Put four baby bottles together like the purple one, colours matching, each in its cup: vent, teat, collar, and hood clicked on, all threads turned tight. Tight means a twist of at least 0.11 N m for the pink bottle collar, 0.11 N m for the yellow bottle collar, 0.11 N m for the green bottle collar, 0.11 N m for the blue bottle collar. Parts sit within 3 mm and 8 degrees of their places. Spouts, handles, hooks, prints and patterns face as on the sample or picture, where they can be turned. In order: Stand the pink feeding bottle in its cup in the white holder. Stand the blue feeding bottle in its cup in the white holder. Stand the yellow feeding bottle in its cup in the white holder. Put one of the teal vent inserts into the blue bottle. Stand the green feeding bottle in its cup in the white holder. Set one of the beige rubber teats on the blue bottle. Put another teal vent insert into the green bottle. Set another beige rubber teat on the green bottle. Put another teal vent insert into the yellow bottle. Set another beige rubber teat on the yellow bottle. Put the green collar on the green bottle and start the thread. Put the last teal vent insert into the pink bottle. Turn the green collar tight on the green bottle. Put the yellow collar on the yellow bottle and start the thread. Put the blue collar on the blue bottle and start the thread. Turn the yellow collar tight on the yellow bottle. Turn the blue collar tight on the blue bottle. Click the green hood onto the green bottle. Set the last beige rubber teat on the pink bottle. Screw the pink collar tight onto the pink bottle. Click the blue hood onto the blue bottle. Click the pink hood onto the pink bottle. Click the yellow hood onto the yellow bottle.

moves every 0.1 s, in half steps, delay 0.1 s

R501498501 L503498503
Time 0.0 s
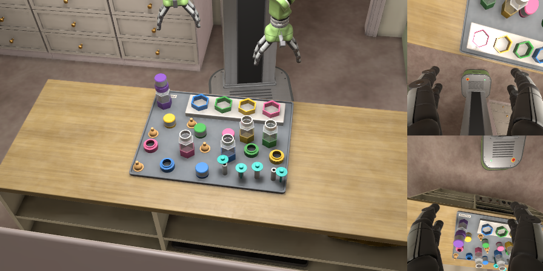C550 R462777626500600500600500502126t518426647i518574647m482574647r482426647e487742694 L550785580500600500400500498126t518574647i518426647m482426647r482574647e572739652

B502500499
B508498497
B517496493
B525495489
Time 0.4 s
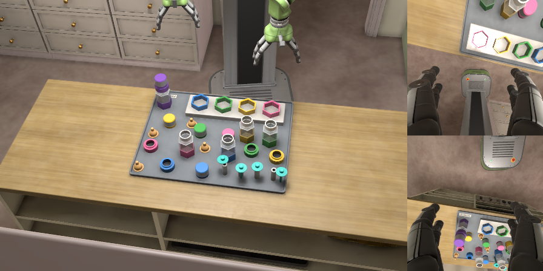C550 R461777624500600500600500501126t518426647i518574647m482574647r482426647e486742691 L548785578500600500400500499126t518574647i518426647m482426647r482574647e571739648

B533493486
L498504493 B539492484
R500502497 B545490482
B549489480
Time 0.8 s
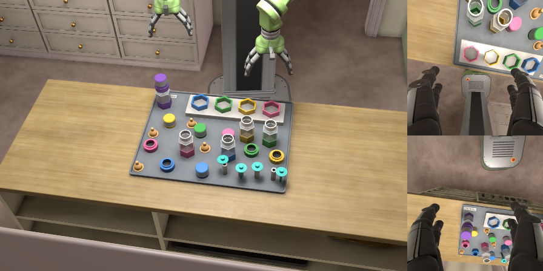C550 R454777613500600500600500497126t518426647i518574647m482574647r482426647e482742681 L540785563500600500400500503126t518574647i518426647m482426647r482574647e566739636

B551489478
L499498504 B552489477
B552488478
B552488479
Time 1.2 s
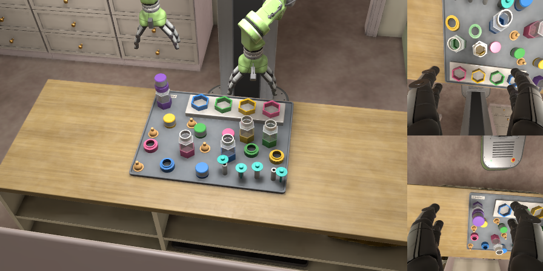C550 R442778596500600500600500491126t518426647i518574647m482574647r482426647e475742663 L524786540500600500400500509126t518574647i518426647m482426647r482574647e556739613

B550489479
B545490481
B540492483
B534493486
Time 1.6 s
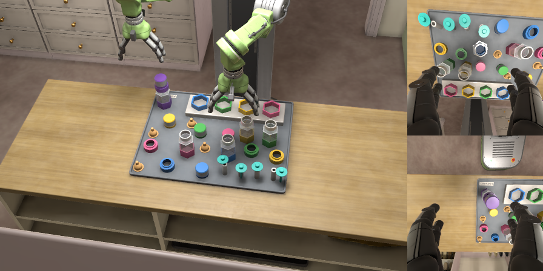C550 R429778580500600500599500484126t518426647i518574647m482574647r482426647e465742643 L506786519500600500401500516126t518574647i518426647m482426647r482574647e542739586

B528494488
B520496492
B511498495
hold
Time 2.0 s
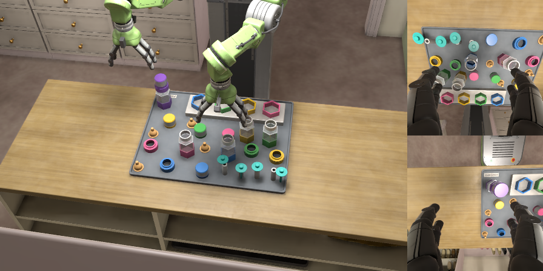C550 R423778574500600500598500481126t518426647i518574647m482574647r482426647e462742636 L499786511500600500402500519126t518574647i518426647m482426647r482574647e537739577

hold
hold
hold
hold
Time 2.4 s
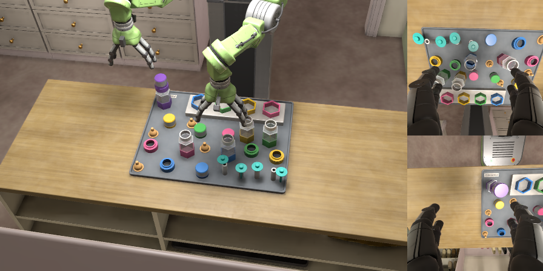C550 R424777575500600500598500481126t518426647i518574647m482574647r482426647e461742636 L500785512500600500402500519126t518574647i518426647m482426647r482574647e536739577

hold
hold
hold
hold
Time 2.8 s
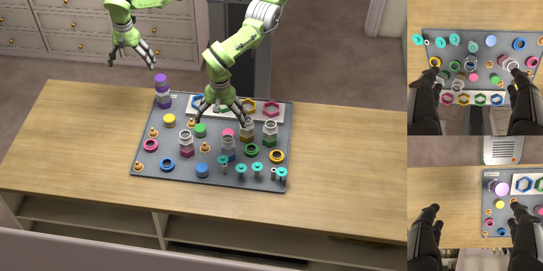C550 R423778574500600500598500481126t518426647i518574647m482574647r482426647e461742636 L499786511500600500402500519126t518574647i518426647m482426647r482574647e536739577

hold
R503506503e498508496 L503506503e500508497
R503522500e498524496 L503522500e500522497
R501536499e498538496 L501538499e500536497
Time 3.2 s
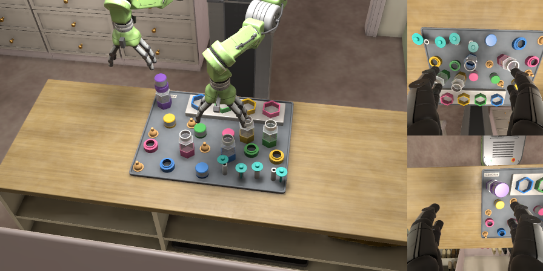C550 R423779575500600500598500481126t518426647i518574647m482574647r482426647e461743636 L499787511500600500402500519126t518574647i518426647m482426647r482574647e536739577

R500540500e499542499 L500540500e499542499
R500534503e499534499 L501532501e499536499
R502518504 L503516503
hold
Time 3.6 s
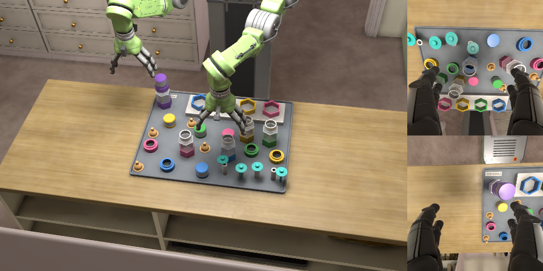C550 R423787574500600500598500481126t518426647i518574647m482574647r482426647e461751636 L499795511500600500402500519126t518574647i518426647m482426647r482574647e536747577

hold
hold
hold
L494502503500498500500t500499500i500501500m500501500r500499500
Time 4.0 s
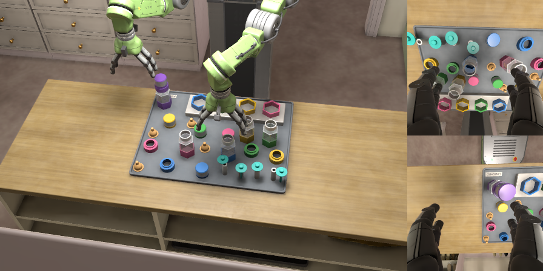C550 R423787574500600500598500481126t518426647i518574647m482574647r482426647e461752636 L500795511500600500402500519126t518574647i518426647m482426647r482574647e536748577

L490504505500496500500t500493500i500507500m500507500r500493500
L487504505500496500500t500488500i500512500m500512500r500488500
L487502505500496500500t500489500i500511500m500511500r500489500
L486504506499496501500t500491500i500511500m500511500r500489500
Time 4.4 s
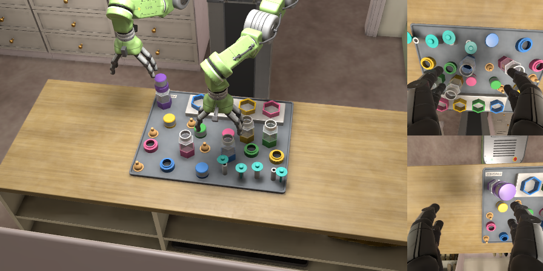C550 R423787574500600500598500481126t518426647i518574647m482574647r482426647e461752636 L497796511501600500401500516113t518565647i518435647m482435647r482565647e535748577

L486504506499496501500t500494500i500511500m500511500r500489500
L483508506500494500500t500495500i500511500m500511500r500489500
L478508507500492500500t500495500i500511500m500511500r500489500
L474510508500492500500t500494500i500511500m500511500r500489500
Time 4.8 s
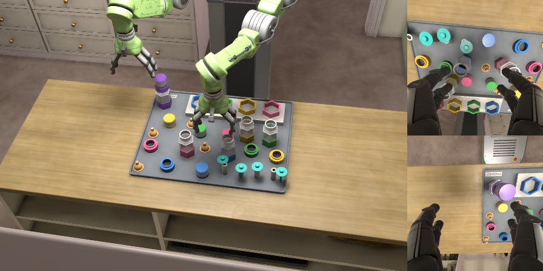C550 R423787574500600500598500481126t518426647i518574647m482574647r482426647e461752636 L492798513500600500401500511090t518556647i518450647m482450647r482550647e533749577

L472510510500490500500t500492500i500511500m500511500r500489500
L472510510499490501500t500491500i500512500m500512500r500488500
L471510509499490501500t500491500i500512500m500512500r500488500
L471512509500490500500t500491500i500512500m500512500r500488500
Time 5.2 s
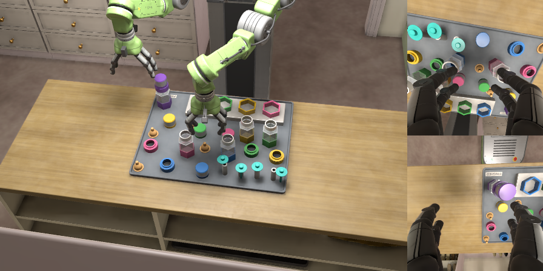C550 R423787574500600500598500481126t518426647i518574647m482574647r482426647e461752636 L487800514500600500400500505069t518547647i518461647m482461647r482539647e530749577

L472510507500490500500t500492500i500506500m500506500r500494500
L472510510499492501500t500490500i500506500m500506500r500494500
L472510510499492501500t500488500i500504500m500504500r500496500
L472510510499490501500t500496499i500508498m500508498r500492498
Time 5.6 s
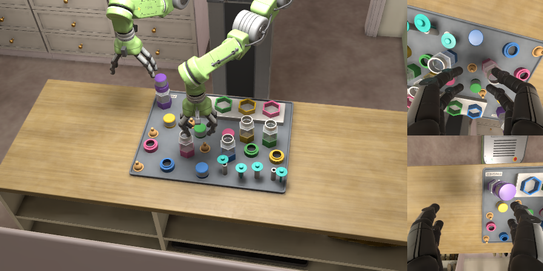C550 R423787574500600500598500481126t518426647i518574647m482574647r482426647e461752636 L479803516500600500400500497046t518533647i518471647m482471647r482529647e526749577

L472510510500490500500t500481494i500530489m500530489r500470489
L474510508500490500500t500496500i500501500m500501500r500499500
L476510508499492501500t500486497i500513496m500513496r500487496
L481508507499494501500t500505503i500485505m500485505r500515505
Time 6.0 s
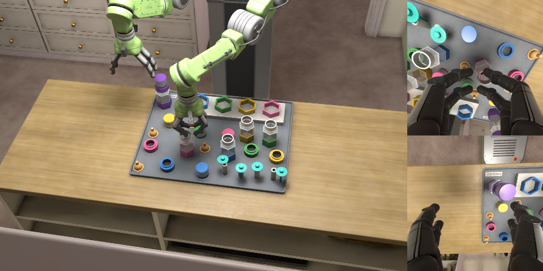C550 R423787574500600500598500481126t518426647i518574647m482574647r482426647e461752636 L473806517501600500401501490022t518522645i518484644m482484644r482516644e522748577

L487504505
L490502505500496500500t500507502
L489504506501494501500
L487504505
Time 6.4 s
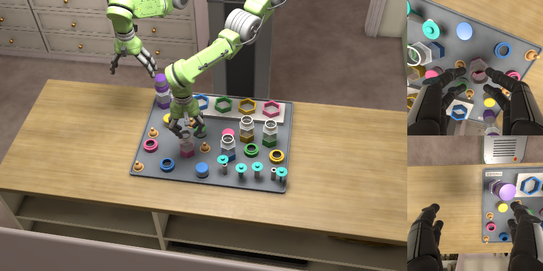C550 R423787574500600500598500481126t518426647i518574647m482574647r482426647e461752636 L470807518501600500401501487035t518526647i518475647m482475647r482525647e521747576

L490504505499496501500
L494500503
hold
L501498501500500500500
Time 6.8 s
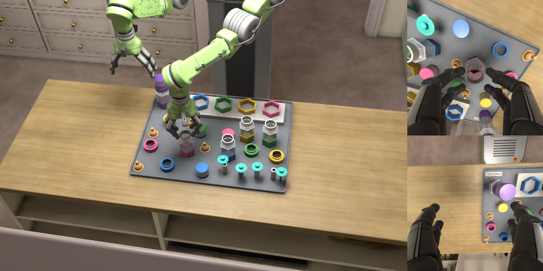C550 R423787574500600500598500481126t518426647i518574647m482574647r482426647e461752636 L468808518500600500401500484036t518526647i518474647m482474647r482526647e519746576

L503498503
L503500503
L506512503
L506522503t500497500i500503500m500503500r500497500
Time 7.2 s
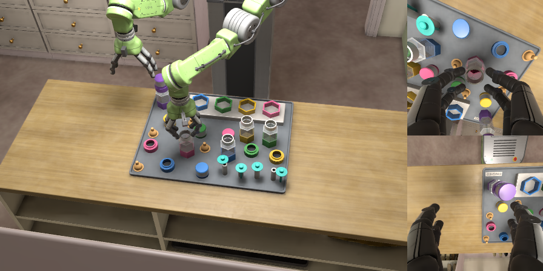C550 R423787574500600500598500481126t518426647i518574647m482574647r482426647e461752636 L468808518500600500401500485036t518526647i518474647m482474647r482526647e519746576

L503524503t500492500i500509500m500509500r500491500
R506498500t500503500i500498500m500498500r500502500 L503520503t500498499i500504499m500504499r500496499
R514500494500498500500t500508500i500492500m500492500r500508500 L503510503t500490497i500515495m500515495r500485495
R523504486500496500500t500512500i500488500m500488500r500512500 Lt500496500i500504500m500504500r500496500
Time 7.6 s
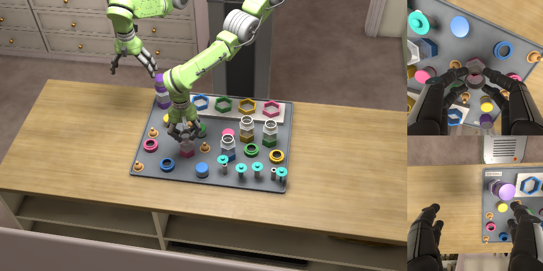C550 R424787574500600500598500482126t518428647i518572647m482572647r482428647e461752636 L468813518500600500401500484026t518522646i518480646m482480646r482520646e519747576

R537508474500492500500t500510500i500489500m500489500r500511500 Lt500497501i500498501m500499501r500502501
R548510465500490500500t500508500i500489500m500489500r500511500 Lt500495498i500510497m500509497r500490497
R559512459500490500500t500506500i500489500m500489500r500511500 L506490503t500486493i500525488m500524489r500476489
R564514453500488500500t500505500i500489500m500489500r500511500 L509476505500498500500t500479489i500535481m500533482r500467482
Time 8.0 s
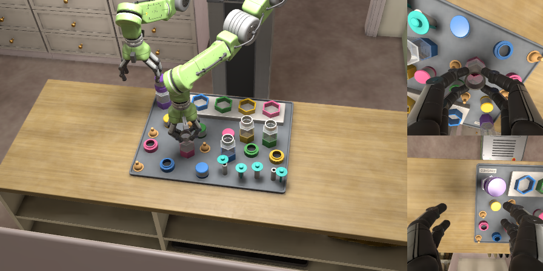C550 R432789568500600501599500487101t518441647i518558647m482558647r482442647e462753634 L468813519500600500401500485020t519518646i518482646m482483646r482518646e519748576

R568514451497486500500t500505500i500489500m500489500r500511500 L522454512500494500500i500532483m500530484
R568514451497486500500t500507500i500489500m500489500r500511500 L541436521500488500500
R568514451499488499500t500508500i500489500m500489500r500511500 L564434534500482500500t499481491
R570514453499488499500t500509500i500489500m500489500r500511500 L581440544500476500500
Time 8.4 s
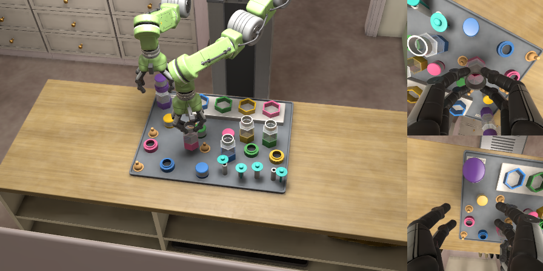C550 R446793556500600501600500497080t518448647i518545647m482545647r482455647e463757628 L474803521500600499402500478017t519517645i518483645m482485645r482517645e523750579

R570514450499486499500t500509500i500488500m500488500r500512500 L590448549501472499500
R567514450499486499500t500509500i500488500m500488500r500512500 L593454549503470500500
R567516450499486499500t500508500i500495500m500495500r500505500 L594456548503470500500
R568516451497486500500t500511500i500494500m500494500r500506500 L596458549503470497500
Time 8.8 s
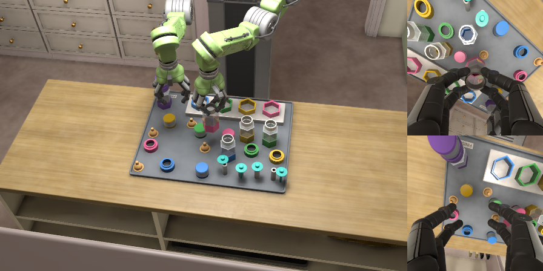C550 R461796546500600501600500507056t518459647i518531647m482531647r482469647e465760619 L493792531499600499409498459017t519517645i518483645m482485645r482517645e536755589

R567514450497488500500t500512499 L597462550503470497500
R567514450499488499500t500503499i500493498m500493498r500507498 L597468553503470497500
R567514450499486499500t500510498i500482495m500482495r500518495 L597486553503470497500e561466569
R567516450497486500500t500501500i500498499m500498499r500502499e513502474 L599506552501470499500e557490571
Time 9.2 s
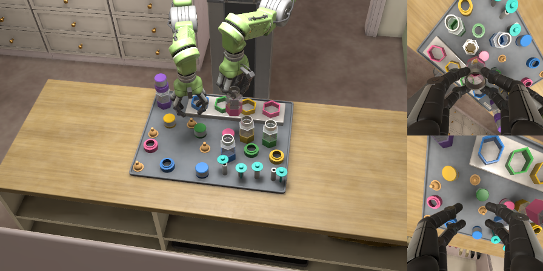C550 R477801533500600501598500518036t518470646i518523645m482523645r482477645e471761606 L516785544499600499422499437017t519517645i518483645m482485645r482517645e552750607

R567516450497488500500t500511498i500489497m500489497r500511497e515496481 L596528549501470499500e550520567
R566516451500488500500t500500501i500509502m500509502r500491502 L590544549503470497500
R563512449500486500500t500499501 L587552547503472497500
R561514450499486499500 L583554543501474499500
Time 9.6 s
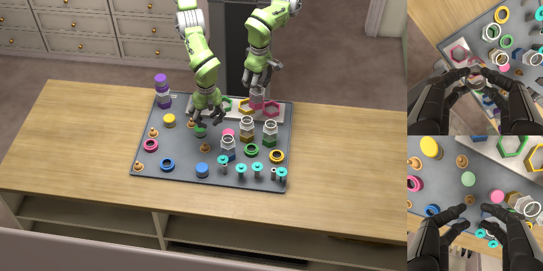C550 R492804522499600501596501528031t518475646i518522645m482522645r482478645e478758595 L536793554499600499437499422017t519517645i518484645m482485645r482517645e562756622

R557514455497488497500 L564544537501480499500
R549512461497490497500 L544530526501486499500
R537508471497492500500 L522516515e505498518
R525506482
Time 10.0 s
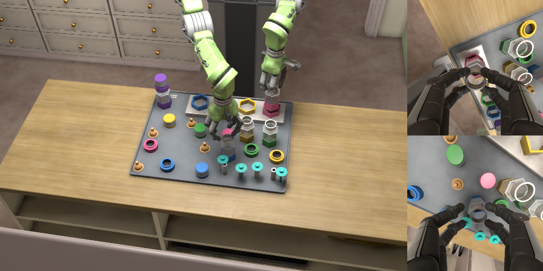C550 R503807513499600501593500536037t518473647i518526646m482526646r482474646e483753587 L546800559499600500446500416017t519517645i518484645m482485645r482517645e565760630

R511502491499498499500 L499498504
hold
hold
hold
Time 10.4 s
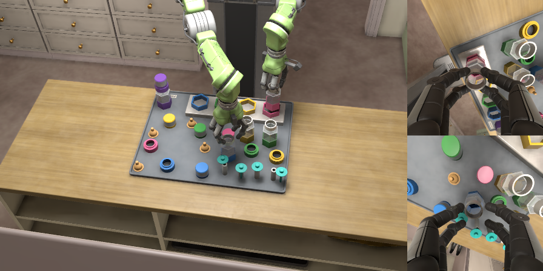C550 R505808512500600500593500536037t518473647i518526646m482526646r482474646e484752586 L546800559500600500446500416017t519517645i518484645m482485645r482517645e565760630

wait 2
R497498503
Lt498482492i501531483m501529484r501469483
R497498503 Li501531483m501529484r501469483
Re499470504 Li501531483m501529485r501469483
Li501531483m501529484r501469483
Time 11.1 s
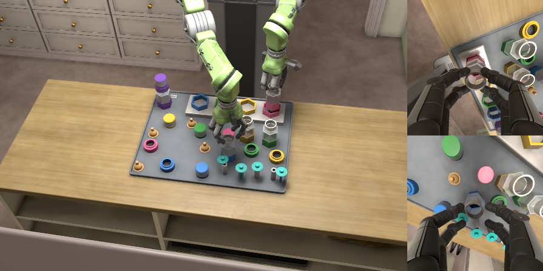C550 R504808512500600500593500536037t518473647i518526646m482526646r482474646e484752586 L546800559500600500446500416017t519517645i518483645m482485645r482517645e565760630

Li501531483m501529484r501469483
R499504504 L497500506500502500500i501531483m501529484r501469483
R496516504 L495504509500506500500i501531483m501529485r501469483
R496524504t500506500i500495501m500495501r500505501 L495508509500508500500i502531483m502529485r502469483
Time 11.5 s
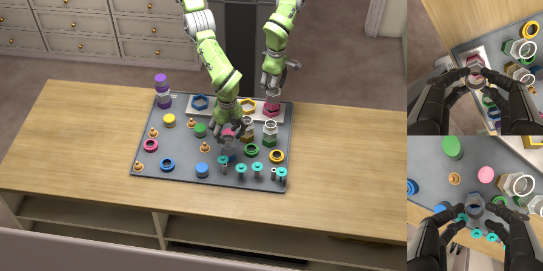C550 R504809512500600500593500536037t518473647i518526646m482526646r482474646e484752586 L546800560500600500445500416017t519517645i518483645m482485645r482517645e566760631

R497522503t500511500i500490501m500490501r500510501 L497508506i502531483m502529484r502469483
R499516501t500503499i500497499m500497499r500503499 L500510503i502531483m502529484r502469483
Rt500511497i500484495m500484495r500516495 L499514501i502531483m502529484r502469483
Rt500501500i500496500m500499500r500501500e500480503 L499520501i502531483m502529484r502469483
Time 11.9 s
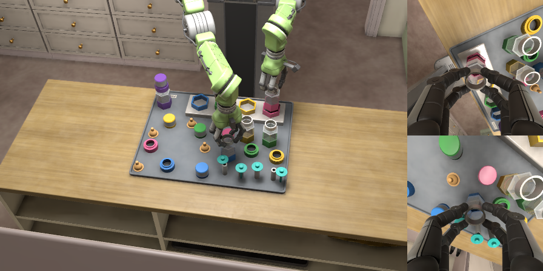C550 R504813512500600500593500536023t518481647i518520647m482521647r482480647e484753587 L546802560500600500443500418017t519517645i518483645m482485645r482517645e566761631

Rt500507498i500491497m500490497r500510497e499482501 L500524503i502531483m502529484r502469483
R499494504t500514494i500479491m500478491r500522491 L500520503t499490496i501517493m501515493r501483493
R497488506t500520490i500472485m500470485r500530485 L499514501t500501500i500501500m500501500r500499500
R494470513t500519492i500473487m500472487r500529486 L499508501i500499500m500499500r500501500
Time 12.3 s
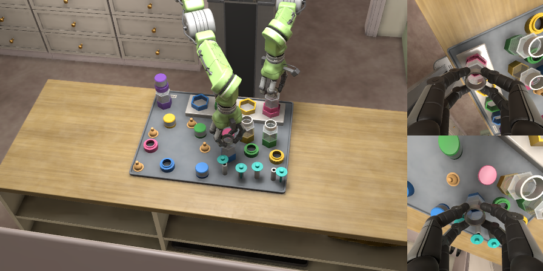C550 R504813512500600500593500536017t519483646i518517645m482518646r482482646e484751587 L546807560500600500443500418018t519517645i518483645m482485645r482517645e566763632

R490450526500502500500t499517492 Lt500501500i500498500m500499500r500502500
R482444546500504500500t499517492i500472486m500472485r500531484 L499500504t500501500i500498500m500498500r500502500
R472450569500506500500t499519491i500469484m500469483r500534482 Lt500502500i500498500m500498500r500502500
R465464587500508500500 L499496504t500506500i500493500m500492500r500506500
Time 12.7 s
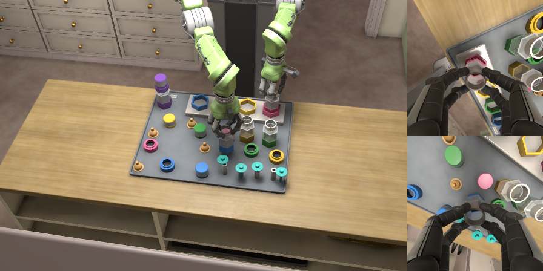C550 R502804517500600500594500535014t519485645i518516645m482517645r482482646e482752592 L546808560500600500443500418022t519520645i518481646m482483645r482519646e566764632

R461480597500508500500 L499492504t499508501i500492501m500491501r500508501
R458492603501508501500 L494484497i500494501m500493501r500506501
R458496603503510500500 L487474488499498499500t499502501r500503501
R458496603503510500500 L473474470499494499500
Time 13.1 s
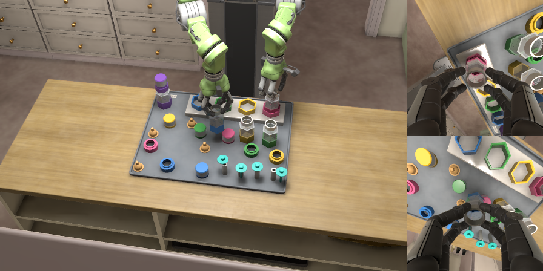C550 R494799537500600498596500530014t520486645i518516645m482516645r482482646e476757610 L545806560500600500443500418037t519527646i518474646m482475646r482526646e566763632

R458496603504510501500 L456484450500490500500
R460500601504508501500 L444496436500488500500
R461506597503508500500e478498596 L436506431499488501500i500507499
R464508581501508501500e483492584 L428518427497488503500i500521498m500511499
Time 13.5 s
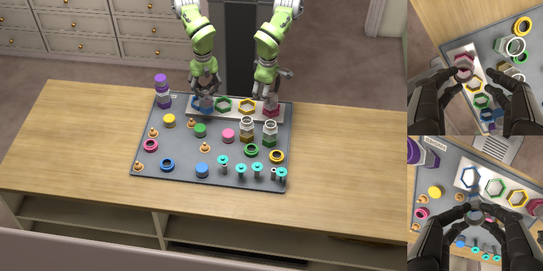C550 R485798562500600499597500522014t520486645i518516645m482516645r482482646e469760636 L537802549502600501449501414060t518527646i518451647m482461648r482527647e560761615

R470510554503506500500e490496559 L423528424499486504500i500537498m500511498e478518459
R477510528 L427526434497486506500i500559499m500503500
R486506509 L438522452496486507500i500576498
L453520471495486509500i500589495
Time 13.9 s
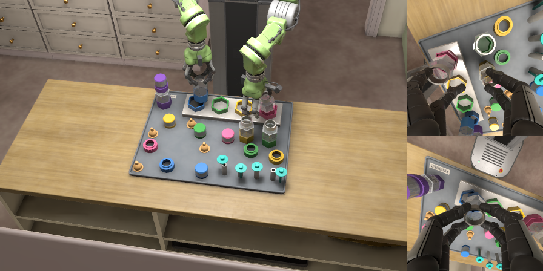C550 R481799572500600499598500519014t520486645i518516645m482516645r482482646e468759645 L527805535504600503453504412096t518527646i518415638m482474646r482527647e553759600

R493508499503500500500 L464518489i500596493
L467516497
hold
hold
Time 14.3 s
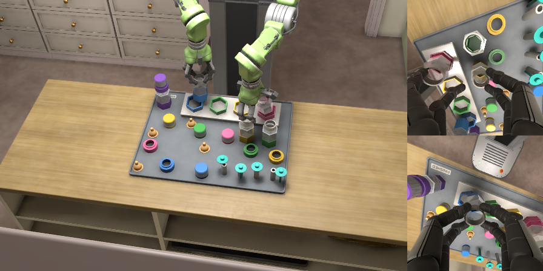C550 R481798572499600499598501519013t520486645i518516645m482517645r482482646e468759645 L525805533504600504451506413099t518527646i518412636m482474647r482527647e552758598

Rt498518491i501470484m501469483r501533482
R490512499e500500500 Le505540515
hold
Ri501470484m501469483r501533482
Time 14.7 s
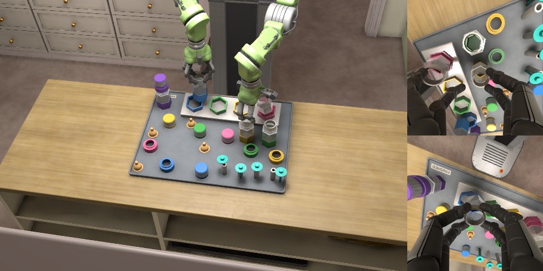C550 R481798572500600498598501519014t519486645i518516645m482517645r482482645e468759645 L525805533504600504450505413099t518527646i518411636m482474647r482527647e551759598

Ri501470484m501469483r501533482
Ri501470484m501469483r501533482
Ri501470484m501469483r501533482
Ri501470484m501469483r501533482
Ri501470484m501469483r501533482
Rt498518492i502470484m502469483r501533482
Ri502470484m502469483r502533482 L469522499
Ri502470484m502469483r502533482 L469534499
Ri502470484m502469483r502533482 L469544499t500495500i500533514m500506500r500494500
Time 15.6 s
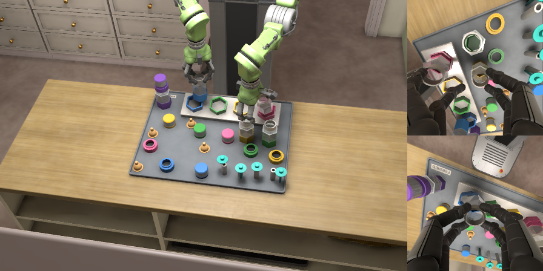C550 R481798573500600499598501519014t519486645i518516645m482517645r482482645e468759645 L525806533505600504451506413101t518527646i518410635m482474647r482527647e551760598

R490502493501500499500i502470484m502469483r502533482 L491502495501500499500t500507500i500571509m500493500r500507500
Ri502470484m502469483r502533482 Li500585506
Ri502470484m502469483r502533482
Ri502470484m502469483r502533482 Li500510499
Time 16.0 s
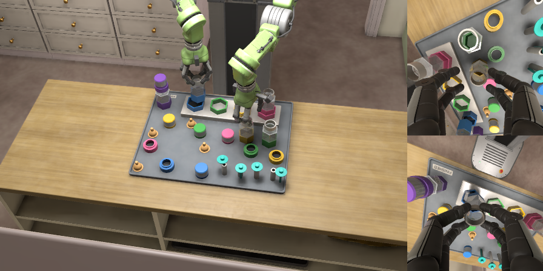C550 R478799571501600500598499518014t519486645i518516645m482517645r482482646e467759645 L522807531508599507449510415035t518533646i518482642m482468647r482533647e550759596

R510496507499500501500i502470484m502469483r502533482 Li500486504
Ri502470484m502469483r502533482 Li500482505
Ri502470484m502469483r502533482 Li500489502
R499500499i502470484m502469483r502533482 Li500495501
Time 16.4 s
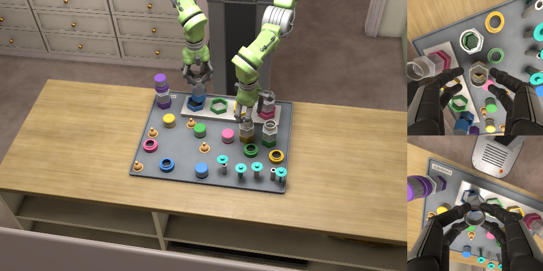C550 R480798572500600499598500519014t519486645i518516645m482517645r482482646e468759645 L524806532505600505451507413049t518534646i518469646m482467647r482534647e551760598

Ri502470484m502469483r502534482
Ri502470484m502469483r502534482
Ri502470484m502469483r502534482
R500498503i502470484m502469483r502534482 L502498504499500501500t500497500i500504500m500504500r500496500
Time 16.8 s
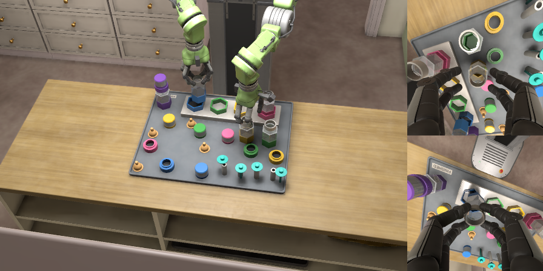C550 R479799571500600499598500519014t519486645i518516645m482517645r482482646e468759645 L524807532506600505451507413051t518534646i518467647m482467647r482534647e551760598

R494498500500504500500i502470484m502469483r502534482 L500500506495494506500t500495500i500505500m500506500r500495500
R487500499500508500500i502470484m502469483r502534482 L499502507492488509500i500505500r500495500
R483500498500508500500i502470484m502469483r502534482 L499504507492486509500t500495500i500504500m500504500r500495500
R484500497500508500500i502470484m502469483r502534482 L497502506490488508500t500496499i500507498m500507498r500493498
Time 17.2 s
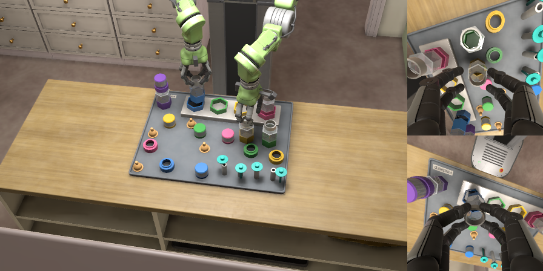C550 R477799571500600499599500515014t519486645i518516645m482517645r482482646e468759645 L523807532501600501456501410042t518529646i518471647m482472647r482530647e552762600

R491500498t498515493i502474487m502473486r502530485 Lt500488496i500519494m500519494r500481494
R497500500t498511495i503479491m503478490r502524489 L500500503499498501500t500499500i500500501m500499500r500499500
R499498501499500501500i503479491m503478490r503525489 Li500495502m500495502r500504502
Ri503479491m503477490r503526488 Lm500490503r500509503
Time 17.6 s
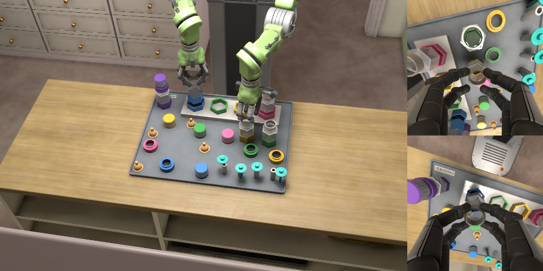C550 R475799570500600499599500512014t519485645i518516645m482517645r482482646e468759644 L523807533498600498460497408030t518524646i518478646m482478646r482522646e554765602

Ri503479491m503477490r503526488
R501500501i503479491m503477490r503526488
Ri503479491m503477490r503526488 Lt500501500
Ri503479491m503477490r503526488
Ri503479491m503477490r503526488 L501500501
Ri503479491m503477490r503526488
Ri503479491m503477490r503526488
Ri503479491m503477490r503526488
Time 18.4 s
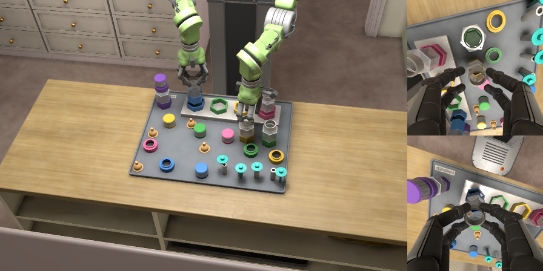C550 R476799570500600499599500512015t519485645i518516645m482517646r482482646e468759644 L523807533498600498460497408037t518527646i518474647m482474647r482526647e554765602

Ri503479491m503477490r503526488
Ri503479491m503477490r503526488 L496502502501502499500
Ri503479491m503477490r503526488 L487504499503504497500
Ri503479491m503477490r503526488 L486510498503504497500
Ri503479491m503477490r503526488 L493518499i500501500m500501500r500499500
Ri503479491m503477490r503526488 L499522501t500495500i500507500m500507500r500494500
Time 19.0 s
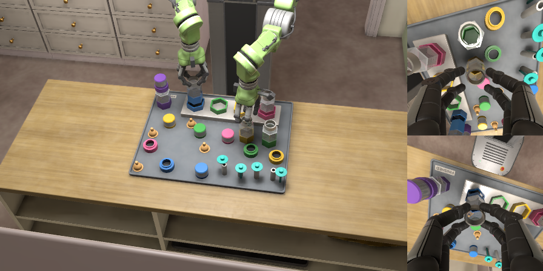C550 R476799570500600499599500512015t519485645i518516645m482517646r482482646e468759644 L521809532500600500458500409037t518527646i518474647m482474647r482526647e552765600

Ri503479491m503477490r503526488 L501520501t500489500i500511500m500511500r500489500
Ri503479491m503477490r503526488 L500514503t500489500i500506500m500505500r500495500
Ri503479491m503477490r503526488 Lt500496501i500506500m500506500r500495500
Ri503479491m503477490r503526488 Lt500497498i500508497m500509497r500492497
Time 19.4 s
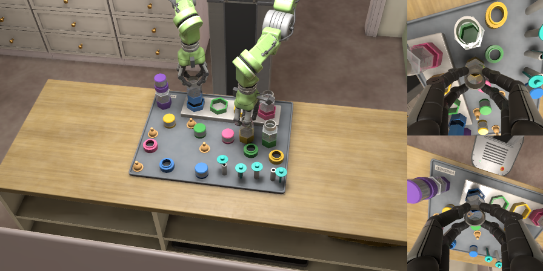C550 R476799570500600499599500512015t519485645i518516645m482517646r482482646e468759644 L521813532500600500458500409021t518518647i518481647m482480647r482520647e552767601

Ri503479491m503477490r503526488 Lt500488494i500522491m500523490r500478491
Ri503479491m503477490r503526488 L501494501t500478489i500532483m500533483r500467483
Ri503479491m503477490r503526488 L501484501t500481491i500528486m500529485r500470485
Ri503479491m503477490r503526488 L501466514500502500500m500528486r500470485
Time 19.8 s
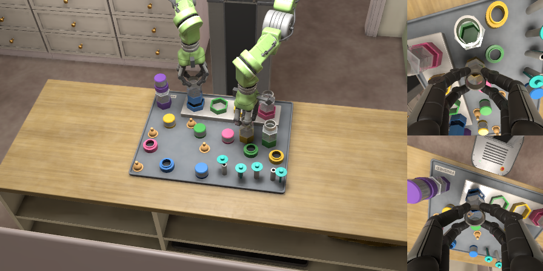C550 R476799570500600499599500512015t519485645i518516645m482517646r482482646e468759644 L521813532500600500458500409016t519517645i518485646m482484646r482518646e552766601

Ri503480491m503477490r503526488 L500450530500506500500t499487495i500522490m500523490r500474489
Ri503480491m503477489r503526487 L498442552500512500500
Ri503480491m503477489r503526487 L497444575500518500500t499485493i500525487m500526487r500471486
Ri503479491m503477489r503526487 L496460591501522499500t499482491i500528485m500529485r500468483
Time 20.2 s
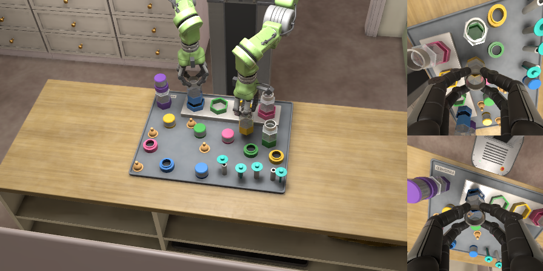C550 R476799570500600499599500512015t519485645i518516645m482517646r482482646e468759644 L521802540500600499452499412015t519516645i518485646m482484646r482518646e555762608

Ri503479491m503477489r503526487 L495484598503524500500t499480490i500531483m500532483r500465481
Ri503479491m503477489r503526487 L496502585503522500500
Ri503480491m503477489r503526487 L497508562503516500500
Ri503480491m503477489r503526487 L499508537r500466482
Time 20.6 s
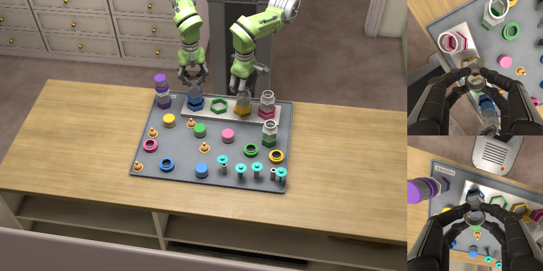C550 R476799571500600499599500512015t519485645i518516645m482517646r482482646e468759644 L520799559500600499439500421014t519515645i518485646m482484646r482518646e560761621

Ri503480491m503477489r503526487 L499504516500502500500
Ri503479491m503477489r503526487 Le505474507
Ri503479491m503477489r503526487
Ri503480491m503477489r503526487
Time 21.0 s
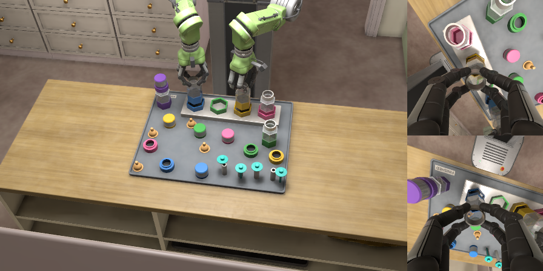C550 R476799570500600499599500512015t519485645i518516645m482517646r482482646e468759644 L519800561500600499437500422014t519515645i518485646m482484646r482518646e561762622

R500506506i503480491m503477489r503526487 L500502503
R500516506501502499500i503480491m503477489r503526487 L500510506503496500500
R499522504i503480491m503477489r503526487 L500518506
R500522503i503480491m503477489r503526487 L500520503500496500500
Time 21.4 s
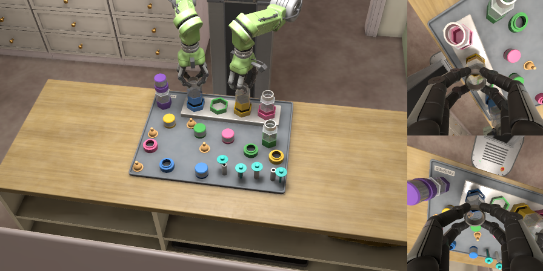C550 R475801571500600500599500512015t519485645i518516645m482517646r482482646e468761645 L519801562500600501439501421014t519515645i518485646m482484646r482518646e561763622

R500522503i503480491m503477489r503526487 L499520501
R501522501t499511496i503480492m503478490r503525489 L500522503t499482492i501530484m501531484r501467483
R501520501t499505498i502490496m502489496r502512495 L501520501t499491497i500515494m500516494r500483494
R500514503t500500499i500500501m500500501r500501500 L501514501t500501500i500500501m500500501r500500501
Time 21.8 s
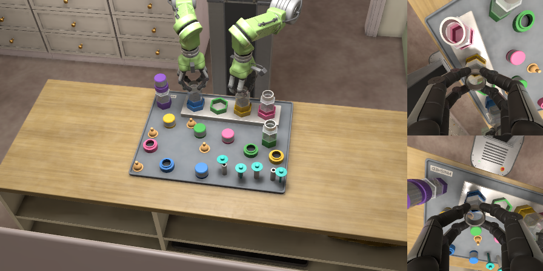C550 R475806571500600500599500511015t519485645i518516645m482517646r482482646e468763645 L519806562500600501439501420014t519515645i518485646m482484646r482518646e561765622

R500506503t500499500i500501500m500501500r500499500 L500508503i500499500m500499500r500501500
Rt500499500i500502500m500501500r500499500 Lt500501500i500499500m500499500r500501500
R500502503t500498500i500502499m500502499r500498500 Lt500501499i500499499m500499499r500502499
Rt500497500i500503500m500503500r500497500 Lt500503499i500497499m500497499r500503499
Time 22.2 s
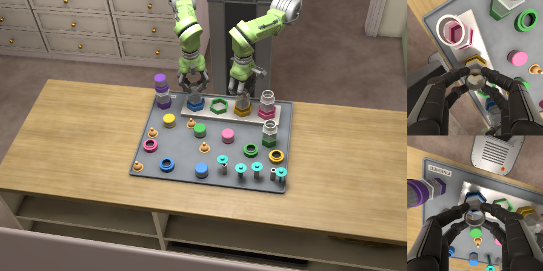C550 R475808571500600499599500512019t519483646i518518646m482519646r482480646e468764645 L519808562500600500439500420019t519518645i518482646m482482647r482520647e561766623

R500496500t499492500i500508500m500507500r500493500 L500498503t499508501i500491500m500492500r500507500
R500486500t499491501i500508501m500508501r500493501 L501490501t499510501i500489500m500490500r500507500
R503470497t499494501i500506501m500505501r500496501 L503476500t499507502i500493501m500494501r500504501
R507456490500498500500 L503464497t500502501i500498501
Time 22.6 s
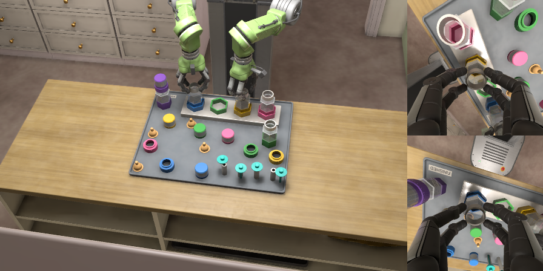C550 R475806571500600500599500511035t518474646i518525646m482526646r482474646e468763645 L519807562500600501439500420037t519526646i518474646m482474646r482526646e561765622

R512458465500496500500 L512460484
R521472435500494500500m500499500r500501500 L525462461500498500500i500501500
R530492411497490500500t500501500i500498500m500497499r500503499 L537476439500496500500
R532510399497490500500t500508498i500488497m500488497r500513497 L546496423500496500500
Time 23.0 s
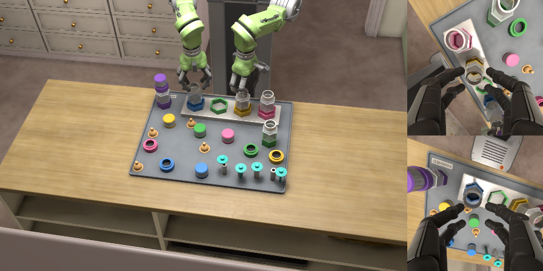C550 R478799563500600500599500514037t518473646i518526647m482527647r482473647e469759636 L522799558500600500440500420038t519527647i518473647m482473647r482527647e560761620

R533522395497490500500t500502500i500498500m500497500r500503500 L551512417500496500500e494478459
R536526395496488499500t500507499i500490498m500490498r500510498 L553522418499494499500
R536526398496488499500t500498501i500504501m500504501r500496501 L549526423497494500500
R535526399496490499500i500503501r500496501 L546530428497496500500
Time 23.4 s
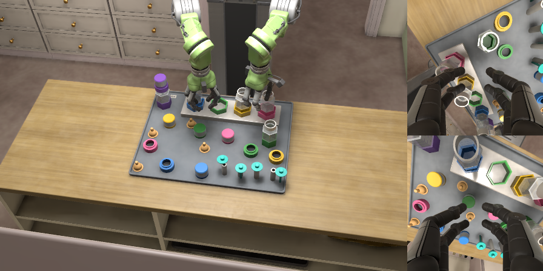C550 R486804538500600499597500523024t518479646i518519645m482518645r482482645e474759610 L534802538500600501443501418037t519527647i518474647m482473647r482527647e558758607

R533524398494490497500 L537526442497496500500
R535526396494490497500 L525522461
R533526398496490499500 L513514480
R533528401496490499500
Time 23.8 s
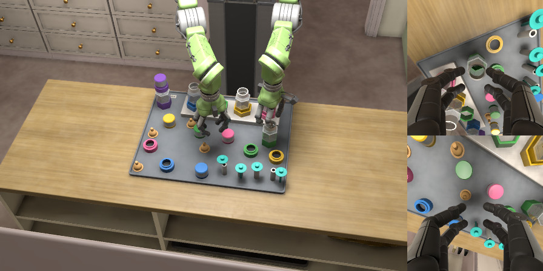C550 R493809518501600498595500530030t518476646i518523646m482523646r482477647e477755595 L540807527499600501445501416037t519527647i518474647m482473647r482527647e558759601

R528524415494490497500
R521518438
R511510467496496499500
R504504487496498499500
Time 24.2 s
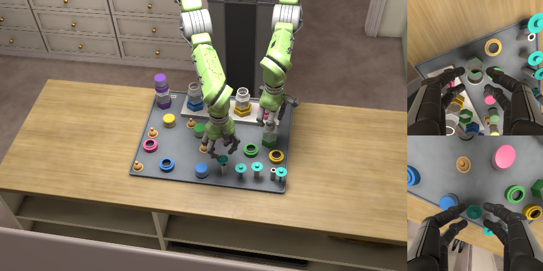C550 R499814500502600498593499536031t518476646i518523646m482523646r482477647e482743577 L541808526499600500445500416037t519527647i518474647m482473647r482527647e558759600

hold
hold
hold
hold
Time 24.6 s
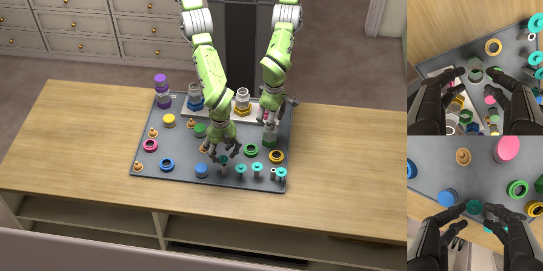C550 R499815498502600496593500537031t518476646i518523646m482523646r482477647e482742575 L541808526499600500445500416037t519527647i518474647m482473647r482527647e558759600

hold
R500498506
R500498506
hold
hold
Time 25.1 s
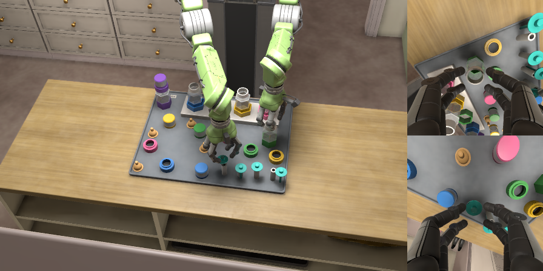C550 R500815498502600496593500537031t518476646i518523646m482523646r482477647e482742576 L541808526499600500445500416037t519527647i518474647m482473647r482527647e558759600

hold
R497516503
R494532503497500500500
R495534506
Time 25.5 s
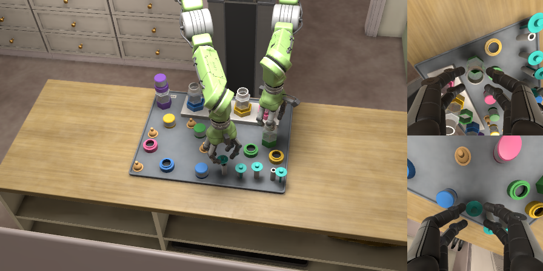C550 R499817498502600496593500537031t518476646i518523646m482524646r482477647e482742576 L541808526499600500445500416037t519527647i518474647m482473647r482527647e558759600

R497526506t500502500i500497500m500498500r500503500
R499512504t500505500i500495500m500496500r500505500
Rr500505500
Rt500505500i500495500m500496500r500505500
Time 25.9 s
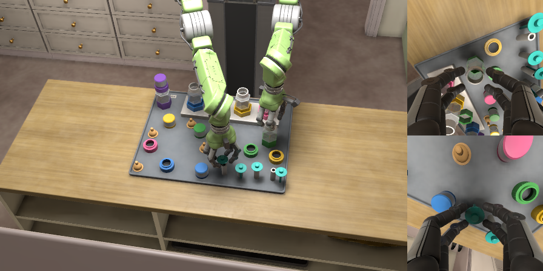C550 R499822498502600495593500537025t518479646i518520647m482521646r482480647e482744576 L541808526499600500445500416037t519527647i518474647m482473647r482527647e558759600

R500496503t500504500m500496500r500504500
R500488503t500501500i500500499m500496500r500501500
R499476504t500502499i500496498m500498499r500504498
R497460503
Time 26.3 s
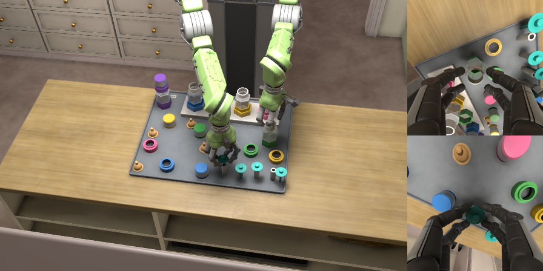C550 R499821498502600495593500537021t518482647i518519647m482519647r482482647e482744576 L541808526499600500445500416037t519527647i518474647m482473647r482527647e558759600

R499448504i500496499
R499440504
R498440509
R493446523
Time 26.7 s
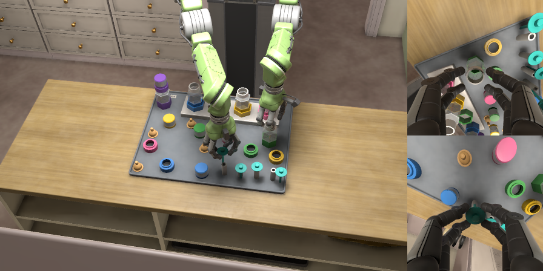C550 R499810498502600495593500537019t518483646i518518646m482519646r482483646e482744577 L541808526499600500445500416037t519527647i518474647m482473647r482527647e558759600

R486456542503498500500
R478466569503496500500
R470474589503494500500
R467478599504494501500
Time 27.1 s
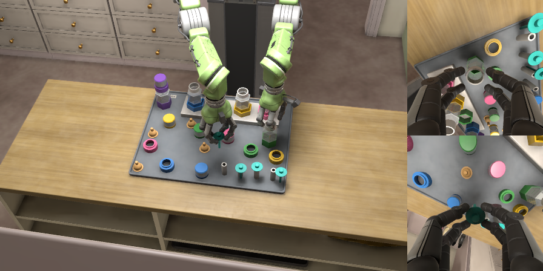C550 R495800511502600495592500539019t518483646i518518646m482519646r482483646e479750590 L541808526499600500445500416037t519527647i518474647m482473647r482527647e558759600

R467478602504494501500
R468480603504494501500
R468482603503494503500 L500500500
R467482602504496504500
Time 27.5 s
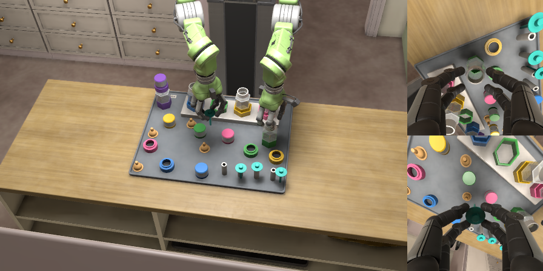C550 R489796530502600496591500542019t518483646i518518646m482519646r482483646e475754604 L541808526499600500445500416037t519527647i518474647m482473647r482527647e558759600

R467482602506496503500
R467482602506494503500 L500498503
R467482602504494501500m500498500r500502500
R469486599504494501500
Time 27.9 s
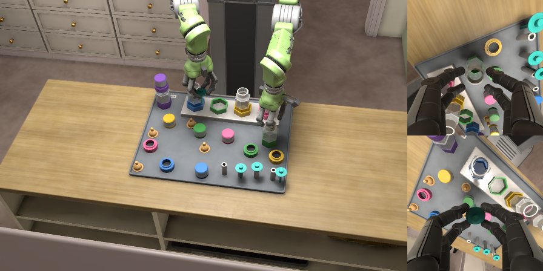C550 R481791555501600497589500546019t518483646i518518646m482519646r482483646e470754629 L541808526499600500445500416037t519527647i518474647m482473647r482527647e558759600

R471490592506494503500e488498576
R478498572
R484510548504498501500
R491532524
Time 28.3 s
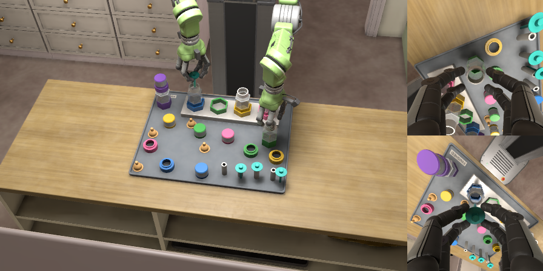C550 R476791570500600499587500549019t518482646i518518646m482519646r482483647e468755642 L541808526500600500445500416037t519527647i518474647m482473647r482527647e558759600

R498552509
R500554503e499530507
R500546503e499516510
R500528503
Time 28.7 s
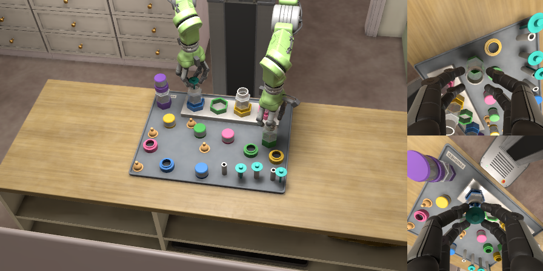C550 R475800571500600500587500549019t518482646i518518646m482519646r482483647e468760644 L541808526500600500445500416037t519527647i518474647m482473647r482527647e558760600

hold
hold
hold
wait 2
R501504501
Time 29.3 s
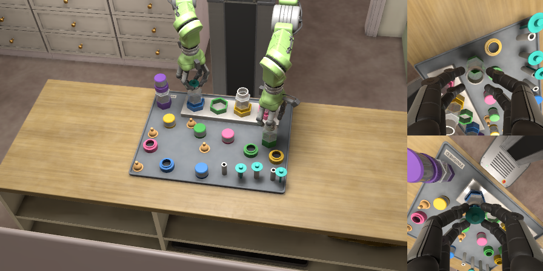C550 R475803571500600500587500549019t518482646i518518646m482519646r482483647e468761644 L541808526500600500445500416037t519527647i518474647m482473647r482527647e558760600

R500508503
R499512501
R499512501
R501506501500498500500
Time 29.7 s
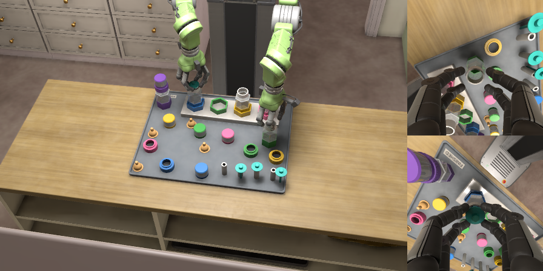C550 R475805571500600500587500549019t518482646i518518646m482519646r482483647e468763645 L541808526500600500445500416037t519527647i518474647m482473647r482527647e558760600

hold
R500502503
hold
Rt500501500i500498500 L501500501
Ri500499500m500499500r500501500 L500512500
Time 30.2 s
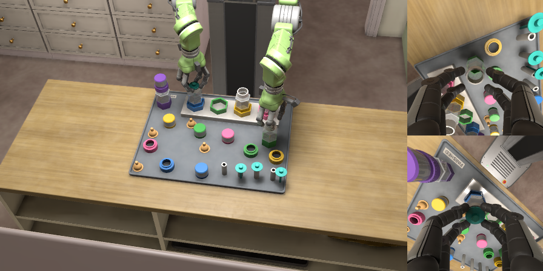C550 R475805571500600500587500550019t518482646i518518646m482519646r482483647e468763645 L541808526500600500445500416037t519527647i518474647m482473647r482527647e558760600

Rt500499500i500501500m500501500r500499500 L499522501t500497500i500503500m500503500r500497500
Rt500498500i500501500m500502500r500498500 L500524503t500491500i500508500m500509500r500491500
Rt500498500i500502500m500503500r500498500 L500520503499498499500t500496500i500502500m500503500r500497500
R500494503t500497500i500503500m500503500r500497500 Lt500493498i500511497m500511497r500488497
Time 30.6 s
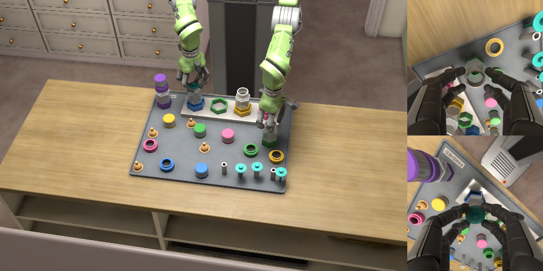C550 R475805571500600500587500550021t518481646i518519646m482519646r482481647e468763645 L541812526500600500445500416031t519524647i518476647m482476647r482524647e558762600

R500486500t500496500i500504500m500503500r500496500 L499502501500500500500t500484494i500524491m500523491r500476491
R496472496t500497500i500503500r500496500 Lt500476489i500534483m500534483r500466483
R488464489 L501496501t500478490i500532484m500531484r500468483
R473468470t500499500i500501500 L501486501
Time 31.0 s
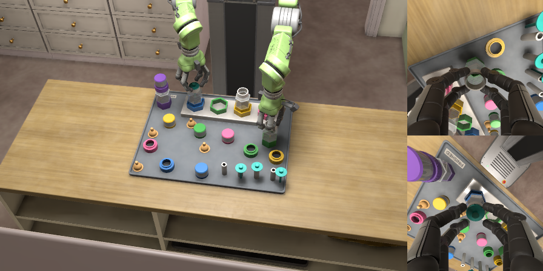C550 R475801570500600500587500550029t518477646i518523646m482523646r482477647e468760643 L541813526500600500446500416017t519516645i518483645m482484645r482517645e558762600

R458482448t500502500i500498500m500498500r500504500 L496476504
R443502432r500503499 L471466511
R434522424i500497500m500497500r500504499 L446462521500502500500i500532483
R430532420t500503500i500497500m500497500r500503500 L424462533
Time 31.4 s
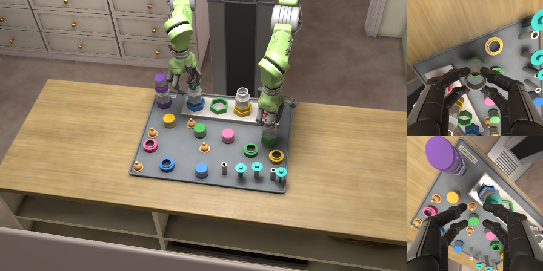C550 R465800558500600501587499550026t518479646i518521646m482522646r482479646e467758629 L537808528500600500446500416017t520516645i518483645m482485645r482517645e557760601

R430536420m500497499r500503499 L410466545501502499500
R432536420m500499500r500501500 L408470557
R432536420t500502499i500497499m500497499r500503499 L411474568501504501500
R432534420 L419482578
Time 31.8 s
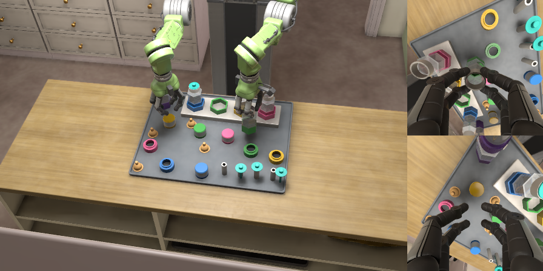C550 R452807542501600502587499550022t518481646i518519646m482519646r482482646e463759616 L520801536501600500445500417017t520516645i518483645m482485645r482517645e553758603

R432536420t500501500i500499500m500499500r500500501 L426488584501504501500
R434536418t500501500i500499500m500499500r500501500 L435496590
R434536418 L444502592501502501500
R435536422t500499501i500501501m500501501r500499501 L460506580
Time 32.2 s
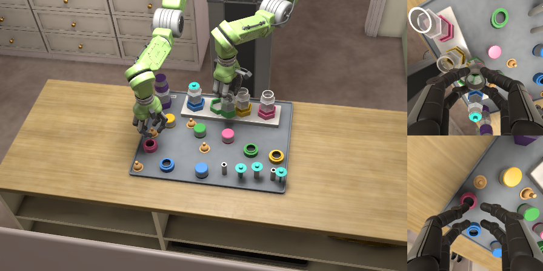C550 R435816522501600502587499550018t518483646i518517646m482517646r482483646e453755594 L502799556501600500442500418017t520516645i518483645m482485645r482517645e551759613

R441536428r500498501 L475506558501502501500
R456528447 L490504532
R474520466 L498500511
R489512485
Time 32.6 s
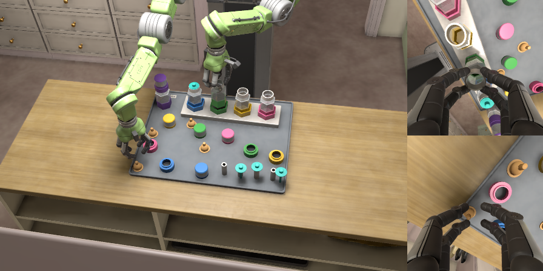C550 R424822510501600502587499550020t518482647i518518647m482518647r482482647e447748582 L497800566500600500441500419017t520516645i518483645m482485645r482517645e552760616

R498502496 L503498503
hold
Lt498480490i501532483m501529485r501468483
R503498503
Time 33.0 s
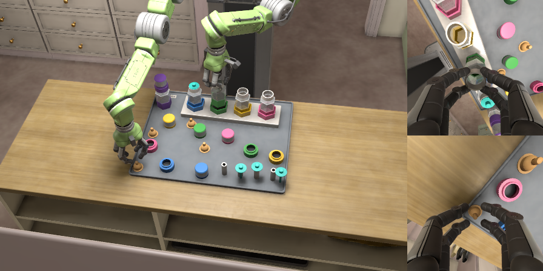C550 R423824507500600500587500550021t518482647i518518647m482518647r482482647e446746579 L497800566500600500441500419017t520516645i518483645m482485645r482517645e552760616

hold
R504498501
L501498499
hold
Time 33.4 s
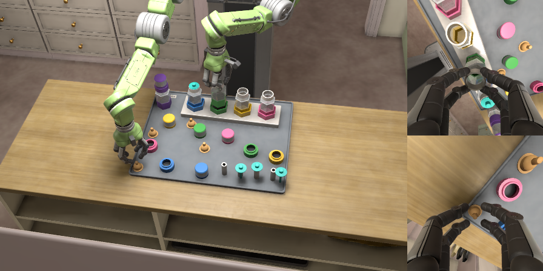C550 R423824507500600500587500550021t518482647i518518647m482518647r482482647e446746579 L497800566500600500441500419017t519516645i518483645m482485645r482516645e552760616

R503496503
L503500503
R503498503 Li501532483m501529485r501468483
R502506504 L502502504i501532483m501529485r501468483e501494501
R500520506 L500504508499504499500i501532483m501529485r501468483
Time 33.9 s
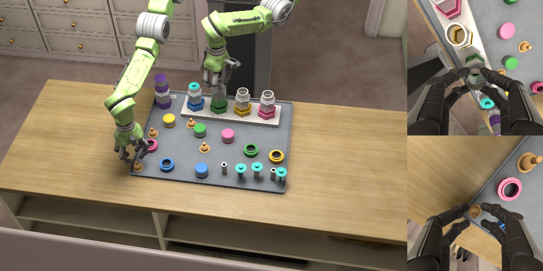C550 R423824507500600500587500550021t518482647i518518647m482518647r482482647e446746579 L497800566500600500441500419017t519516645i518483645m482485645r482516645e552760616

R499526504t500506500i500495500m500495500r500505500 L501506511i501532483m501529485r501468483
R499524504497502500500 L502508507500502500500i501532483m501529485r501468483
R500514503t500506500i500495500m500495500r500506500 L503510503t498480491i501532483m501529485r501468483
R503506503t500506500i500494500m500495500r500506500 L501514501i501532483m501529485r501468483
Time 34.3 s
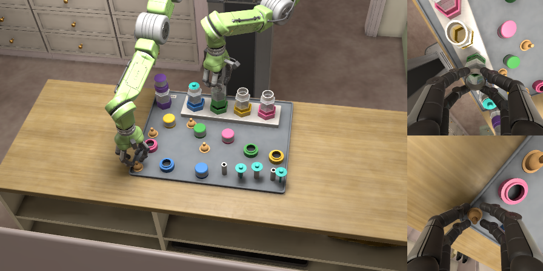C550 R423829507500600500587500549013t518486647i518515647m482515647r482485647e446746579 L497802567501600500440500420017t519516645i518483645m482485645r482516645e552760617

Rt500506500i500495500m500495500r500506500 L501518501i501532483m502529485r501468483
Rt500506500i500494500m500495500r500503500 L501522501i502532483m502529485r502469483
Rt500505500i500494500m500500499r500500499 L503522503t499490496i501517493m501516494r501483493
Rt500501500i500497500m500497499r500503499 L503516503t500499500i500501500m500501500r500499500
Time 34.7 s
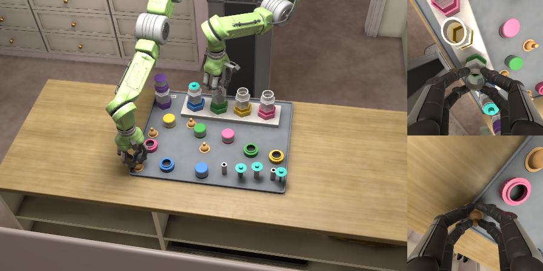C550 R423830507500600499587500549001t518493647i518509647m482512647r482488648e446747579 L497806567500600500440500420017t519516645i518483645m482484645r482516645e553762617

R502494504t500502499i500497498m500494498r500507498 L501508501t500501500i500499500m500499500r500501500
R502484504t500502498m500494498r500507498 L500502503t500501500i500498500m500499500r500502500
R505470510 L502502504t500502500i500498500m500499500r500502500
R515458522 Lt500502500i500498500m500498500r500502500
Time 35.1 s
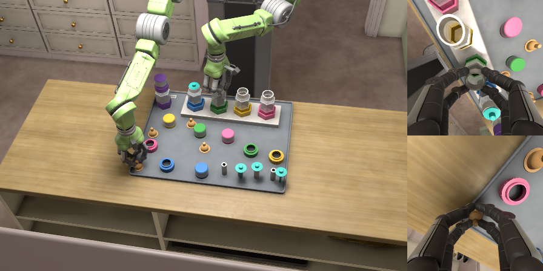C550 R423828508500600499587500549000t518494647i518508646m482512647r482489647e446748581 L497808567500600500440500420021t519518646i518481646m482482646r482519646e553764617

R532454540 L503496503t499507500i500493500m500492500r500507500
R547454561 L503488503t499508500i500493500m500491500r500509500
R556454575 L503476500t499507501i500495501m500493501r500506501
R563456582 L505462494t500502501
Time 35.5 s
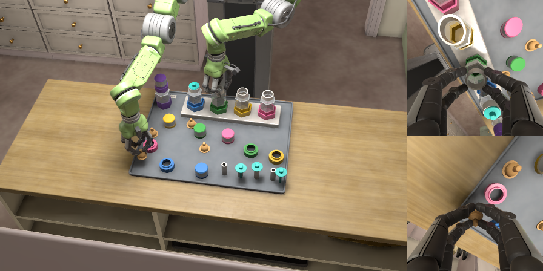C550 R430818517500600498587501549000t518494646i518508646m482512647r482489647e453757595 L497807567500600500440501420035t519526646i518475646m482475646r482526646e553762617

R565458583503498500500 L512458475500496500500
R565460583 L520464451500490500500
R563462582 L529478426500486500500t500499500m500501500r500499500
R563462582 L537498409500482500500t500493498i500510497m500510497r500490497
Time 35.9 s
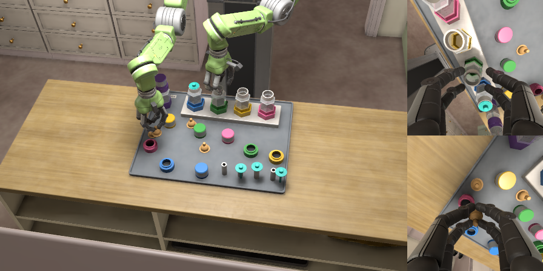C550 R443809535499600498587501549000t518494646i518508646m482512647r482489647e461761612 L500799559500600501444501417037t519527647i518474647m482473647r482527647e550758612

R563460582 L540510399497482500500t500498500i500502500m500502500r500497500
R565460583 L542518397497482500500t500494499i500509498m500509498r500491498
R564460585 L540522399497482500500t500486495i500519493m500519493r500481493
R564460585 L539524400497482500500t500501501i500498501m500498501r500502501
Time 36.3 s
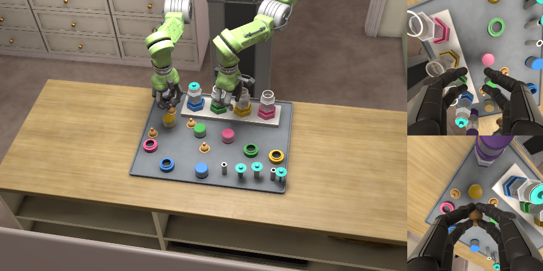C550 R455802550500600498587501549000t518494646i518508646m482512647r482489647e465761625 L508801540500600501454501411028t519523646i518479646m482478646r482522646e548758603

R563466582e512470573 L539522400497480500500t500505502e495504463
R562474581e508480569 L540522399497480500500e495492428
R553484570 L539524398500482500500
R539496552 L539524398497482500500
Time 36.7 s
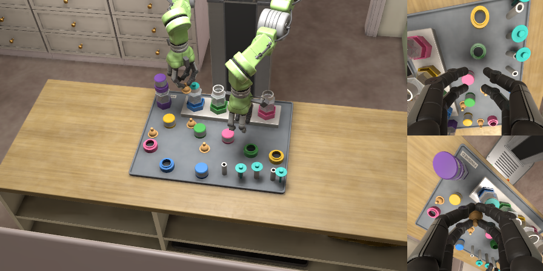C550 R470794569499600498587501549000t518494646i518508646m482512647r482489647e468757644 L517807516500600501468501405029t519523647i518478646m482477646r482522647e547756583

R521502530 L536524401497482500500
R509502514 L536528406497482500500
L530526422496484502500
L521522447496490502500
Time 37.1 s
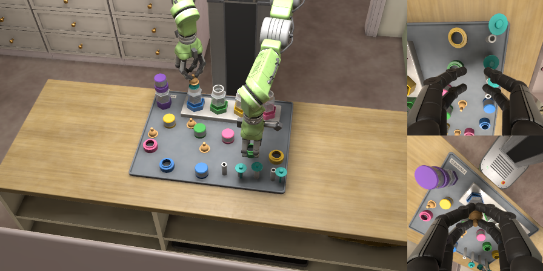C550 R474794575500600499587501549000t518494646i518508646m482512647r482489647e467757648 L525812497501600502479502402030t519523647i518477647m482476647r482523647e547751570

L511514473497494500500
L502504491
hold
hold
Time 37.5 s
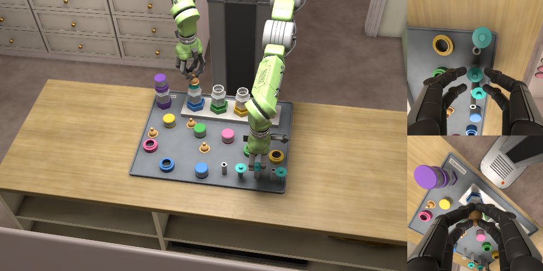C550 R474794575500600500587500549000t518494646i518508646m482512647r482489647e467757648 L528815489500600501485501401030t519523647i518477647m482476647r482523647e547748563

hold
hold
hold
R499500501
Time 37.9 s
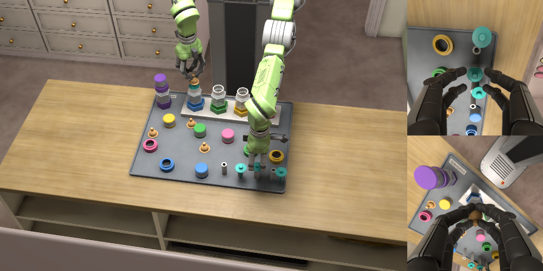C550 R474794575500600500587500549000t518494646i518508646m482512647r482489647e467757648 L527815489500600500485500401030t519523647i518477647m482476647r482523647e547748563

hold
R500500503
hold
hold
R500504500 L501516501
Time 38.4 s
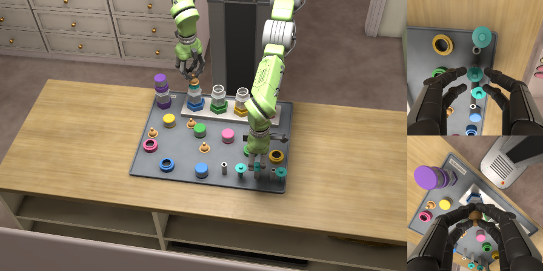C550 R473794575500600500587500549000t518494646i518508646m482512647r482489647e467757648 L527815489500600500485500401030t519523647i518477647m482476647r482523647e547748563

R499508499 L501532501
R500512500 L500534503
R501512501 L500524503t500497500i500503500m500503500r500497500
R500512503t500498500i500501500m500498499r500502499 L500512503t500494500i500505500m500505500r500495500
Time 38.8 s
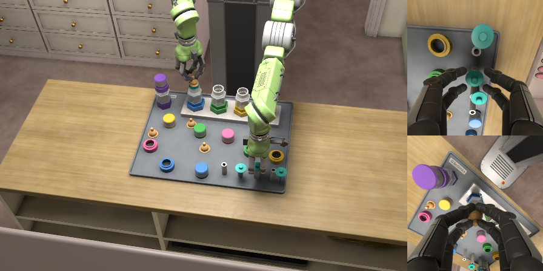C550 R473796574500600500587500549000t518494646i518508646m482512647r482489647e467758647 L527821489500600501485501401030t519523647i518477647m482476647r482523647e547749563

R500510503t500492500i500506500m500503499r500497499 Lm500505500r500495500
Rt500488500i500510500m500506499r500493499 Lt500495500i500505500m500505500r500495500
Rm500507500r500493499 L501494501t500497499i500503499m500503499r500496499
L501486501i500503499m500503499
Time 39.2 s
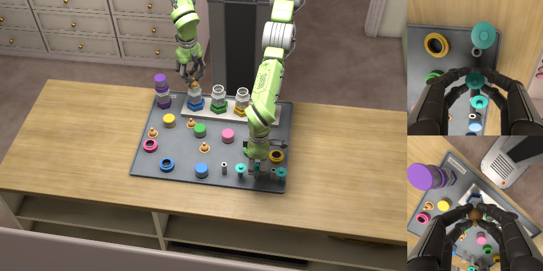C550 R473798574500600500587500549013t518485646i518514646m482515646r482485646e467760648 L527822489500600500485500401019t519517647i518482647m482481647r482518647e547749563

Rm500502500r500497500 L500476503m500503499
R500490503 L500460503
R500480503i500501500 L500446503
R500472503 L500438506
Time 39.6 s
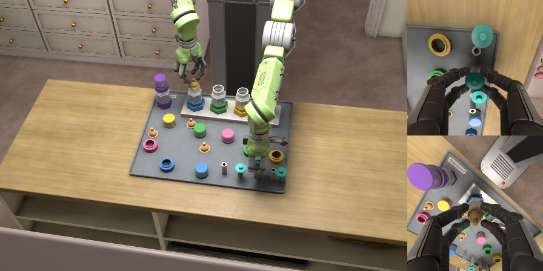C550 R473797574500600500587500549020t518482646i518518646m482518646r482481646e467758648 L527816489500600500485500401018t519516646i518483646m482482646r482518646e547748564

R499468501 L498440511500502500500
R496472499 L490446529500506500500
R488478492500494500500 L480456552500508500500
R468488479500484500500e501496472 L470468578501512499500
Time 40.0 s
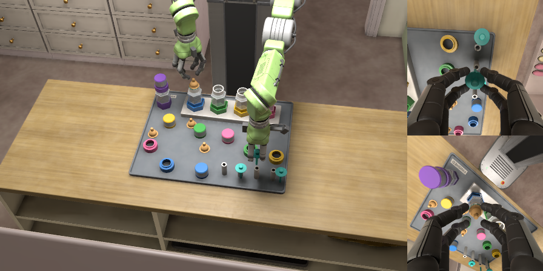C550 R473791574500600500587500549020t518482646i518518646m482518646r482481646e467755647 L526805491500600499483499401018t519516646i518483646m482482646r482518646e547747566

R447498463500474500500 L464476597501514499500
R435524452500468500500 L461480605501516499500
R430550450499466501500 L460482607503516500500
R428566448499466501500 L460482607503516500500
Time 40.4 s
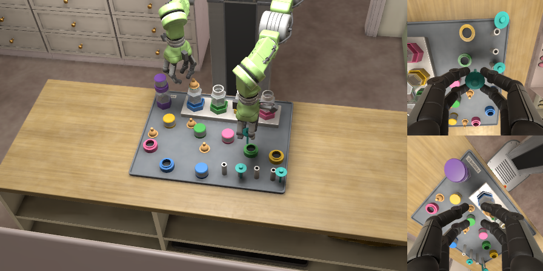C550 R463792567500600500577499564020t518482646i518518646m482518646r482481646e467755639 L519799510500600499473499404018t519516646i518483646m482482646r482518646e547752581

R429570447499466501500 L460482607503518500500
R431570448497466500500 L460482607503518500500
R431570448497466500500 L460480607503516500500
R430570450496466502500 L460480607503516500500
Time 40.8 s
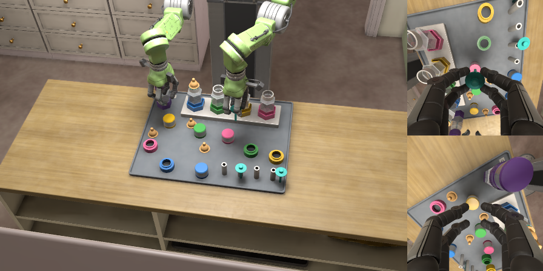C550 R448807555501600501559498581020t518482646i518518646m482518646r482481646e464761628 L511795532500600499462499408018t519516646i518483646m482482646r482518646e547754598

R434568451496468502500 L461482605503516500500
R449556461496476502500 L463486604503516500500
R465540473496482502500 L465492595501516499500
R484522488 L474500576501512499500
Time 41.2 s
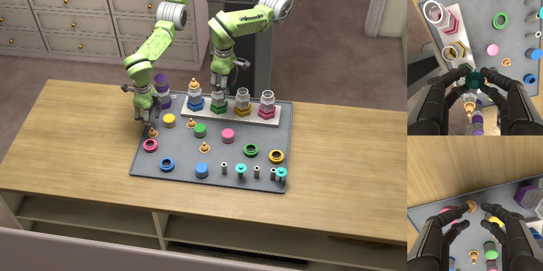C550 R434821545501600501539499592020t518482646i518518646m482518646r482481646e458764617 L502791554500600499451499413018t519516646i518483646m482482646r482518646e550753611

R497506497 L483508552503508500500
R503498500499500501500 L491530527
L499550510
L501554501
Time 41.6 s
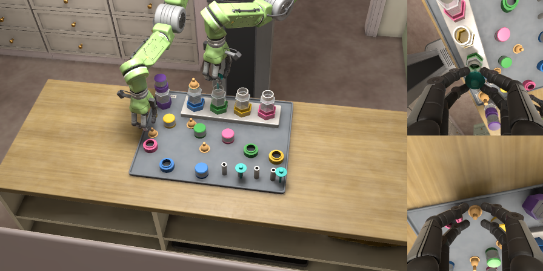C550 R431824543500600500535500594020t518482646i518518646m482518646r482481646e457764616 L497795566500600499446500416018t519516646i518483646m482482646r482518646e552758616

R501500501 L503546500
L501526501
L503508503
hold
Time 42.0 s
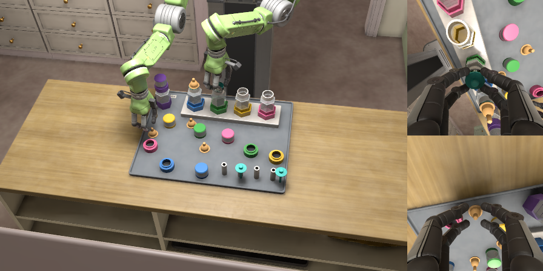C550 R431824543500600500535500594020t518482646i518518646m482518646r482481646e457764616 L497803566500600500446500416018t519516646i518483646m482482646r482518646e552762616

hold
hold
hold
L500504500
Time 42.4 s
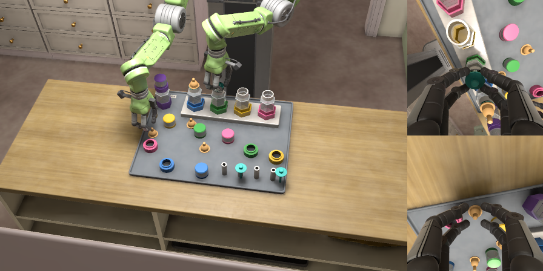C550 R431824543500600500535500594020t518482646i518518646m482518646r482481646e457764616 L498803566500600500446500416018t519516646i518483646m482482646r482518646e552762616

L500508500
L501510501
L501510501
hold
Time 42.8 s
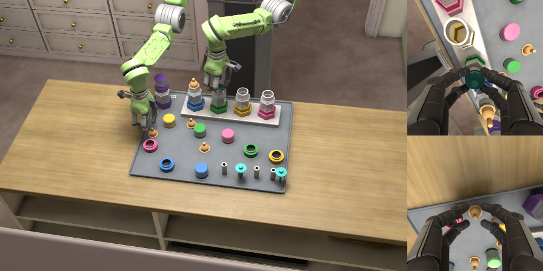C550 R431824543500600500535500594020t518482646i518518646m482518646r482481646e457764616 L497805566500600500446500416018t519516646i518483646m482482646r482518646e552763616

hold
hold
R500512500 L504502501i500501500
R500526500t500502500i500498500m500498500r500502500 L503504503t500499500m500501500r500499500
R500528503t500504500i500496500m500496500r500504500 L501504501t500501500i500499500m500499500r500501500
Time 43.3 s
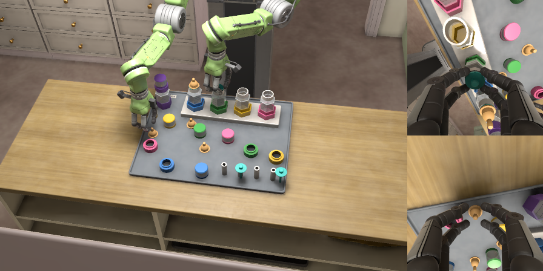C550 R431825543500600500535500594020t518482646i518518646m482518646r482481646e457765616 L498805566500600500446500416018t519516646i518483646m482482646r482518646e552763616

R501522501i500496500 L501500501t500502500i500498500m500498500
R501512501t500504500i500496500m500496500r500504500 L501494501t500503500i500497500m500497500r500502500
Rt500504500i500496500m500496500r500504500 L503486500t500503500i500497500m500497500r500503500
Rt500504500i500496500m500496500r500504500 L506474497t500505500i500496500m500496500r500505500
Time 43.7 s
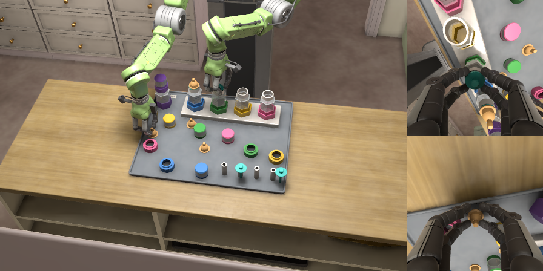C550 R431830543500600500535500594013t518486646i518515646m482514646r482485646e457766616 L497805566500600500446500416021t519518646i518481646m482480646r482519646e552763616

Rt500504500i500496500m500496500r500504500 L511464488r500504500
Rt500504500i500496500m500501500r500499500 L522468466
Rt500504500i500496500m500501500r500499500 L537480442
R501490501t500504500i500495500 L547496421i500499500
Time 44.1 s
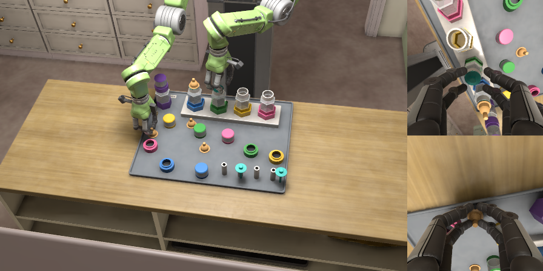C550 R431830543500600500535500594002t518492646i518510646m482513647r482487647e457766616 L501798560500600500446500416030t519523646i518477646m482477646r482523647e552758613

R504478501t500504500i500495500 L554510411
R512458505t500501500i500497499m500496499r500504499 L556518408
R525440512501498501500t500502499i500497498m500495499r500505499 L556520408
R545430519501496501500i500496498m500495499r500505499 L556520408
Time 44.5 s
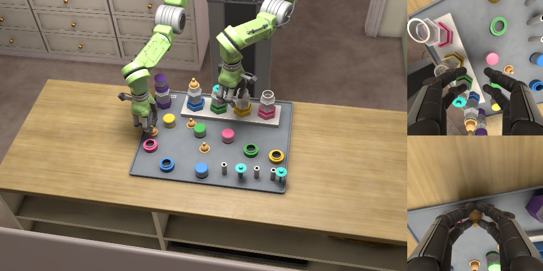C550 R433824543500600500535500594000t518494647i518507647m482512646r482487647e458764617 L512801541500600501446501416030t519523646i518477646m482476646r482523647e551758603

R564428525500496500500 L556520408
R579432532500496500500 L558520407
R587438535501494499500 L556520408
R590442535501494499500 L555522407
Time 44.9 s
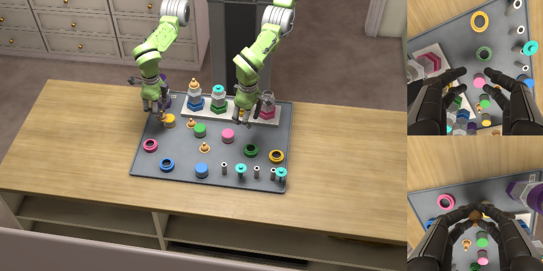C550 R444811548499600499533501595000t518494646i518507647m482512647r482488647e462762623 L523805523500600501446501416030t519523646i518477646m482476646r482523647e551757593

R590442535503494500500 L556522405
R591444537503494500500 L555520407
R591444537501494499500 L555520407
R592450538503494497500 L552520410
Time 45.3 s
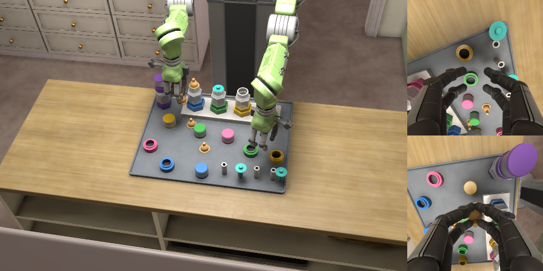C550 R463798555499600499528501596000t518494646i518507647m482512647r482488647e467757630 L535810503500600501446501416030t519523646i518477646m482476646r482523647e553754577

R592462538503494497500 L547520418
R592486538501494499500 L537518439
R585508534501494499500 L523514459
R565520529501496499500 L509508481
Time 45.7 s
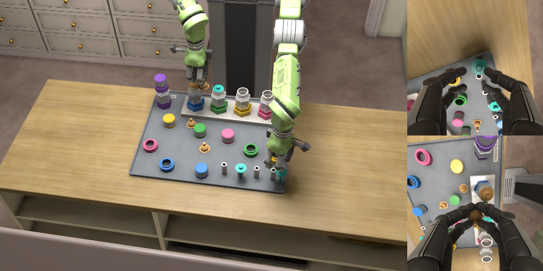C550 R485791564499600499524501597000t518494646i518507647m482512647r482488647e470754636 L546815485500600501446501416031t519523646i518477646m482476646r482523647e556744560

R543518521501496499500
R520512513 L497498503
R506504505
hold
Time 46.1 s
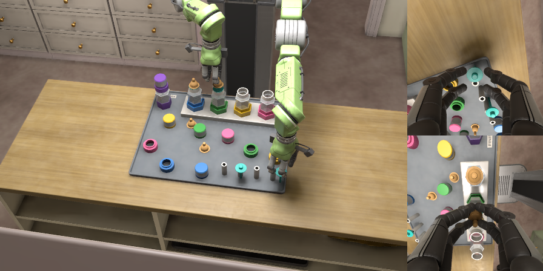C550 R493794567500600500521500598000t518494646i518507647m482512647r482488647e471756637 L546816483500600500446500416031t519523646i518477646m482476646r482523647e556744559

hold
hold
L500498503
R499498504
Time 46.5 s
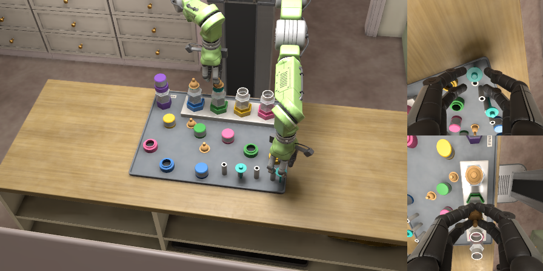C550 R493794567500600500521500598000t518494646i518507647m482512647r482488647e471756636 L546816483500600500446500416031t519523646i518477646m482476646r482523647e556744559

L499496504
hold
hold
hold
R499506501 L502516504
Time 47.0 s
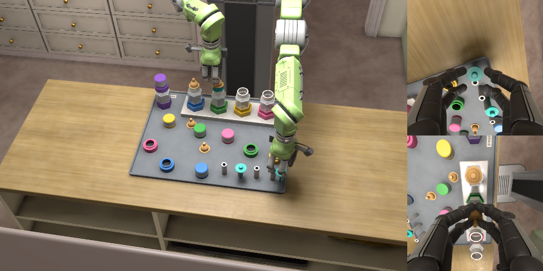C550 R493794567500600500521500598000t518494646i518507647m482512647r482488647e471756637 L546816483500600500446500416031t519523646i518477646m482476646r482523647e556744559

R497510503 L500534506
R497512503 L500534506
R499512501i500497499 L500524503t500498500i500502500m500502500r500497500
R500512503t500499499i500500499m500499499r500501499 Lt500496500i500504500m500504500r500495500
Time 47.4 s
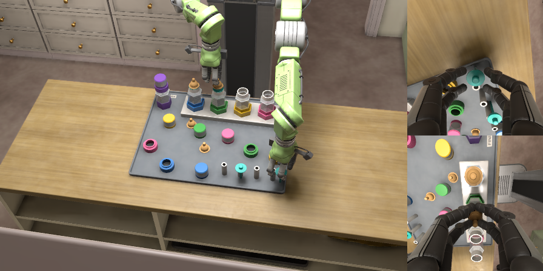C550 R493796567500600500521500598000t518494646i518507647m482512647r482488647e470758637 L546821483500600500446500416031t519523646i518477646m482476646r482523647e556746559

R500510503t500492500i500507500m500503500r500497500 Lt500496500i500504500m500504500
Rt500489500i500511500m500506500r500494500 Lt500496500i500504500m500504500r500495500
Rt500490501m500507500r500494500 L500496503t500496500i500504500m500504500r500496500
Rt500494500m500505500 L499488501t499500500i500501500m500501500r500499500
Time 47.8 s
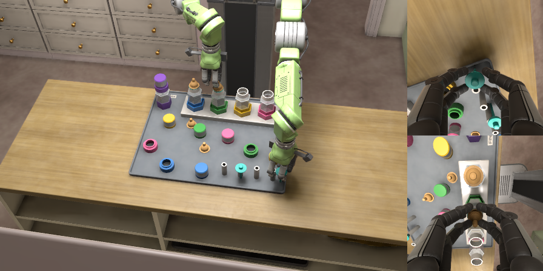C550 R493798567500600500521500598013t518485646i518514646m482515647r482484647e470759637 L546823483500600500446500416021t519518646i518481646m482481646r482518647e556746559

Ri500503500r500498500 L499476501t500499499i500503499m500502499r500497499
R500490503 L500458503i500502499
R500478503 L499444504t500497500i500503499m500503499r500496499
R499462499 L500436506t500498500
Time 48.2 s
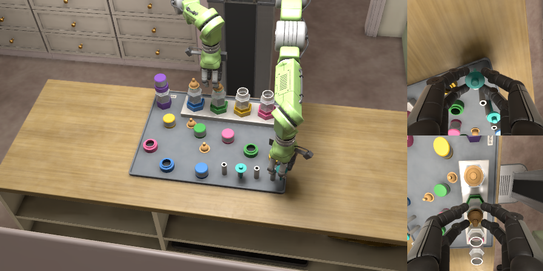C550 R493797567500600500521500598021t518481646i518518646m482519647r482482647e470758637 L546816483500600500446500416019t519518646i518482646m482482646r482517646e556745560

R497452492500498500500 L498436511
R489456468500492500500 L491444527501492499500
R480472442500484500500 L483456549501484499500
R475508423500480500500 L474468576501476501500
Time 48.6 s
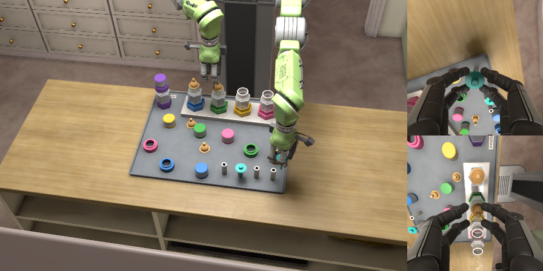C550 R492789564500600500519500598021t518481646i518518646m482519647r482482647e471752633 L546805486500600499447500415019t519517646i518482646m482482646r482516646e556744563

R473544419499478501500e506534430 L466476597501472501500e494530578
R475566421497478500500 L463480607503468500500e493522585
R475576423497480500500e501534463 L463480609503466500500e493520582
R475578426497480500500 L463480609503466500500
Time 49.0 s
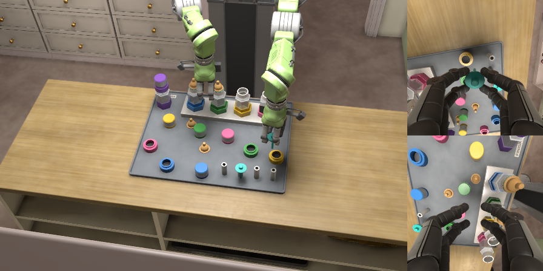C550 R487796547500600501503499600021t518481646i518518646m482519647r482482647e473756619 L539799504500600499465499406019t519517646i518482646m482482646r482516646e555750580

R477580428497480500500 L463480609503468500500
R476582425496480499500 L463482609504468498500
R477580428496482499500 L464482608504468498500
R483564441496486499500 L463482609503466500500
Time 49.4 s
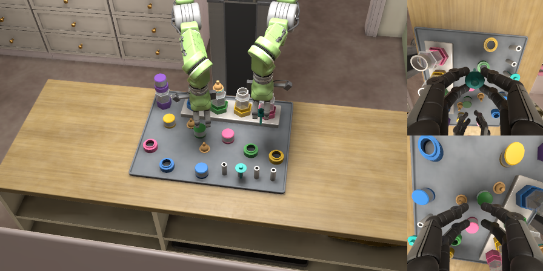C550 R482813530500600501488499599021t518481646i518518646m482519647r482482647e472759606 L531794527500600499489499401019t519517646i518482646m482482646r482516646e555754598

R488546460497490500500 L463482609503466500500
R493524481497494500500 L466484606503468500500
Re500520500 L467490599504470501500
L474498579503476500500
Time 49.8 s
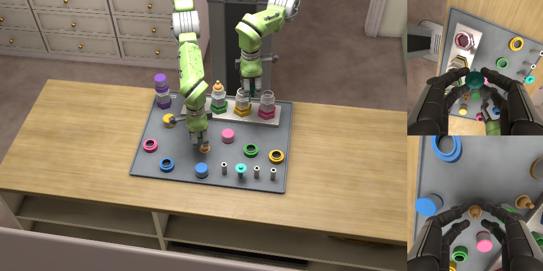C550 R479824520500600501480499598021t518481646i518518646m482519647r482482647e472759597 L523790550500600499514499401019t519517646i518482646m482482646r482516646e558755614

L483510552503484500500
L491532524e508516515
Re500502500 L498552509e506526508
L500556503
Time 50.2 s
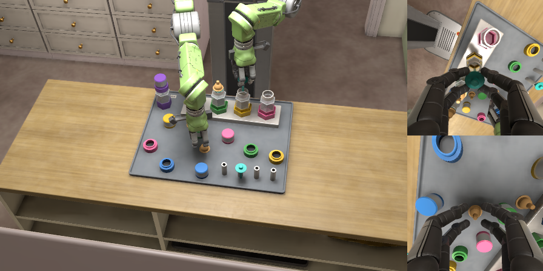C550 R479824521500600500480500598021t518481646i518518646m482519647r482482647e472760597 L519793561500600499526499403019t519517646i518482646m482482646r482516646e560757621

L500544503e505518507
Re500506503 L500526503
hold
hold
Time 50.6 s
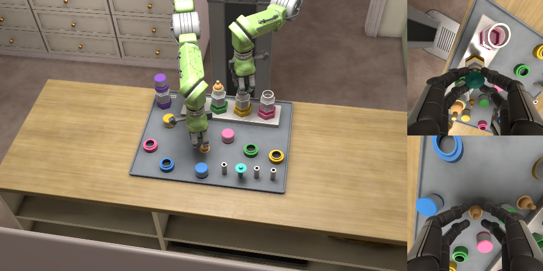C550 R479824521500600500480500598021t518481646i518518646m482519647r482482647e472761598 L519803561500600500526500403019t519517646i518482646m482482646r482516646e561761623

hold
L501502501
L501506501
L500510503
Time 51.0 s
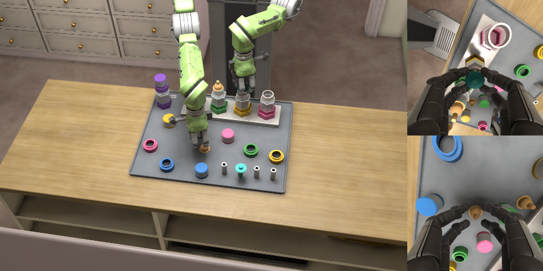C550 R479824520500600500480500598021t518481646i518518646m482519647r482482647e472761597 L520803561500600500526500403019t519517646i518482646m482482646r482516646e561762623

L499512501
hold
hold
hold
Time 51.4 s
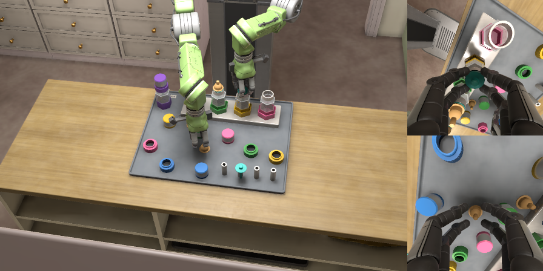C550 R479824521500600500480500598021t518481646i518518646m482519647r482482647e472761597 L519805561500600500526500403019t519517646i518482646m482482646r482516646e561763623

R500514503 Lt500499500i500501500m500501500r500499500
R500528503t500502500i500498500m500497500r500503500 L500502503t500499500i500501500m500501500r500499500
R500528503t500504500i500495500m500495500r500505500 Lt500501500i500499500m500499500r500501500
R500520500t500504500m500495500r500505500 Lt500502500i500498500m500498500r500502500
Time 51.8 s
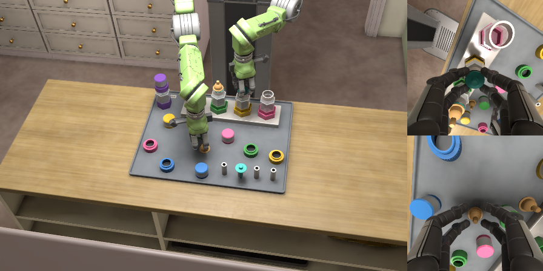C550 R479829521500600501480499598018t518483646i518517646m482517647r482484647e472762597 L519805561500600500526500403019t519517646i518482646m482482646r482517647e561763623

R500510500t500504500i500495500m500495500r500505500 L501494501t500503500i500497500m500497500r500503500
R500504503t500504500i500495500m500495500r500505500 L501486501500498500500t500503500i500497500m500496500r500503500
Rt500504500i500495500m500495500r500505500 L503472500t500504500i500497500r500505500
Rt500504500i500495500m500499500r500501500 L510464495500496500500
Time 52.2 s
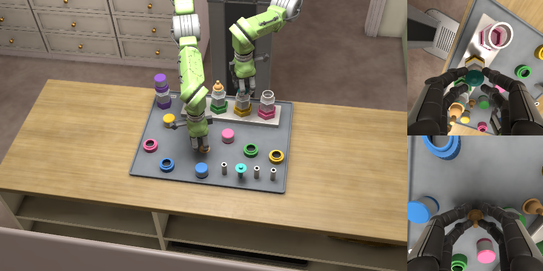C550 R479830521500600500480500598007t518488646i518511647m482513647r482488647e472762597 L520802561500600500527500404026t519521646i518479646m482478646r482520647e561761622

Rt500504500i500495500m500500499 L526464480500486500500t500503500i500498500
R500498503t500504500i500495500 L542470465500476500500
R500490500t500504500i500496500 L558478450500470500500
R501480501i500499499m500499499r500502499 L567486444499466499500
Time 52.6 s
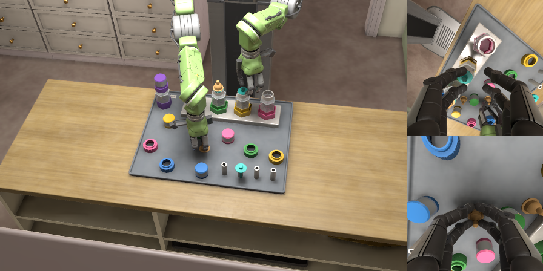C550 R479830521500600500480500598000t518492646i518507647m482514647r482488647e472762597 L526796556500600500538500408031t519524646i518477646m482477646r482523647e561758621

R509462511500496500500t500501499i500497498m500496499r500505498 L571488443499464499500
R520448523500490500500 L571488443499464499500
R537440539500484500500t500502499i500495499m500495499r500506499 L571488443499464499500
R551438551500480500500i500496499 L569490444499464499500
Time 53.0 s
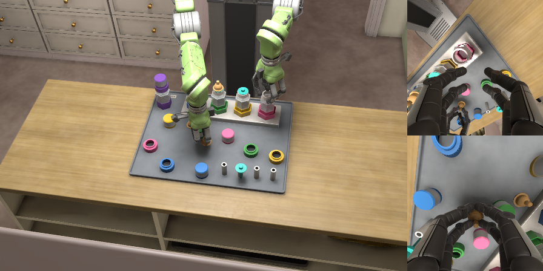C550 R483820525500600500474500596000t518492646i518506646m482513647r482489647e473761602 L543794541500600501564501423031t519524646i518477646m482477646r482523647e561756612

R558434558500476500500 L571490443499464499500
R558434561501474501500t500502499r500505498 L569490441499462499500
R560434562503474500500m500495498e512488516 L569488441499462499500e513482447
R561436561503474500500e509498511 L568490443499464499500e516476450
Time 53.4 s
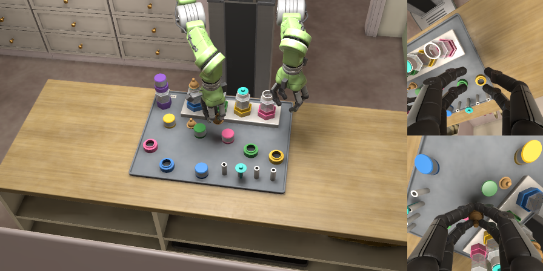C550 R494807536500600499459501591000t518493646i518506647m482513647r482490647e476760609 L557792530500600501581501441031t519524646i518477646m482477646r482523647e562755604

R560438562500474500500e510500509 L567490444499466499500e519478450
R561442564500474500500 L561490447499468499500
R563460565503474500500 L548490459499474499500
R560480565503474500500 L530492476497484500500
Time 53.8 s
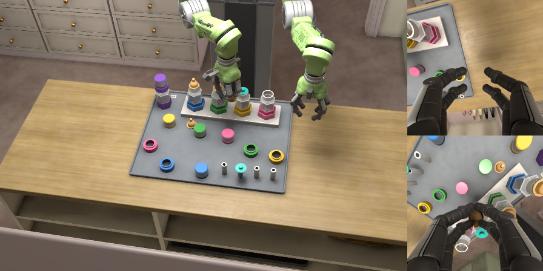C550 R509794550500600499440501580000t518493646i518506647m482513647r482490647e480758618 L572790517500600501594501465031t519524646i518477646m482477646r482523647e567749590

R546496553503478500500 L512496489497492500500
R530504535501486499500
R514506518501492499500
hold
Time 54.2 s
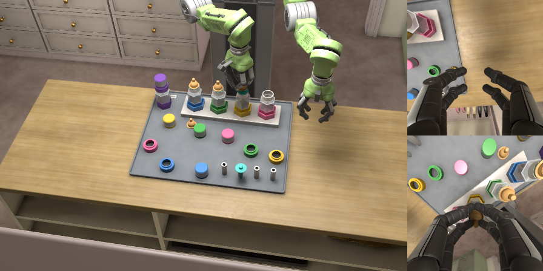C550 R516794558500600499431500573000t518493646i518506647m482513647r482490647e481758622 L574790515499600500595501468031t519524646i518477646m482477646r482523647e568749589

hold
R499498501
hold
hold
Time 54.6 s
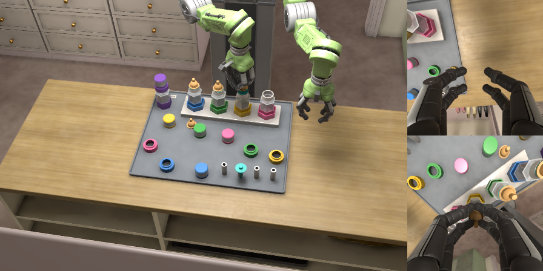C550 R516794558500600500431500572000t518493646i518506647m482513647r482490647e481758622 L574790515499600500595501468031t519524646i518477646m482477646r482523647e568750589

hold
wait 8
R499504501
R499510501
R499512501
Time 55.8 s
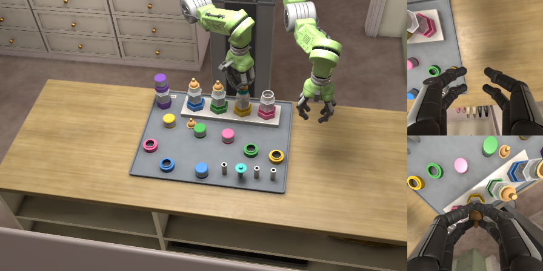C550 R516795558500600500431500572000t518493646i518506647m482513647r482490647e481759622 L574790515499600500595501468031t519524646i518477646m482477646r482523647e568750589

R499514501r500504498e500504500
R499512501t500499500i500500499m500498499r500501499e499500501
R499510504t500493500i500507499m500502499r500496499e499500501
Rt500490500i500512500m500505500r500492500e500500500
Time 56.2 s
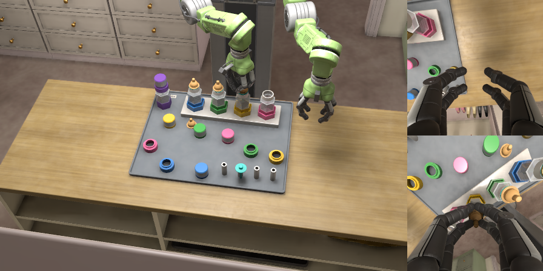C550 R516798558500600500431500572000t518492646i518506647m482513647r482489647e481759622 L574790515499600500595501468031t519524646i518477646m482477646r482523647e568749589

Rt500491500m500506500r500492500
R499500501r500495500
R499498501i500504500m500502500r500498500
R499490501
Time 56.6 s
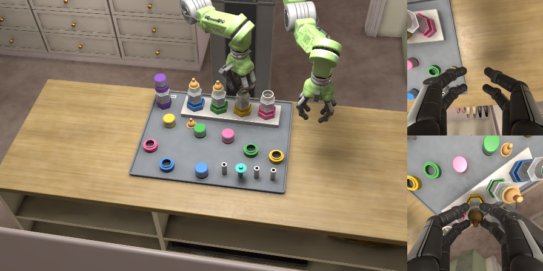C550 R516798558500600500431500572019t518482646i518517647m482518646r482482646e481759622 L574790515499600500595501468031t519524646i518477646m482477646r482523647e568749589

R499482501i500501500
R500466500
R500452494500498500500
R503454473500492500500
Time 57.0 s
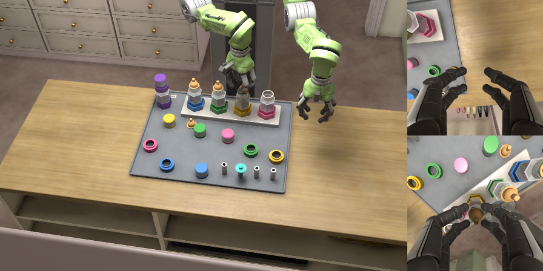C550 R516794558500600500431500572021t518482646i518519646m482519646r482482646e481757622 L574790515499600500595501468031t519524646i518477646m482477646r482523647e568749589

R507472450500486500500t500497500i500503500m500503500r500497500
R512510433500480500500t500491500i500509500m500509500r500491500
R512550424500478500500t500487500i500513500m500513500r500487500
R512574424499478499500r500489500
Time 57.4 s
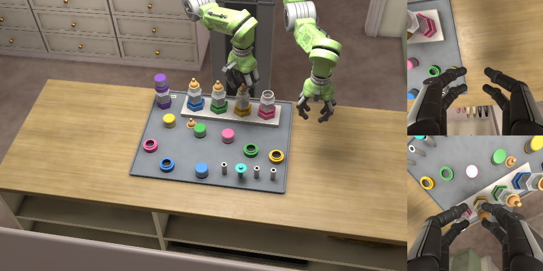C550 R518790548500600501424499565027t518478646i518521647m482521646r482479646e485751613 L574790515499600500595500468031t519524646i518477646m482477646r482523647e568749589

R512582427496480499500
R511584432496480499500 L499498504
R512586433497480497500
R512586433497480497500
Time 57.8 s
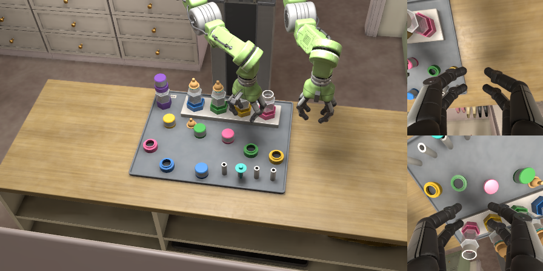C550 R521809530499600501414499551047t518468646i518532647m482532646r482468647e490756597 L574790515500600500595500468031t519524646i518477646m482477646r482523647e568750589

R511580434496480499500
R509564449496484499500
R505544464497490497500
R501522484
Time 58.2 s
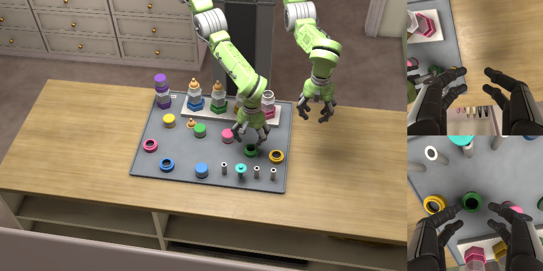C550 R524825517499600501408499539048t518468646i518532647m482532646r482468647e494751586 L574790515499600500595501468031t519524646i518477646m482477646r482523647e568750589

hold
R499500504
hold
R500502503
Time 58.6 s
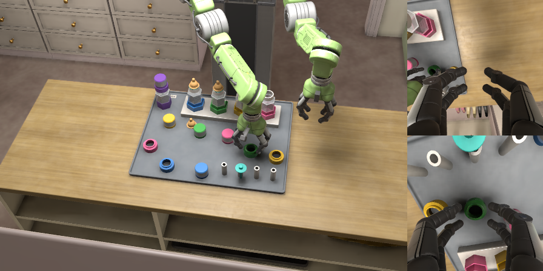C550 R524826516500600500408500538048t518468646i518532647m482532646r482468647e494751586 L574790515499600500595500468031t519524646i518477646m482477646r482523647e568749589

R499516501
R497530503t500502500i500497500m500497500r500503500 L499500501500500497500
R496534504t500508500i500492500m500492500r500508500
R497526503t500502500i500496500m500496500r500504500
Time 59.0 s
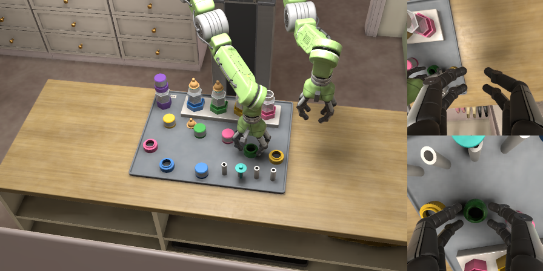C550 R524830516500600500408500538047t518468646i518532647m482532646r482468647e494752585 L574790515500600500595500468031t519524646i518477646m482477646r482523647e568750589

R497514503t500511497i500485496m500485496r500515496
R500500503497500500500t500503500i500497500m500497500r500503500
R499498504t500500501i500499500m500500501r500501500
Rt500508498i500486496m500486496r500514496
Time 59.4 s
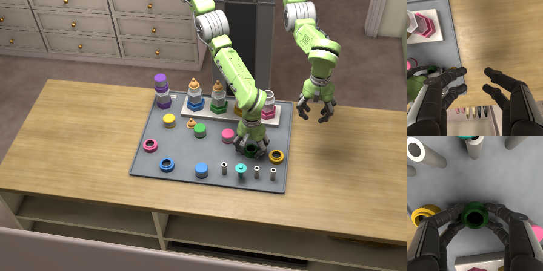C550 R524834516500600500408500538034t518475646i518525646m482525646r482475646e494752585 L574790515501600500595499468031t519524646i518477646m482477646r482523647e568750589

R497488503t500518493i500472489m500472489r500528489
R496476507500498500500t500525490i500465484m500465484r500535484 L494500500
R490458518500492500500m500467485 L480504495500498500500
R481444536500486500500t500523491 L463512488500496500500
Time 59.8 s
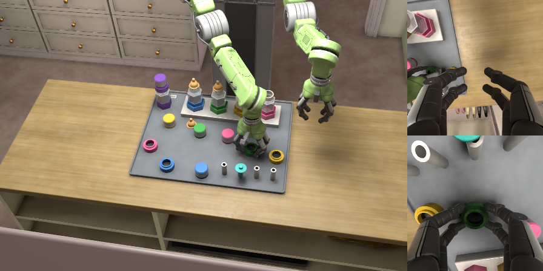C550 R524831516500600499407500537031t519476646i518523646m482523646r482476646e493754588 L573791515501600500595500468031t519524646i518477646m482477646r482523647e567750589

R470432557500478500500 L438522476500492500500
R461428573501472501500t499522491 L415530466500488500500
R459426578501470501500 L403536461500488500500
R459426578503470500500 L400538458499486501500
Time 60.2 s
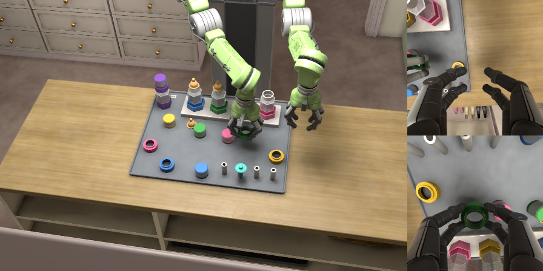C550 R517816529500600498402500521030t519476646i518523646m482523646r482476646e486760603 L559796508501600501597500475031t519524646i518477646m482477646r482523647e561753581

R459428578503470500500 L402536460499486501500
R460428580503468503500 L402536460499486501500
R459428581503468503500 L402538460499488501500
R457432580503468503500 L402538460499488501500
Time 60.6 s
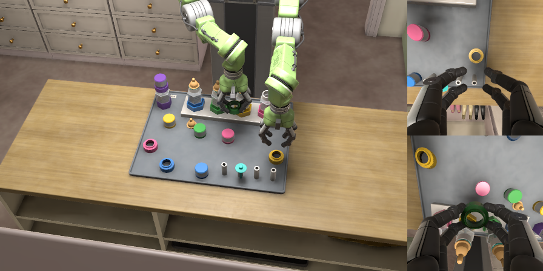C550 R509800545500600498400500498030t519476646i518523646m482523646r482476646e479757618 L538805499501600502599500484031t519524646i518477646m482477646r482523647e552753571

R456448581503468503500e468456571 L402538460499486501500e475490474
R459470581504468501500e469476569 L409536461497488500500e451460453
R466490567504474501500e476498554 L429530471499490501500e458452457
R477502546501482501500 L451518480
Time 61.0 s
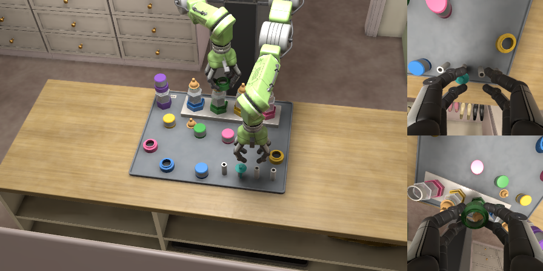C550 R500791562501600499403500475030t519476646i518523646m482523646r482476646e473753632 L518813490501600503600499493031t519524646i518477646m482477646r482523647e542745561

R488506525501490501500 L478512491499496501500
hold
hold
hold
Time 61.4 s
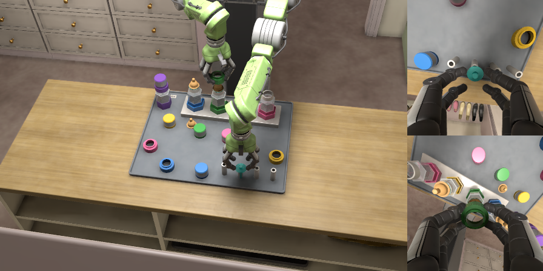C550 R497792566500600499405500469030t519476646i518523646m482523646r482476646e471753635 L514815488500600503600500495031t519524646i518477646m482477646r482523647e540743559

R500500503
hold
hold
hold
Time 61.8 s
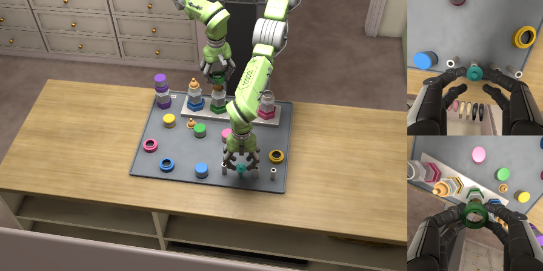C550 R497792566500600499405500469030t519476646i518523646m482523646r482476646e472753635 L514815488500600502600500496031t519524646i518477646m482477646r482523647e540743559

hold
hold
R501500501500480500500 L500498503
R500502503500462500500 L500496503499500501500
R499516504500472500500e500512500 Le501500501
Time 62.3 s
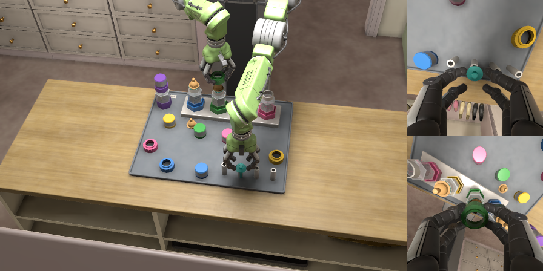C550 R497792566500600500407500464030t519476646i518523646m482523646r482476646e472753635 L514815488500600502600500496031t519524646i518477646m482477646r482523647e540743559

R499534504 L500498503
R499540501500498500500
R499536501
R500530503
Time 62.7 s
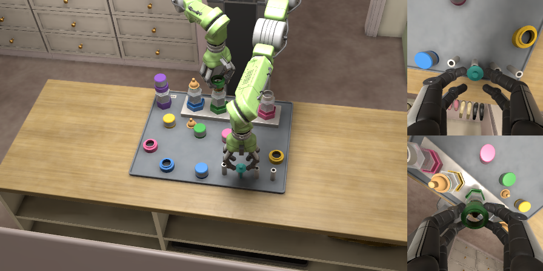C550 R497798566500600500412500452030t519476646i518523646m482523646r482476646e471757636 L514815488499600502600501496031t519524646i518477646m482477646r482523647e540743559

R500522503
R500514503e500500500
R500510503i501467485m501468485r501534485e500494500 Le500498500
R501510501
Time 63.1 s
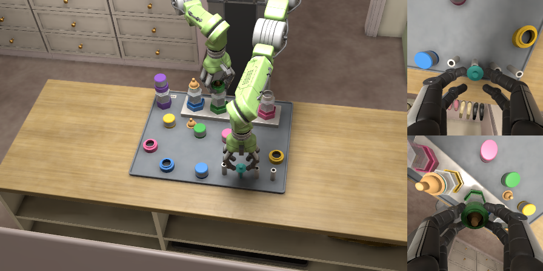C550 R497803566500600500412500452030t519476646i518523646m482523646r482476646e471759637 L514815488499600502600501495031t519524646i518477646m482477646r482523647e540743559

R500510503500508500500
R500506503500544500500
R500506503500584500500i501467485m501468485r501533485
R500506503500604500500i501467485m501468485r501533485
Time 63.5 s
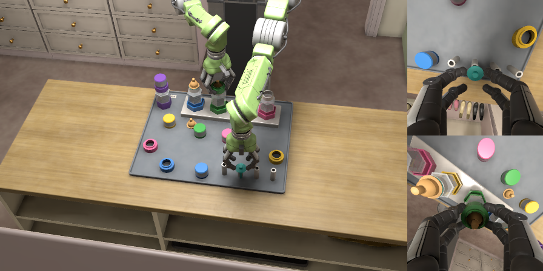C550 R497804566500600500406500465030t519477646i518523646m482523646r482476646e471760637 L514815488499600502600501495031t519524646i518477646m482477646r482523647e540743559

R500506503500608500500i501467485m501468485r501533485
R500506503500610500500i501467485m501468485r501533485
R500506503501610501500i501467485m501468485r501533485e503510494
R500506503503610500500i501467485m501468485r501533485e501502496
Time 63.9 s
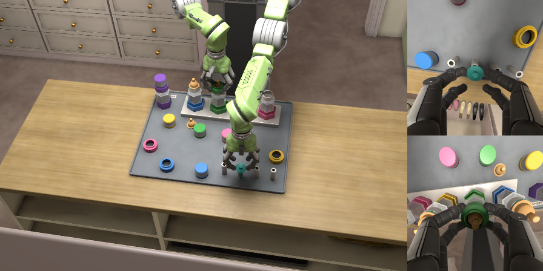C550 R497805566500600499409501540030t519477646i518523646m482523645r482476646e471764636 L514815488499600502600501495031t519524646i518477646m482477646r482523647e540743559

R499506501500608500500i501467485m501468485r501533485e500500497
R499506501500608500500i501467485m501468485r501533485
R500506503500608500500i501467485m501468485r501533485e500508497 L501500501
R500506503500608500500i502467485m502468485r502533485e501500499 L501516501
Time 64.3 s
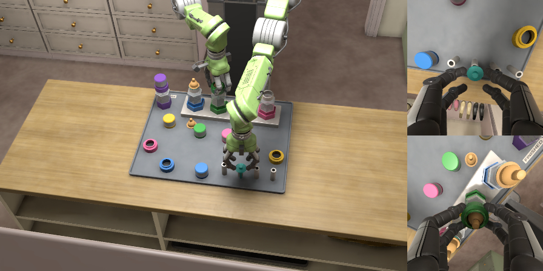C550 R497805566500600500475501597030t519477646i518523646m482523645r482476646e471765636 L514815488499600502600501495031t519524646i518477646m482477646r482523647e540743559

R500506503500608500500i502467485m502468485r502533485 L500530503
R499506501500610500500i502467485m502468485r502533485e501502496 L500534503
R499506501501610499500i502467485m502468485r502533485 L501524501t500497500i500502500m500502500r500497500
R500506503501608499500i502467485m502468485r502533485e500502497 L500512503t500495500i500504500m500504500r500495500
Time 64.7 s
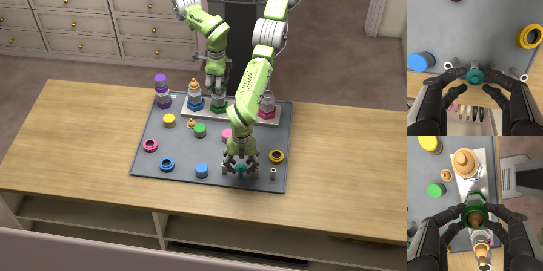C550 R497805566500600499543501590030t519477646i518523645m482523645r482476646e471765636 L514820488499600502600501496031t519524646i518477646m482477646r482523647e540743558

R500506503500608500500i502467485m502468485r502533485e501500499 Li500504500r500495500e500500500
R500506503500610500500i502467485m502468485r502533485e501500499 Lt500495500i500504500m500504500r500495500
R499506501500610500500i502467485m502468485r502533485e501502499 L502498504t500496500i500504500m500504500r500496500
R499506501500608500500i502467485m502468485r502533485e500504497 L501486501t500499500i500501500m500501500r500498499
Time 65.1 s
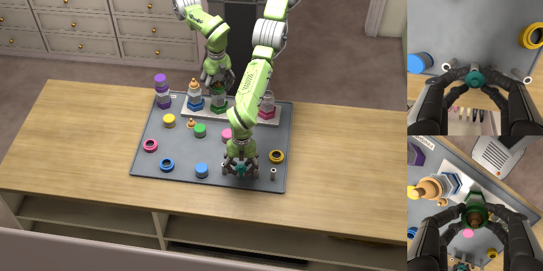C550 R497805566500600499595500532030t519477646i518523645m482523645r482476646e471765636 L514822488499600502600501495022t519519647i518480646m482481646r482519647e540743558

R499506504500608500500i502467485m502468485r502533485e501504499 L501476501t500499499i500503499m500502499r500497498
R499506504500608500500i502467485m502468485r502533485e500504500 L500460503i500502499e500508503
R499506504501608499500i502467485m502468485r502533485e500506497 L500446503r500498499e500510506
R499504504501610499500i502467485m502468485r502533485 L500440506e502498504
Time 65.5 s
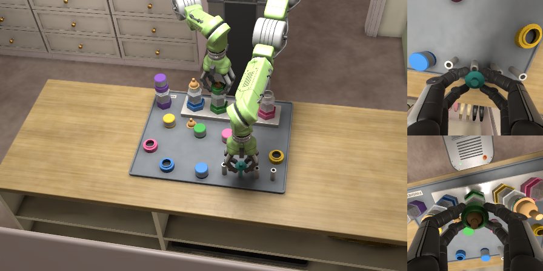C550 R497805566500600499584500446030t519477646i518523645m482523645r482476646e471765635 L514816488499600502600501495020t519518646i518481646m482482646r482517646e540744560

R500506503500610500500t499517493i502475490m502475490r502526490 L503438508500498500500r500499500
R500506503500608500500t500506499i501491498m501491498r501509498 L511446526500492500500
R499504504500608500500t500499500i500501500m500501500r500500501 L518456546500482500500
R499504504500610500500t500499500m500501500r500499500 L526468570501472499500r500498500
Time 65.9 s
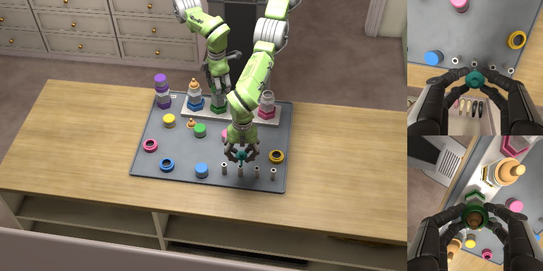C550 R497805566500600500529500404031t519476646i518523646m482523646r482476646e472768635 L515805490499600501600501498020t519518646i518481646m482482646r482517646e541745563

R500506503500602500500t500498500i500501500m500501500r500499500 L534476585501466499500
R500504503500564500500t500498500i500501500m500501500r500498500 L539480594500464500500
R500502503500524500500t500495500i500505500m500505500r500495500 L537480596500462500500
Rt500494500i500507500m500506500r500494500 L537480596501460499500
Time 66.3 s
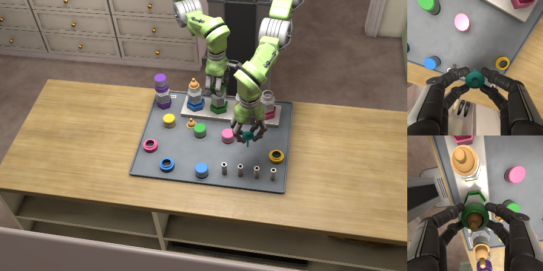C550 R497806566500600500464500407037t519473646i518526646m482526646r482474646e472772634 L521799507499600499598501521020t519518646i518482646m482482646r482517646e547756578

R500498503500494500500t500496500 L537480596501460499500
R499498501500458500500 L539482594501462499500
R499498501500418500500t499500501i500501501 L539482594503462497500
R500498500500400500500m500500501 L539482594503462497500
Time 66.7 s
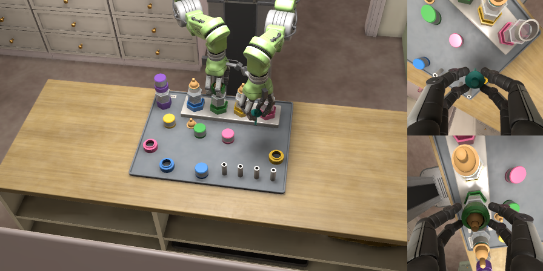C550 R497806566500600500482500402048t519468646i518533646m482532646r482468646e472770634 L530794529499600498586502551020t519518646i518482646m482482646r482517646e555760601

R501500501500398500500 L536482595501462499500
R500500503500396500500i500499500 L536486592501462499500
R500498503500396500500 L535490586503464497500
R499498501499398499500e499492501 L527498568503472497500e523482567
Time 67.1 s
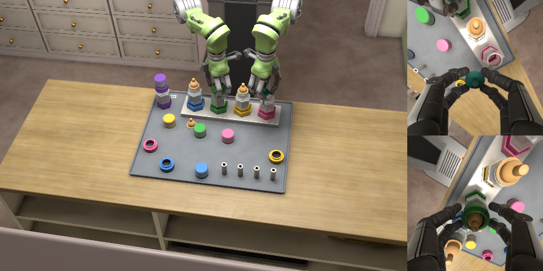C550 R497806566500600501556500417048t518468647i518533647m482532647r482468646e472767635 L538790549500600497568502573020t519518646i518482646m482482646r482517646e562757620

R499500501499398499500e499502501 L518510546501482499500e516494545
R500500500499396501500 L508534521e508514524
R500500500499396501500 L502552507e503528511
R500498500500398500500 L501554501e502528507
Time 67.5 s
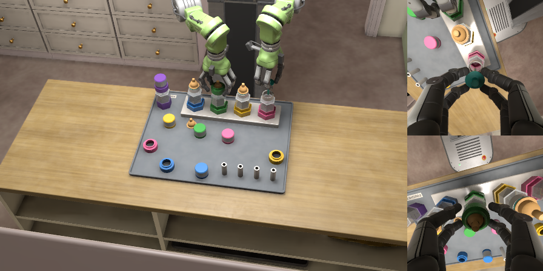C550 R497806566500600500595500470048t518468647i518532647m482532647r482468646e472766635 L541793557501600497560501580020t519518646i518482646m482482646r482517646e564758626

R499500501500398500500 L500546503e502524507
R500500503500396500500 L500526503
R500498503500396500500
R500498503500398500500 L500500503
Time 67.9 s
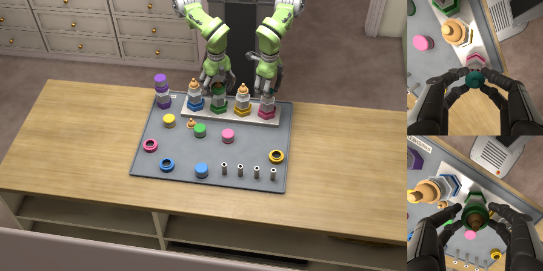C550 R497806566500600500589500545048t518468647i518532647m482532647r482468646e471762636 L541803557501600498560501580020t519518646i518482646m482482646r482517646e565763627

R500500503500398500500
R500500503500398500500
R500498503499398499500
R499498501499396499500e500498503
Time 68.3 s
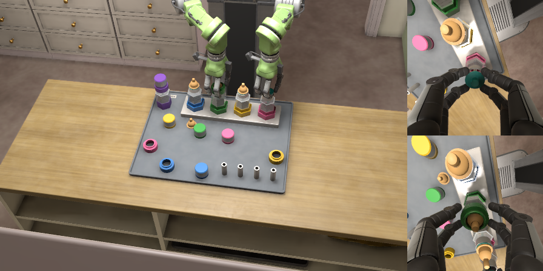C550 R497806566500600501533499594048t518468647i518532647m482532647r482468646e471758637 L541803557501600498560501580020t519518646i518482646m482482646r482517646e565763628

R499500501500396500500
R501498501499398501500e501502499
R501498501499396501500
R500500503500396500500e500502500
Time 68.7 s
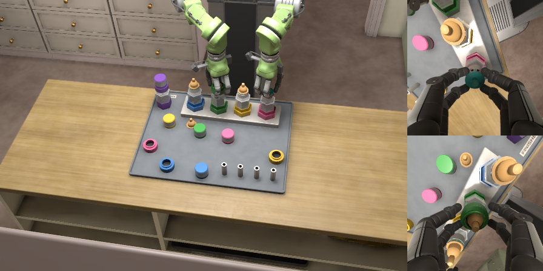C550 R497806566500600500449500586048t518468647i518532647m482532647r482468646e471757637 L541803557501600498560501580020t519518646i518482646m482482646r482517646e565764627

R500498503500396500500e500502500
R499500501500398500500e500502500
R499498501500398500500e500500500 L499498501500498500500
R500500503500398500500e500500500
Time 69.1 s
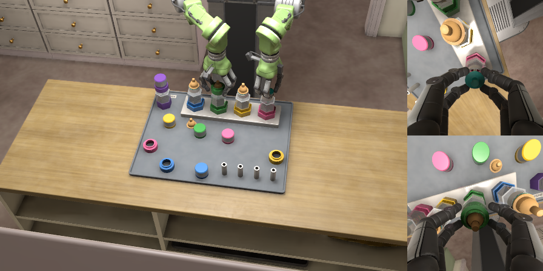C550 R497806566500600500404500527048t518468647i518532647m482532647r482468646e471758637 L541803557501600498560501580020t519518646i518482646m482482646r482517646e564764627

R501498501500396500500t500503500i500497500m500497500r500502501e500502500 L500500503500500500500
R499498501500396500500t500505500i500492500m500494500r500508501 L500500503
R499500501500404500500t500505500i500490500r500510500e499496501 Le500498500
R500500503501440499500t500506500i500495500m500494500r500506500
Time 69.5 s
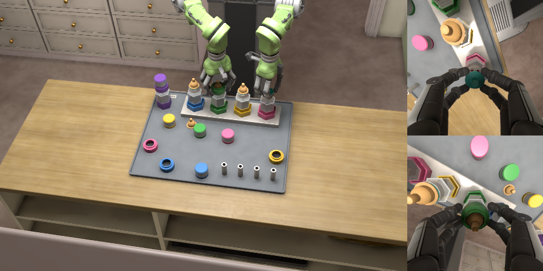C550 R497806566499600500412499452040t518472647i518528647m482528647r482472647e471757637 L541803557501600498560501580020t519518646i518482646m482482646r482517646e564764627

R500498503500478500500t500506500i500499500m500494500r500501500
R500498503500496500500t500505499i500491498m500492498r500508498
Rt500514495i500477492m500479492r500523492
Rt500523490i500465484m500467485r500535484
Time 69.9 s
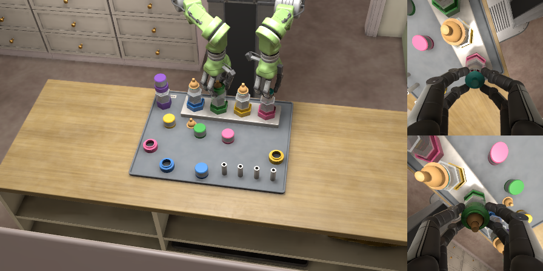C550 R497806566500600500422500437035t518475647i518525647m482525647r482475647e471757637 L541803557501600498560501580020t519518646i518482646m482482646r482517646e565763627

R499500501t500525489i500463482m500465483r500536482
Ri500464483m500466484r500535483
Rt500523490 L501502501
Ri500465484 L501506501
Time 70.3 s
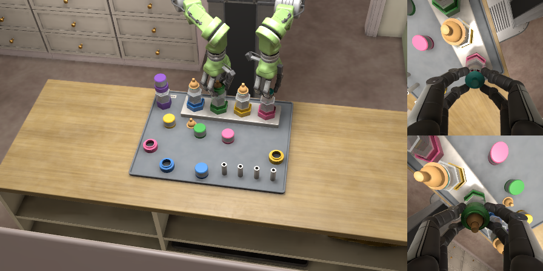C550 R497806566500600500422500437031t519477646i518524646m482523646r482477646e471757637 L541803557501600498560501580020t519518646i518482646m482482646r482517646e565763627

L500508503
L500510503
Rt499520492i500468486m500471487r500531486 L500508503
Rt499515494i500474490m500477491r500525490
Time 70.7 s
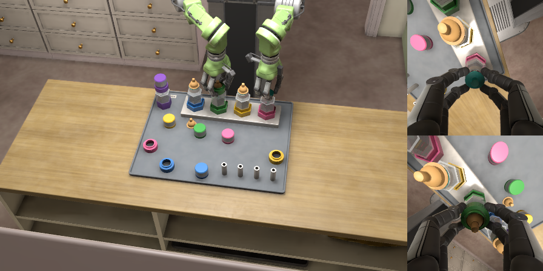C550 R497806566500600500422500437031t520477646i518524646m482523646r482477646e471757637 L541805557501600498560501580020t519518646i518482646m482482646r482517646e565765628

hold
Ri501473490r501525491
hold
hold
R501498501500528500500 Lt500499500i500501500m500501500r500499500
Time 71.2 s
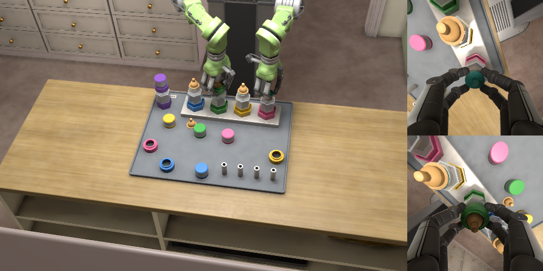C550 R497806566500600500422500437032t519476646i518524646m482523646r482476646e471757637 L541805557501600498560501580020t519518646i518482646m482482646r482517646e565765628

R501498501500556500500 L501502501t500501500i500501500m500501500r500500501
R500500503500568500500t499517494i501472489m501476490r501527489 Li500499500m500499500r500501500
R500500503500568500500t499520492i501469486m501472488r501531487 L500500503t500502500i500498500m500498500r500502500
R499500501500568500500t499522491i501466484m501469486r501534485 L500492503t500502500i500497500m500497500r500503499
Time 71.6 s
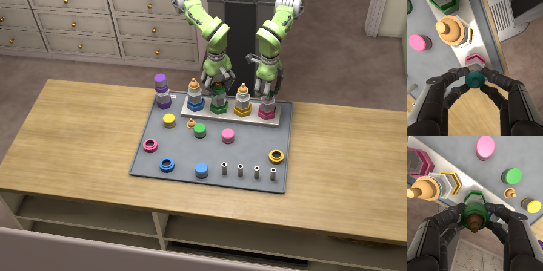C550 R497806566500600500404500472032t519476646i518524646m482523646r482476646e471759637 L542805557501600498560501580021t519519646i518481646m482481646r482518647e565765628

R501500501500568500500t499523491i501464483m501467485r501535484 L500484500t500503500i500496500m500496500r500503500
R501498501499568501500i501464483m501468485r501535483 L500470497t500503500m500498500r500504500
R500498503499568501500i501464483m501468485r501535483 L501460490500496500500m500498500
R499500501500568500500i501465484m501468485r501535484 L503460464501490501500t500502500
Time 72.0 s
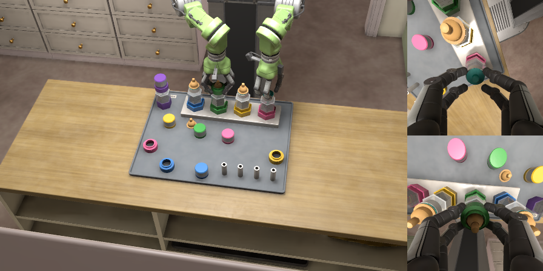C550 R497806566500600500401500516031t519476646i518524646m482523646r482476646e471762636 L542802556501600498560501580028t519521646i518478646m482478646r482521647e564763627

R499500501500568500500 L504470439501484501500t500503501i500497501m500497501r500504500
R499500501500568500500e501504499 L505498420500480500500t500509501i500492501m500491501r500509500e482488430
R500500500500568500500i501465484m501468485r501535484e500496500 L507528412500478500500t500509500i500491500e485502427
R499500501500568500500i501465484m501468485r501535484 L507552412499478501500m500493500
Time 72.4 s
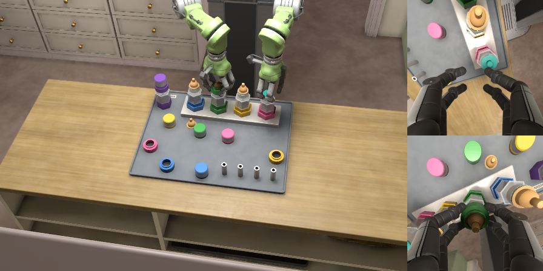C550 R497806566500600500426500567031t519477646i518524646m482523646r482477646e471763636 L543798542501600500549500587039t519528647i518473647m482473647r482528647e560759611

R500500503500568500500i501465484m501468485r501535484 L507566415499480501500
R500500503500568500500i501465483m501468485r501534484 L506572416497480500500i500499500
R500500503500568500500i501465484m501468485r501535484 L506574419497480500500
R499500501500568500500i502465484m502468485r502535484 L505572420496480502500
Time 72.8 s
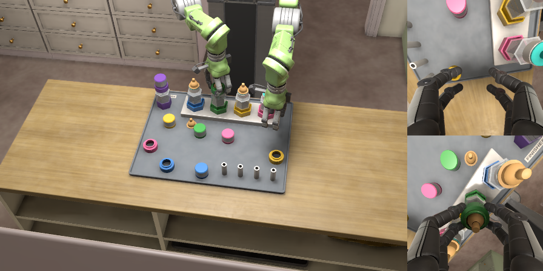C550 R497807566500600500468500595031t519477646i518524646m482523646r482477646e471766636 L544812523501600501535499594048t519532646i518468646m482468647r482532647e558765595

R500500503500568500500i502465484m502468485r502535484e500500497 L505566426496480502500e497510468
R499500501501568501500i502465484m502468485r502535484 L504550445496486502500
R499500504501564501500i502465484m502468485r502535484e500496500 L503534464499490501500
R499500504500540500500i502465484m502468485r502535484 L501516482
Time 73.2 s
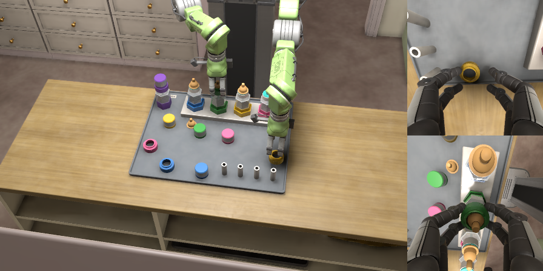C550 R497807566500600500518500598031t519477646i518524646m482523646r482477646e471766636 L546825509500600501523499597048t519532646i518468647m482468647r482532647e558765584

Rt499520492i502468486m502471488r502531487
Rt499516495i502474491m502478492r502525491
Ri502474490m502478492r502525491 L499500504
R499500501t499517494i502472489m502476491r502527490
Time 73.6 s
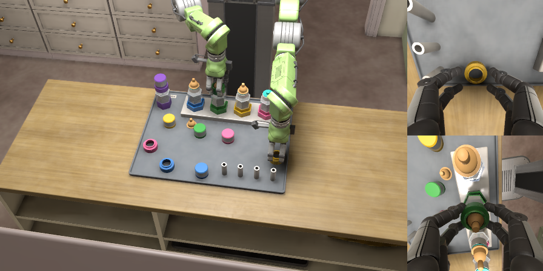C550 R497807566500600500530500596032t519476646i518524646m482523646r482476646e471766636 L545826507500600500522500598048t519532646i518468647m482468647r482532647e558765584

Rt499520492i502469486m502472488r502530487
Rt499518493i502471487m502474489r502529488 L499500501
Ri502472488m502476490r502527489
Rt499516495i502474490m502477492r502525491
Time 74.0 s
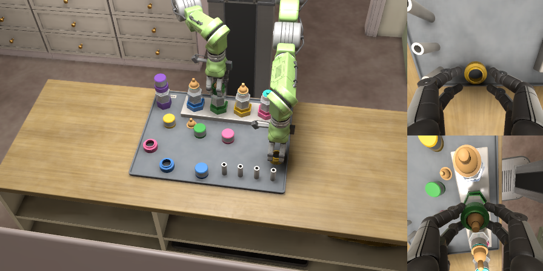C550 R497807566500600500529500596032t519476646i518524646m482523646r482476646e471766636 L545827507500600500522500598048t519532646i518468647m482468647r482532647e558765584

Ri502474490m502477492r502525491
Rt499516494i502474490m502477491r502525490
Rt499519493i502471488m502474489r502529488
R500500503500510500500t499520492i502469487m502472488r502531487
R500500503500524500500i502469486m502472488r502530487
R499500501500534500500t499521491i502468485m502471487r502532486e501498499
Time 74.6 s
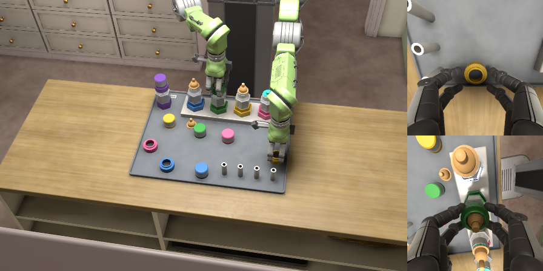C550 R497807566500600500534500594032t518476646i518524646m482523646r482476646e471766636 L545827507500600500522500598048t519532646i518468647m482468647r482532647e558765584

R499500501500538500500t499521492i502468486m502471487r502532486
R500500503500538500500i502468486m502470487r502532486
R500500503500538500500i502468486m502470487r502532486
R500500503501538501500t499522491i502466484m502469486r502533485e500496500 Le500502497
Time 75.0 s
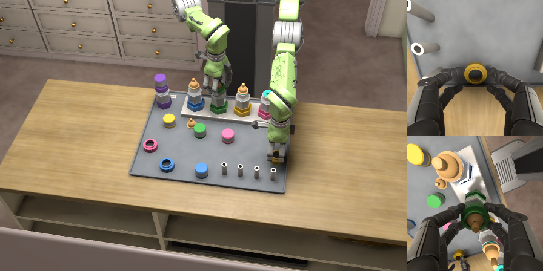C550 R497807566500600500559500581031t518476646i518524646m482523646r482476646e471767636 L545827507500600500522500598048t519532646i518468647m482468647r482532647e558765584

R499500504501538501500i502466484m502469486r502533485
R499500504500538500500t499523490i502464483m502467485r502535484
R499500501500538500500i502465483m502467485r502534484e500498500 Le500502497
R499500501500538500500i502465483m502467485r502534484
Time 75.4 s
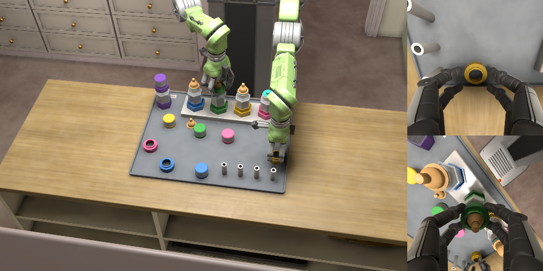C550 R497807566500600500579500561031t518476646i518524646m482523646r482476646e471767636 L545827507500600500522500598048t519532646i518468647m482468647r482532647e558765584

R500500503500538500500i502465483m502467485r502534484
R500500503500538500500i502465484m502467485r502534484
R500500503500536500500i502465484m502467485r502534484e500496500 Le500502497
R499500501500536500500i502465484m502467485r502534485
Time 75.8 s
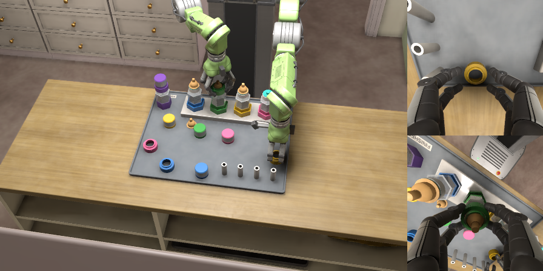C550 R497807566500600500593500536031t518476646i518524646m482523646r482477646e471767635 L545827507500600500522500598048t519532646i518468647m482468647r482532647e558765584

R499500504500538500500i502465484m502467485r502534485
R499500504500538500500i502465484m502467485r502534484
R500500503500538500500i502465484m502467485r502534484
R499500501500538500500i502465483m503467485r502534484
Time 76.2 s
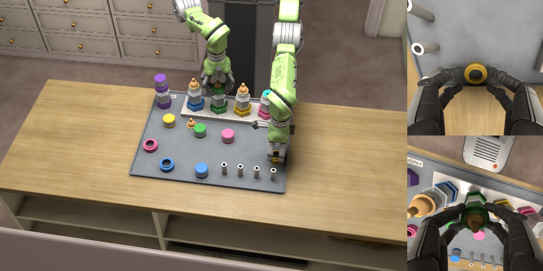C550 R497807566500600500600500508031t518476646i518524646m482523646r482477646e471767636 L545827507500600500522500598048t519532646i518468647m482468647r482532647e558766584

R499500501501538501500i502465484m503467485r502534485
R500500503501538501500i502465484m503467485r503534485
R500500503500538500500i502465484m503467485r503534484
R500500503500536500500i503465484m503467485r503534484
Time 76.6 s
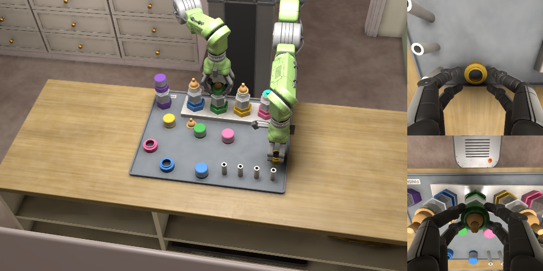C550 R497807566500600500598500480031t518477646i518524646m482523646r482477646e472769635 L545827507500600500522500598048t519532646i518468647m482468647r482532647e558766584

R497500503500536500500i503465484m503467485r503534485
R499500504500538500500i503465484m503467485r503534485
R500500503500538500500i503465484m503467485r503534485
R500500503500538500500i503465484m503467485r503534485
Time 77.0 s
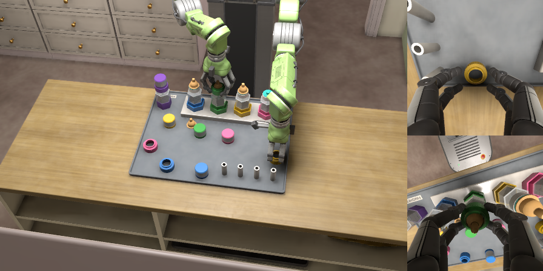C550 R497807566500600500588500453031t518476646i518524646m482523646r482477646e472770635 L545827507500600500522500598048t519532646i518468647m482468647r482532647e558766584

R500500503500538500500i503465484m503467485r503534485
R500500503500532500500i503465484m503467485r503534485
R500500503500522500500i503465484m503467485r503534485
R500500503501516499500i503465484m503467485r503534485
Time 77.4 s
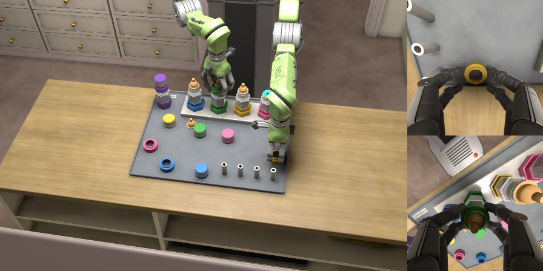C550 R497807566500600499574500433031t518476646i518524646m482523646r482477646e472772634 L545827507500600500522500598048t519532646i518468647m482468647r482532647e558766584

R499500501501514499500i503465484m503467485r503534485
R500498503499496501500i503465484m503467485r503534485
Ri503465484m503467485r503534485
Ri503465484m503467485r503534485
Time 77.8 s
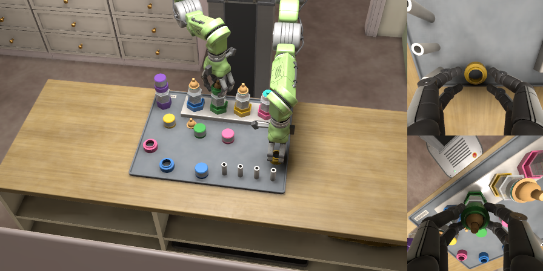C550 R497807566499600499574500433031t518476646i518524646m482523646r482477646e472772634 L545827507500600500522500598048t519532646i518468647m482468647r482532647e558766584

Ri503465484m503467485r503534484
Ri502465484m503467485r503534484
R500500503501500499500t500515495i502478492m502479492r502522492 L500504503
R500500503501496499500t500503499i500496499m500496499r500504499 L500520503
R500498503501494499500t500499500i500501500m500501500r500499500 L499532504t500496500i500504500m500505500r500495500
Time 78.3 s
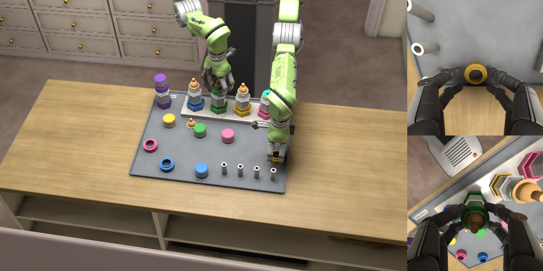C550 R497807566500600499574500433032t518476646i518524646m482523646r482477646e472772634 L545827507500600500522500598048t519532646i518468647m482468647r482532647e558766584

Rt500498500i500501500m500501500r500499500 L499532504t500490500i500510500m500510500
Rt500498500i500501500m500501500r500499500 L500522503t500490500i500510500m500505500r500495500
Rt500498500i500501500m500502500r500498500 L499510501t500495500i500505500m500505500r500495500
R499498501t500494500i500506500m500507500r500494500 Lt500501500i500499500m500500499r500495500
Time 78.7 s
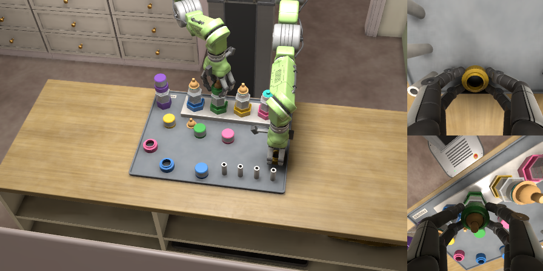C550 R497807566500600500576500435038t518473646i518527646m482526646r482474646e472772634 L545833508500600500522500598034t519525647i518475647m482474647r482527647e558767584

R499490501t500494500i500507500m500508500r500493500 L500500503t500496499i500506499m500506499r500495499
R499474501t500497500i500505500m500505500e500472497 L500496503t500486495i500520493m500520493r500482494e500502500
R499454499i500502500r500498500 L500486503t500477491i500533486m500533487r500470487
R491442489500496500500 L498470509500498500500t500479492i500530487m500530488r500472488
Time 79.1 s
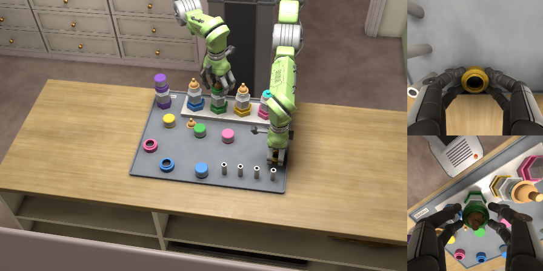C550 R497804566501600500576500435048t518468646i518532646m482532646r482468646e472769634 L545833508500600500522500598032t519524646i518476647m482475646r482525647e558768584

R474444469500488500500 L489452527500494500500t499482494i500525491m500525491r500476491
R458460448500480500500 L477436546500490500500i500526490m500526490r500474490
R446494432500474500500 L469430567500486500500t499479492i500529488m500530488r500471488
R438524422499470501500 L463428577501484499500t499477490i500533485m500533485r500467485
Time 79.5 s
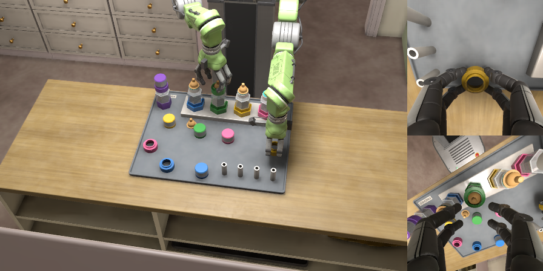C550 R492794559501600501581500441048t518468646i518532646m482532646r482468646e472759628 L543824513500600499518501598030t519523646i518477646m482476646r482524646e557768589

R435540420497470500500 L460428580501482499500t499476490i500534484m500535484r500466484
R437548421497470500500 L459428581503482500500
R439550421497470500500 L460430583503482500500
R439552421497470500500 L462428584503482500500
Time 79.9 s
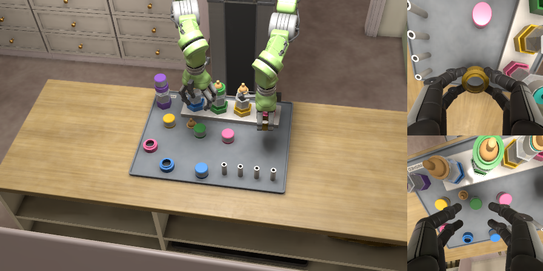C550 R477803540501600501593500463048t518468646i518532646m482532646r482468646e470762611 L534807531500600499503501600029t520522646i518478646m482476646r482524646e556766604

R439552421497470500500 L462428584503482500500
R439550421497470500500 L459436584501480501500
R439550421496470502500 L458454588501480501500
R439550421496472502500 L462474584503482500500
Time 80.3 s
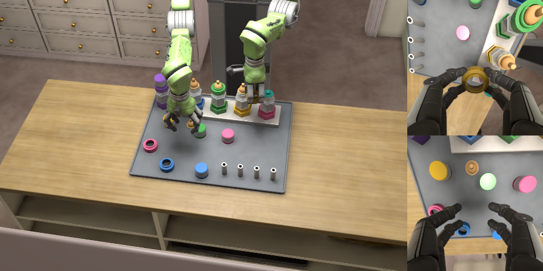C550 R466813525501600502598500482048t518468646i518532646m482532646r482468646e467761600 L526794547500600499491501600029t520522646i518478646m482476646r482524646e557760612

R441552422496472499500 L469494567503486500500
R446548429496474499500 L478506545503490500500
R459538447496480502500 L490506523
R476524467496488502500 Lt499481493i501528489m501528489r501472489
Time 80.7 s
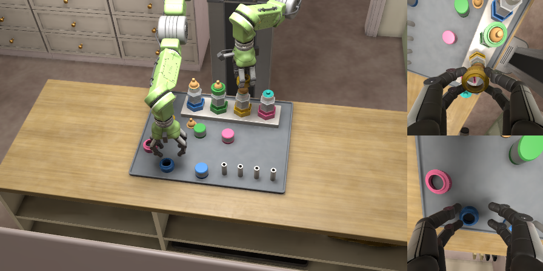C550 R452825507501600502600499504048t518468646i518532646m482532646r482468646e460751581 L519792561500600499480501598028t520522646i518478646m482476646r482524646e560757621

R491510486 Lt498484494i501524491m501525491r501476491
R501500499497498500500 Li501524491m501525491r501476491
R503498503 Li501524490m501525491r501476491
hold
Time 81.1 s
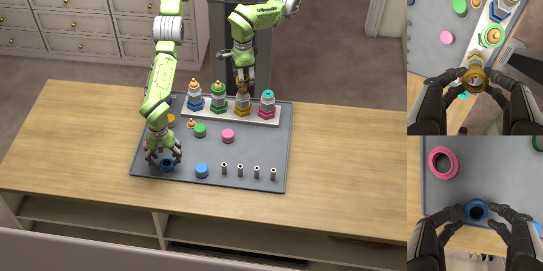C550 R450827504501600501600499508048t518468646i518532646m482532646r482468646e459749579 L519792561500600500480500598029t519523646i518477646m482476646r482524646e560757621

hold
R503516500499500501500
R506530500t500502500i500497500m500498500r500503500
R504532501t500508500i500492500m500492500r500508500
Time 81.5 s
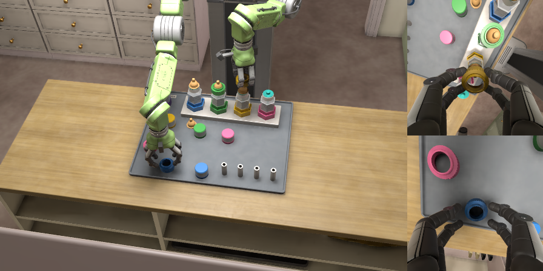C550 R450828503500600500600500508048t518468646i518532646m482532646r482468646e459749578 L519792561500600500480500598030t519523646i518477646m482476646r482524646e560757621

R503524500t500501500i500497500m500497500r500503500
R500514503t500509498i500485497m500485497r500515497
Rt500503500i500497500m500497500r500503500
Ri500501501m500500501r500499501
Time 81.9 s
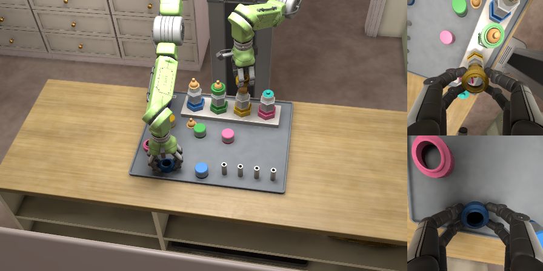C550 R450834503500600500600500508037t518473646i518526646m482526646r482474646e459747576 L519792561500600500480500598030t519523646i518477646m482476646r482524646e560757621

R502496504t500506499i500489497m500489497r500512497
R502488504t500516494i500474490m500475490r500526490
R502478507500498500500t500520493i500468487m500469487r500531487
R508460521500492500500t500520492
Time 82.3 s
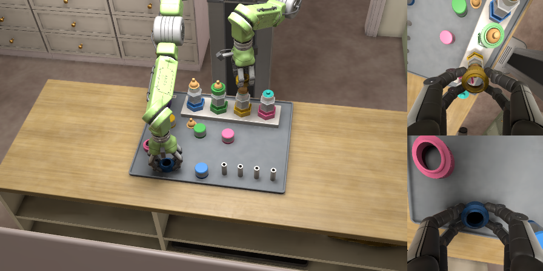C550 R450833503500600500600500509032t519476646i518524646m482523645r482476646e459749578 L519792561500600500480500598030t519523646i518477646m482476646r482524646e560757621

R515448540500486500500t500520492i500469486m500470487r500532486
R524440565500478500500t500522491i500467485m500468486r500534484
R531436585500472500500
R534436593501468501500t499522491
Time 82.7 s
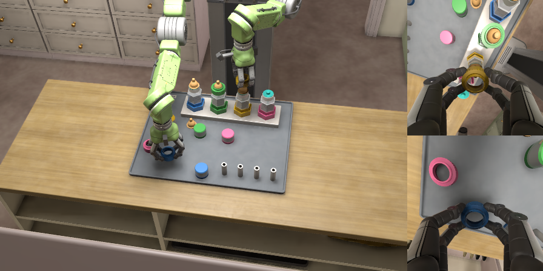C550 R453823511500600499598500518031t519476645i518523646m482523645r482476646e461757588 L519792561500600500480500598030t519523646i518477646m482476646r482524646e560757621

R536438592503468500500m500469486
R537440590503468500500
R534440590503466500500
R534438590503466500500
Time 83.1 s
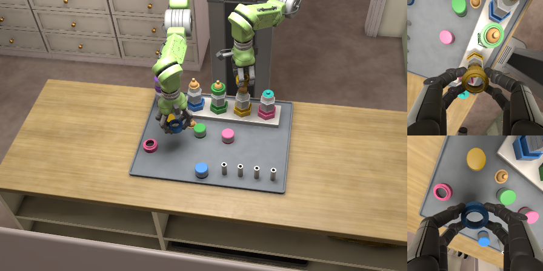C550 R462808533500600499590501543031t519476645i518523646m482523645r482476646e466762611 L519792561500600500480500598030t519523646i518477646m482476646r482524646e560757621

R536438592503468500500
R537440593503468500500
R536444592503466500500
R536460592503466500500
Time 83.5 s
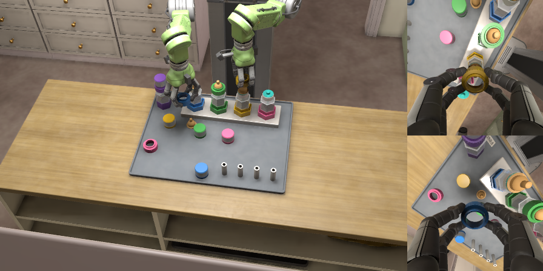C550 R469795552500600498577501564031t519476645i518523646m482523645r482476646e468756628 L519792561500600500480500598030t519523646i518477646m482476646r482524646e560757621

R534478590503468500500
R526496572504474501500
R518506549503482500500
R510506525503490500500
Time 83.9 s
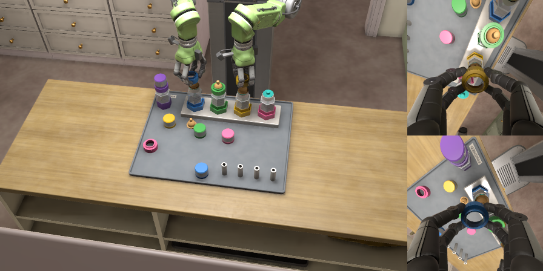C550 R475791569499600499562501578031t519476645i518523646m482523645r482476646e468755642 L519792562500600500480500598030t519523646i518477646m482476646r482524646e560757621

hold
hold
R501500501501500499500
hold
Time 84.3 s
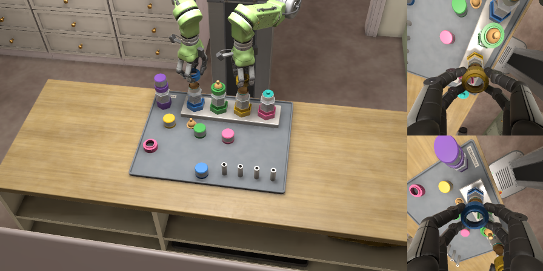C550 R476792570500600500560500580031t519476645i518523646m482523645r482476646e468754643 L519792561500600500480500598030t519523646i518477646m482476646r482524646e560757621

R500498503500494500500 L500502503
R500498503500460500500e500502500 L500516503e500500500
R500500503500424500500 L500530500
R500500503500408500500 L500538500i501525490m501525490r501476491
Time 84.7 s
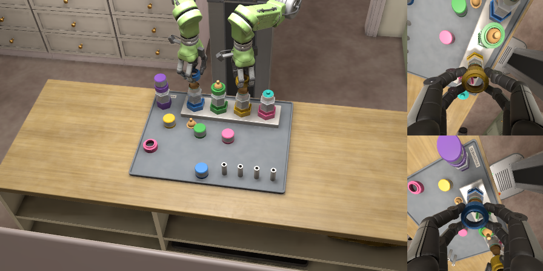C550 R476792571500600500550500587031t519476645i518523646m482523645r482476646e468754643 L519793561500600500480500598030t519523646i518477646m482476646r482524646e560758621

R500498503500406500500 L501538501e500542500
R500498503500406500500 L500530503
R500500503500406500500 L500520503i501524490m501525490r501476491
R501498501499404499500 L500514503
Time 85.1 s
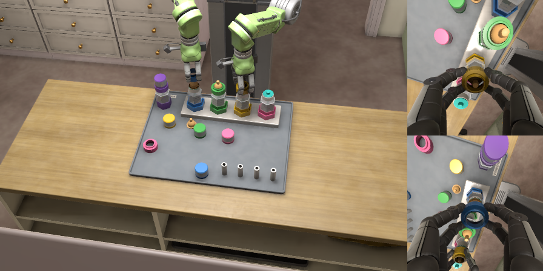C550 R476792571500600501474499597031t519476645i518523646m482523645r482476646e468752644 L519802561500600500480500598030t519523646i518477646m482476646r482524646e560765621

R500500503499404499500 L501512501i501524490m501525490r501476491
R500498503500404500500 L501510501i501525490m501525490r501476491
R500502503499412501500 L500508503500506500500i501525490m501525490r501476491
R501518501500446500500 L500506503500544500500t499482493i501526489m501527489r501474490
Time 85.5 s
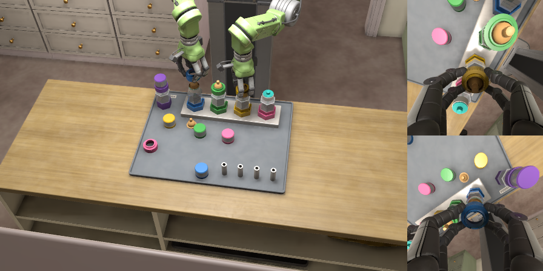C550 R476792571500600500417500556031t519476645i518523646m482523645r482476646e468752644 L519804561500600500481500598030t519523646i518477646m482476646r482524646e560767621

R500534503500480500500 L501506501500586500500t499479492i501529487m501530487r501471488
R499540501i501467485m501469486r501534484 L501506501500604500500t499477491i501532485m501533485r501467486
R500538500i501467485m501469486r501534484 L501504501500608500500t499476490i501534484m501535484r501466484
R500530500i501467485m501469486r501534484e500528500 L501504501500610500500i501533484m501534484r501466484e505474507
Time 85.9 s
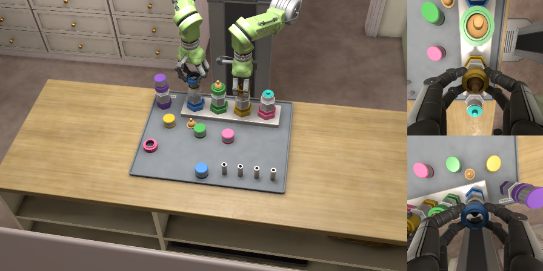C550 R476798571500600500409500542031t519476645i518523646m482523645r482476646e468755645 L519804561500600500531500595029t519523646i518478646m482476646r482524646e561765622

R500522500i501467485m501469486r501534484e500524500 L501504501500610500500i501533484m501534484r501466484
R500514500i501467485m501469486r501534484 L501504501500608500500
R501512501i501467485m501469486r501534484 L501504501500610500500i501533484m501534484r501466484
R501510501i501467485m502469487r501534485 L501504501499610499500i501533484m501534484r501466484
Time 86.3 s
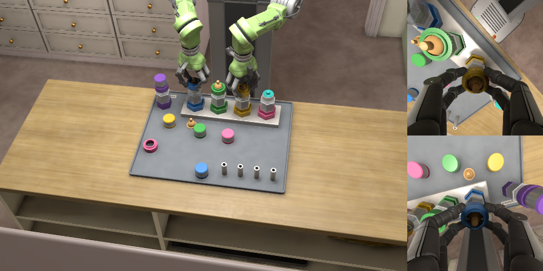C550 R475803571500600500409500542031t519476645i518523646m482523645r482476646e468759645 L519804561500600500590500544029t519523646i518478646m482476646r482524646e562759623

R500508500500506500500i502467485m502469487r502534485 L501504501499610499500i501533484m501534484r501466484
R499506501500542500500i502467485m502469486r502534484 L501504501500610500500i501533484m501534484r501466484e501492501
R500506503500580500500i502467485m502468486r502533485e500512500 L500504500500608500500i501533484m501534484r501466484e500504500
R501504501501600499500i502467485m502468486r502533485 L500504500500608500500i501533484m501534484r501466484
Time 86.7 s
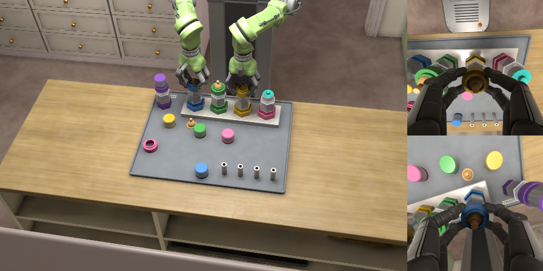C550 R475805571500600499420500560031t519476645i518523646m482523645r482477646e468762645 L519805562500600500590500456028t519523646i518478646m482476646r482524646e562757624

R500506500501604499500i502467485m502469486r502533485 L500504500500610500500i501533484m501534484r501466484
R500506500500604500500i502467485m502469486r502533484 L500504500500610500500i501533484m501534484r501466484
R501504501500602500500i502467485m502468486r502533485e500510497 L500504500499610499500i501533484m501534484r501466484
R500504500501602499500i502467485m502469486r502533485 L500504500500610500500i502533484m502534484r502466484
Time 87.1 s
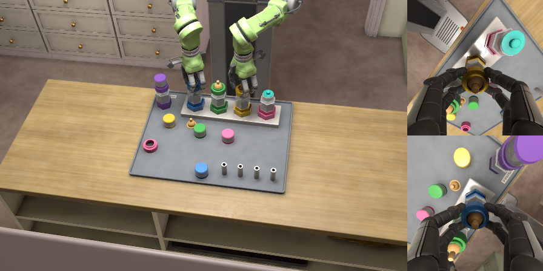C550 R476805571500600499474501597031t519476645i518523646m482523645r482477646e468764644 L519805561500600500540500408028t519523646i518478646m482476646r482524646e562755624

R500506500501604499500i502467485m502469486r502533485 L500504500500610500500i502533484m502534484r502466484
R500504500500604500500i502467485m502469486r502533484 L500504500500608500500i502533484m502534484r502466484
R499504501500604500500i502467485m502469486r502533484e499490504 L499504501500608500500i502533484m502534484r502466484e498548496
R499504501501604499500i502467485m502469486r502533485e499480507 L499504501500610500500i502533484m502534484r502466484e498556496
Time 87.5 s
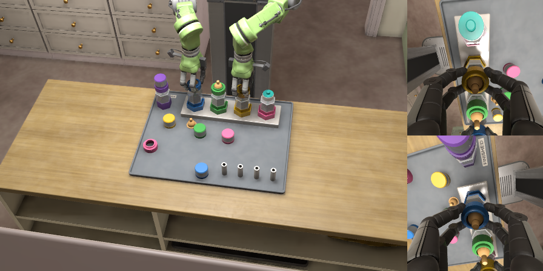C550 R476805571500600499547501588031t519476645i518523646m482523645r482477646e468767644 L519805561500600500462500408028t519522646i518478646m482476646r482524646e562751624

R499504501501604499500i502467485m502469486r502533485 L499504501500608500500i502533484m502534484r502466484
R499504501500604500500i502467485m502469486r502533485e500502500 L499504501500608500500i502533484m502534484r502466484e501500501
R500504503500602500500i502467485m502469486r502533485e500496503 L500504503500610500500t499482494i501526490m501527490r501473490e501504501
R500504503500602500500i502467485m502468486r502533485e500496503 L500504503500610500500t500494499i501509498m501510498r501490498e501504501
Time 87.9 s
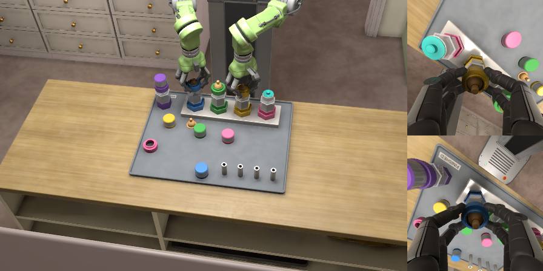C550 R476805571500600500598500521031t519476645i518523646m482523645r482477646e468765644 L519805561500600500404500473028t519523646i518478646m482476646r482524646e562757624

R500504503501604499500i502467485m502469486r502533485e500498503 L500504503500610500500t500501500i500499500m500499500r500501500e501504501
R500504503501604499500i502467485m502469486r502533485 L500504503500608500500t500501500m500499500
R500504503500604500500i502467485m502469486r502533485e500506500 L500504503500600500500t500501500i500499500m500499500r500501500e501496501
R501504501500604500500i502467485m502469486r502533485e499502501 L500504503500564500500t500502500i500499500m500499500r500502500
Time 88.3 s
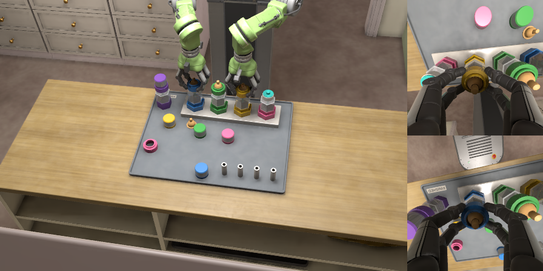C550 R475805571500600500590500456031t519476645i518523646m482523645r482477646e468765644 L519805561500600500409500542033t520524646i518475646m482474646r482526646e562757624

R500504503500604500500i502467485m502469486r502533485 L501502501500524500500t499506500i500494500m500495500r500505500
R500504503500602500500i502467485m502469486r502533485e500508500 Lt499507500i500493500m500494500r500506500
R501504501500602500500t499516494i502474490m502476491r502526490e499502501 L500498500500494500500r500504500
R500504503500604500500t500506499i501491498m501491498r501509498e500498503 L500498500500456500500i500497500
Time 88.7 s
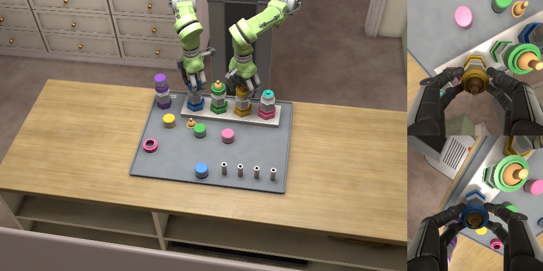C550 R475805571500600500535500406031t519476645i518523646m482523645r482477646e468766644 L519806561500600500425500566043t519530646i518471646m482470646r482530646e562756624

R500504503500604500500t500499500i500501500m500501500r500499500 L501500501500416500500
R500506503501602499500t500499500i500501500m500501500e500510497 L500500503501396501500
R501506501500596500500t500498500i500501500m500501500r500499500 L500500500500392500500
R501504501500562500500t500498500i500501500m500501500r500498500 L500500500500392500500
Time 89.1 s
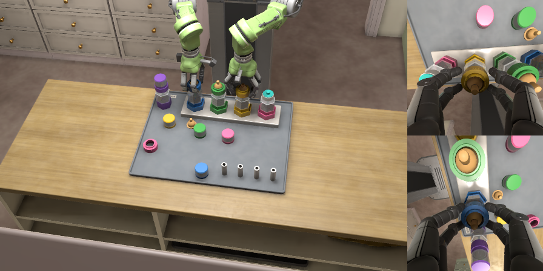C550 R475806571500600500453500412036t519474646i518526646m482525646r482474646e468767644 L519806562500600500400500510048t519532646i518468646m482468646r482532646e562761623

Rt500495500i500505500m500505500r500495500 L499498501500392500500
R500500503500504500500t500494500i500507500m500507500r500494500 L500500503500394500500
R500498503500494500500t500496501r500494501 L500500503500394500500
R500498503500458500500i500503501m500503501r500497501 L500498503500392500500e497510497
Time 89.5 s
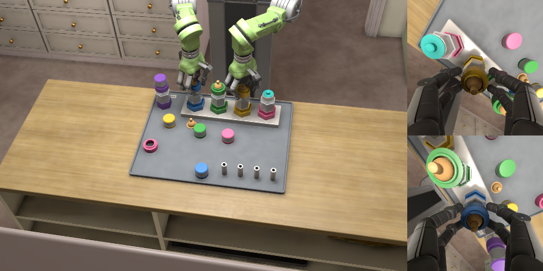C550 R475806571500600500437500422046t519469646i518531646m482530646r482470646e468768643 L519806561500600500424500435048t519532646i518468646m482468646r482532646e561765622

R500500503500418500500 L501498501500392500500e500502500
R501500501500400500500t499500500e499488504 L501500501500392500500e500496500
R501500501500396500500i500499500 L500500503500392500500
R501498501500396500500e500496500 L500500503500394500500e500502500
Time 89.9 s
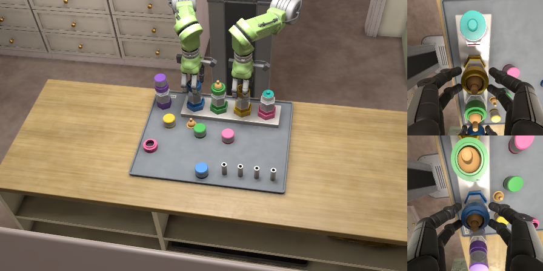C550 R476806571500600500482500402049t519468647i518533647m482533647r482467647e468765644 L519805561500600500484500401048t519532646i518468646m482468646r482532646e561765622

R500498503499398499500e500502500 L500498500500392500500e500496500
R499498501499398499500e499506501 L501500501501392501500e500496500
R500500503500396500500e500506500 L500500503500392500500e500500500
R501500501500396500500e500506497 L500500503500392500500e500500500
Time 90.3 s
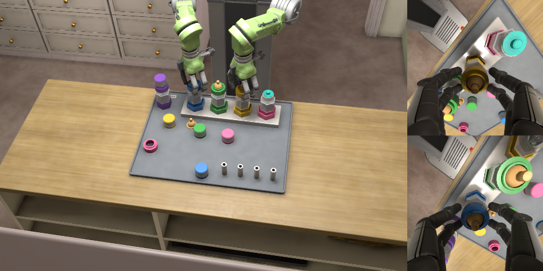C550 R475806571501600500555500417048t518468646i518532647m482532647r482467647e468765644 L519805561500600500560500420048t519532646i518468646m482468646r482532646e561765622

R501498501500398500500e500506497 L501498501500392500500e500500500
R501498501500396500500 L501498501500392500500e500500500
R501498501499396501500e499492501 L501500501500392500500e500500500
R500500503499396501500e500500503 L499500501500392500500e500500500
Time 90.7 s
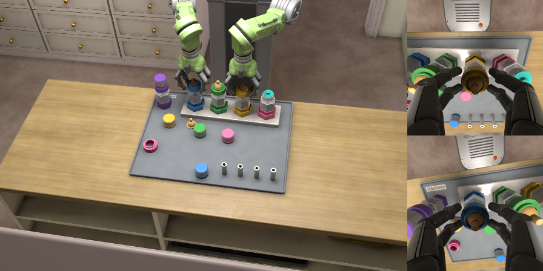C550 R476806571500600500598500479048t518468646i518532647m482532647r482467647e468765644 L519805561500600500599500488048t519532646i518468646m482468646r482532646e561765622

R500500503500398500500e500506500 L500500503500394500500e500502500
R499498501500398500500e500504497 L500498503499394501500e501500501
R500500500500396500500 L501498501499392501500t500498500i500502500m500502500r500498500
R501500501500396500500e500496500 L501498501500392500500t500492500i500508500m500508500r500492500e500502500
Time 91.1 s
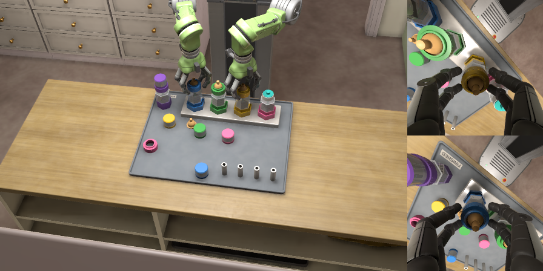C550 R475806571500600500585500553048t518468646i518532647m482532647r482467647e468766644 L519806561500600500578500562048t519532646i518468646m482468646r482532646e561765622

R500498503500398500500 L500500503501400501500t500498500i500503500m500503500r500497500
R500498503500396500500 L500500503500436500500t500490498i500515497m500515497r500485497
R500500503500396500500 L501498501500476500500t500497500i500503500m500503500r500497500
R501500501499398499500 Lt500500501i500499501m500500501r500501501
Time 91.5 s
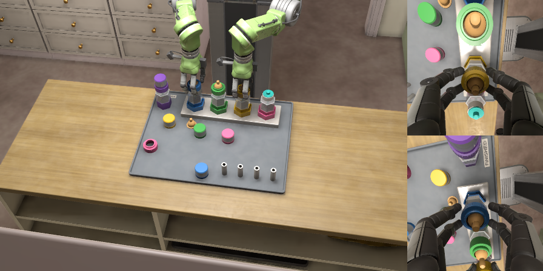C550 R475806571500600501523499597048t518468646i518532647m482532647r482467647e468763645 L519806561500600500522500598037t519527646i518474646m482474646r482526646e561767622

R501498501499398499500 Lt500493498i500512497m500512497r500487497
R500498503500398500500 Lt500482494i500526490m500526490r500473490
R500498503499398501500 Lt499475490i500535484m500535484r500464483
R501498501497396500500 Lt499477491m500533485r500466484
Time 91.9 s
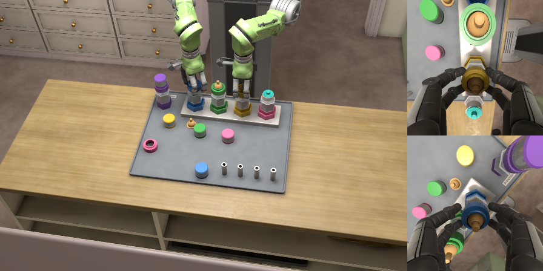C550 R475806571500600501449500586048t518468646i518532647m482532647r482467647e468759645 L519805561500600500520500598033t519525646i518476646m482476646r482524646e561767622

R500500503499396499500e500496503
R500500503500398500500e500504500
R500498500500398500500t500503500i500497500m500497500r500503500
R501498501500396500500t500508500i500491500m500491500r500509500e500496500
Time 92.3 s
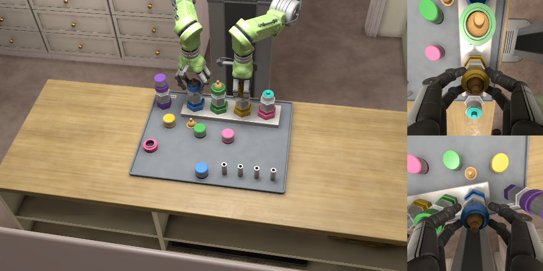C550 R475806571500600500404500527048t518468646i518532647m482532647r482467647e468758646 L519806561500600500520500598031t519524646i518477646m482477646r482523646e561767622

R500500503500404500500t500503500i500496499m500496499r500504499
R500500503500440500500t500511498i500484496m500484496r500516496
Rt501500500i500496500m500496500r500504500
Rt500503499i500495499m500496499r500505499 L500500503
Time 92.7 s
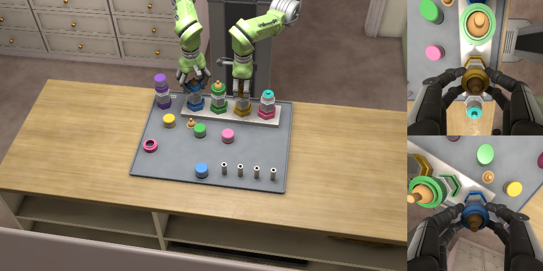C550 R475806571500600500407500463036t518474646i518526646m482526646r482474646e468756646 L519805561500600500520500598031t519524646i518477646m482477646r482523646e561767622

Rt500512496i500482494m500483494r500518494
Rt500522492i500469487m500470487r500531487
Rt500524490i500466484m500466485r500535484
Rm500468486 L501498501500512500500
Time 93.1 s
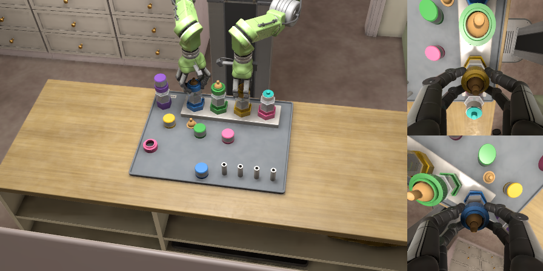C550 R475806571500600500407500463032t519476646i518524646m482523645r482476646e467756646 L519806561500600500520500598031t519524646i518477646m482477646r482523646e561767622

Re500502500 L501498501500550500500e502486504
Rt499518494i500472489m500474490r500528489 L500500503500586500500
Rt499515495i500476491m500479492r500523491 L500500503499600501500
L501500501499600501500
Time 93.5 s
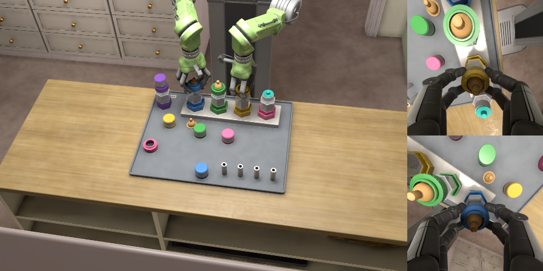C550 R475806571500600500407500463031t519476645i518524646m482522645r482476646e468757646 L519806561500600501552499585031t519524646i518477646m482477646r482523646e561765622

L501500501499600499500
L499500501499602499500
L499500501500602500500
L500500503500602500500
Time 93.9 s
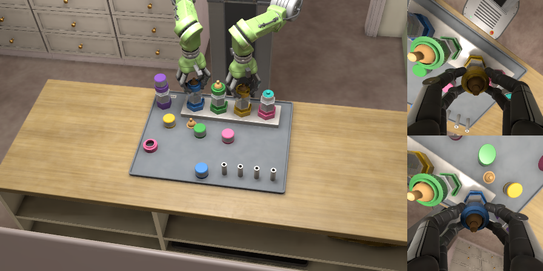C550 R475806571500600500407500463032t519476646i518524646m482523645r482476646e468757646 L519806561500600500596500527031t519524646i518477645m482477646r482523646e561762623

L501500501499600501500
L501500501499600501500
L500500500500602500500
L500500503500602500500e500496500
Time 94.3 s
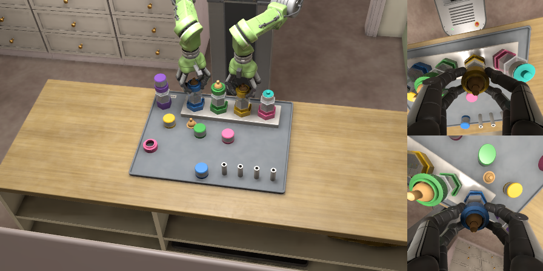C550 R475806571500600500407500463032t519476646i518524646m482523645r482476646e468757646 L519806561500600500584500445031t519524646i518477645m482477646r482523646e562757624

L500500503500602500500
L500500500500600500500e501500501
L500500500500600500500
L501500501499594501500e501500501
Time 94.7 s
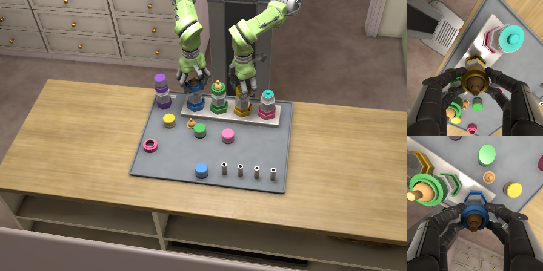C550 R475806571500600500407500463032t519476646i518524646m482523645r482476646e468757646 L519806561500600500532500405031t519524646i518477645m482477646r482523646e562757624

L501500501499570501500
L501500501500548500500
Ri501476491m501478492r501524491 L499500501500540500500
Ri501476491m501478492r501524491 L499500501500538500500
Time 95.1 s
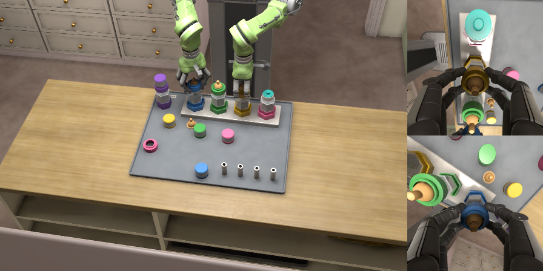C550 R475806571500600500407500463032t519476646i518524646m482523645r482476646e468757646 L519806561500600500478500402031t519524646i518477645m482477646r482523646e562756624

Ri501476491m501479492r501524491 L501500501500536500500
Ri501476491m501478492r501524491 L501500501499538501500
Ri501476491m501478492r501524491 L501500501499538501500
Ri502476491m502478492r502524491 L499500501500536500500
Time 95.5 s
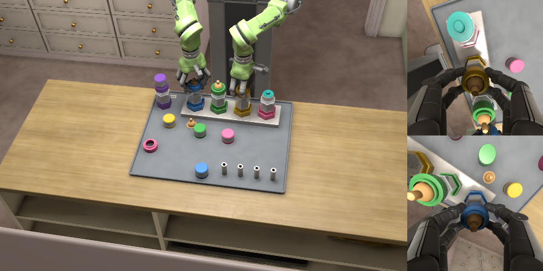C550 R475806571500600500407500463032t519476646i518524646m482523645r482476646e468757646 L519806561500600500452500412031t519524646i518477645m482477646r482523646e562755624

Ri502476491m502478492r502524491 L499500501500536500500
Ri502476491m502478492r502524491 L501500501500538500500
Ri502476491m502478492r502524491 L501500501500538500500
Ri502476491m502478492r502524491 L500500500499538501500
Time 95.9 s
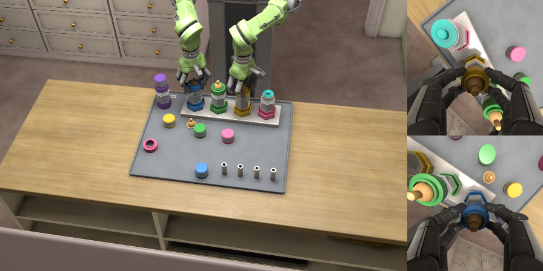C550 R475806571500600500407500463032t519476646i518524646m482523645r482476646e468757646 L519806561500600500429500429031t519524646i518477645m482477646r482523646e562754624

Ri502476491m502478492r502524491 L499500501499538501500
Ri502476491m502478492r502524491 L501500501500536500500
Ri502476491m502478492r502524491 L501500501500536500500
Ri502476491m502478492r502524491 L500500500500538500500
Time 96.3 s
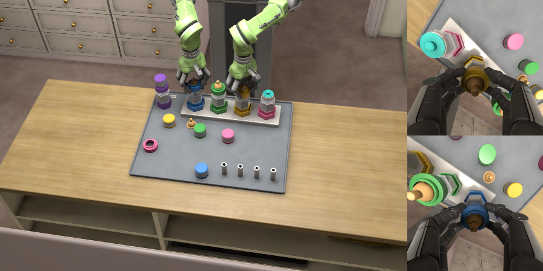C550 R476806571500600500407500463032t519476646i518524646m482523646r482476646e468757646 L519806561500600500412500452031t519524646i518477645m482477646r482523646e562752624

Rt498515495i502476491m502478492r502524491 L499500501500538500500
Ri502476491m502478492r502524491 L499500501499538501500
Ri502476491m502478492r502524491 L501500501499538501500
Ri502476491m502478492r502524491 L501500501500538500500
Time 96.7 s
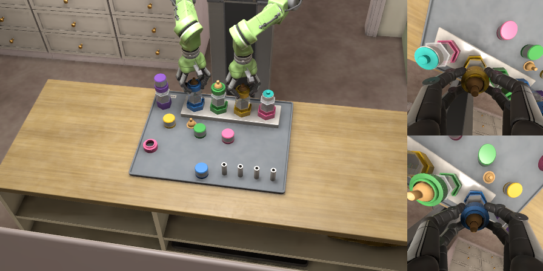C550 R476806571500600500407500463032t518476646i518524646m482523646r482476646e468757646 L519806561500600500402500482031t519524646i518477645m482477646r482523646e563752625

Ri502476491m502478492r502524491 L500500500499538499500
Ri502476491m502478492r502524491 L499500501499538499500
Ri502476491m502478492r502524491 L500500500500540500500
Ri502476491m502478492r502524491 L500500500500490500500i501533485m501530486r501466484
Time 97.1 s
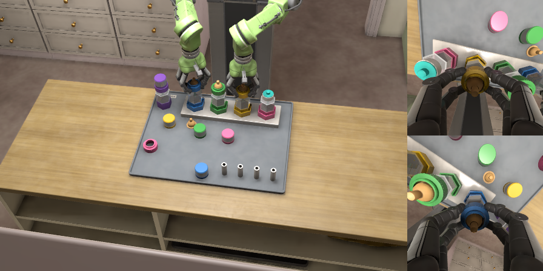C550 R475806571500600500407500463032t518476646i518524646m482523646r482476646e468757646 L519806562500600500400500505030t520523645i518476646m482478645r482524646e563752625

Ri502476491m502478492r502524491 Li501534485m501528487r501467485
Ri502476491m502478492r502524491 Li501533485m501528487r501468485
Ri502476491m502478492r502524491
Ri502476491m502478492r502524491
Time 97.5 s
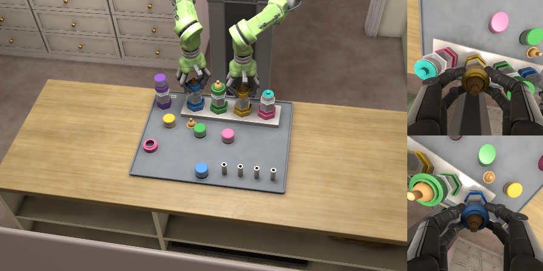C550 R475806571500600500407500463032t518476646i518524646m482523646r482476646e468757646 L519806561500600500400500500031t521523646i518476646m482479645r482523645e562752624

R501498501500516500500i502476491m502478492r502524491 Li501533485m501528487r501468485
R501500501500558500500i502476491m502478492r502524491 Li501533485m501528487r501468485
R499500501500592500500i502476491m502478492r502524491 Li501533485m501528487r501468485
R499500501500604500500t500518494i502473489m502474490r502527489 Li502533485m502528487r502468485
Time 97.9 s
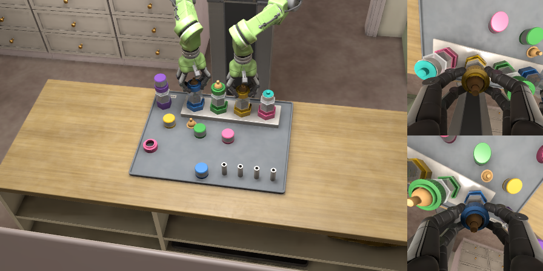C550 R476806571500600500402500481032t518476646i518524646m482523646r482476646e468759646 L519806561500600500400500500031t521523646i518476646m482479645r482523645e562752624

R501500501500606500500t500521492i502470487m502471488r502530487 Li502533485m502528487r502468485
R501500501501606501500t500523491i502467485m502468486r502534485 Li502533485m502528487r502468485
R501500501501608501500i502466485m502468486r502534485 Li502533485m502528487r502468485
R501500501500608500500i502466485m502469486r502533485 Li502533485m502528487r502468485
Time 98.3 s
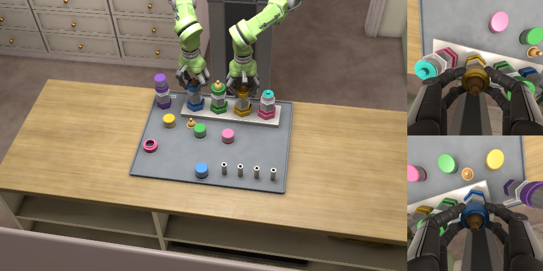C550 R476806571500600500417500556032t519476646i518524646m482523646r482476646e468763645 L519806561500600500400500500031t521523646i518476646m482479645r482523645e562752624

R500500503500606500500i502466485m502469486r502533485e500510497 Li502533485m502528487r502468485
R499500501501606501500t498522491i502466485m502469486r502533485e500502500 Li502533485m502528487r502468485
R499500501501606501500i502466485m502469486r502533485e500498500 Li502533485m502528487r502468485
R501500501501606501500i502466485m502469486r502533485 Li502533485m502528487r502468485
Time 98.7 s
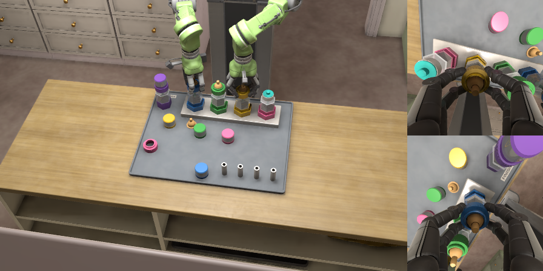C550 R475807571500600500482500598031t519476646i518524646m482522646r482476646e468766644 L519806561500600500400500500031t521523646i518476646m482479645r482523645e562752624

R501500501500606500500i502467485m502469486r502533485e500502500 Lt496478490i503533485m503528487r503468485
R500500503500608500500i502467485m502469486r502533485e499498501 Li503533485m503528487r503468485
R500500503501608501500i502467485m503469486r502533485e500498500 Li503533485m503528487r503468485
R500500503501606501500i502467485m503469486r502533485e500500497 Li503533485m503528487r503468485
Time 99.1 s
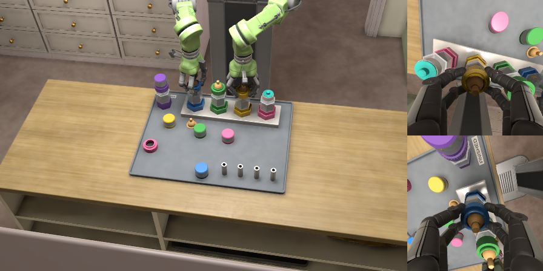C550 R475807571500600500566500576031t518476646i518524646m482523646r482476646e468766644 L519806561500600500400500500031t520523645i518476646m482479645r482523645e562752624

R500500503500606500500i503467485m503469486r503533485e500500500 Li503533485m503528487r503468485
R500500503500608500500i503467485m503469486r503533485e500500500 Li503533485m503528487r503468485
R500500503501608499500i503467485m503469486r503533485e501500499 Li503533485m503528487r503468485
R501500501501606499500i503467485m503469486r503533485e500500497 Li503533485m503528487r503468485
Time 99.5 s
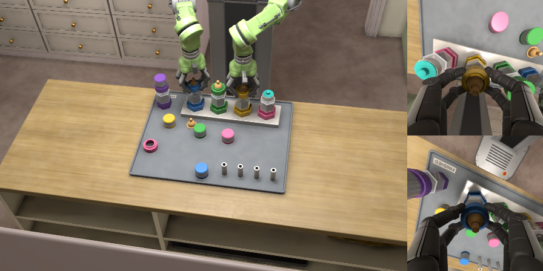C550 R475807571500600500599500516031t518476646i518524646m482523646r482476646e468766644 L519806561500600500400500500031t520523645i518476646m482479645r482523645e562752624

R501500501500606500500i503467485m503469486r503533485e500498500 Li503533485m503528487r503468485
R501500501500606500500i503467485m503469486r503533485e500498500 Li503533485m503528487r503468485
R500500503500608500500i503467485m503469486r503533485 Li503533485m503528487r503468485
R500500503501608499500i503467485m503469486r503533485e501502499 Li503533485m503528487r503468485e500502500
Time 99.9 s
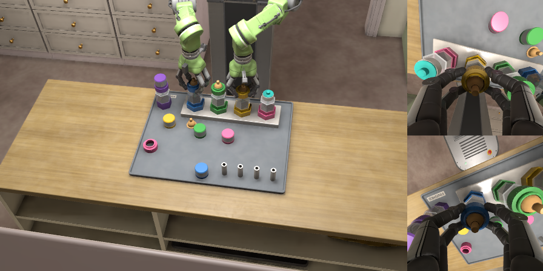C550 R475807571500600500581500441031t518476646i518524646m482523646r482476646e468766644 L519806561501600500400501500031t520523645i518476646m482479645r482523645e562752624

R501500501501596499500i503466485m503468486r503533485 Li503533485m503528487r503468485
R501500501500568500500i503466485m503469486r503533485 Li503533485m504528487r503468485
R501500501500544500500i503467485m503469486r503533485 Li504533485m504528487r504468485
R500500503500536500500i503467485m503468486r503533485 Li504533485m504528487r504468485
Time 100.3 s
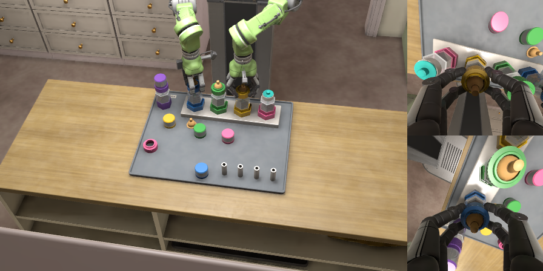C550 R475807571500600500526500403031t518476646i518524646m482523646r482476646e468768644 L519806561500600500400500500031t520523645i518476646m482479645r482523645e562752624

R500500503500536500500i503467485m503468486r503533485 Li504533485m504528487r504468485
R501500501500536500500i503467485m503468486r503533485 Li504533485m504528487r504468485
R501500501500534500500i503467484m503468485r503533484 Li504533485m504528487r504468485
R500500503500534500500i503467485m503468486r503533485 Li504533485m504528487r504468485
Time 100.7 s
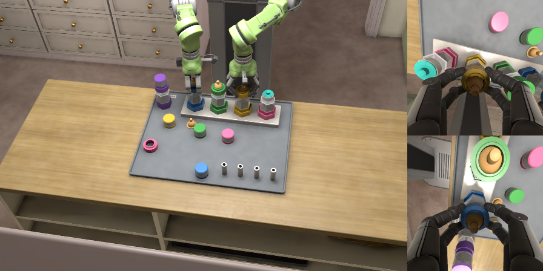C550 R475807571500600500499500400031t518476646i518524646m482523646r482476646e468769643 L519806561500600500400500500031t520523645i518476646m482479645r482523645e562752624

R500500503500536500500i503467484m503468485r503533485 Li504533485m504528487r504468485
R501500501500538500500i503467485m503468485r503532485 Li504533485m504528487r504468485
R501498501500492500500i503467485m503467485r503531486 Li504533485m504528487r504468485
Ri503468486m503466485r503531486 Li504533485m504528488r504468486
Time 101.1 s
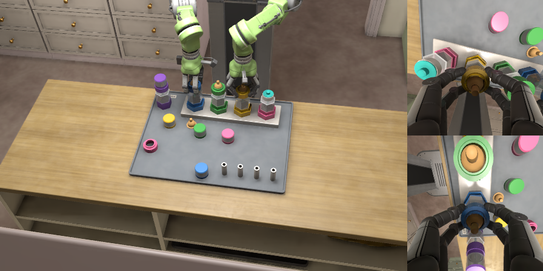C550 R475807571500600500476500403031t517476646i518523645m482524646r482477645e468770643 L519806561500600500400500500031t520523645i518476646m482479645r482523645e562752624

Ri503467485m503467485r503532485 Li504533485m504528488r504468486
Ri503467485m503467485r503532485 Li504533485m504528488r504468486
R499500501i503467485m503467485r503532485 Li504533485m504528488r504468486
R499500501500500500500t500515495i502478492m502477492r502522492 L501500501500498500500t499485495i503523492m503519493r503478492
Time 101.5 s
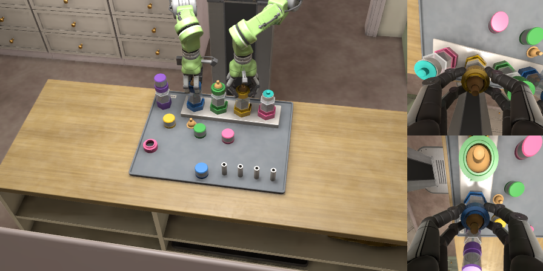C550 R475807571500600500485500401031t518476646i518523645m482523646r482477645e468770643 L519806561500600500400500500031t520523645i518476646m482479645r482522645e562752624

R501498501500496500500t500503499i500494499m500494499r500506499 L501500501500494500500t499496499i501506499m501505499r501495499
R501498501500492500500t500499500i500501500m500501500r500499500 L500500500500492500500t500501500i500499500m500499500r500501500
Rt500499500i500501500m500501500r500499500 Lt499502500i500499500m500499500r500501500
Rt500498500i500501500m500502500r500499500 Lt499502500i500499500m500499500r500501500
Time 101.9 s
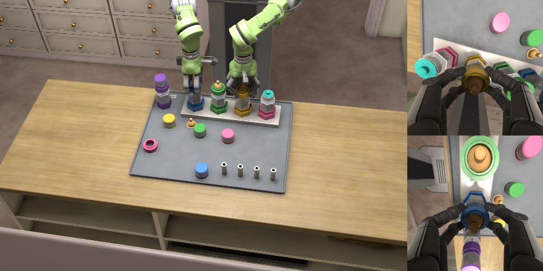C550 R475807571500600500489500401035t518475646i518525646m482525646r482475646e468770643 L519806561501600500400501496035t521525646i518474646m482477646r482525646e562752624

Rt500498500i500502500m500502500r500499500 L500500503t500502500i500498500m500499500r500501500
Rt500495500i500505500m500506500r500495500 L500496503t499505500i500495500m500493500r500506500e501506501
R500492503t500494500i500506500m500506500r500493500e500490503 L501490501t499507500i500494500m500491500r500507500e500510500
R499480501t500496500e500492503 L500476500e497504497
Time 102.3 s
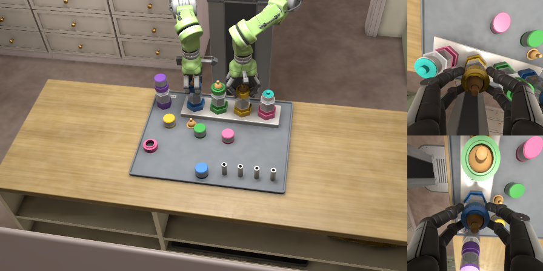C550 R475807571500600500489500401040t518472646i518528646m482528646r482473646e468770643 L519806562501600500400501496040t520528646i518472646m482475646r482527646e562753624

R497460500m500502500r500497500e500498497 L497456500t499502500i500498500m500497500e494494492
R488444495 L487438496t499499501m500499501
R473430489500498500500 L468428485500498500500
R452432481 L449442476500496500500t500498501i500503501m500503501r500497501e458498448
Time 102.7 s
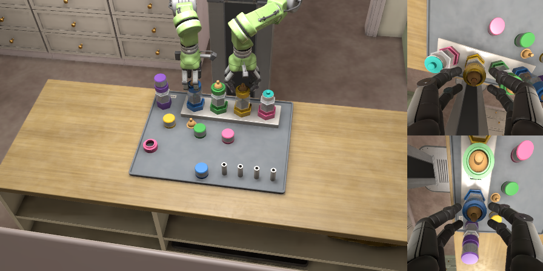C550 R474799570500600500489500401048t518468646i518532646m482532646r482468646e468765642 L518798561500600500400500496049t519533646i518468646m482468646r482532646e561752622

R429452471500498500500 L432478465500494500500t500496499i500506499m500506499r500494499e447522439
R410474462500496500500e488460462 L423522460500494500500t500499500i500501500m500501500r500500501e445528442
R400490455500496500500e482472454 L426556460500494500500t500499500i500501500m500501500r500499500e452528451
R397500455499496501500 L432576462499494501500
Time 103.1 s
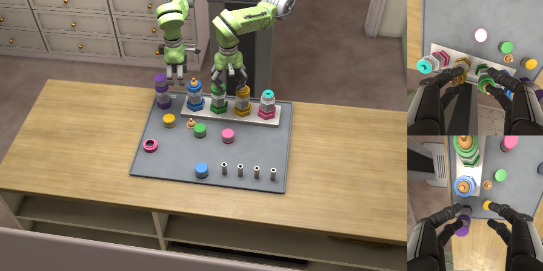C550 R460789564501600500491500400048t518468646i518532646m482532646r482468646e467753636 L505793554501600500400501492042t519530646i518472646m482471646r482529646e551753610

R399502457499496501500 L435584465499494501500
R399500457499496501500 L435582468497494503500
R399502457500496503500 L435584468497494503500
R399502457499496501500 L440580470
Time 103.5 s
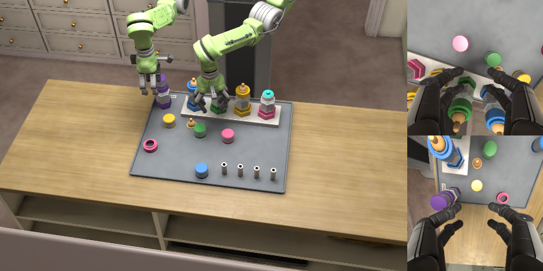C550 R438789554501600500494501400048t518468646i518532646m482532646r482468646e460751624 L490810545502600501401502488043t519530647i518471647m482471647r482530647e540760601

R402502457497496503500 L455562478499496504500
R410500462497496503500 L472542486
R436498472 L488522495
R462498482
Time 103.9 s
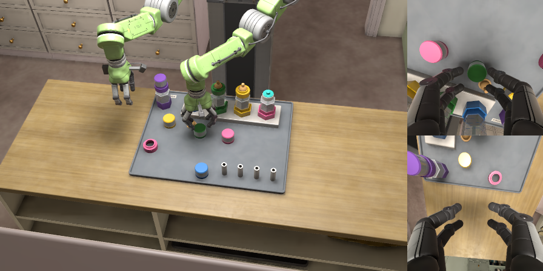C550 R416790545501600501497501400048t518468646i518532646m482532646r482468646e450748611 L479823540501600501401501485043t519530647i518471647m482471647r482530646e533762595

R485498492
hold
R501498501499498501500
hold
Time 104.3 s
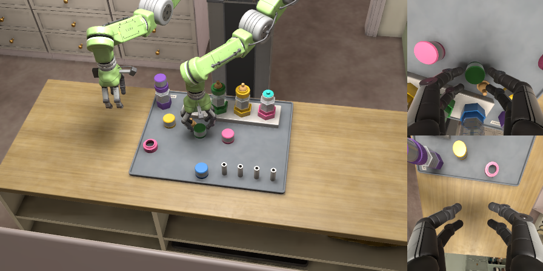C550 R411790543500600500497500400048t518468646i518532646m482532646r482468646e447748608 L479824540500600500401500485043t519530647i518471647m482471647r482530646e533762595

R503498500
hold
hold
R506496503 L504498501
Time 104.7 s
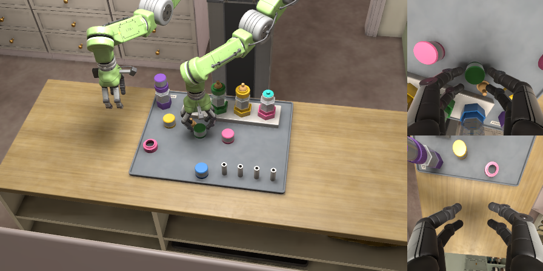C550 R411790542500600500498500400048t518468646i518532646m482532646r482468646e447748608 L479824540500600500401500485043t519530647i518471647m482471647r482530647e533762595

R507496501
L504498501
hold
hold
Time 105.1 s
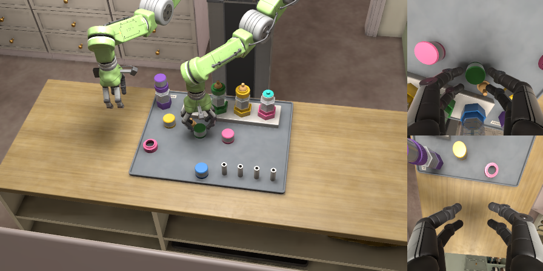C550 R411790542500600500498500400048t518468646i518532646m482532646r482468646e447748608 L479824540500600500401500485043t519530647i518471647m482471647r482530646e533762595

hold
L501508501
L501520501500498500500
L501530501
L501532501t500497500i500503500m500503500r500497500
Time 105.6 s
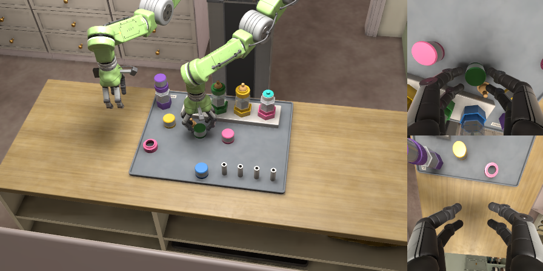C550 R411790542500600500498500400048t518468646i518532646m482532646r482468646e447748608 L479826540500600500401500485043t519530647i518471647m482471647r482530647e533763595

L501526501t500492500i500508500m500509500r500492500
L503518500t500491500i500508500r500491500
Lt500493499i500510498m500510498r500490498
Lt500486495i500521492m500521492r500479492
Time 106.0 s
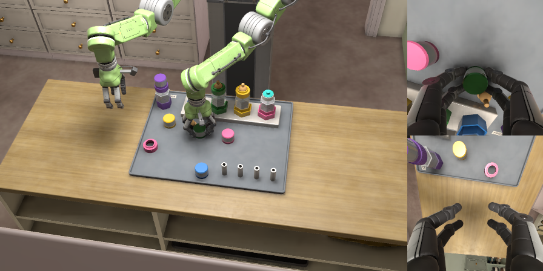C550 R411790542500600500498500400048t518468646i518532646m482532646r482468646e447748608 L479832539500600500401500484030t519523647i518477647m482477647r482524647e533764595

L503500503t500478490i500532485m500532484r500468485
L503498503t500477490i500533484m500533484r500467484
L501488501i500531485m500531485
L503476503m500529486
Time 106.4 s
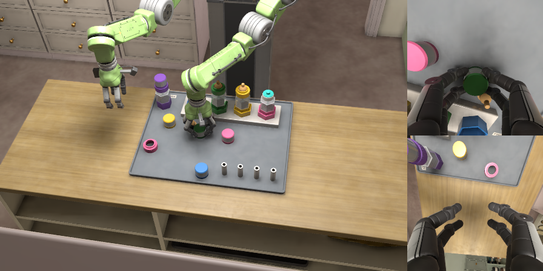C550 R411790542500600500498500400048t518468646i518532646m482532646r482468646e447748608 L479832540500600500401500484022t519519645i518481645m482481645r482521645e533764595

L506454508t499480491
L512432516
L517412523
L521402530
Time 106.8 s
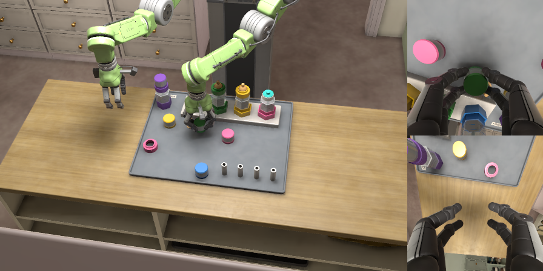C550 R411790542500600500498500400048t518468646i518532646m482532646r482468646e447748608 L480823541500600500401500484022t519519645i518481645m482482645r482520645e535763597

L523396534
L526396537
L530404544
L538416553
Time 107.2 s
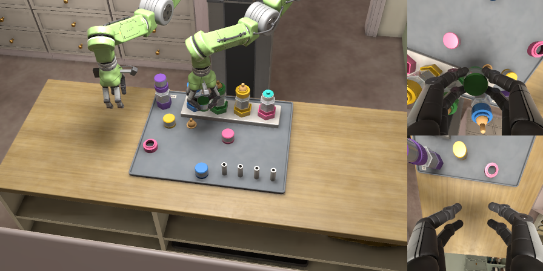C550 R411790542500600500498500400048t518468646i518532646m482532646r482468646e447748608 L486799549499600499401499484022t519519645i518481645m482482645r482520645e540755603

L546444566
L550474570
L543496560
L529506542
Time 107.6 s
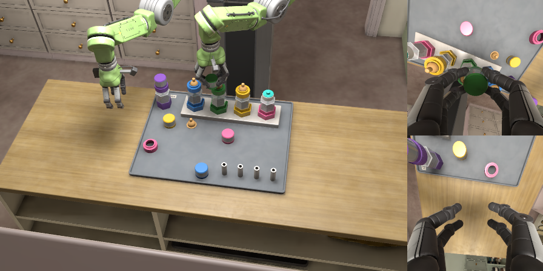C550 R411790542500600500498500400048t518468646i518532646m482532646r482468646e447748608 L494789560499600499401499484022t519519645i518481645m482482645r482520645e547752611

L515506522
hold
L501500501
hold
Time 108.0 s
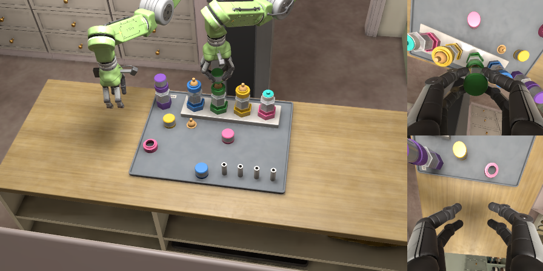C550 R411790542500600500498500400048t518468646i518532646m482532646r482468646e447748608 L497790566500600500401500484022t519519645i518481645m482482645r482520645e551753615

L503502503
L504518504
L504532504
L503534503
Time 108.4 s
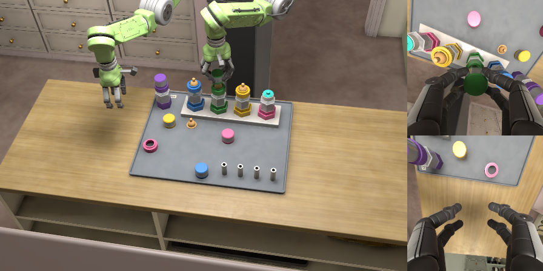C550 R411790542500600500498500400048t518468646i518532646m482532646r482468646e447748608 L497792566500600500401500484022t519519645i518481645m482482645r482520645e551754615

L501524501
L501516501
L501512501
L503510503
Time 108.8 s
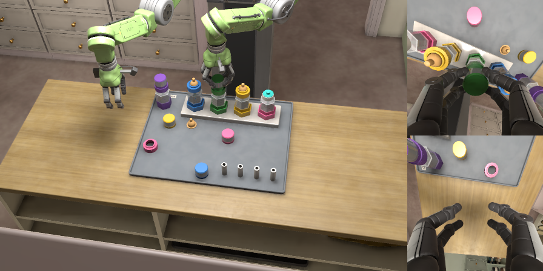C550 R411790542500600500498500400048t518468646i518532646m482532646r482468646e447748608 L497798566500600500401500484022t520519645i518481645m482481645r482521645e552758616

L503510503
L503516503
L503526503t498479490i501530485m501529486r501468484
L503532503
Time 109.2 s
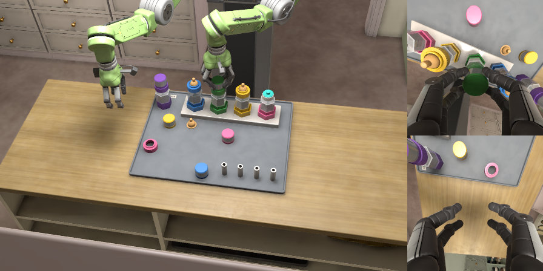C550 R411790542500600500498500400048t518468646i518532646m482532646r482468646e447748608 L497800566499600500401499484022t520519645i518481645m482481645r482521645e552760616

L503538503t499480491i500531485m500531485r500469485
L504538501
hold
hold
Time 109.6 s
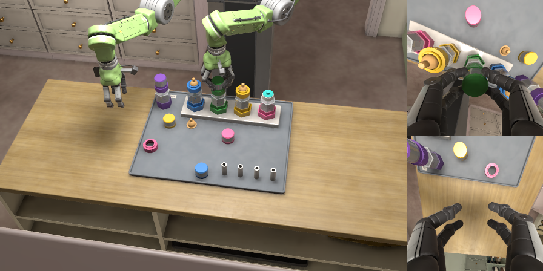C550 R412790543500600500498500400048t518468646i518532646m482532646r482468646e447748608 L497800566499600499401499484022t520518645i518480644m482480644r482520644e552760616

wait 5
L506534503t499481492i500530487m500530487r500471487
L506516503t499491496i500515495m500515495r500485495
L504500504t500501500i500501500m500501500r500499500
L503498503i500499500m500499500r500501500
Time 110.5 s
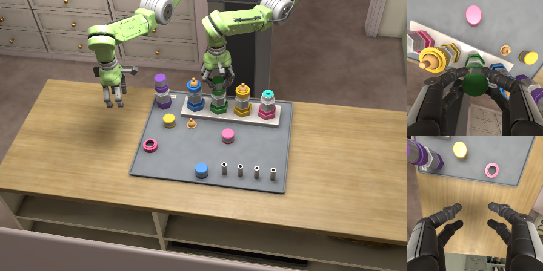C550 R411790542500600500498500400048t518468646i518532646m482532646r482468646e447748608 L497800566500600500401499484024t520519645i518480645m482480645r482521645e552760616

Lt500501500i500499500m500499500
L504500504t500501500i500499500m500499500r500501500
Lt500503500i500498500m500497500r500502500
L503494503t499507501i500494501m500494501r500505501
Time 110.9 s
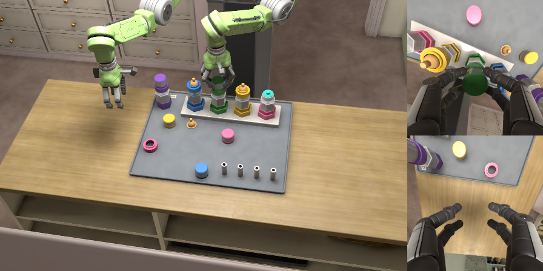C550 R411790542500600500498500400048t518468646i518532646m482532646r482468646e447748608 L497800566500600500401500485029t520522645i518477645m482477645r482523645e552759616

L501484501t499508501i500493501m500492501r500507501
L501472501t499506501m500495501
L501464501t499502501i500498501r500503501
L501464501
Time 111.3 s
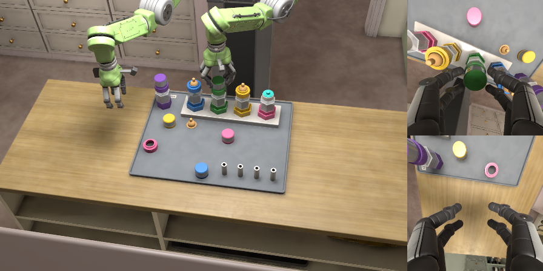C550 R411790542500600500498500400048t518468646i518532646m482532646r482468646e447748608 L497795566500600500401500484043t519529646i518471646m482471646r482529646e552757616

L499466499t500498501i500502501m500502501r500498501
L482470487t500493500i500508500m500507501r500492500
L465474473t500495500i500505500m500505500r500495500
L446490459t500492498i500511497m500510497r500489497
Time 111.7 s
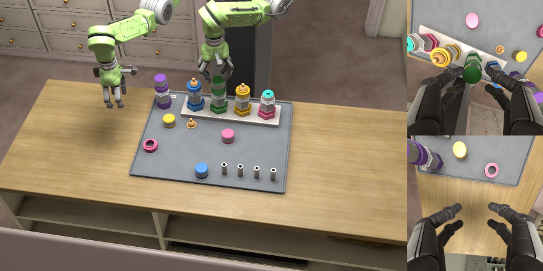C550 R412790542500600500498500400048t518468646i518532646m482532646r482468646e447748608 L495789564500600500401500484035t519525647i518474647m482474647r482526647e550752614

L434512448t500498500i500502500m500502500r500498500e441488449
L437542451t500495500i500504500m500504500r500496500
L447570460m500502501r500498501
L460590469t500494498i500509498m500508498r500491498
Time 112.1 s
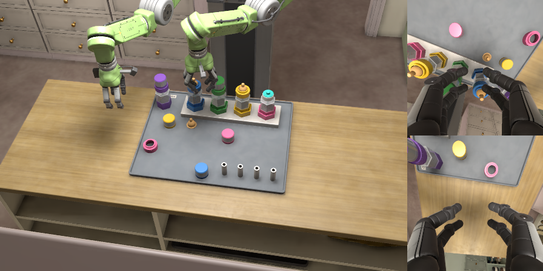C550 R411790542500600500498500400048t518468646i518532646m482532646r482468646e447748608 L481794554501600501401501485024t519520647i518479646m482479646r482521646e538750604

L469598477t500485494i500522491m500522491r500478491
L475600483t500498500i500503500m500502500r500498500
L478596483t500505502i500494503m500494503r500506503
L484576485i500488505
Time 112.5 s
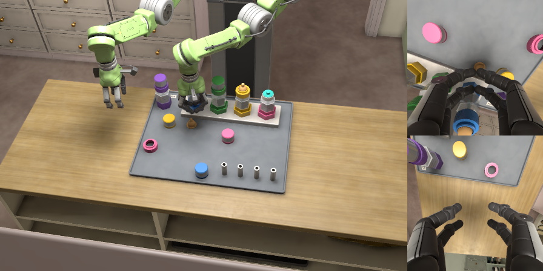C550 R411790542500600500498500400048t518468646i518532646m482532646r482468646e447748608 L474815548501600501401501485004t519512644i518491643m482490643r482509643e532758599

L491550492m500494502
L497524497
L501508501
hold
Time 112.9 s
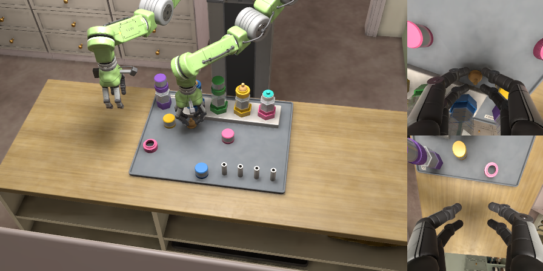C550 R411790542500600500498500400048t518468646i518532646m482532646r482468646e447748608 L472824546500600500401500484020t519519646i518482647m482482647r482518647e530761597

hold
L501512501
R501500501 L501526499t500498500i500503500m500503500r500497500
L501528499t500496500i500505500m500505500r500495500
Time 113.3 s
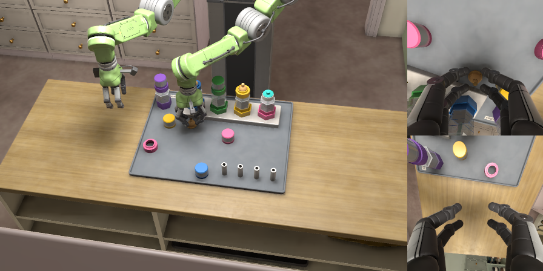C550 R411790542500600500498500400048t518468646i518532646m482532646r482468646e447748608 L472826547500600500401500485021t519519646i518482647m482482647r482518647e530762597

R504502501 L501522501t500496500r500495500
R513514495 L503512503t500496500i500505500m500505500r500494500
R525530487 Lt500496500i500505500m500505500r500494500
R538554475e514524488 Lt500496500i500505500m500505500r500494500
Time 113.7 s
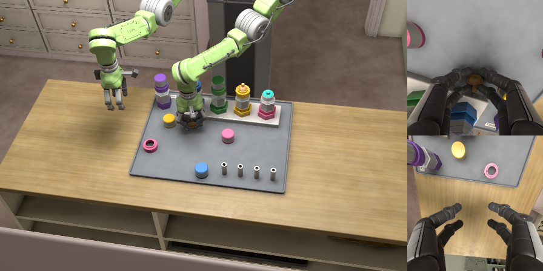C550 R413792541500600500498500400048t518468646i518532646m482532646r482468646e447749608 L472830546500600500401500485010t519514646i518487647m482487647r482512647e530763597

R552574466 Lt500496500i500505500m500500499r500500499
R558586460 Lt500496500i500505500m500500499r500500499
R558588460 L501498501t500496500i500505500
R559588462 L501490501t500496501
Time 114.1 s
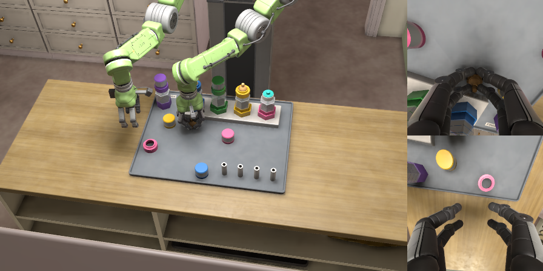C550 R423809533500600501498501400048t518468646i518532646m482532646r482468646e451756605 L472830546500600500401500484000t519509646i518493647m482487647r482512647e530763597

R556582465 L506476500t500499500i500502499m500501500r500498499
R544564472 L521460495t500499499i500504498m500504499r500495499
R532542483 L539446490
R518520492 L563440484499502499500t500497498i500505498m500506498r500494498
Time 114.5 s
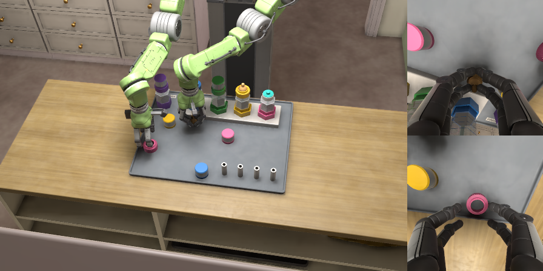C550 R434826526500600501498501400048t518468646i518532646m482532646r482468646e455762600 L476822545500600500401500484000t519508647i518495647m482487647r482511647e533762598

L583438480t500497499r500495498
L594438483
L596438487
R501498501 L596438492t500497499
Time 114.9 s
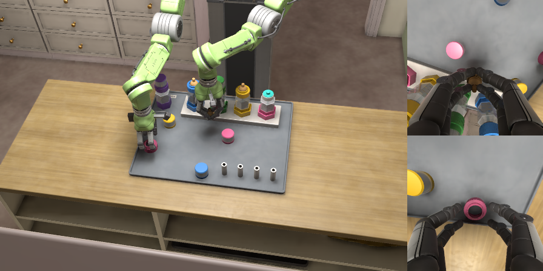C550 R435826526500600500498500400048t518468646i518532646m482532646r482468646e455762600 L492811541499600499401499485000t519508647i518495647m482487647r482511647e540761600

L595436497
L595436505
L597438512
L599452522
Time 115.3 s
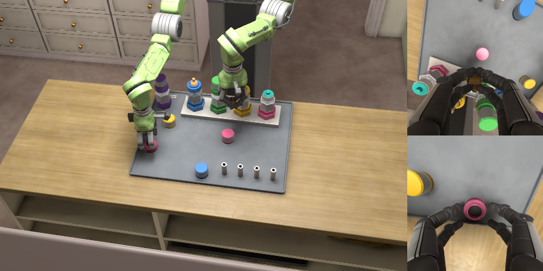C550 R435826525500600500498500400048t518468646i518532646m482532646r482468646e455762600 L512797541499600499401499485000t519508647i518495647m482487647r482511647e550756605

L601468529
L599488536m500505499e539494549
Re500500497 L597506539e534512552
Re500498497 L575514536e523518543
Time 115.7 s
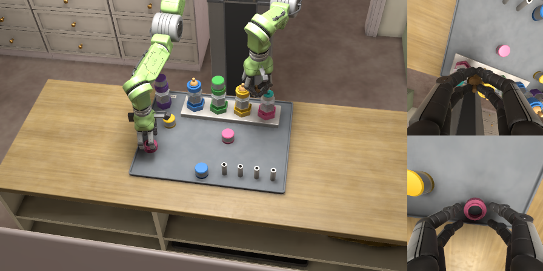C550 R435826526500600500498500400048t518468646i518532646m482532646r482468646e455762600 L536792548499600499401499485000t519508647i518495647m482488647r482511647e561754618

Re500496497 L551512527e514512529
L526508516
Lt500498499
L501500501
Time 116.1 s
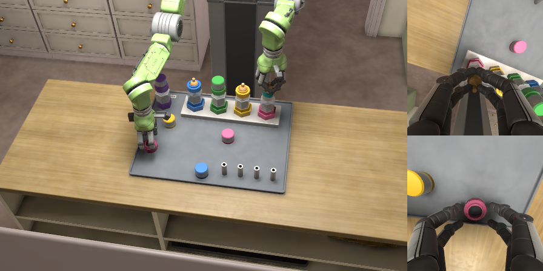C550 R435826526500600500498500400048t518468646i518532646m482532646r482468646e455762600 L542794552500600499401500485000t519508647i518495647m482488647r482511647e563756623

hold
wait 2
R499498501
R497498503
hold
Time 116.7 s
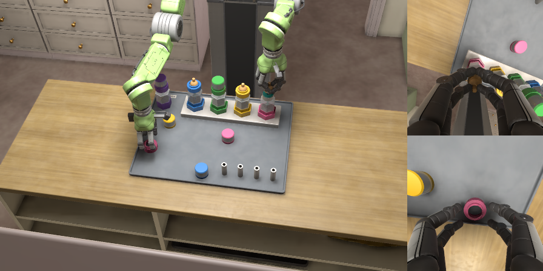C550 R435826525500600500498500400048t518468646i518532646m482532646r482468646e455762600 L542794552500600499401500485000t519508647i518495647m482488647r482511647e563756623

hold
hold
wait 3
R501516501 L499506501
R501532501t500502500i500498500m500497500r500502500 L499512501501498501500
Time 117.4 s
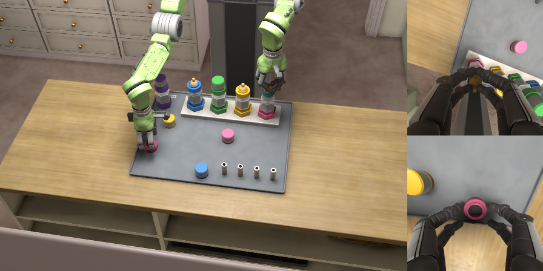C550 R434827526500600500498500400048t518468646i518532646m482532646r482468646e455762600 L542794552500600499401500485000t519508647i518495647m482488647r482511647e563756622

R501536501t500507500i500492500m500492500r500508500 L500514500
R501528501500500500500t500502500i500499500m500499500r500501500 L501514501500500500500i500503498
R501514501t500506499i500490498m500490498r500510498 L500512503t500501500i500499500m500502499r500498499
Rt500501500i500499500m500498500r500501500 L500510503t500507500i500492500m500497499r500504499
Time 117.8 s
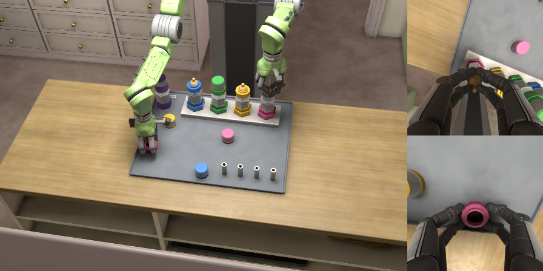C550 R434834525500600500498500400039t518472646i518528646m482527646r482472646e455763600 L542798552500600500401500485000t519508647i518494646m482488647r482511647e563758622

Rt500503501i500496501m500496501r500504501 Lt500511500i500487500m500494500r500507500
Rt500505500i500493499m500492499r500508499 Li500488500m500494500r500507500
R500490503t500515496i500478493m500478493r500522493 Lt500505500
R504480504500498500500t500523490i500467485m500466484r500533485 Lt500501500i500497500
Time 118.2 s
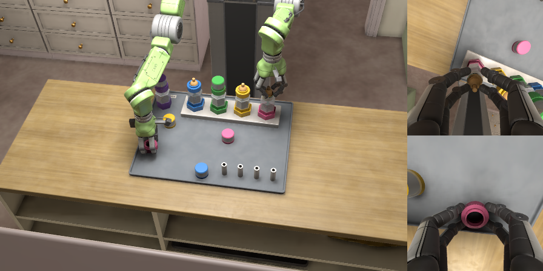C550 R435833526500600500498500400034t518475646i518524646m482524647r482475646e455763600 L542798552500600500401500485020t519519647i518482647m482482647r482518647e563758622

R520464508500494500500t500523490i500467485m500466484r500533485 L500492503
R542454514500486500500m500468485 L501484501
R569452522500478500500m500468485 L504476496
R589454527500470500500 L509470487500498500500
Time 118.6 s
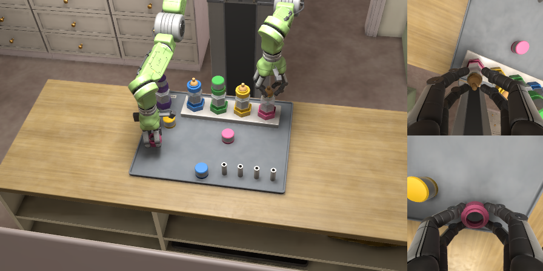C550 R441826527500600500505500400031t519476645i518523645m482523646r482477645e457763602 L542796551500600500401500485021t519519647i518482646m482481647r482518647e563757622

R599454528501466501500 L519474464500496500500
R601456529503466500500 L531484439500494500500
R602456528501466499500 L543490420500492500500
R602456528501466499500 L554494414497490500500
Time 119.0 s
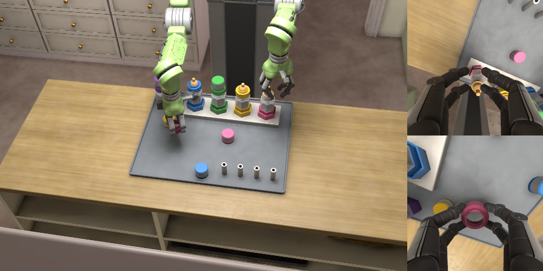C550 R461816534499600500529500404031t519476645i518523645m482523646r482477645e465763609 L547792542500600501402500481021t519519647i518482646m482481647r482518647e562753615

R601456529501466499500e531480517 L565496419497490500500
R602456530501466499500e529476513 L574496427499490499500e507496463
R602456530501466499500e517488505 L585496439499488499500e521484444
R601456532501466499500 L592498449500488500500
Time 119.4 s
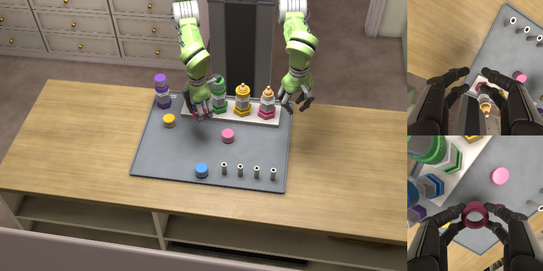C550 R483807539500600500553500415031t519476645i518523645m482523646r482477645e471760614 L561791524500600500404500474021t519519647i518482646m482481647r482518647e563750600

R602454530501466499500 L599496463497488500500
R601456529501466499500 L602496477496488499500
R599458531503466500500 L606496493499490499500
R599458531500466500500 L605496506499490499500
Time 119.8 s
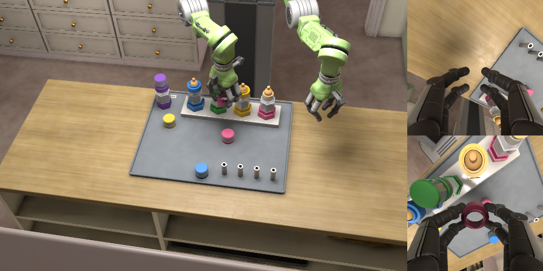C550 R505797545500600500572500431031t519476645i518523645m482523646r482477645e478757615 L583791517499600500406499465021t519519647i518482646m482481647r482518647e570748591

R601464532500466500500 L601496516499490499500
R602474533501466499500 L593496522499492499500
R599488531501466499500 L570496521500494497500
R593498528500466497500 L545498516500496497500
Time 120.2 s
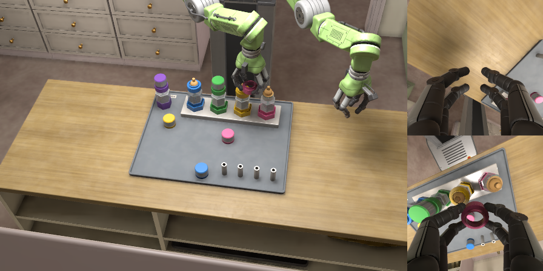C550 R527791552499600500588501452031t519476645i518523645m482523646r482477645e487751614 L605790520499600500409499459021t519519647i518482646m482481647r482518647e578746590

R571504523500474497500 L519498509
R545504516500484497500
R520502510500492497500 L497496503
hold
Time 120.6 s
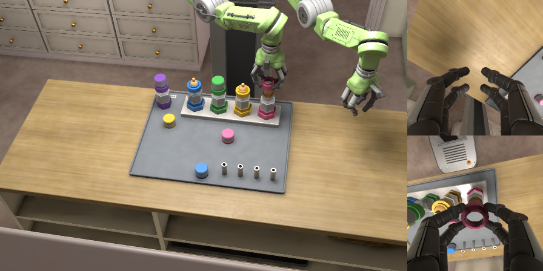C550 R542792556500600500594500467031t519476645i518523645m482523646r482477645e494751613 L609790521500600500409500458021t519519647i518482646m482481647r482518647e580746591

hold
Re499480499
Re499480499
Re499482499 L499498501
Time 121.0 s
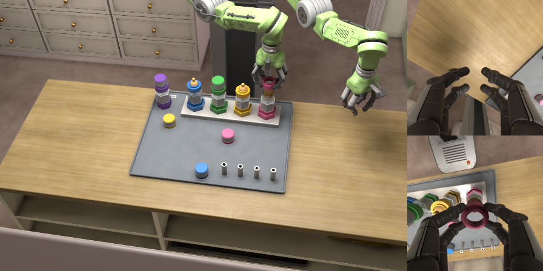C550 R542792556500600500595500468031t519476645i518523645m482523646r482477645e494750614 L609790522500600500409500458021t519519647i518482646m482481647r482518647e580746591

Re500486497
Re501488499
Re501488499
Re500488497 L497498503
R496500502 L494496503
L494496503
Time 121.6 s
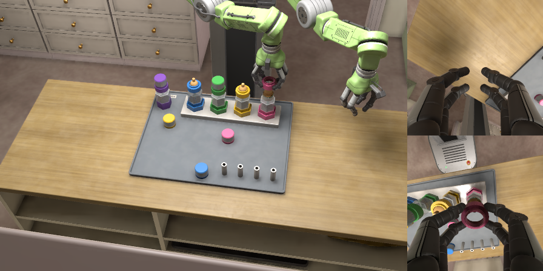C550 R541792556500600500595500468031t519476645i518523645m482523646r482477645e494750614 L608790521500600500409500458021t519519647i518482646m482481647r482518647e580746591

Ri501468486m501468485r501532486e500488497
Ri501468486m501468485r501532486
Ri501468486m501468485r501532486
R497498503500488500500i501468486m501468485r501531486
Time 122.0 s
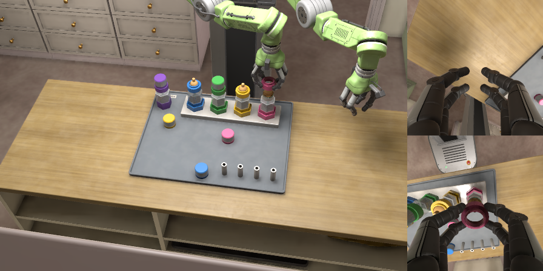C550 R541792556500600500595500468031t519476645i518523646m482523646r482477645e494750614 L608790521500600500409500458021t519519647i518482646m482481647r482518647e580746591

R499498504500450500500i501468486m501468485r501531486
R499498504500416500500i501468486m501468485r501531486
R499496504500400500500i501468486m501468485r501531486
R499496504500398500500i502468486m502468485r502531486
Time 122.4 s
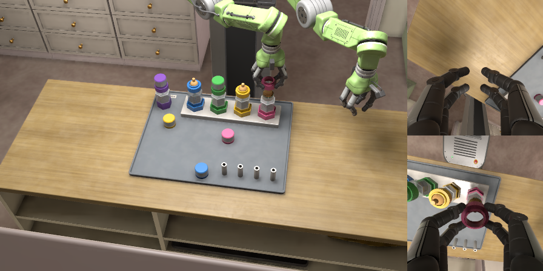C550 R541792556500600501598500520031t519476645i518523646m482523646r482477645e493747614 L608790521500600500409500458021t519519647i518482646m482481647r482518647e580746591

R499498504500398500500i502468486m502468485r502532486
R499498504500398500500i502468486m502468485r502532486
R497498503499400499500i502468486m502468485r502531486
R499500501499400499500i502468486m502468485r502531486
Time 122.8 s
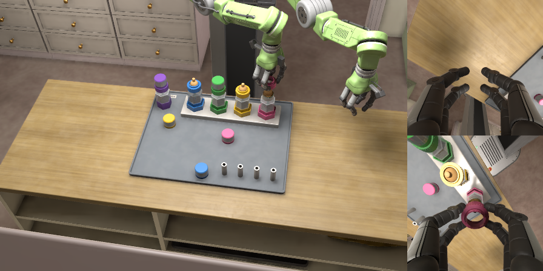C550 R541792557500600501565500576031t519476645i518523646m482523646r482477645e493744615 L608790521500600500409500458021t519519647i518482646m482481647r482518647e580746591

R499500501500398500500i502468486m502468485r502531486
R499498501500398500500i502468486m502468485r502532486
R497498503500400500500i502468486m502468485r502532486e500494500
R497498503500400500500i502468486m502468485r502531486
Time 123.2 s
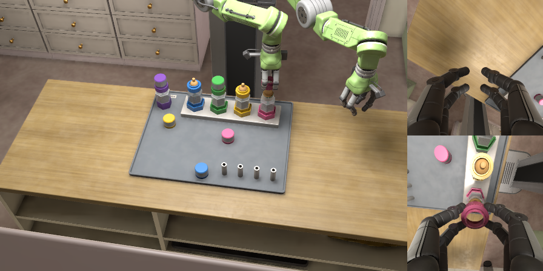C550 R541792556500600501486499599031t519476645i518523646m482523646r482477645e493741615 L608790521500600500409500458021t519519647i518482646m482481647r482518647e580746591

R499498504499398499500i502468486m502468485r502531486e500500500
R500498503499398499500i502468486m502468485r502531486
R497498503500398500500i502468486m502468485r502532486e501500499
R497498503500398500500i502468486m502468485r502532486e503506497 Le501498499
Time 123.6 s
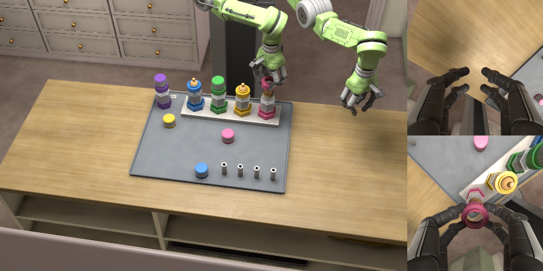C550 R541792557500600500428500569031t519476645i518523646m482523646r482477645e493740616 L608790521500600500409500458021t519519647i518482646m482481647r482518647e580746591

R499498501500398500500i502468486m502468485r502531486
R499498501500398500500i502468486m502468485r502531486
R499498501500400500500i502468486m502468485r502531486
R497504503500412500500i502468486m502468485r502532486
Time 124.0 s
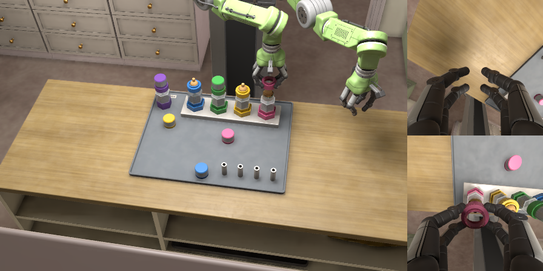C550 R541792556499600500400499491031t519476645i518523646m482523646r482477645e493738616 L608790521500600500409500458021t519519647i518482646m482481647r482518647e580746591

R497520503499448499500i502468486m502468485r502532486
R499536504i502468486m502468485r502531486
R499540504t499521492i502468486m502468485r502531486
R497536503i502468486m502468485r502531486
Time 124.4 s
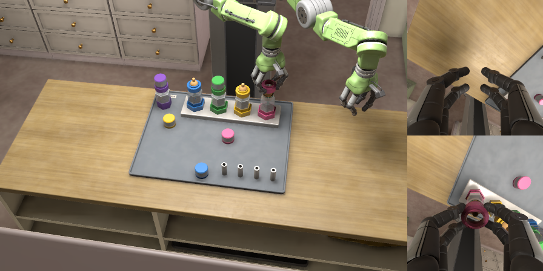C550 R541798557500600500405500468031t519476645i518523646m482523646r482477645e492741616 L608790522500600500409500458021t519519647i518482646m482481647r482518647e580746591

R497528503i502468486m502468485r502532486
R499520501i502468486m502468485r502532486
R499514501i502468486m502468485r502531486
R499510501i502468486m502468485r502531486
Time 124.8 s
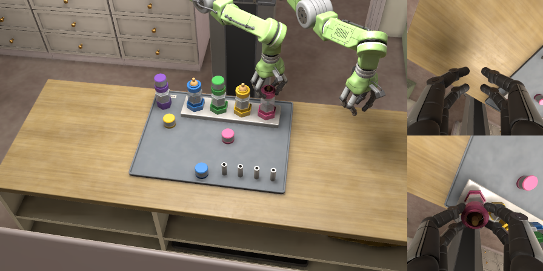C550 R541803557500600500405500469031t519476646i518523646m482523646r482477645e492743616 L608790521500600500409500458021t519519647i518482646m482481647r482518647e580746591

R497508503i502468486m502468485r502531486
R497506503500512500500i503468486m503468485r503532486
R497504503500550500500i503468486m503468485r503531486
R497504503500586500500i503468486m503468485r503531486e503506497
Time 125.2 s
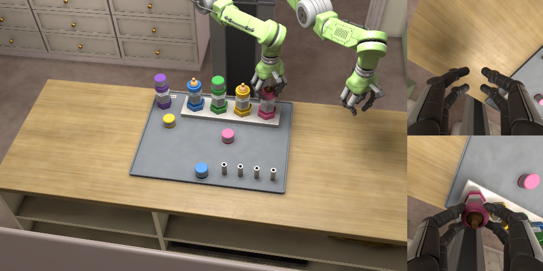C550 R541804557500600500403500476031t519476646i518523645m482523646r482477645e492744616 L608790522500600500409500458021t519519647i518482646m482481647r482518647e580746591

R499504501500602500500i503468486m503468485r503531486
R499504501500604500500i503468486m503468485r503531486
R497504503500604500500i503468486m503467485r503531486
R497504503500604500500i503468486m503468485r503531486
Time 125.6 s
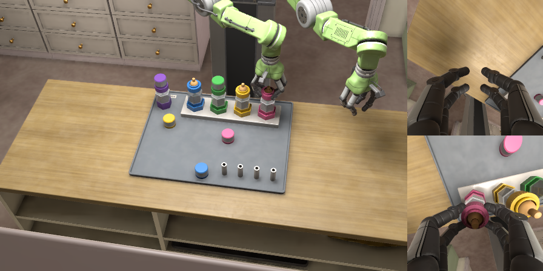C550 R541804557500600500412500548031t519476646i518523645m482523646r482477645e492746616 L608790522500600500409500458021t519519647i518482646m482481647r482518647e580746591

R499504501500606500500i503468486m503468485r503531486
R499504501500606500500i503468486m503468485r503531486
R497504503500604500500i503468486m503467485r503531486
R497504503500604500500i503468486m503468485r503531486
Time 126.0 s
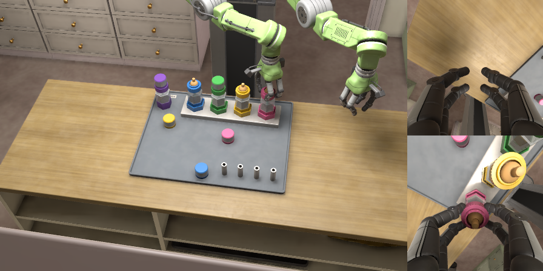C550 R541805557500600500470500596031t519476646i518523645m482523646r482477645e492750616 L608790522500600500409500458021t519519647i518482646m482481647r482518647e580746591

R499504501500604500500i503468486m503468485r503531486
R499504501500604500500i503468486m503468485r503531486
R497504503500604500500i503468486m503468485r503531486
R497504503500606500500i503468486m503468485r503531486
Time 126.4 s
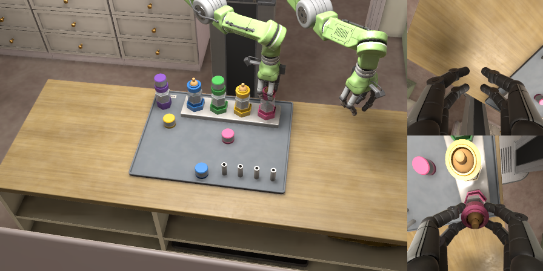C550 R541805557500600500545500589031t519476646i518523645m482523646r482477645e493754616 L608790522500600500409500458021t519519647i518482646m482481647r482518647e580746591

R497504503500606500500i503468486m503468485r503531486e503510497
R497504503500604500500i503468486m503468485r503531486
R497504503500604500500i503468486m503468485r503531486
R497504503500604500500i503468486m503468485r503531486
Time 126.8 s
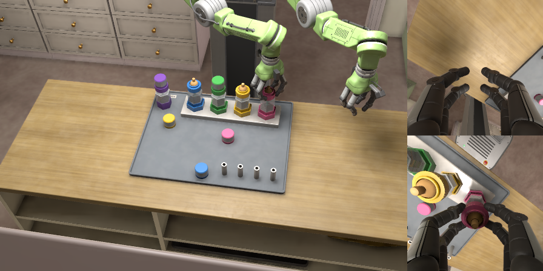C550 R541805557500600500597500524031t519476646i518523645m482523646r482477645e493758615 L608790522500600500409500458021t519519647i518482646m482481647r482518647e580746591

R497504503500604500500i503468486m503468485r503531486
R497504503500606500500i503468486m503468485r503531486
R497502503500606500500i503468486m503468485r503531486
R497502503500604500500t499514495i502478492m502478492r502521492
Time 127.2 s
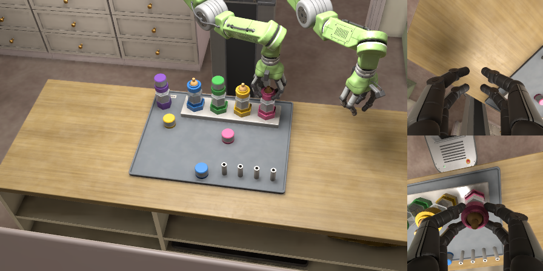C550 R541805557500600500590500457031t519476646i518523645m482523646r482477645e494760615 L608790521500600500409500458021t519519647i518482646m482481647r482518647e580746591

R499504501500604500500t500503499i501495499m501494499r501505499
R497504503500604500500t500499500i500501500m500501500r500499500
R499502504500604500500t500499500
R499504504500592500500t500499500i500502500m500502500r500499500
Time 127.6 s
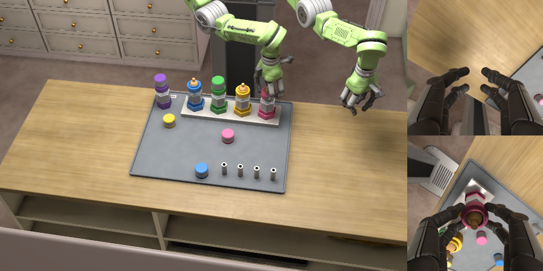C550 R541805557500600500527500404035t519474646i518525646m482525646r482474646e494764614 L608790522500600500409500458021t519519647i518482646m482481647r482518647e580746591

R497502503500554500500t500498500i500502500m500502500r500498500
R497502503500518500500t500495500i500505500m500506500r500495500
Rt500494500i500506500m500507500r500494500
R500498503t499496501i500505501m500505501r500495501
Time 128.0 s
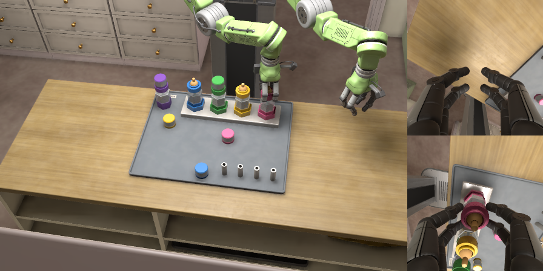C550 R541806557500600500503500400042t519471646i518529646m482529646r482471646e494766614 L608790521500600500409500458021t519519647i518482646m482481647r482518647e580746591

Rr500498501
hold
R499498501500488500500m500499500
R499498501500448500500
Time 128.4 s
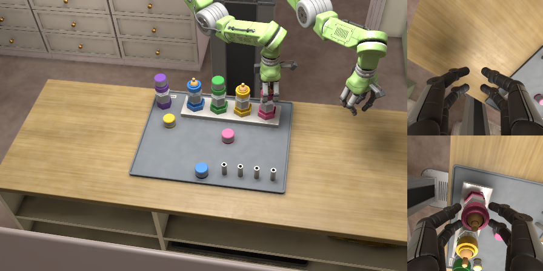C550 R541806557500600500504500400049t518468647i518533647m482533647r482468647e494766614 L608790522500600500409500458021t519519647i518482646m482481647r482518647e580746591

R497498503500410500500
R497500503500396500500
R497500503500394500500
R497498503501392499500
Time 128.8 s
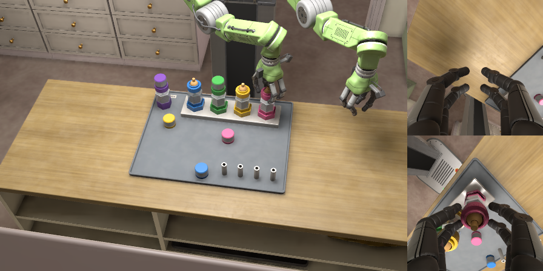C550 R541806557499600500571500429049t518468647i518533647m482532647r482468647e494763614 L608790521500600500409500458021t519519647i518482646m482481647r482518647e580746591

R499498501501392499500
R499498501500394500500
R499500504500394500500
R500498503500394500500
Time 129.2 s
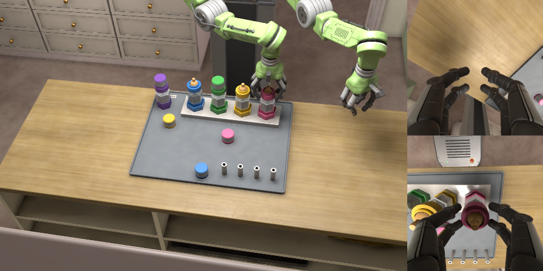C550 R541806557500600500600500491049t518468647i518533647m482532647r482468647e494761614 L608790521500600500409500458021t519519647i518482646m482481647r482518647e580746591

R499498501500394500500
R497498503500394500500
R497500503499392499500
R497500503500392500500
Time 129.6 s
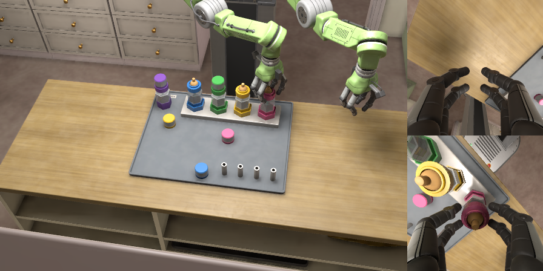C550 R541806557500600500569500573049t518468647i518533647m482532647r482468647e493758615 L608790521500600500409500458021t519519647i518482646m482481647r482518647e580746591

R499498501500394500500
R500498503500394500500
R499498501500394500500
R499498501500394500500
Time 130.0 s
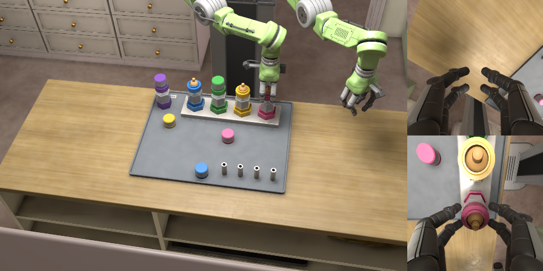C550 R541806557499600500496500600049t518468647i518533647m482532647r482468647e493754616 L608790521500600500409500458021t519519647i518482646m482481647r482518647e580746591

R497498503500394500500
R497500503500392500500
R499500501500392500500
R499498501501394499500
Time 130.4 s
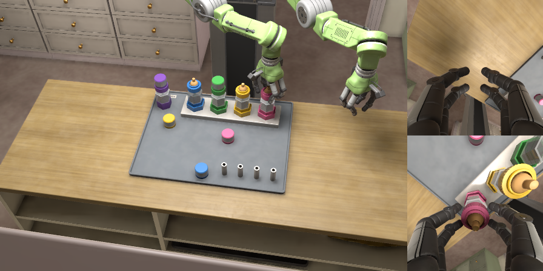C550 R541806557499600500426499567049t518468647i518533647m482532647r482468647e493751616 L608790521500600500409500458021t519519647i518482646m482481647r482518647e580746591

R500498503501394499500
R497498503499394499500
R497498503499394499500
R497498503500394500500
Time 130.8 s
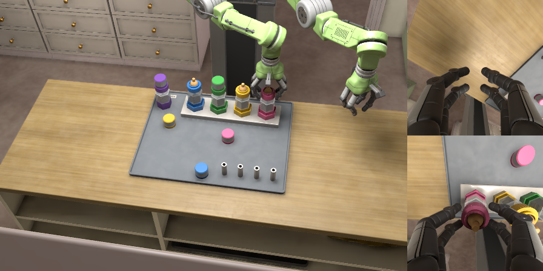C550 R541806557500600500400500494049t518468647i518533647m482532647r482468647e492748616 L608790521500600500409500458021t519519647i518482646m482481647r482518647e580746591

R499498501500392500500t500504500i500496500m500495500r500504500
R499498501500392500500t500510500i500490500m500494500r500510500
R499500504500406500500t500505500i500490500r500505500
R499500504500446500500t500505500i500495500m500494500r500505500e500480500 Le501502499
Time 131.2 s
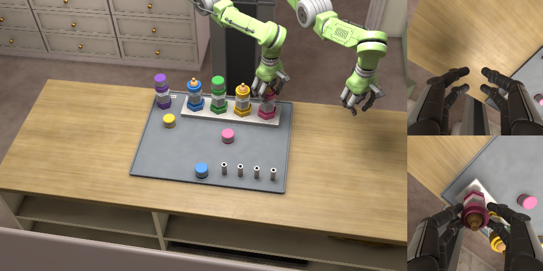C550 R541806557500600500432500426036t518474647i518526647m482528647r482474647e492745616 L608790521500600500409500458021t519519647i518482646m482481647r482518647e580746591

Rt500503499i500497499m500495499r500504499
R499500501t500513496i500484494m500482494r500519494
Rt500522492i500470488m500470488r500532487
R499498501500514500500t500525490i500465484m500464484r500537483
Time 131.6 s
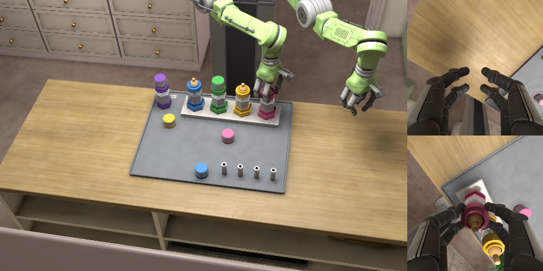C550 R541806557499600500438500422032t518476646i518524646m482526646r482475646e492743616 L608790522500600500409500458021t519519647i518482646m482481647r482518647e580746591

R499498501499552499500m500465484
R499498501499588499500r500534484
R497498503500604500500
R499498501500606500500
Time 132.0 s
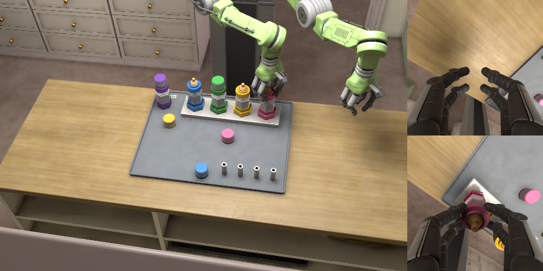C550 R541806557500600500406500466029t519478646i518523646m482524646r482476646e492746616 L608790521500600500409500458021t519519647i518482646m482481647r482518647e580746591

R499498501500606500500
R497500503500606500500
R497500503499606501500
R499498504499606501500
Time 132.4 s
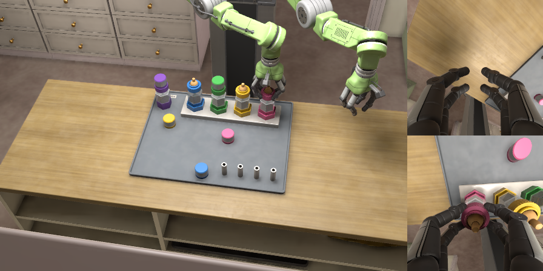C550 R541806557500600500406500534029t519478646i518523646m482524646r482476646e492749616 L608790521500600500409500458021t519519647i518482646m482481647r482518647e580746591

R500498503500606500500
R499500501500604500500
R499500501500604500500
R497498503500606500500e501510499
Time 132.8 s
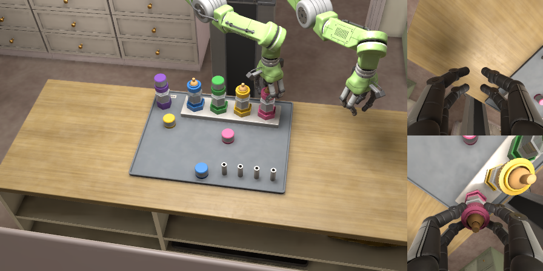C550 R541806557500600500457500590029t519478646i518523646m482524646r482476646e492753616 L608790521500600500409500458021t519519647i518482646m482481647r482518647e580746591

R497498503500606500500
R500498503500606500500
R500500503500606500500
R500500503500606500500
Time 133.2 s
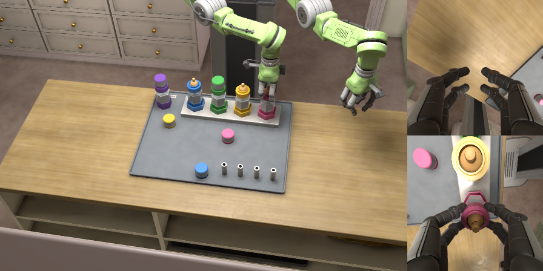C550 R541806557500600500534500594029t519478646i518523646m482524646r482476646e493756616 L608790521500600500409500458021t519519647i518482646m482481647r482518647e580746591

R499500501500606500500
R499498501500606500500
R497498503500604500500
R499498501500604500500
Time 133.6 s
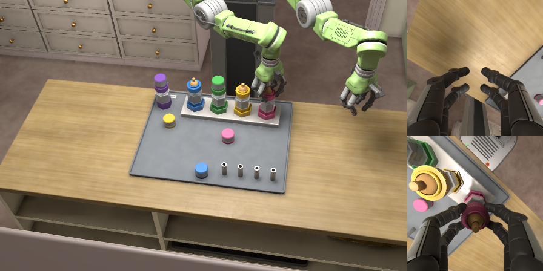C550 R541806557500600500594500533029t519478646i518523646m482524646r482476646e493760615 L608790521500600500409500458021t519519647i518482646m482481647r482518647e580746591

R499500501500606500500
R499500501499606499500
R497500503499606499500
R499498504500596500500i501467485m501466485r501535484
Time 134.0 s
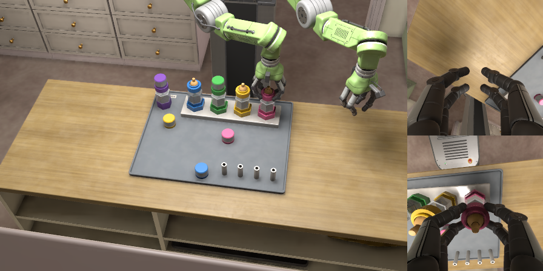C550 R541807557500600500590500456029t519478646i518523646m482524646r482476646e494763614 L608790522500600500409500458021t519519647i518482646m482481647r482518647e580746591

R499498501500570500500
R499498501500548500500i501467485m501466485r501535484
R499498501500538500500i501467485m501466485r501535484
R499498501499536499500i501467485m501466485r501534484
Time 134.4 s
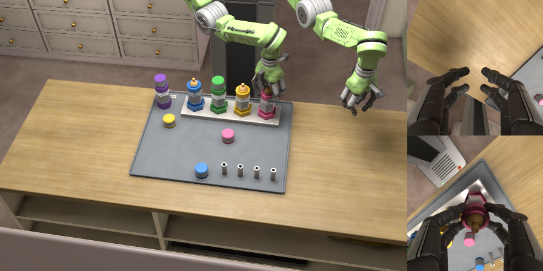C550 R541807557500600501566501425029t519478646i518523646m482524646r482476646e494765614 L608790521500600500409500458021t519519647i518482646m482481647r482518647e580746591

R499498501499536499500i501467485m501466485r501534484
R499498501500536500500i501467485m501466485r501534484
R499498501500536500500i501467485m501466485r501534484
R499498501500536500500i501467485m501466485r501534484
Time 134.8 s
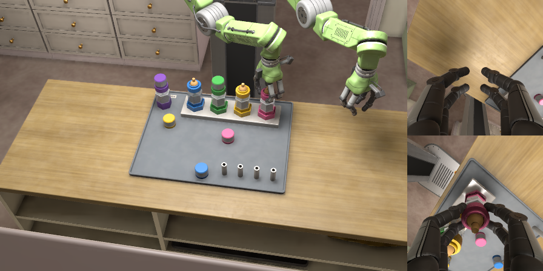C550 R541807557500600501544501410029t519478646i518523646m482524646r482476646e494766614 L608790522500600500409500458021t519519647i518482646m482481647r482518647e580746591

R499498501499538501500i502468485m502466484r502534484
R497498503500492500500i502469485m502465484r502534484
Ri502470486m502465484r502535484
Ri502469486m502466485r502535484
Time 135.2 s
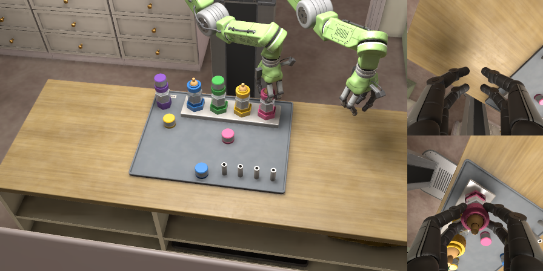C550 R541807557500600501540501409027t519479646i518522646m482525646r482476646e494766614 L608790521500600500409500458021t519519647i518482646m482481647r482518647e580746591

Ri502469486m502466485r502535484
Ri502469486m502466485r502535484
R500498503499500499500t499514494i501479492m501476491r501524491
R500498503499496499500t500503499i500495499m500494499r500506499
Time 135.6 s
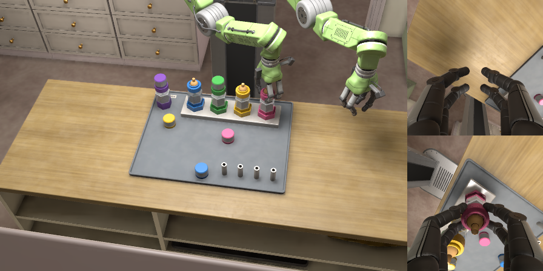C550 R541807557500600501539501408027t519479646i518522646m482525646r482476646e494766614 L608790521500600500409500458021t519519647i518482646m482481647r482518647e580746591

R497498503499492499500t500499500i500501500m500501500r500499500
Rt500499500i500501500m500501500r500499500
Rt500499500i500501500m500502500r500499500
R499500501t500498500i500502500m500502500r500499500
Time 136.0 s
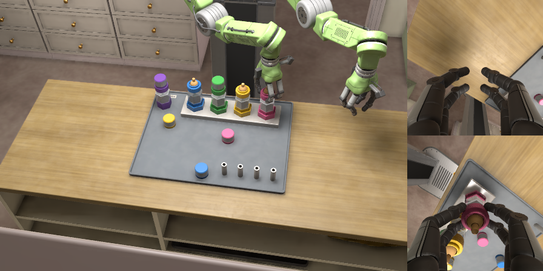C550 R541806557501600500543500410031t519477646i518524646m482527647r482473647e494766614 L608790522500600500409500458021t519519647i518482646m482481647r482518647e580746591

R499498501t499492500i500507500m500506500r500494500
R499490501t499490500i500509500m500506500r500493500
R499480501t499493500r500495500
R494464500i500503500m500501500r500499500
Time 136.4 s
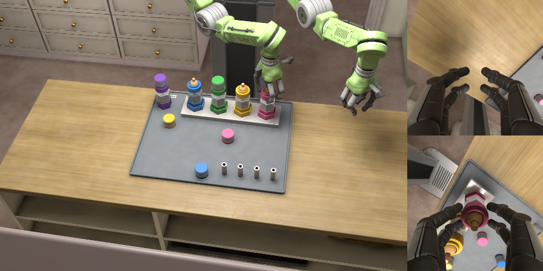C550 R541805557501600500543500410046t519469646i518531646m482533647r482468647e494766614 L608790521500600500409500458021t519519647i518482646m482481647r482518647e580746591

R488448492499496501500m500499500
R475442480499492501500r500501500
R460450464499488501500t500503501i500497501m500496500r500504500
R442476448499484501500t500504500i500494499m500494499r500506499
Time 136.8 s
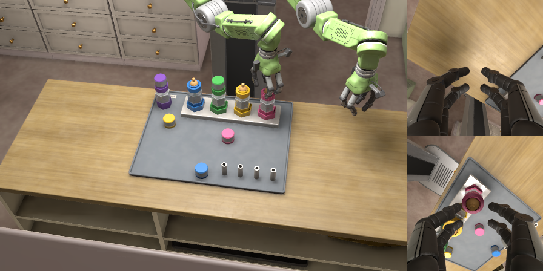C550 R538795553500600499546499411049t518468646i518532646m482533647r482467647e494760612 L608790522500600500409500458021t519519647i518482646m482481647r482518647e580746591

R433506437497480503500t500500501i500500501m500499500r500501500
R429526433496478502500t500504499i500495499m500495499r500505499
R429536433496478502500t500501500i500500501m500500501r500499500
R427540431494478500500t500501500
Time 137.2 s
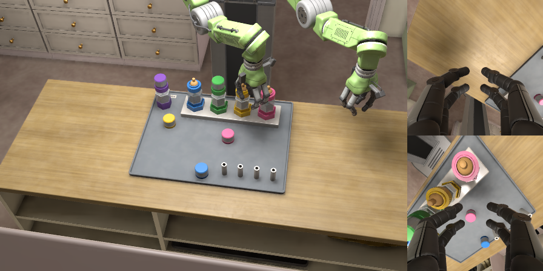C550 R524797539499600498559499420041t518471646i518529646m482528646r482472646e490759606 L608790521500600500409500458021t519519647i518482646m482481647r482518647e580746591

R427540431494478500500
R427540431494478500500i500501500m500501500
R429540433493478502500
R427542431493478502500
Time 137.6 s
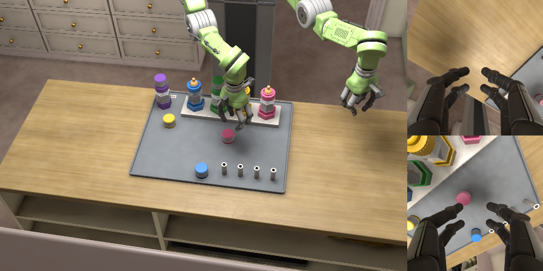C550 R507807522499600494573497432042t518471647i518529647m482529647r482471646e483761597 L608790521500600500409500458021t519519647i518482646m482481647r482518647e580746591

R427542431494478500500
R429540430494478500500
R430540431494480500500
R430540434494480500500
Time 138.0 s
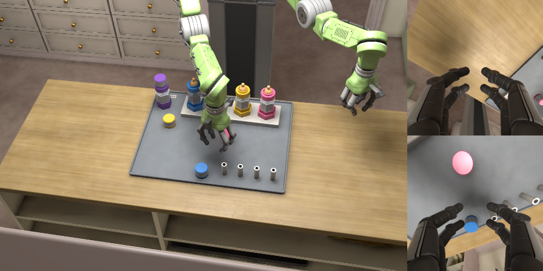C550 R491817506500600492583496445042t518471647i518529647m482530647r482471646e478757587 L608790521500600500409500458021t519519647i518482646m482481647r482518647e580746591

R438536441494482500500
R453526457494486500500
R472516474494490500500
R487506491
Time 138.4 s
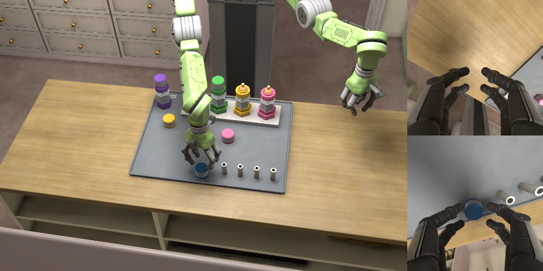C550 R481823495501599490589494455042t518471647i518529647m482530647r482471646e473750579 L608790521500600500409500458021t519519647i518482646m482481647r482518647e580746591

R497500500
hold
hold
hold
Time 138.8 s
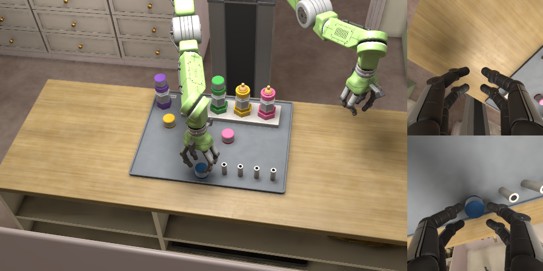C550 R481823495501599489589494455042t518471647i518529647m482530647r482471646e473750579 L608790522500600500409500458021t519519647i518482646m482481647r482518647e580746591

R499510501
R500522500501500499500 L496500502t500503500i500497500m500497500r500503500
R500530500 L483504504t500508500i500491500m500492500r500508500
R500532503t500503500i500497500m500497500r500502501 L465508506t500510500i500489500m500490500r500510500
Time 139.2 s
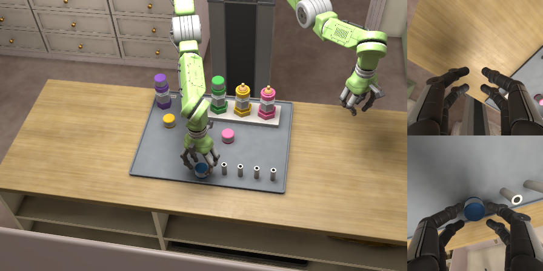C550 R481828494501599489589494455042t518471647i518529647m482530647r482471646e473748576 L607791521500600500409500458026t519522647i518479646m482479647r482521647e579747592

R499528504t500508500i500491500m500491500r500508501 L437516510t500508500
R499518504t500511500i500488500m500488500r500511500 L416520513r500505500
R497508506t500503499i500495499m500495499r500505499 L403526515
Rt500510496i500484494m500484494r500515494 L399528513
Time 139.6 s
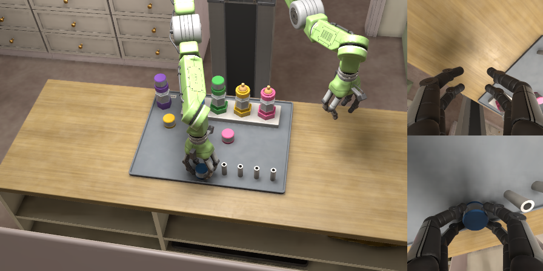C550 R481832494501599489589494455028t518478647i518522647m482522647r482477647e474746575 L591795523501600500409501458043t519529647i518471647m482471647r482529647e572751597

Rt500519492i500472487m500472487r500527488 L397528512
R499498504t500522491i500470486m500470486r500529487 L397528512
R499486504t500516494i500478491m500478491r500522491 L399530511
R498472509m500479492r500522492 L397530512
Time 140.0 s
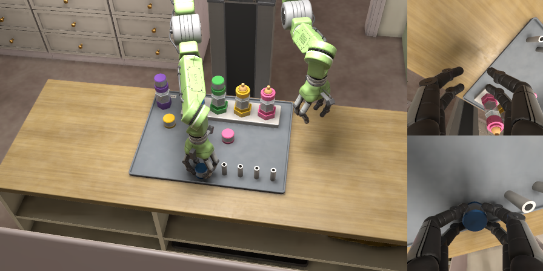C550 R481832495501599489589494455023t519480646i518519645m482519645r482480645e474746575 L571801525501600500409501458043t519529647i518470647m482471647r482529647e567755600

R496456529 L399528513
R494446554t500517494i500477491m500477491r500523491 L399526513
R495442580t499519492i500474488m500474488r500527488 L399526513
R495440595t499521490i500470486m500471486r500530486 L399526513
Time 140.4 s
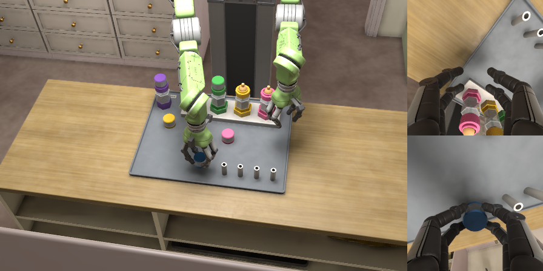C550 R480823502501599489589494455023t519480646i518520645m482519645r482479646e473756584 L549807527501600500409501458043t519529647i518470647m482471647r482529647e561760602

R494442602t499522490i500469485m500469485r500531485 L399528513
R494442599 L399530513
R494444599 L400530512
R494444599 L401530510
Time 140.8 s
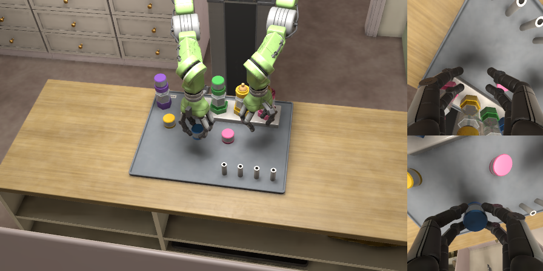C550 R479810523502599488589493455022t519481645i518519645m482519645r482480645e471767603 L527814530501600500409501458043t519529647i518470647m482471647r482529647e555763601

R494444599 L407534510
R495442598 L416536510
R496444599 L437530507
R495446601 L461522505
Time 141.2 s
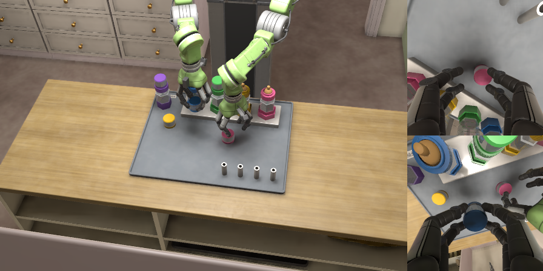C550 R477798544502599488589493455022t519481645i518519645m482519645r482480645e470768620 L508822532501600500409501458043t519529647i518470647m482471647r482529647e548765598

R495454601 L483510504
R495466598 L496502502
R496486582
R497504560
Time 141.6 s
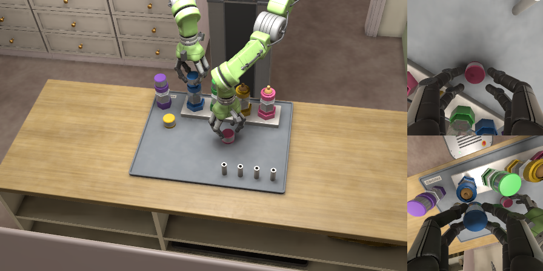C550 R476789565502599488589493455022t519481645i518519645m482519645r482480645e468763639 L504824532501600500409501458043t519529647i518470647m482471647r482529647e545766597

R499508531
Rt500519492i500473488m500473488r500527488
Rt500515494i500479491m500479492r500521492e498460520
Re498462520
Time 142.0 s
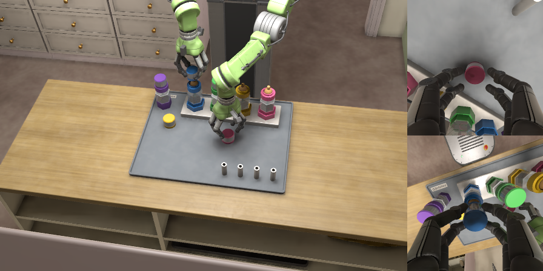C550 R475790571502599489589494455022t519481645i518519645m482519645r482480645e468764646 L504824532501600500409500458043t519529647i518470647m482471647r482529647e545766597

R502500504
hold
L503498503
L504500501
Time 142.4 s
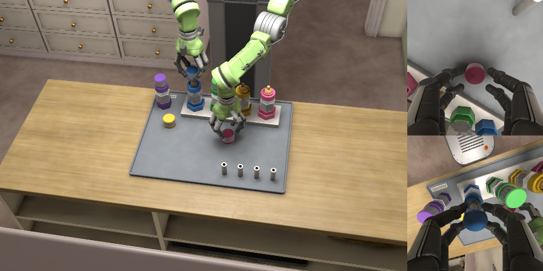C550 R475790571502599489589494455023t519481645i518520645m482520645r482480646e468763646 L504824532500600500409500458043t519529647i518470647m482471647r482529647e545766597

L504500501
hold
hold
hold
R501516501 L499508501
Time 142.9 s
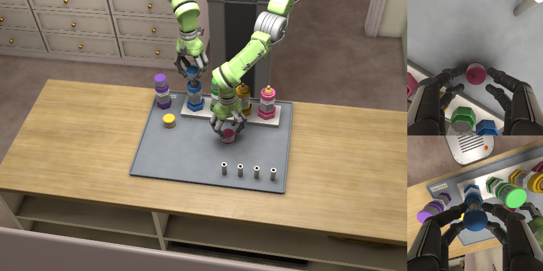C550 R475791571502599489589494455023t519481645i518520645m482520645r482480646e468763646 L505824532500600500409500458043t519529647i518470647m482471647r482529647e546766597

R501534501499500501500e498518509 L497520500
R501532501 L499530501
R501524501 L500532500t500497500i500503500m500503500r500497500
R501516501 L501526501t500492500i500508500m500509500r500491500
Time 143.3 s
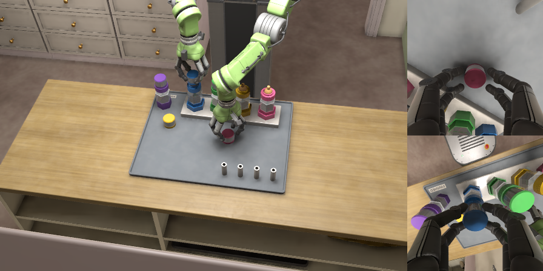C550 R475796571501599489589494455024t519480645i518520645m482520646r482480646e467766647 L504828532501600500409501458043t519529647i518470647m482471647r482529647e545767597

R500512503e499502504 L501518501t500488500i500512500m500511500r500488500
R500510503e500496506 Lt500494499i500509498m500510498r500490498
R501512501e499500504 Lt500487495i500520493m500520492r500480492
R501518501 Lt500480491i500530486m500531485r500470486
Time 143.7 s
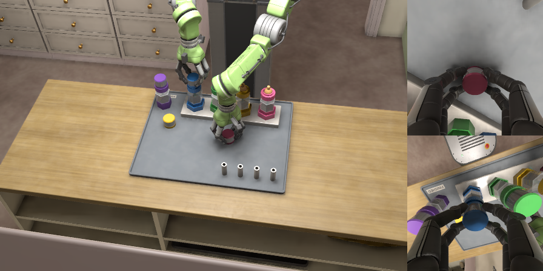C550 R475799571501599489589494455024t519480646i518520646m482520646r482479646e467767648 L504832532501600500409500458028t519521647i518477647m482478647r482522647e545768597

R500524503t499517493i501476490m501476490r501523490 L501498501t500479491i500531486m500531485r500469485
R500532503t499519493i500472488m500472488r500527488 L500488500t499480491i500530486r500469485
R500538503t499521491i500469486m500469485r500530486 L503474503t499480491m500529486
R500536503t499522491i500468485m500468484r500531485 L516454509i500530485r500468484
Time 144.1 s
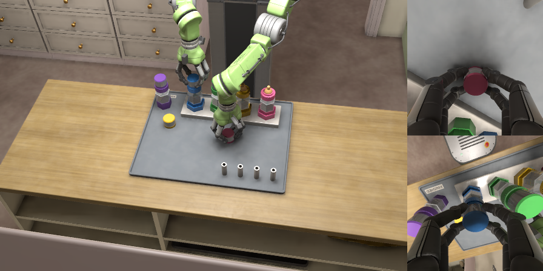C550 R476800571501599488589494455024t519480645i518520645m482520646r482480645e467768648 L505831532500600500409500458022t519519645i518481645m482482645r482520646e545768597

L532436518t499480490m500530485
L547424529
L557418535
L563416538
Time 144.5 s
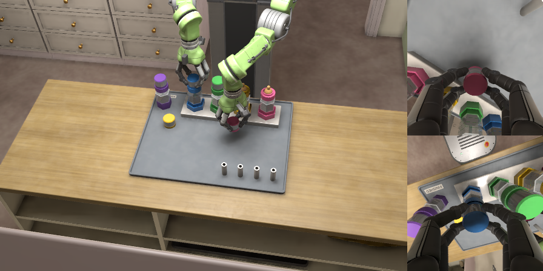C550 R476800571501599487589493455023t519481645i518520645m482520645r482480644e467768648 L511818537500600499409499458022t519519645i518481645m482481645r482520645e550766602

L563416538503500500500
L563416538
L561418539
L566432541
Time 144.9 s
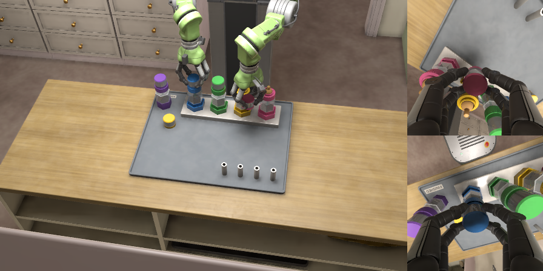C550 R476800571501599487589493455023t519481645i518520645m482520645r482480644e467768648 L524800546499600499409499458022t519519645i518481645m482481645r482520645e557760612

L567454542
L561480537
L547500526e516498536
L525508512e508504518
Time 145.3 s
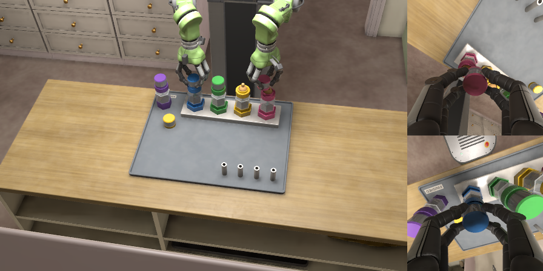C550 R476800571501599487589494455023t519481645i518520645m482520645r482480644e467768648 L540789556499600499409499458022t519519645i518481645m482481645r482520645e564754625

L507506501e502500504
Le499496499
hold
hold
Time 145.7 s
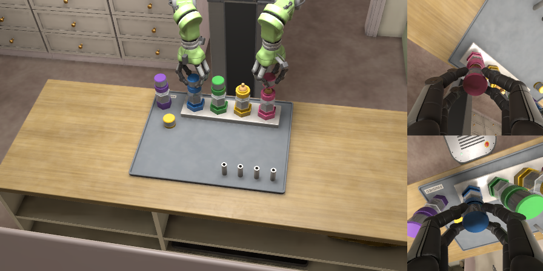C550 R476800571501599487589494455023t519481645i518520645m482520645r482480644e467769648 L542790557500600500409499458022t519519645i518481645m482481645r482520645e564754626

hold
L498502493
L498504490
L498506490
hold
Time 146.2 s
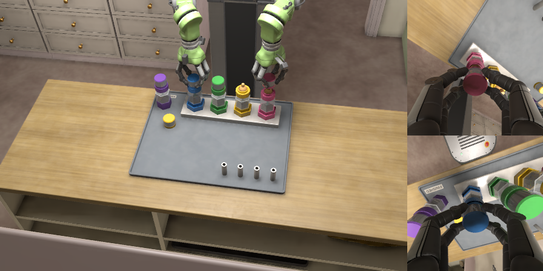C550 R476800571501599487589494455023t519481645i518520645m482520645r482480644e467769648 L541790557500600500409500458022t519519645i518481645m482481645r482520645e564754625

hold
hold
hold
R500516503t499512496i500481494m500481494r500518494 L498518496
R500498503t500501500i500498500m500498500r500502500 L497534497
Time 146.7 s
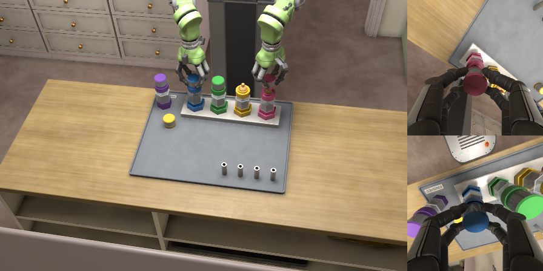C550 R476800571501599488589494455024t519481645i518520645m482520645r482479645e467768648 L541792557500600500409500458022t519519645i518481645m482481645r482520645e564755625

R500498500t500499500i500501500m500501500r500499500 L499534499
Rt500499500 L500524500
R500500503t500499499i500501499m500501499r500499499 L501516501
Rt500498500i500502500m500502500r500499500 L500512503
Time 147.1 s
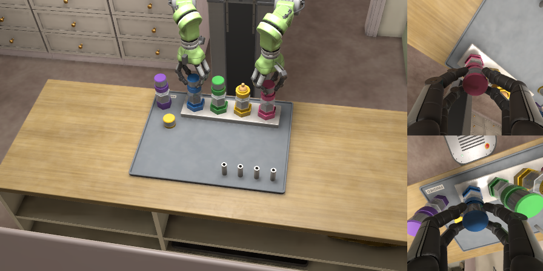C550 R476800571501599489589494455028t519478645i518522645m482522646r482477645e467768648 L541798556500600500409500458023t519519645i518480645m482481645r482520645e564758626

R500492503t500496500i500503500m500504500r500497500 L500512503e502500504
R500486500i500503500r500497500 L500516503
R500478500t500498500m500502500r500498500 L500524503
R500474500i500502500m500502500 L500534503
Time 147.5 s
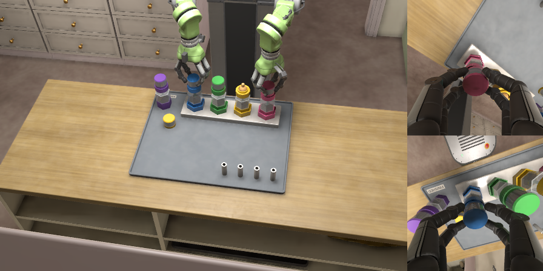C550 R476797571501599489589494455035t520474645i518526645m482526646r482474645e467766648 L541799556500600499409500458023t519520645i518480645m482481645r482520645e564759626

R500478500t499499501i500502501m500502501r500498501e500476500 L502542504e502520507
R500484497t499498501i500502501e499480501 L502548504e503528508
R498476493t499497501i500502501m500502501r500498501e500494500 Le503526508
R494464489r500498501 L504544504
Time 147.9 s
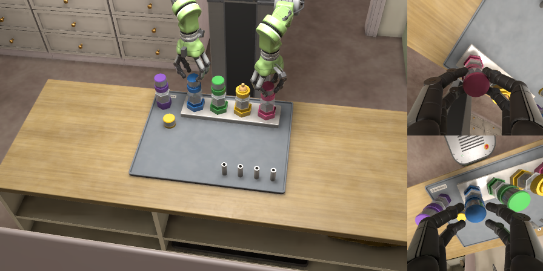C550 R475792572501599488589494455039t519472646i518528646m482528646r482473646e467762647 L541800556500600499409500458024t519520645i518480644m482480644r482520644e564760625

R476456476504500501500i500501500m500501500
R459464462507500501500i500501500
R442492450508500500500m500501500
R435526447510500501500
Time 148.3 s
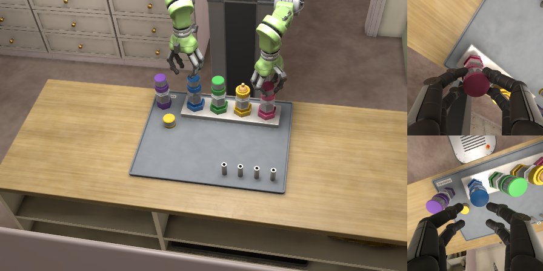C550 R469784567501600491589495455041t518471646i518529646m482529647r482471647e468756642 L541800556500600499409500458024t519520645i518480644m482480644r482520644e564760625

R444562452507500501500e493510464
R457586461504500501500e493524478
R466600469503500503500
R473604473503500503500
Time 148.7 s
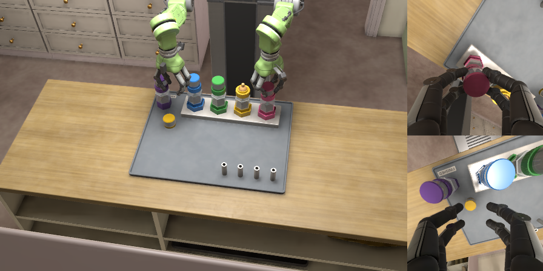C550 R456801558501600498589498455041t518471646i518529646m482529647r482471647e466759632 L541800556500600499409500458024t519520645i518480644m482480644r482520644e564760625

R476602473501500501500
R476598476501500501500
R482576481
R491552486500500500500
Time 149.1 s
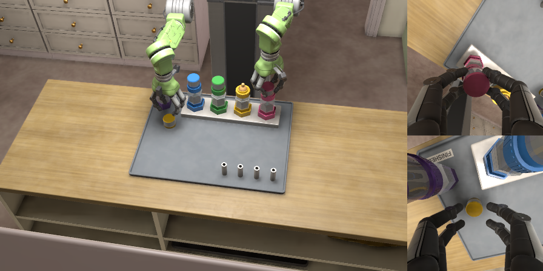C550 R452819555500600500589500455041t518471646i518529646m482529647r482471647e465766629 L541800556500600499409500458024t519520645i518480644m482480644r482520644e564760625

R497526492
hold
R501502496
hold
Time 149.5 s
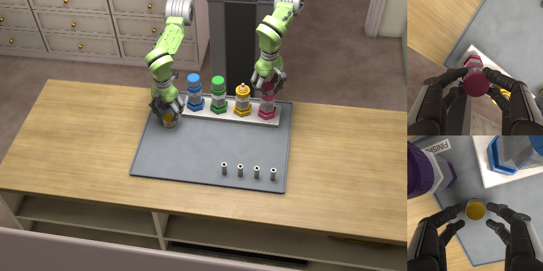C550 R451823554500600499589499455041t518471646i518529646m482529647r482471647e464768629 L541800556500600499409500458024t519520645i518480644m482480644r482520644e564760625

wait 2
R503502494
R504504490
R504506490
hold
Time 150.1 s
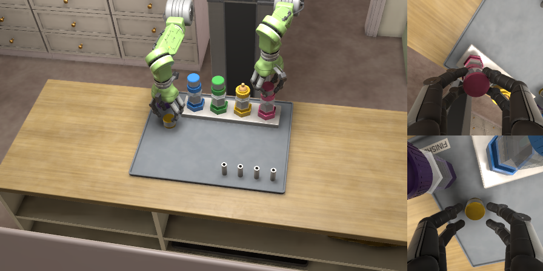C550 R451824553500600499589499455041t518471646i518529646m482529647r482471647e464768628 L541800556500600499409500458024t519520645i518480644m482480644r482520644e564760625

R503502494
hold
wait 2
L503528506
L503514506
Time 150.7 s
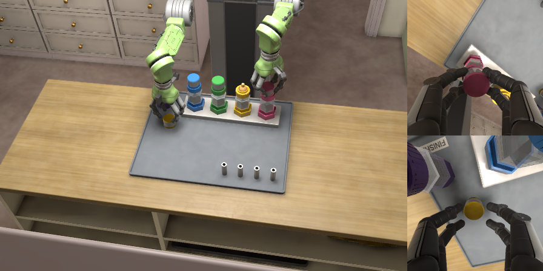C550 R451824553500600499589499455041t518471646i518529646m482529647r482471647e464768628 L541800556500600499409500458024t519520645i518480644m482480644r482520644e564760625

L503500503
L503486503
L503474506
L500466506
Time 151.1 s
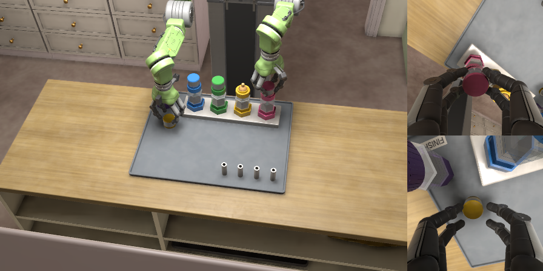C550 R451824552500600500589500455041t518471646i518529646m482529647r482471647e464769628 L541798556500600501409501458024t519520645i518480644m482481645r482520645e564759625

L500476506
hold
hold
hold
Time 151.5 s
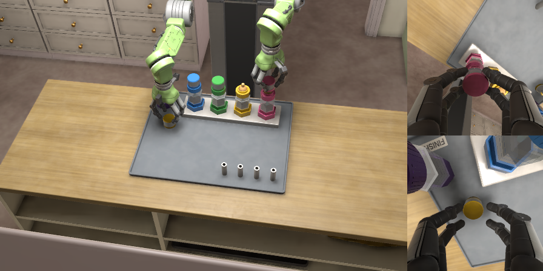C550 R451824552500600500589500455041t518471646i518529646m482529647r482471647e464768628 L541794556500600500409500458024t519520645i518480644m482481645r482520645e564756625

hold
R500500503 Lt499479491m500532484
L500500506
L502498507
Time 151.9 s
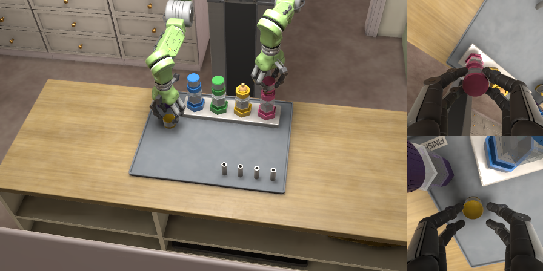C550 R451824552500600500589500455041t518471646i518529646m482529647r482471647e464768628 L541794556500600500409500458024t519520645i518480644m482481645r482520645e564756626

hold
L500500503
hold
hold
L503506500
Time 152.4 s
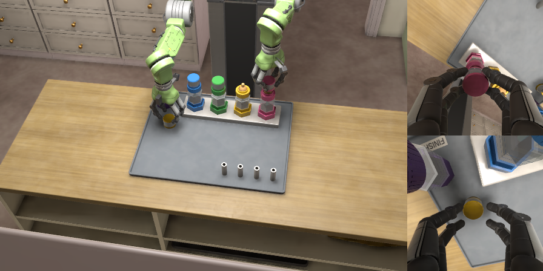C550 R451824552500600500589500455041t518471646i518529646m482529647r482471647e464768628 L541794557500600500409500458023t520519645i518480644m482481645r482520645e564756626

L503512500
L503516500
L501518501
L501516501
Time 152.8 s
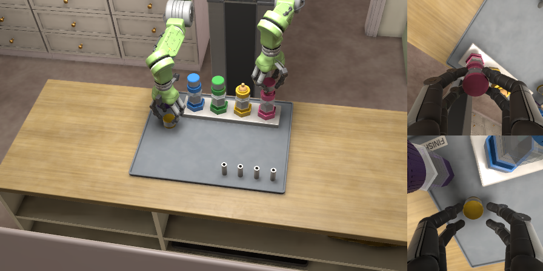C550 R451824552500600500589500455041t518471646i518529646m482529647r482471647e464768628 L541796556500600500409500458023t520519645i518480644m482481645r482520645e564757626

L500514503
L500512503
L500512503
L500518503
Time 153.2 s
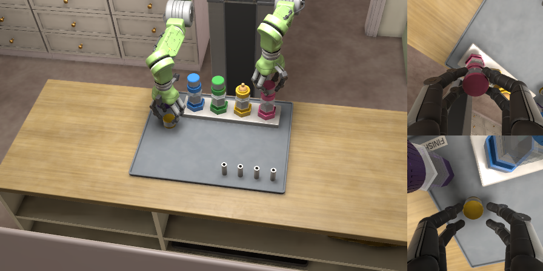C550 R451824552500600500589500455041t518471646i518529646m482529647r482471647e464768628 L542799556500600500409500458023t520519645i518480644m482481645r482520645e564760627

L501522501
L503528503
L503534503
L503534503
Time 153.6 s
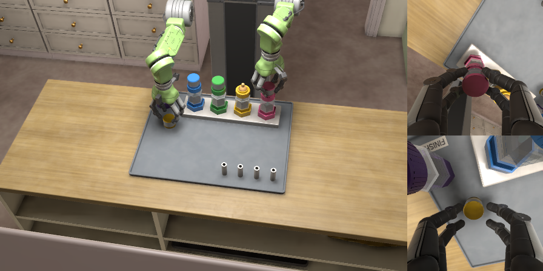C550 R451824553500600499589499455041t518471646i518529646m482529647r482471647e464768628 L541800556499600498409499458023t520519644i518480644m482481645r482520644e564761627

L504534501
hold
hold
R500512497501500501500 L504516501t499485495i500524491m500525490r500476491
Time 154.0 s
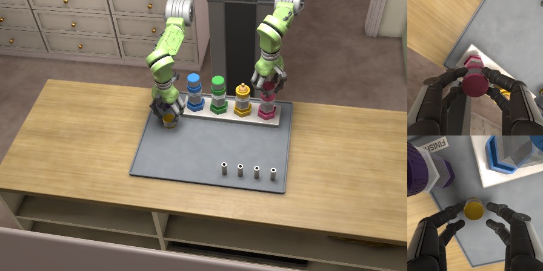C550 R451824553500600499589499455041t518471646i518529646m482529647r482471647e464768628 L541801556499600498409499458023t520519644i518480644m482480645r482519644e564761627

R498522496 L504500501t500495499i500509498m500509498r500491498
R500530497 L503498500t500501500i500500501m500499500r500500501
R500532500t500502500i500498500m500497500r500503500 Li500499500r500501500
R500526503t500508500i500492500m500492500r500508500 L502500504t500502499i500499499m500499499r500501499
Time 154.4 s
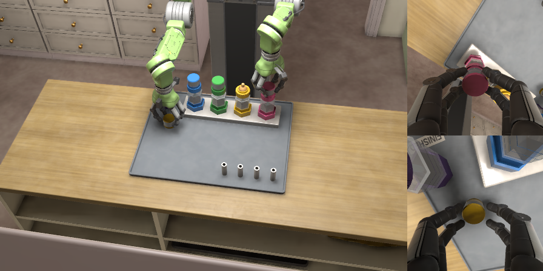C550 R451829552500600500589500455041t518471646i518529646m482529647r482471647e464770628 L541800556500600499409500458026t520520645i518478645m482479646r482521645e564760627

R500518503t500506500i500495500m500494500r500505500 Li500499499m500499499r500502499
Rt500506499i500490498m500490498r500510498 L502494504t500504500i500497500m500497500r500503500
R501502501t500514495i500478492m500478492r500522492 L501486501i500497500m500497500r500503500
Rt500517494i500475491m500475490r500525490 L501472501i500497500m500497500
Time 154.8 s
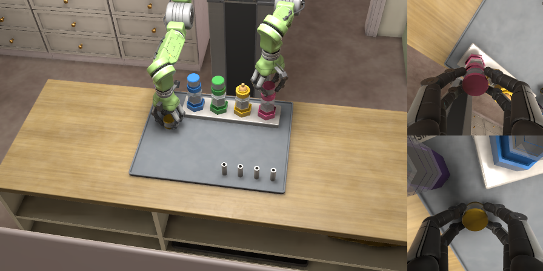C550 R451833552500600500589500455027t518478646i518521645m482521646r482479646e464771628 L541799556500600500409500458033t520524644i518475644m482476646r482524645e564759626

R501498501t500516494i500478491 L501464501i500499500m500499500r500501500
R500488503t500516494i500478491r500524490 L501462499t500499500i500501500
R500476503m500478491 L504464490t499503501i500498501m500496501r500503501
R501470501t500516493i500477490m500477490r500524489 L513472468t499510502i500491502m500489501r500510502
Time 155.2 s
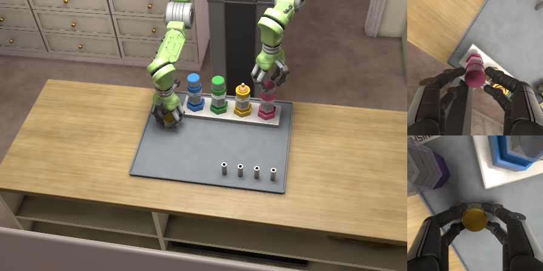C550 R451831552500600500589500455024t519480646i518520645m482520645r482480646e464771628 L542792556500600500409500458034t520524644i518474644m482475646r482525645e564755626

R507464501t499517493r500525489 L521478444t499517502i500484502m500484501r500516502
R520448502i500476490m500476490 L533486425t499514501i500486501m500486500r500514501
R536428505i500475489m500475489r500526488 L545490414t499509500i500490500r500509500e493496424
R550416507t500519492i500473488m500473488r500527487e504482501 L558490415e499494424
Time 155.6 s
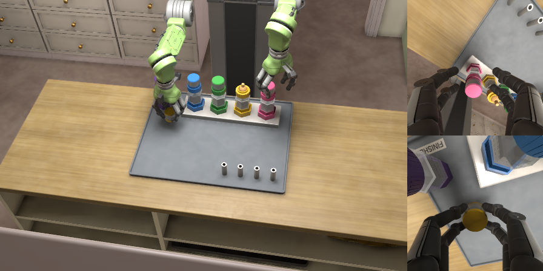C550 R455819553500600500589500455024t518480645i518520645m482520645r482481645e465767629 L548788540500600501409500458066t519541646i518459646m482459647r482541647e562750611

R560408508t500521491i500470486m500470486r500531485 L568490422
R567408509m500470485 L576492434r500501500
R568408511 L578492444
R573414512 L562494462
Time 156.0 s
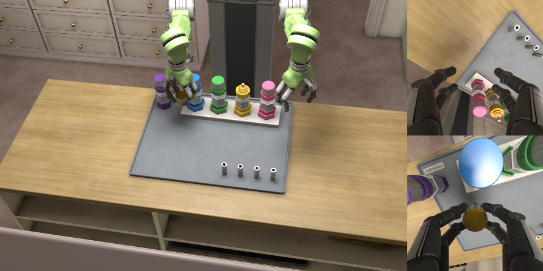C550 R467802554499600499589500455023t519480645i518520645m482519645r482481645e467763629 L562786526499600501409500458069t518542646i518457646m482457646r482542647e563748600

R580424510 L543496477
R591446513 L521498492
R601466513 L506498500
R608482515e525476490 Le500504500
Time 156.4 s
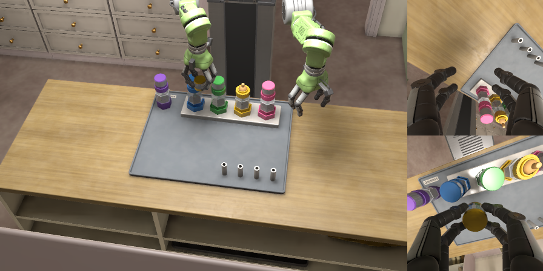C550 R488787556499600500589501455023t519480645i518520645m482519645r482481645e472753627 L570786522500600500409500458069t518542646i518457646m482457646r482542647e566746595

R610494516e531488487
R610508516e530504484
R605518515e533508484 Le500496500
R586518513e529506486
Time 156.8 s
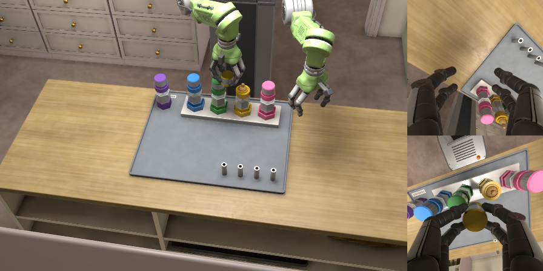C550 R509788559499600500589501455023t519480645i518520645m482519645r482481645e477751625 L570786522500600500409500458069t518542646i518457646m482457646r482542647e566747595

R560516508e519506491
R530512506
hold
hold
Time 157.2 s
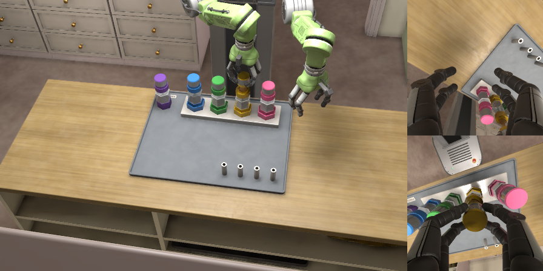C550 R520791560499600500589501455023t519480645i518520645m482519645r482481645e482752623 L570786521500600500409500458069t518542646i518457646m482457646r482542647e566746595

hold
L499498501
hold
R499498504
R496496507
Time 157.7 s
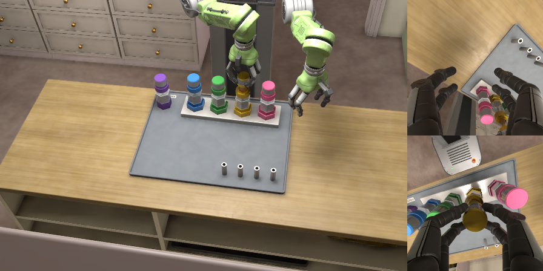C550 R520791560500600500589500455023t519480645i518520645m482519645r482481645e482752623 L570786521500600500409500458069t518542646i518457646m482457646r482542647e566746595

hold
hold
hold
R497516503
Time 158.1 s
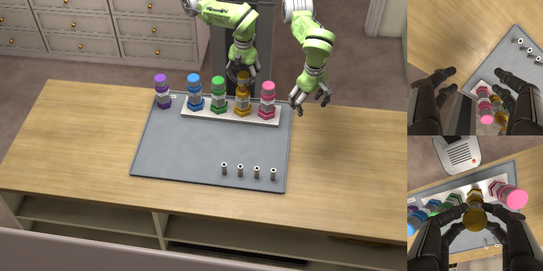C550 R519791561500600500589500455023t519480645i518520645m482519645r482481645e481752624 L570786521500600500409500458069t518542646i518457646m482457646r482542647e566746595

R497534503e496514504
R497534503e495510506
R499524504
R499516504
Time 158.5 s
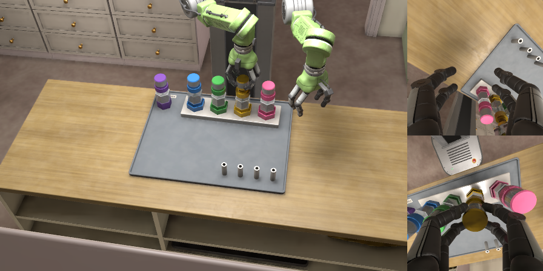C550 R519796561500600500589500455023t519480645i518520645m482519645r482481645e481754625 L570786521500600500409500458069t518542646i518457646m482457646r482542647e566746595

R499512501t499521490i501470485m501470486r501530485
R499510501
R499512501
R499516501
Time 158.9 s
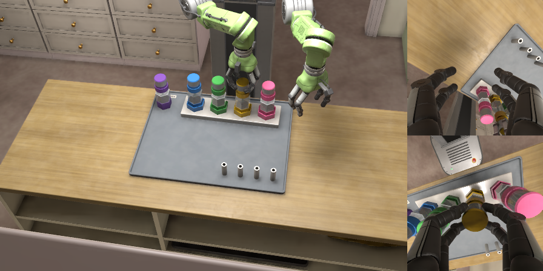C550 R519799561500600500589500455024t519480645i518520645m482519645r482481645e480756625 L570786521500600500409500458069t518542646i518457646m482457646r482542647e566746595

R497524503
R499532504i501470486m501470486r501531485
R497536503
R497536503
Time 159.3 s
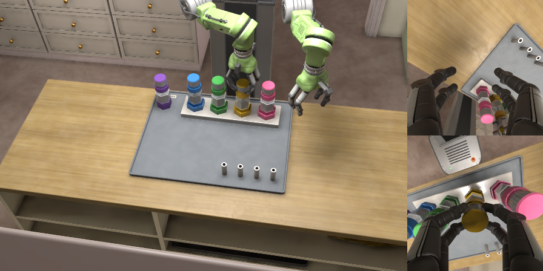C550 R519801561500600499589499455023t520481644i518520644m482519645r482480645e480757625 L570785522500600500409500458069t518542646i518457646m482457646r482542647e566746595

hold
R496534504
hold
hold
hold
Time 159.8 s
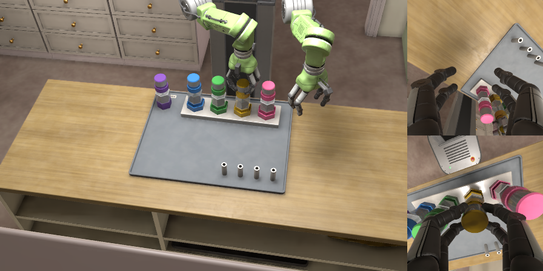C550 R519801561501600498589499455023t520481644i518519644m482519645r482480645e480758625 L570785522500600500409500458069t518542646i518457646m482457646r482542647e566746595

hold
R496516504t499513495i500480492m500480492r500522492
R496500504t500503499i500495499m500495499r500506499
R497498503t500499500i500500501m500500501r500499500
Rt500499500i500501500m500501500r500499500
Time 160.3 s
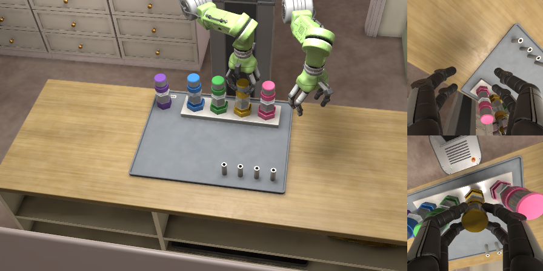C550 R519800561500600499589500455024t520480645i518520644m482520645r482479645e480757625 L570786522500600500409500458069t518542646i518457646m482457646r482542647e566746595

R497500506t500499500i500501500r500499500
R497498506t500498500i500502500m500502500r500499500
R499492504t499497500i500503500m500503500r500497500
R499482501t499497500i500503500
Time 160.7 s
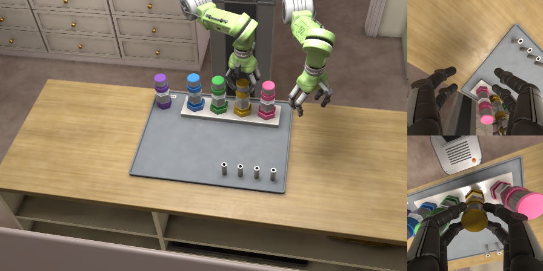C550 R519800561500600500589500455029t520477645i518522645m482522645r482477645e480757625 L570786521500600500409500458069t518542646i518457646m482457646r482542647e566746595

R499474501
R499470501t500500499
R499476501t500499500i500502500m500503500r500498500
R497482503t499496501i500504501m500505501r500496501
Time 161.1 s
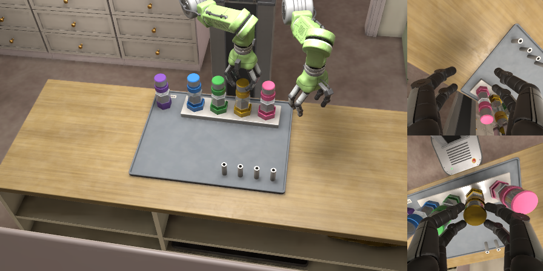C550 R519794561500600500589500455034t520475645i518525645m482524645r482474645e481753624 L570786521500600500409500458069t518542646i518457646m482457646r482542647e566746595

R494468500t499490502i500510501m500511501r500490501
R487450494t499485501i500515501m500515501r500485501
R462450479t500487501i500514501m500514501r500487501
R436462463m500509500r500491500
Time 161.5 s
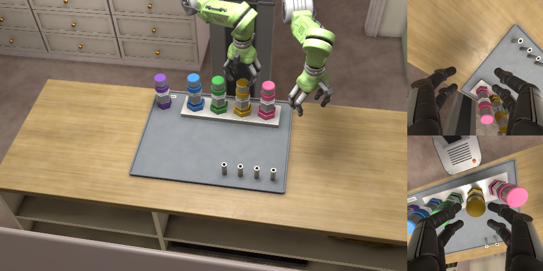C550 R518788560500600500589500455052t519466646i518534646m482534647r482466646e481749624 L570786521500600500409500458069t518542646i518457646m482457646r482542647e566746595

R416478456
R403490455
R395496461e472500483
R391496469e471502484
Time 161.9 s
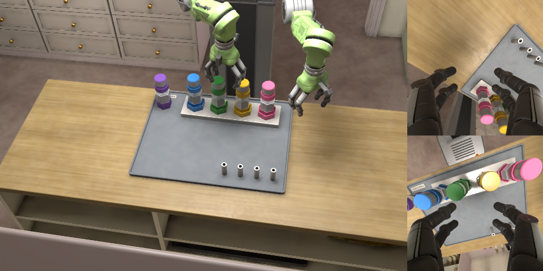C550 R501783551500600500589500455068t519458647i518542647m482543647r482457647e477744620 L570786521500600500409500458069t518542646i518457646m482457646r482542647e566746595

R390496478e470498489
R389496486e470498492
R388496496e469500496
R387496503e469500499
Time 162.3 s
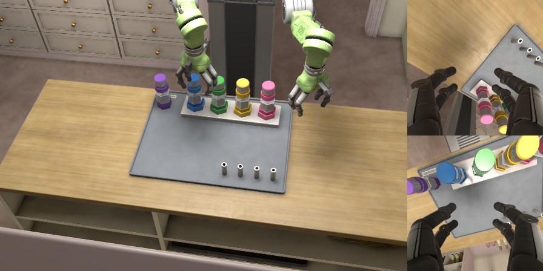C550 R478782545501600500589500455069t519458647i518543647m482543647r482457647e470744618 L570786521500600500409500458069t518542646i518457646m482457646r482542647e566746595

R389496513e470502503
R393498519e472500504
R416498518e478498504
R443498516e485498502
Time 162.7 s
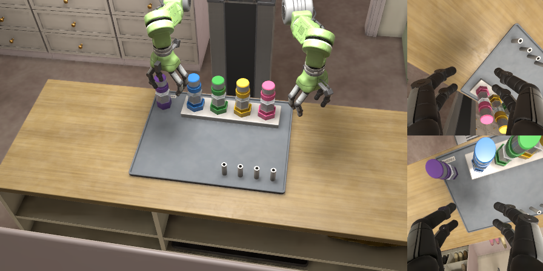C550 R451781547501600500589499455069t519458647i518543647m482543647r482457646e463744619 L570786521500600500409500458069t518542646i518457646m482457646r482542647e566746595

R472498510
R492498506
hold
hold
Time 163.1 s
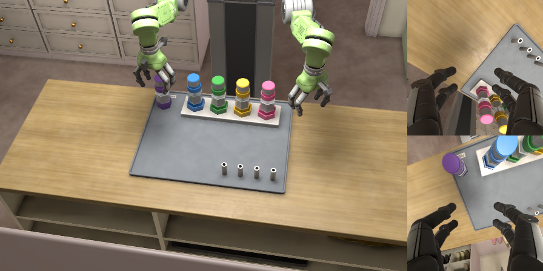C550 R446781549500600500589500455069t519458647i518543647m482543647r482457646e462744620 L570786521500600500409500458069t518542646i518457646m482457646r482542647e566746595

hold
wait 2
R501498501
hold
hold
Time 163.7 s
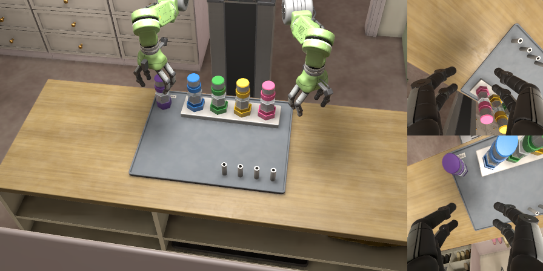C550 R446781549500600500589500455069t519458647i518543647m482543647r482457646e462744620 L570786521500600500409500458069t518542646i518457646m482457646r482542647e566746595

R500500503
hold
hold
hold
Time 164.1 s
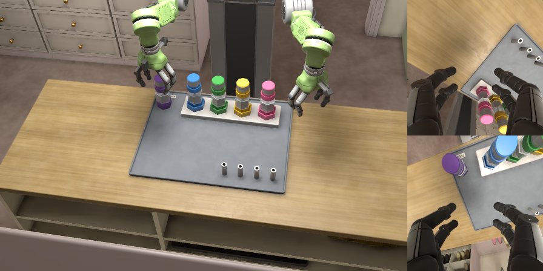C550 R446781549500600500589500455069t519458647i518543647m482543647r482457646e462744620 L570786521500600500409500458069t518542646i518457646m482457646r482542647e566746595

hold
hold
hold
hold
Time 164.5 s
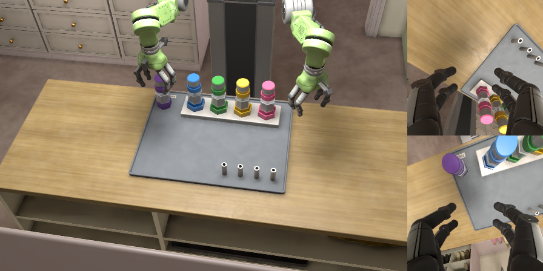C550 R446781549500600500589500455069t519458647i518543647m482543647r482457646e462744620 L570786521500600500409500458069t518542646i518457646m482457646r482542647e566746595

done
